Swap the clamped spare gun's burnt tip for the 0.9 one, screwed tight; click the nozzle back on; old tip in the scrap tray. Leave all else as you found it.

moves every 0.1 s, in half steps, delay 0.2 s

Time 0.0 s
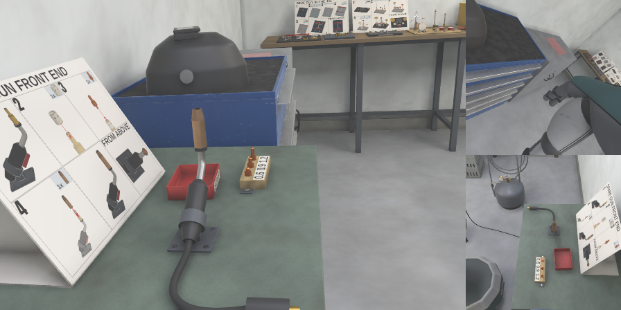C519 R599497549499600500475500597096t515488623i521606624m504606625e631484445

hold
R490502488503498500500
R472506466507492502500
R453510441514488504500
R441512424518484506500
R436514418518482506500
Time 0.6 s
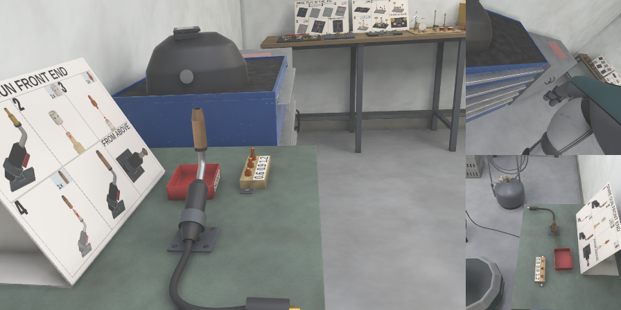C519 R594498544498600503471496596096t515488623i521606624m504606625e631480440

R431516417516482507500
R429518416516480507500
R429518416515480508500
R428518414512480508500
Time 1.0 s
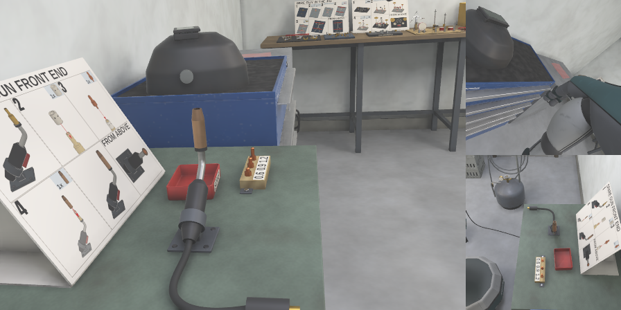C519 R581501528492598516460482590096t515488623i521606624m504606625e635472418

R428518417512478508500
R428516417512478508500
R429516416509478508500
R428518417508478506500
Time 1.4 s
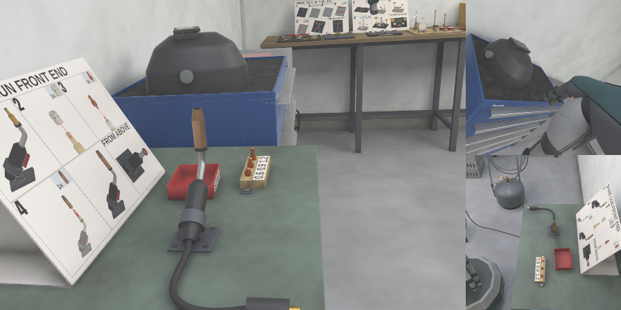C519 R566505510484595525447470580096t515488623i521606624m504606625e641470404

R428518417506476508500
R426516416506476508500
R426516416505476506500
R428516417504476507500
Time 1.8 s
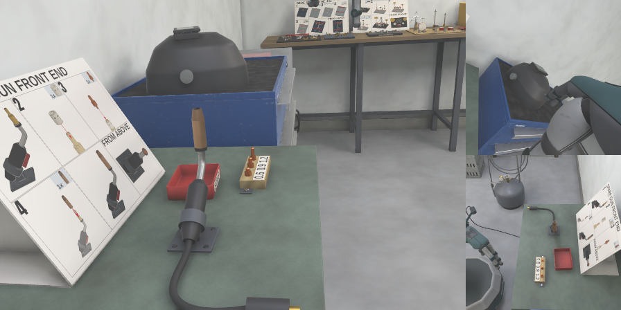C519 R552508493474592528437462567096t515488623i521606624m504606625e646469397

R428518417504476507500
R426516416502476506500
R428516417501476504500
R428518417501476504500
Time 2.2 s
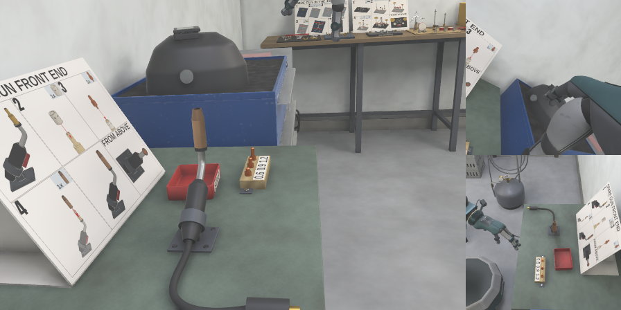C519 R537512476465590527428456554096t515488623i521606624m504606625e648470396

R426518416500478503500
R426516416500478503500
R426516416500478503500
R429516419498480501500
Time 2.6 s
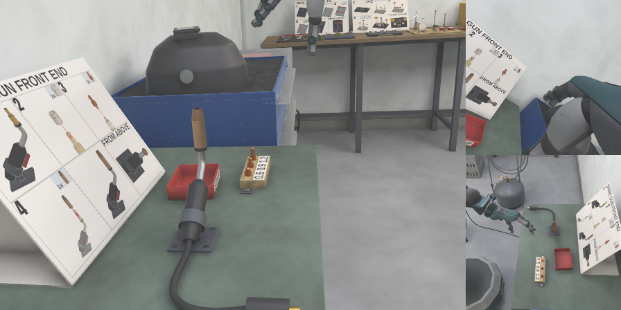C519 R522515459459589522421454541096t515488623i521606624m504606625e646469398

R432516422498480501500
R442512434498484501500
R455510446498488501500
R472506466500492500500
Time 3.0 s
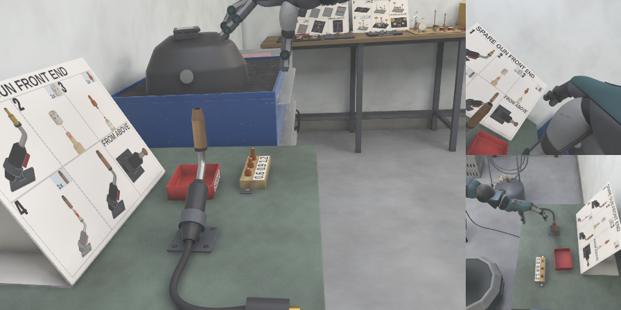C519 R508519442456588516416453528096t515488623i521606624m504606625e639470401

R487502485500496500500
R495500494
hold
hold
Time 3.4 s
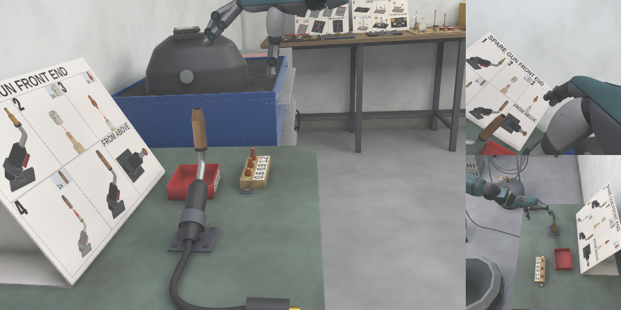C519 R503520437455588514415453524096t515488623i521606624m504606625e635470402

R500500500
R497502500499500498500t500507501i500494501m500493500
R487506497498498491500t500512501i500488501m500488500
R473512496496498483500t500513501i500486501m500488500
R461520494492496475500t500512500i500489500m500488500
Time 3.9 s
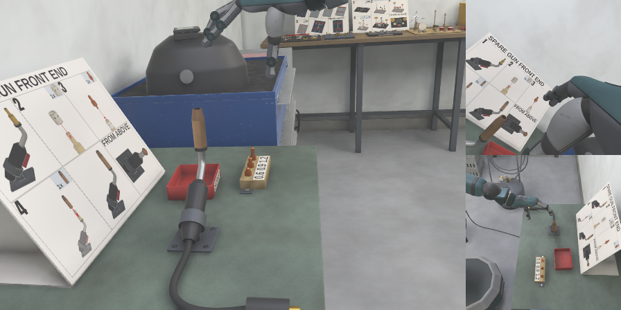C519 R503520436455589513415454525096t515490624i521604625m504605625e635470402

R454524492491496471500t500512500i500489500m500488500
R451524491493496470500t500512500i500489500m500488500
R451524491493496470500t500513500i500489500m500488500
R453524490491496471500t500511500i500490500m500489500
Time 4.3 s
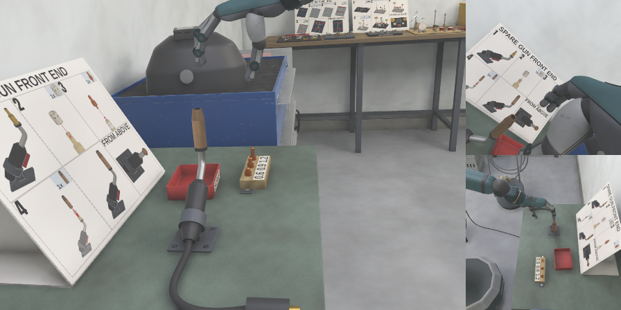C519 R496524435471595508408470524067t515506624i521587626m504588625e623472405

R458522491492498472500t501515498i500490499m500495499
R468518493495498478500t500502500i500496500m500496500
R478512495496498485500t501510498i500491498m500495499
R489506496t502527491i499480494m500487497
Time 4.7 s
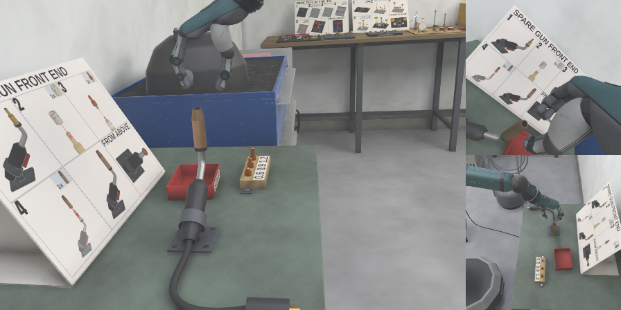C519 R487529433493600502403493523038t515521624i521574625m504575625e605479409

R496502498t499497500i500503500m500500501
Rm500504501
R500500500500500500500t499482504i501513503
hold
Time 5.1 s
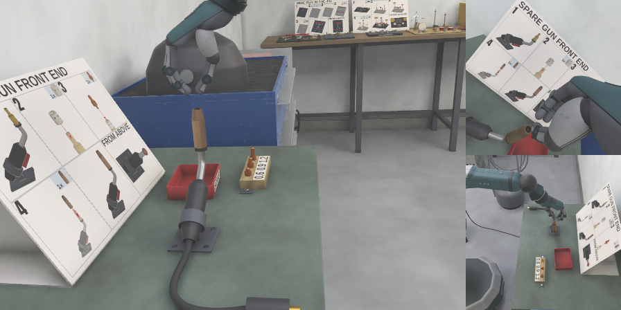C519 R484531432500600500403500522010t516538620i520560622m504567624e599482410

R500504500
R500520500
R498538501
R498548501
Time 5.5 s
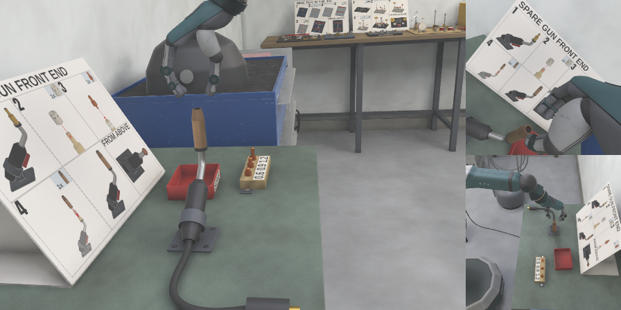C519 R484531432500600500403500522037t515521624i521573625m504573625e599482410

R500550500
R500544500
R498534501
R498520501
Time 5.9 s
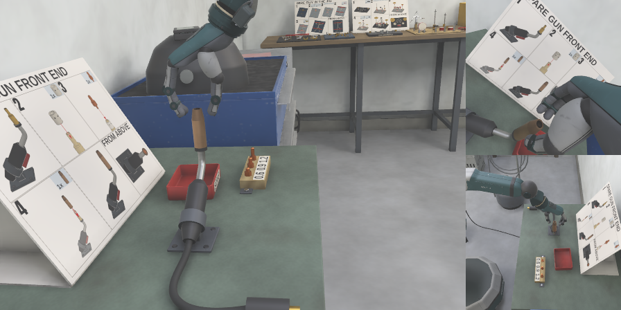C519 R484541432500600500403500522037t515520624i521573625m504573625e599483410

hold
hold
hold
hold
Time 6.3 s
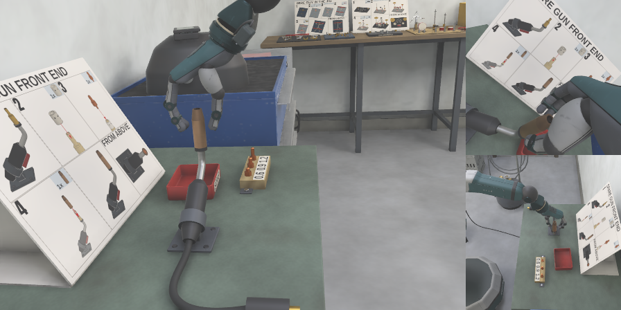C519 R483546432500600500403500522037t515520624i521573625m504573625e598483410

Rt500504500i500496500m500496500
hold
Rt500504500i500495500m500496500
Rt500503500i500495500m500496500
Rt500503500i500495500m500496500
Rt500503500i500495500m500496500
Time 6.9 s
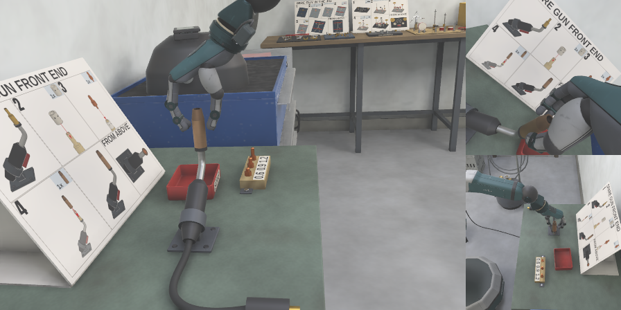C519 R483546432500600500403500522030t515524624i521569625m504569625e598483410

Rt500503500i500495500m500496500
Rt500503500i500495500m500496500
Rt500503500i500495500m500495500
Rt499498500i500495500m500495500
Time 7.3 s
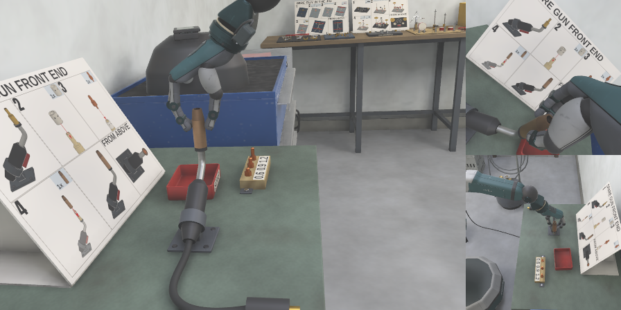C519 R483546432500600500403500522021t516527624i521563625m504564625e598483410

Ri500500499m500495500
Ri500501499m500495500
Rm500495500
Rt501508499i499493499m500499499
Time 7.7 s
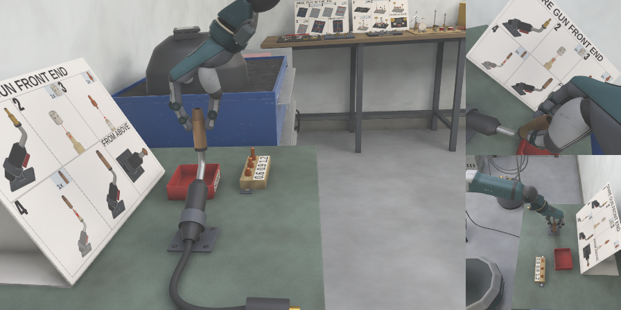C519 R483546432500600500403500522017t515527624i522560626m504559625e598483410

Rt502520495i499486496m500495497
Rt503529489i499480492m500492494
Rt502521493i499485494m500493496
Rt501519494m501494497
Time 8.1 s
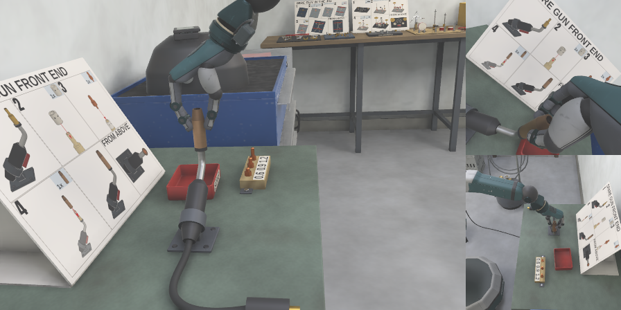C519 R483546432500600500403500522014t515529624i521559625m504557625e598483410

Rt501522492i497484493
Rt502525490i498482492m501493497
Rt501519494i499485495m500495498
hold
R501494502i499485494
R500492500
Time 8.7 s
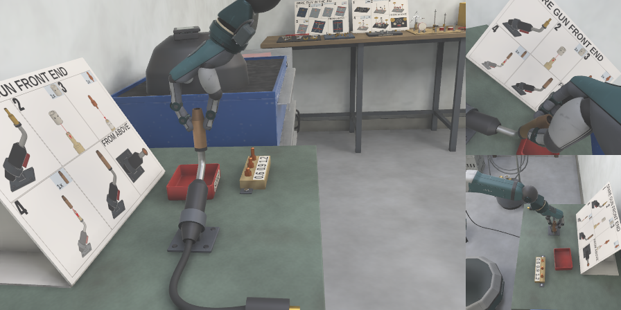C519 R483546432500600500403500523013t515530624i521559626m504556625e598483410

R500488500t501520493i499484493m501494497
R503484500t502524491i500482492m501493497
R503480500t502527489i499481491m501493496
R503478500t502528489i498480491m501492496
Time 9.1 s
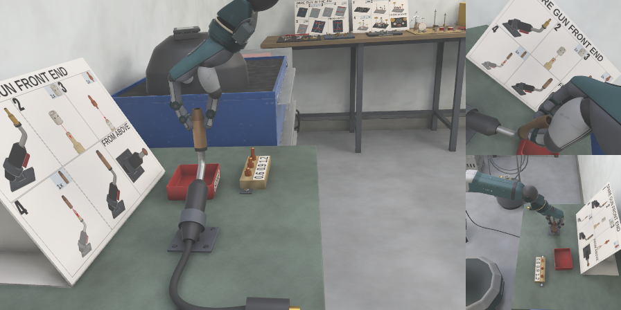C519 R483545432500600500403500522013t515530624i521558625m504556625e598483410

R500476500
R501468502
R502466499t503527489i495483492m500490495
R501470502i494486493m500488494
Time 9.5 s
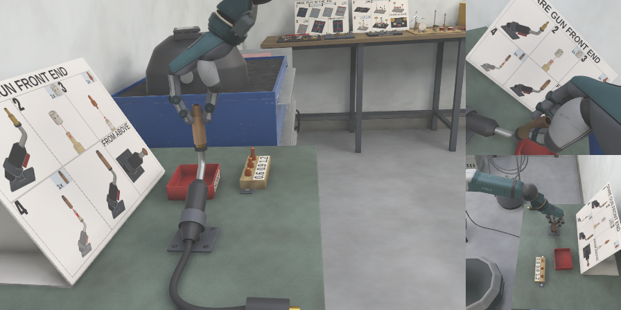C519 R483542432500600500403500522010t515531624i525554624m505558626e598483410

R500474500
R501470502
R501460502
R500458500
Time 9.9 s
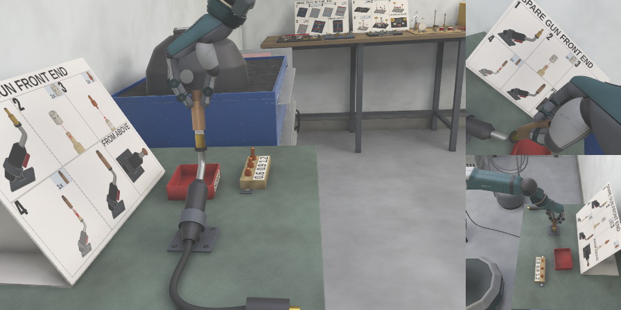C519 R483535432500600500403500522011t514531624i519555624m503559626e599483410

R500464500
R500472500
R500480500
R500488500
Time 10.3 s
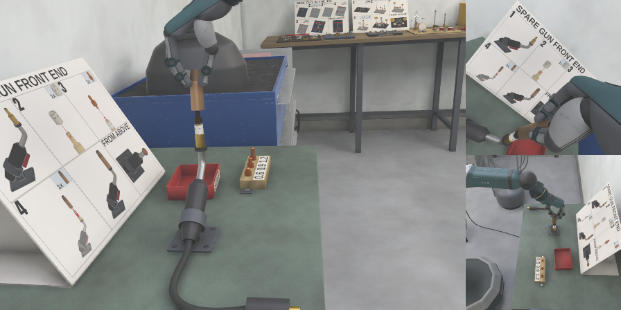C519 R483528432500600500403500522011t515531624i518555624m503559626e599483410

R500494500
hold
hold
R523502509500502500500t503524491i502486494
R547506518500504500500t502520492i502488495m501489494
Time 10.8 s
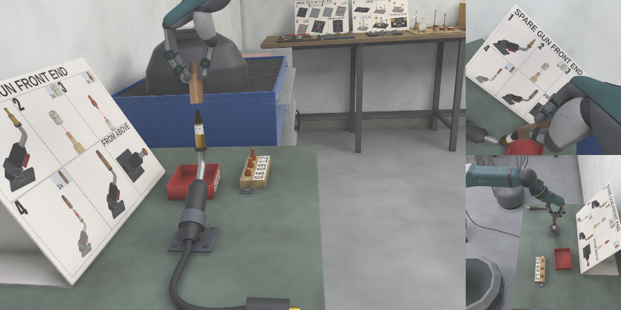C519 R483525432500600500403500522011t515531624i518555624m503559626e598483410

R569514526500508500500t501518494i501491496m501489495
R575530531500508500500t500515495i499496499m501491496
R563554525500506500500t500514496i499497499
R545576520500506497500t500513496i499497499m501489495
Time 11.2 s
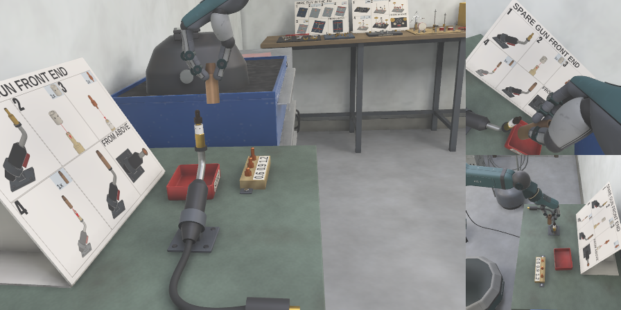C519 R490526435500600500403500525008t515532623i522552623m503560626e607478409

R522590510t500512496
R507596505
R503598503500500500500t500511497i499497499
R500598503
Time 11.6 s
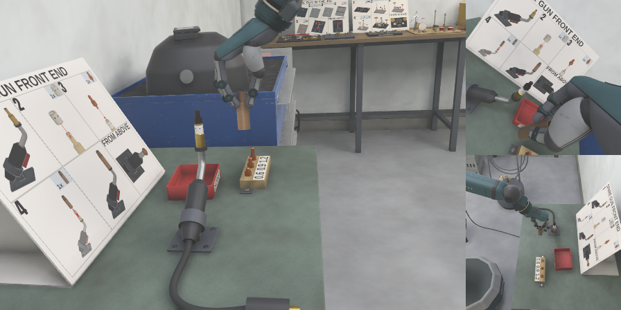C519 R502542439500600500404500529009t515532623i521553624m503560626e614475409

R500590500t499513497i499495499m502487495
R500582500t499514496
R500566500
R501548502
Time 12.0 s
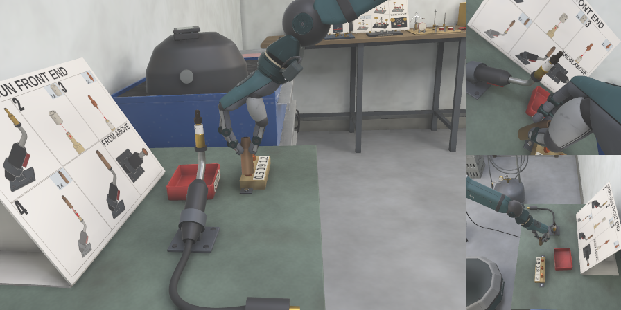C519 R502560440501600500404501530010t515531624i521553624m503559626e609477410

R503526500m501488494
hold
R500500500
hold
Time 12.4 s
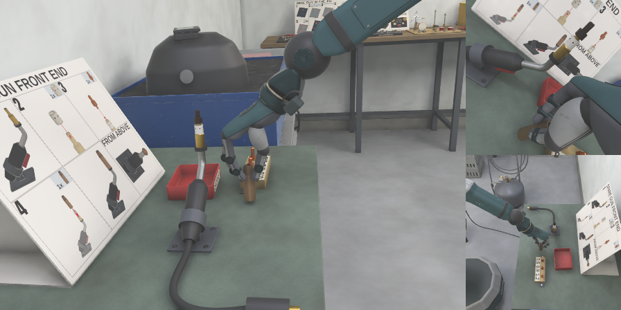C519 R502574440501600500404501530010t514531624i521552624m504559627e605479412

hold
R500502500
R500506500
R500510500
R500510500
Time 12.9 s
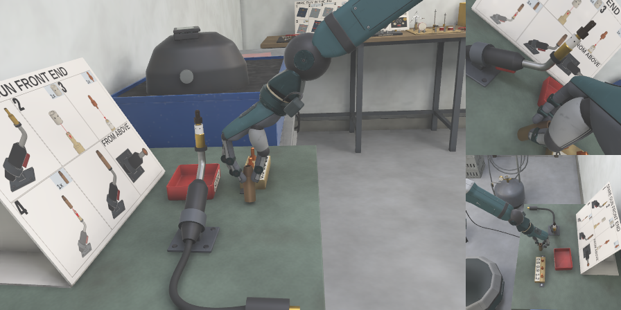C519 R502574440500600500404500530010t514531624i521552624m504559627e605479412

R501512502500500500500t501515496i500498499m500489495
R500498500
R500498500
Rm502488494
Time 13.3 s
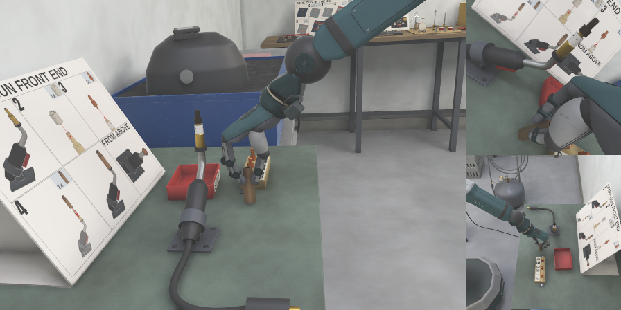C519 R502575440500600500404500530010t514531624i521552624m504559626e604480412

hold
hold
Rt499514495i500497499m500489495
Rt499507498i500498500m500494498
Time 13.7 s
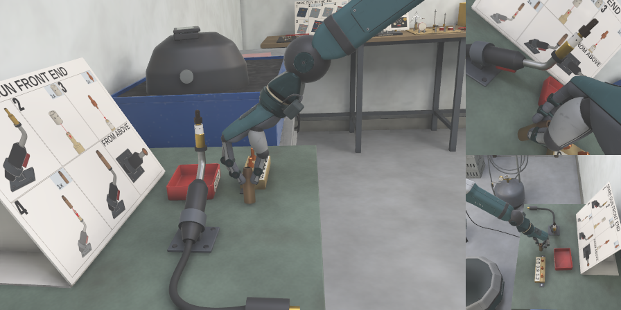C519 R502575440500600500404500530010t515531624i521553624m504559626e605480412

Rt501500500i499500500m501500500
Rt500498500i500502500m501502500
Rt500496500i500505500m500504500
Rt500491500i500516500m500512499
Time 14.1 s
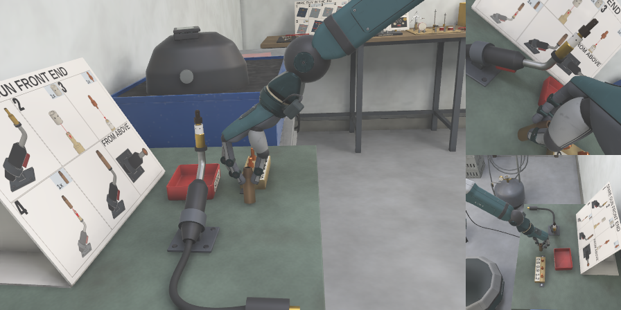C519 R502575440500600500404500530012t516529624i521553625m504560627e605480412

Rt500487500i500519501m500515499
Rt500491500m500510499
Rt500498500
hold
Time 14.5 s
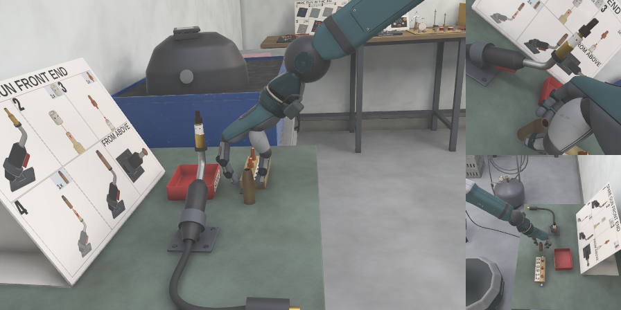C519 R502575440500600500404500530037t515519624i521569625m504573626e605480412

Ri500501500m500499500
hold
hold
hold
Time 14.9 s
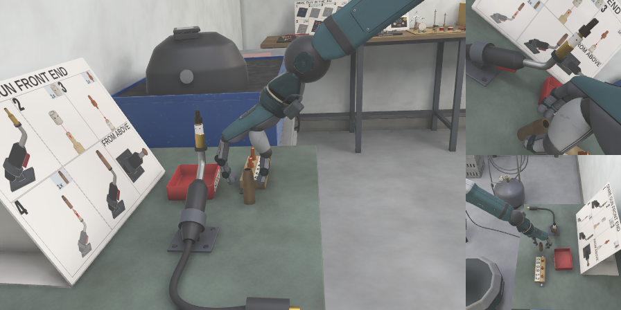C519 R502575440500600500404500530040t516519624i521573625m504574626e605480412

hold
R500492500
R500476500
R500456500
R500440500
R500440500
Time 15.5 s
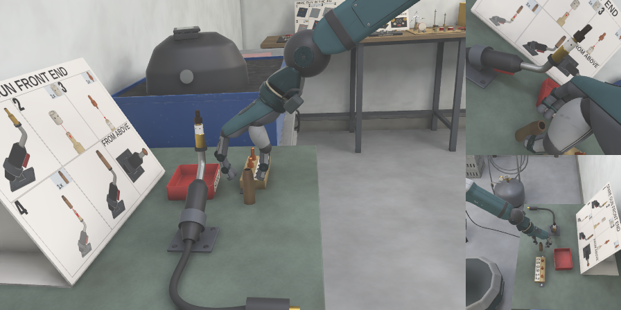C519 R502571440500600500404500530039t516519624i521574625m504574626e605479411

R501450502
R501466502
hold
hold
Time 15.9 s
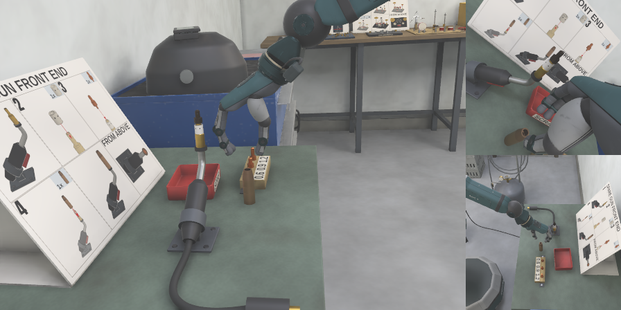C519 R502560440500600500404500530039t516519624i521574625m504574626e610477410

hold
Rt500499500i500502500m500500499
Rt499493501i499510501m500491495
Rt500482501i497521501m501475477
Rt500474499i495526498m501473462
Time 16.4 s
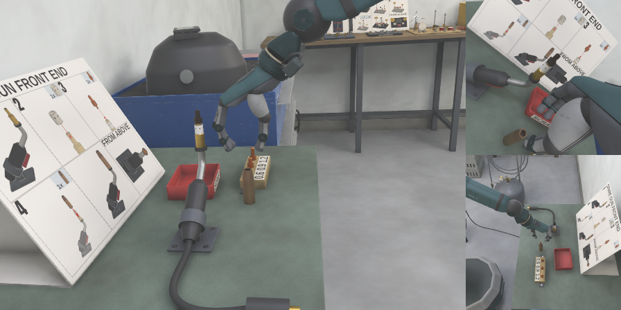C519 R502559440500600500404500530040t516519625i521575626m504573625e610477410

Rt500476498i495521497m501482460
Ri498512497m501494474
Ri499504499m501497490
Rm500500495
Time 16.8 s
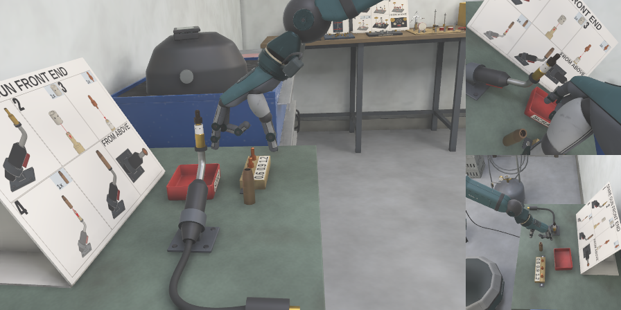C519 R502559440500600500404500530068t515491624i516604624m506544582e610477410

hold
hold
R500476500497504503500t500511501i499494501
R501452502494510502500t500516501i499489501
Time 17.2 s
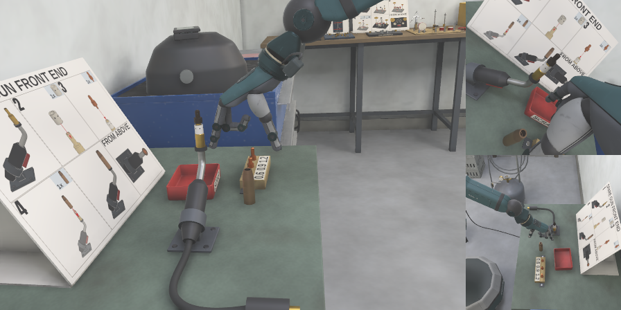C519 R502559440500600500404500530072t515488623i516606624m506544575e610477410

R503434503490514503500t500514501i500486501
R500426503488516505500t500512500i500487500
R493422501488518505500t500513500i500487500
R485424497487520506500t500513500i500487500
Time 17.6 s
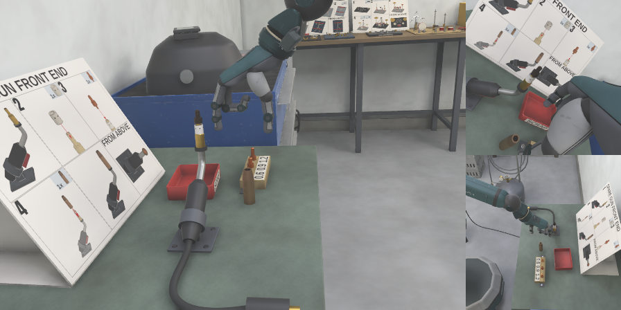C519 R502550440498600496407500536052t515502624i515594625m506544575e613476409

R468438490484520509500t500512500i500487500
R450458482483520511500t500509500i500488500
R437484477483518511500t500508500i500490500
R434508477485516510500t500503500i500495500
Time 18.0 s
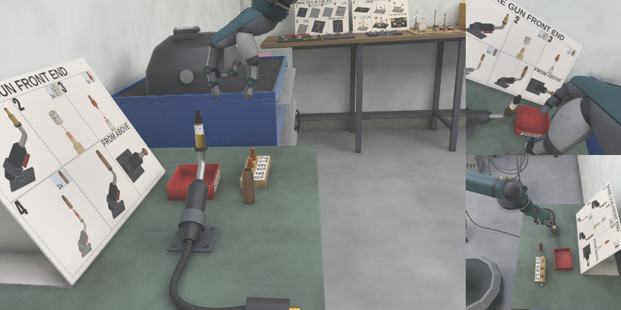C519 R497533438491598485414500550026t515518625i515576625m506544574e614475409

R449534480488510507500t500503500i500496500
R471550488494506505500t500501500i500499500
R489548493t501506499i501494499m500500499
R497536497t500503499i500497499m501500500
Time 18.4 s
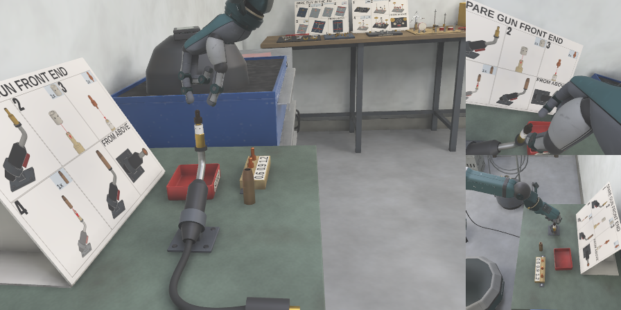C519 R486535434484596477419500558018t515523625i515569625m506544574e605479410

R500522500t501508498i501492498m500500498
Rt500502500i500499500m500499500
Rt500507499i500495499m500500498
Rt499496501i499505501m500500501
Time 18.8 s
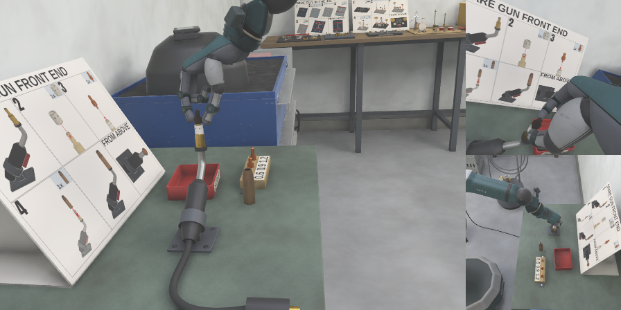C519 R484543433482595476419500559008t516530623i516563624m506544573e603480410

R502500499498502501500t499501501i499500501
R502498499497504503500t499501501
R502498499494506502500t500504501
Rt500505500i500496500
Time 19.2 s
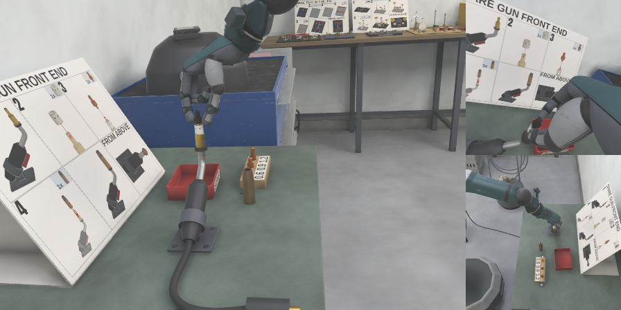C519 R484543433481595475420500560009t515530624i515564625m506543574e604480410

R501500502498502501500t500505500i500496500
Rt500506499i501496500
Rt500500499i501496500
Rt500506498i501495498
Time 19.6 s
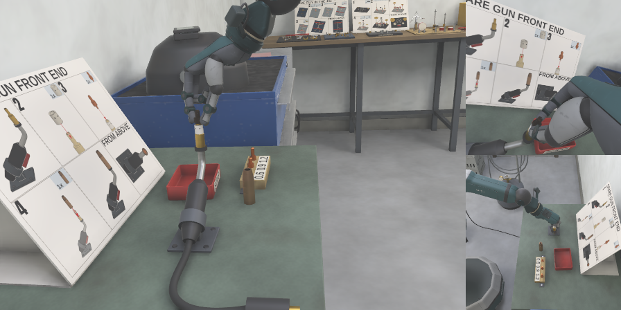C519 R484543433480594474422500562002t515535625i516560625m506543574e604480410

Rt502518493i503484493m500500498
R500498500t503530487i504474487m500500497
Rt504532485i505472486m500500497
Rm500500497
Rm500500497
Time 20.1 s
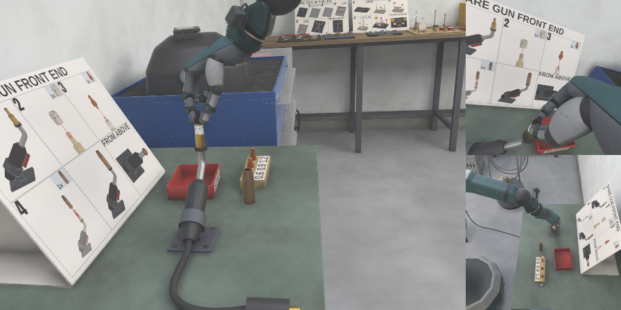C519 R484543433480594474422500562000t516536624i518558625m506544572e604480410

Rm500500497
Rm500500497
hold
Rm500500497
hold
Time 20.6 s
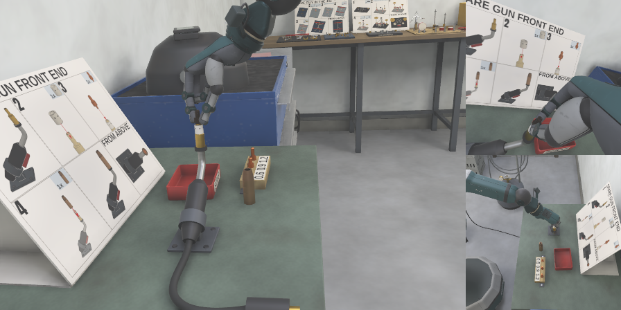C519 R484543433480594474422500562000t515537624i516557625m506544567e604480410

Rm500500497
R500498500502498499500
R497498497506492495500
R496498495512484493500m500501499
R495498494514480491500
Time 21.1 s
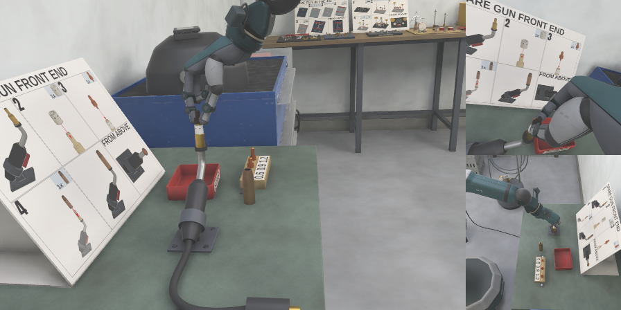C519 R484543433481595474421500561000t515537624i516558625m507544564e604480410

R494498492514478491500
R492498491514478491500
R493498488515478493500
R493498488515478493500
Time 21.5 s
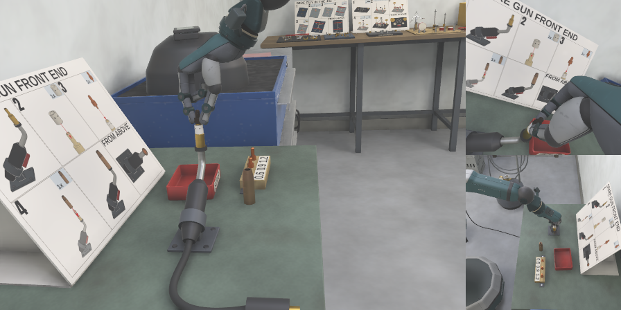C519 R484543433490598482413500549000t516536624i516557625m507545563e602481410

R495498488515478493500
R495498488515476496500
R495498488515478496500
R495498488509486498500
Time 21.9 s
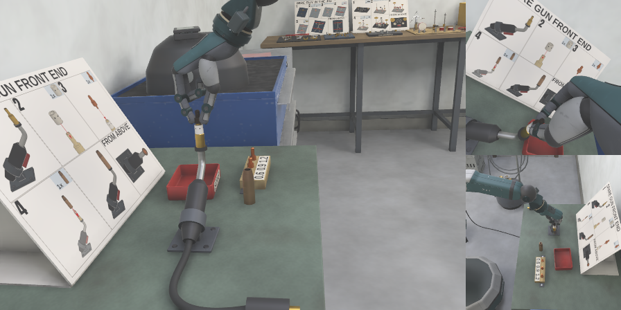C519 R484543432497600491406501534000t516536624i516558625m507545563e599482410

R497500490
hold
hold
R498500491507488496500
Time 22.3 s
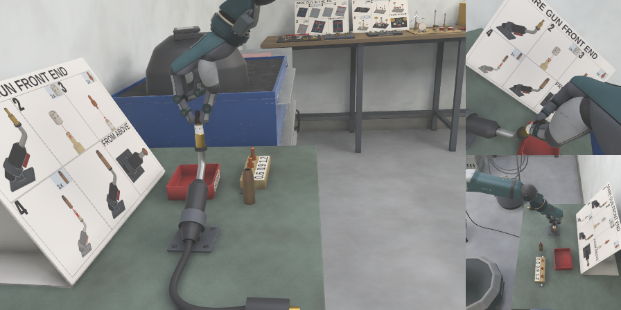C519 R484543432499600496404500527000t515536624i516558625m507545563e599483410

R497500490513480497500
R497500490509484498500
R498498491504494499500
hold
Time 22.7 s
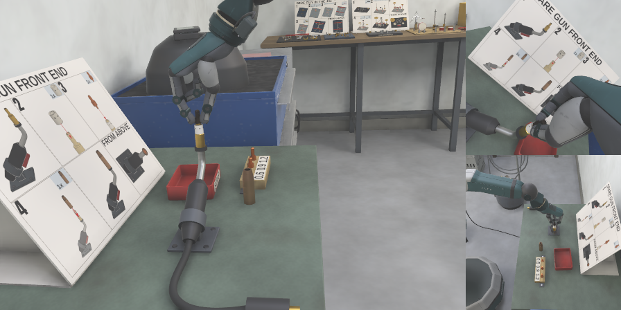C519 R484543432500600501402500520000t514536624i516557625m507545563e599483410

Rt510531486
R499500498
hold
Rt511532485i505474487
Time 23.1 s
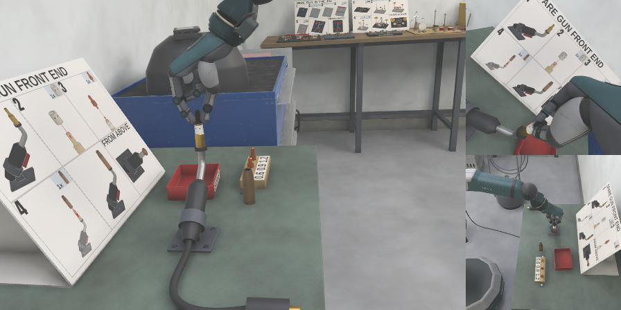C519 R484543432501600503402500517000t510537624i516557624m507545563e599483409

R500500497
R500500500
Rt512532485
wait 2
Rt510531486i504476488
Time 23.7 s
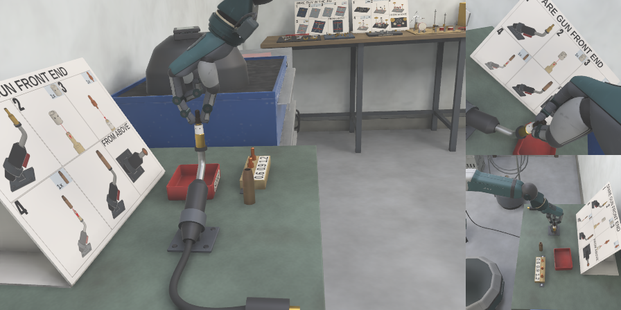C519 R484543432501600503402500518000t512536624i516557624m507545563e599483410

Rt505515495i502488495
Rt499500500i499500500
Rt499498500i499502500
Rt500496500i499504500
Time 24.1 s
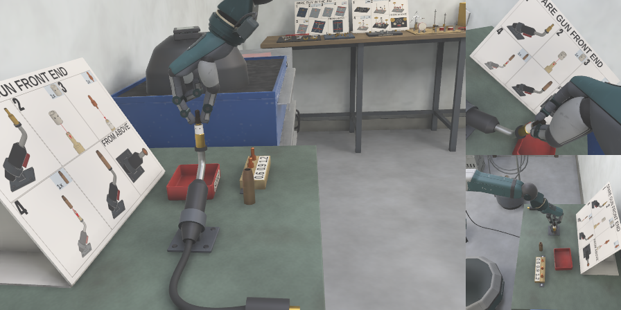C519 R484543432501600503402500518000t513536624i517557625m507545563e599483410

Rt502493500i500506500m500499503
Rt503494500i499507501m500500504
Rt502497500i499503501m500498505
Rm500499506
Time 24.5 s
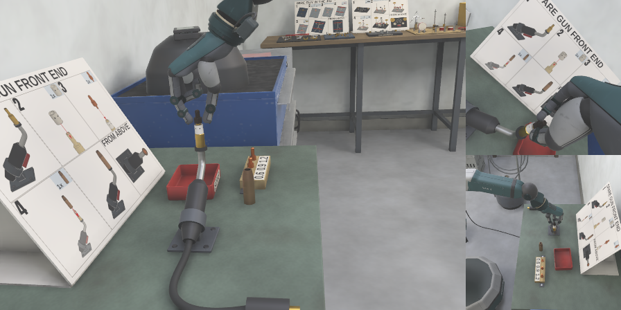C519 R484543432501600503402500517008t513530624i516563625m507544564e598483410

Rt501501500m500501504
Rm500501504
R500498500498502501500
R500498500496506501500m499499503
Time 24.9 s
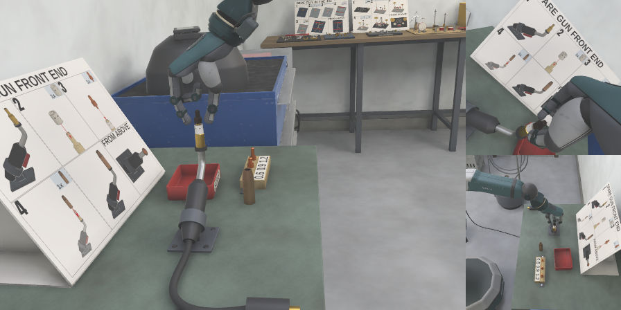C519 R484543432501600503402500517011t514528624i515565626m507543570e598483410

R501496502496508501500m499500502
R501498504496506501500
R501498504497504500500m500500501
hold
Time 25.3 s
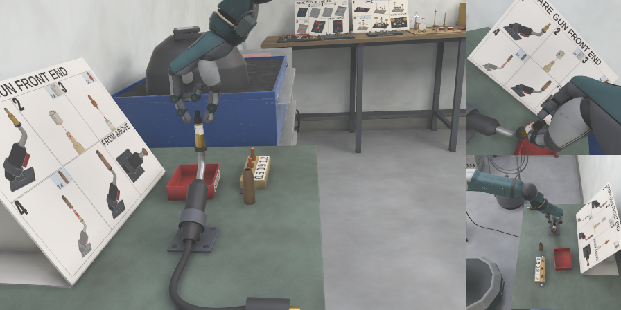C519 R484542432500600501402500521010t515529624i515565626m506543574e599483410

hold
Rt500501500i500498500
Rt500505500i501494500
Ri501494500
Rt500505500i501493500
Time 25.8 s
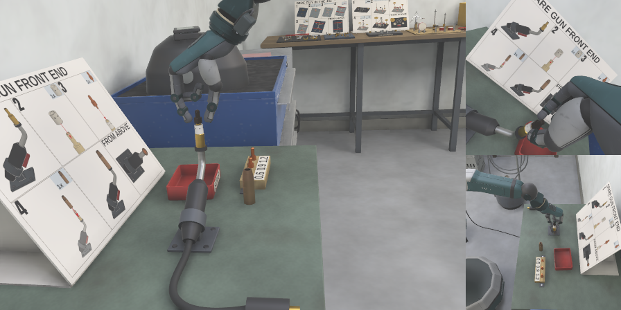C519 R484542432500600500403500523009t515530624i515564626m506543574e599483410

Rt500504500i500493500
Rt500501500i500497499
Rt501504499i501494498m500500499
Rt501508497i502490496m500500497
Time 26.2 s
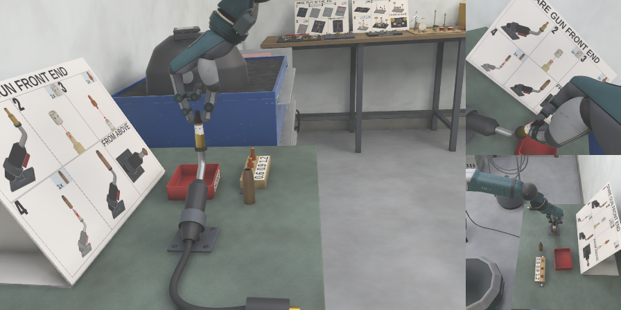C519 R484542432500600500403500523002t515534625i516559627m506543574e599483410

R500500500
Rt501509498i502489497m500500497
Ri501490497m500500497
Rt501509498m500500497
Rm500500497
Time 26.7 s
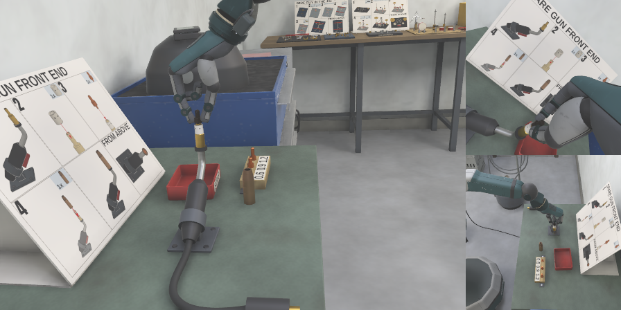C519 R484542432500600500403500523001t515534624i516557626m506543571e598483410

hold
Rm500500497
hold
Rm500500497
hold
Rm500501498
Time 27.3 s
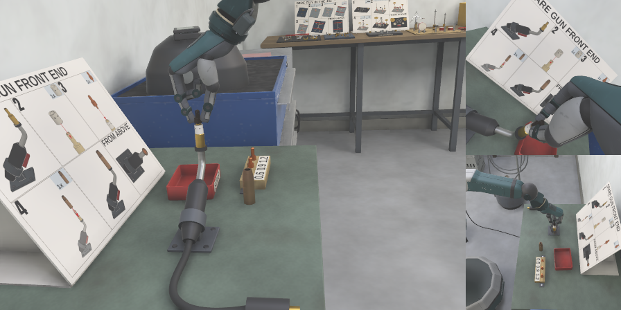C519 R484542432500600500403500523001t515534625i516557626m506544567e599483410

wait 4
Rt501507498i501493498m500500501
Rt500498500i500502500m500500502
Rt500495500i500505500m500500503
hold
Rt501497500m500500502
Ri499501500m500500502
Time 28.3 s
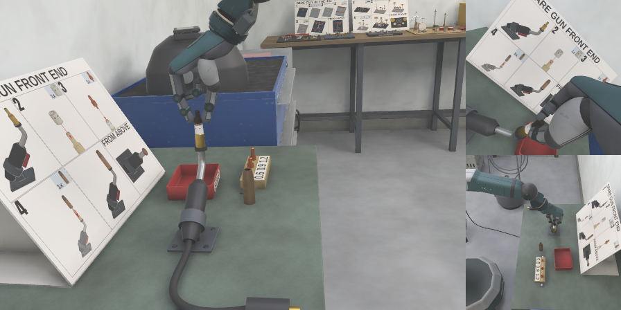C519 R484542432500600500403500523006t515532625i516560626m506545566e599483410

hold
Rt501503500i500497500m500500502
Rt501508499i501492499
Rt501512498i502488498
Rt498511498i502488498
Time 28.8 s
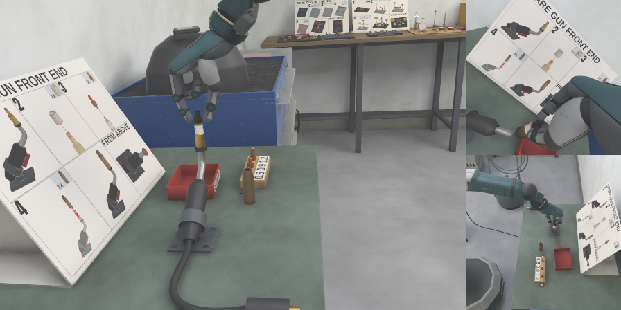C519 R484542432500600500403500523008t516530625i515562626m506545569e599483410

Ri502490497
Ri502490497m500500501
Rt498510497
Rt497511497i503489496
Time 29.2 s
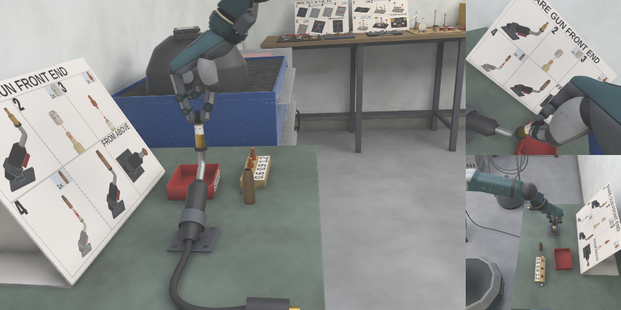C519 R484542432500600500403500523001t515535625i516557627m506545570e599483410

Rt497512497
Ri503489497
Rt499512498i502489497
Rt501512498i502488497
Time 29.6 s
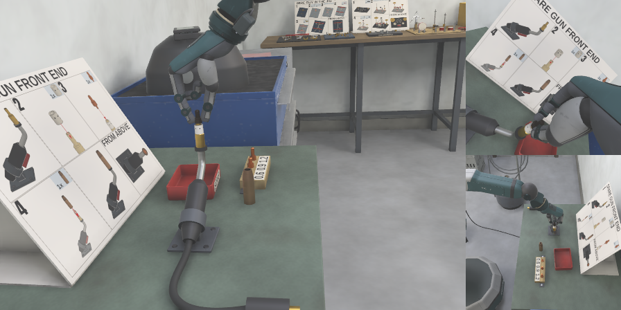C519 R484542432500600500403500523000t511535625i519557626m506545570e599483410

Rt497503500i503497500
Rt496500500i504500500
Rt495499499i504502499
Rt498497499i502503499
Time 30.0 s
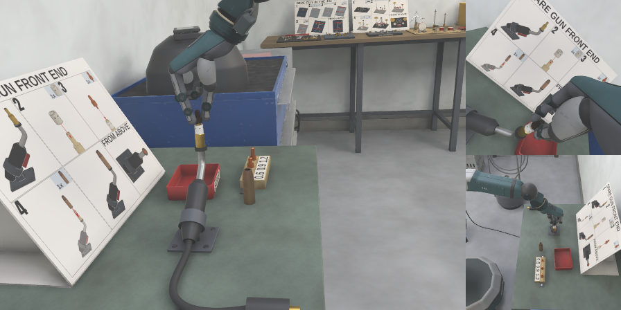C519 R484542432500600500403500523000t506537625i525554627m506545570e599483410

Rt503495500i497507500
Rt509493500i492508499
Rt511495500i489507500
Rt509499500i493502500
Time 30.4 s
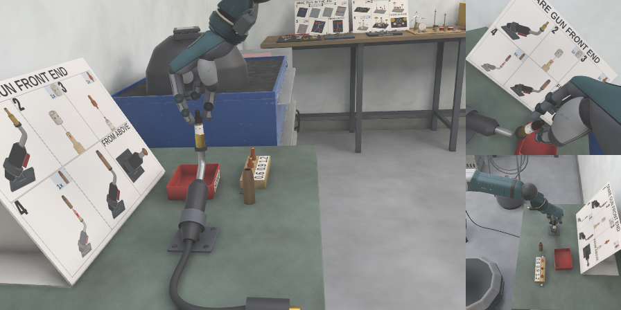C519 R484542432500600500403500523000t504535624i526556626m506545570e599483410

Rt505505499i497495499
Rt502510498i501489498
Rt501512498i502488498
Rt498509498
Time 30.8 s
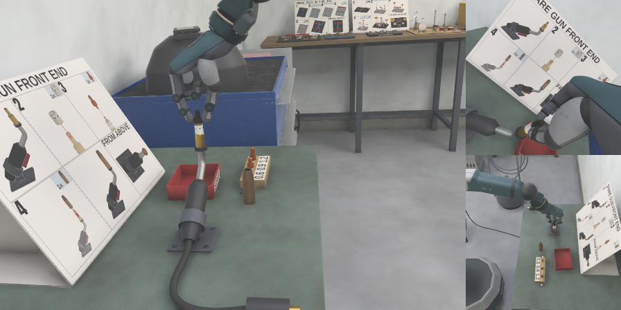C519 R484542432500600500403500523003t516533624i516559626m506545570e599483410

Rt498509498i502489497
Rt498510497
Rt498510497i502489496
Rt498511498i503489497
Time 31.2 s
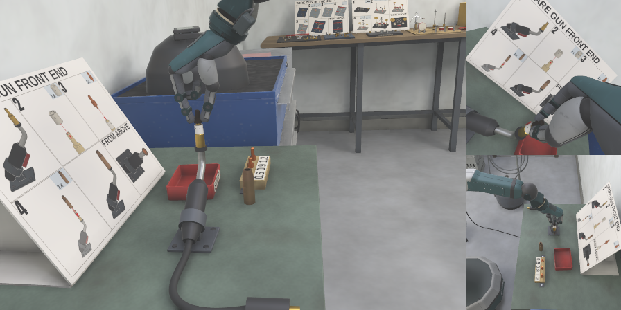C519 R484542432500600500403500523001t514535625i517558627m506545570e599483410

Rt498512498
Ri502489497
Rt500512498i501489497
Ri501489497
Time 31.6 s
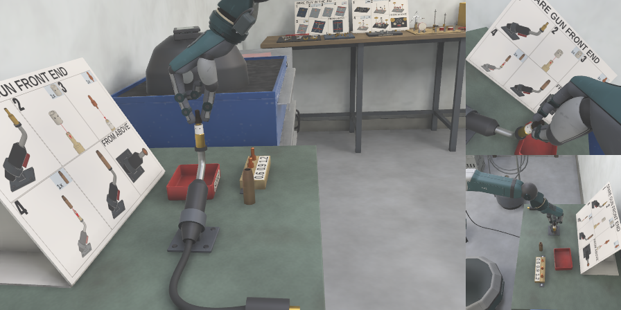C519 R484542432500600500403500523000t511536625i520556627m506545570e599483410

Rt496502499i503499499
Rt495499499i505502499
Rt496498500
Rt501495500i500505500
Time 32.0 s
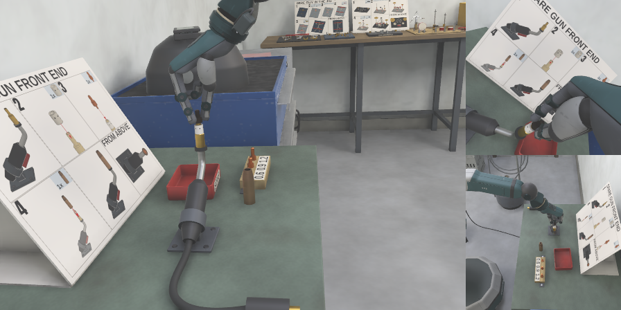C519 R484542432500600500403500523000t505538625i525554626m506545570e599483410

Rt507494500i493506500
Rt511494500i489506500
Rt510497500i491503500
Rt506502500i495498500
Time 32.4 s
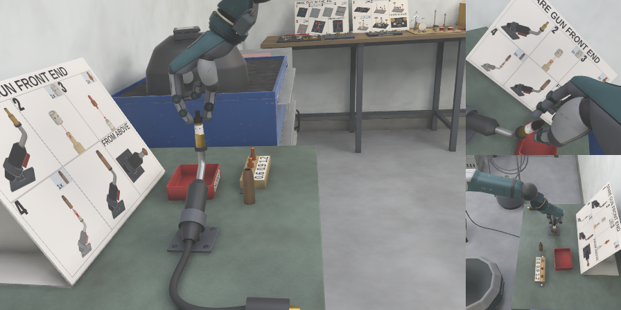C519 R484542432500600500403500523004t508533625i523560626m506545570e599483410

Rt503508499i499491499
Rt501512498i501488498
Rt499510498i502489498
Ri502489497
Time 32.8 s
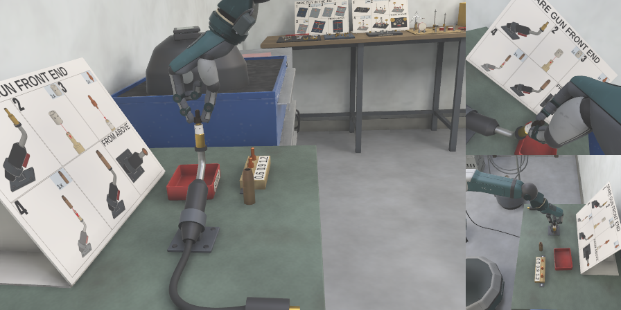C519 R484542432500600500403500523002t515534625i516559626m506545570e599483410

Rt498509497
Rt498510497i503489496
Rt498511497
Ri503489497
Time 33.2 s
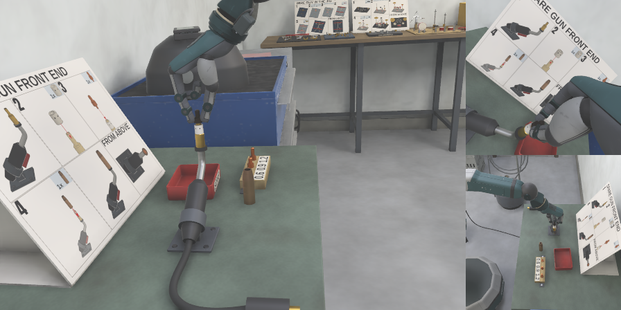C519 R484542432500600500403500523001t514535625i516557626m506545570e599483410

Rt499512498i502489497
Rt500512498i502489497
Rt501512498i501489497
Rt497503500i503498500
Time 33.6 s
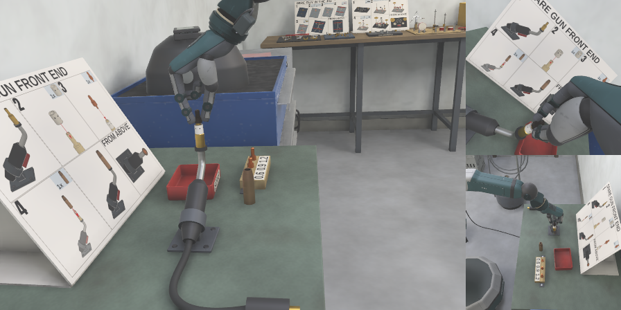C519 R484542432500600500403500523000t509536625i521556627m506545570e599483410

Rt495500500i504500500
Rt495499499i504501499
Rt499497499i502503499
Rt504494500i496506500
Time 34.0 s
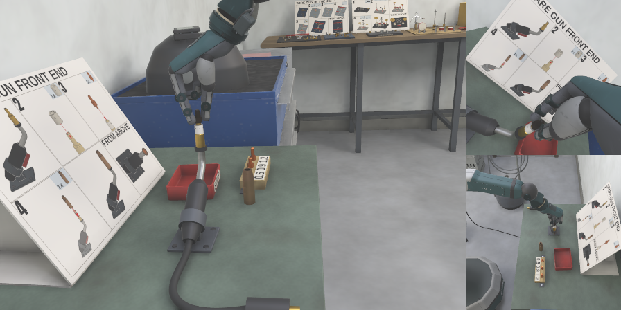C519 R484542432500600500403500523000t504537625i525555627m506545570e599483410

Rt510493500i491507500
Rt511495500i489505500
Rt508499500i493500500
Rt504506499i498494499
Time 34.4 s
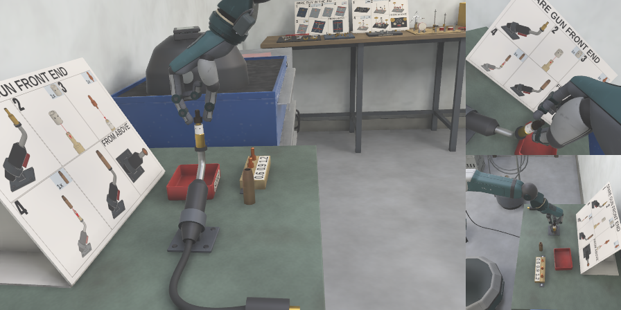C519 R484542432500600500403500523005t508533625i522560626m506545570e599483410

Rt501511498i501488498
Rt501512498i502488498
Rt498509498i502489497
Rt498509498
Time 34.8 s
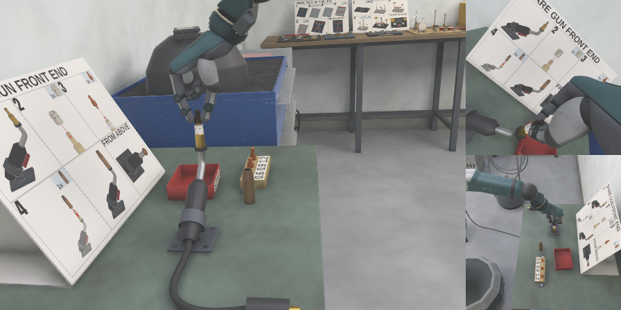C519 R484542432500600500403500523002t516534624i516558626m506545570e599483410

Rt498510497i503489496
Rt498511497
Ri503489497
Rt499512498i502489497
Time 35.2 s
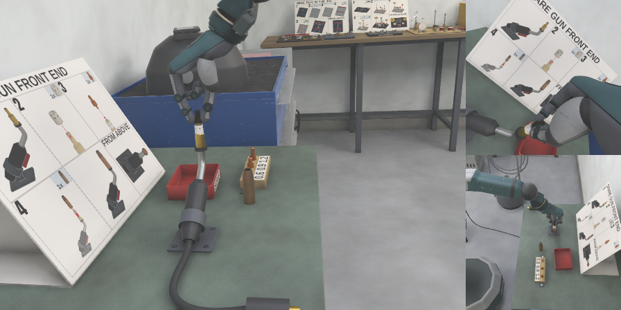C519 R484542432500600500403500523001t513535625i517557626m506545570e599483410

Ri502489497
Rt501512498i502489497
Ri501489497
Rt496501500i503499500
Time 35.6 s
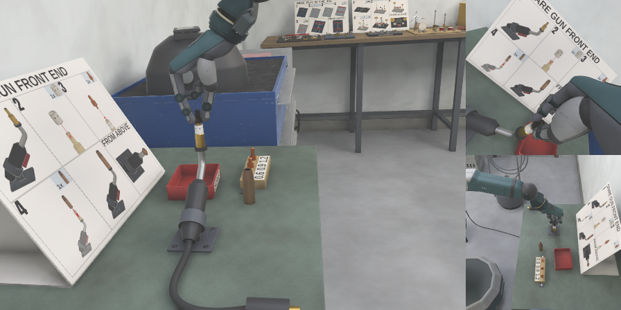C519 R484542432500600500403500523000t509537625i522555627m506545570e599483410

Rt495499500i504502500
Rt497497500i503503500
Rt502495500i499506500
Rt508493500i493507500
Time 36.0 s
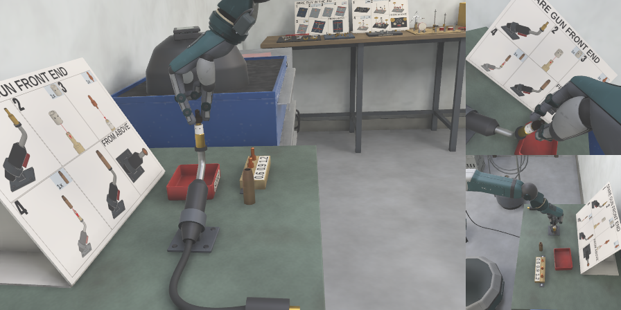C519 R484542432500600500403500523000t504538625i525554627m506545570e599483410

Rt511494500i489505500
Rt509498499
Rt505503499i496496499
Rt502509498i500490498
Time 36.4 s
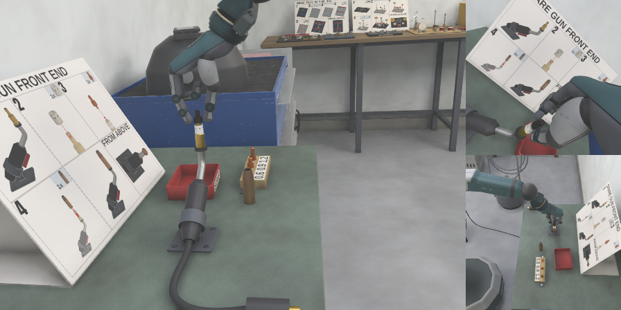C519 R484542432500600500403500523007t513531625i518562627m506545570e599483410

Rt501512498i501488498
Rt499510498i502489497
Rt498509498
Rt498509498
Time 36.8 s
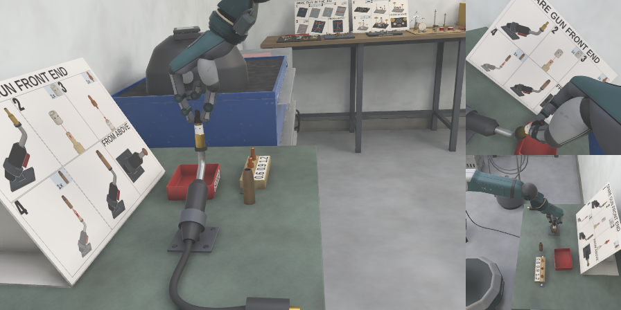C519 R484542432500600500403500523001t516535625i516558627m506545570e599483410

Rt498510498i502489497
Rt498511498i503489497
Ri503489497
Rt499512497i503488496
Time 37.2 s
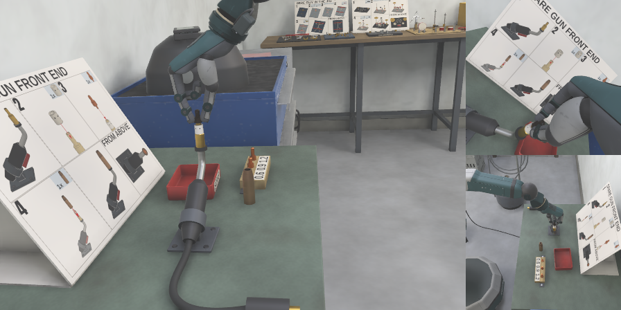C519 R484542432500600500403500523001t513535625i517557627m506545570e599483410

Ri502488497
Rt501512498
Rt496502500i502498500
Rt495499500i504501500
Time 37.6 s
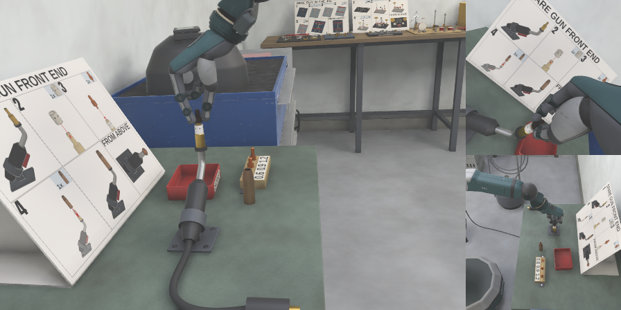C519 R484542432500600500403500523000t509537625i522555627m506545570e599483410

Ri504502499
Rt500496500i501505500
Rt505494500i495508500
Rt510494500i491509500
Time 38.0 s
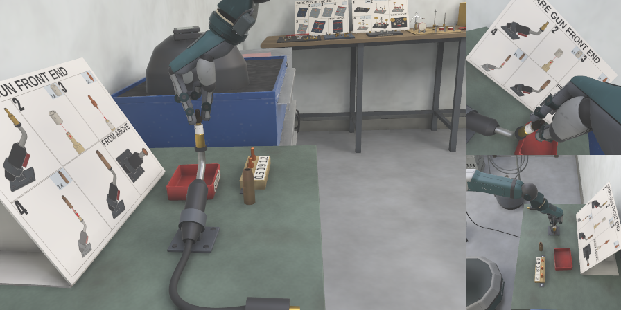C519 R484542432500600500403500523000t503537625i526553626m506545570e599483410

Rt511495500i491506499
Rt507500499i494500499
Rt504507498i499493498
Rt501512498i501489498
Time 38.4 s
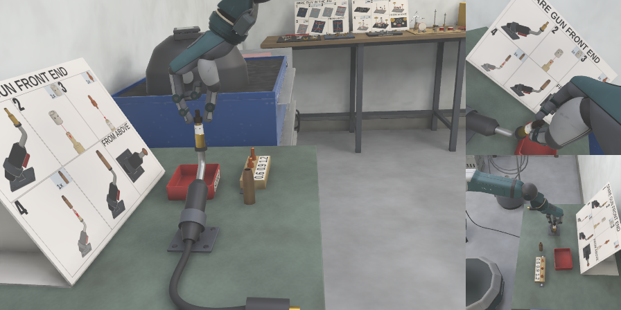C519 R484542432500600500403500523007t514531625i517561626m506545570e599483410

Rt499511498i502489498
Rt498509498
Rt498509498i502489497
Rt498510497i502489496
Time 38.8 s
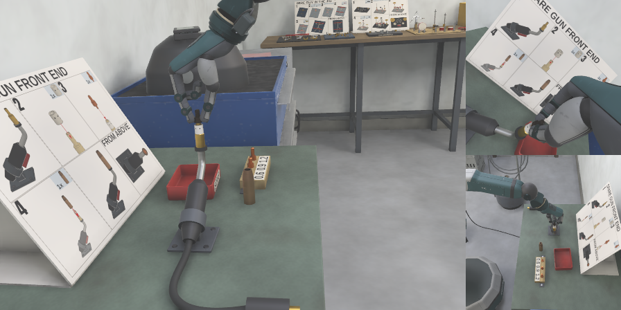C519 R484542432500600500403500523001t516535625i516558626m506545570e599483410

Ri503489496
Rt498511498i503489497
Rt499512498i503489497
Ri502489497
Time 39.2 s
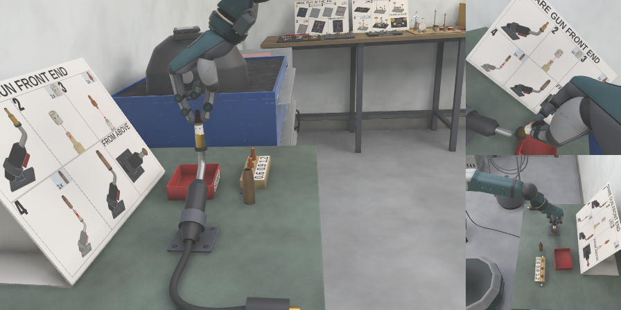C519 R484542432500600500403500523001t512535625i518557626m506545570e599483410

Rt501512498i501489497
Rt497503500i502498500
Rt496500500i504500500
Rt495499499i505501499
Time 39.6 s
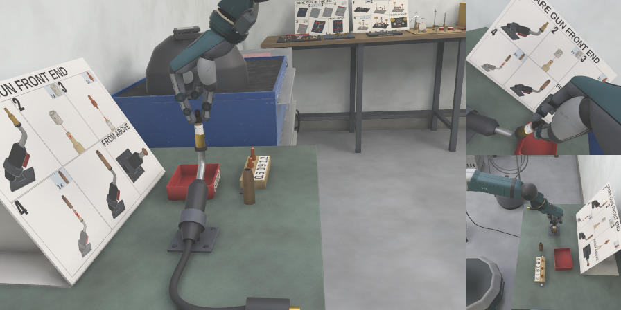C519 R484542432500600500403500523000t508537625i523555627m506545570e599483410

Rt498497499i502503499
Rt503495500i497506500
Rt509493500i492507500
Rt511495500i489505500
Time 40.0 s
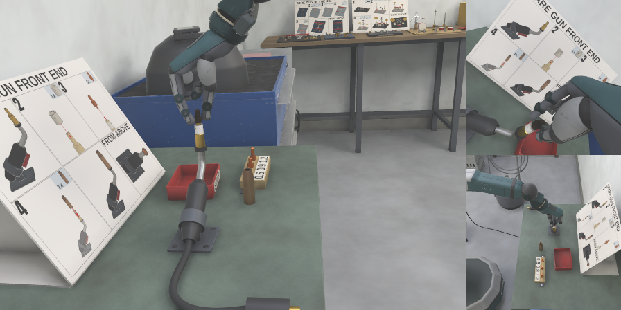C519 R484542432500600500403500523000t503537625i527555626m506545570e599483410

Rt509498500i493501500
Rt505504499i497495499
Rt502510498i500489498
Rt501512498i501488498
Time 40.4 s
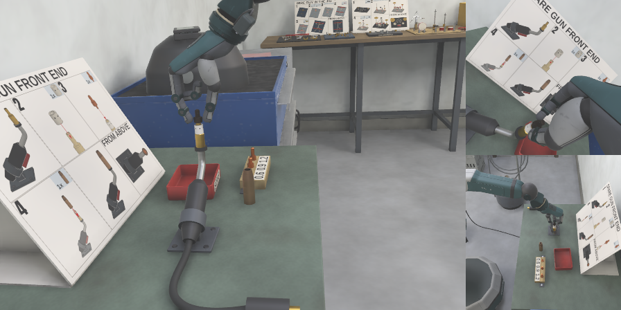C519 R484542432500600500403500523007t515531625i516562626m506545570e599483410

Rt498510498i502489498
Ri502489497
Rt498510497
Rt498510497i503489496
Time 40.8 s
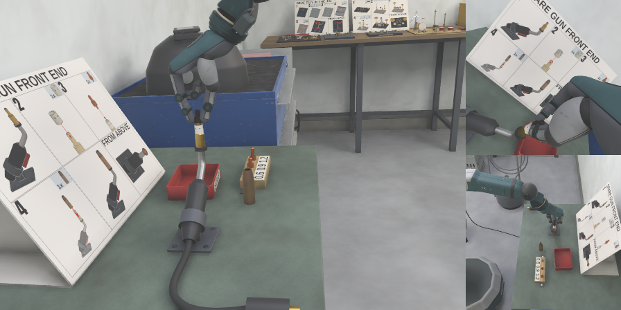C519 R484542432500600500403500523001t515535625i516558627m506545570e599483410

Rt498511498
Rt498512498i503489497
Ri502489497
Rt500512498i502489497
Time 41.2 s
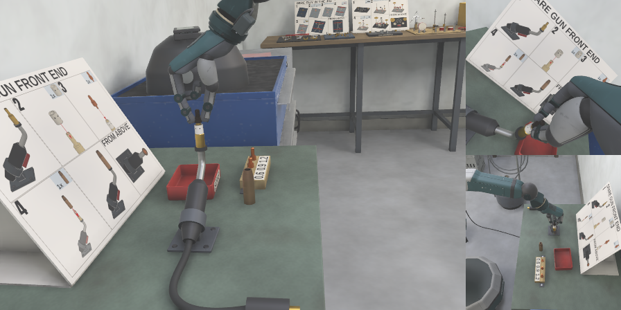C519 R484542432500600500403500523000t511535625i519557626m506545570e599483410

Ri501489497
Rt496502500i503499500
Rt495499500i505501500
Rt496498499i504502499
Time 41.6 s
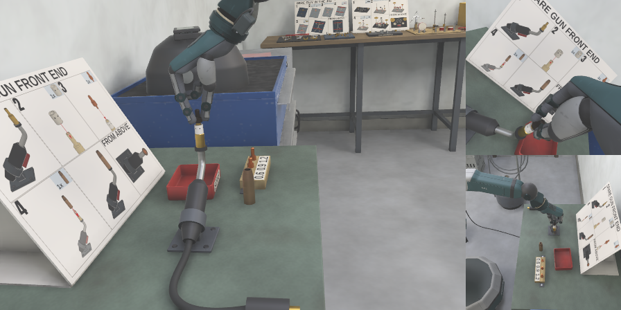C519 R484542432500600500403500523000t507538625i523554627m506545570e599483410

Rt501495499i500505499
Rt507493500i494507500
Rt511493500i489506500
Rt510497500i491502500
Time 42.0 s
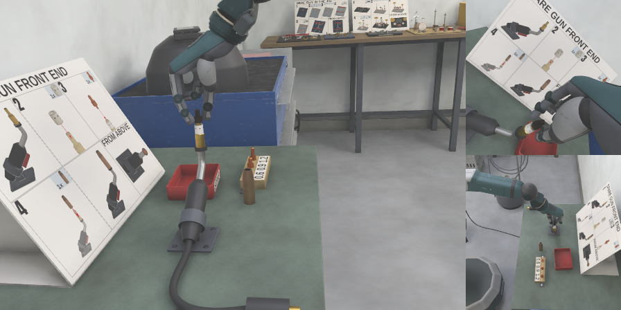C519 R484542432500600500403500523001t504535625i526557626m506545570e599483410

Rt506502499i495497499
Rt503508499i499492499
Rt501512498i501488498
Rt499510498i502489498
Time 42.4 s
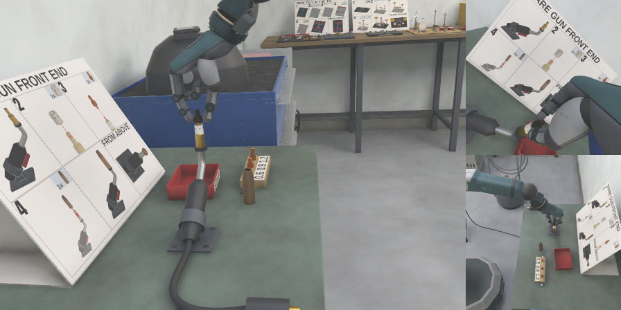C519 R484542432500600500403500523005t515532624i516560626m506545570e599483410

Ri502489497
Rt498509498
Rt498510498i502489497
Rt498511498i503489497
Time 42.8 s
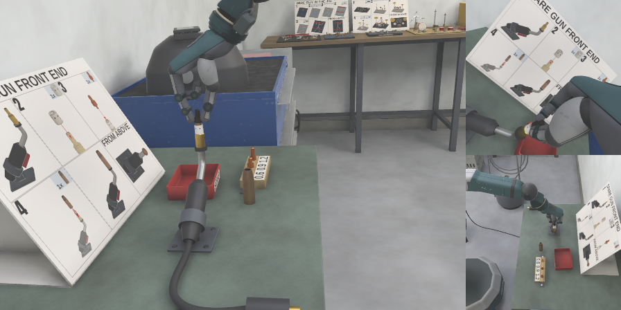C519 R484542432500600500403500523001t514535625i516558626m506545570e599483410

Ri504489497
Rt499512497
Ri502488497
Rt501512498
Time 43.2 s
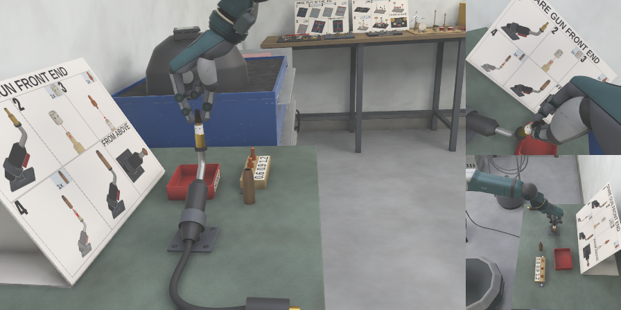C519 R484542432500600500403500523000t510536625i520556627m506545570e599483410

Rt497502500i503498500
Rt495500499i504501499
Rt495499499i504502499
Rt498497500i501504499
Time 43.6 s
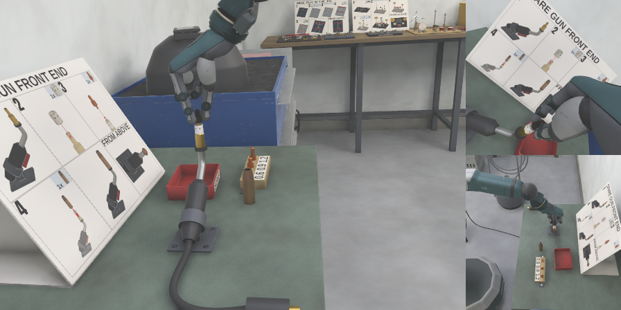C519 R484542432500600500403500523000t506537625i524554627m506545570e599483410

Rt504494500i496508499
Rt510493500i492508499
Rt512495500i491506500
Rt509499500i494500500
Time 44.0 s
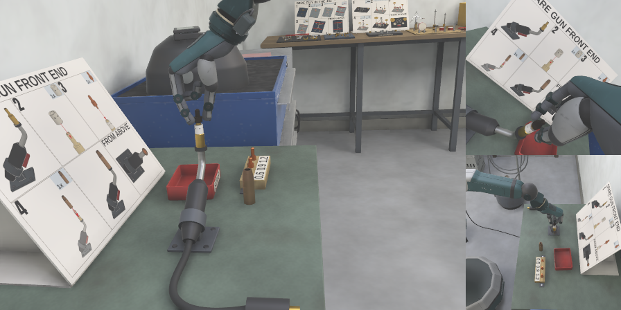C519 R484542432500600500403500523003t506534625i523558626m506545570e599483410

Rt504506499i498494499
Rt501511498i500489498
Rt500512498i501488498
Rt498509498
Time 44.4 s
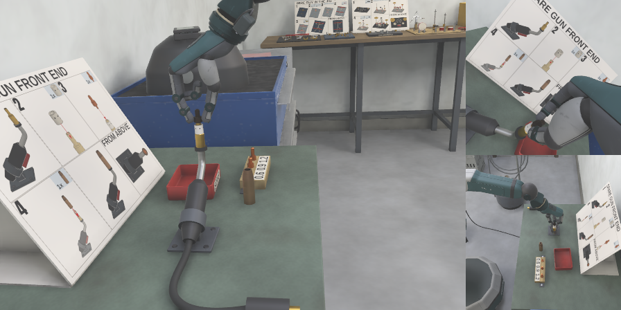C519 R484542432500600500403500523003t516534624i516559626m506545570e599483410

Rt498509498i502489497
Rt498510497i503489496
Rt498511497
Rt498511498i504489497
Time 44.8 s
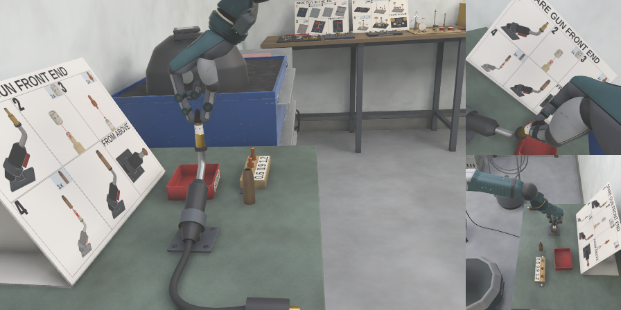C519 R484542432500600500403500523001t514535625i516558627m506545570e599483410

Rt498512498
Ri502489497
Rt501512498i501489497
Ri500489497
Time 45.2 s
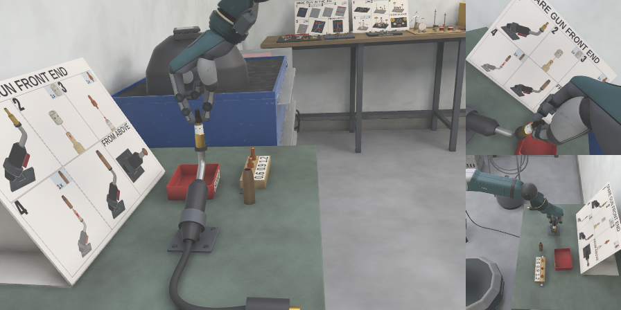C519 R484542432500600500403500523000t510536625i521556627m506545570e599483410

Rt496501500i503500500
Rt494499499i504502499
Rt496497499i503503499
Rt502495500i499505500
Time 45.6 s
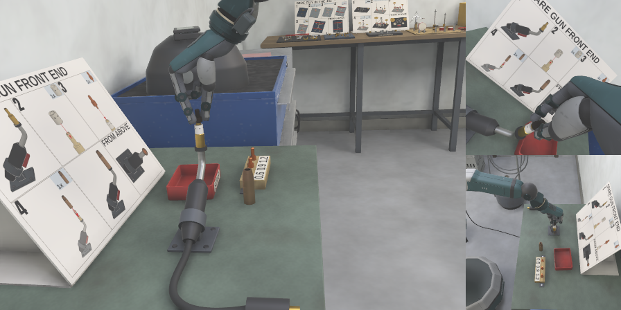C519 R484542432500600500403500523000t505538625i525554627m506545570e599483410

Rt508493500i493507500
Rt512494500i490505500
Rt510498500i492502500
Rt506503499i496496499
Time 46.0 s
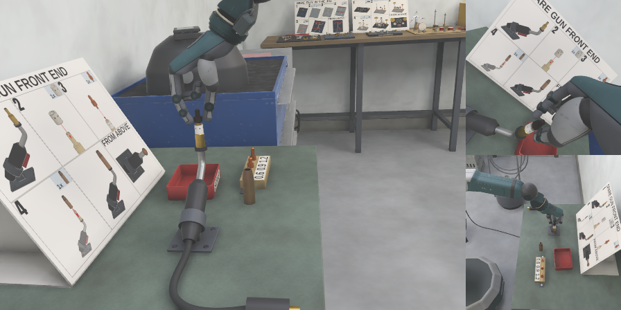C519 R484542432500600500403500523003t506533625i524559626m506545570e599483410

Rt502509499i499491499
Rt501512498i501488498
Rt498510498i502489498
hold
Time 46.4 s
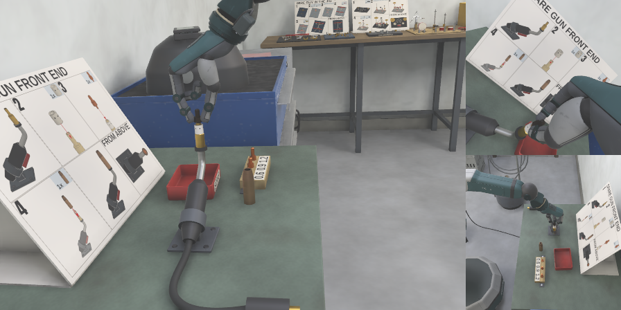C519 R484542432500600500403500523002t516534624i516558626m506545570e599483410

Ri502489497
Rt498510497i503489496
Rt498511497
Rt498512498i503489497
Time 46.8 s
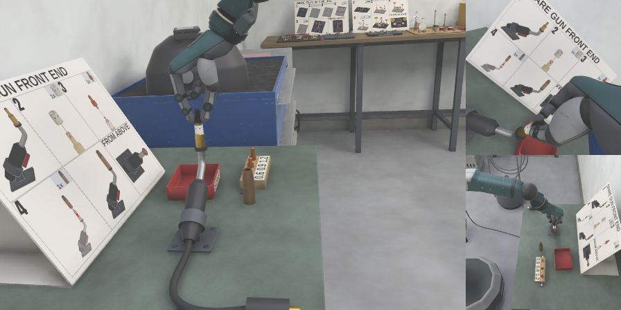C519 R484542432500600500403500523001t514535625i517558627m506545570e599483410

Rt499512498i502489497
Rt500512498i502489497
Rt501512498i501489497
Rt497502500i503498500
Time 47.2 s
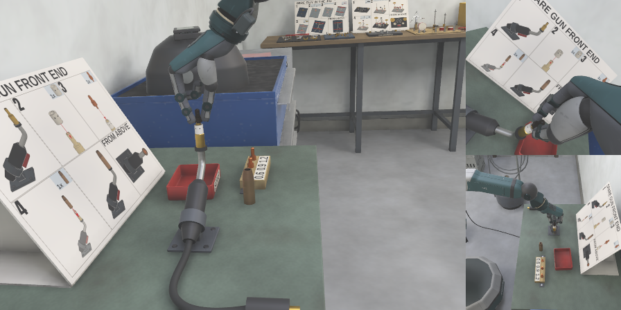C519 R484542432500600500403500523000t509536625i521556627m506545570e599483410

Rt495499500i504501500
Ri504502499
Rt499496499i500504499
Rt506494500i495507500
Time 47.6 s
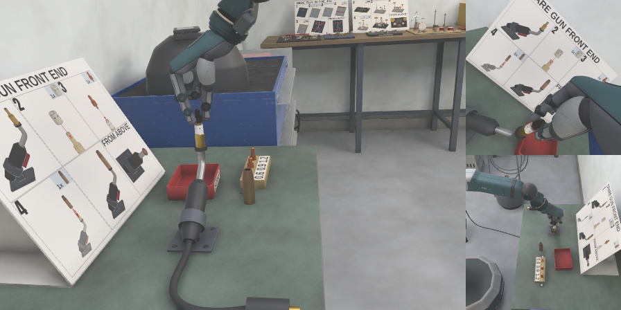C519 R484542432500600500403500523000t505537625i525554627m506545570e599483410

Rt510494499i490507500
Rt511495500i490504501
Rt507501500i494499500
Rt504507499i499492499
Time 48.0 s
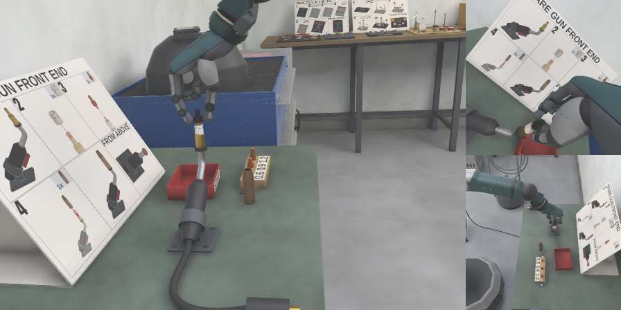C519 R484542432500600500403500523005t509532625i521561626m506545570e599483410

Rt501512498i501488498
Rt499511497i502488497
Rt498509498
hold
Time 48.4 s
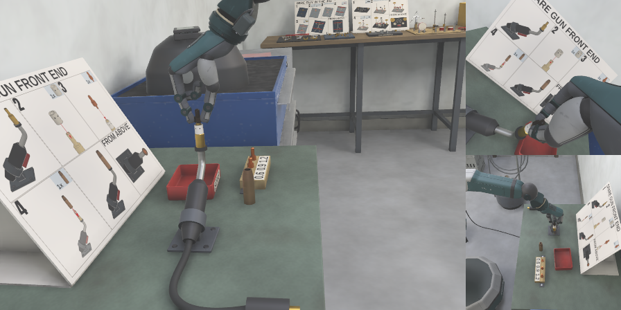C519 R484542432500600500403500523002t516535625i516558627m506545570e599483410

Rt498510498i502489497
Rt498511497i503489496
Ri503489496
Rt499512498i503489497
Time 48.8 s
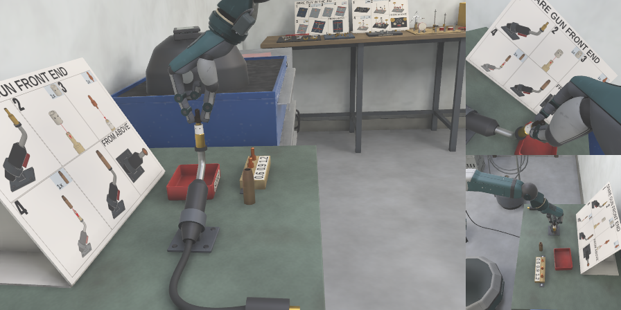C519 R484542432500600500403500523001t513535625i517557627m506545570e599483410

Rt500512498i502489497
hold
Rt497503499i503497499
Rt495501499i504500499
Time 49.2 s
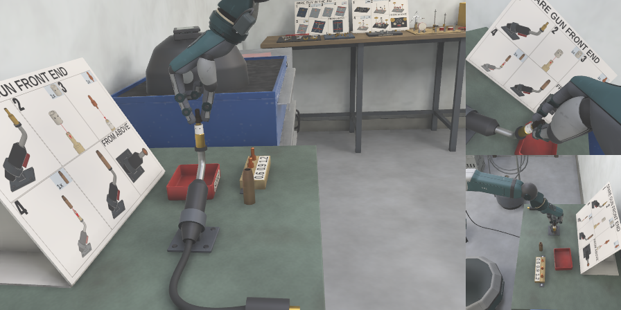C519 R484542432500600500403500523000t509537625i522555627m506545570e599483410

Rt495499500i505501500
Rt498497500i502503500
Rt503495500i497505500
Rt509494500i492506500
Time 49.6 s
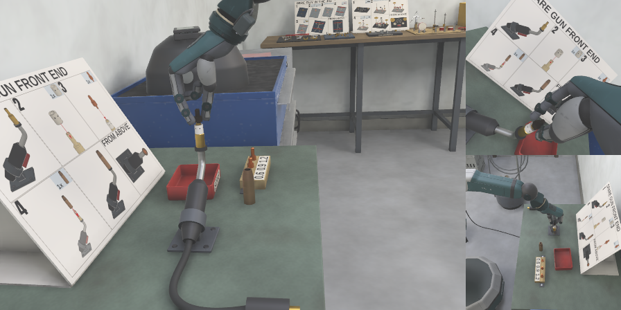C519 R484542432500600500403500523000t503537625i527555626m506545570e599483410

Rt511495500i489505500
Rt509498500i493501500
Rt505504499i497495499
Rt502510498i501489498
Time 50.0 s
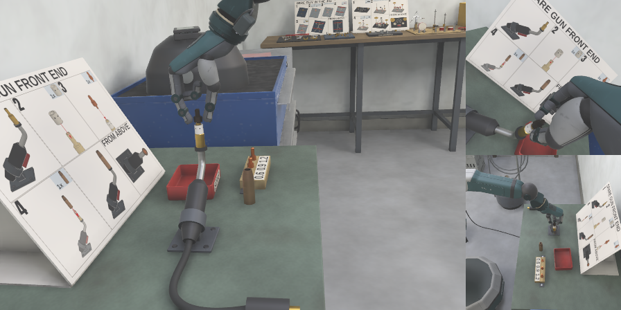C519 R484542432500600500403500523007t513531625i517562626m506545570e599483410

Rt501512498i501488498
Rt498510498
Ri502489497
Rt498510497
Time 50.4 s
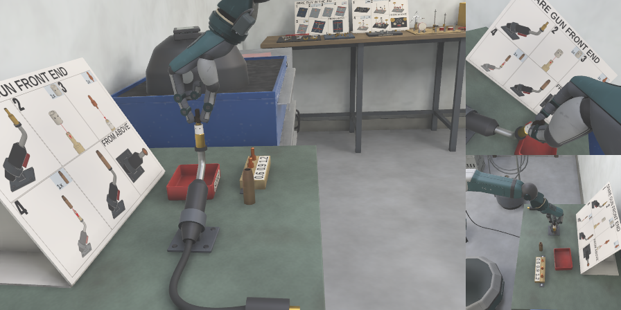C519 R484542432500600500403500523002t516534625i516558626m506545570e599483410

Rt498510497i503489496
Rt498511497i503489496
Rt498512498i503489497
Ri502489497
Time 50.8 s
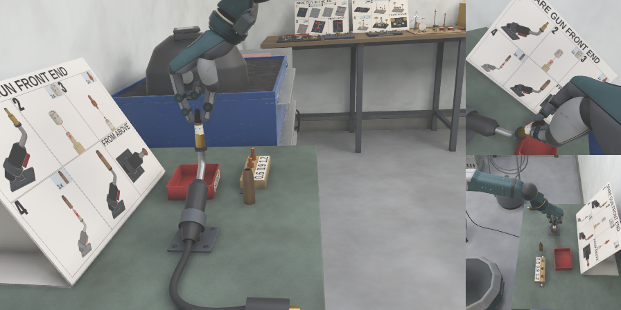C519 R484542432500600500403500523001t513535625i517557627m506545570e599483410

Rt501512498i502489497
hold
Rt497501500i503499500
Rt495499500i504502500
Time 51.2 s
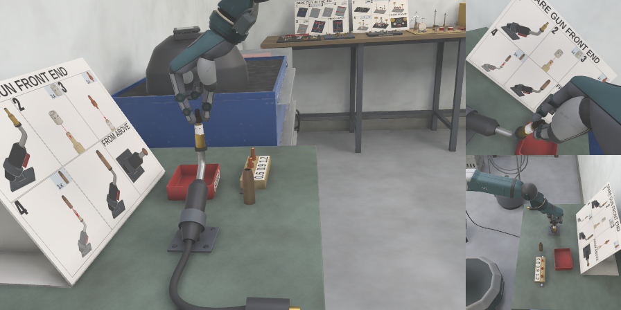C519 R484542432500600500403500523000t508537625i523554626m506545570e599483410

Rt496498500i503503500
Rt500496500i499505500
Rt507494500i494506500
Rt511494500i490506500
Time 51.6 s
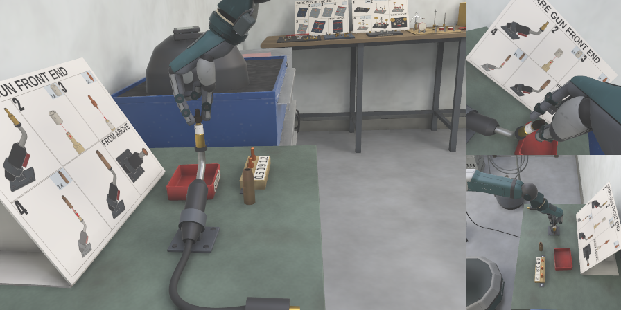C519 R484542432500600500403500523000t503536625i527556626m506545570e599483410

Rt510497500i491503500
Rt506502499i495498499
Rt503508498i499491498
Rt501511498i501488498
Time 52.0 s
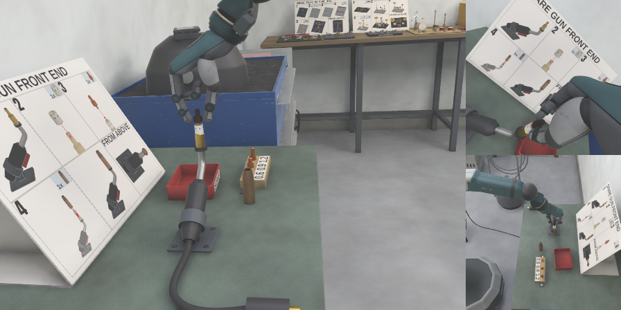C519 R484542432500600500403500523007t514531625i516562626m506545570e599483410

Rt499510498i502489498
Rt498509498
Rt498509497
Rt498510497i502489496
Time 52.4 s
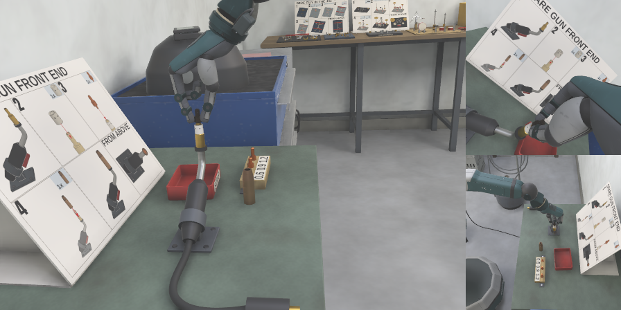C519 R484542432500600500403500523001t515535625i516558627m506545570e599483410

Ri503489496
Rt498511498i503489497
Rt499512498i503489497
Rt500512498i502489497
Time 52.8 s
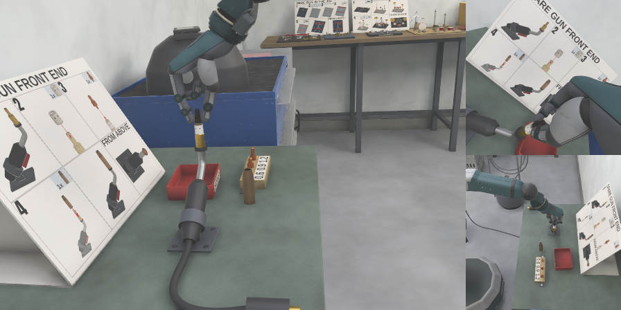C519 R484542432500600500403500523001t512535625i518557626m506545570e599483410

Rt501512498
Rt497502500i502498500
Rt496500500i504501500
Rt496498500i504502500
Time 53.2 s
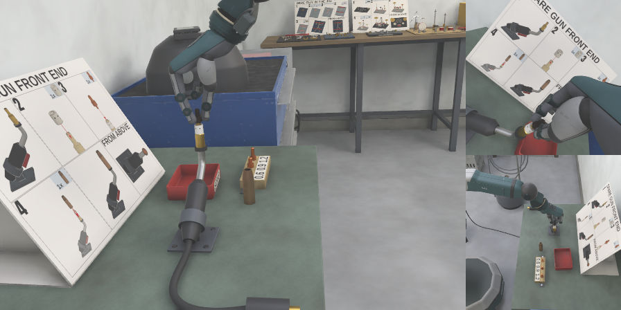C519 R484542432500600500403500523000t507538625i524554626m506545570e599483410

Rt499496500i501504500
Rt504494500i495506500
Rt510494500i491506500
Rt511495500i490504500
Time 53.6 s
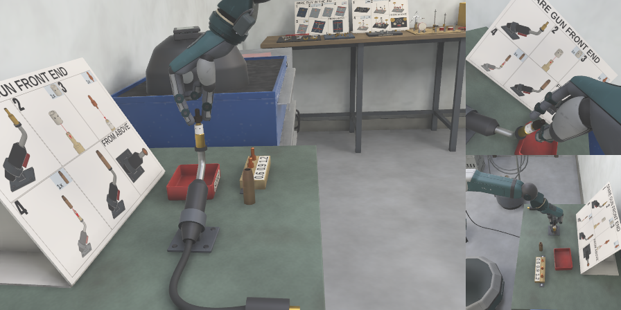C519 R484542432500600500403500523000t504535625i526557626m506545570e599483410

Rt508500499i494500499
Rt504506499i498494499
Rt502511498i501489498
Rt501511498i501488498
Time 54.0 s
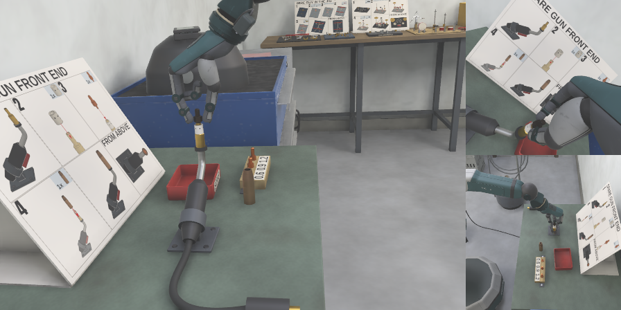C519 R484542432500600500403500523006t515532625i516560626m506545570e599483410

Rt498509497
Ri502489497
Rt498510497
Rt498511497i504489496
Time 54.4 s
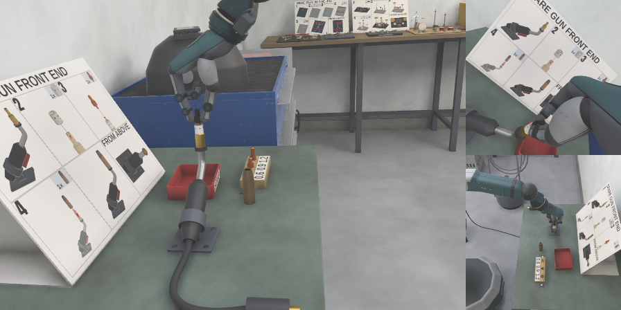C519 R484542432500600500403500523001t515535625i516558627m506545570e599483410

Rt498511498
Rt498512498i503489497
Ri502489497
Rt501512498i501489497
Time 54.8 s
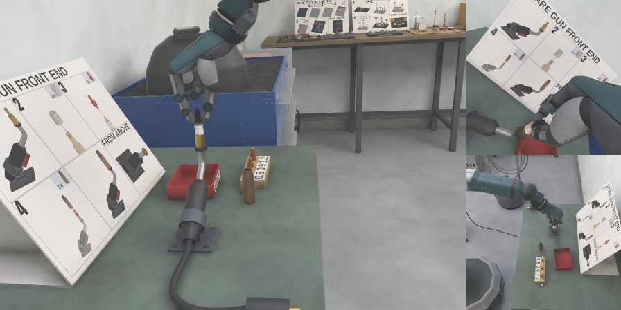C519 R484542432500600500403500523000t511535625i520556626m506545570e599483410

Ri500489497
Rt496501500i503500500
Rt494499500i504502500
Rt497497500i503503500
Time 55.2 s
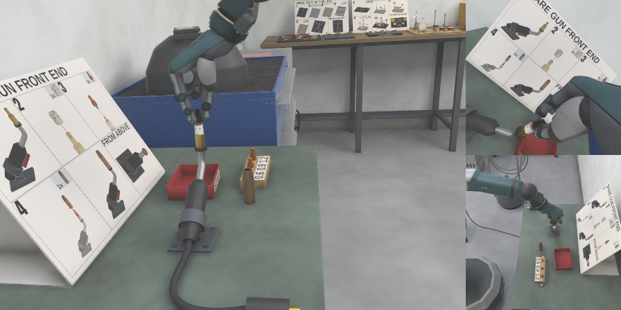C519 R484542432500600500403500523000t507538625i524554627m506545570e599483410

Rt502495500i498506500
Rt508494500i493507500
Rt511494500i489506500
Rt510497499i492502499
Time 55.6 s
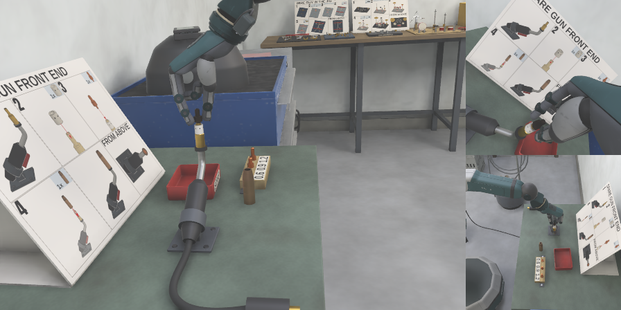C519 R484542432500600500403500523002t505535625i525558627m506545570e599483410

Rt506503499i496496499
Rt502509498i500490498
Rt500512498i501488498
Rt498510498i502489498
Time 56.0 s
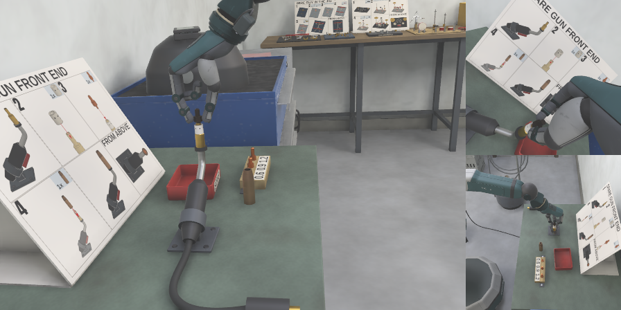C519 R484542432500600500403500523004t516533624i516560626m506545570e599483410

hold
Rt498509498
Rt498510497i503489496
Rt498511497
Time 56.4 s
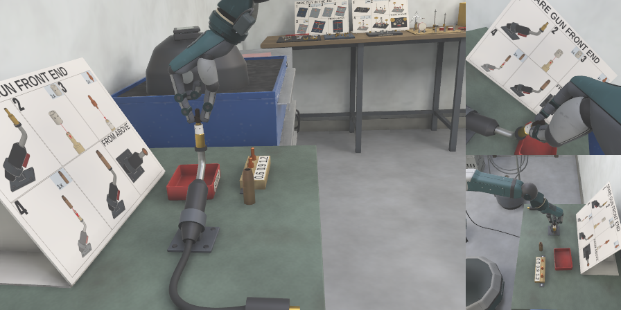C519 R484542432500600500403500523001t514535625i516558627m506545570e599483410

Ri503489496
Rt499512498i502489497
Rt500512498i502489497
Rt501512498
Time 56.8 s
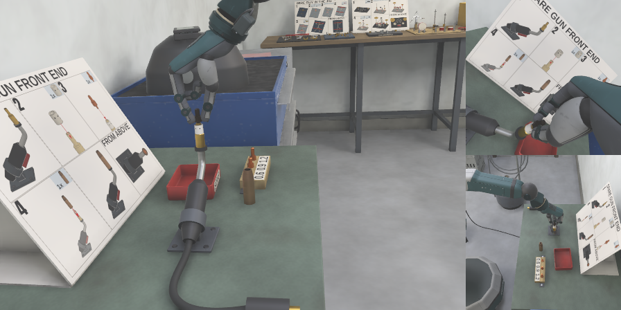C519 R484542432500600500403500523000t510536625i520556626m506545570e599483410

Rt497502500i503499500
Rt495499500i504501500
Ri504502500
Rt500496500i500504500
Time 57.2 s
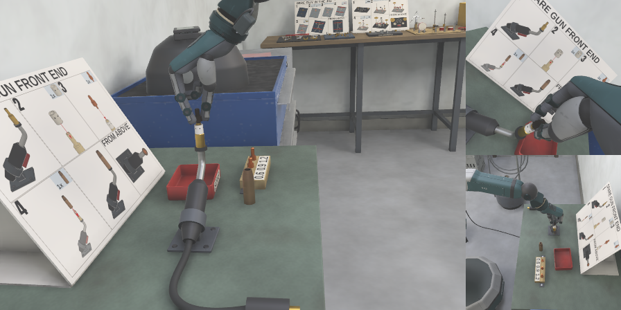C519 R484542432500600500403500523000t506538625i525554626m506545570e599483410

Rt506494500i495506500
Rt510494500i490506500
Rt510495500i490504500
Rt507501499i494499499
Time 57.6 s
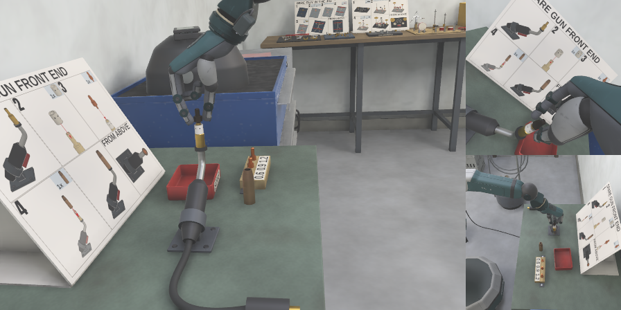C519 R484542432500600500403500523004t507533625i523559626m506545570e599483410

Rt503507498i498493498
Rt501512498i501488498
Rt499510498i502488498
hold
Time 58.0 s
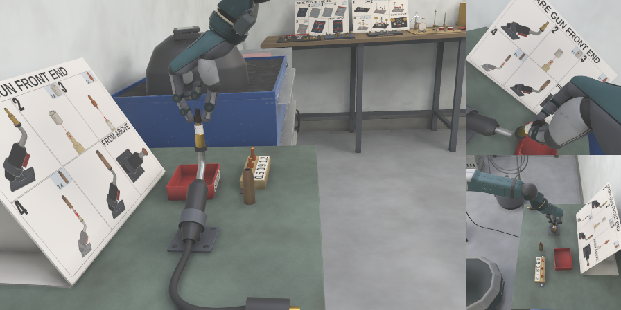C519 R484542432500600500403500523003t516534624i516559626m506545570e599483410

Rt498509498
Rt498510497i502489496
Rt498511497i503489496
Ri504489497
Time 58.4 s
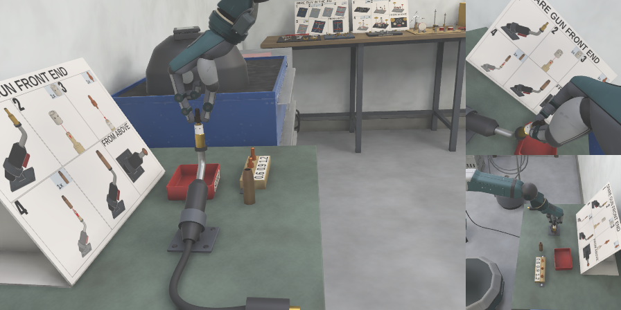C519 R484542432500600500403500523001t514535625i516557627m506545570e599483410

Rt499512498
Rt500512498i502489497
Rt501512498i501489497
Rt497503500i502498500
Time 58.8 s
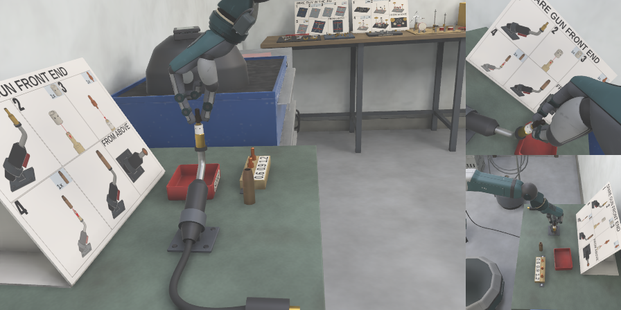C519 R484542432500600500403500523000t510536625i521556627m506545570e599483410

Rt496500500i504500500
Rt495499499i504502499
Rt498497499i502503499
Rt503495500i497506500
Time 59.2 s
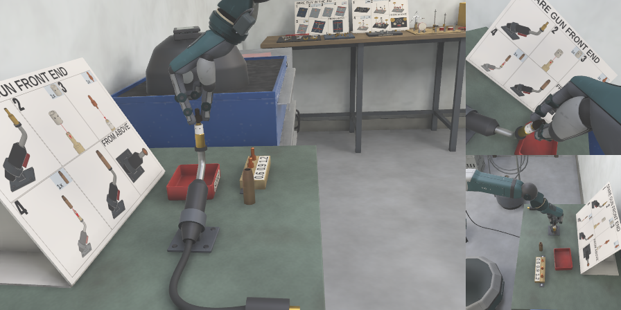C519 R484542432500600500403500523000t505537625i525554627m506545570e599483410

Rt509493500i492506500
Rt511495500i489505500
Rt509498500i493501500
Rt505504499i497495499
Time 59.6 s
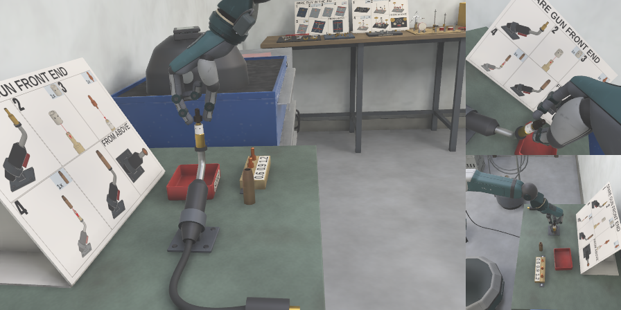C519 R484542432500600500403500523004t507533625i523560626m506545570e599483410

Rt502510498i501489498
Rt501512498i502488498
Rt498510498
hold
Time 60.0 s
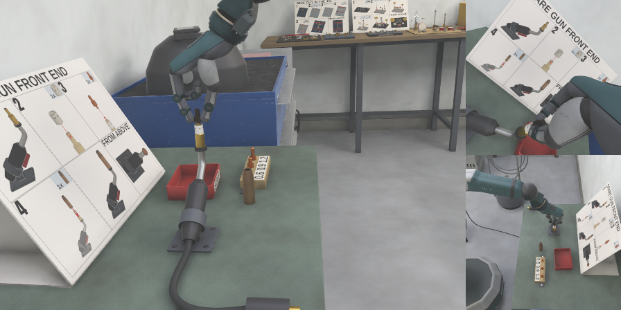C519 R484542432500600500403500523002t516534624i516558626m506545570e599483410

Rt498510498i502489497
Rt498510497i502489496
Rt498511497i502489496
Ri503489496
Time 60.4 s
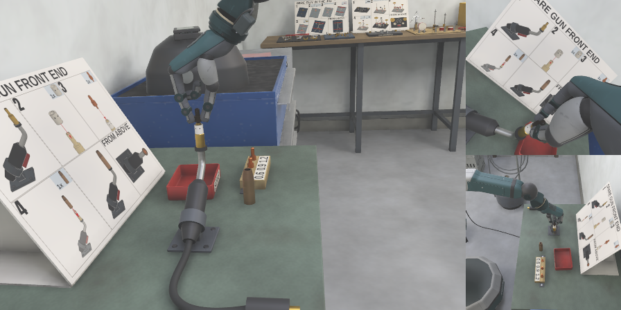C519 R484542432500600500403500523001t513535625i518557627m506545570e599483410

Rt500512498i503489497
Ri502489497
Ri500489497
Rt496501500i502499500
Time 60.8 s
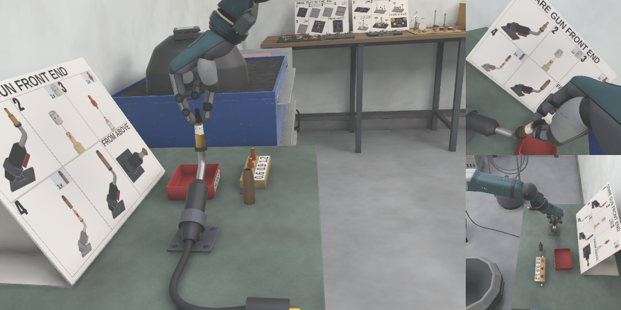C519 R484542432500600500403500523000t509536624i522555626m506545570e599483410

Rt495499500i504502500
Rt496498500i503503500
Rt500496500i499505500
Rt507494500i494506500
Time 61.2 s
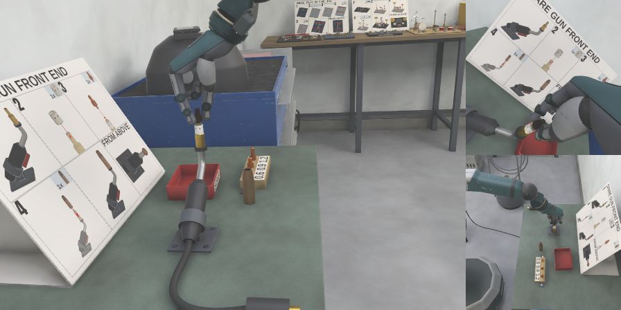C519 R484542432500600500403500523000t504537625i526554626m506545570e599483410

Rt511494500i490506500
Rt510497500i491503500
Rt506502499i495498499
Rt503508498i499491498
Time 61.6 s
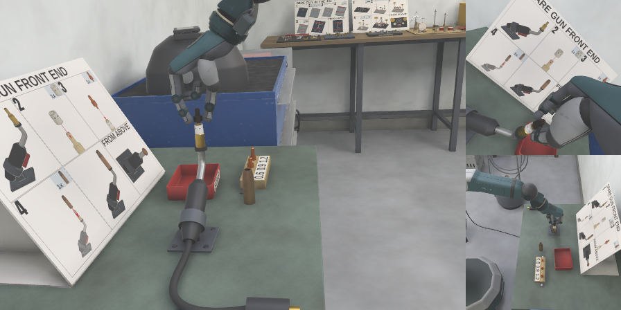C519 R484542432500600500403500523007t512531625i519561626m506545570e599483410

Rt501511498i501488498
Rt499510498i502489498
Rt498509498
Rt498509498i502489497
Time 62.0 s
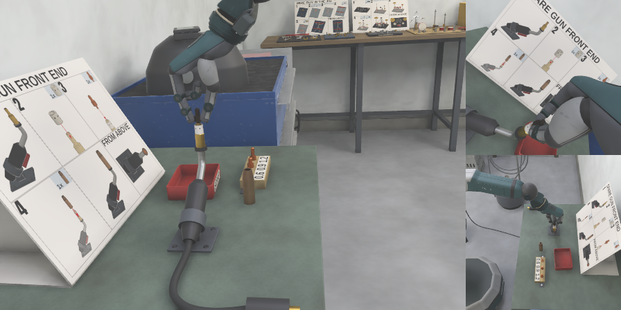C519 R484542432500600500403500523002t516534624i516558626m506545570e599483410

Rt498510497i502489496
Rt498511497i503489496
Ri503489497
Rt499512498i503489497
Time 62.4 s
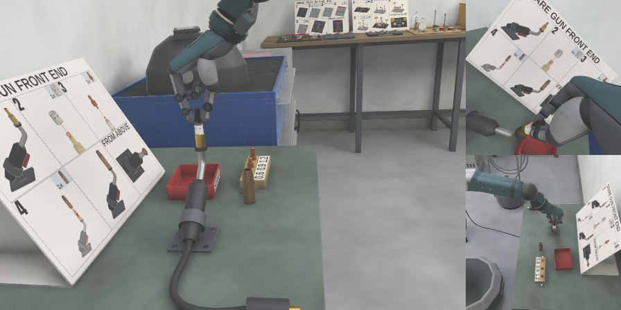C519 R484542432500600500403500523001t513535625i517557626m506545570e599483410

Rt500512498i502489497
Rt501512498i501489497
Rt497502500i502498500
Rt496500500i504501500
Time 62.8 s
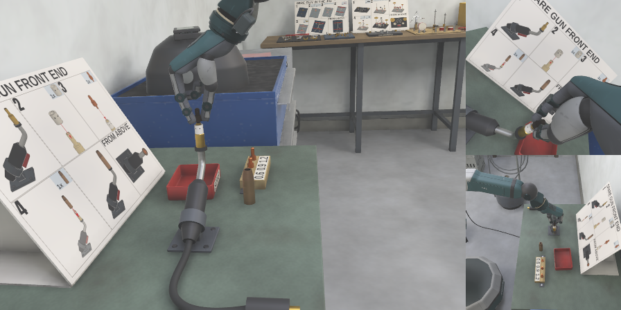C519 R484542432500600500403500523000t509537625i522555627m506545570e599483410

Rt495498500
Rt499497500i501504500
Rt504494500i496506500
Rt510494500i491507500
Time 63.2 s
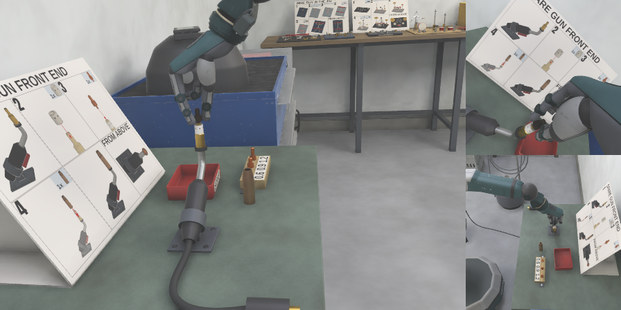C519 R484542432500600500403500523000t503537625i526555627m506545570e599483410

Rt511495500i490505500
Rt508499499i493500499
Rt504506499i498494499
Rt502511498i501489498
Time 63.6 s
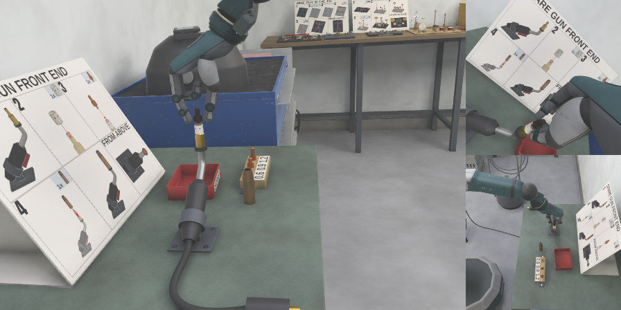C519 R484542432500600500403500523008t514531625i517562627m506545570e599483410

Rt501512498i502488498
Rt498509498i502489497
Rt498509498
Rt498510497
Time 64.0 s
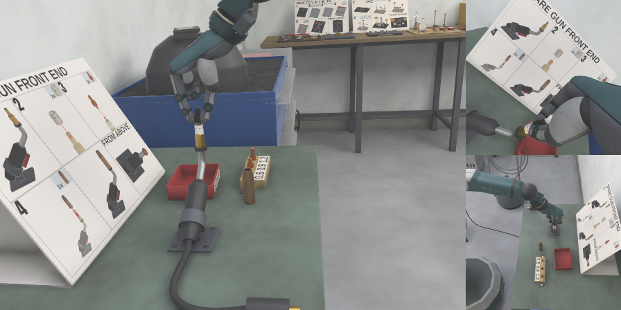C519 R484542432500600500403500523001t516535625i516558627m506545570e599483410

Rt498511497i503489496
hold
Rt499512498i504489497
Rt500512498i503489497
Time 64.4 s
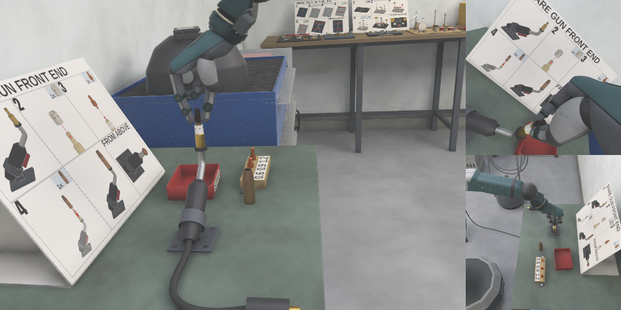C519 R484542432500600500403500523001t512535625i518557626m506545570e599483410

Rt500512498i501489497
Ri499489497
Rt496501500i503500500
Rt495499500i505502500
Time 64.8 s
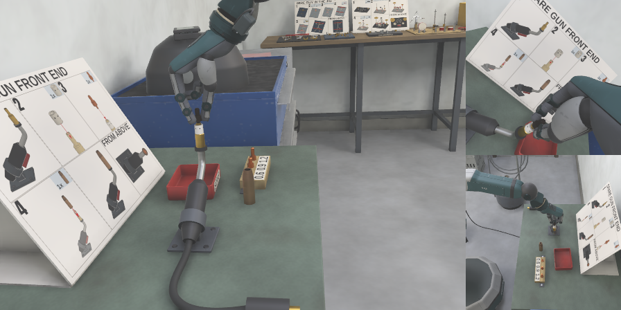C519 R484542432500600500403500523000t508538625i523555626m506545570e599483410

Rt497497500i504503500
Rt502495500i498505500
Rt508493500i493506500
Rt511494500i489505500
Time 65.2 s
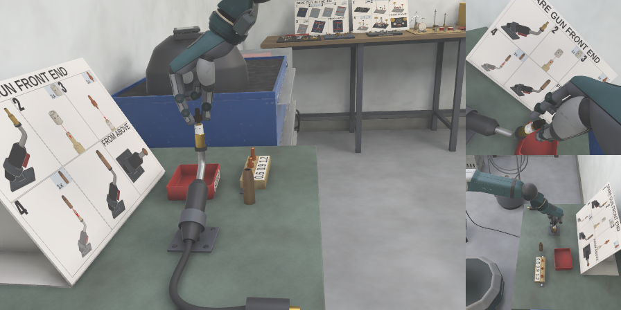C519 R484542432500600500403500523000t503536625i527556627m506545570e599483410

Rt510498499i492502499
Rt505503499i496496499
Rt502509498i500491498
Rt501512498i501488498
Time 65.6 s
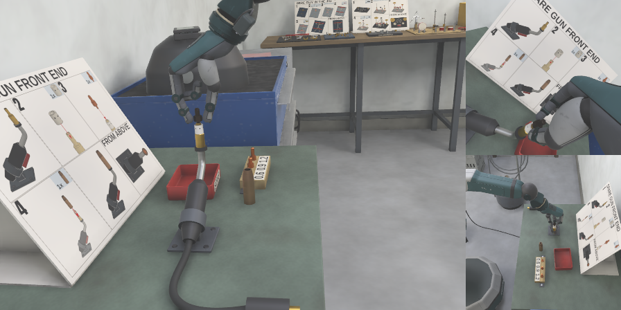C519 R484542432500600500403500523007t515531625i516561626m506545570e599483410

Rt498510498
Ri502489497
hold
Rt498510497i503489496
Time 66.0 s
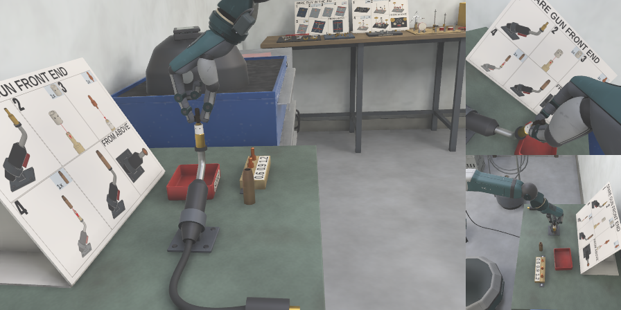C519 R484542432500600500403500523001t515535625i516558627m506545570e599483410

Rt498511498i503489497
Rt498512498i503489497
Ri503489497
Rt500512498i502488497
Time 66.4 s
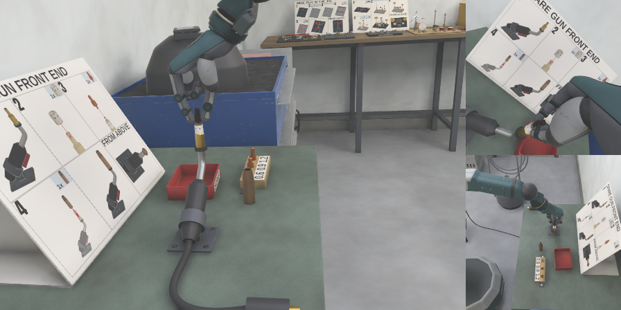C519 R484542432500600500403500523001t512535625i519557627m506545570e599483410

hold
Rt497502499i503498499
Rt495500499i505501499
Rt495498499i504502499
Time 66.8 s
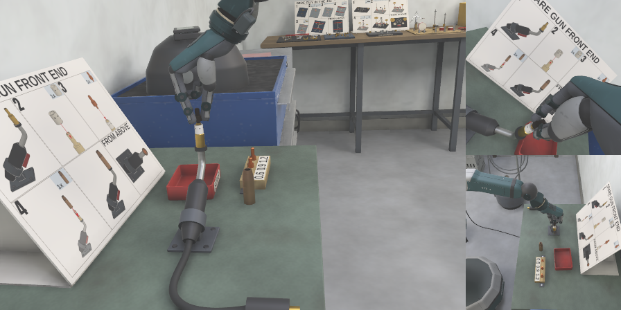C519 R484542432500600500403500523000t508537625i523555627m506545570e599483410

Rt499496500i500504500
Rt506494500i495506500
Rt510494500i490506500
Rt511496500i490504500
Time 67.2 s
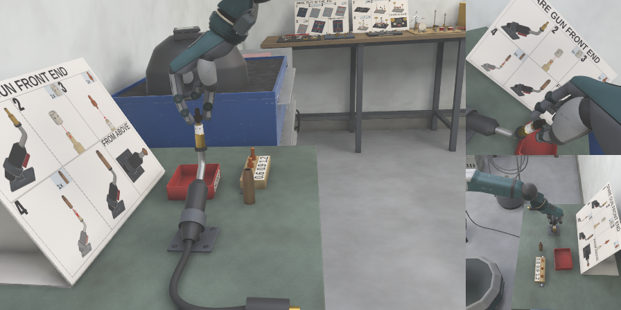C519 R484542432500600500403500523001t504535625i526557626m506545570e599483410

Rt507501500i494499500
Rt504507499i499493499
Rt501511498i501488498
Rt499510498i502488498
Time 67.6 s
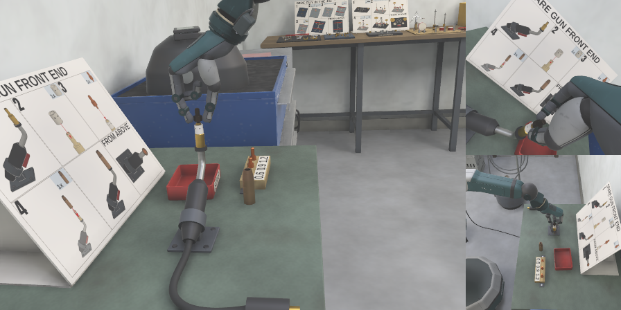C519 R484542432500600500403500523007t515531625i516561626m506545570e599483410

Rt498509498
Rt498510498i502489497
Rt498510497i502489496
Rt498511497i503489496
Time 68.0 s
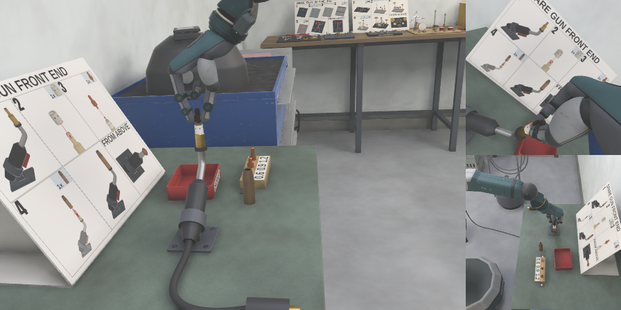C519 R484542432500600500403500523001t514535625i516558627m506545570e599483410

Ri504489496
Rt499512498i503489497
Ri502489497
Rt501512498
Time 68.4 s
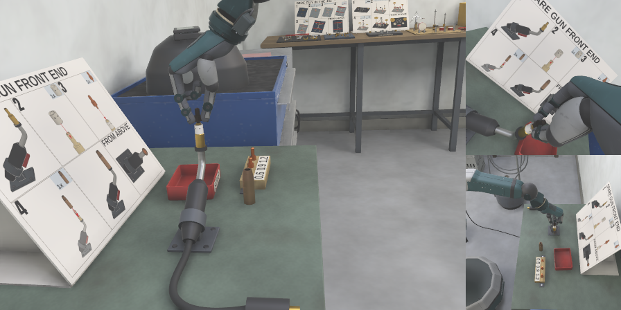C519 R484542432500600500403500523000t510536624i520556626m506545570e599483410

Rt497502500i502498500
Rt496500500i503500500
Rt495498500i504502500
Rt498497499i502503499
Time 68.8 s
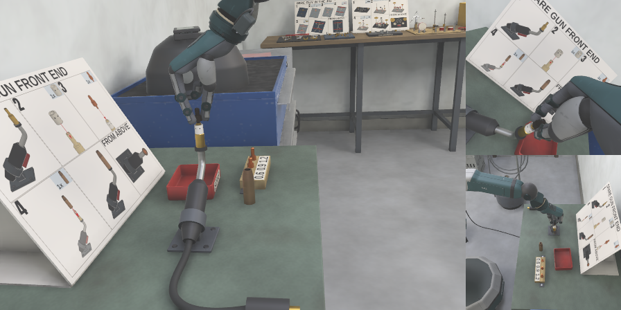C519 R484542432500600500403500523000t506538625i524555627m506545570e599483410

Rt503495500i497506500
Rt509494500i492506500
Rt512495500i490505500
Rt509498500i493501500
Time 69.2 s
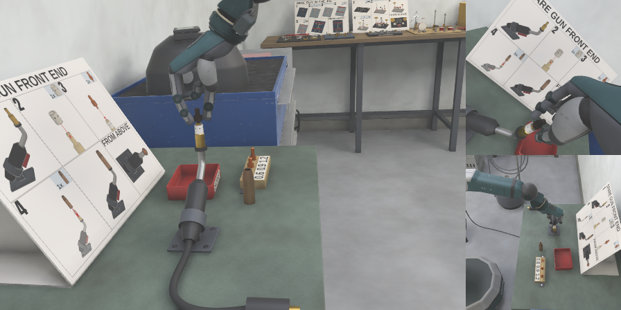C519 R484542432500600500403500523003t505534625i524559626m506545570e599483410

Rt505504499i497495499
Rt502510498i500490498
Rt501512498i501488498
Rt498510498
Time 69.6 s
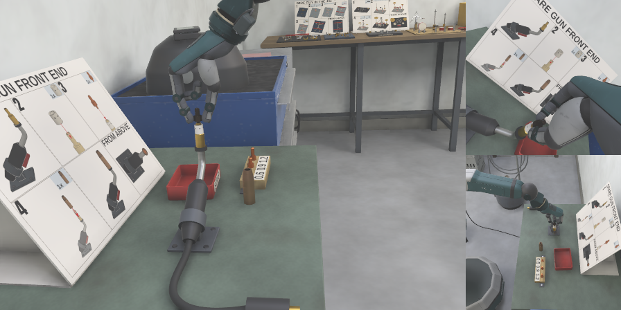C519 R484542432500600500403500523006t515532625i516560626m506545570e599483410

Ri502489497
Rt498510497i503489496
Rt498510497
Rt498511497i503489496
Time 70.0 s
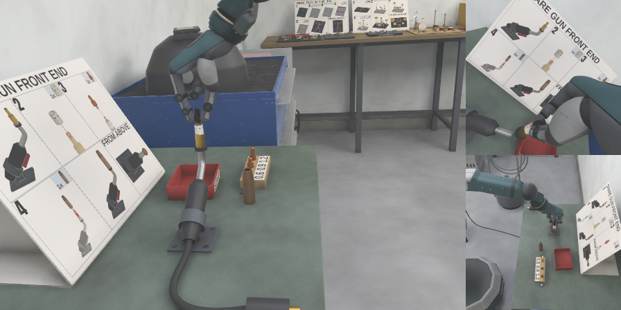C519 R484542432500600500403500523001t514535625i516558627m506545570e599483410

Rt499512498i503489497
Ri503489497
Rt501512498i502489497
Rt501512498i500489497
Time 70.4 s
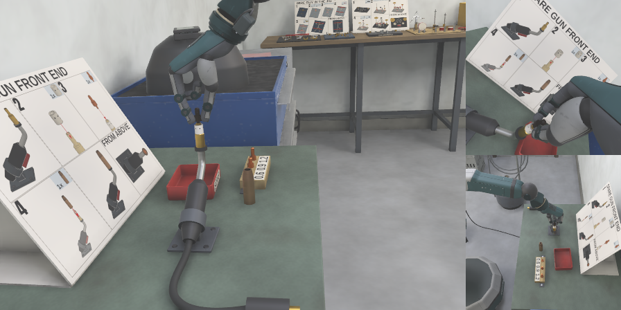C519 R484542432500600500403500523000t510536625i520556626m506545570e599483410

Rt496501500i502499500
Rt495499500i504502500
Rt496498499
Rt501496500i500505500
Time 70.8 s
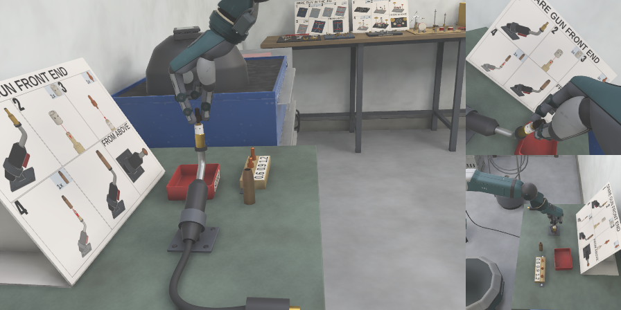C519 R484542432500600500403500523000t505538625i524554627m506545570e599483410

Rt507494500i494506500
Rt511494500i490506500
Rt510497500i491502500
Rt506501499i495498499
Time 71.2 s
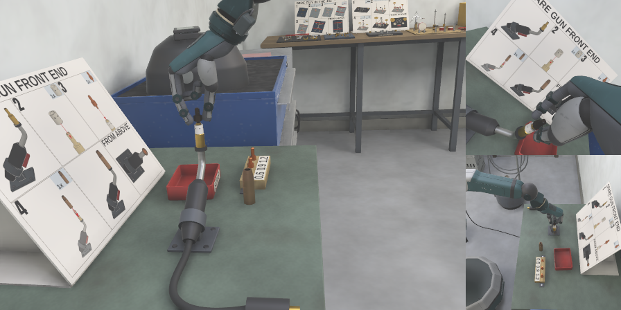C519 R484542432500600500403500523004t508533625i523560626m506545570e599483410

Rt503508498i499491498
Rt501511498i501488498
Rt499510498i502489498
Rt498509498i502489497
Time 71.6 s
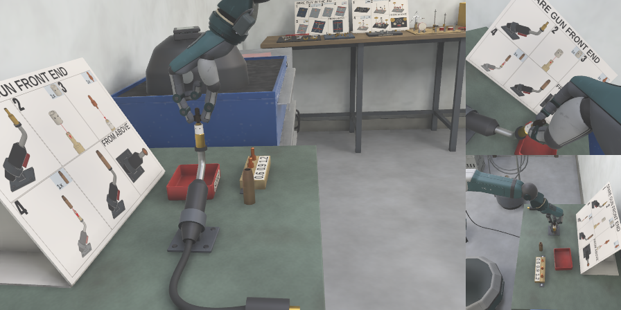C519 R484542432500600500403500523002t516534624i516559626m506545570e599483410

Rt498509497
Rt498510497i502489496
Rt498511498i503489497
Ri504489497
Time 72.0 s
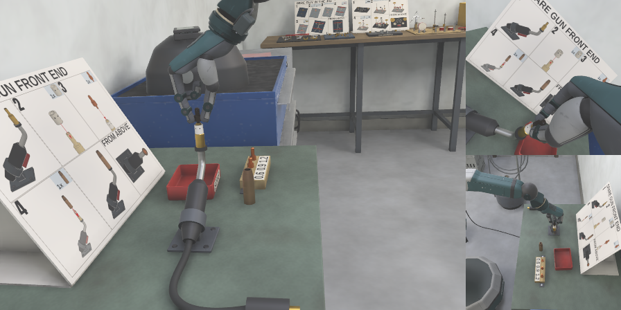C519 R484542432500600500403500523001t514535625i516557626m506545570e599483410

Rt499512498
Rt500512498i502488497
hold
Rt497502499i502498499
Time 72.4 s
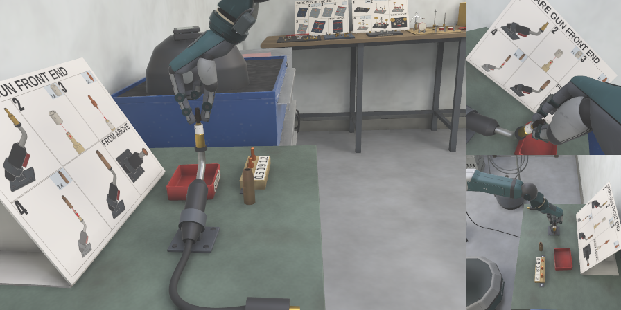C519 R484542432500600500403500523000t509536625i521556627m506545570e599483410

Rt495500499i503501499
Rt495499499i504502499
Rt499497500i502504500
Rt504494500i496506500
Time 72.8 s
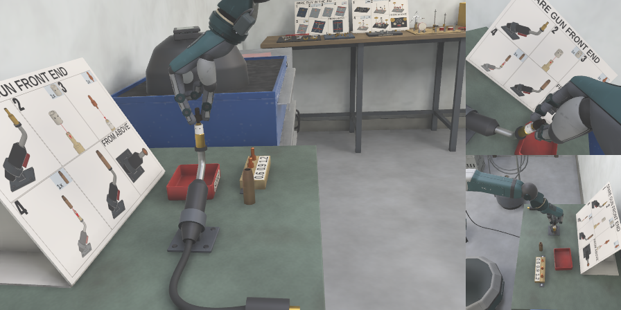C519 R484542432500600500403500523000t505537625i524554626m506545570e599483410

Rt510493500i491506500
Rt512495500i490504500
Rt508500500i493500500
Rt504506499i498494499
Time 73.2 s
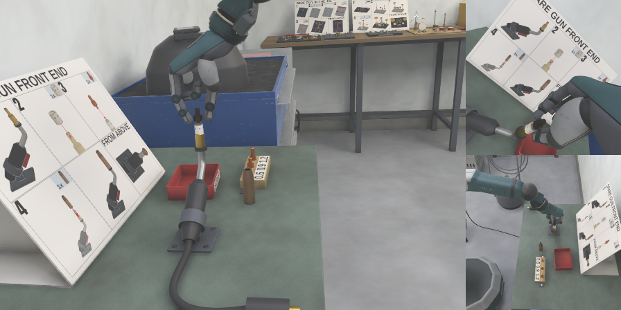C519 R484542432500600500403500523006t510531624i520561626m506545570e599483410

Rt501511498i501489498
Rt501511498i502488498
Rt498509498
Rt498509498i502489497
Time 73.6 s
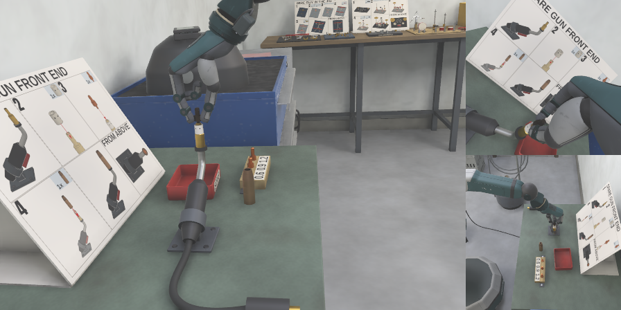C519 R484542432500600500403500523002t516535624i516558626m506545570e599483410

Rt497510497
Ri503489496
Rt498511498
Rt499512498i503489497
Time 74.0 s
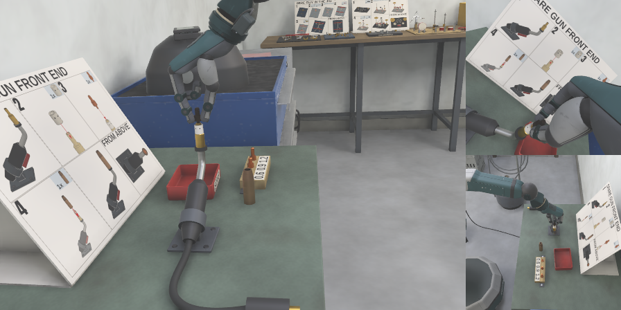C519 R484542432500600500403500523001t513535625i517557627m506545570e599483410

Rt500512498i502489497
Rt501512498
Ri500489497
Rt496501500i503500500
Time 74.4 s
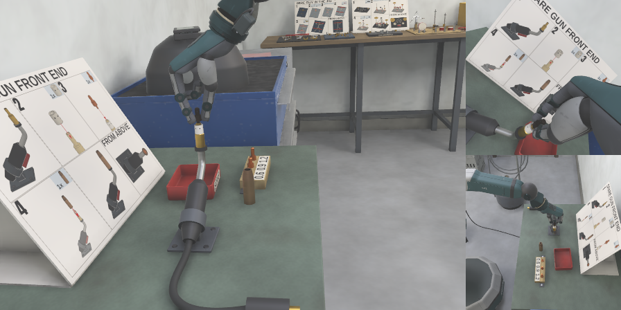C519 R484542432500600500403500523000t508537625i522555627m506545570e599483410

Rt495498500i505502500
Rt497497500
Rt503495500i499505500
Rt508494500i493506500
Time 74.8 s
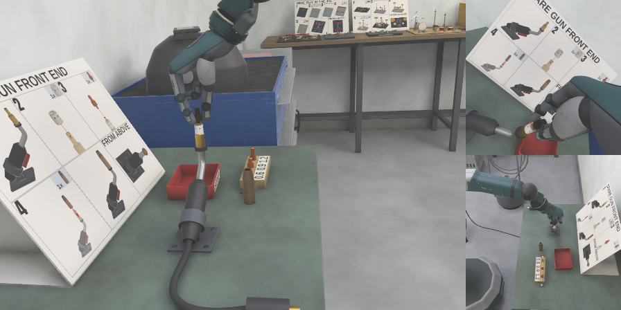C519 R484542432500600500403500523000t503537625i526555627m506545570e599483410

Rt511494500i489506500
Rt509497499i491502499
Rt506503499i496496499
Rt502509498i500491498
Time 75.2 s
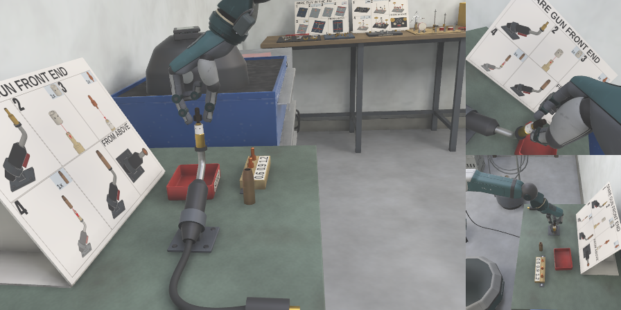C519 R484542432500600500403500523007t512531625i518562627m506545570e599483410

Rt501512498i501488498
Rt498510498i501489498
Ri502490497
Rt498509498
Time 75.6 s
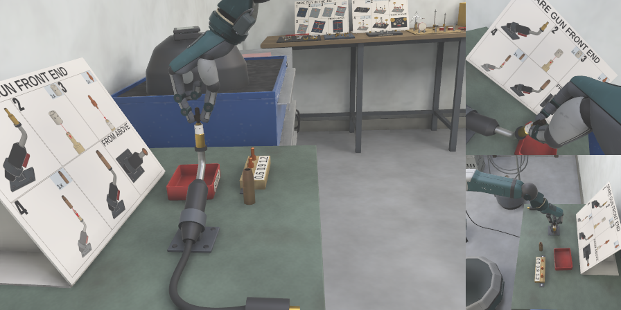C519 R484542432500600500403500523001t516535624i516558626m506545570e599483410

Rt498510498i503490497
Rt498511498i503490497
Rt499512498i503489497
Ri503489497
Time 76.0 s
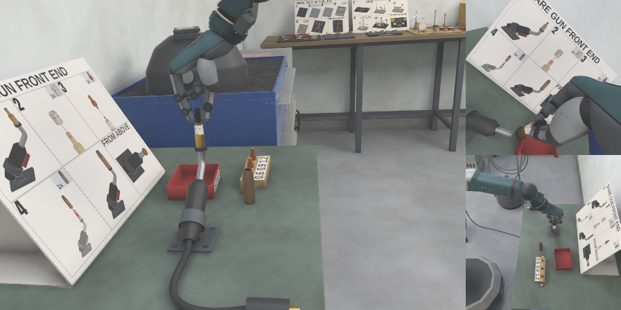C519 R484542432500600500403500523001t512535625i518557626m506545570e599483410

Rt501512498i502489497
Ri501489497
Rt497502499i502499499
Rt496499499i504501499
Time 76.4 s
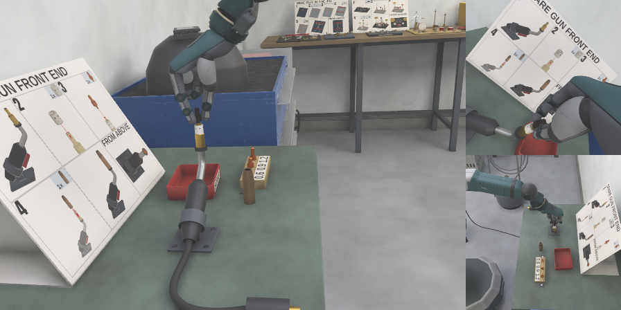C519 R484542432500600500403500523000t508537625i522555627m506545570e599483410

Rt496498500i503503500
Rt500496500i501505500
Rt506494500i495506500
Rt511494500i491506500
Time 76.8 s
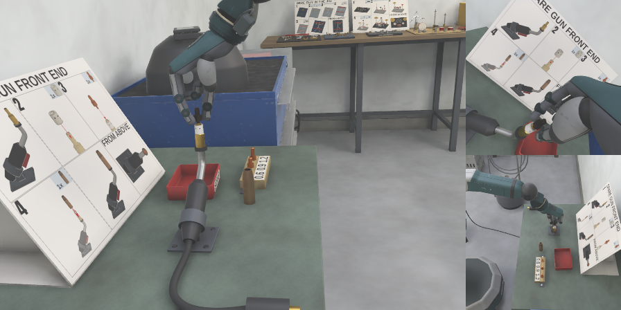C519 R484542432500600500403500523000t503536625i527556626m506545570e599483410

Rt511496500i490504501
Rt507501499i494499500
Rt503507499i498492499
Rt501512498i501488498
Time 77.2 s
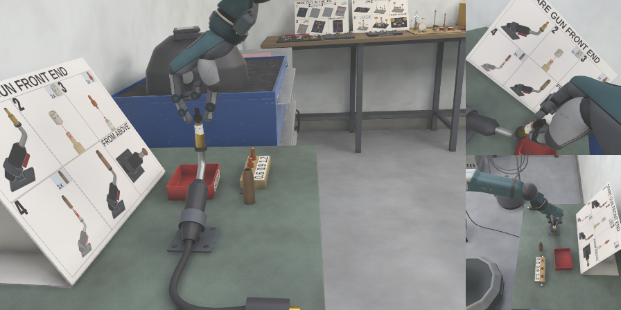C519 R484542432500600500403500523008t514530625i517562627m506545570e599483410

Rt499511498i502489497
Rt498509498i502490497
hold
Rt499509497
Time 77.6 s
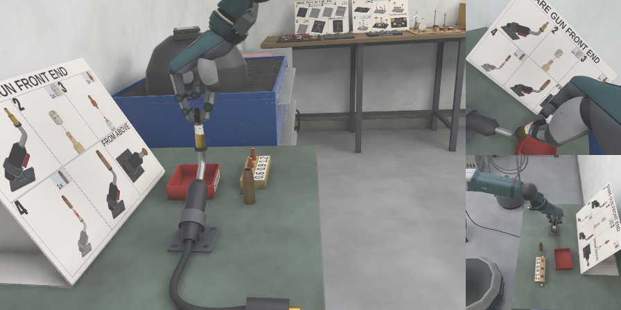C519 R484542432500600500403500523001t515535625i516557626m506545570e599483410

Rt499510497
Ri502490497
hold
hold
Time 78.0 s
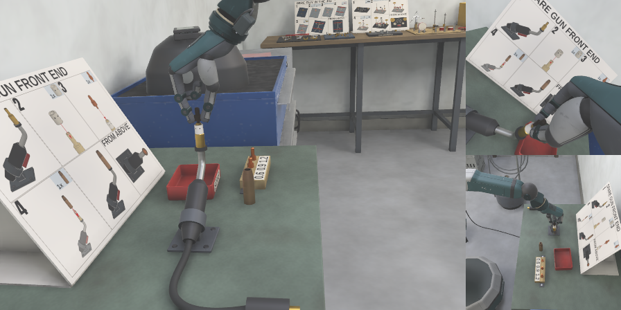C519 R484542432500600500403500523001t513535625i517557626m506545570e599483410

Rt500510498
Rt499500500i501499500
Rt498498500i502502500
Rt498496500i503504500
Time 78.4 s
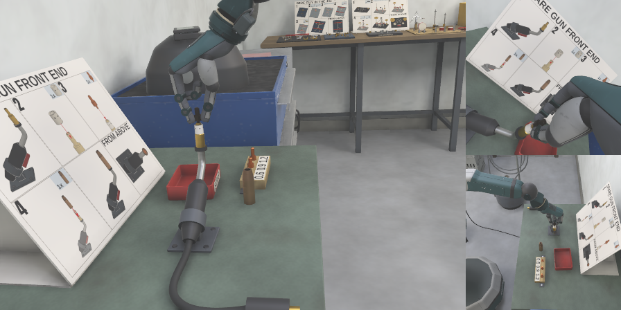C519 R484542432500600500403500523001t512535625i518557627m506545570e599483410

Rt499497500i501503500
Rt502497500i499503500
Rt504498500i496502500
Rt505499500i495501500
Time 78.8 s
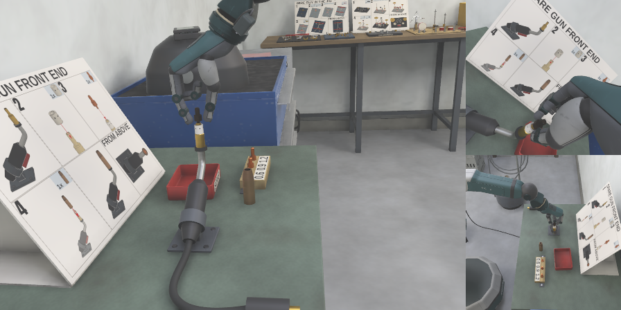C519 R484542432500600500403500523006t510531625i520561627m506545570e599483410

Rt504501500i497499500
Rt502506499i499494499
Rt501511498i501489498
Rt501512497i502488497
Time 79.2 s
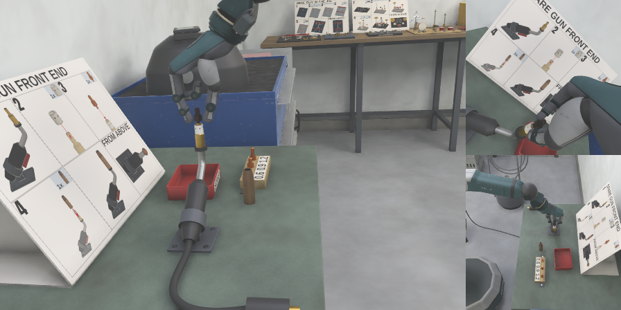C519 R484542432500600500403500523008t515530625i515562627m506545570e599483410

Rt498510498i502489497
hold
hold
hold
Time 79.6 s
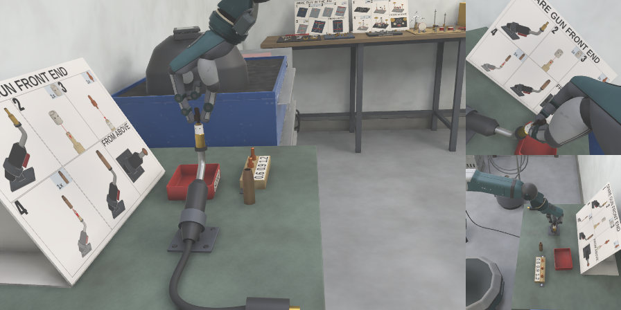C519 R484542432500600500403500523002t515534625i516558626m506545570e599483410

hold
hold
Rt499510497
hold
hold
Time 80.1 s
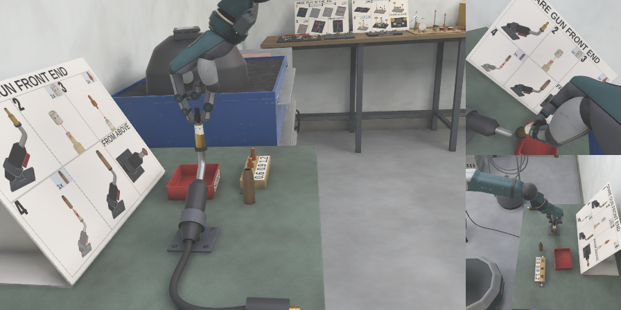C519 R484542432500600500403500523002t514534625i516558626m506545570e599483410

Rt500499500i500501500
Rt500496500i501504500
Rt500496500
Ri500503500
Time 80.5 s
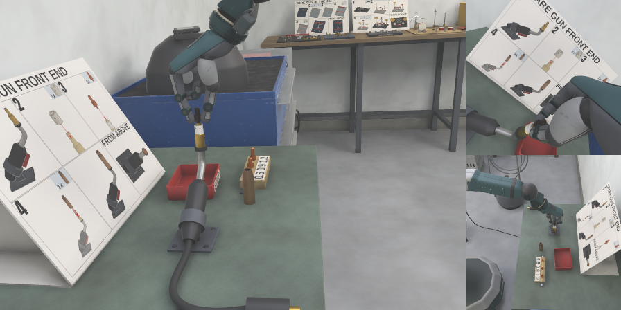C519 R484542432500600500403500523002t514534625i516558627m506545570e599483410

Rt501498500
Rt502499500i498501500
Rt502501500i499499500
Rt502504499i500496499
Rt501509498i501491498
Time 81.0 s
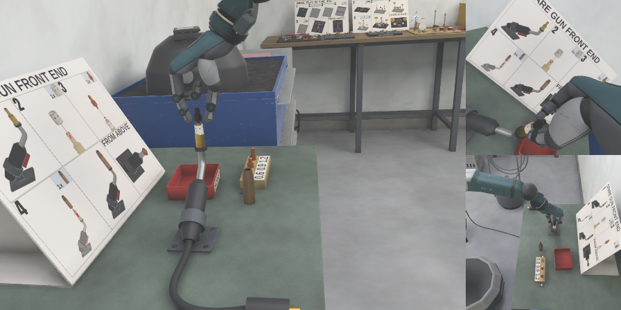C519 R484542432500600500403500523009t515530625i516562626m506545570e599483410

Rt501512498i502488498
Rt498511498i501489498
hold
hold
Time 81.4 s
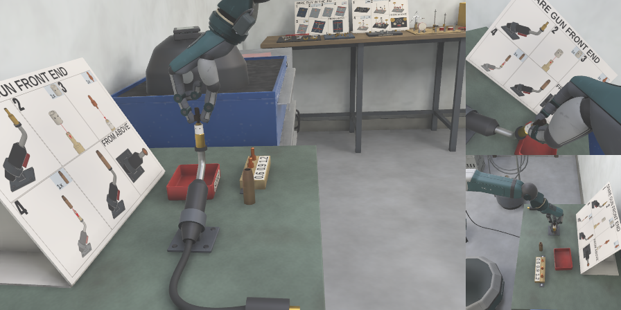C519 R484542432500600500403500523002t516534625i516558626m506545570e599483410

Ri502490497
hold
hold
hold
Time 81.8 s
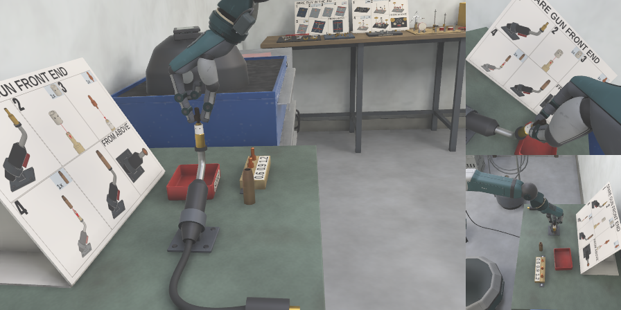C519 R484542432500600500403500523002t515535625i516558627m506545570e599483410

hold
hold
Rt501509498i501491497
Rt501503499i500497498
Rt500497499i499503499
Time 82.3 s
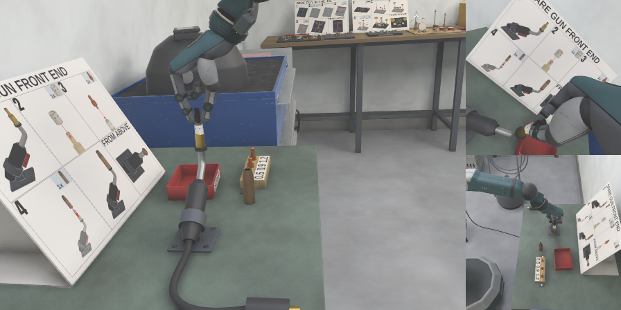C519 R484542432500600500403500523002t515535625i516558627m506545570e599483410

Rt500496500i499504500
hold
Ri500502500
hold
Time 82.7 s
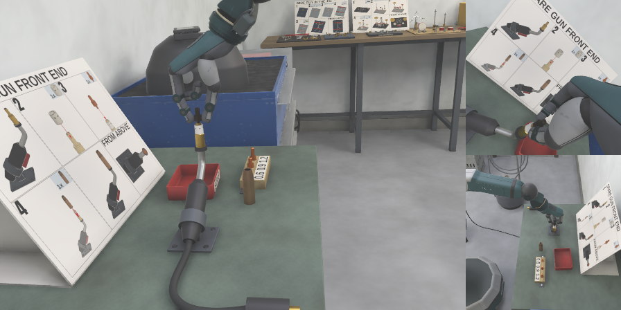C519 R484542432500600500403500523006t515531625i515561626m506545571e599483410

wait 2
Ri500502500m500499503
Rt500500499m500499504
Rt500508500i500494500
Rt500507500i500494500
R500498500t500506500i501493500
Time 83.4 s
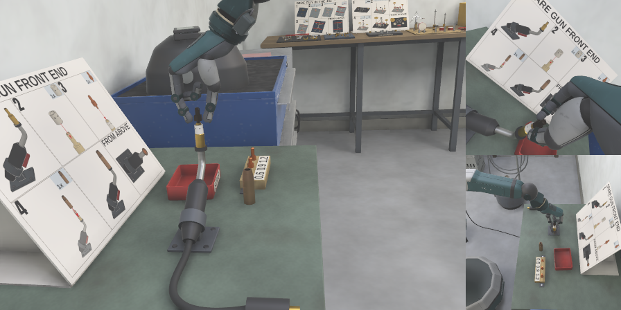C519 R484542432500600500403500523008t515530625i516562626m506544572e599483410

R500498500501500502500t500504498i501495498
Rt501511496i502488496m500500498
R500500500500500500500t502518493i503482492m500500497
Rt502520493i503481492m500500497
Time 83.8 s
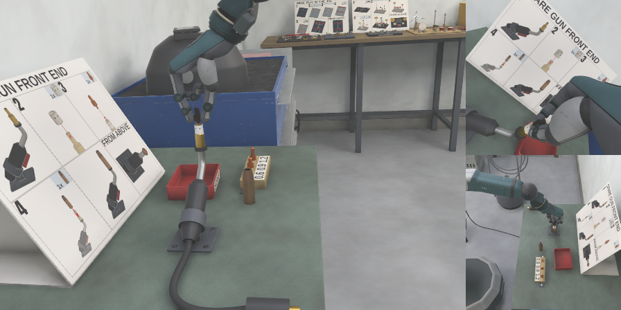C519 R484542432500600500403500522002t515534625i516558627m506544574e599483410

Rm500500497
Rm500500497
Rm500500497
hold
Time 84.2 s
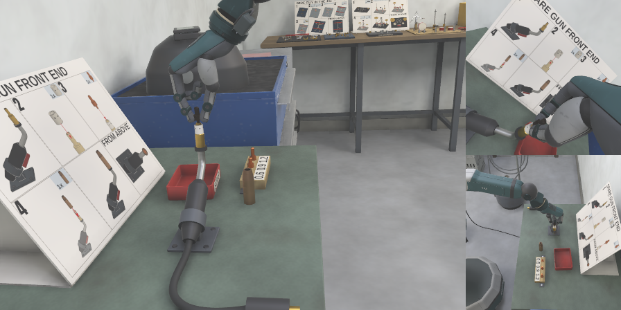C519 R484542432500600500403500522000t515535624i516557626m506544571e599483410

Rm500500497
R500498500503496500500
R500498500507490499500
R502496499509488498500m500500497
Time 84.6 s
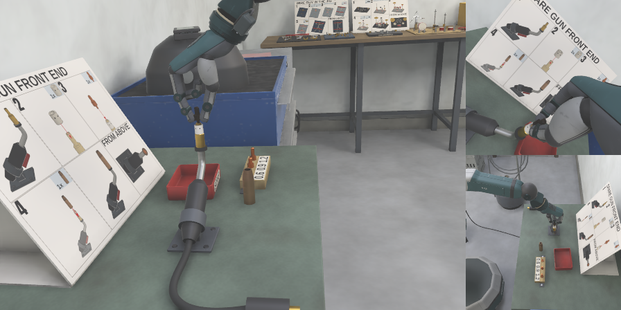C519 R484542432500600500402500522000t515535625i516557626m507544567e599483410

R500494497507490499500
R499494498507492499500
R499494498506492498500m500501498
R500496500
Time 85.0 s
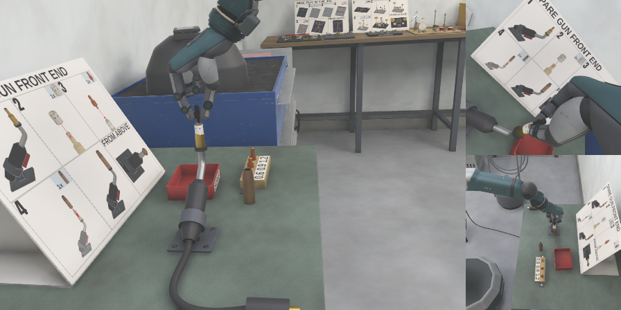C519 R484541432500600506401499514000t515535625i516557626m507544564e599483410

R502496499
hold
R500498500
hold
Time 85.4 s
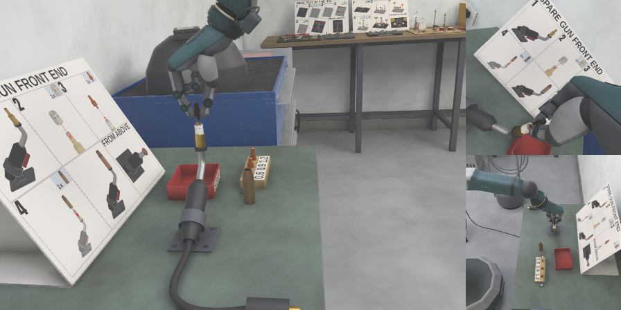C519 R484540432501600508401500511001t515535625i516557626m507545563e599483409

hold
R498482507501502504500
R494470515501504510500
R490496529501508520500
R485536544502512527500
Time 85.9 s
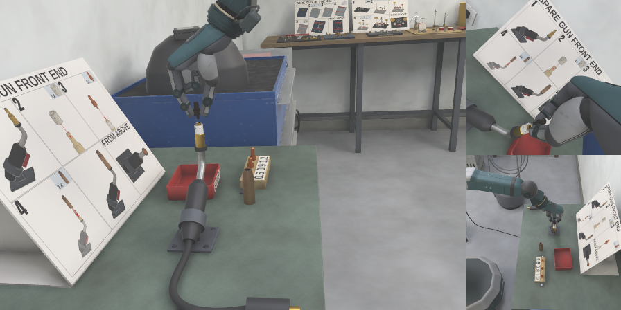C519 R484540432501600508401500512001t515535625i516557626m507545563e599483410

R483554551503514531500
R484558553501514533500
R482562557501514533500
R479568562503514531500
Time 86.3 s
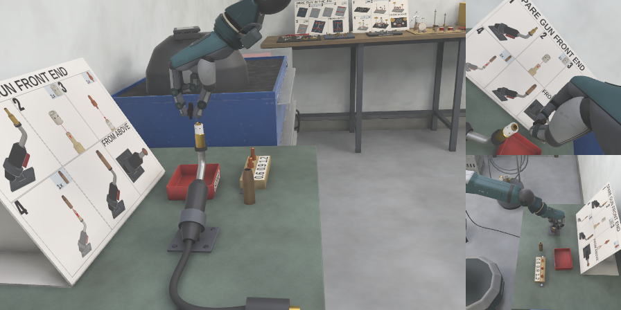C519 R480543441483598510404481520001t515536625i516557626m507545563e601481411

R476570565502512524500
R477568563501512517500
R480556554499508508500
R484540540498506501500
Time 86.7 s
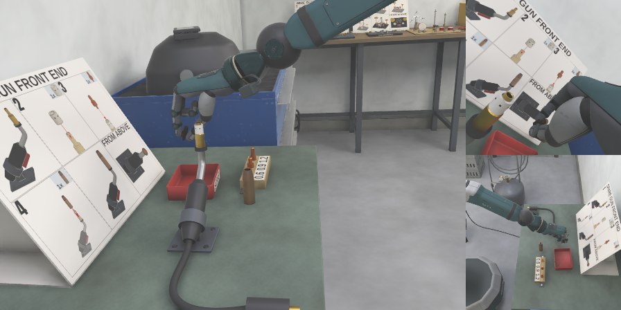C519 R474557453464592513412461529001t515536625i516557626m507545563e597485416

R492520522
hold
hold
hold
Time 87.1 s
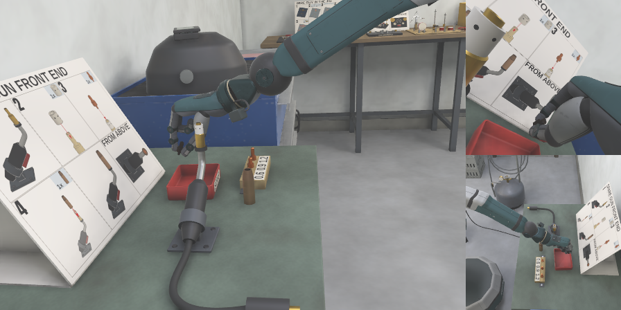C519 R471566462462591514415459533001t515536625i516557626m507545563e591491420

R503522500
R504542499
R504554499
R506554500
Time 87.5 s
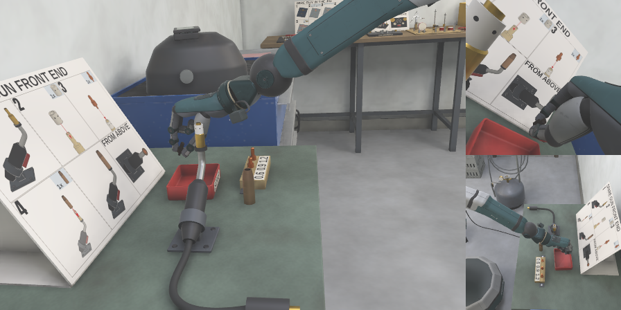C519 R471568462461591515415459533001t515536625i516557626m507545563e590491420

R506550500
R503536500
R502520499
R502506499
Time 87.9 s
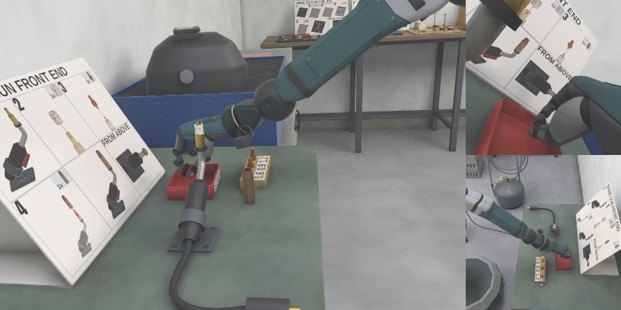C519 R472578462461591515415459533001t515535625i516557626m507545563e587495422

hold
hold
Rt502515495i502486495
R500500500t501505499i501495499
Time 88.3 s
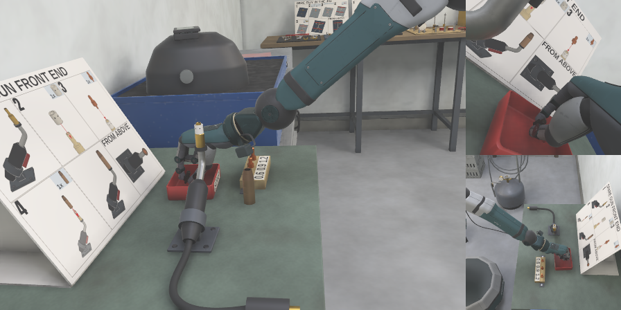C519 R472582462461591515415459533001t515535625i516557626m507545563e586496422

Rt500499500i500501500
R500496500t500497500i500503500
R503472500t500495499i500504499
R508448504500502500500t500492499i499508499m500498504
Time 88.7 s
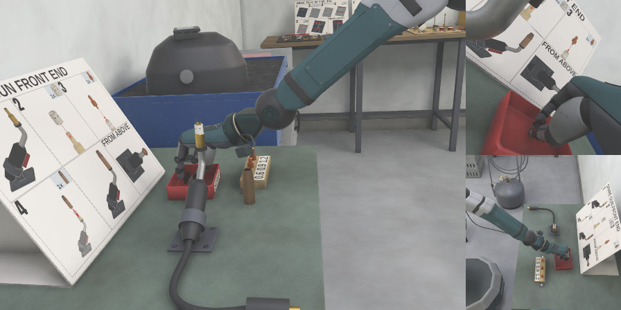C519 R472582462461591515415459533003t515534625i516559626m507545563e586496422

R536444512500504500500t500494500m500499504
R564454520499506498500t500497500i500504500m500499507
R577470524494508487500i500501500m500500504
R574484526489508475500
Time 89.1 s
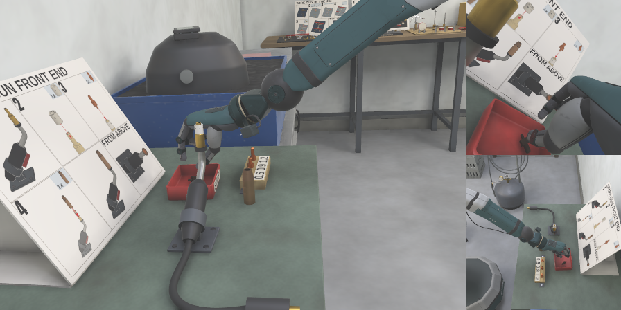C519 R477572463462591516416459535013t515527624i515566625m507544566e591491421

R569492526487508469500m500500502
R566494526484508469500
R559494524484508469500m499500502
R553494523486508470500m499500502
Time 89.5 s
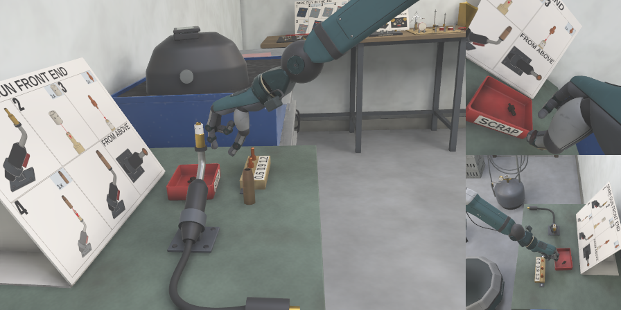C519 R492569468476596512413473542013t515527624i515567625m507544570e601484420

R542496519488506476500m500500502
R530496514491504484500m500500502
R516498507495502491500m500500502
hold
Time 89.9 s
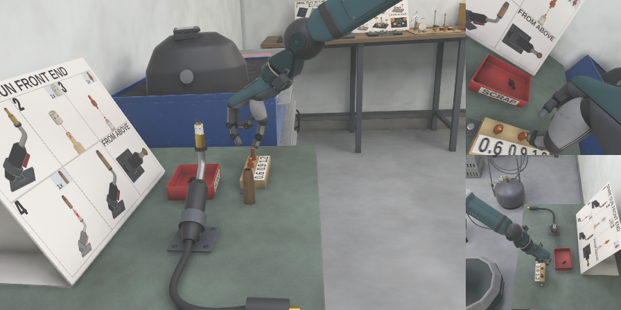C519 R505568472497600501413497548013t515527624i515567625m506543572e604482421

hold
R500500503
hold
hold
R497516500
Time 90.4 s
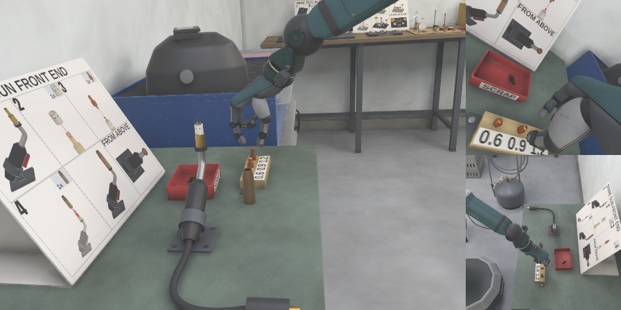C519 R506568472500600500413500549013t515527624i515567625m506543574e604482421

R494532500
R494540500
R496542498
R497538500
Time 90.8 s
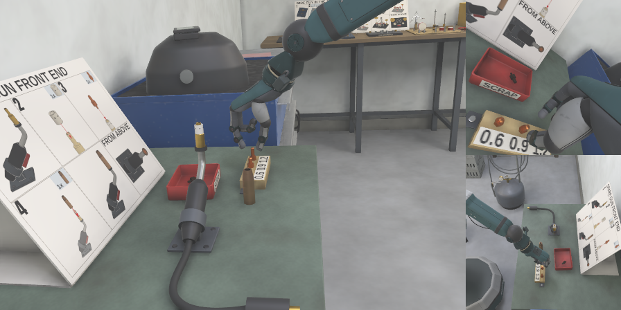C519 R506570473500600500413500549013t515527624i515567625m506543574e603483422

R500532500
R500516500
R500504500
hold
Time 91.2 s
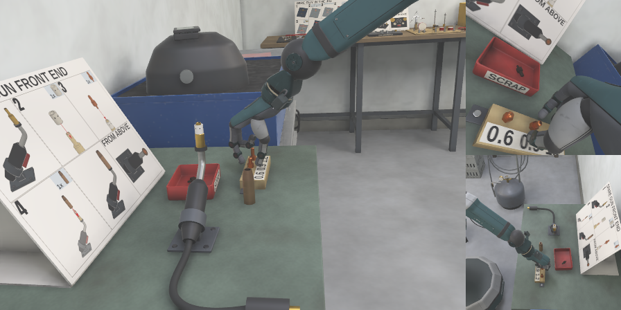C519 R505579472500600500413500549013t515527624i515567625m506543574e600485424

hold
Rt500504500i500496500
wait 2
Rt500504500i500496500
Rt500504500i500496500
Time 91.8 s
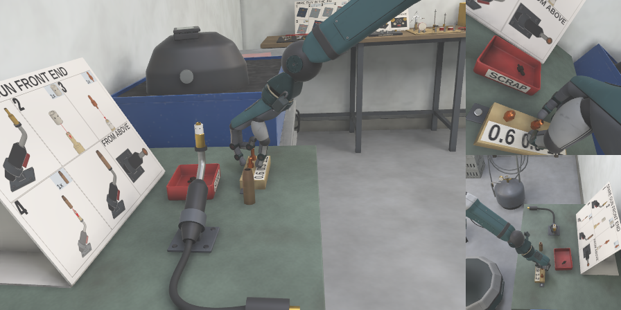C519 R505579472500600500413500549010t515528624i515564625m506543574e600485424

Rt500504500i500496500
Rt500505500i500496500
Rt500506500i500496500
Rt500506500i501495500
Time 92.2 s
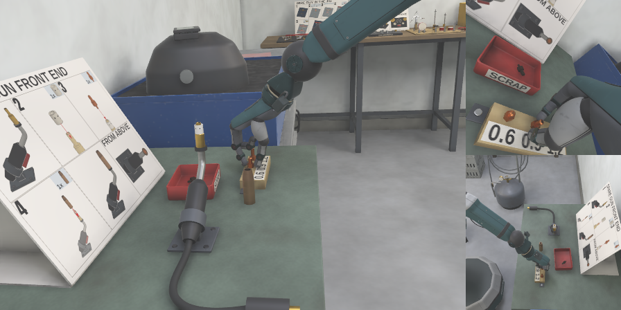C519 R505579472500600500413500549006t515530625i516561625m506543574e600485424

Rt500503499i500499500
Rt501507498i501495498m500500499
Rt501511496i502491496m500500497
Rt501513496i502488496
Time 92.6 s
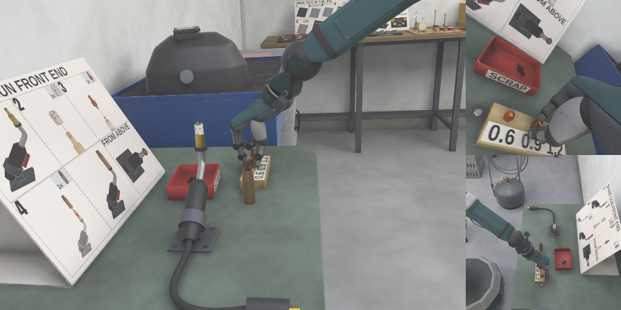C519 R505579472500600500413500549003t515533625i516558626m506543574e600485424

Rm500500497
Rm500500497
Rm500500497
Rt502513496m500500497
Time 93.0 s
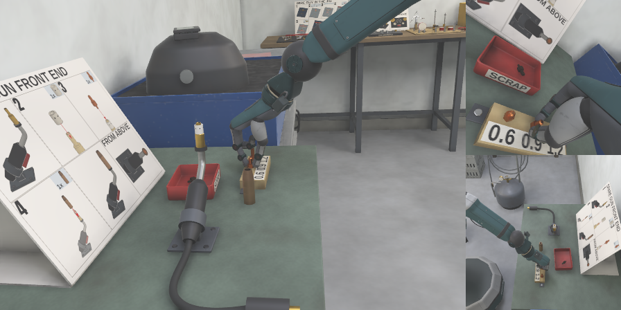C519 R505579472500600500413500549001t515534624i516557625m506543571e600485424

hold
Rm500500497
R499488498
R497464497501500502500m500500497
R493440482505496509500
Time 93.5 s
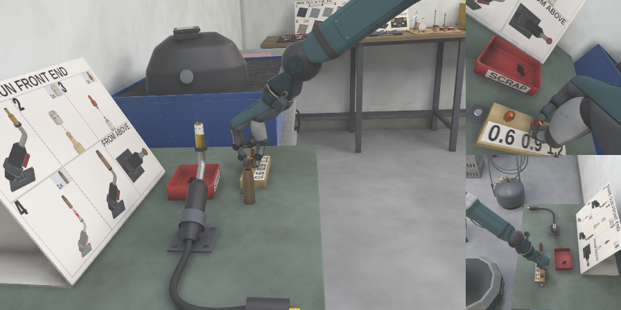C519 R505579472500600500413500549001t515534625i516556625m506544567e600485424

R486432462510492518500
R477436448512490524500m500501498
R474438441512488527500
R470438436512488524500
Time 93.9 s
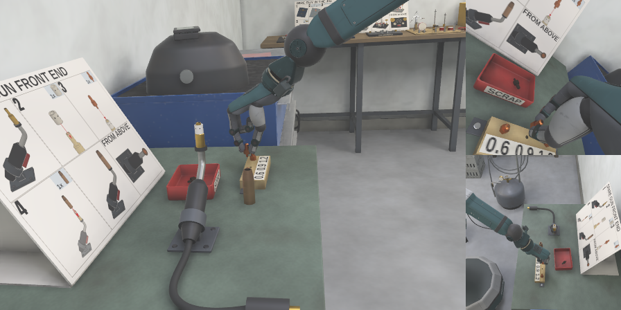C519 R503570470495600502412494547001t515534624i516557625m506544564e605481420

R469436432507486518500
R465434430504486507500
R463432432497486497500
R462434433494486487500
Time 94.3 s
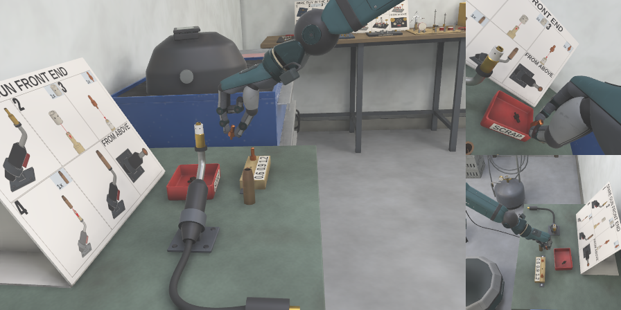C519 R497557458477597510411475538001t515534624i516557625m506545563e611477413

R462436436492488478500
R464442442492488472500
R465448446492490472500
R474472457494492477500
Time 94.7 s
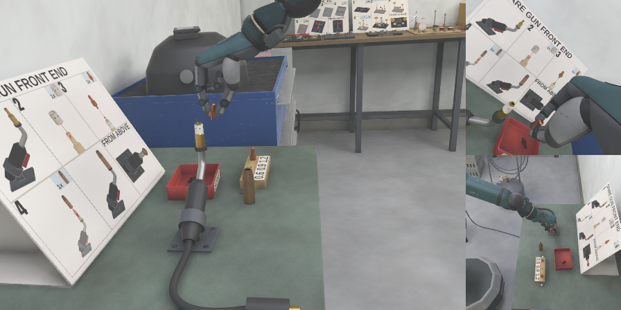C519 R489541442483598505406483528001t515534624i516557626m506545563e609477410

R485506473497496487500
R494522487498498494500
R498514494
hold
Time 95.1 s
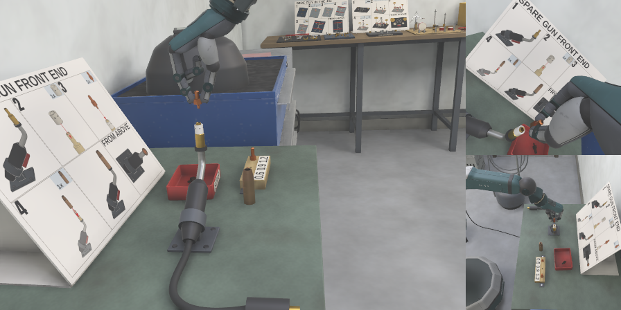C519 R484535433500600500403499523001t515534624i516557626m506545563e600482410

hold
hold
R500508500
R500516503501500502500
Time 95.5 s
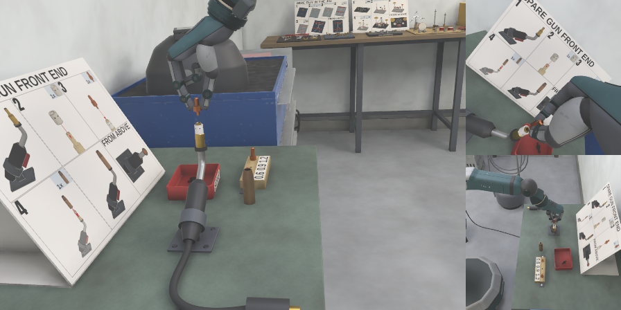C519 R484537432500600500403500522001t515534624i516557626m506545563e599483410

R500514503
hold
hold
hold
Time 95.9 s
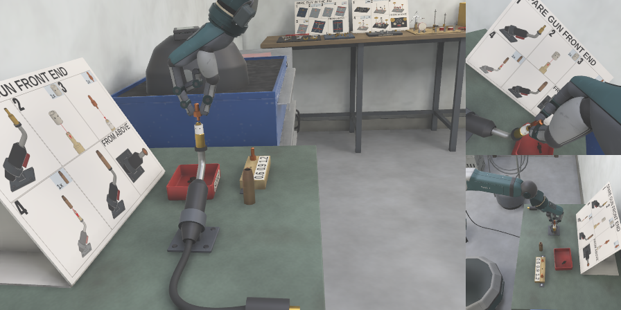C519 R484539433500600500403500522001t515534624i516557626m506545563e599483410

R500500500
R499504498
R500506497t503512497
R502506499
R500504500
R500506500
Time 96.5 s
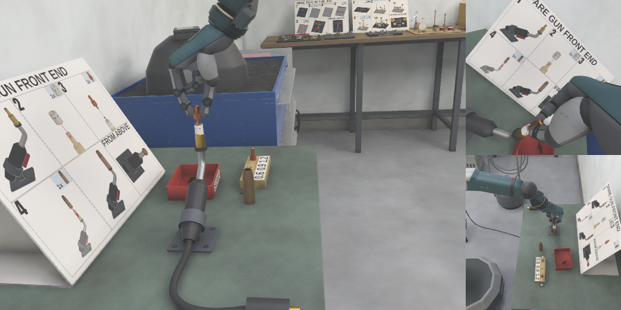C519 R484540432500600500403500522001t515534625i516557626m506545563e599483410

R500508500
R500506500
R500504500
hold
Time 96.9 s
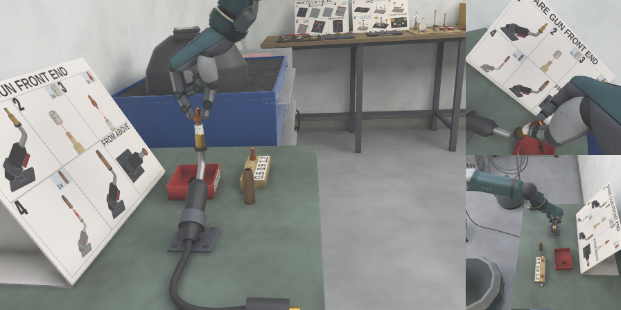C519 R484541433500600500403500522001t516535625i516557626m506545563e599483410

R500504500
hold
hold
R500500500
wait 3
R500504497t501507498i501493498
Rt500501500i500499500
R500504497t500498500i500502500
Rt501496500i500503500
Rt500492499i499507499m500500502
Ri499509499
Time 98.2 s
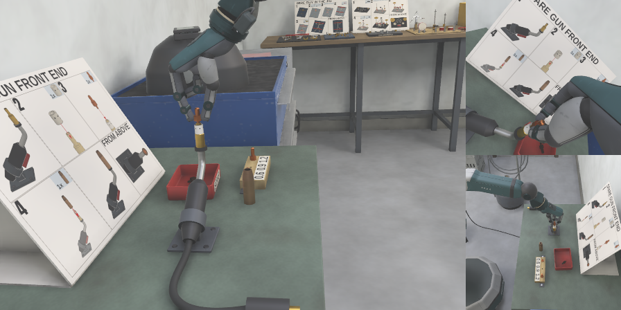C519 R484542432500600500402500522004t515533625i516559626m506545563e599483410

Ri499506500m500499507
Rt500499500m500499504
Rm500499507
Rm500500505
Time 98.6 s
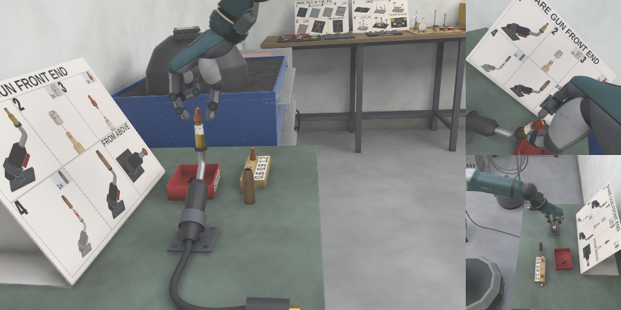C519 R484542432500600500402500522014t515526624i515567625m506544567e599483410

Rt500505500i501494500m500500505
hold
Ri501494500
Rt500504500i500494500
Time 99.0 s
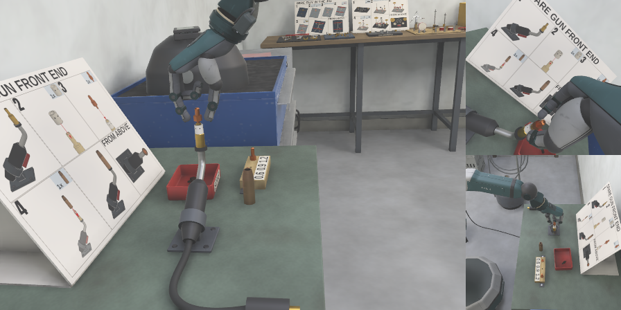C519 R484542432500600500402500522010t515529624i515565626m507543573e599483410

Ri500494500
Rt499504500i500493499
Rt499504500i500498499
Rt500501500i501496499
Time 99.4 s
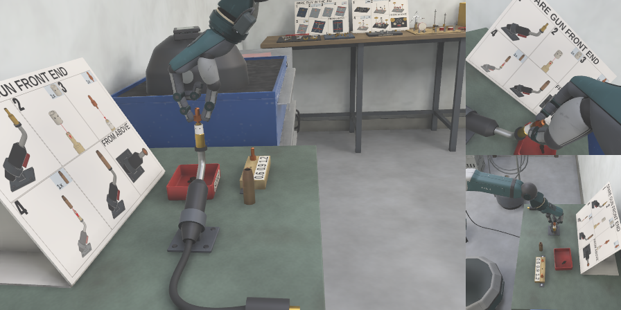C519 R484542432500600500402500522003t515533624i516559626m506543574e599483410

Rt501504499i501492498m500500499
Rt501508497i502488496m500500497
hold
Rm500500497
Rm500500497
Rm500500497
Rm500500497
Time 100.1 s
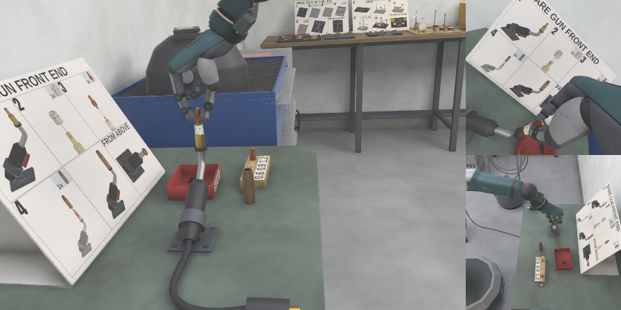C519 R483542432500600500403500522001t515534624i516557626m507544571e599483410

hold
Rm500500497
hold
Rm500500497
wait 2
Rm500501498
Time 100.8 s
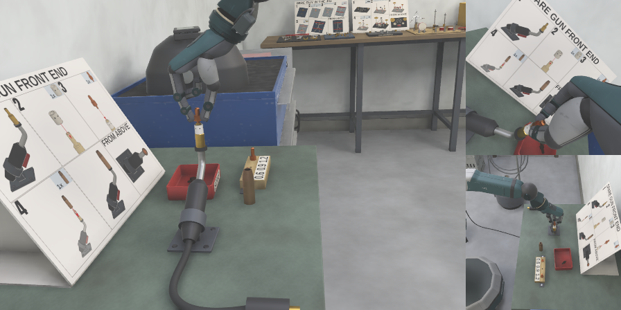C519 R483542432500600500403500522001t515534624i516557626m507544565e599483410

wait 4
Rt501504498i501496498m500500501
Rt500496500i500504500m500500502
Rt498495500i501504500m500500503
Rt495497500i505502500
Rt491501500i509499500m500500502
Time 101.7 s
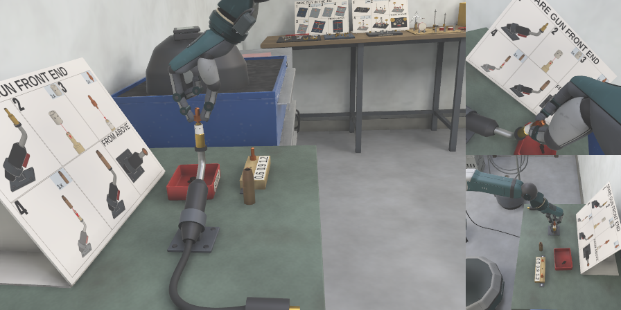C519 R484542432500600500402500522003t516533624i516558625m507545564e599483410

Rt490505500i510496500m500499502
Rt493506500i506495500
Rt499507500i500493499m500500502
Rt506509499i496490498
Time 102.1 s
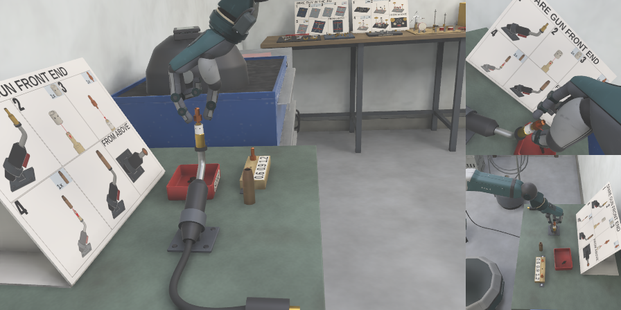C519 R484542432500600500402500522005t507532624i525559626m507545566e599483410

Rt509510499i495489497
Rt509506499i496494498
Rm500500501
Rt509506498
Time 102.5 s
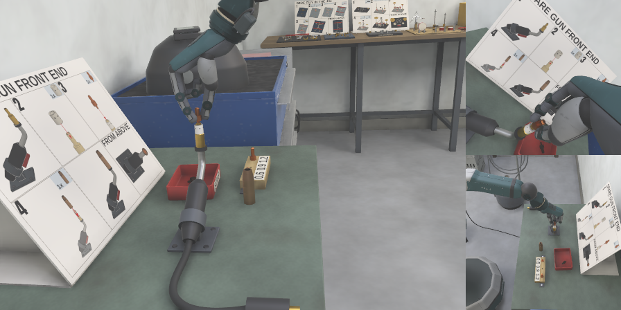C519 R484542432500600500402500522000t506538624i525552625m507544568e599483410

Rt509507498i497494497
Ri496493497
Rt509509497
Rt509509497i497491497
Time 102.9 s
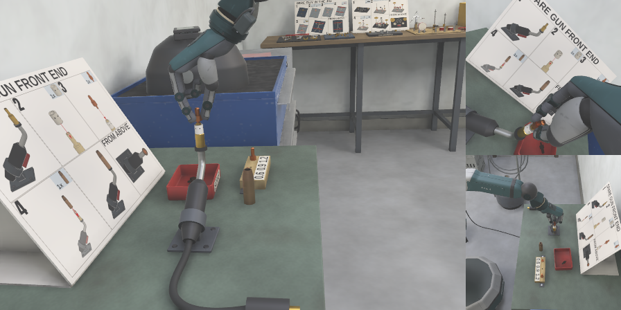C519 R484542432500600500402500522000t509536624i522554626m507544569e599483410

hold
hold
Rt503499500i499501500
Rt502496500i499504500
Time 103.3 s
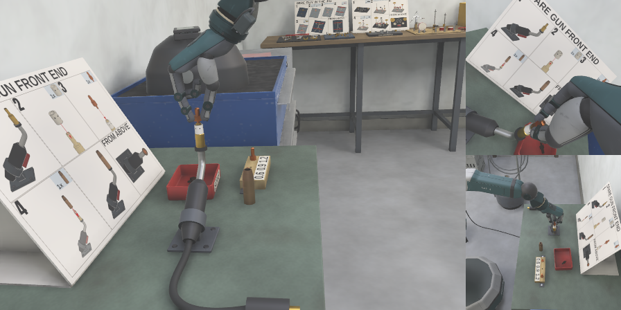C519 R483542432500600500402500522001t514535624i517557626m507544569e599483410

Rt501495499i499504499
Rt497497499i503502499
Rt492500500i507500500
R500500500t489504500i511497500
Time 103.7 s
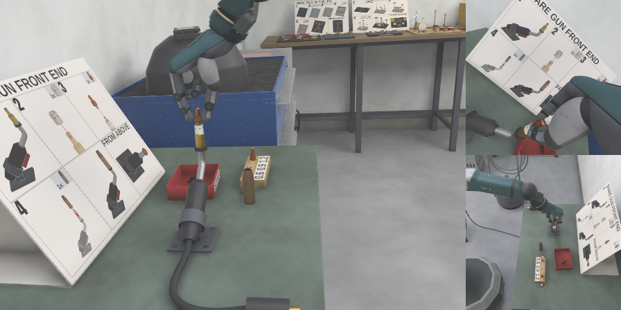C519 R484542432500600500402500522006t516531624i515560626m507545569e599483410

Rt490505500i509495500
Rt496507500i504494499
Rt503509499i497491498
Rt508510499i495489498
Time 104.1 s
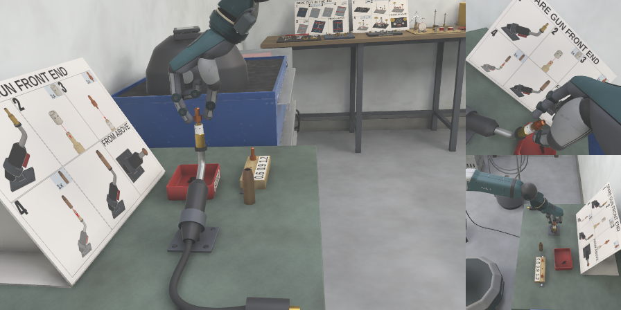C519 R484542432500600500402500522003t505533624i526558626m507545569e599483410

Rt510507499i496492498
Rt509506499i497494498
Ri497494497
Rt509507498i497494497
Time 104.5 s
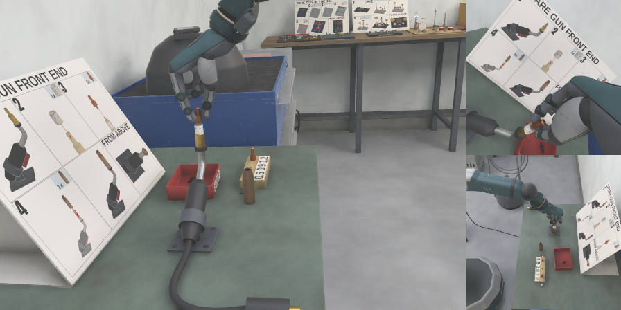C519 R484542432500600500403500522000t506538624i524552626m507545569e599483410

Ri496494497
Rt510508497i496493497
Ri496492497
Rt509510497
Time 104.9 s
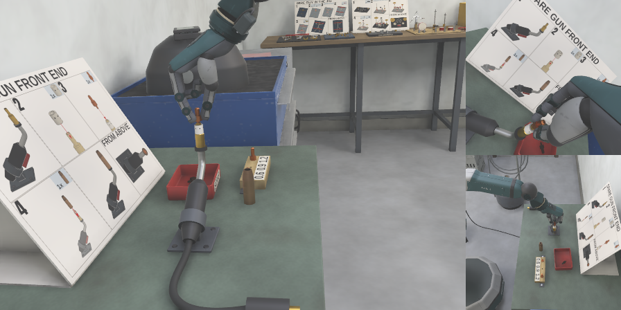C519 R484542432500600500402500522000t509536624i522554626m507545569e599483410

hold
Rt504500500i499500500
Rt503497500i499503500
Rt503495499i499504499
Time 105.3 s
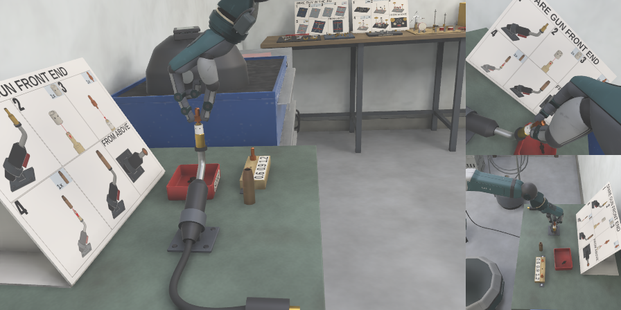C519 R483542432500600500402500522001t514535624i517557626m507545569e599483410

Rt499496499i500503499
Rt494498500i505501500
Rt489502500i509498500
Rt489506500i511495500
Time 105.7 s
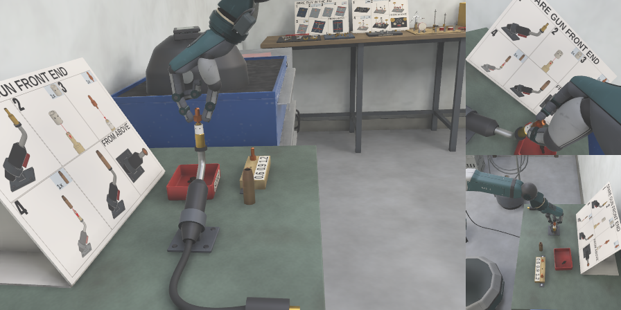C519 R484542432500600500402500522007t516530624i516560626m507545569e599483410

Rt493507500i506494500
Rt501508500i500493499
Rt507510499i495490497
Rt509510498i495489496
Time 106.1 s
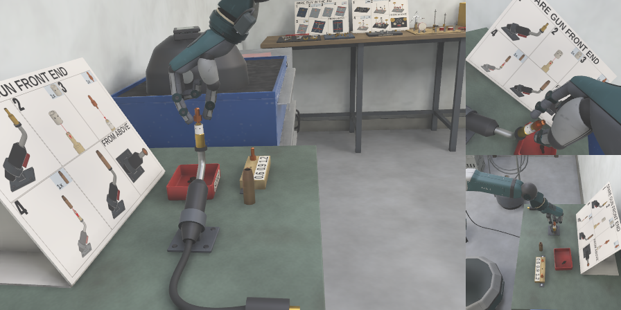C519 R484542432500600500402500522001t504534624i527557626m507545569e599483410

Rt509506499i497494498
Ri497494498
R500500500t509506499i496494498
Rt509507498
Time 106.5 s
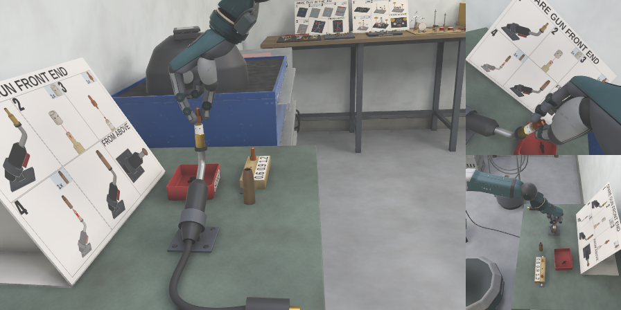C519 R484542432500600500402500522000t506538624i524552625m507545569e599483410

Rt509508497i496493497
Rt509509496
Ri497491496
Rt508510496
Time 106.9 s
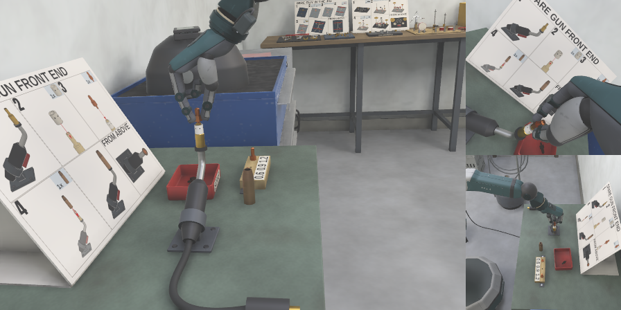C519 R484542432500600500402500522000t510536625i520555626m507545569e599483410

hold
Rt503498500i500501500
Rt502495500i500504500
Rt500495500
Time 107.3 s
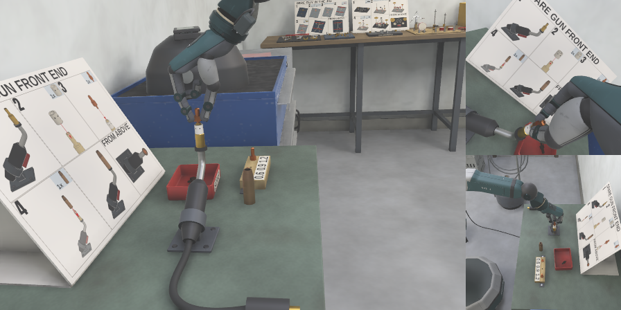C519 R483542432500600500402500522001t515535624i516557626m507545569e599483410

Rt496497500i503502499
Rt491501500i508499500
Rt488505500i510496500
Rt491506500i508495500
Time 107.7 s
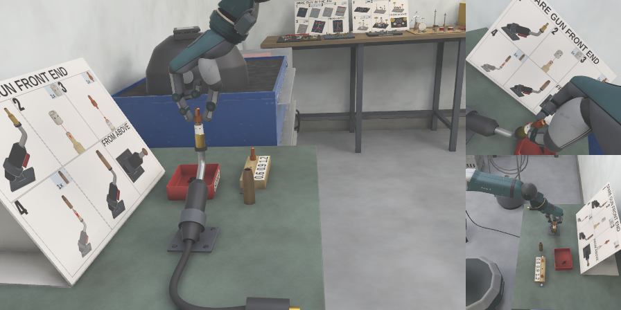C519 R484542432500600500402500522007t515530624i517560626m507545569e599483410

Rt497507500i502493499
Rt505509499i497491498
Rt509510498i495489497
Rt509506499i496493498
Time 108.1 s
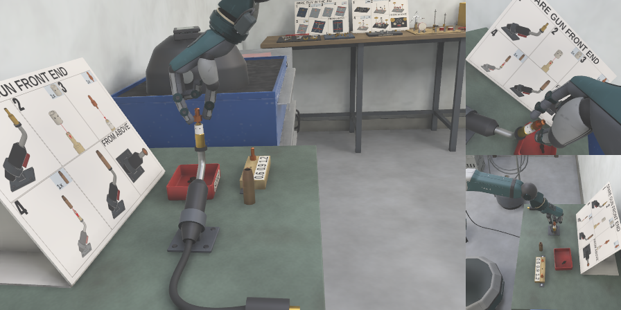C519 R484542432500600500402500522000t504535624i527555626m507545569e599483410

Ri497494498
Rt509506499i497494498
Rt509507498i497494497
Ri496493497
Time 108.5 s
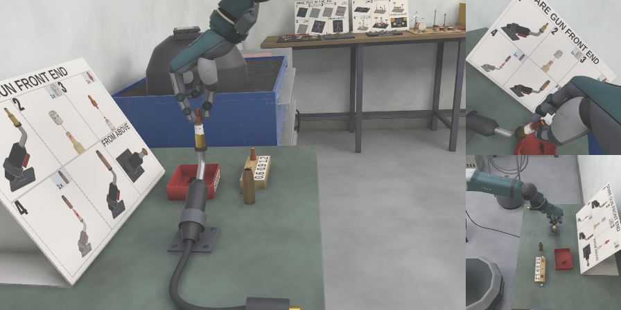C519 R484542432500600500403500522000t507538624i524553626m507545569e599483410

Rt509508497i496492496
Rt509509497
Ri498491496
Rt508510497
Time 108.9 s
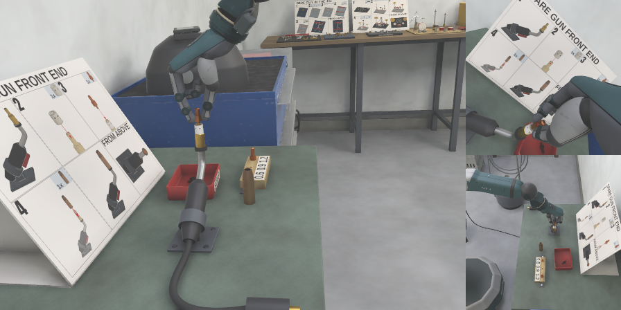C519 R484542432500600500402500522000t510536624i520556626m507545569e599483410

Rt504499500i498500500
Rt503496500i499503500
Rt501495500i499504500
Rt498496500i502503500
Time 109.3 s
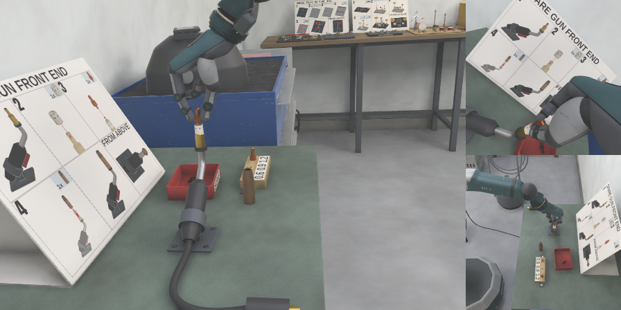C519 R484542432500600500402500522002t515534624i516558626m507545569e599483410

Rt493499500i506500500
Rt489503500i510497500
Rt489506500i510495500
Rt495507499i505494499
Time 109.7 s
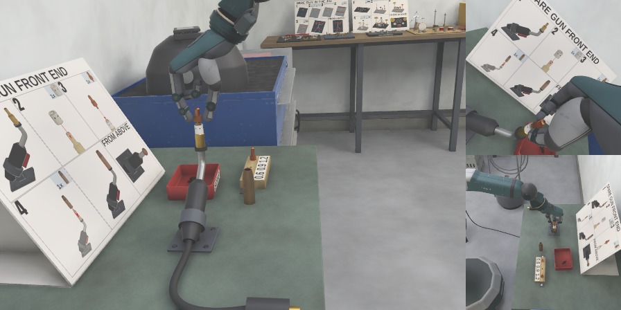C519 R484542432500600500402500522008t513530624i518561626m507545569e599483410

Rt502509499i499492498
Rt508510498i495490497
Rt508509498i495490497
Rt509506499i497494498
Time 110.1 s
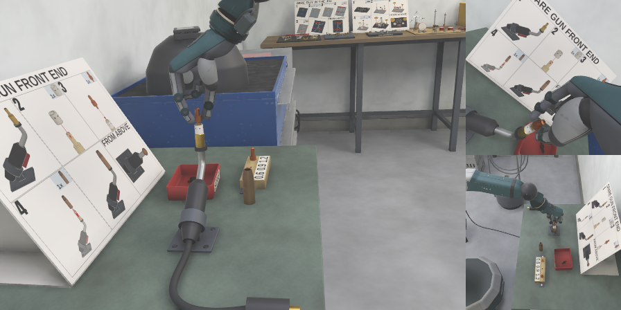C519 R484542432500600500402500522000t505537624i526554625m507545569e599483410

Ri497494498
Rt509506499
Rt509507498i496494497
Rt510507497
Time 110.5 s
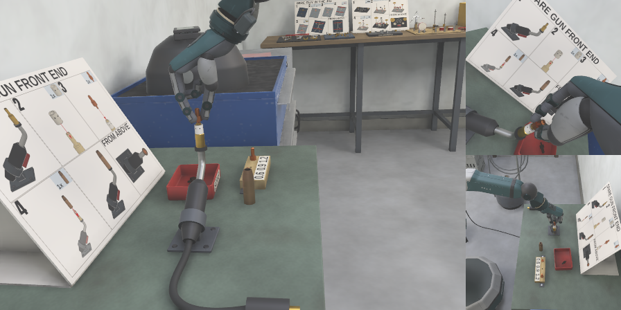C519 R484542432500600500402500522000t507538624i523553626m507545569e599483410

Rt510508497i496492497
Rt509509497
hold
hold
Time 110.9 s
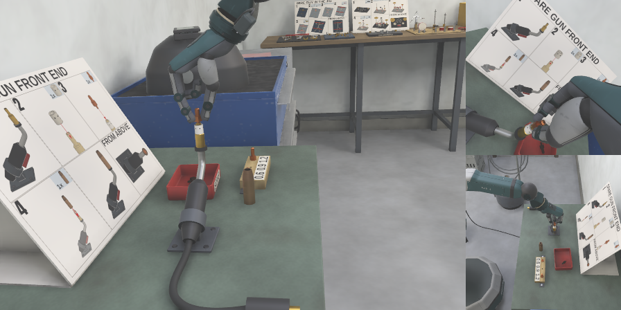C519 R484542432500600500402500522000t511535624i519556626m507545569e599483410

Rt503497500i499502500
Rt502495499i498504499
Rt500495500i499504499
Rt495497500i504502499
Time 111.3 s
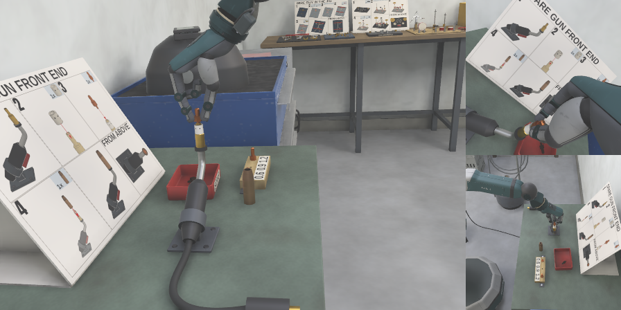C519 R484542432500600500402500522001t515535624i517557626m507545569e599483410

Rt490501500i509499500
R500500500t489505500i511496500
Rt492507500i507494500
Rt499508499i501493499
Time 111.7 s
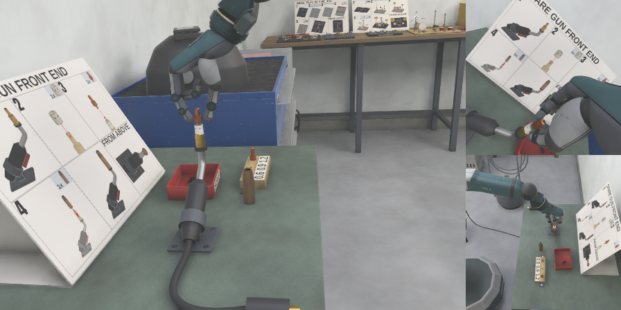C519 R484542432500600500402500522008t511530624i520561625m507545569e599483410

Rt506510499i496490498
Rt509510498i495489497
Rt509506499i496494498
hold
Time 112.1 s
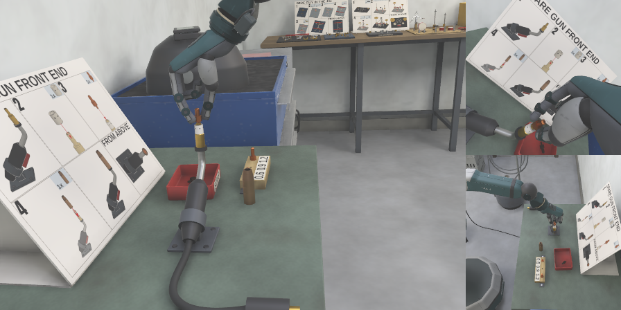C519 R484542432500600500402500522000t505538624i525553625m507545569e599483410

Rt509506499
Rt509507498i497493497
Rt509507498i496493497
Rt509508497
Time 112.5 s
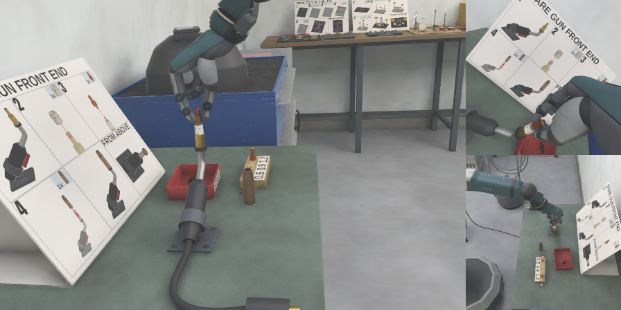C519 R484542432500600500402500522000t508537624i523554626m507545569e599483410

Rt509509497i497491497
hold
hold
Rt503499500i499501500
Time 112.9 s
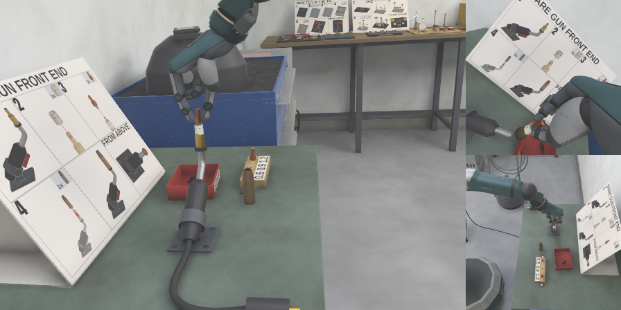C519 R484542432500600500402500522001t512535624i518556626m507545569e599483410

Rt503495499i499504499
Rt502495499i499504499
Rt497496500i502502500
Rt492500500i507500500
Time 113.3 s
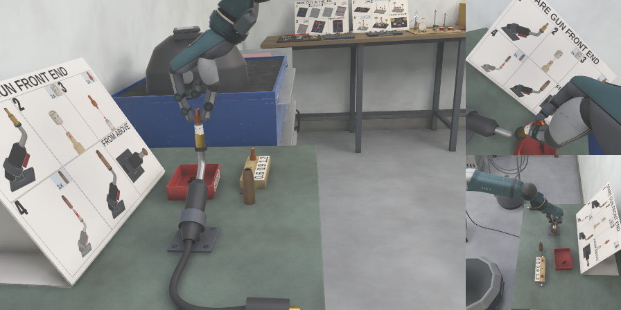C519 R484542432500600500402500522004t516533624i516559626m507545569e599483410

Rt488504500i510496500
Rt490506500i509495500
Rt496507500i504494499
Rt504509499i498491498
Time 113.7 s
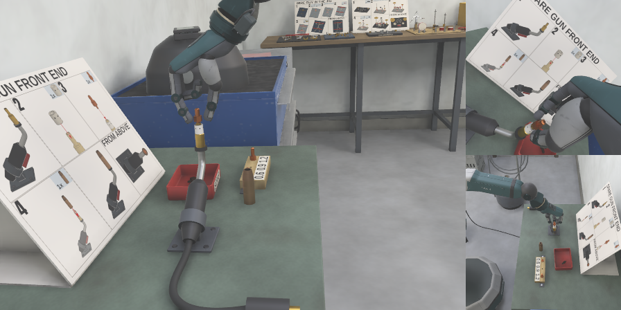C519 R484542432500600500402500522006t509531624i523560626m507545569e599483410

Rt508510499i495489497
Rt509507499i495492498
Rt509506499
Ri497494498
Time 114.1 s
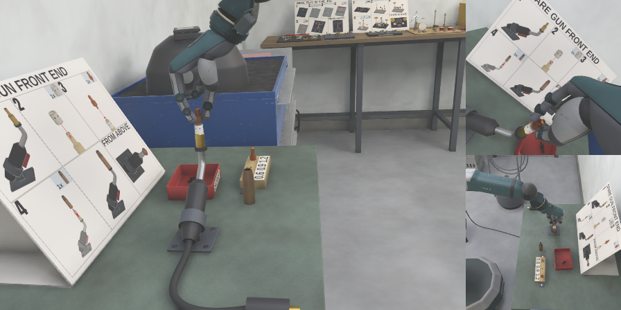C519 R484542432500600500402500522000t506538624i525552625m507545569e599483410

Rt509507498i497494497
Ri497493497
Rt509508497i497492496
Rt509509497i497491497
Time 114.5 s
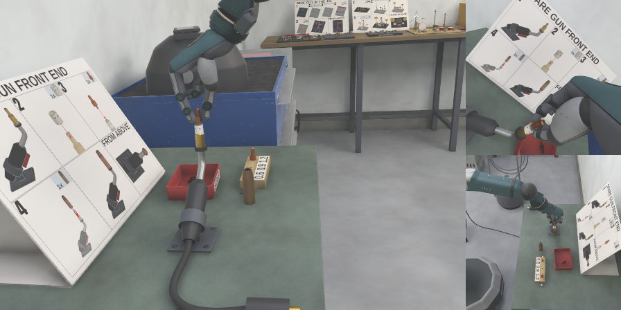C519 R484542432500600500402500522000t509536624i522554626m507545569e599483410

Ri497491496
hold
Rt503499500i498500500
Rt502497500i499502500
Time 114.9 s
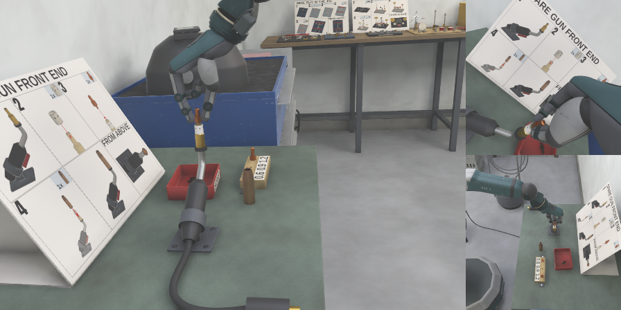C519 R484542432500600500402500522001t513535624i518557626m507545569e599483410

Rt502495500i499504500
Rt499496499i501503499
Rt494498499i505501499
R500500500t490502500i510498500
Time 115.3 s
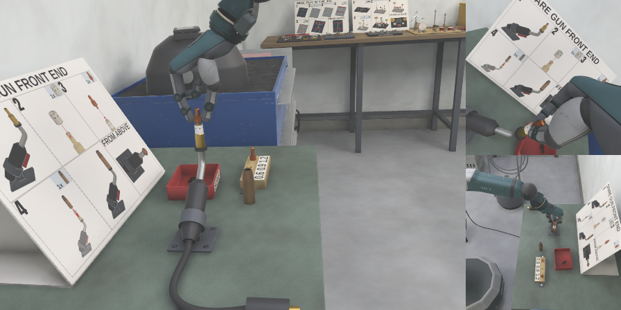C519 R484542432500600500402500522005t516532624i515560626m507545569e599483410

Rt489505500i510495500
Rt494507500i506494500
Rt501508500i500492499
Rt507510499i496490498
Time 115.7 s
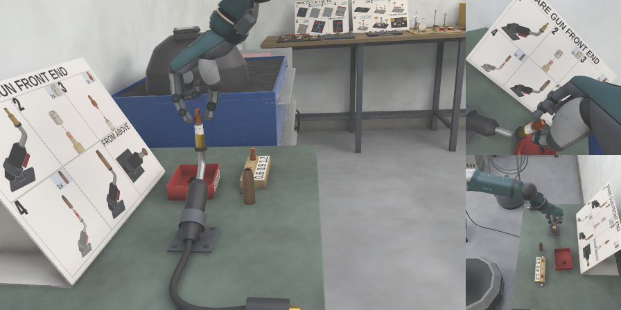C519 R484542432500600500402500522005t506532624i525559626m507545569e599483410

Rt508510498i495490497
Rt509506499i496494498
hold
Rt509506498i497494497
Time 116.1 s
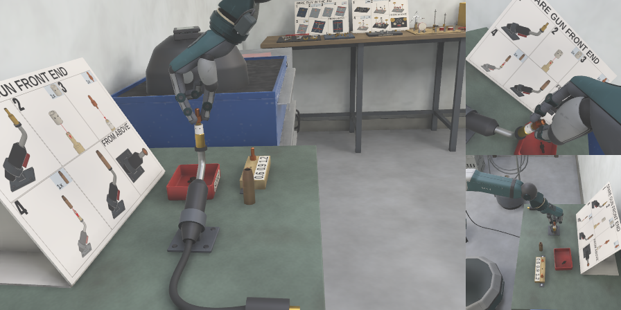C519 R484542432500600500402500522000t506538624i525552625m507545569e599483410

Rt509507498i497493497
Rt509508497i496493496
Rt509509497
Ri497491497
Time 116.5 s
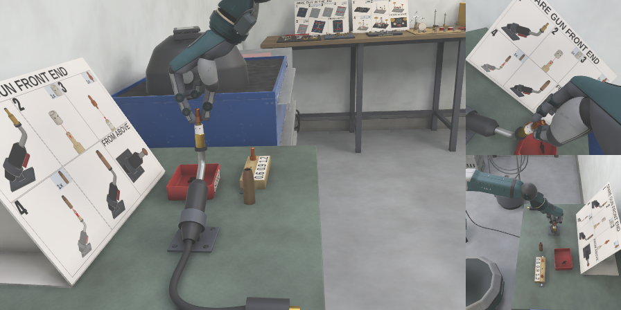C519 R484542432500600500402500522000t508536624i522554626m507545569e599483410

Rt508510497
hold
Rt503498500i500501500
Rt501495499i499504499
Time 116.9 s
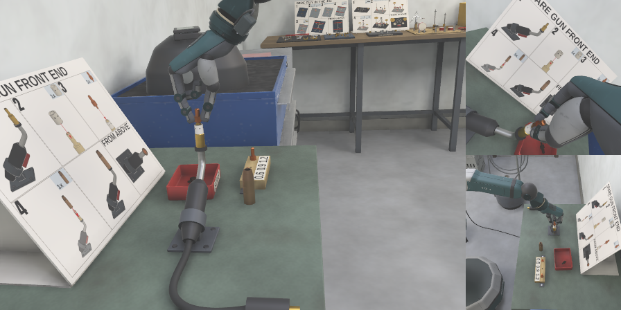C519 R484542432500600500402500522001t513535624i517557626m507545569e599483410

Ri500504499
Rt496497500i503502499
Rt491500500i508499500
Rt488504500i510496500
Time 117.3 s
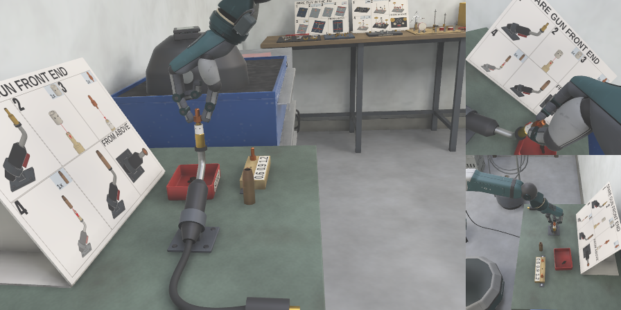C519 R484542432500600500402500522006t516531624i516560626m507545569e599483410

Rt491506500i508494500
Rt498507500i503493499
Rt505509499i497491498
Rt509510498i495490497
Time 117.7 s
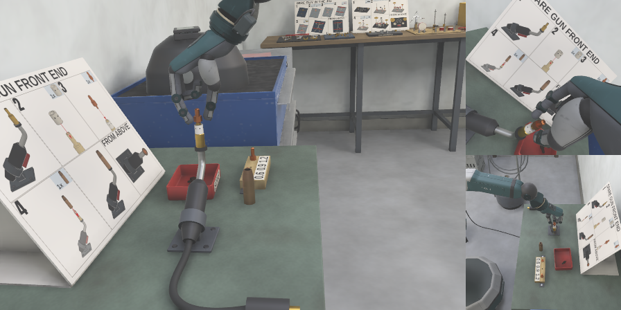C519 R484542432500600500402500522003t505533624i526558626m507545569e599483410

Rt509506499i496493498
Ri497494498
Rt509506499i497494498
Ri497494497
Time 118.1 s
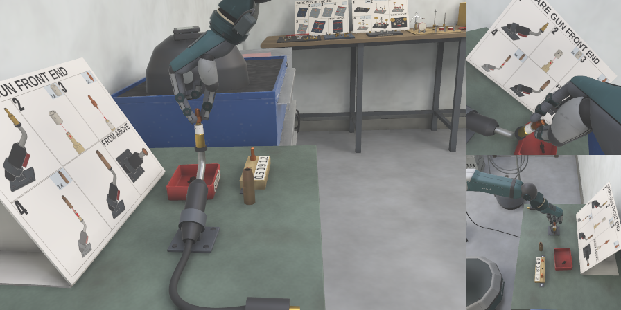C519 R484542432500600500402500522000t507538624i524552625m507545569e599483410

Rt509508498i496493497
Rt509508497
Rt509509497i496492497
hold
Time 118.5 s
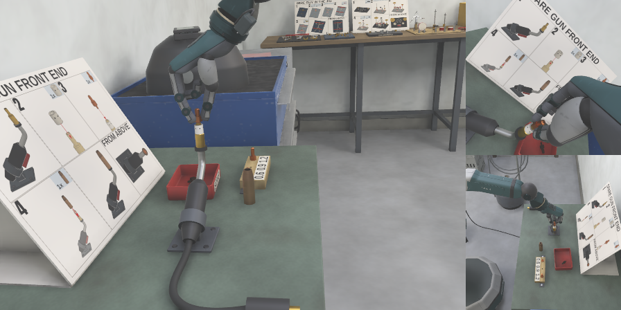C519 R484542432500600500402500522000t509536624i521555626m507545569e599483410

Rt508510497
Rt504499500i499500500
Rt503496500i500503500
Rt501495499i499504499
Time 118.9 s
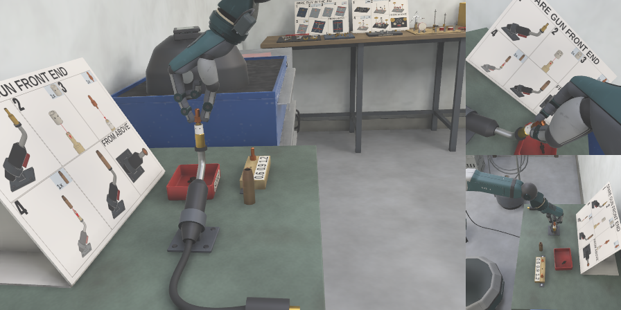C519 R483542432500600500402500522001t514535624i516557626m507545569e599483410

Rt498496499i502503499
Rt493499500i506501500
Rt489503500i510497500
Rt489506500i510495500
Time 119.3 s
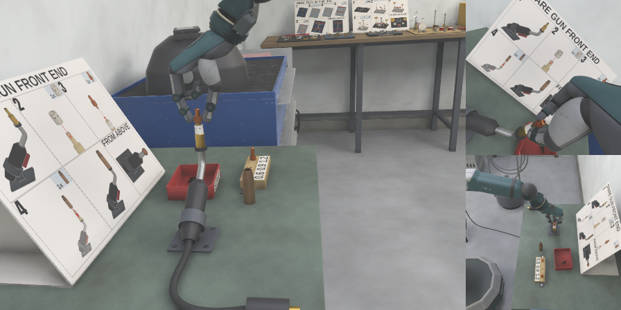C519 R484542432500600500402500522007t516530624i516561625m507545569e599483410

Rt495507500i505494500
Rt502508500i499492499
Rt508510499i495489497
Rt508510498i494489497
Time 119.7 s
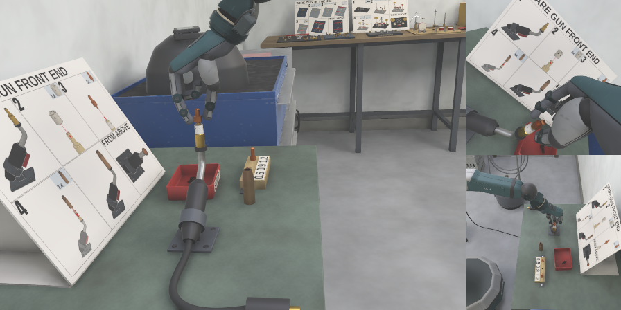C519 R484542432500600500402500522001t504535624i527557626m507545569e599483410

Rt508506499i496494498
Rt509506499
Rt509506498i497494497
Rt509507498
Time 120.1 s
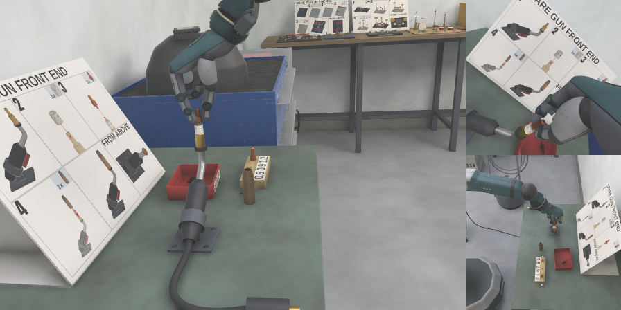C519 R484542432500600500402500522000t506538624i523552626m507545569e599483410

Rt509508497i497493496
Rt509509497i497492497
hold
Rt508510497i498490497
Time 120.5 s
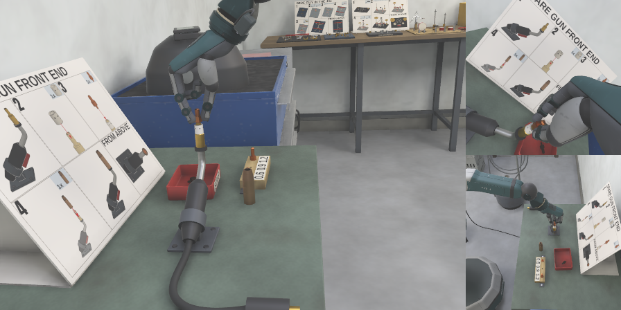C519 R484542432500600500402500522000t509536624i521555626m507545569e599483410

hold
Rt503497499i499502499
Rt502495499i500504499
Rt499495499
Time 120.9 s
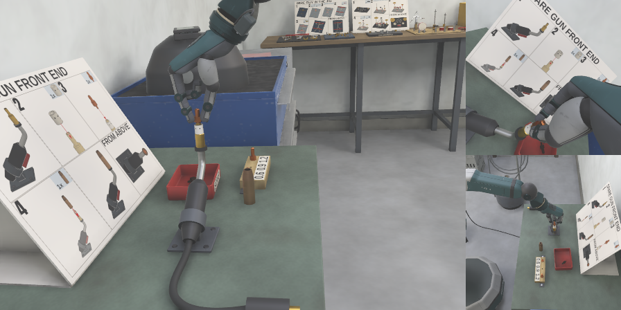C519 R484542432500600500402500522001t514535624i516557626m507545569e599483410

Rt495497500i504502500
Rt490501500i508498500
Rt489505500i511495500
Rt492507500i507494500
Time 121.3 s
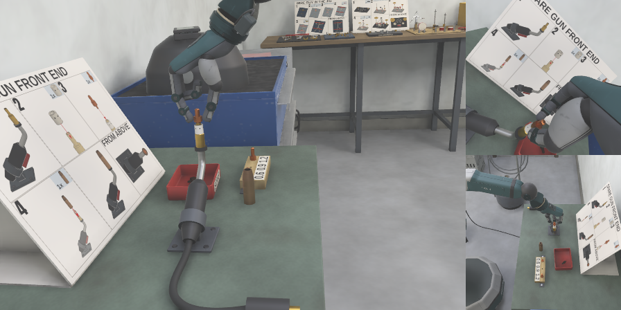C519 R484542432500600500402500522008t515530623i517561626m507545569e599483410

Rt499508500i501493499
Rt505509500i496491498
Rt509510499i495489497
Rt509506499i496494498
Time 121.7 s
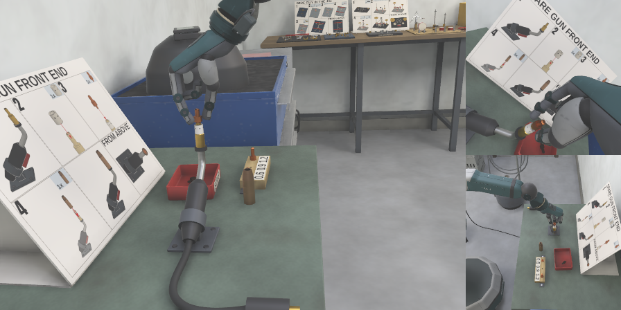C519 R484542432500600500402500522000t504535624i527556626m507545569e599483410

hold
Rt509506498
Rt509507498i497493497
Rt509507498i496493497
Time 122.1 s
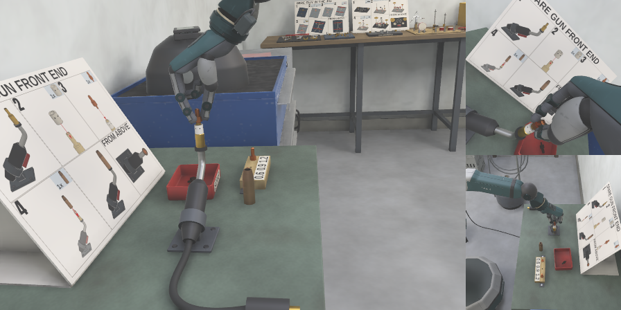C519 R484542432500600500402500522000t507537624i523553626m507545569e599483410

Rt509508497
Rt509509497i497491497
Rt509510496
hold
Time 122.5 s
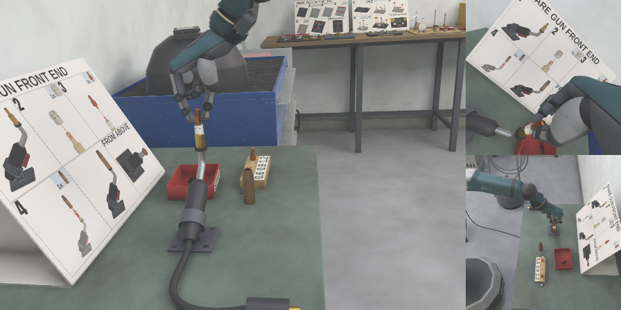C519 R484542432500600500402500522000t510536624i520556626m507545569e599483410

Rt503499500i499501499
Rt502495500i499503499
Rt501495500i499504499
Rt497496500i502502500
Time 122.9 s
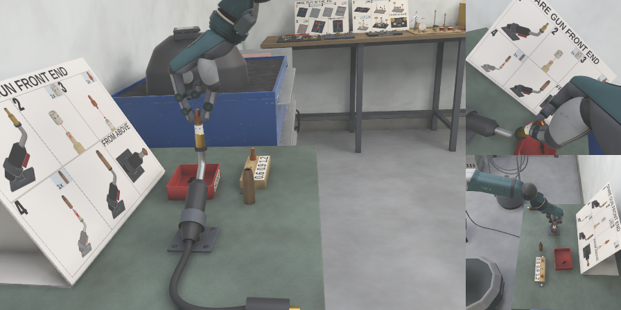C519 R484542432500600500402500522001t515535624i516557627m507545569e599483410

Rt492500500i507500500
R500500500t489504500i511497500
Rt490506500i510495500
Rt496507500i504494500
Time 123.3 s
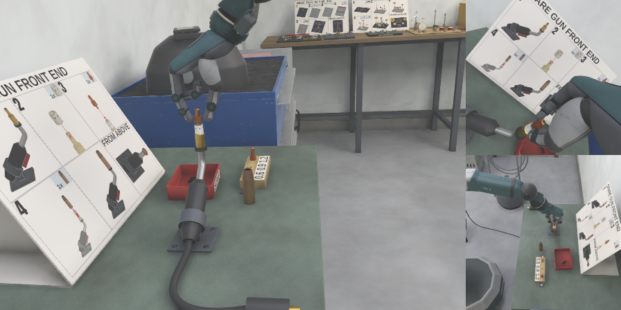C519 R484542432500600500402500522008t514530624i517561626m507545569e599483410

Rt503509499i497491498
Rt508510499i494489497
Rt509507499
Rt509506499i497494498
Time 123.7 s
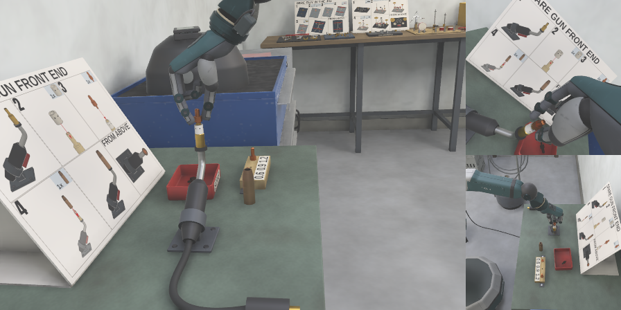C519 R484542432500600500402500522000t505537624i526554626m507545569e599483410

hold
Rt509507498i497494497
Ri496493497
Rt509508497
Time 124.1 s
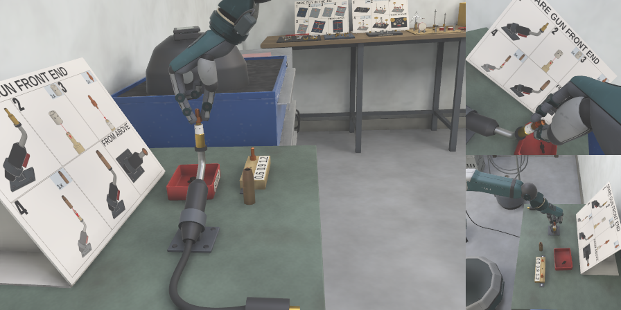C519 R484542432500600500402500522000t508537624i523553626m507545569e599483410

Rt509509497i497491497
Ri498491496
Rt508510496
Rt504499500i498500500
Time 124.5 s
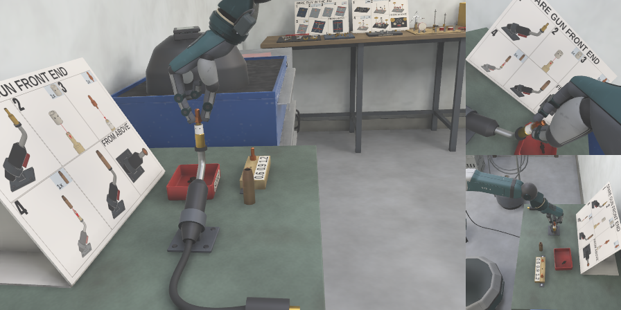C519 R484542432500600500402500522000t511535624i519556626m507545569e599483410

Rt503497500i499502500
Rt502495500i499504500
Rt499496499i501503499
Rt494498500i506501500
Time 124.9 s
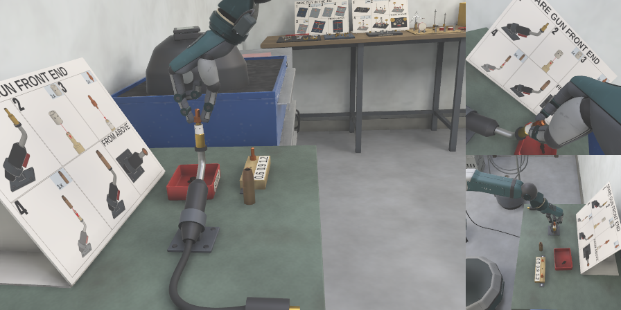C519 R484542432500600500402500522003t516533624i516559626m507545569e599483410

Rt489502500i509498500
Rt489505500i510495500
Rt494507500i506494500
Rt500508500i500492499
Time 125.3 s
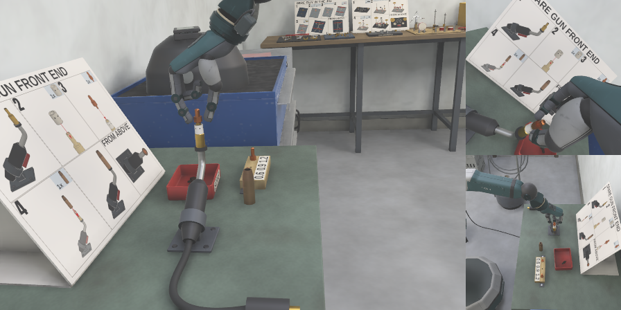C519 R484542432500600500402500522007t510530624i521561626m507545569e599483410

Rt506510499i495490497
Rt509510498i495489496
Rt509506499i497494498
Ri497494498
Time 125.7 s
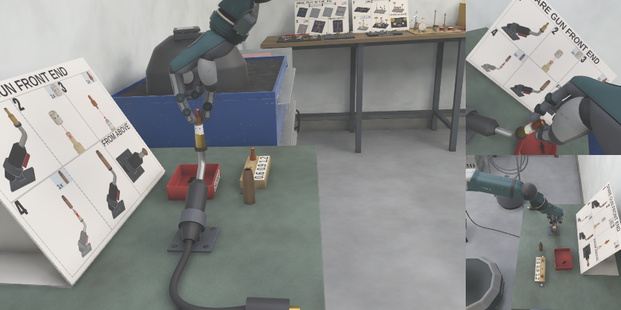C519 R484542432500600500402500522000t506538624i525552625m507545569e599483410

Rt509506498
Rt509507498i496493497
Rt509508497
Rt509509497i496492496
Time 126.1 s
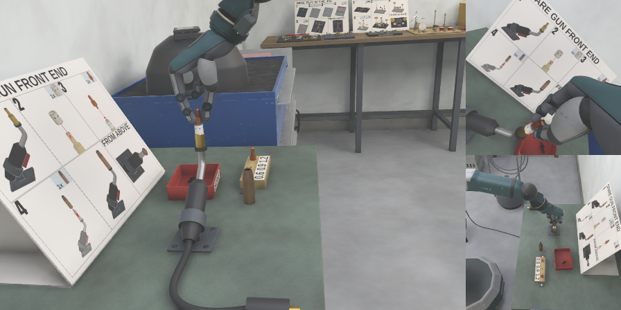C519 R484542432500600500402500522000t508537625i523554626m507545569e599483410

hold
Rt508510496
hold
Rt503498500i499501500
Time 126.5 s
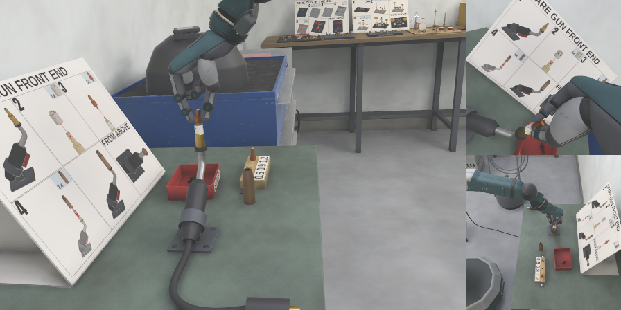C519 R483542432500600500402500522001t512535624i517557626m507545569e599483410

Rt502495500i499504500
Rt500495500
Rt496497500i503502500
Rt491501500i508499500
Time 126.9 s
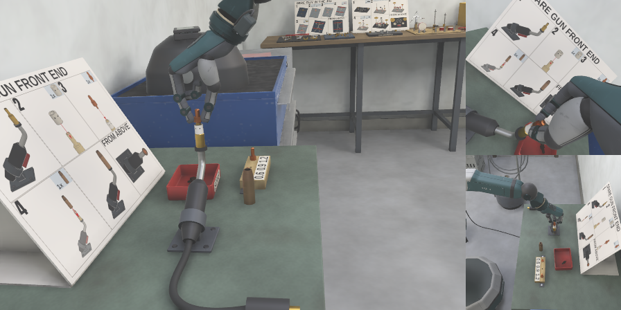C519 R484542432500600500402500522004t516533624i516559626m507545569e599483410

Rt489504500i511496500
Rt491506500i508494500
Rt498507500i503493499
Rt505509499i497491498
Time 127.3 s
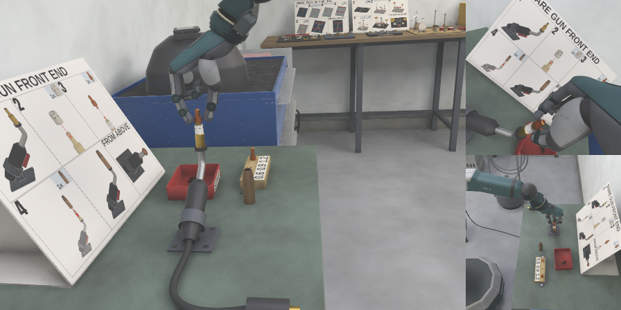C519 R484542432500600500402500522007t510531624i521560626m507545569e599483410

Rt508510499i494490497
Rt509507499i495493498
Ri497494498
Rt509506498i498494497
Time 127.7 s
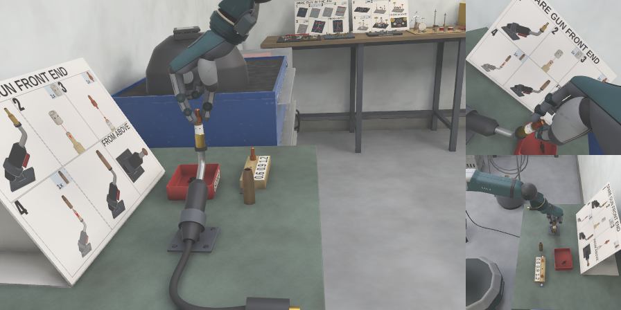C519 R484542432500600500402500522000t506538624i525552625m507545569e599483410

Rt509507498i497493497
Rt509508497
Rt509508497i496492496
Rt509509497
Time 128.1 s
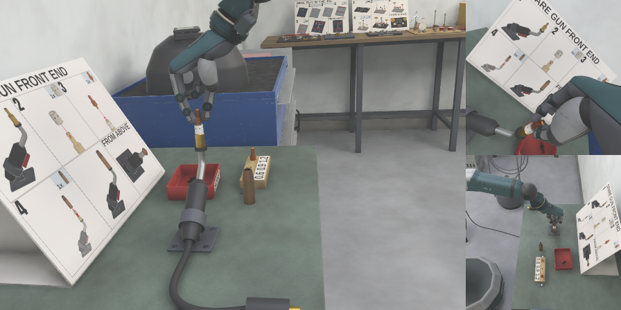C519 R484542432500600500402500522000t509536624i522554626m507545569e599483410

hold
R501500502i499490497
Rt503499500i498500500
Rt503496500i499503500
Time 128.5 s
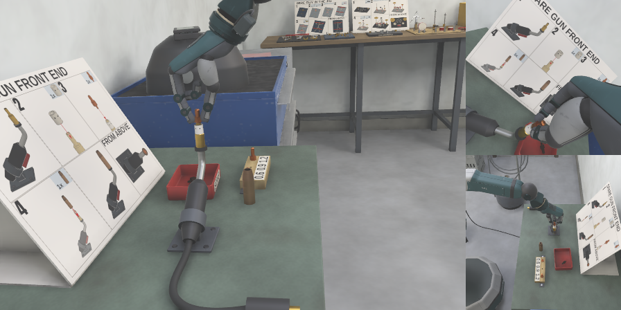C519 R483542432500600500402500522001t513535624i518557626m507545569e599483410

Rt502495499i500504499
Rt498497499i502503499
Rt492499500i506501500
Rt489503500i510497500
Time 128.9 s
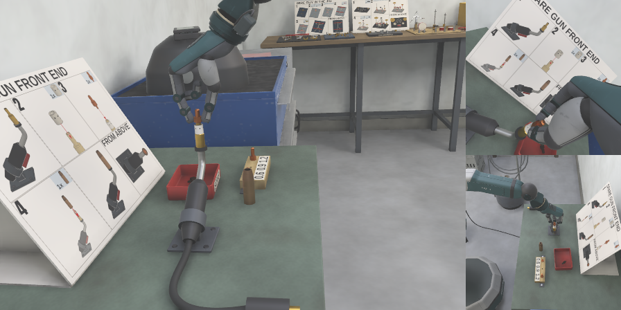C519 R484542432500600500402500522006t517531624i516560626m507545569e599483410

Rt489505500i509495500
Rt495507500i505494500
Rt502508500i499492499
Rt507510499i495489498
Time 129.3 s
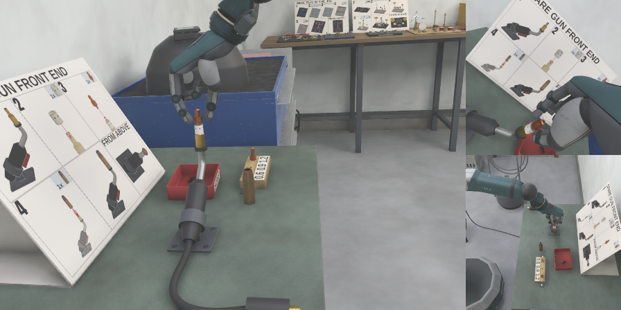C519 R484542432500600500402500522005t507532624i524559626m507545569e599483410

Rt509510498i495490497
Rt509506499i497494498
Ri497494497
Rt509506498
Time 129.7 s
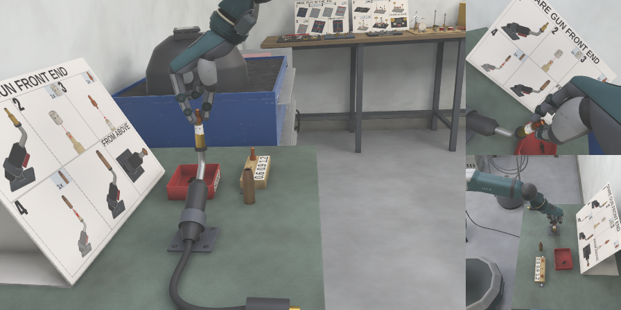C519 R484542432500600500403500522000t506538624i524552626m507545569e599483410

Rt509507498i496493497
Rt509508497
Rt509508497i496492496
Rt509509497i497491496
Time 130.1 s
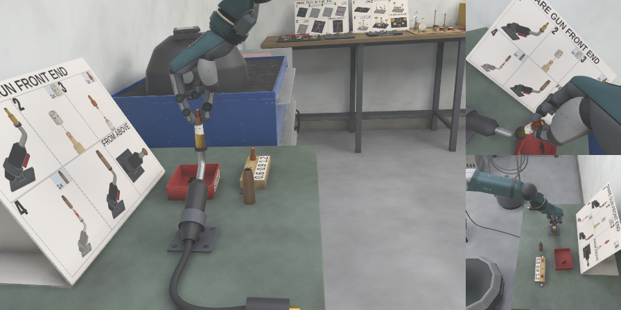C519 R484542432500600500402500522000t508537624i523554626m507545569e599483410

hold
Rt507511497
Rt503498500i499502500
Rt502495500i499505500
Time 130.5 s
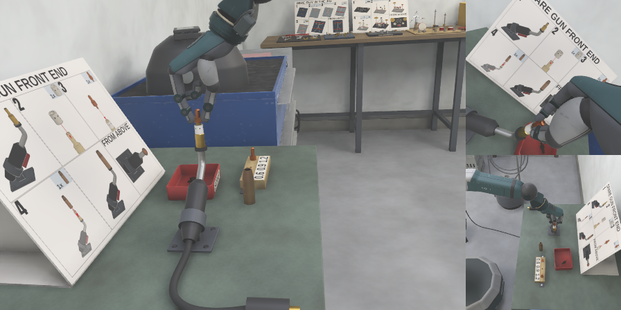C519 R483542432500600500402500522001t513535624i516557626m507545569e599483410

Rt500495500i500504500
Rt495497500i504502500
R500500500t491501500i509498500
Rt489505500i511495500
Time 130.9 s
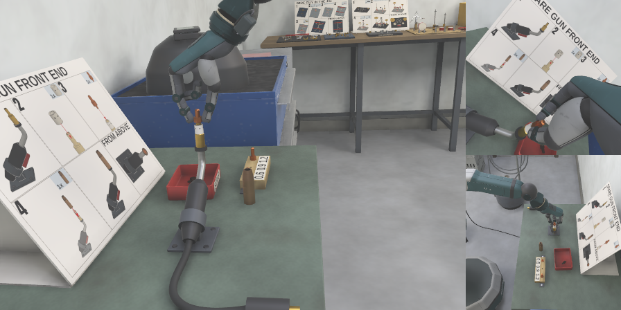C519 R484542432500600500402500522006t516532624i516560626m507545569e599483410

Rt492507499i507494499
Rt499508499i501493499
Rt506509499i496491498
Rt509510498i495489497
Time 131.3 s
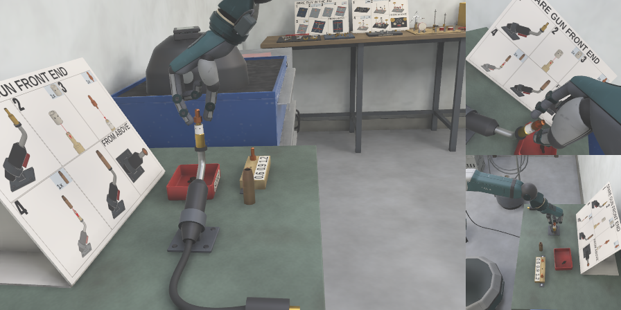C519 R484542432500600500402500522004t506533625i526558626m507545569e599483410

Rt509506499i496494498
hold
Rt509506499
Rt509507498i497493497
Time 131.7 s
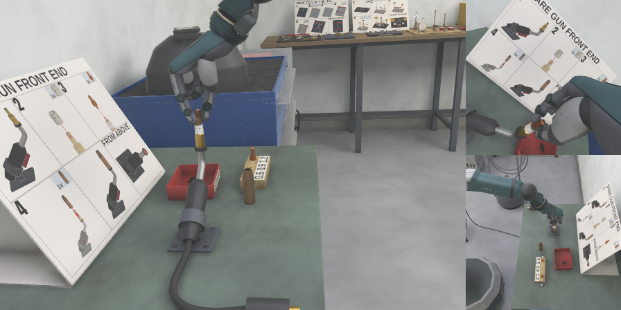C519 R484542432500600500403500522000t507538624i524552626m507545569e599483410

Ri496493497
Rt509508497
Rt509509497i497491496
hold
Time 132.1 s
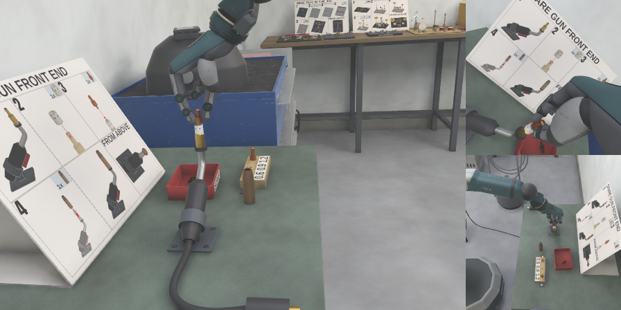C519 R484542432500600500402500522000t509536624i521555626m507545569e599483410

Rt507510497
Rt504499500i499501500
Rt503496500i499504500
Rt502495500i499504500
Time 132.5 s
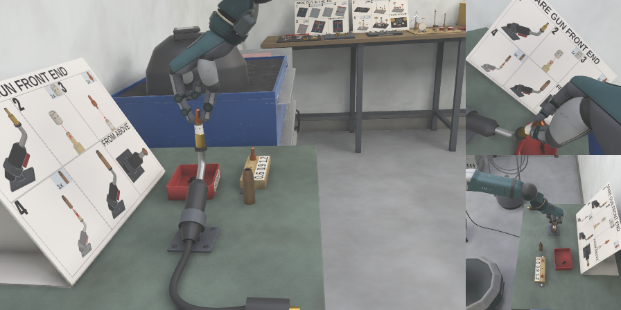C519 R483542432500600500402500522001t513535624i517557626m507545569e599483410

Rt497497500i502502500
Rt492500500i507500500
R500500500t488504500i510497500
Rt490505500i509495500
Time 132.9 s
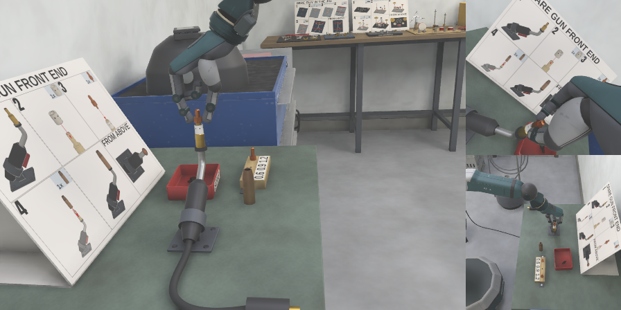C519 R484542432500600500402500522007t516531624i516561626m507545569e599483410

Rt497507499i504494499
Rt504509499i498491498
Rt508510498i495489497
Rt509507499i495492498
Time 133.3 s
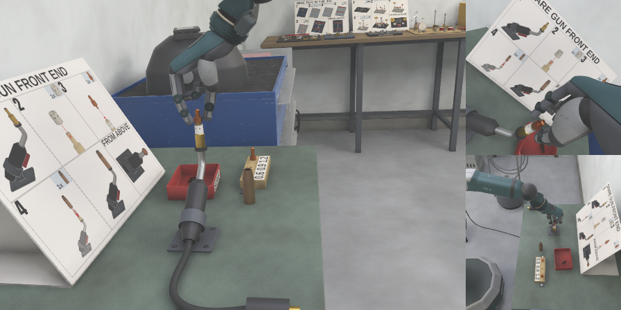C519 R484542432500600500402500522001t504535624i527556626m507545569e599483410

hold
Rt509506499i497494498
Rt509507498i497494497
hold
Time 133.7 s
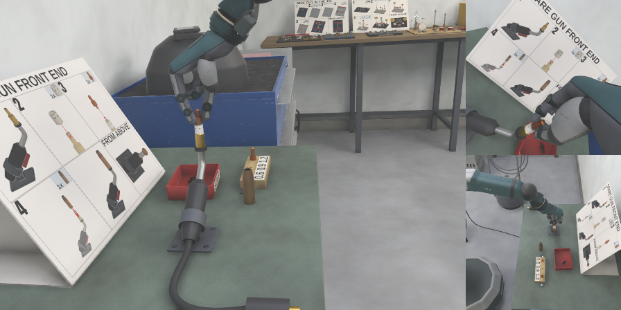C519 R484542432500600500402500522000t507537624i524553626m507545569e599483410

Rt509508497i497492496
Ri497491496
Rt508510496i497491496
hold
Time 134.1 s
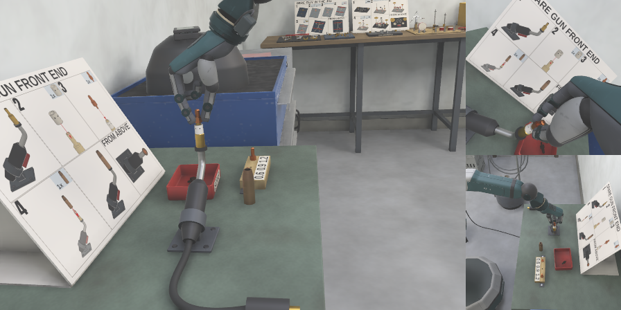C519 R484542432500600500402500522000t510535624i521555626m507545569e599483410

Rt504500500i498500500
Rt503497500i499503500
Rt502495500i499504500
Rt499496500i501503500
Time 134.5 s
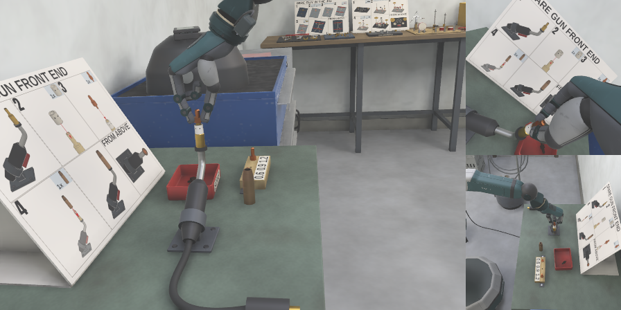C519 R483543432500600500402500522001t514534624i516557626m507545569e599483410

Rt494498500i505501500
Rt490502500i510498500
Rt489505500i510495500
Rt493507500i506494500
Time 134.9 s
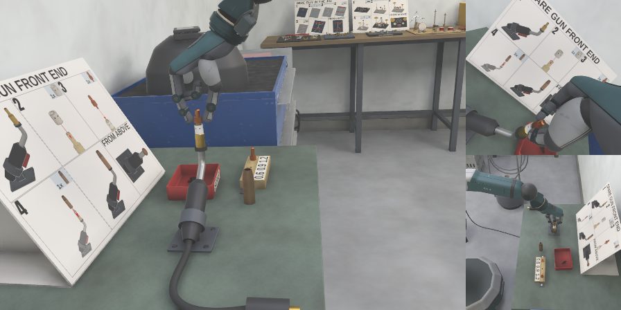C519 R484542432500600500402500522008t514530624i517561626m507545569e599483410

Rt501508499i500492498
Rt507510498i496490497
Rt509510498i495490497
Rt509506499i496494498
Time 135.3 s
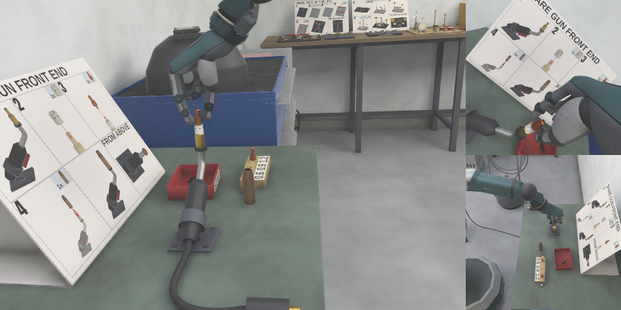C519 R484542432500600500402500522000t504536624i527554626m507545569e599483410

hold
Ri497494497
Rt509507498i497493497
Rt509508497i496493497
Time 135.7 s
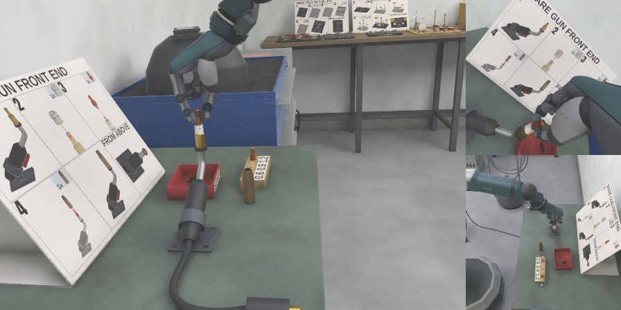C519 R484542432500600500402500522000t508537624i523553626m507545569e599483410

Rt509509497
Rt509509497i497491497
Rt508510497
hold
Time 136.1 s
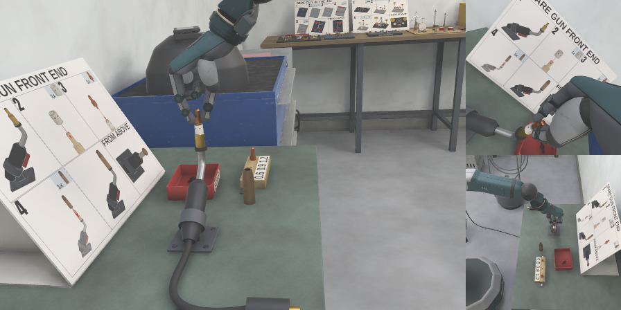C519 R484542432500600500402500522000t510535624i520555626m507545569e599483410

Rt502498500i499501500
Rt502495499i500504499
Rt501495499i500504499
Rt496497500i503502500
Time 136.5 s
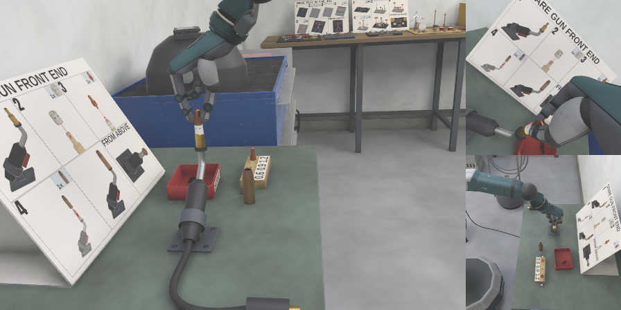C519 R484542432500600500402500522001t515535624i516557626m507545569e599483410

Rt491501500i508499500
R500500500t488504500i510496500
Rt491506500i508494499
Rt498507500i503494499
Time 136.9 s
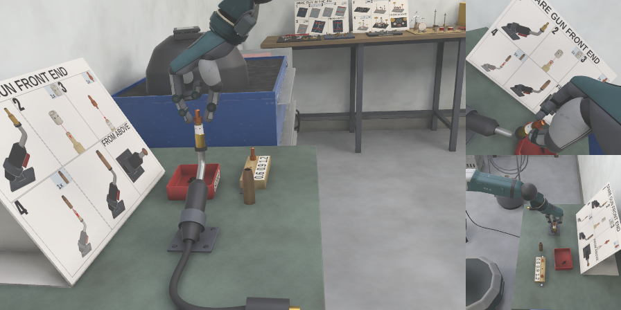C519 R484542432500600500402500522008t512530624i519561626m507545569e599483410

Rt504509499i497491498
Rt509510499i495489498
Rt509506499i496493498
hold
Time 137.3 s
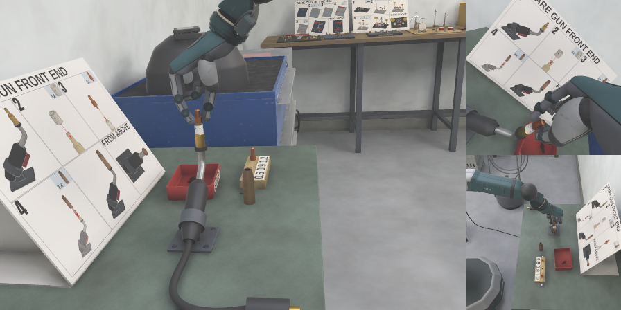C519 R484542432500600500402500522000t505536624i527554625m507545569e599483410

Rt509506498i497494497
Ri497494497
Rt509508498i496493497
Ri496493497
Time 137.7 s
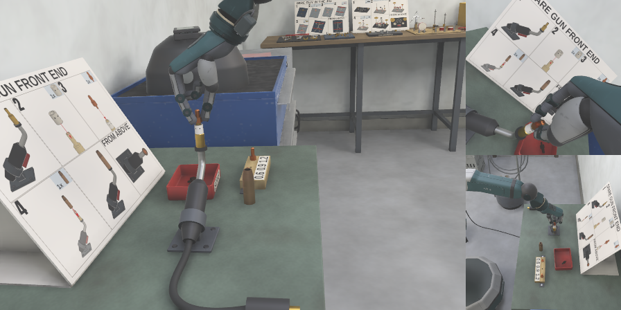C519 R484542432500600500402500522000t508537624i523553626m507545569e599483410

Rt509509497i496492497
Rt509510497
hold
Rt504499500i499500500
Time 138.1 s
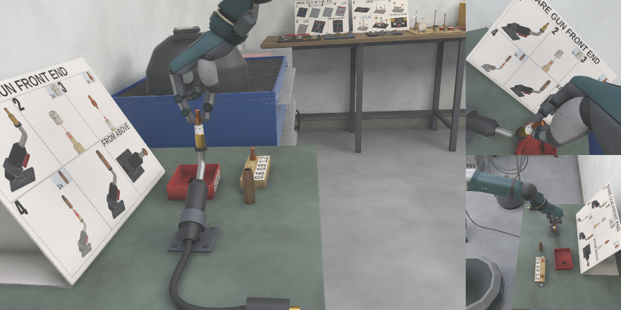C519 R484542432500600500402500522000t511535624i518556626m507545569e599483410

Rt503496500i499503500
Rt502495499i499504499
Rt498496499i502503499
Rt492499500i506501500
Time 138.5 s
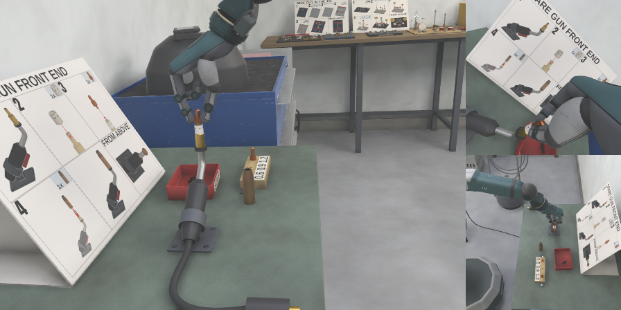C519 R484542432500600500402500522003t515534625i516558626m507545569e599483410

Rt489503500i510497500
Rt489506500i509495500
Rt495507500i505494500
Rt502508500i499492499
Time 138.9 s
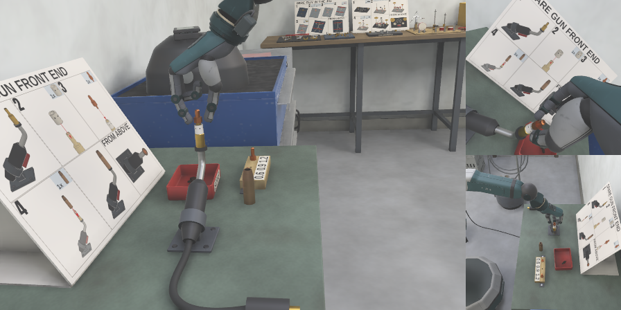C519 R484543432500600500402500522007t509530624i522560626m507545569e599483410

Rt507510499i495489497
Rt509510498i495490497
Rt509506499i497494498
Ri497494498
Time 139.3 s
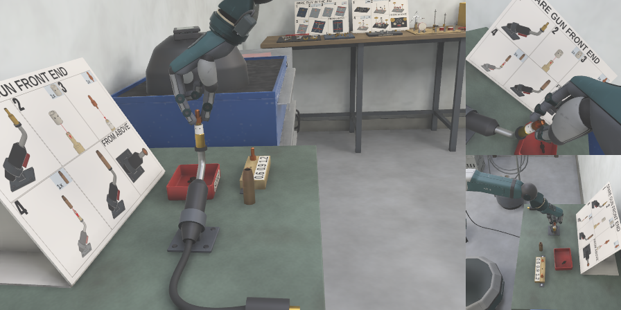C519 R484542432500600500402500522000t505537624i526553625m507545569e599483410

Rt509506498i497494497
Rt509507498i496493497
Rt509508497
Rt509509497i497492497
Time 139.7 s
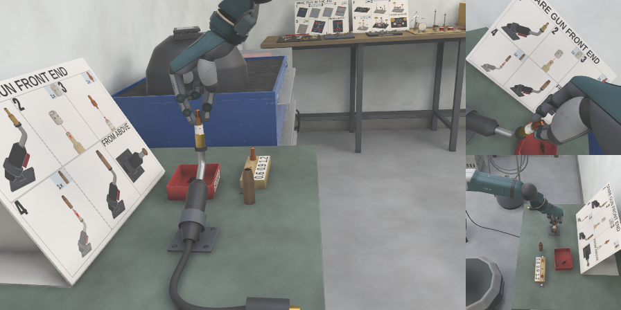C519 R484542432500600500402500522000t508537625i523553626m507545569e599483410

Rt509510496i498491496
hold
hold
Rt503498500i498502500
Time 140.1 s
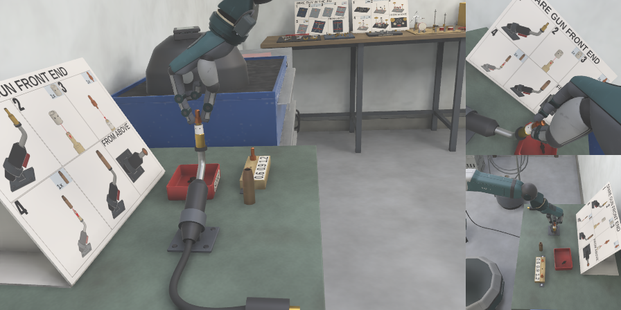C519 R483542432500600500402500522001t512535624i518556626m507545569e599483410

Rt502495500i498505500
Rt500495500i499504500
Rt495497500i504502500
Rt491501500i509498500
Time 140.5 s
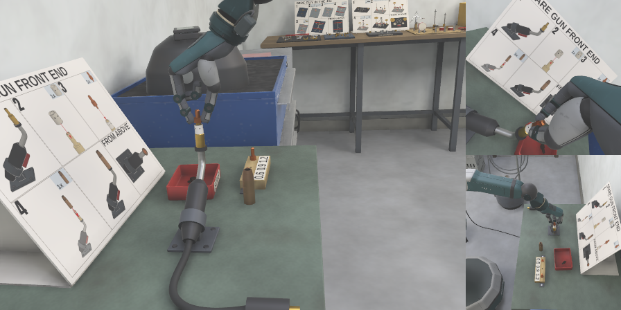C519 R484542432500600500402500522004t516533624i516559626m507545569e599483410

Rt489505500i511495500
Rt492507500i507494499
Rt499508500i501493499
Rt506509499i496491498
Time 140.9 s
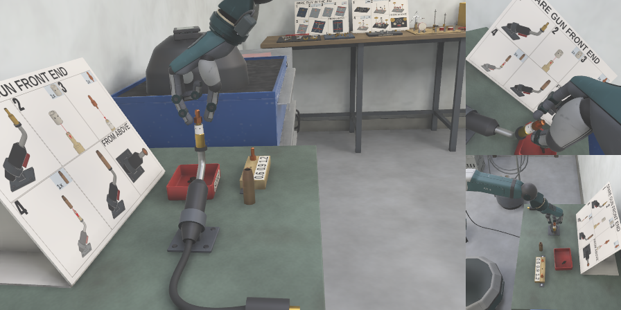C519 R484542432500600500402500522007t509531624i522560626m507545569e599483410

Rt509510498i495490497
Rt509506499i496494498
hold
Rt509506498
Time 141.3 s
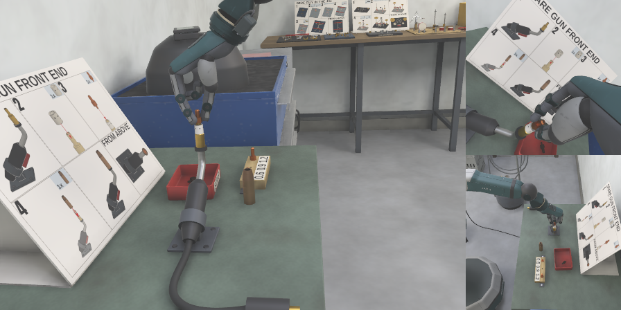C519 R484542432500600500402500522000t506538624i525552625m507545569e599483410

Rt509507498i497493497
Rt509508497
Rt509508497i496492496
Rt509509497
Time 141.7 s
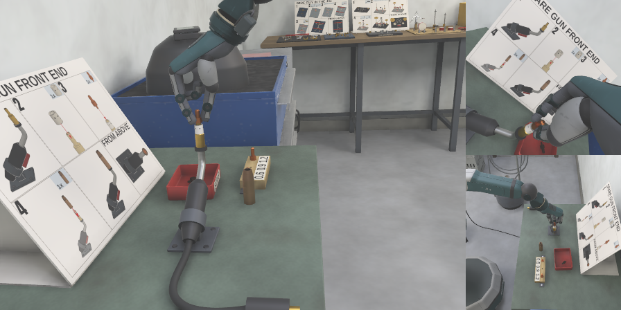C519 R484542432500600500402500522000t509536624i522554626m507545569e599483410

Rt508510497
Ri500490497
Rt503499500i499501500
Rt503496500i499504500
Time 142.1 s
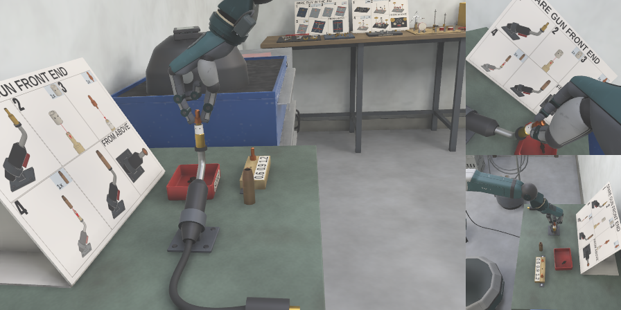C519 R483543432500600500402500522001t513535624i517557626m507545569e599483410

Rt502495500
Rt497497500i502502500
Rt492500500i507500500
Rt488504500i510497500
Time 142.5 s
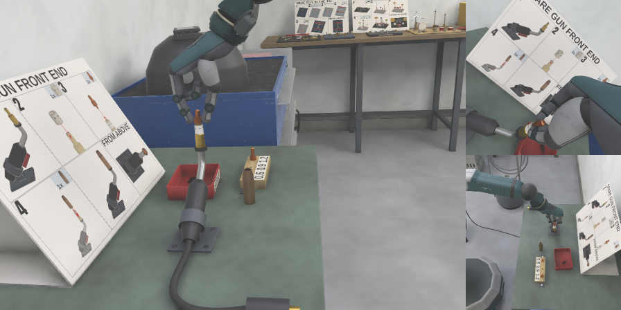C519 R484543432500600500402500522006t517531624i516560626m507545569e599483410

Rt490505500i509495500
Rt496507499i503494499
Rt504509499i498491498
Rt508510498i495489497
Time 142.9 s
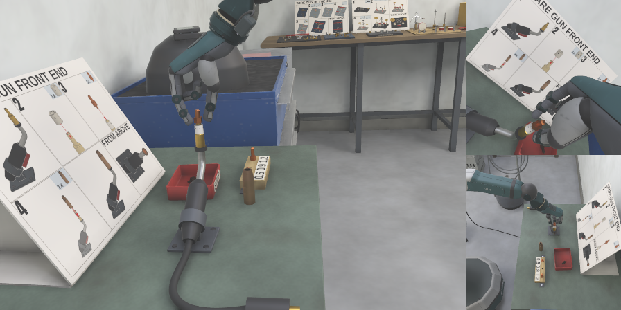C519 R484542432500600500402500522003t505533625i526558626m507545569e599483410

Rt510507499i496493498
hold
Ri497494498
Rt509507498i497494497
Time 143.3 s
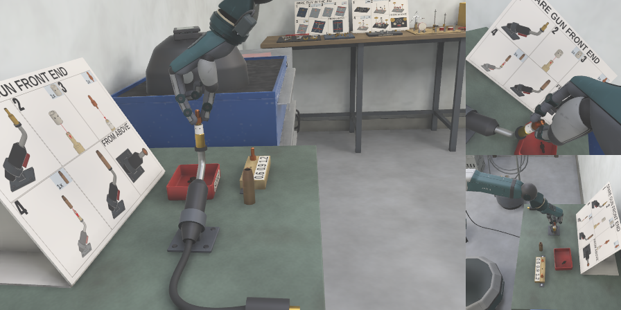C519 R484542432500600500402500522000t507538624i524552625m507545569e599483410

Ri496493497
R500502500t509508497i496492496
Rt509509497
Ri498491496
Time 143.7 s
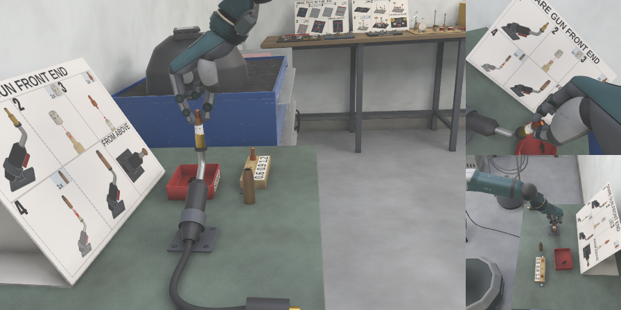C519 R484542432500600500402500522000t509536624i522555626m507545569e599483410

Rt508510497i499490497
Rt504499500i498500500
Rt503497500i498503500
Rt502495499i499504499
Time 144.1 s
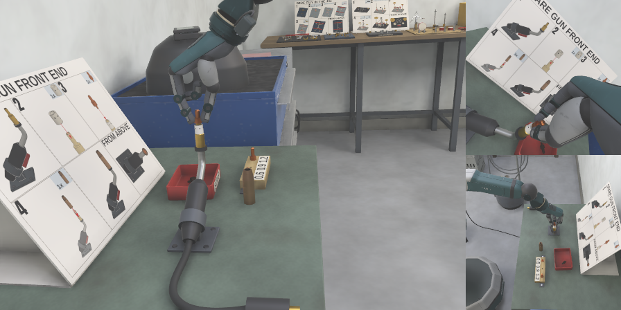C519 R484543432500600500402500522001t513535624i517557626m507545569e599483410

Rt499496499i501503499
Rt494498500i506501500
Rt489502500i509498500
Rt489505500i510495500
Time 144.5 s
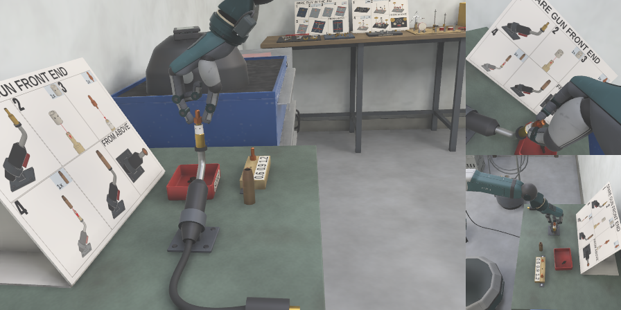C519 R484543432500600500402500522007t516531624i516561625m507545569e599483410

Rt494507500i506494500
Rt501508500i500492499
Rt506510499i495490498
Rt508510498i494489497
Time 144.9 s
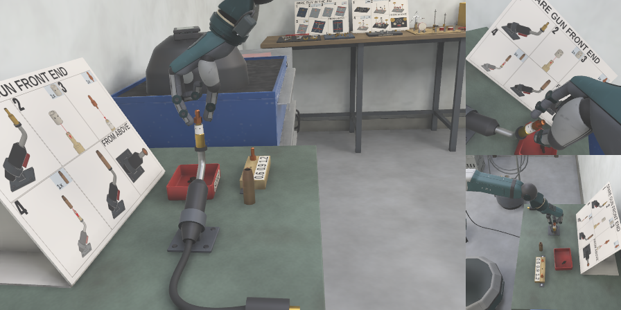C519 R484543432500600500402500522002t504534624i527557626m507545569e599483410

Rt509506499i497494498
Ri497494498
Rt509506498i497494497
Rt509507498
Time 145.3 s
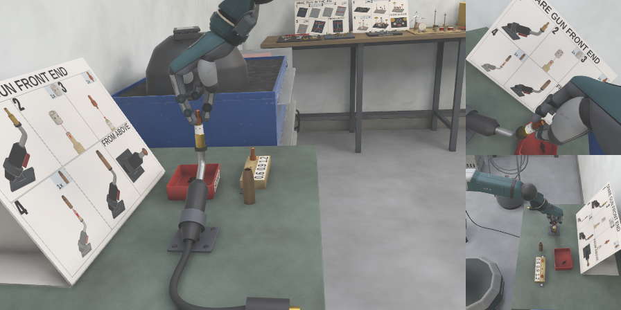C519 R484543432500600500402500522000t506538624i523552626m507545569e599483410

Rt509508497i497493496
Rt509509497i497492496
Ri497491497
Rt507510497
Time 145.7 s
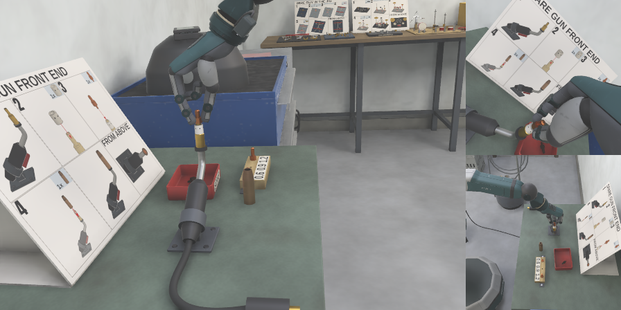C519 R484543432500600500402500522000t510536624i521555626m507545569e599483410

Rt507510497
Rt503498500i499501500
Rt502495499i499504499
Ri499504499
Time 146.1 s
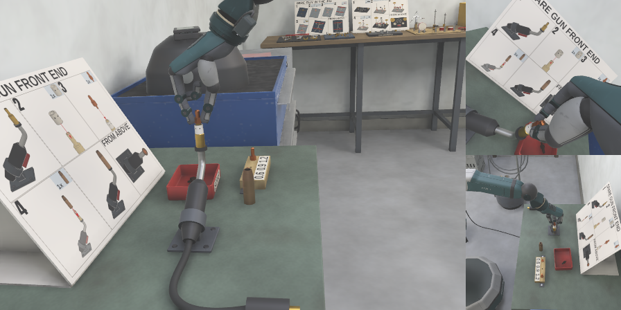C519 R484543432500600500402500522001t514535624i517557626m507545569e599483410

Rt496497500i503502500
Rt491500500i508499500
Rt488504500i510496500
Rt491506500i508494499
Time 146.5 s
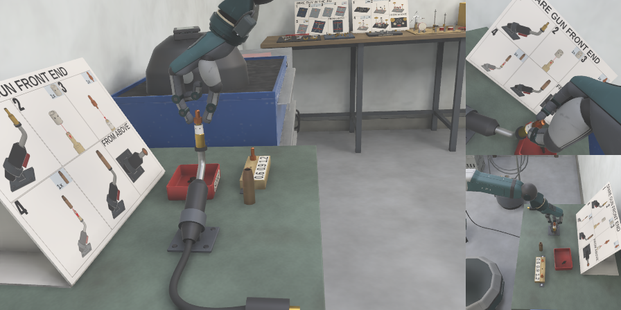C519 R484543432500600500402500522007t516530624i516561626m507545569e599483410

Rt498507500i503494499
Rt504509499i497491498
Rt508510499i494489498
Rt509507499i496493498
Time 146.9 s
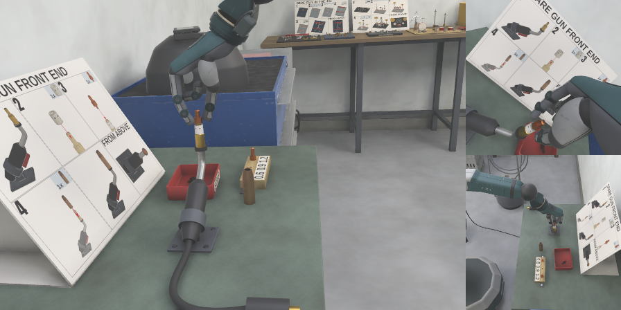C519 R484543432500600500402500522000t504535624i527555625m507545569e599483410

Ri497494498
Rt509506498
Rt509507498i497494497
Rt509508498i496493497
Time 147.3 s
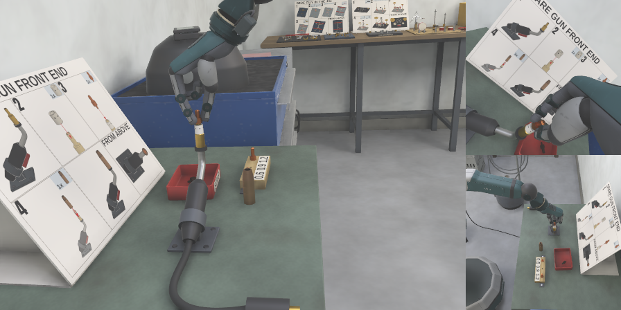C519 R484542432500600500402500522000t507537624i523553626m507545569e599483410

Rt509508497
Rt509509497i497491496
hold
hold
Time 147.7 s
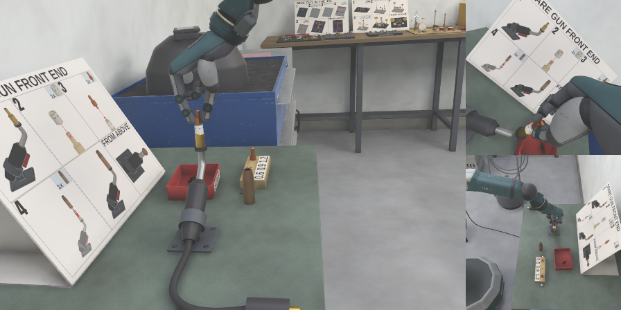C519 R484543432500600500402500522000t510535624i520556626m507545569e599483410

Rt505499500i498501500
Rt505496500i498504500
Rt504495500i498505500
Rt499497500i501503500
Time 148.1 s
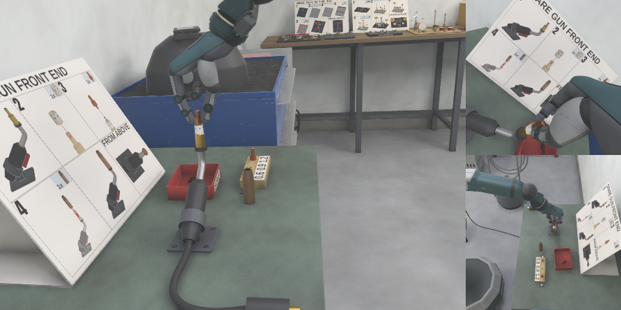C519 R483543432500600500402500522001t512534624i517557626m507545569e599483410

Rt493499500i506500500
Rt489503500i510497500
Rt489506500i510495500
Rt495507499i505494499
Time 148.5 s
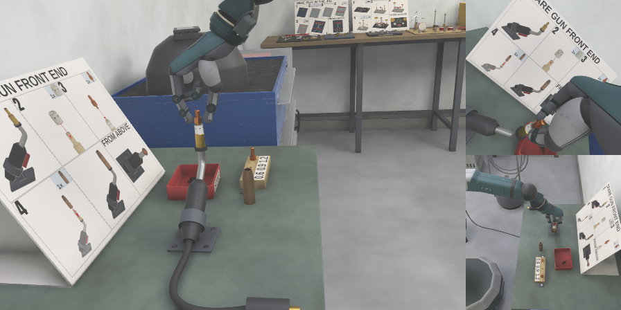C519 R484543432500600500402500522008t513530624i518561626m507545569e599483410

Rt502509499i499492498
Rt508510498i495490497
Rt508510498i495490497
Rt509506499i497494498
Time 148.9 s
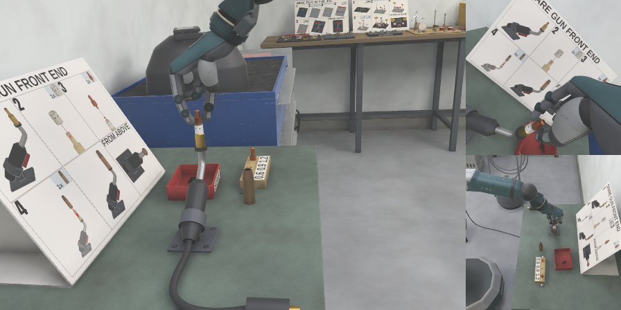C519 R484543432500600500402500522000t504537624i526554625m507545569e599483410

Rt509506499i497494498
Rt510507498
Ri496494497
Rt508508497
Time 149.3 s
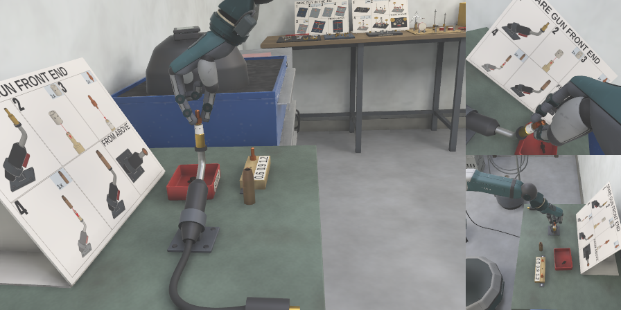C519 R484543432500600500402500522000t507537624i523553625m507545569e599483410

Rt508509497i497493497
Ri497493497
Rt507510497i498492497
hold
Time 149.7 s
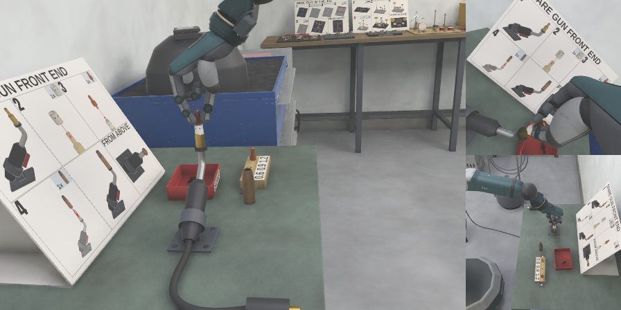C519 R484543431500600500402500522000t511535624i520554625m507545569e599483410

R503500510500502500500t500504498i500496498
Rt498495500i499504500
Rt498490501i499508501
hold
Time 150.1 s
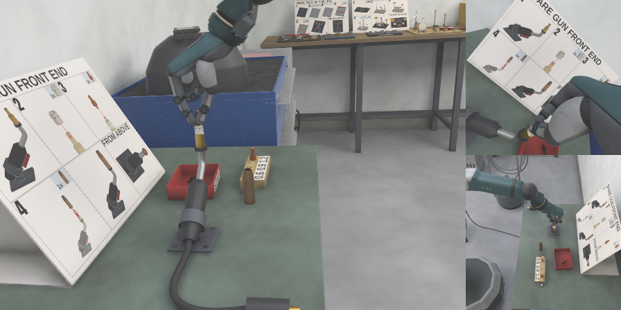C519 R483543431500600500402500522000t519539623i517554625m507545569e599483409

R500500503500500500500
R499500498t498498500
hold
Rt501500500
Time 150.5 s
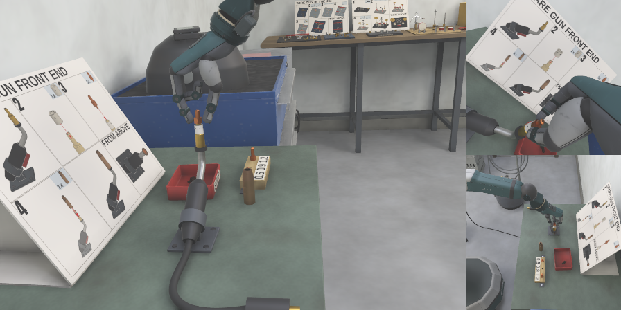C519 R484543432499600500403500523008t517530624i516561626m507545569e599483410

Rt500501500i500501499m500500502
Rt499501500i499501499
Rm499500502
Rt499498500i499504500m499500502
hold
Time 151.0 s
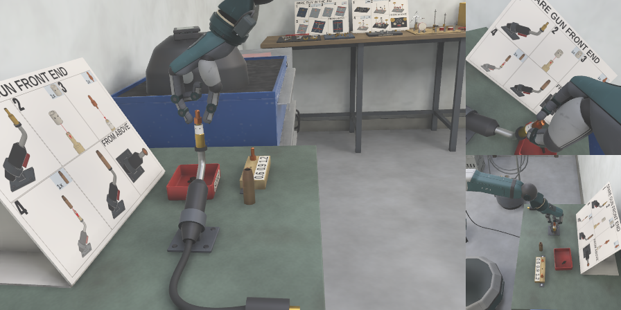C519 R484543432500600500403500523008t516530624i516562625m507545570e599483410

Rm500500502
Rm500499501
Rm500499501
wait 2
R500500500504494499500t500504500i500496500
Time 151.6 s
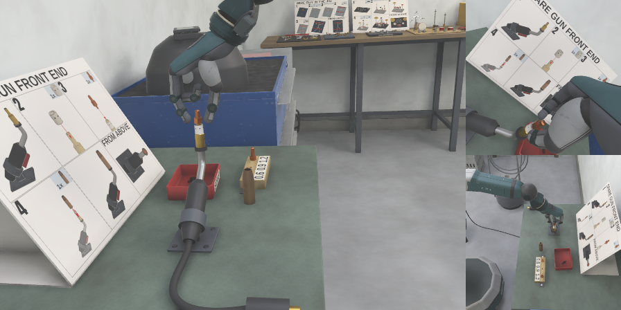C519 R484543432500600500403500522011t515528624i515565625m506544574e599483410

R500502500507490496500
R500502500506492498500i501496500
Rt500503500i501496500
Rt500503500i501496500
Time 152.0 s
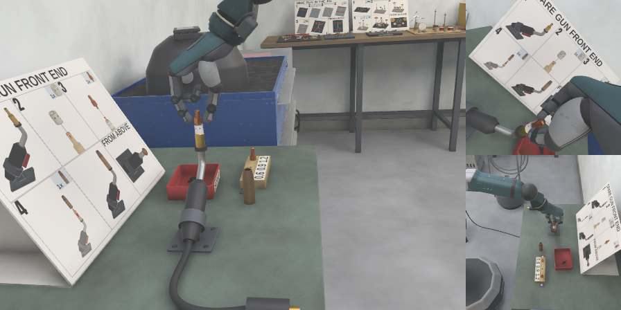C519 R484543432501600503402500519007t515531624i515563625m506544574e598483410

Rt500503500i500496500
Rt500503500
Rt500505499i500494498
Rt502517494i503483493m500500497
Rt503527488i505473487
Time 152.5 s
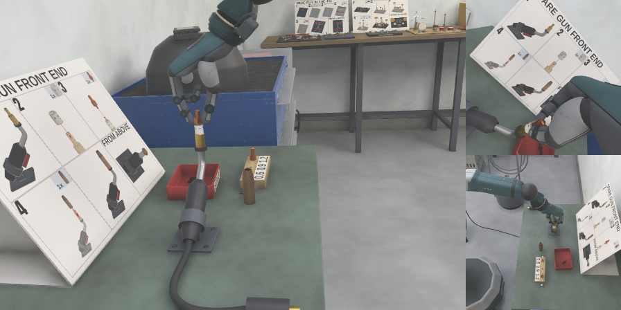C519 R484543432501600504401500517001t515534624i516558625m506544574e598483410

Rt504529486i506472485m500500497
Rt504529486i506471485m500500497
Rm500500497
Ri506471485m500500497
Rm500500497
hold
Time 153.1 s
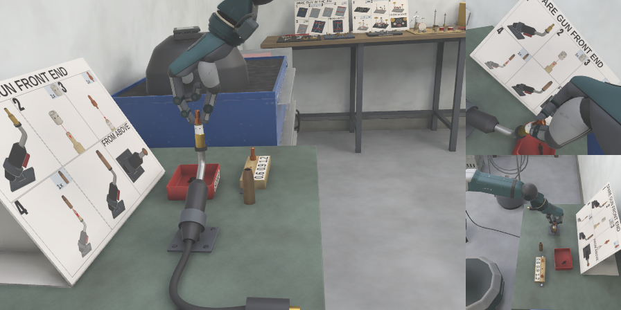C519 R484543432501600504401500517000t515536623i516557625m506544569e598483410

Rm500500497
hold
R500498500500502500500m500500497
R501498502493510501500
R504500505487520503500
R504500507485524504500
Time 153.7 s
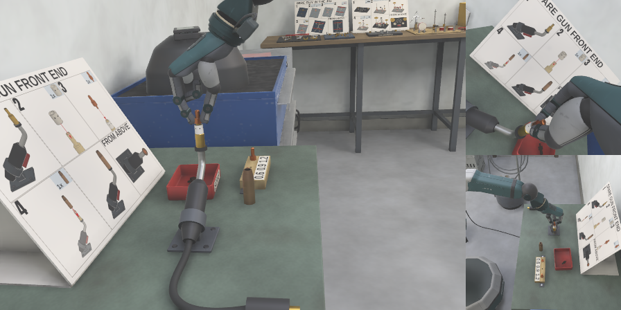C519 R484543432501600503402500518000t515536623i516557625m506544565e599483410

R504500507485524504500
R505500509484524506500
R505500509484524506500
R506500510484524506500
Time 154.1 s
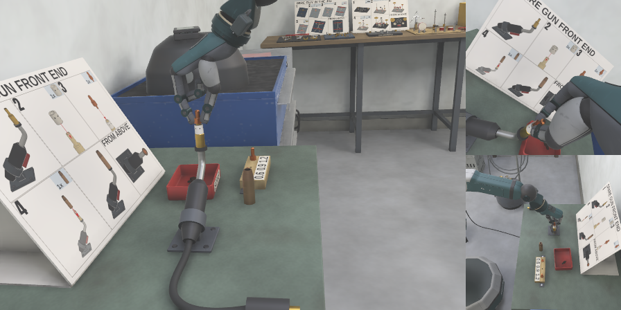C519 R484543432497600493405500532000t513536623i516557625m506544563e599482410

R509500511485524507500
R509500511484524509500
R509500511484524509500t508528487m500501499
R509500511485522510500
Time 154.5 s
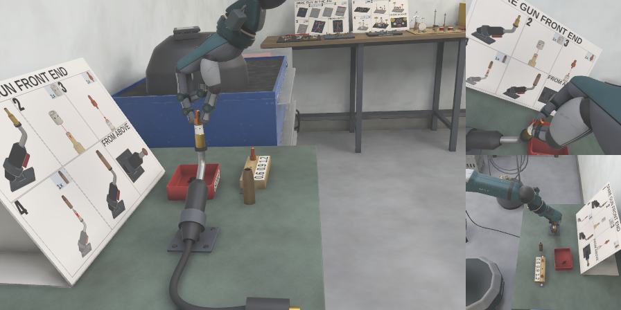C519 R484543432490598483412500548000t512536623i517557625m506544563e602481410

R511500509485522510500
R511502509485522513500t510528487
R511502509485522513500
R512502508485522513500
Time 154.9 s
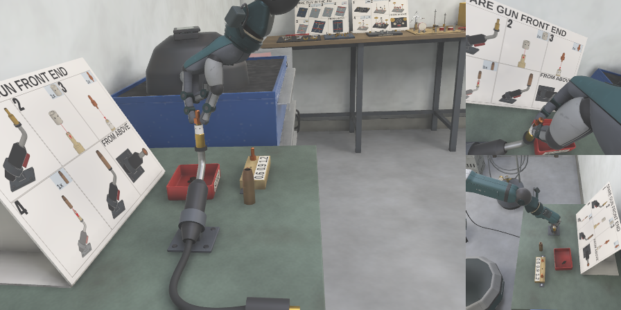C519 R484543433479594474422500562000t512537623i517557625m506545563e604479410

R512502508485520513500
R511502507491512508500
hold
hold
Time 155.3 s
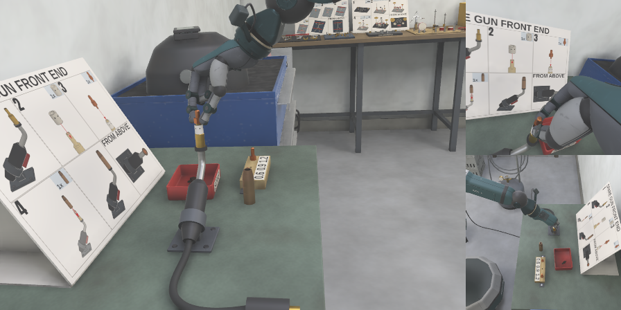C519 R484543433465588468432500573000t512537623i517558625m506545563e608478409

R501498502500500500500t511527488
hold
Rt513527487
hold
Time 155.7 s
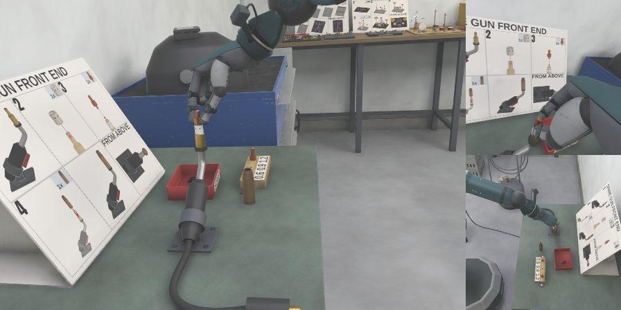C519 R484543432464587467432500574000t511537623i517558625m506545562e608478409

R500500500500500500500
hold
hold
Rt514527488
Rt514526488i505472485
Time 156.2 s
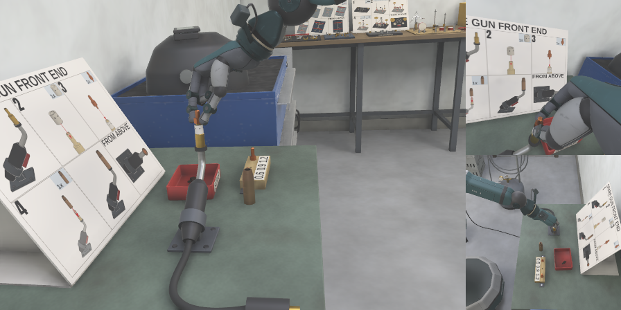C519 R484543432464587467432500573000t511538623i517558625m506545562e608478409

Rt507513496i502486495
Rt500499500i500501500
Rt500498500i500502500
Rt500496500i499504500
R501500502t502488500i499510499m500499503
Rt505487501i499511499m500499504
Rt504491502i499507500m500499508
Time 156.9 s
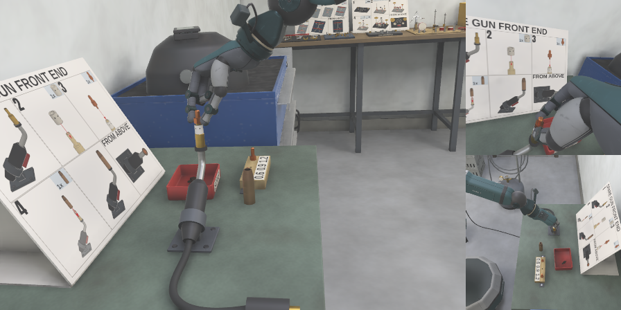C519 R484543432464587467432500574003t510535623i517561626m506545562e608478409

R500500503i499502500m500499507
Rt501500500m500500506
Rt501501500m500500502
R501494502503496497500m500500502
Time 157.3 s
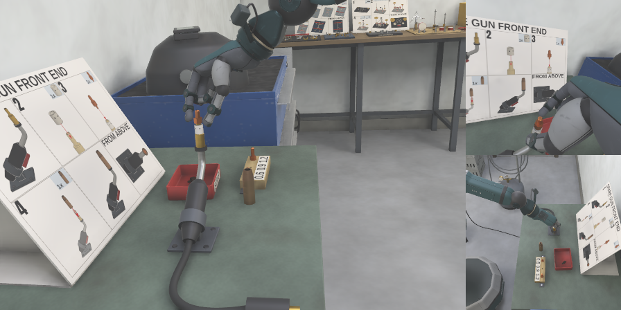C519 R484543432464587467432500574019t514523624i515571625m506543570e608478409

R504488505509490495500m500500502
R504482505514484491500
R499480498518478487500
R496480495519476489500
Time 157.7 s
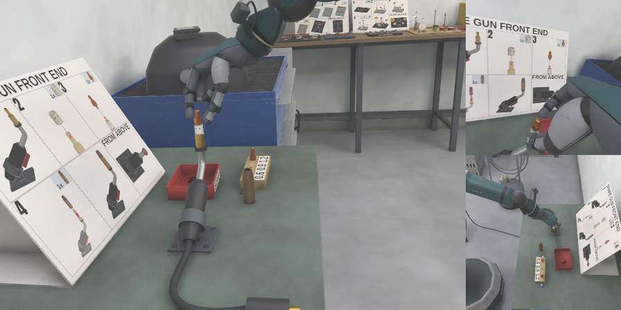C519 R485542433467589469430499571018t515524624i515570625m506543573e608478409

R495482497519476489500
R496484495519474489500
R495486494518474487500
R493486495518474487500
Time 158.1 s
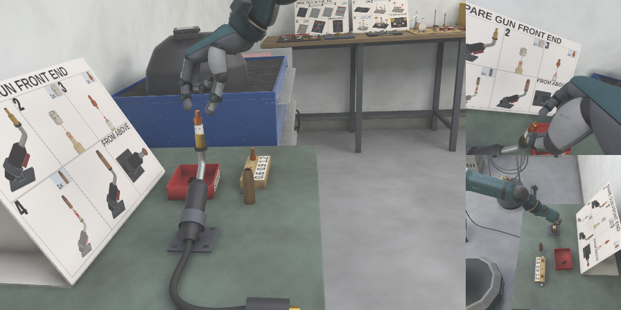C519 R485538433479595477419496558018t515524624i515570625m506543574e606479409

R495486497519474489500
R496488495518474490500
R496486495517474489500
R496488495515478490500
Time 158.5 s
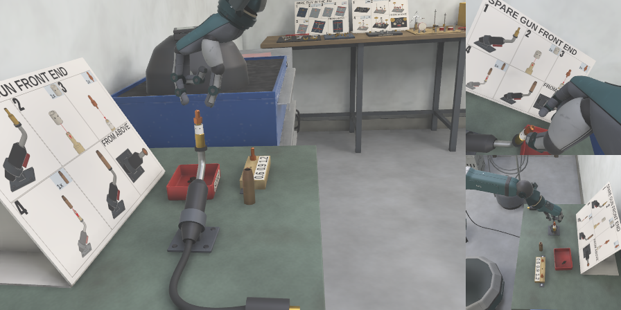C519 R484535433490599487410497543018t515524624i515570625m506543574e603480410

R497492497512482493500
R499494498507488496500
hold
hold
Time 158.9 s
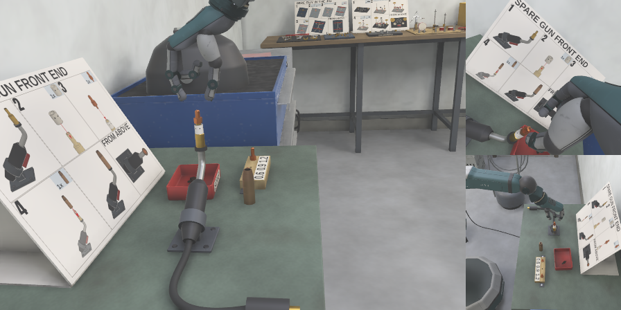C519 R484533432499600499403500524018t515524624i515570625m506543574e600482410

hold
Rt500498500i500502501m500500501
Rt500490502i501511502m499501513
Rt500478502i500522502m498516537
Rt500470499i504528499m497547547
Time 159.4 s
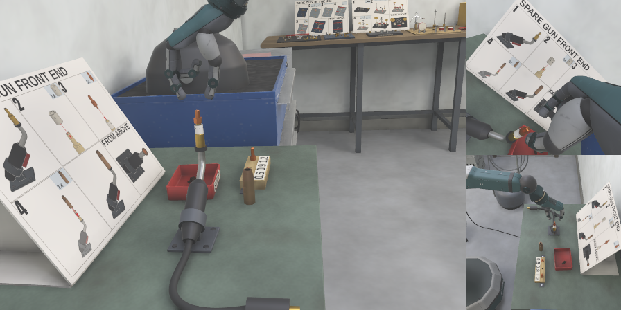C519 R484533432500600500403500522020t515523624i515572626m506543575e599482410

Rt500474497i503523497m499559535
Ri505513497m500541513
Rm501523501
Rm500509499
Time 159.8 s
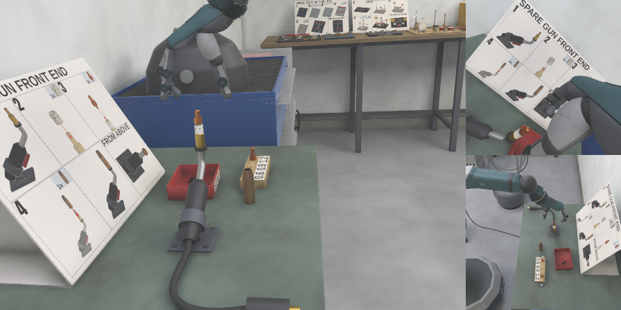C519 R484533432500600500403500522091t515492624i518602625m504593626e599482410

hold
R506500500t500511501i500494501m500492499
R526504509500502500500t500516501i500488501m500488500
R548510520500506500500t500515501i500486501m500487500
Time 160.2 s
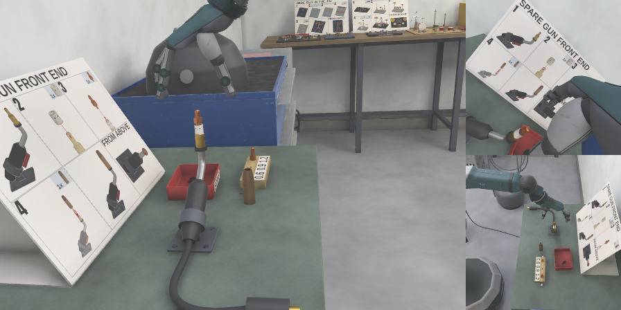C519 R484533432500600500403500522096t515488623i521606624m504606625e599482410

R564520527500508500500t500512500i500488500m500487500
R567534527500508500500t500513500i500488500m500488500
R556552523499506498500t500513500i500489500m500488500
R544568521500506497500t500512500i500488500m500488500
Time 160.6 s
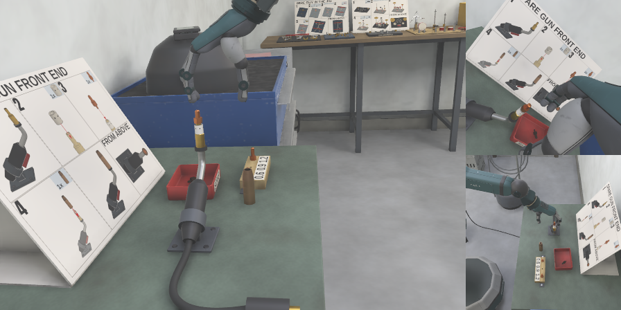C519 R495536436499600500404499527067t515507624i521589625m504588625e607478409

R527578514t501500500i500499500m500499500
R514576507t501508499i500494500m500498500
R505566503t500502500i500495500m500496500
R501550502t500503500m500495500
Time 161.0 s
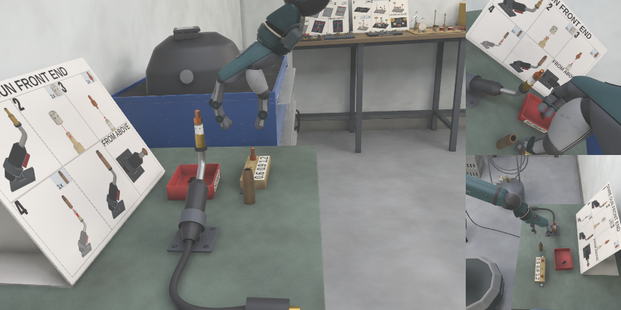C519 R503551440500600500405500530047t515517624i521579626m504579625e613476409

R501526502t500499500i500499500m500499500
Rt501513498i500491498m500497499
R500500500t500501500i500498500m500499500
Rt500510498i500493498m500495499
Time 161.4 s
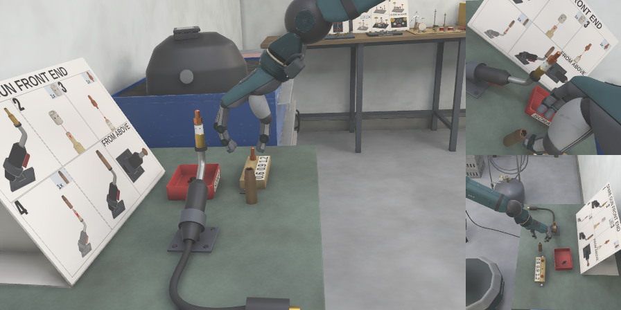C519 R503559440500600500405500530038t516521624i521573626m504575625e611477410

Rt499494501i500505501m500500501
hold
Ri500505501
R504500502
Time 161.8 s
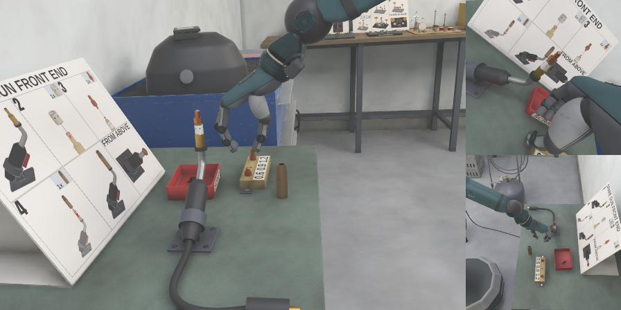C519 R503559440501600500405500530027t516528623i521568624m504572625e611477410

R521500506500502500500
R539500509500504500500t500499500
R553498513500506500500
R557500515500508500500
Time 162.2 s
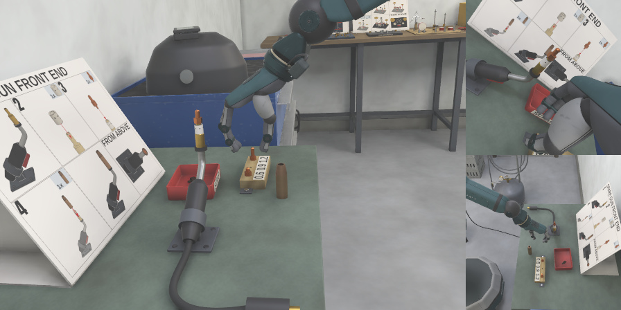C519 R506560441501600500405500531037t515521624i521573625m504573626e612476410

R548500514500506500500
R536500509500504500500
R518500506
R507500505
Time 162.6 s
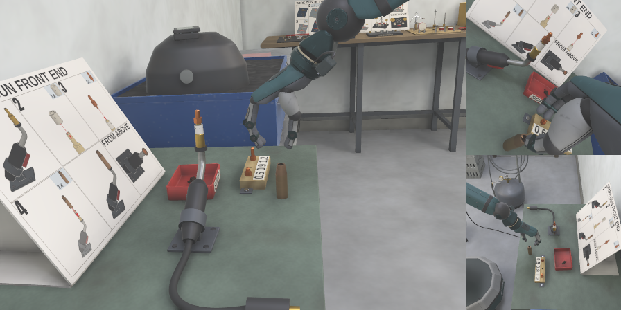C519 R517559443500600500406500535037t515521624i521573625m504573626e621473408

hold
hold
hold
R500500500
hold
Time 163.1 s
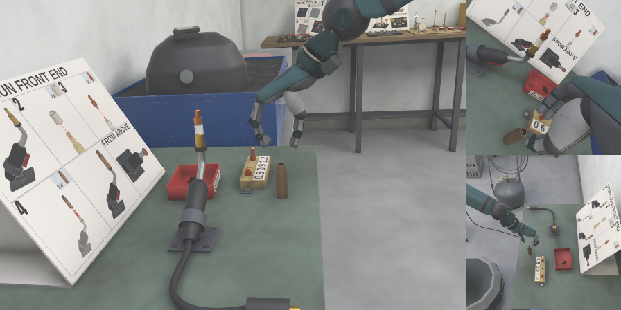C519 R518559444500600500407500536037t515521624i521573625m504573626e622472408

hold
R501516502t500501500i500499500m500499500
R501534502500502500500t501507499i500496499m500497499
R500542500t500502500i500499500m500499500
R500542500t500499500
R500542500500500500500t500497500
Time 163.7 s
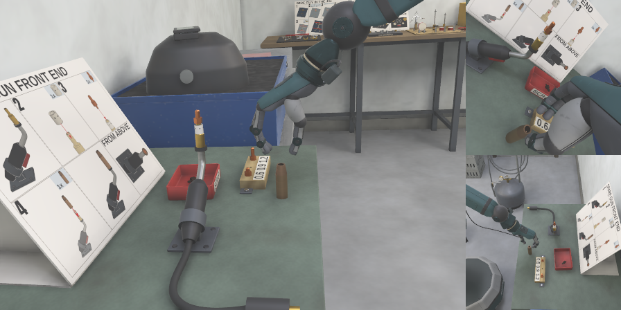C519 R518564444500600500407500536032t515524624i521571625m504571625e621473408

R500542500
R502540499
R500532500
R500518500
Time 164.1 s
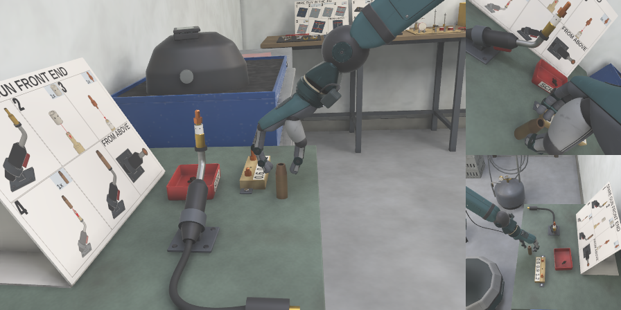C519 R518573444500600500407500536035t515522624i521572625m504572625e617474410

R500506500
hold
R500500500
Rt500504500i500495500m500495500
hold
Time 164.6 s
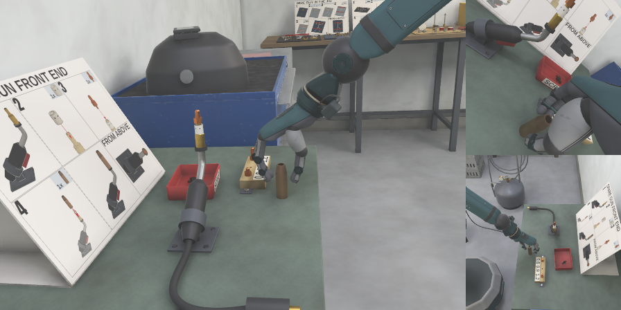C519 R518577444500600500407500536035t515522624i521572625m504572625e615475411

Rt500504500i500495500m500494500
Rt500503501i500495500m500494500
Rt500503501i500495500m500495500
Rt500504500i500495500m500494500
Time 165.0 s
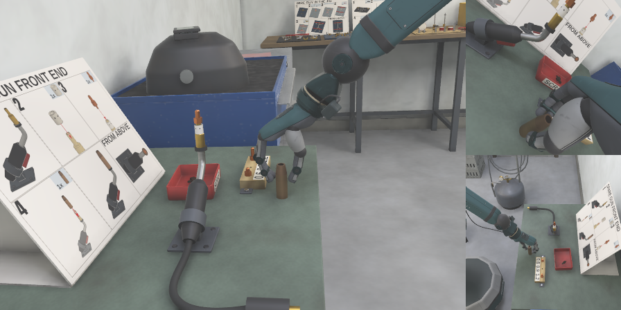C519 R518577444500600500407500536025t515526624i521566625m504566626e615475411

Rt500506500i500495500m500494500
Rt500506500m500494500
Rt500500499i500500499m500494500
Rt500508497i500494498m500498498
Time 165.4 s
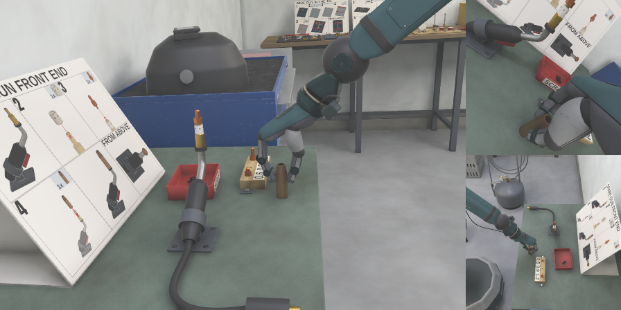C519 R518577444500600500407500536016t515529625i521562626m504559626e615475411

Rt501515496i500490497m500497498
Rt501516496m500498498
Rt501514496m500497498
hold
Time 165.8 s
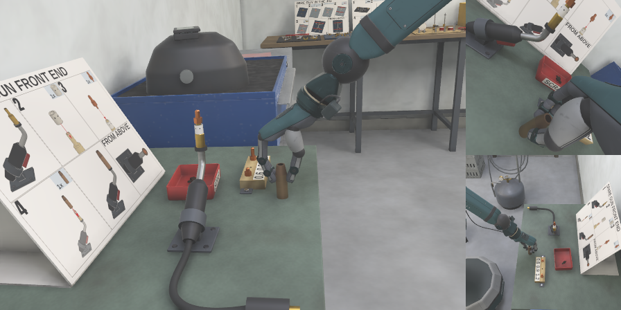C519 R518577444500600500407500536014t515530624i521561625m504557625e615475411

Ri499489496
hold
hold
R500472500
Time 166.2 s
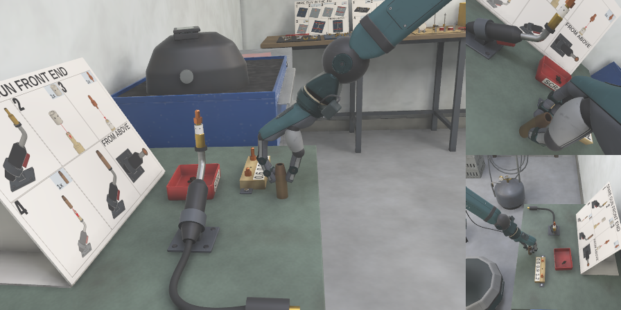C519 R518577444500600500407500536013t515531624i522561626m504557625e615475411

R501442502
R501414502
R500400500t503513496
R500394500t503515496i499489496
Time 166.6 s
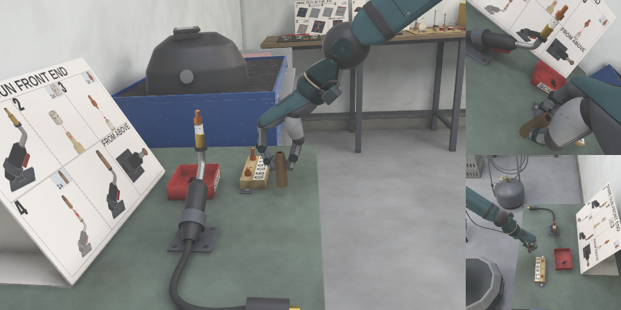C519 R519569444500600500407500536013t514531624i522561625m504557625e618474409

R500394500t504517495i498488496m500496499
R500396500t503518494i498486495
R496394498
R485398494500498500500
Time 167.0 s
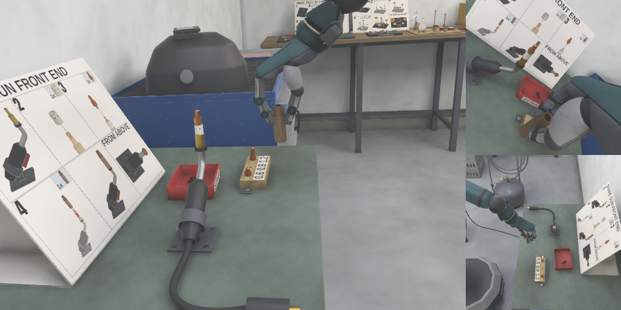C519 R519546444500600500407500536013t515531624i521561626m504557625e626471406

R467406489500496500500m501496498
R441428482500492500500
R418450474500490500500
R405476468500488500500
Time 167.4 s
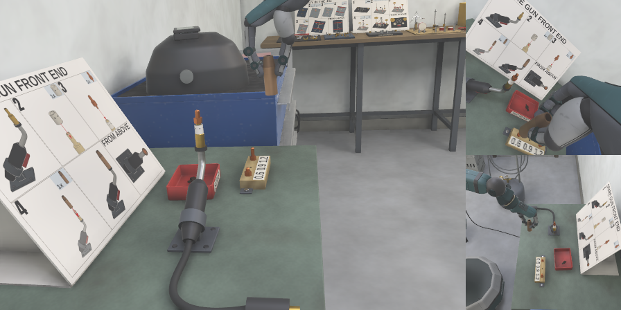C519 R514525442500600500406500534012t515531624i520561626m504557625e627471406

R402494465500488500500
R406506466500490500500
R417514470500492503500
R446528480500494503500
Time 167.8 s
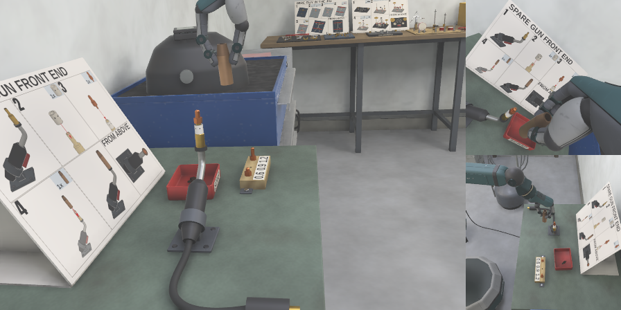C519 R494520436501600500403501526012t516531624i520561626m504557625e610477409

R475536489
R493524495
R499510498
hold
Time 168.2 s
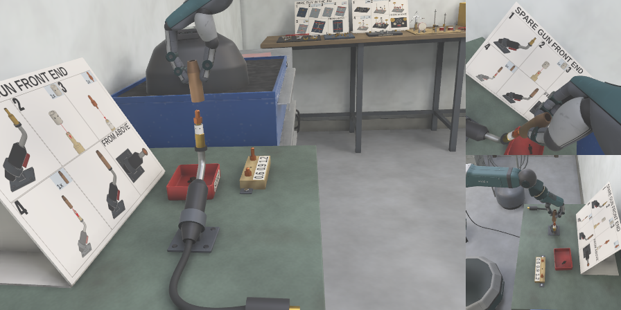C519 R484526433501600500403501523012t516531624i520561626m504557625e599483410

hold
R500508500
R499518498
R499522498
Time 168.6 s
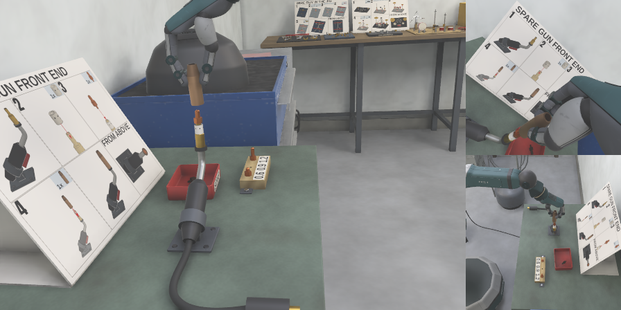C519 R484527432500600500403500523012t516531624i520561626m504557625e599483410

R499518498
R500512500
R500504500
hold
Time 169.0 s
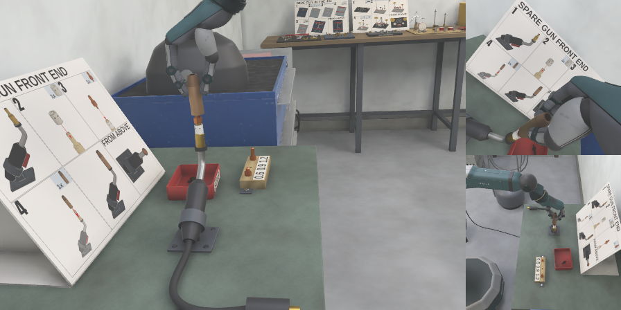C519 R484531432500600500403500523012t516531624i520561626m504557625e599483410

hold
R500502500
R501506502
R503510500
R502510499
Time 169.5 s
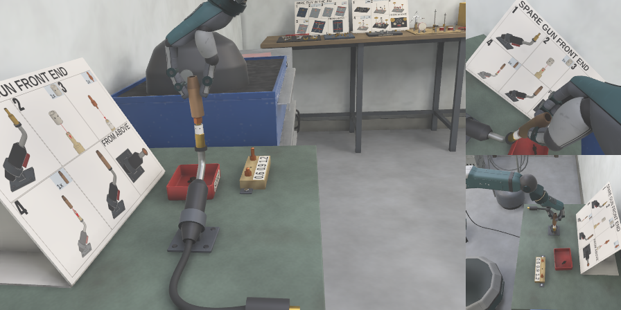C519 R483532432500600500403500523012t516531624i520561626m504557625e599483410

R500510500
R500510500t501518495m500497499
R500510500
R500510500
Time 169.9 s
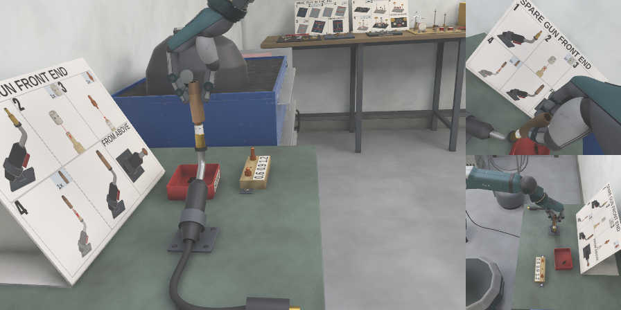C519 R484534432500600500403500523012t516531624i520561626m504557625e599483410

R500512500
R500512500
R500510500
R500510500
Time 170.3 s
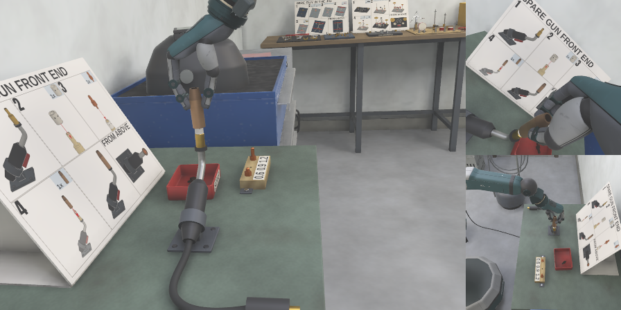C519 R484537432500600500403500523012t515531625i520561626m504557625e599483410

R501510502
R501510502
R500510500
R500510500
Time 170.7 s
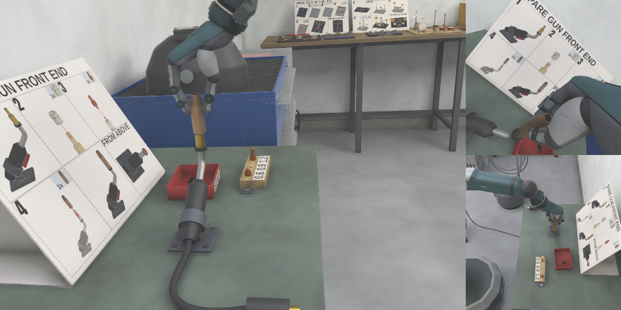C519 R484539432500600500403500523012t515531625i520561626m504557625e599483410

R500510500
R500510500
R502512499
R502514499
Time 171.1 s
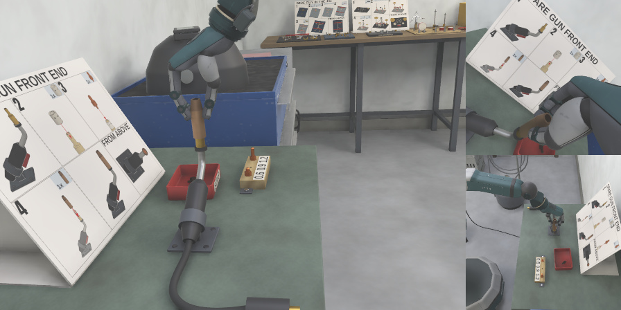C519 R484541432500600500403500523012t515531625i520561626m504557625e599483410

R500514500
R500514500
R500512500
hold
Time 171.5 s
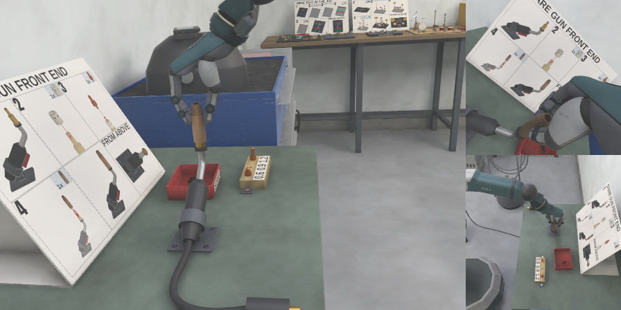C519 R484543432500600500403500523012t515532625i520561626m504557625e599483410

R500500500
hold
hold
hold
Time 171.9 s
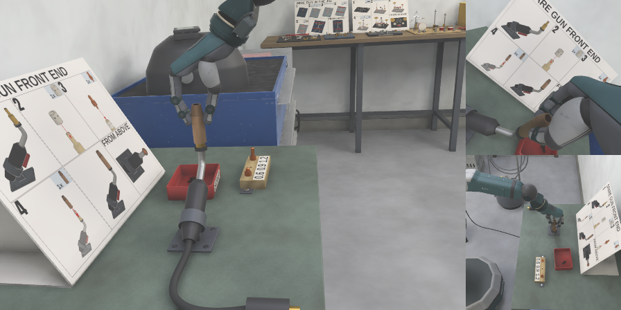C519 R484543432500600500403500523012t515531625i520561626m504557625e599483410

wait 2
Rt502511497i500491497m500498499
R501500502t500502500i500498500m500499500
Rt500498500i500502500m500502500
Rt500496500i499504500m500504500
Rt500495500i500505500m500508500
Rt500497500i500504500m500508500
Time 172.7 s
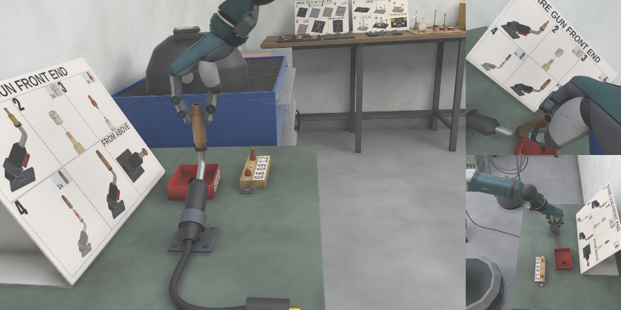C519 R484543432500600500403500523015t515530625i521563626m504558626e599483410

Rt500500499i501501500m500505500
Rm500501500
hold
hold
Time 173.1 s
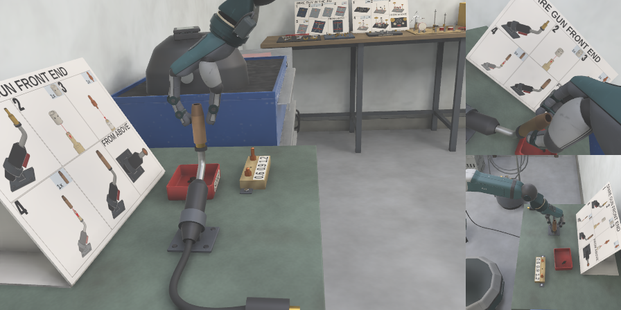C519 R484543432500600500403500523025t515526625i520567626m504566625e599483410

R502492499i500499500
R500472497
R500454497
R502448496
R500456494
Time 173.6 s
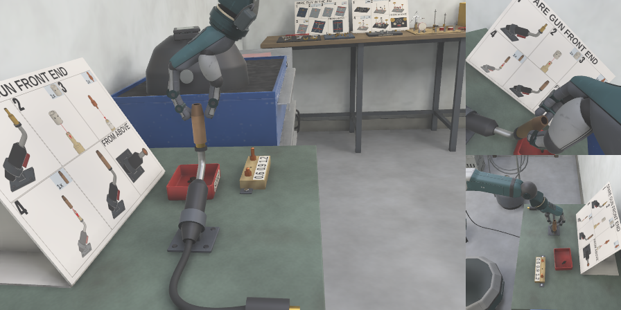C519 R484539432500600500403500523023t515527624i521566626m504566625e599483410

R500478497
hold
R500500500
hold
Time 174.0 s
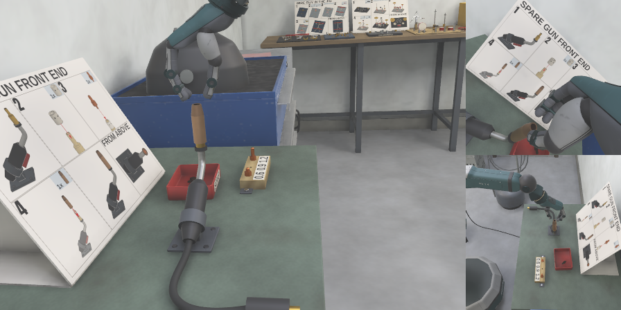C519 R484532431500600500403500522023t515527624i521566626m504566625e600482409

hold
R498500501501498502500t500502501i500495500m500496500
Rt500504501i500493500m500495500
R500498500i500493499m500495500
Rt500506500i500494500m500495500
R499502498t500506500i500496500m500495500
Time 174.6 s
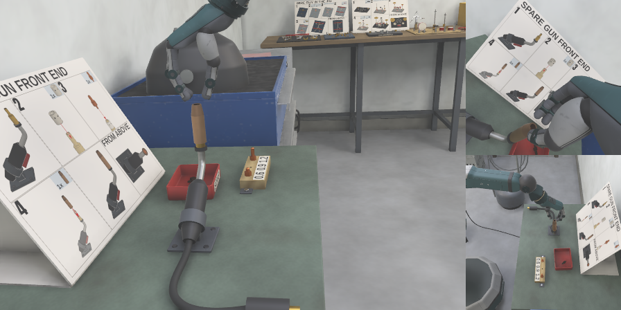C519 R484532431499600500402499522016t515530625i521560626m504562625e600482409

R500506500i500499500m500498500
R500510500t501506498i500496498m500497499
R500512500t500502500i500500499m500499500
R500514500t500501500
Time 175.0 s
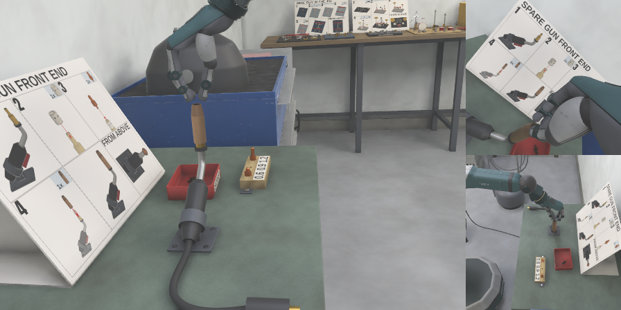C519 R484533431499600500402499522006t515536625i521556626m504557625e600482409

R500514500i500502501
R500516500
R500520500
R500524500
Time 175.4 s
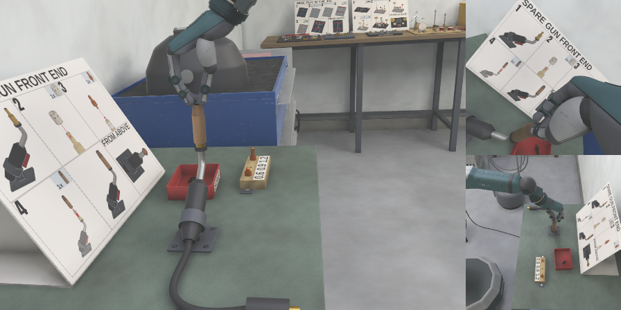C519 R484535431499600500402499522003t515538625i521556625m504555624e600482409

R502526499
R500530497m500503503
R500526497m500504504
R499526498499500496500
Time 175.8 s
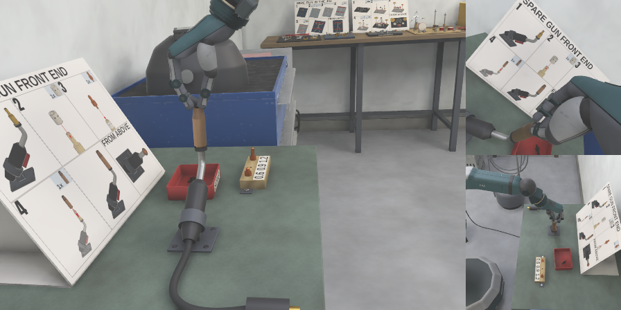C519 R484536432498600501402498522002t515538624i521556626m504554623e600482409

Rm500505504
hold
Rm500506505
R500526497m500507505
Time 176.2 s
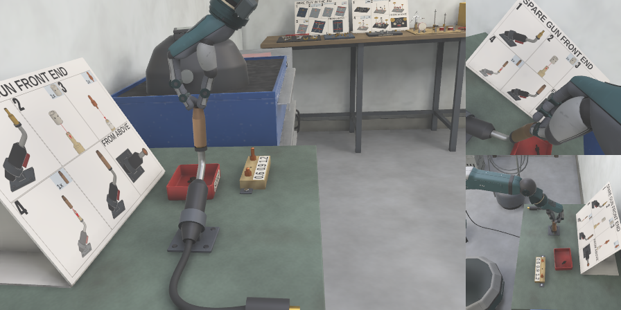C519 R484536432498600501402498521002t515538624i521556626m504553623e599482409

R499522493
R498520488499498496500m500508506
R498520488t499499500
Rm499509506
R499526490
R499528490m499510505
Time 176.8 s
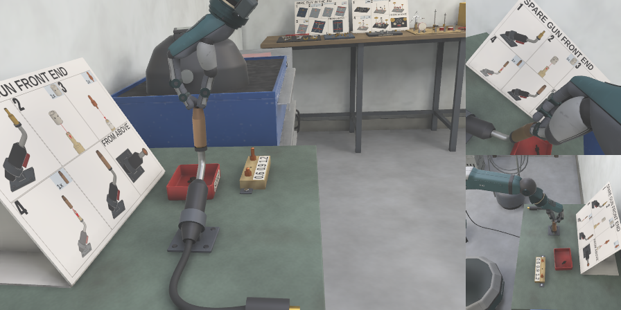C519 R484536432499600501402499521002t515538624i521556626m504554625e599482409

R498530491t500501500
Rm500511505
Rm500511506
Rm500512506
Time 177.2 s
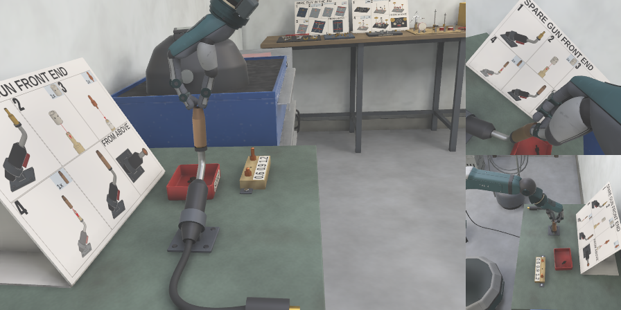C519 R484536431498600501402498521003t515537624i521556626m504554624e600482409

R498528488t501500500
R497524487m500513507
R496522485
R496520485
R496522485m500513507
R497526487m500513506
R497530487
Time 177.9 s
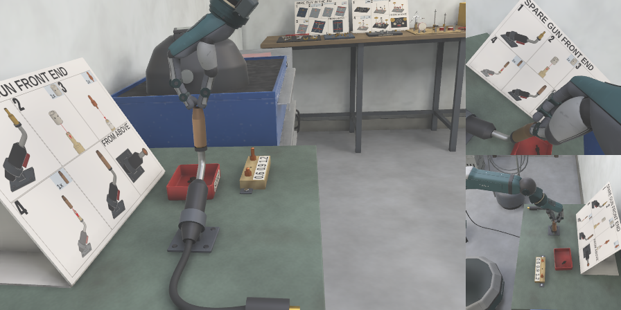C519 R484536431499600501402499520002t515538624i521556626m504555625e600482409

Rm500514506
hold
hold
R494526492
R489522496m500514506
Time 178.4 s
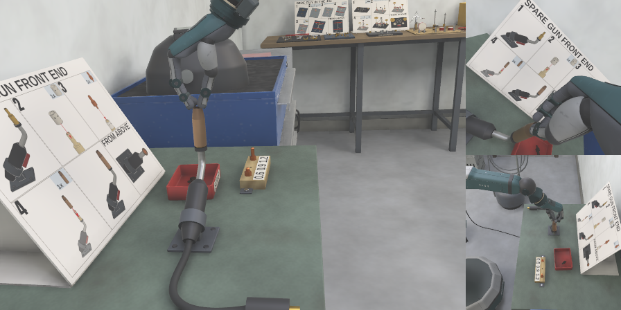C519 R484536431498600501402498520003t516538624i521556626m504555625e600482409

hold
Rm500517507
R495524494499500498500t499500500
R495528494m500518508
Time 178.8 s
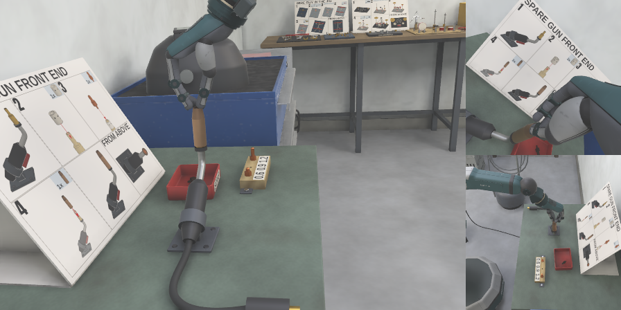C519 R483536431499600501402499521002t516538624i521556626m504553624e599483409

Rm499519508
Rm499520508
hold
Rm499521508
R495528494
R502524493m499522508
R508522491m499523508
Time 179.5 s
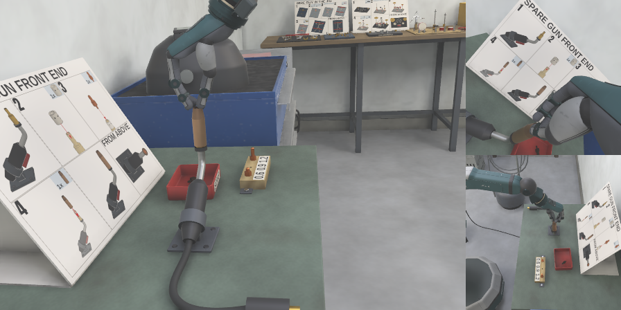C519 R483536431499600501402498521002t515538624i521556626m504553624e599483409

R506522492
Rm499519507
R496528495m499516506
R496532495
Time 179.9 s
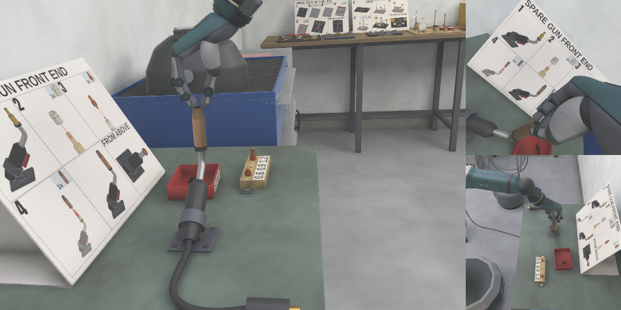C519 R485536431498600501402498521005t515538624i521556626m504560626e601481409

Rm499515506
Rm499514506
Rm499513506
R496532495m499513506
Rm499513506
R495528504498502494500m499512506
R493524511498504494500
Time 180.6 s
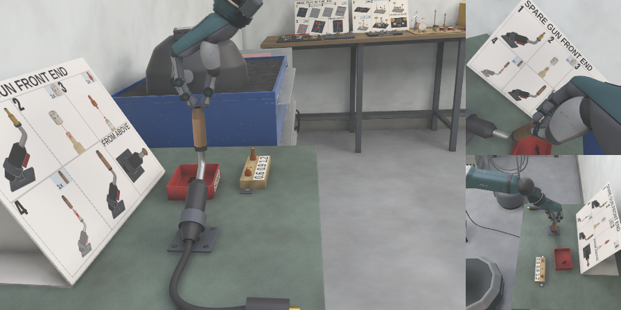C519 R485536431498600501402497520005t515538624i521556626m504559626e601481409

R493524511m499511506
Rm499511505
R500524506m499511505
R500528506
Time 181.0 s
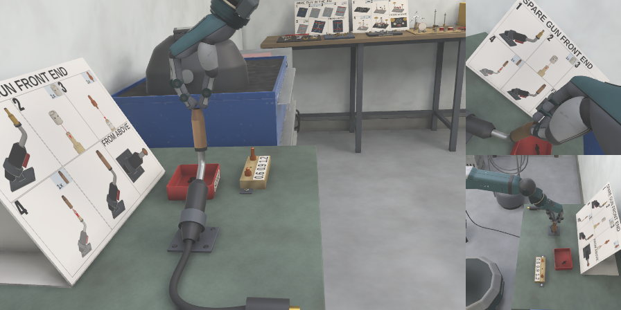C519 R484536432499600501402498522004t515538624i521556626m504557627e600482409

Rm499511504
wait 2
R500526506m498510505
R500520506t500494500i500505500m498516504
R501492502499500498500t500482500i500517500m498530502
R504458499501500502500t501477500i500523500m498537500
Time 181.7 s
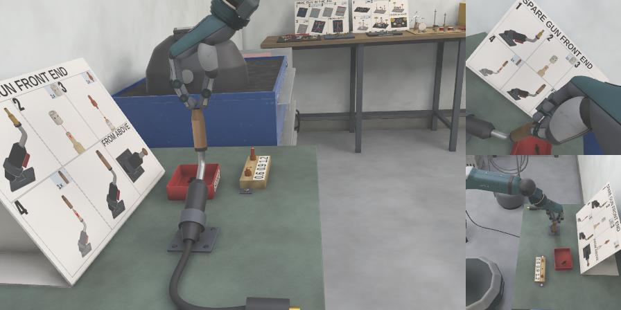C519 R484536432498600501402498522004t515538625i521556626m504557626e600482410

R521436490502500512500m500518497
R539442488504500520500m501499498
R549464490506500526500m502491499
R552480490506500529500
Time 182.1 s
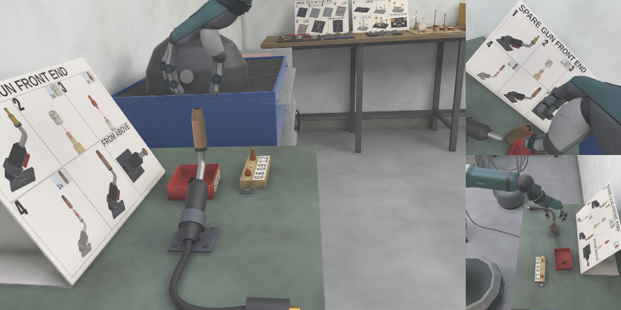C519 R485531432497600501402497522047t515519625i521575626m502588627e604480409

R553488489506500529500
R552488490506500529500m500499500
R549490493506500526500
R545492494505500525500
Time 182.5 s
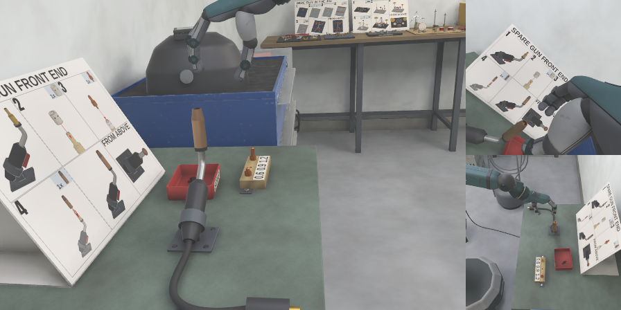C519 R496523429474596506406474521052t515514624i521580625m504581625e623472404

R535494494504500520500
R525496495503500513500
R513498497502500506500
hold
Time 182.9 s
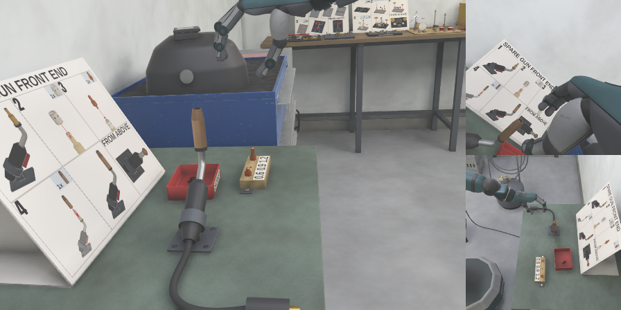C519 R505521428457590510413456520052t515513624i521580625m504581625e638470401

R500500500500500500500
hold
hold
hold
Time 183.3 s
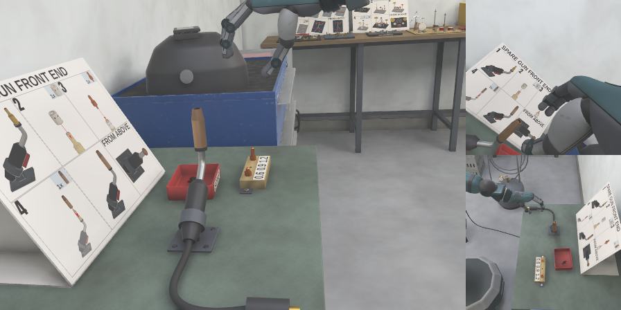C519 R506520427454588511414453519052t515513624i521580625m504581625e640469400

hold
hold
hold
hold
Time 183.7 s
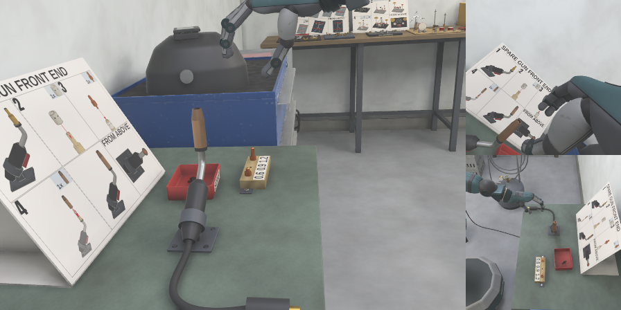C519 R506520427454588511414453519052t515513624i521580625m504581625e640469400

hold
hold
hold
hold
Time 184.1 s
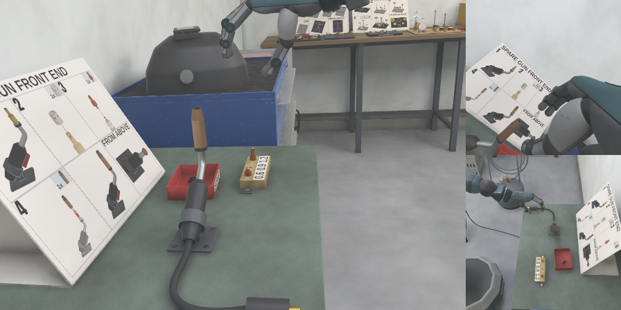C519 R506520427454588511414453519052t515513624i521580625m504581625e640469400

done
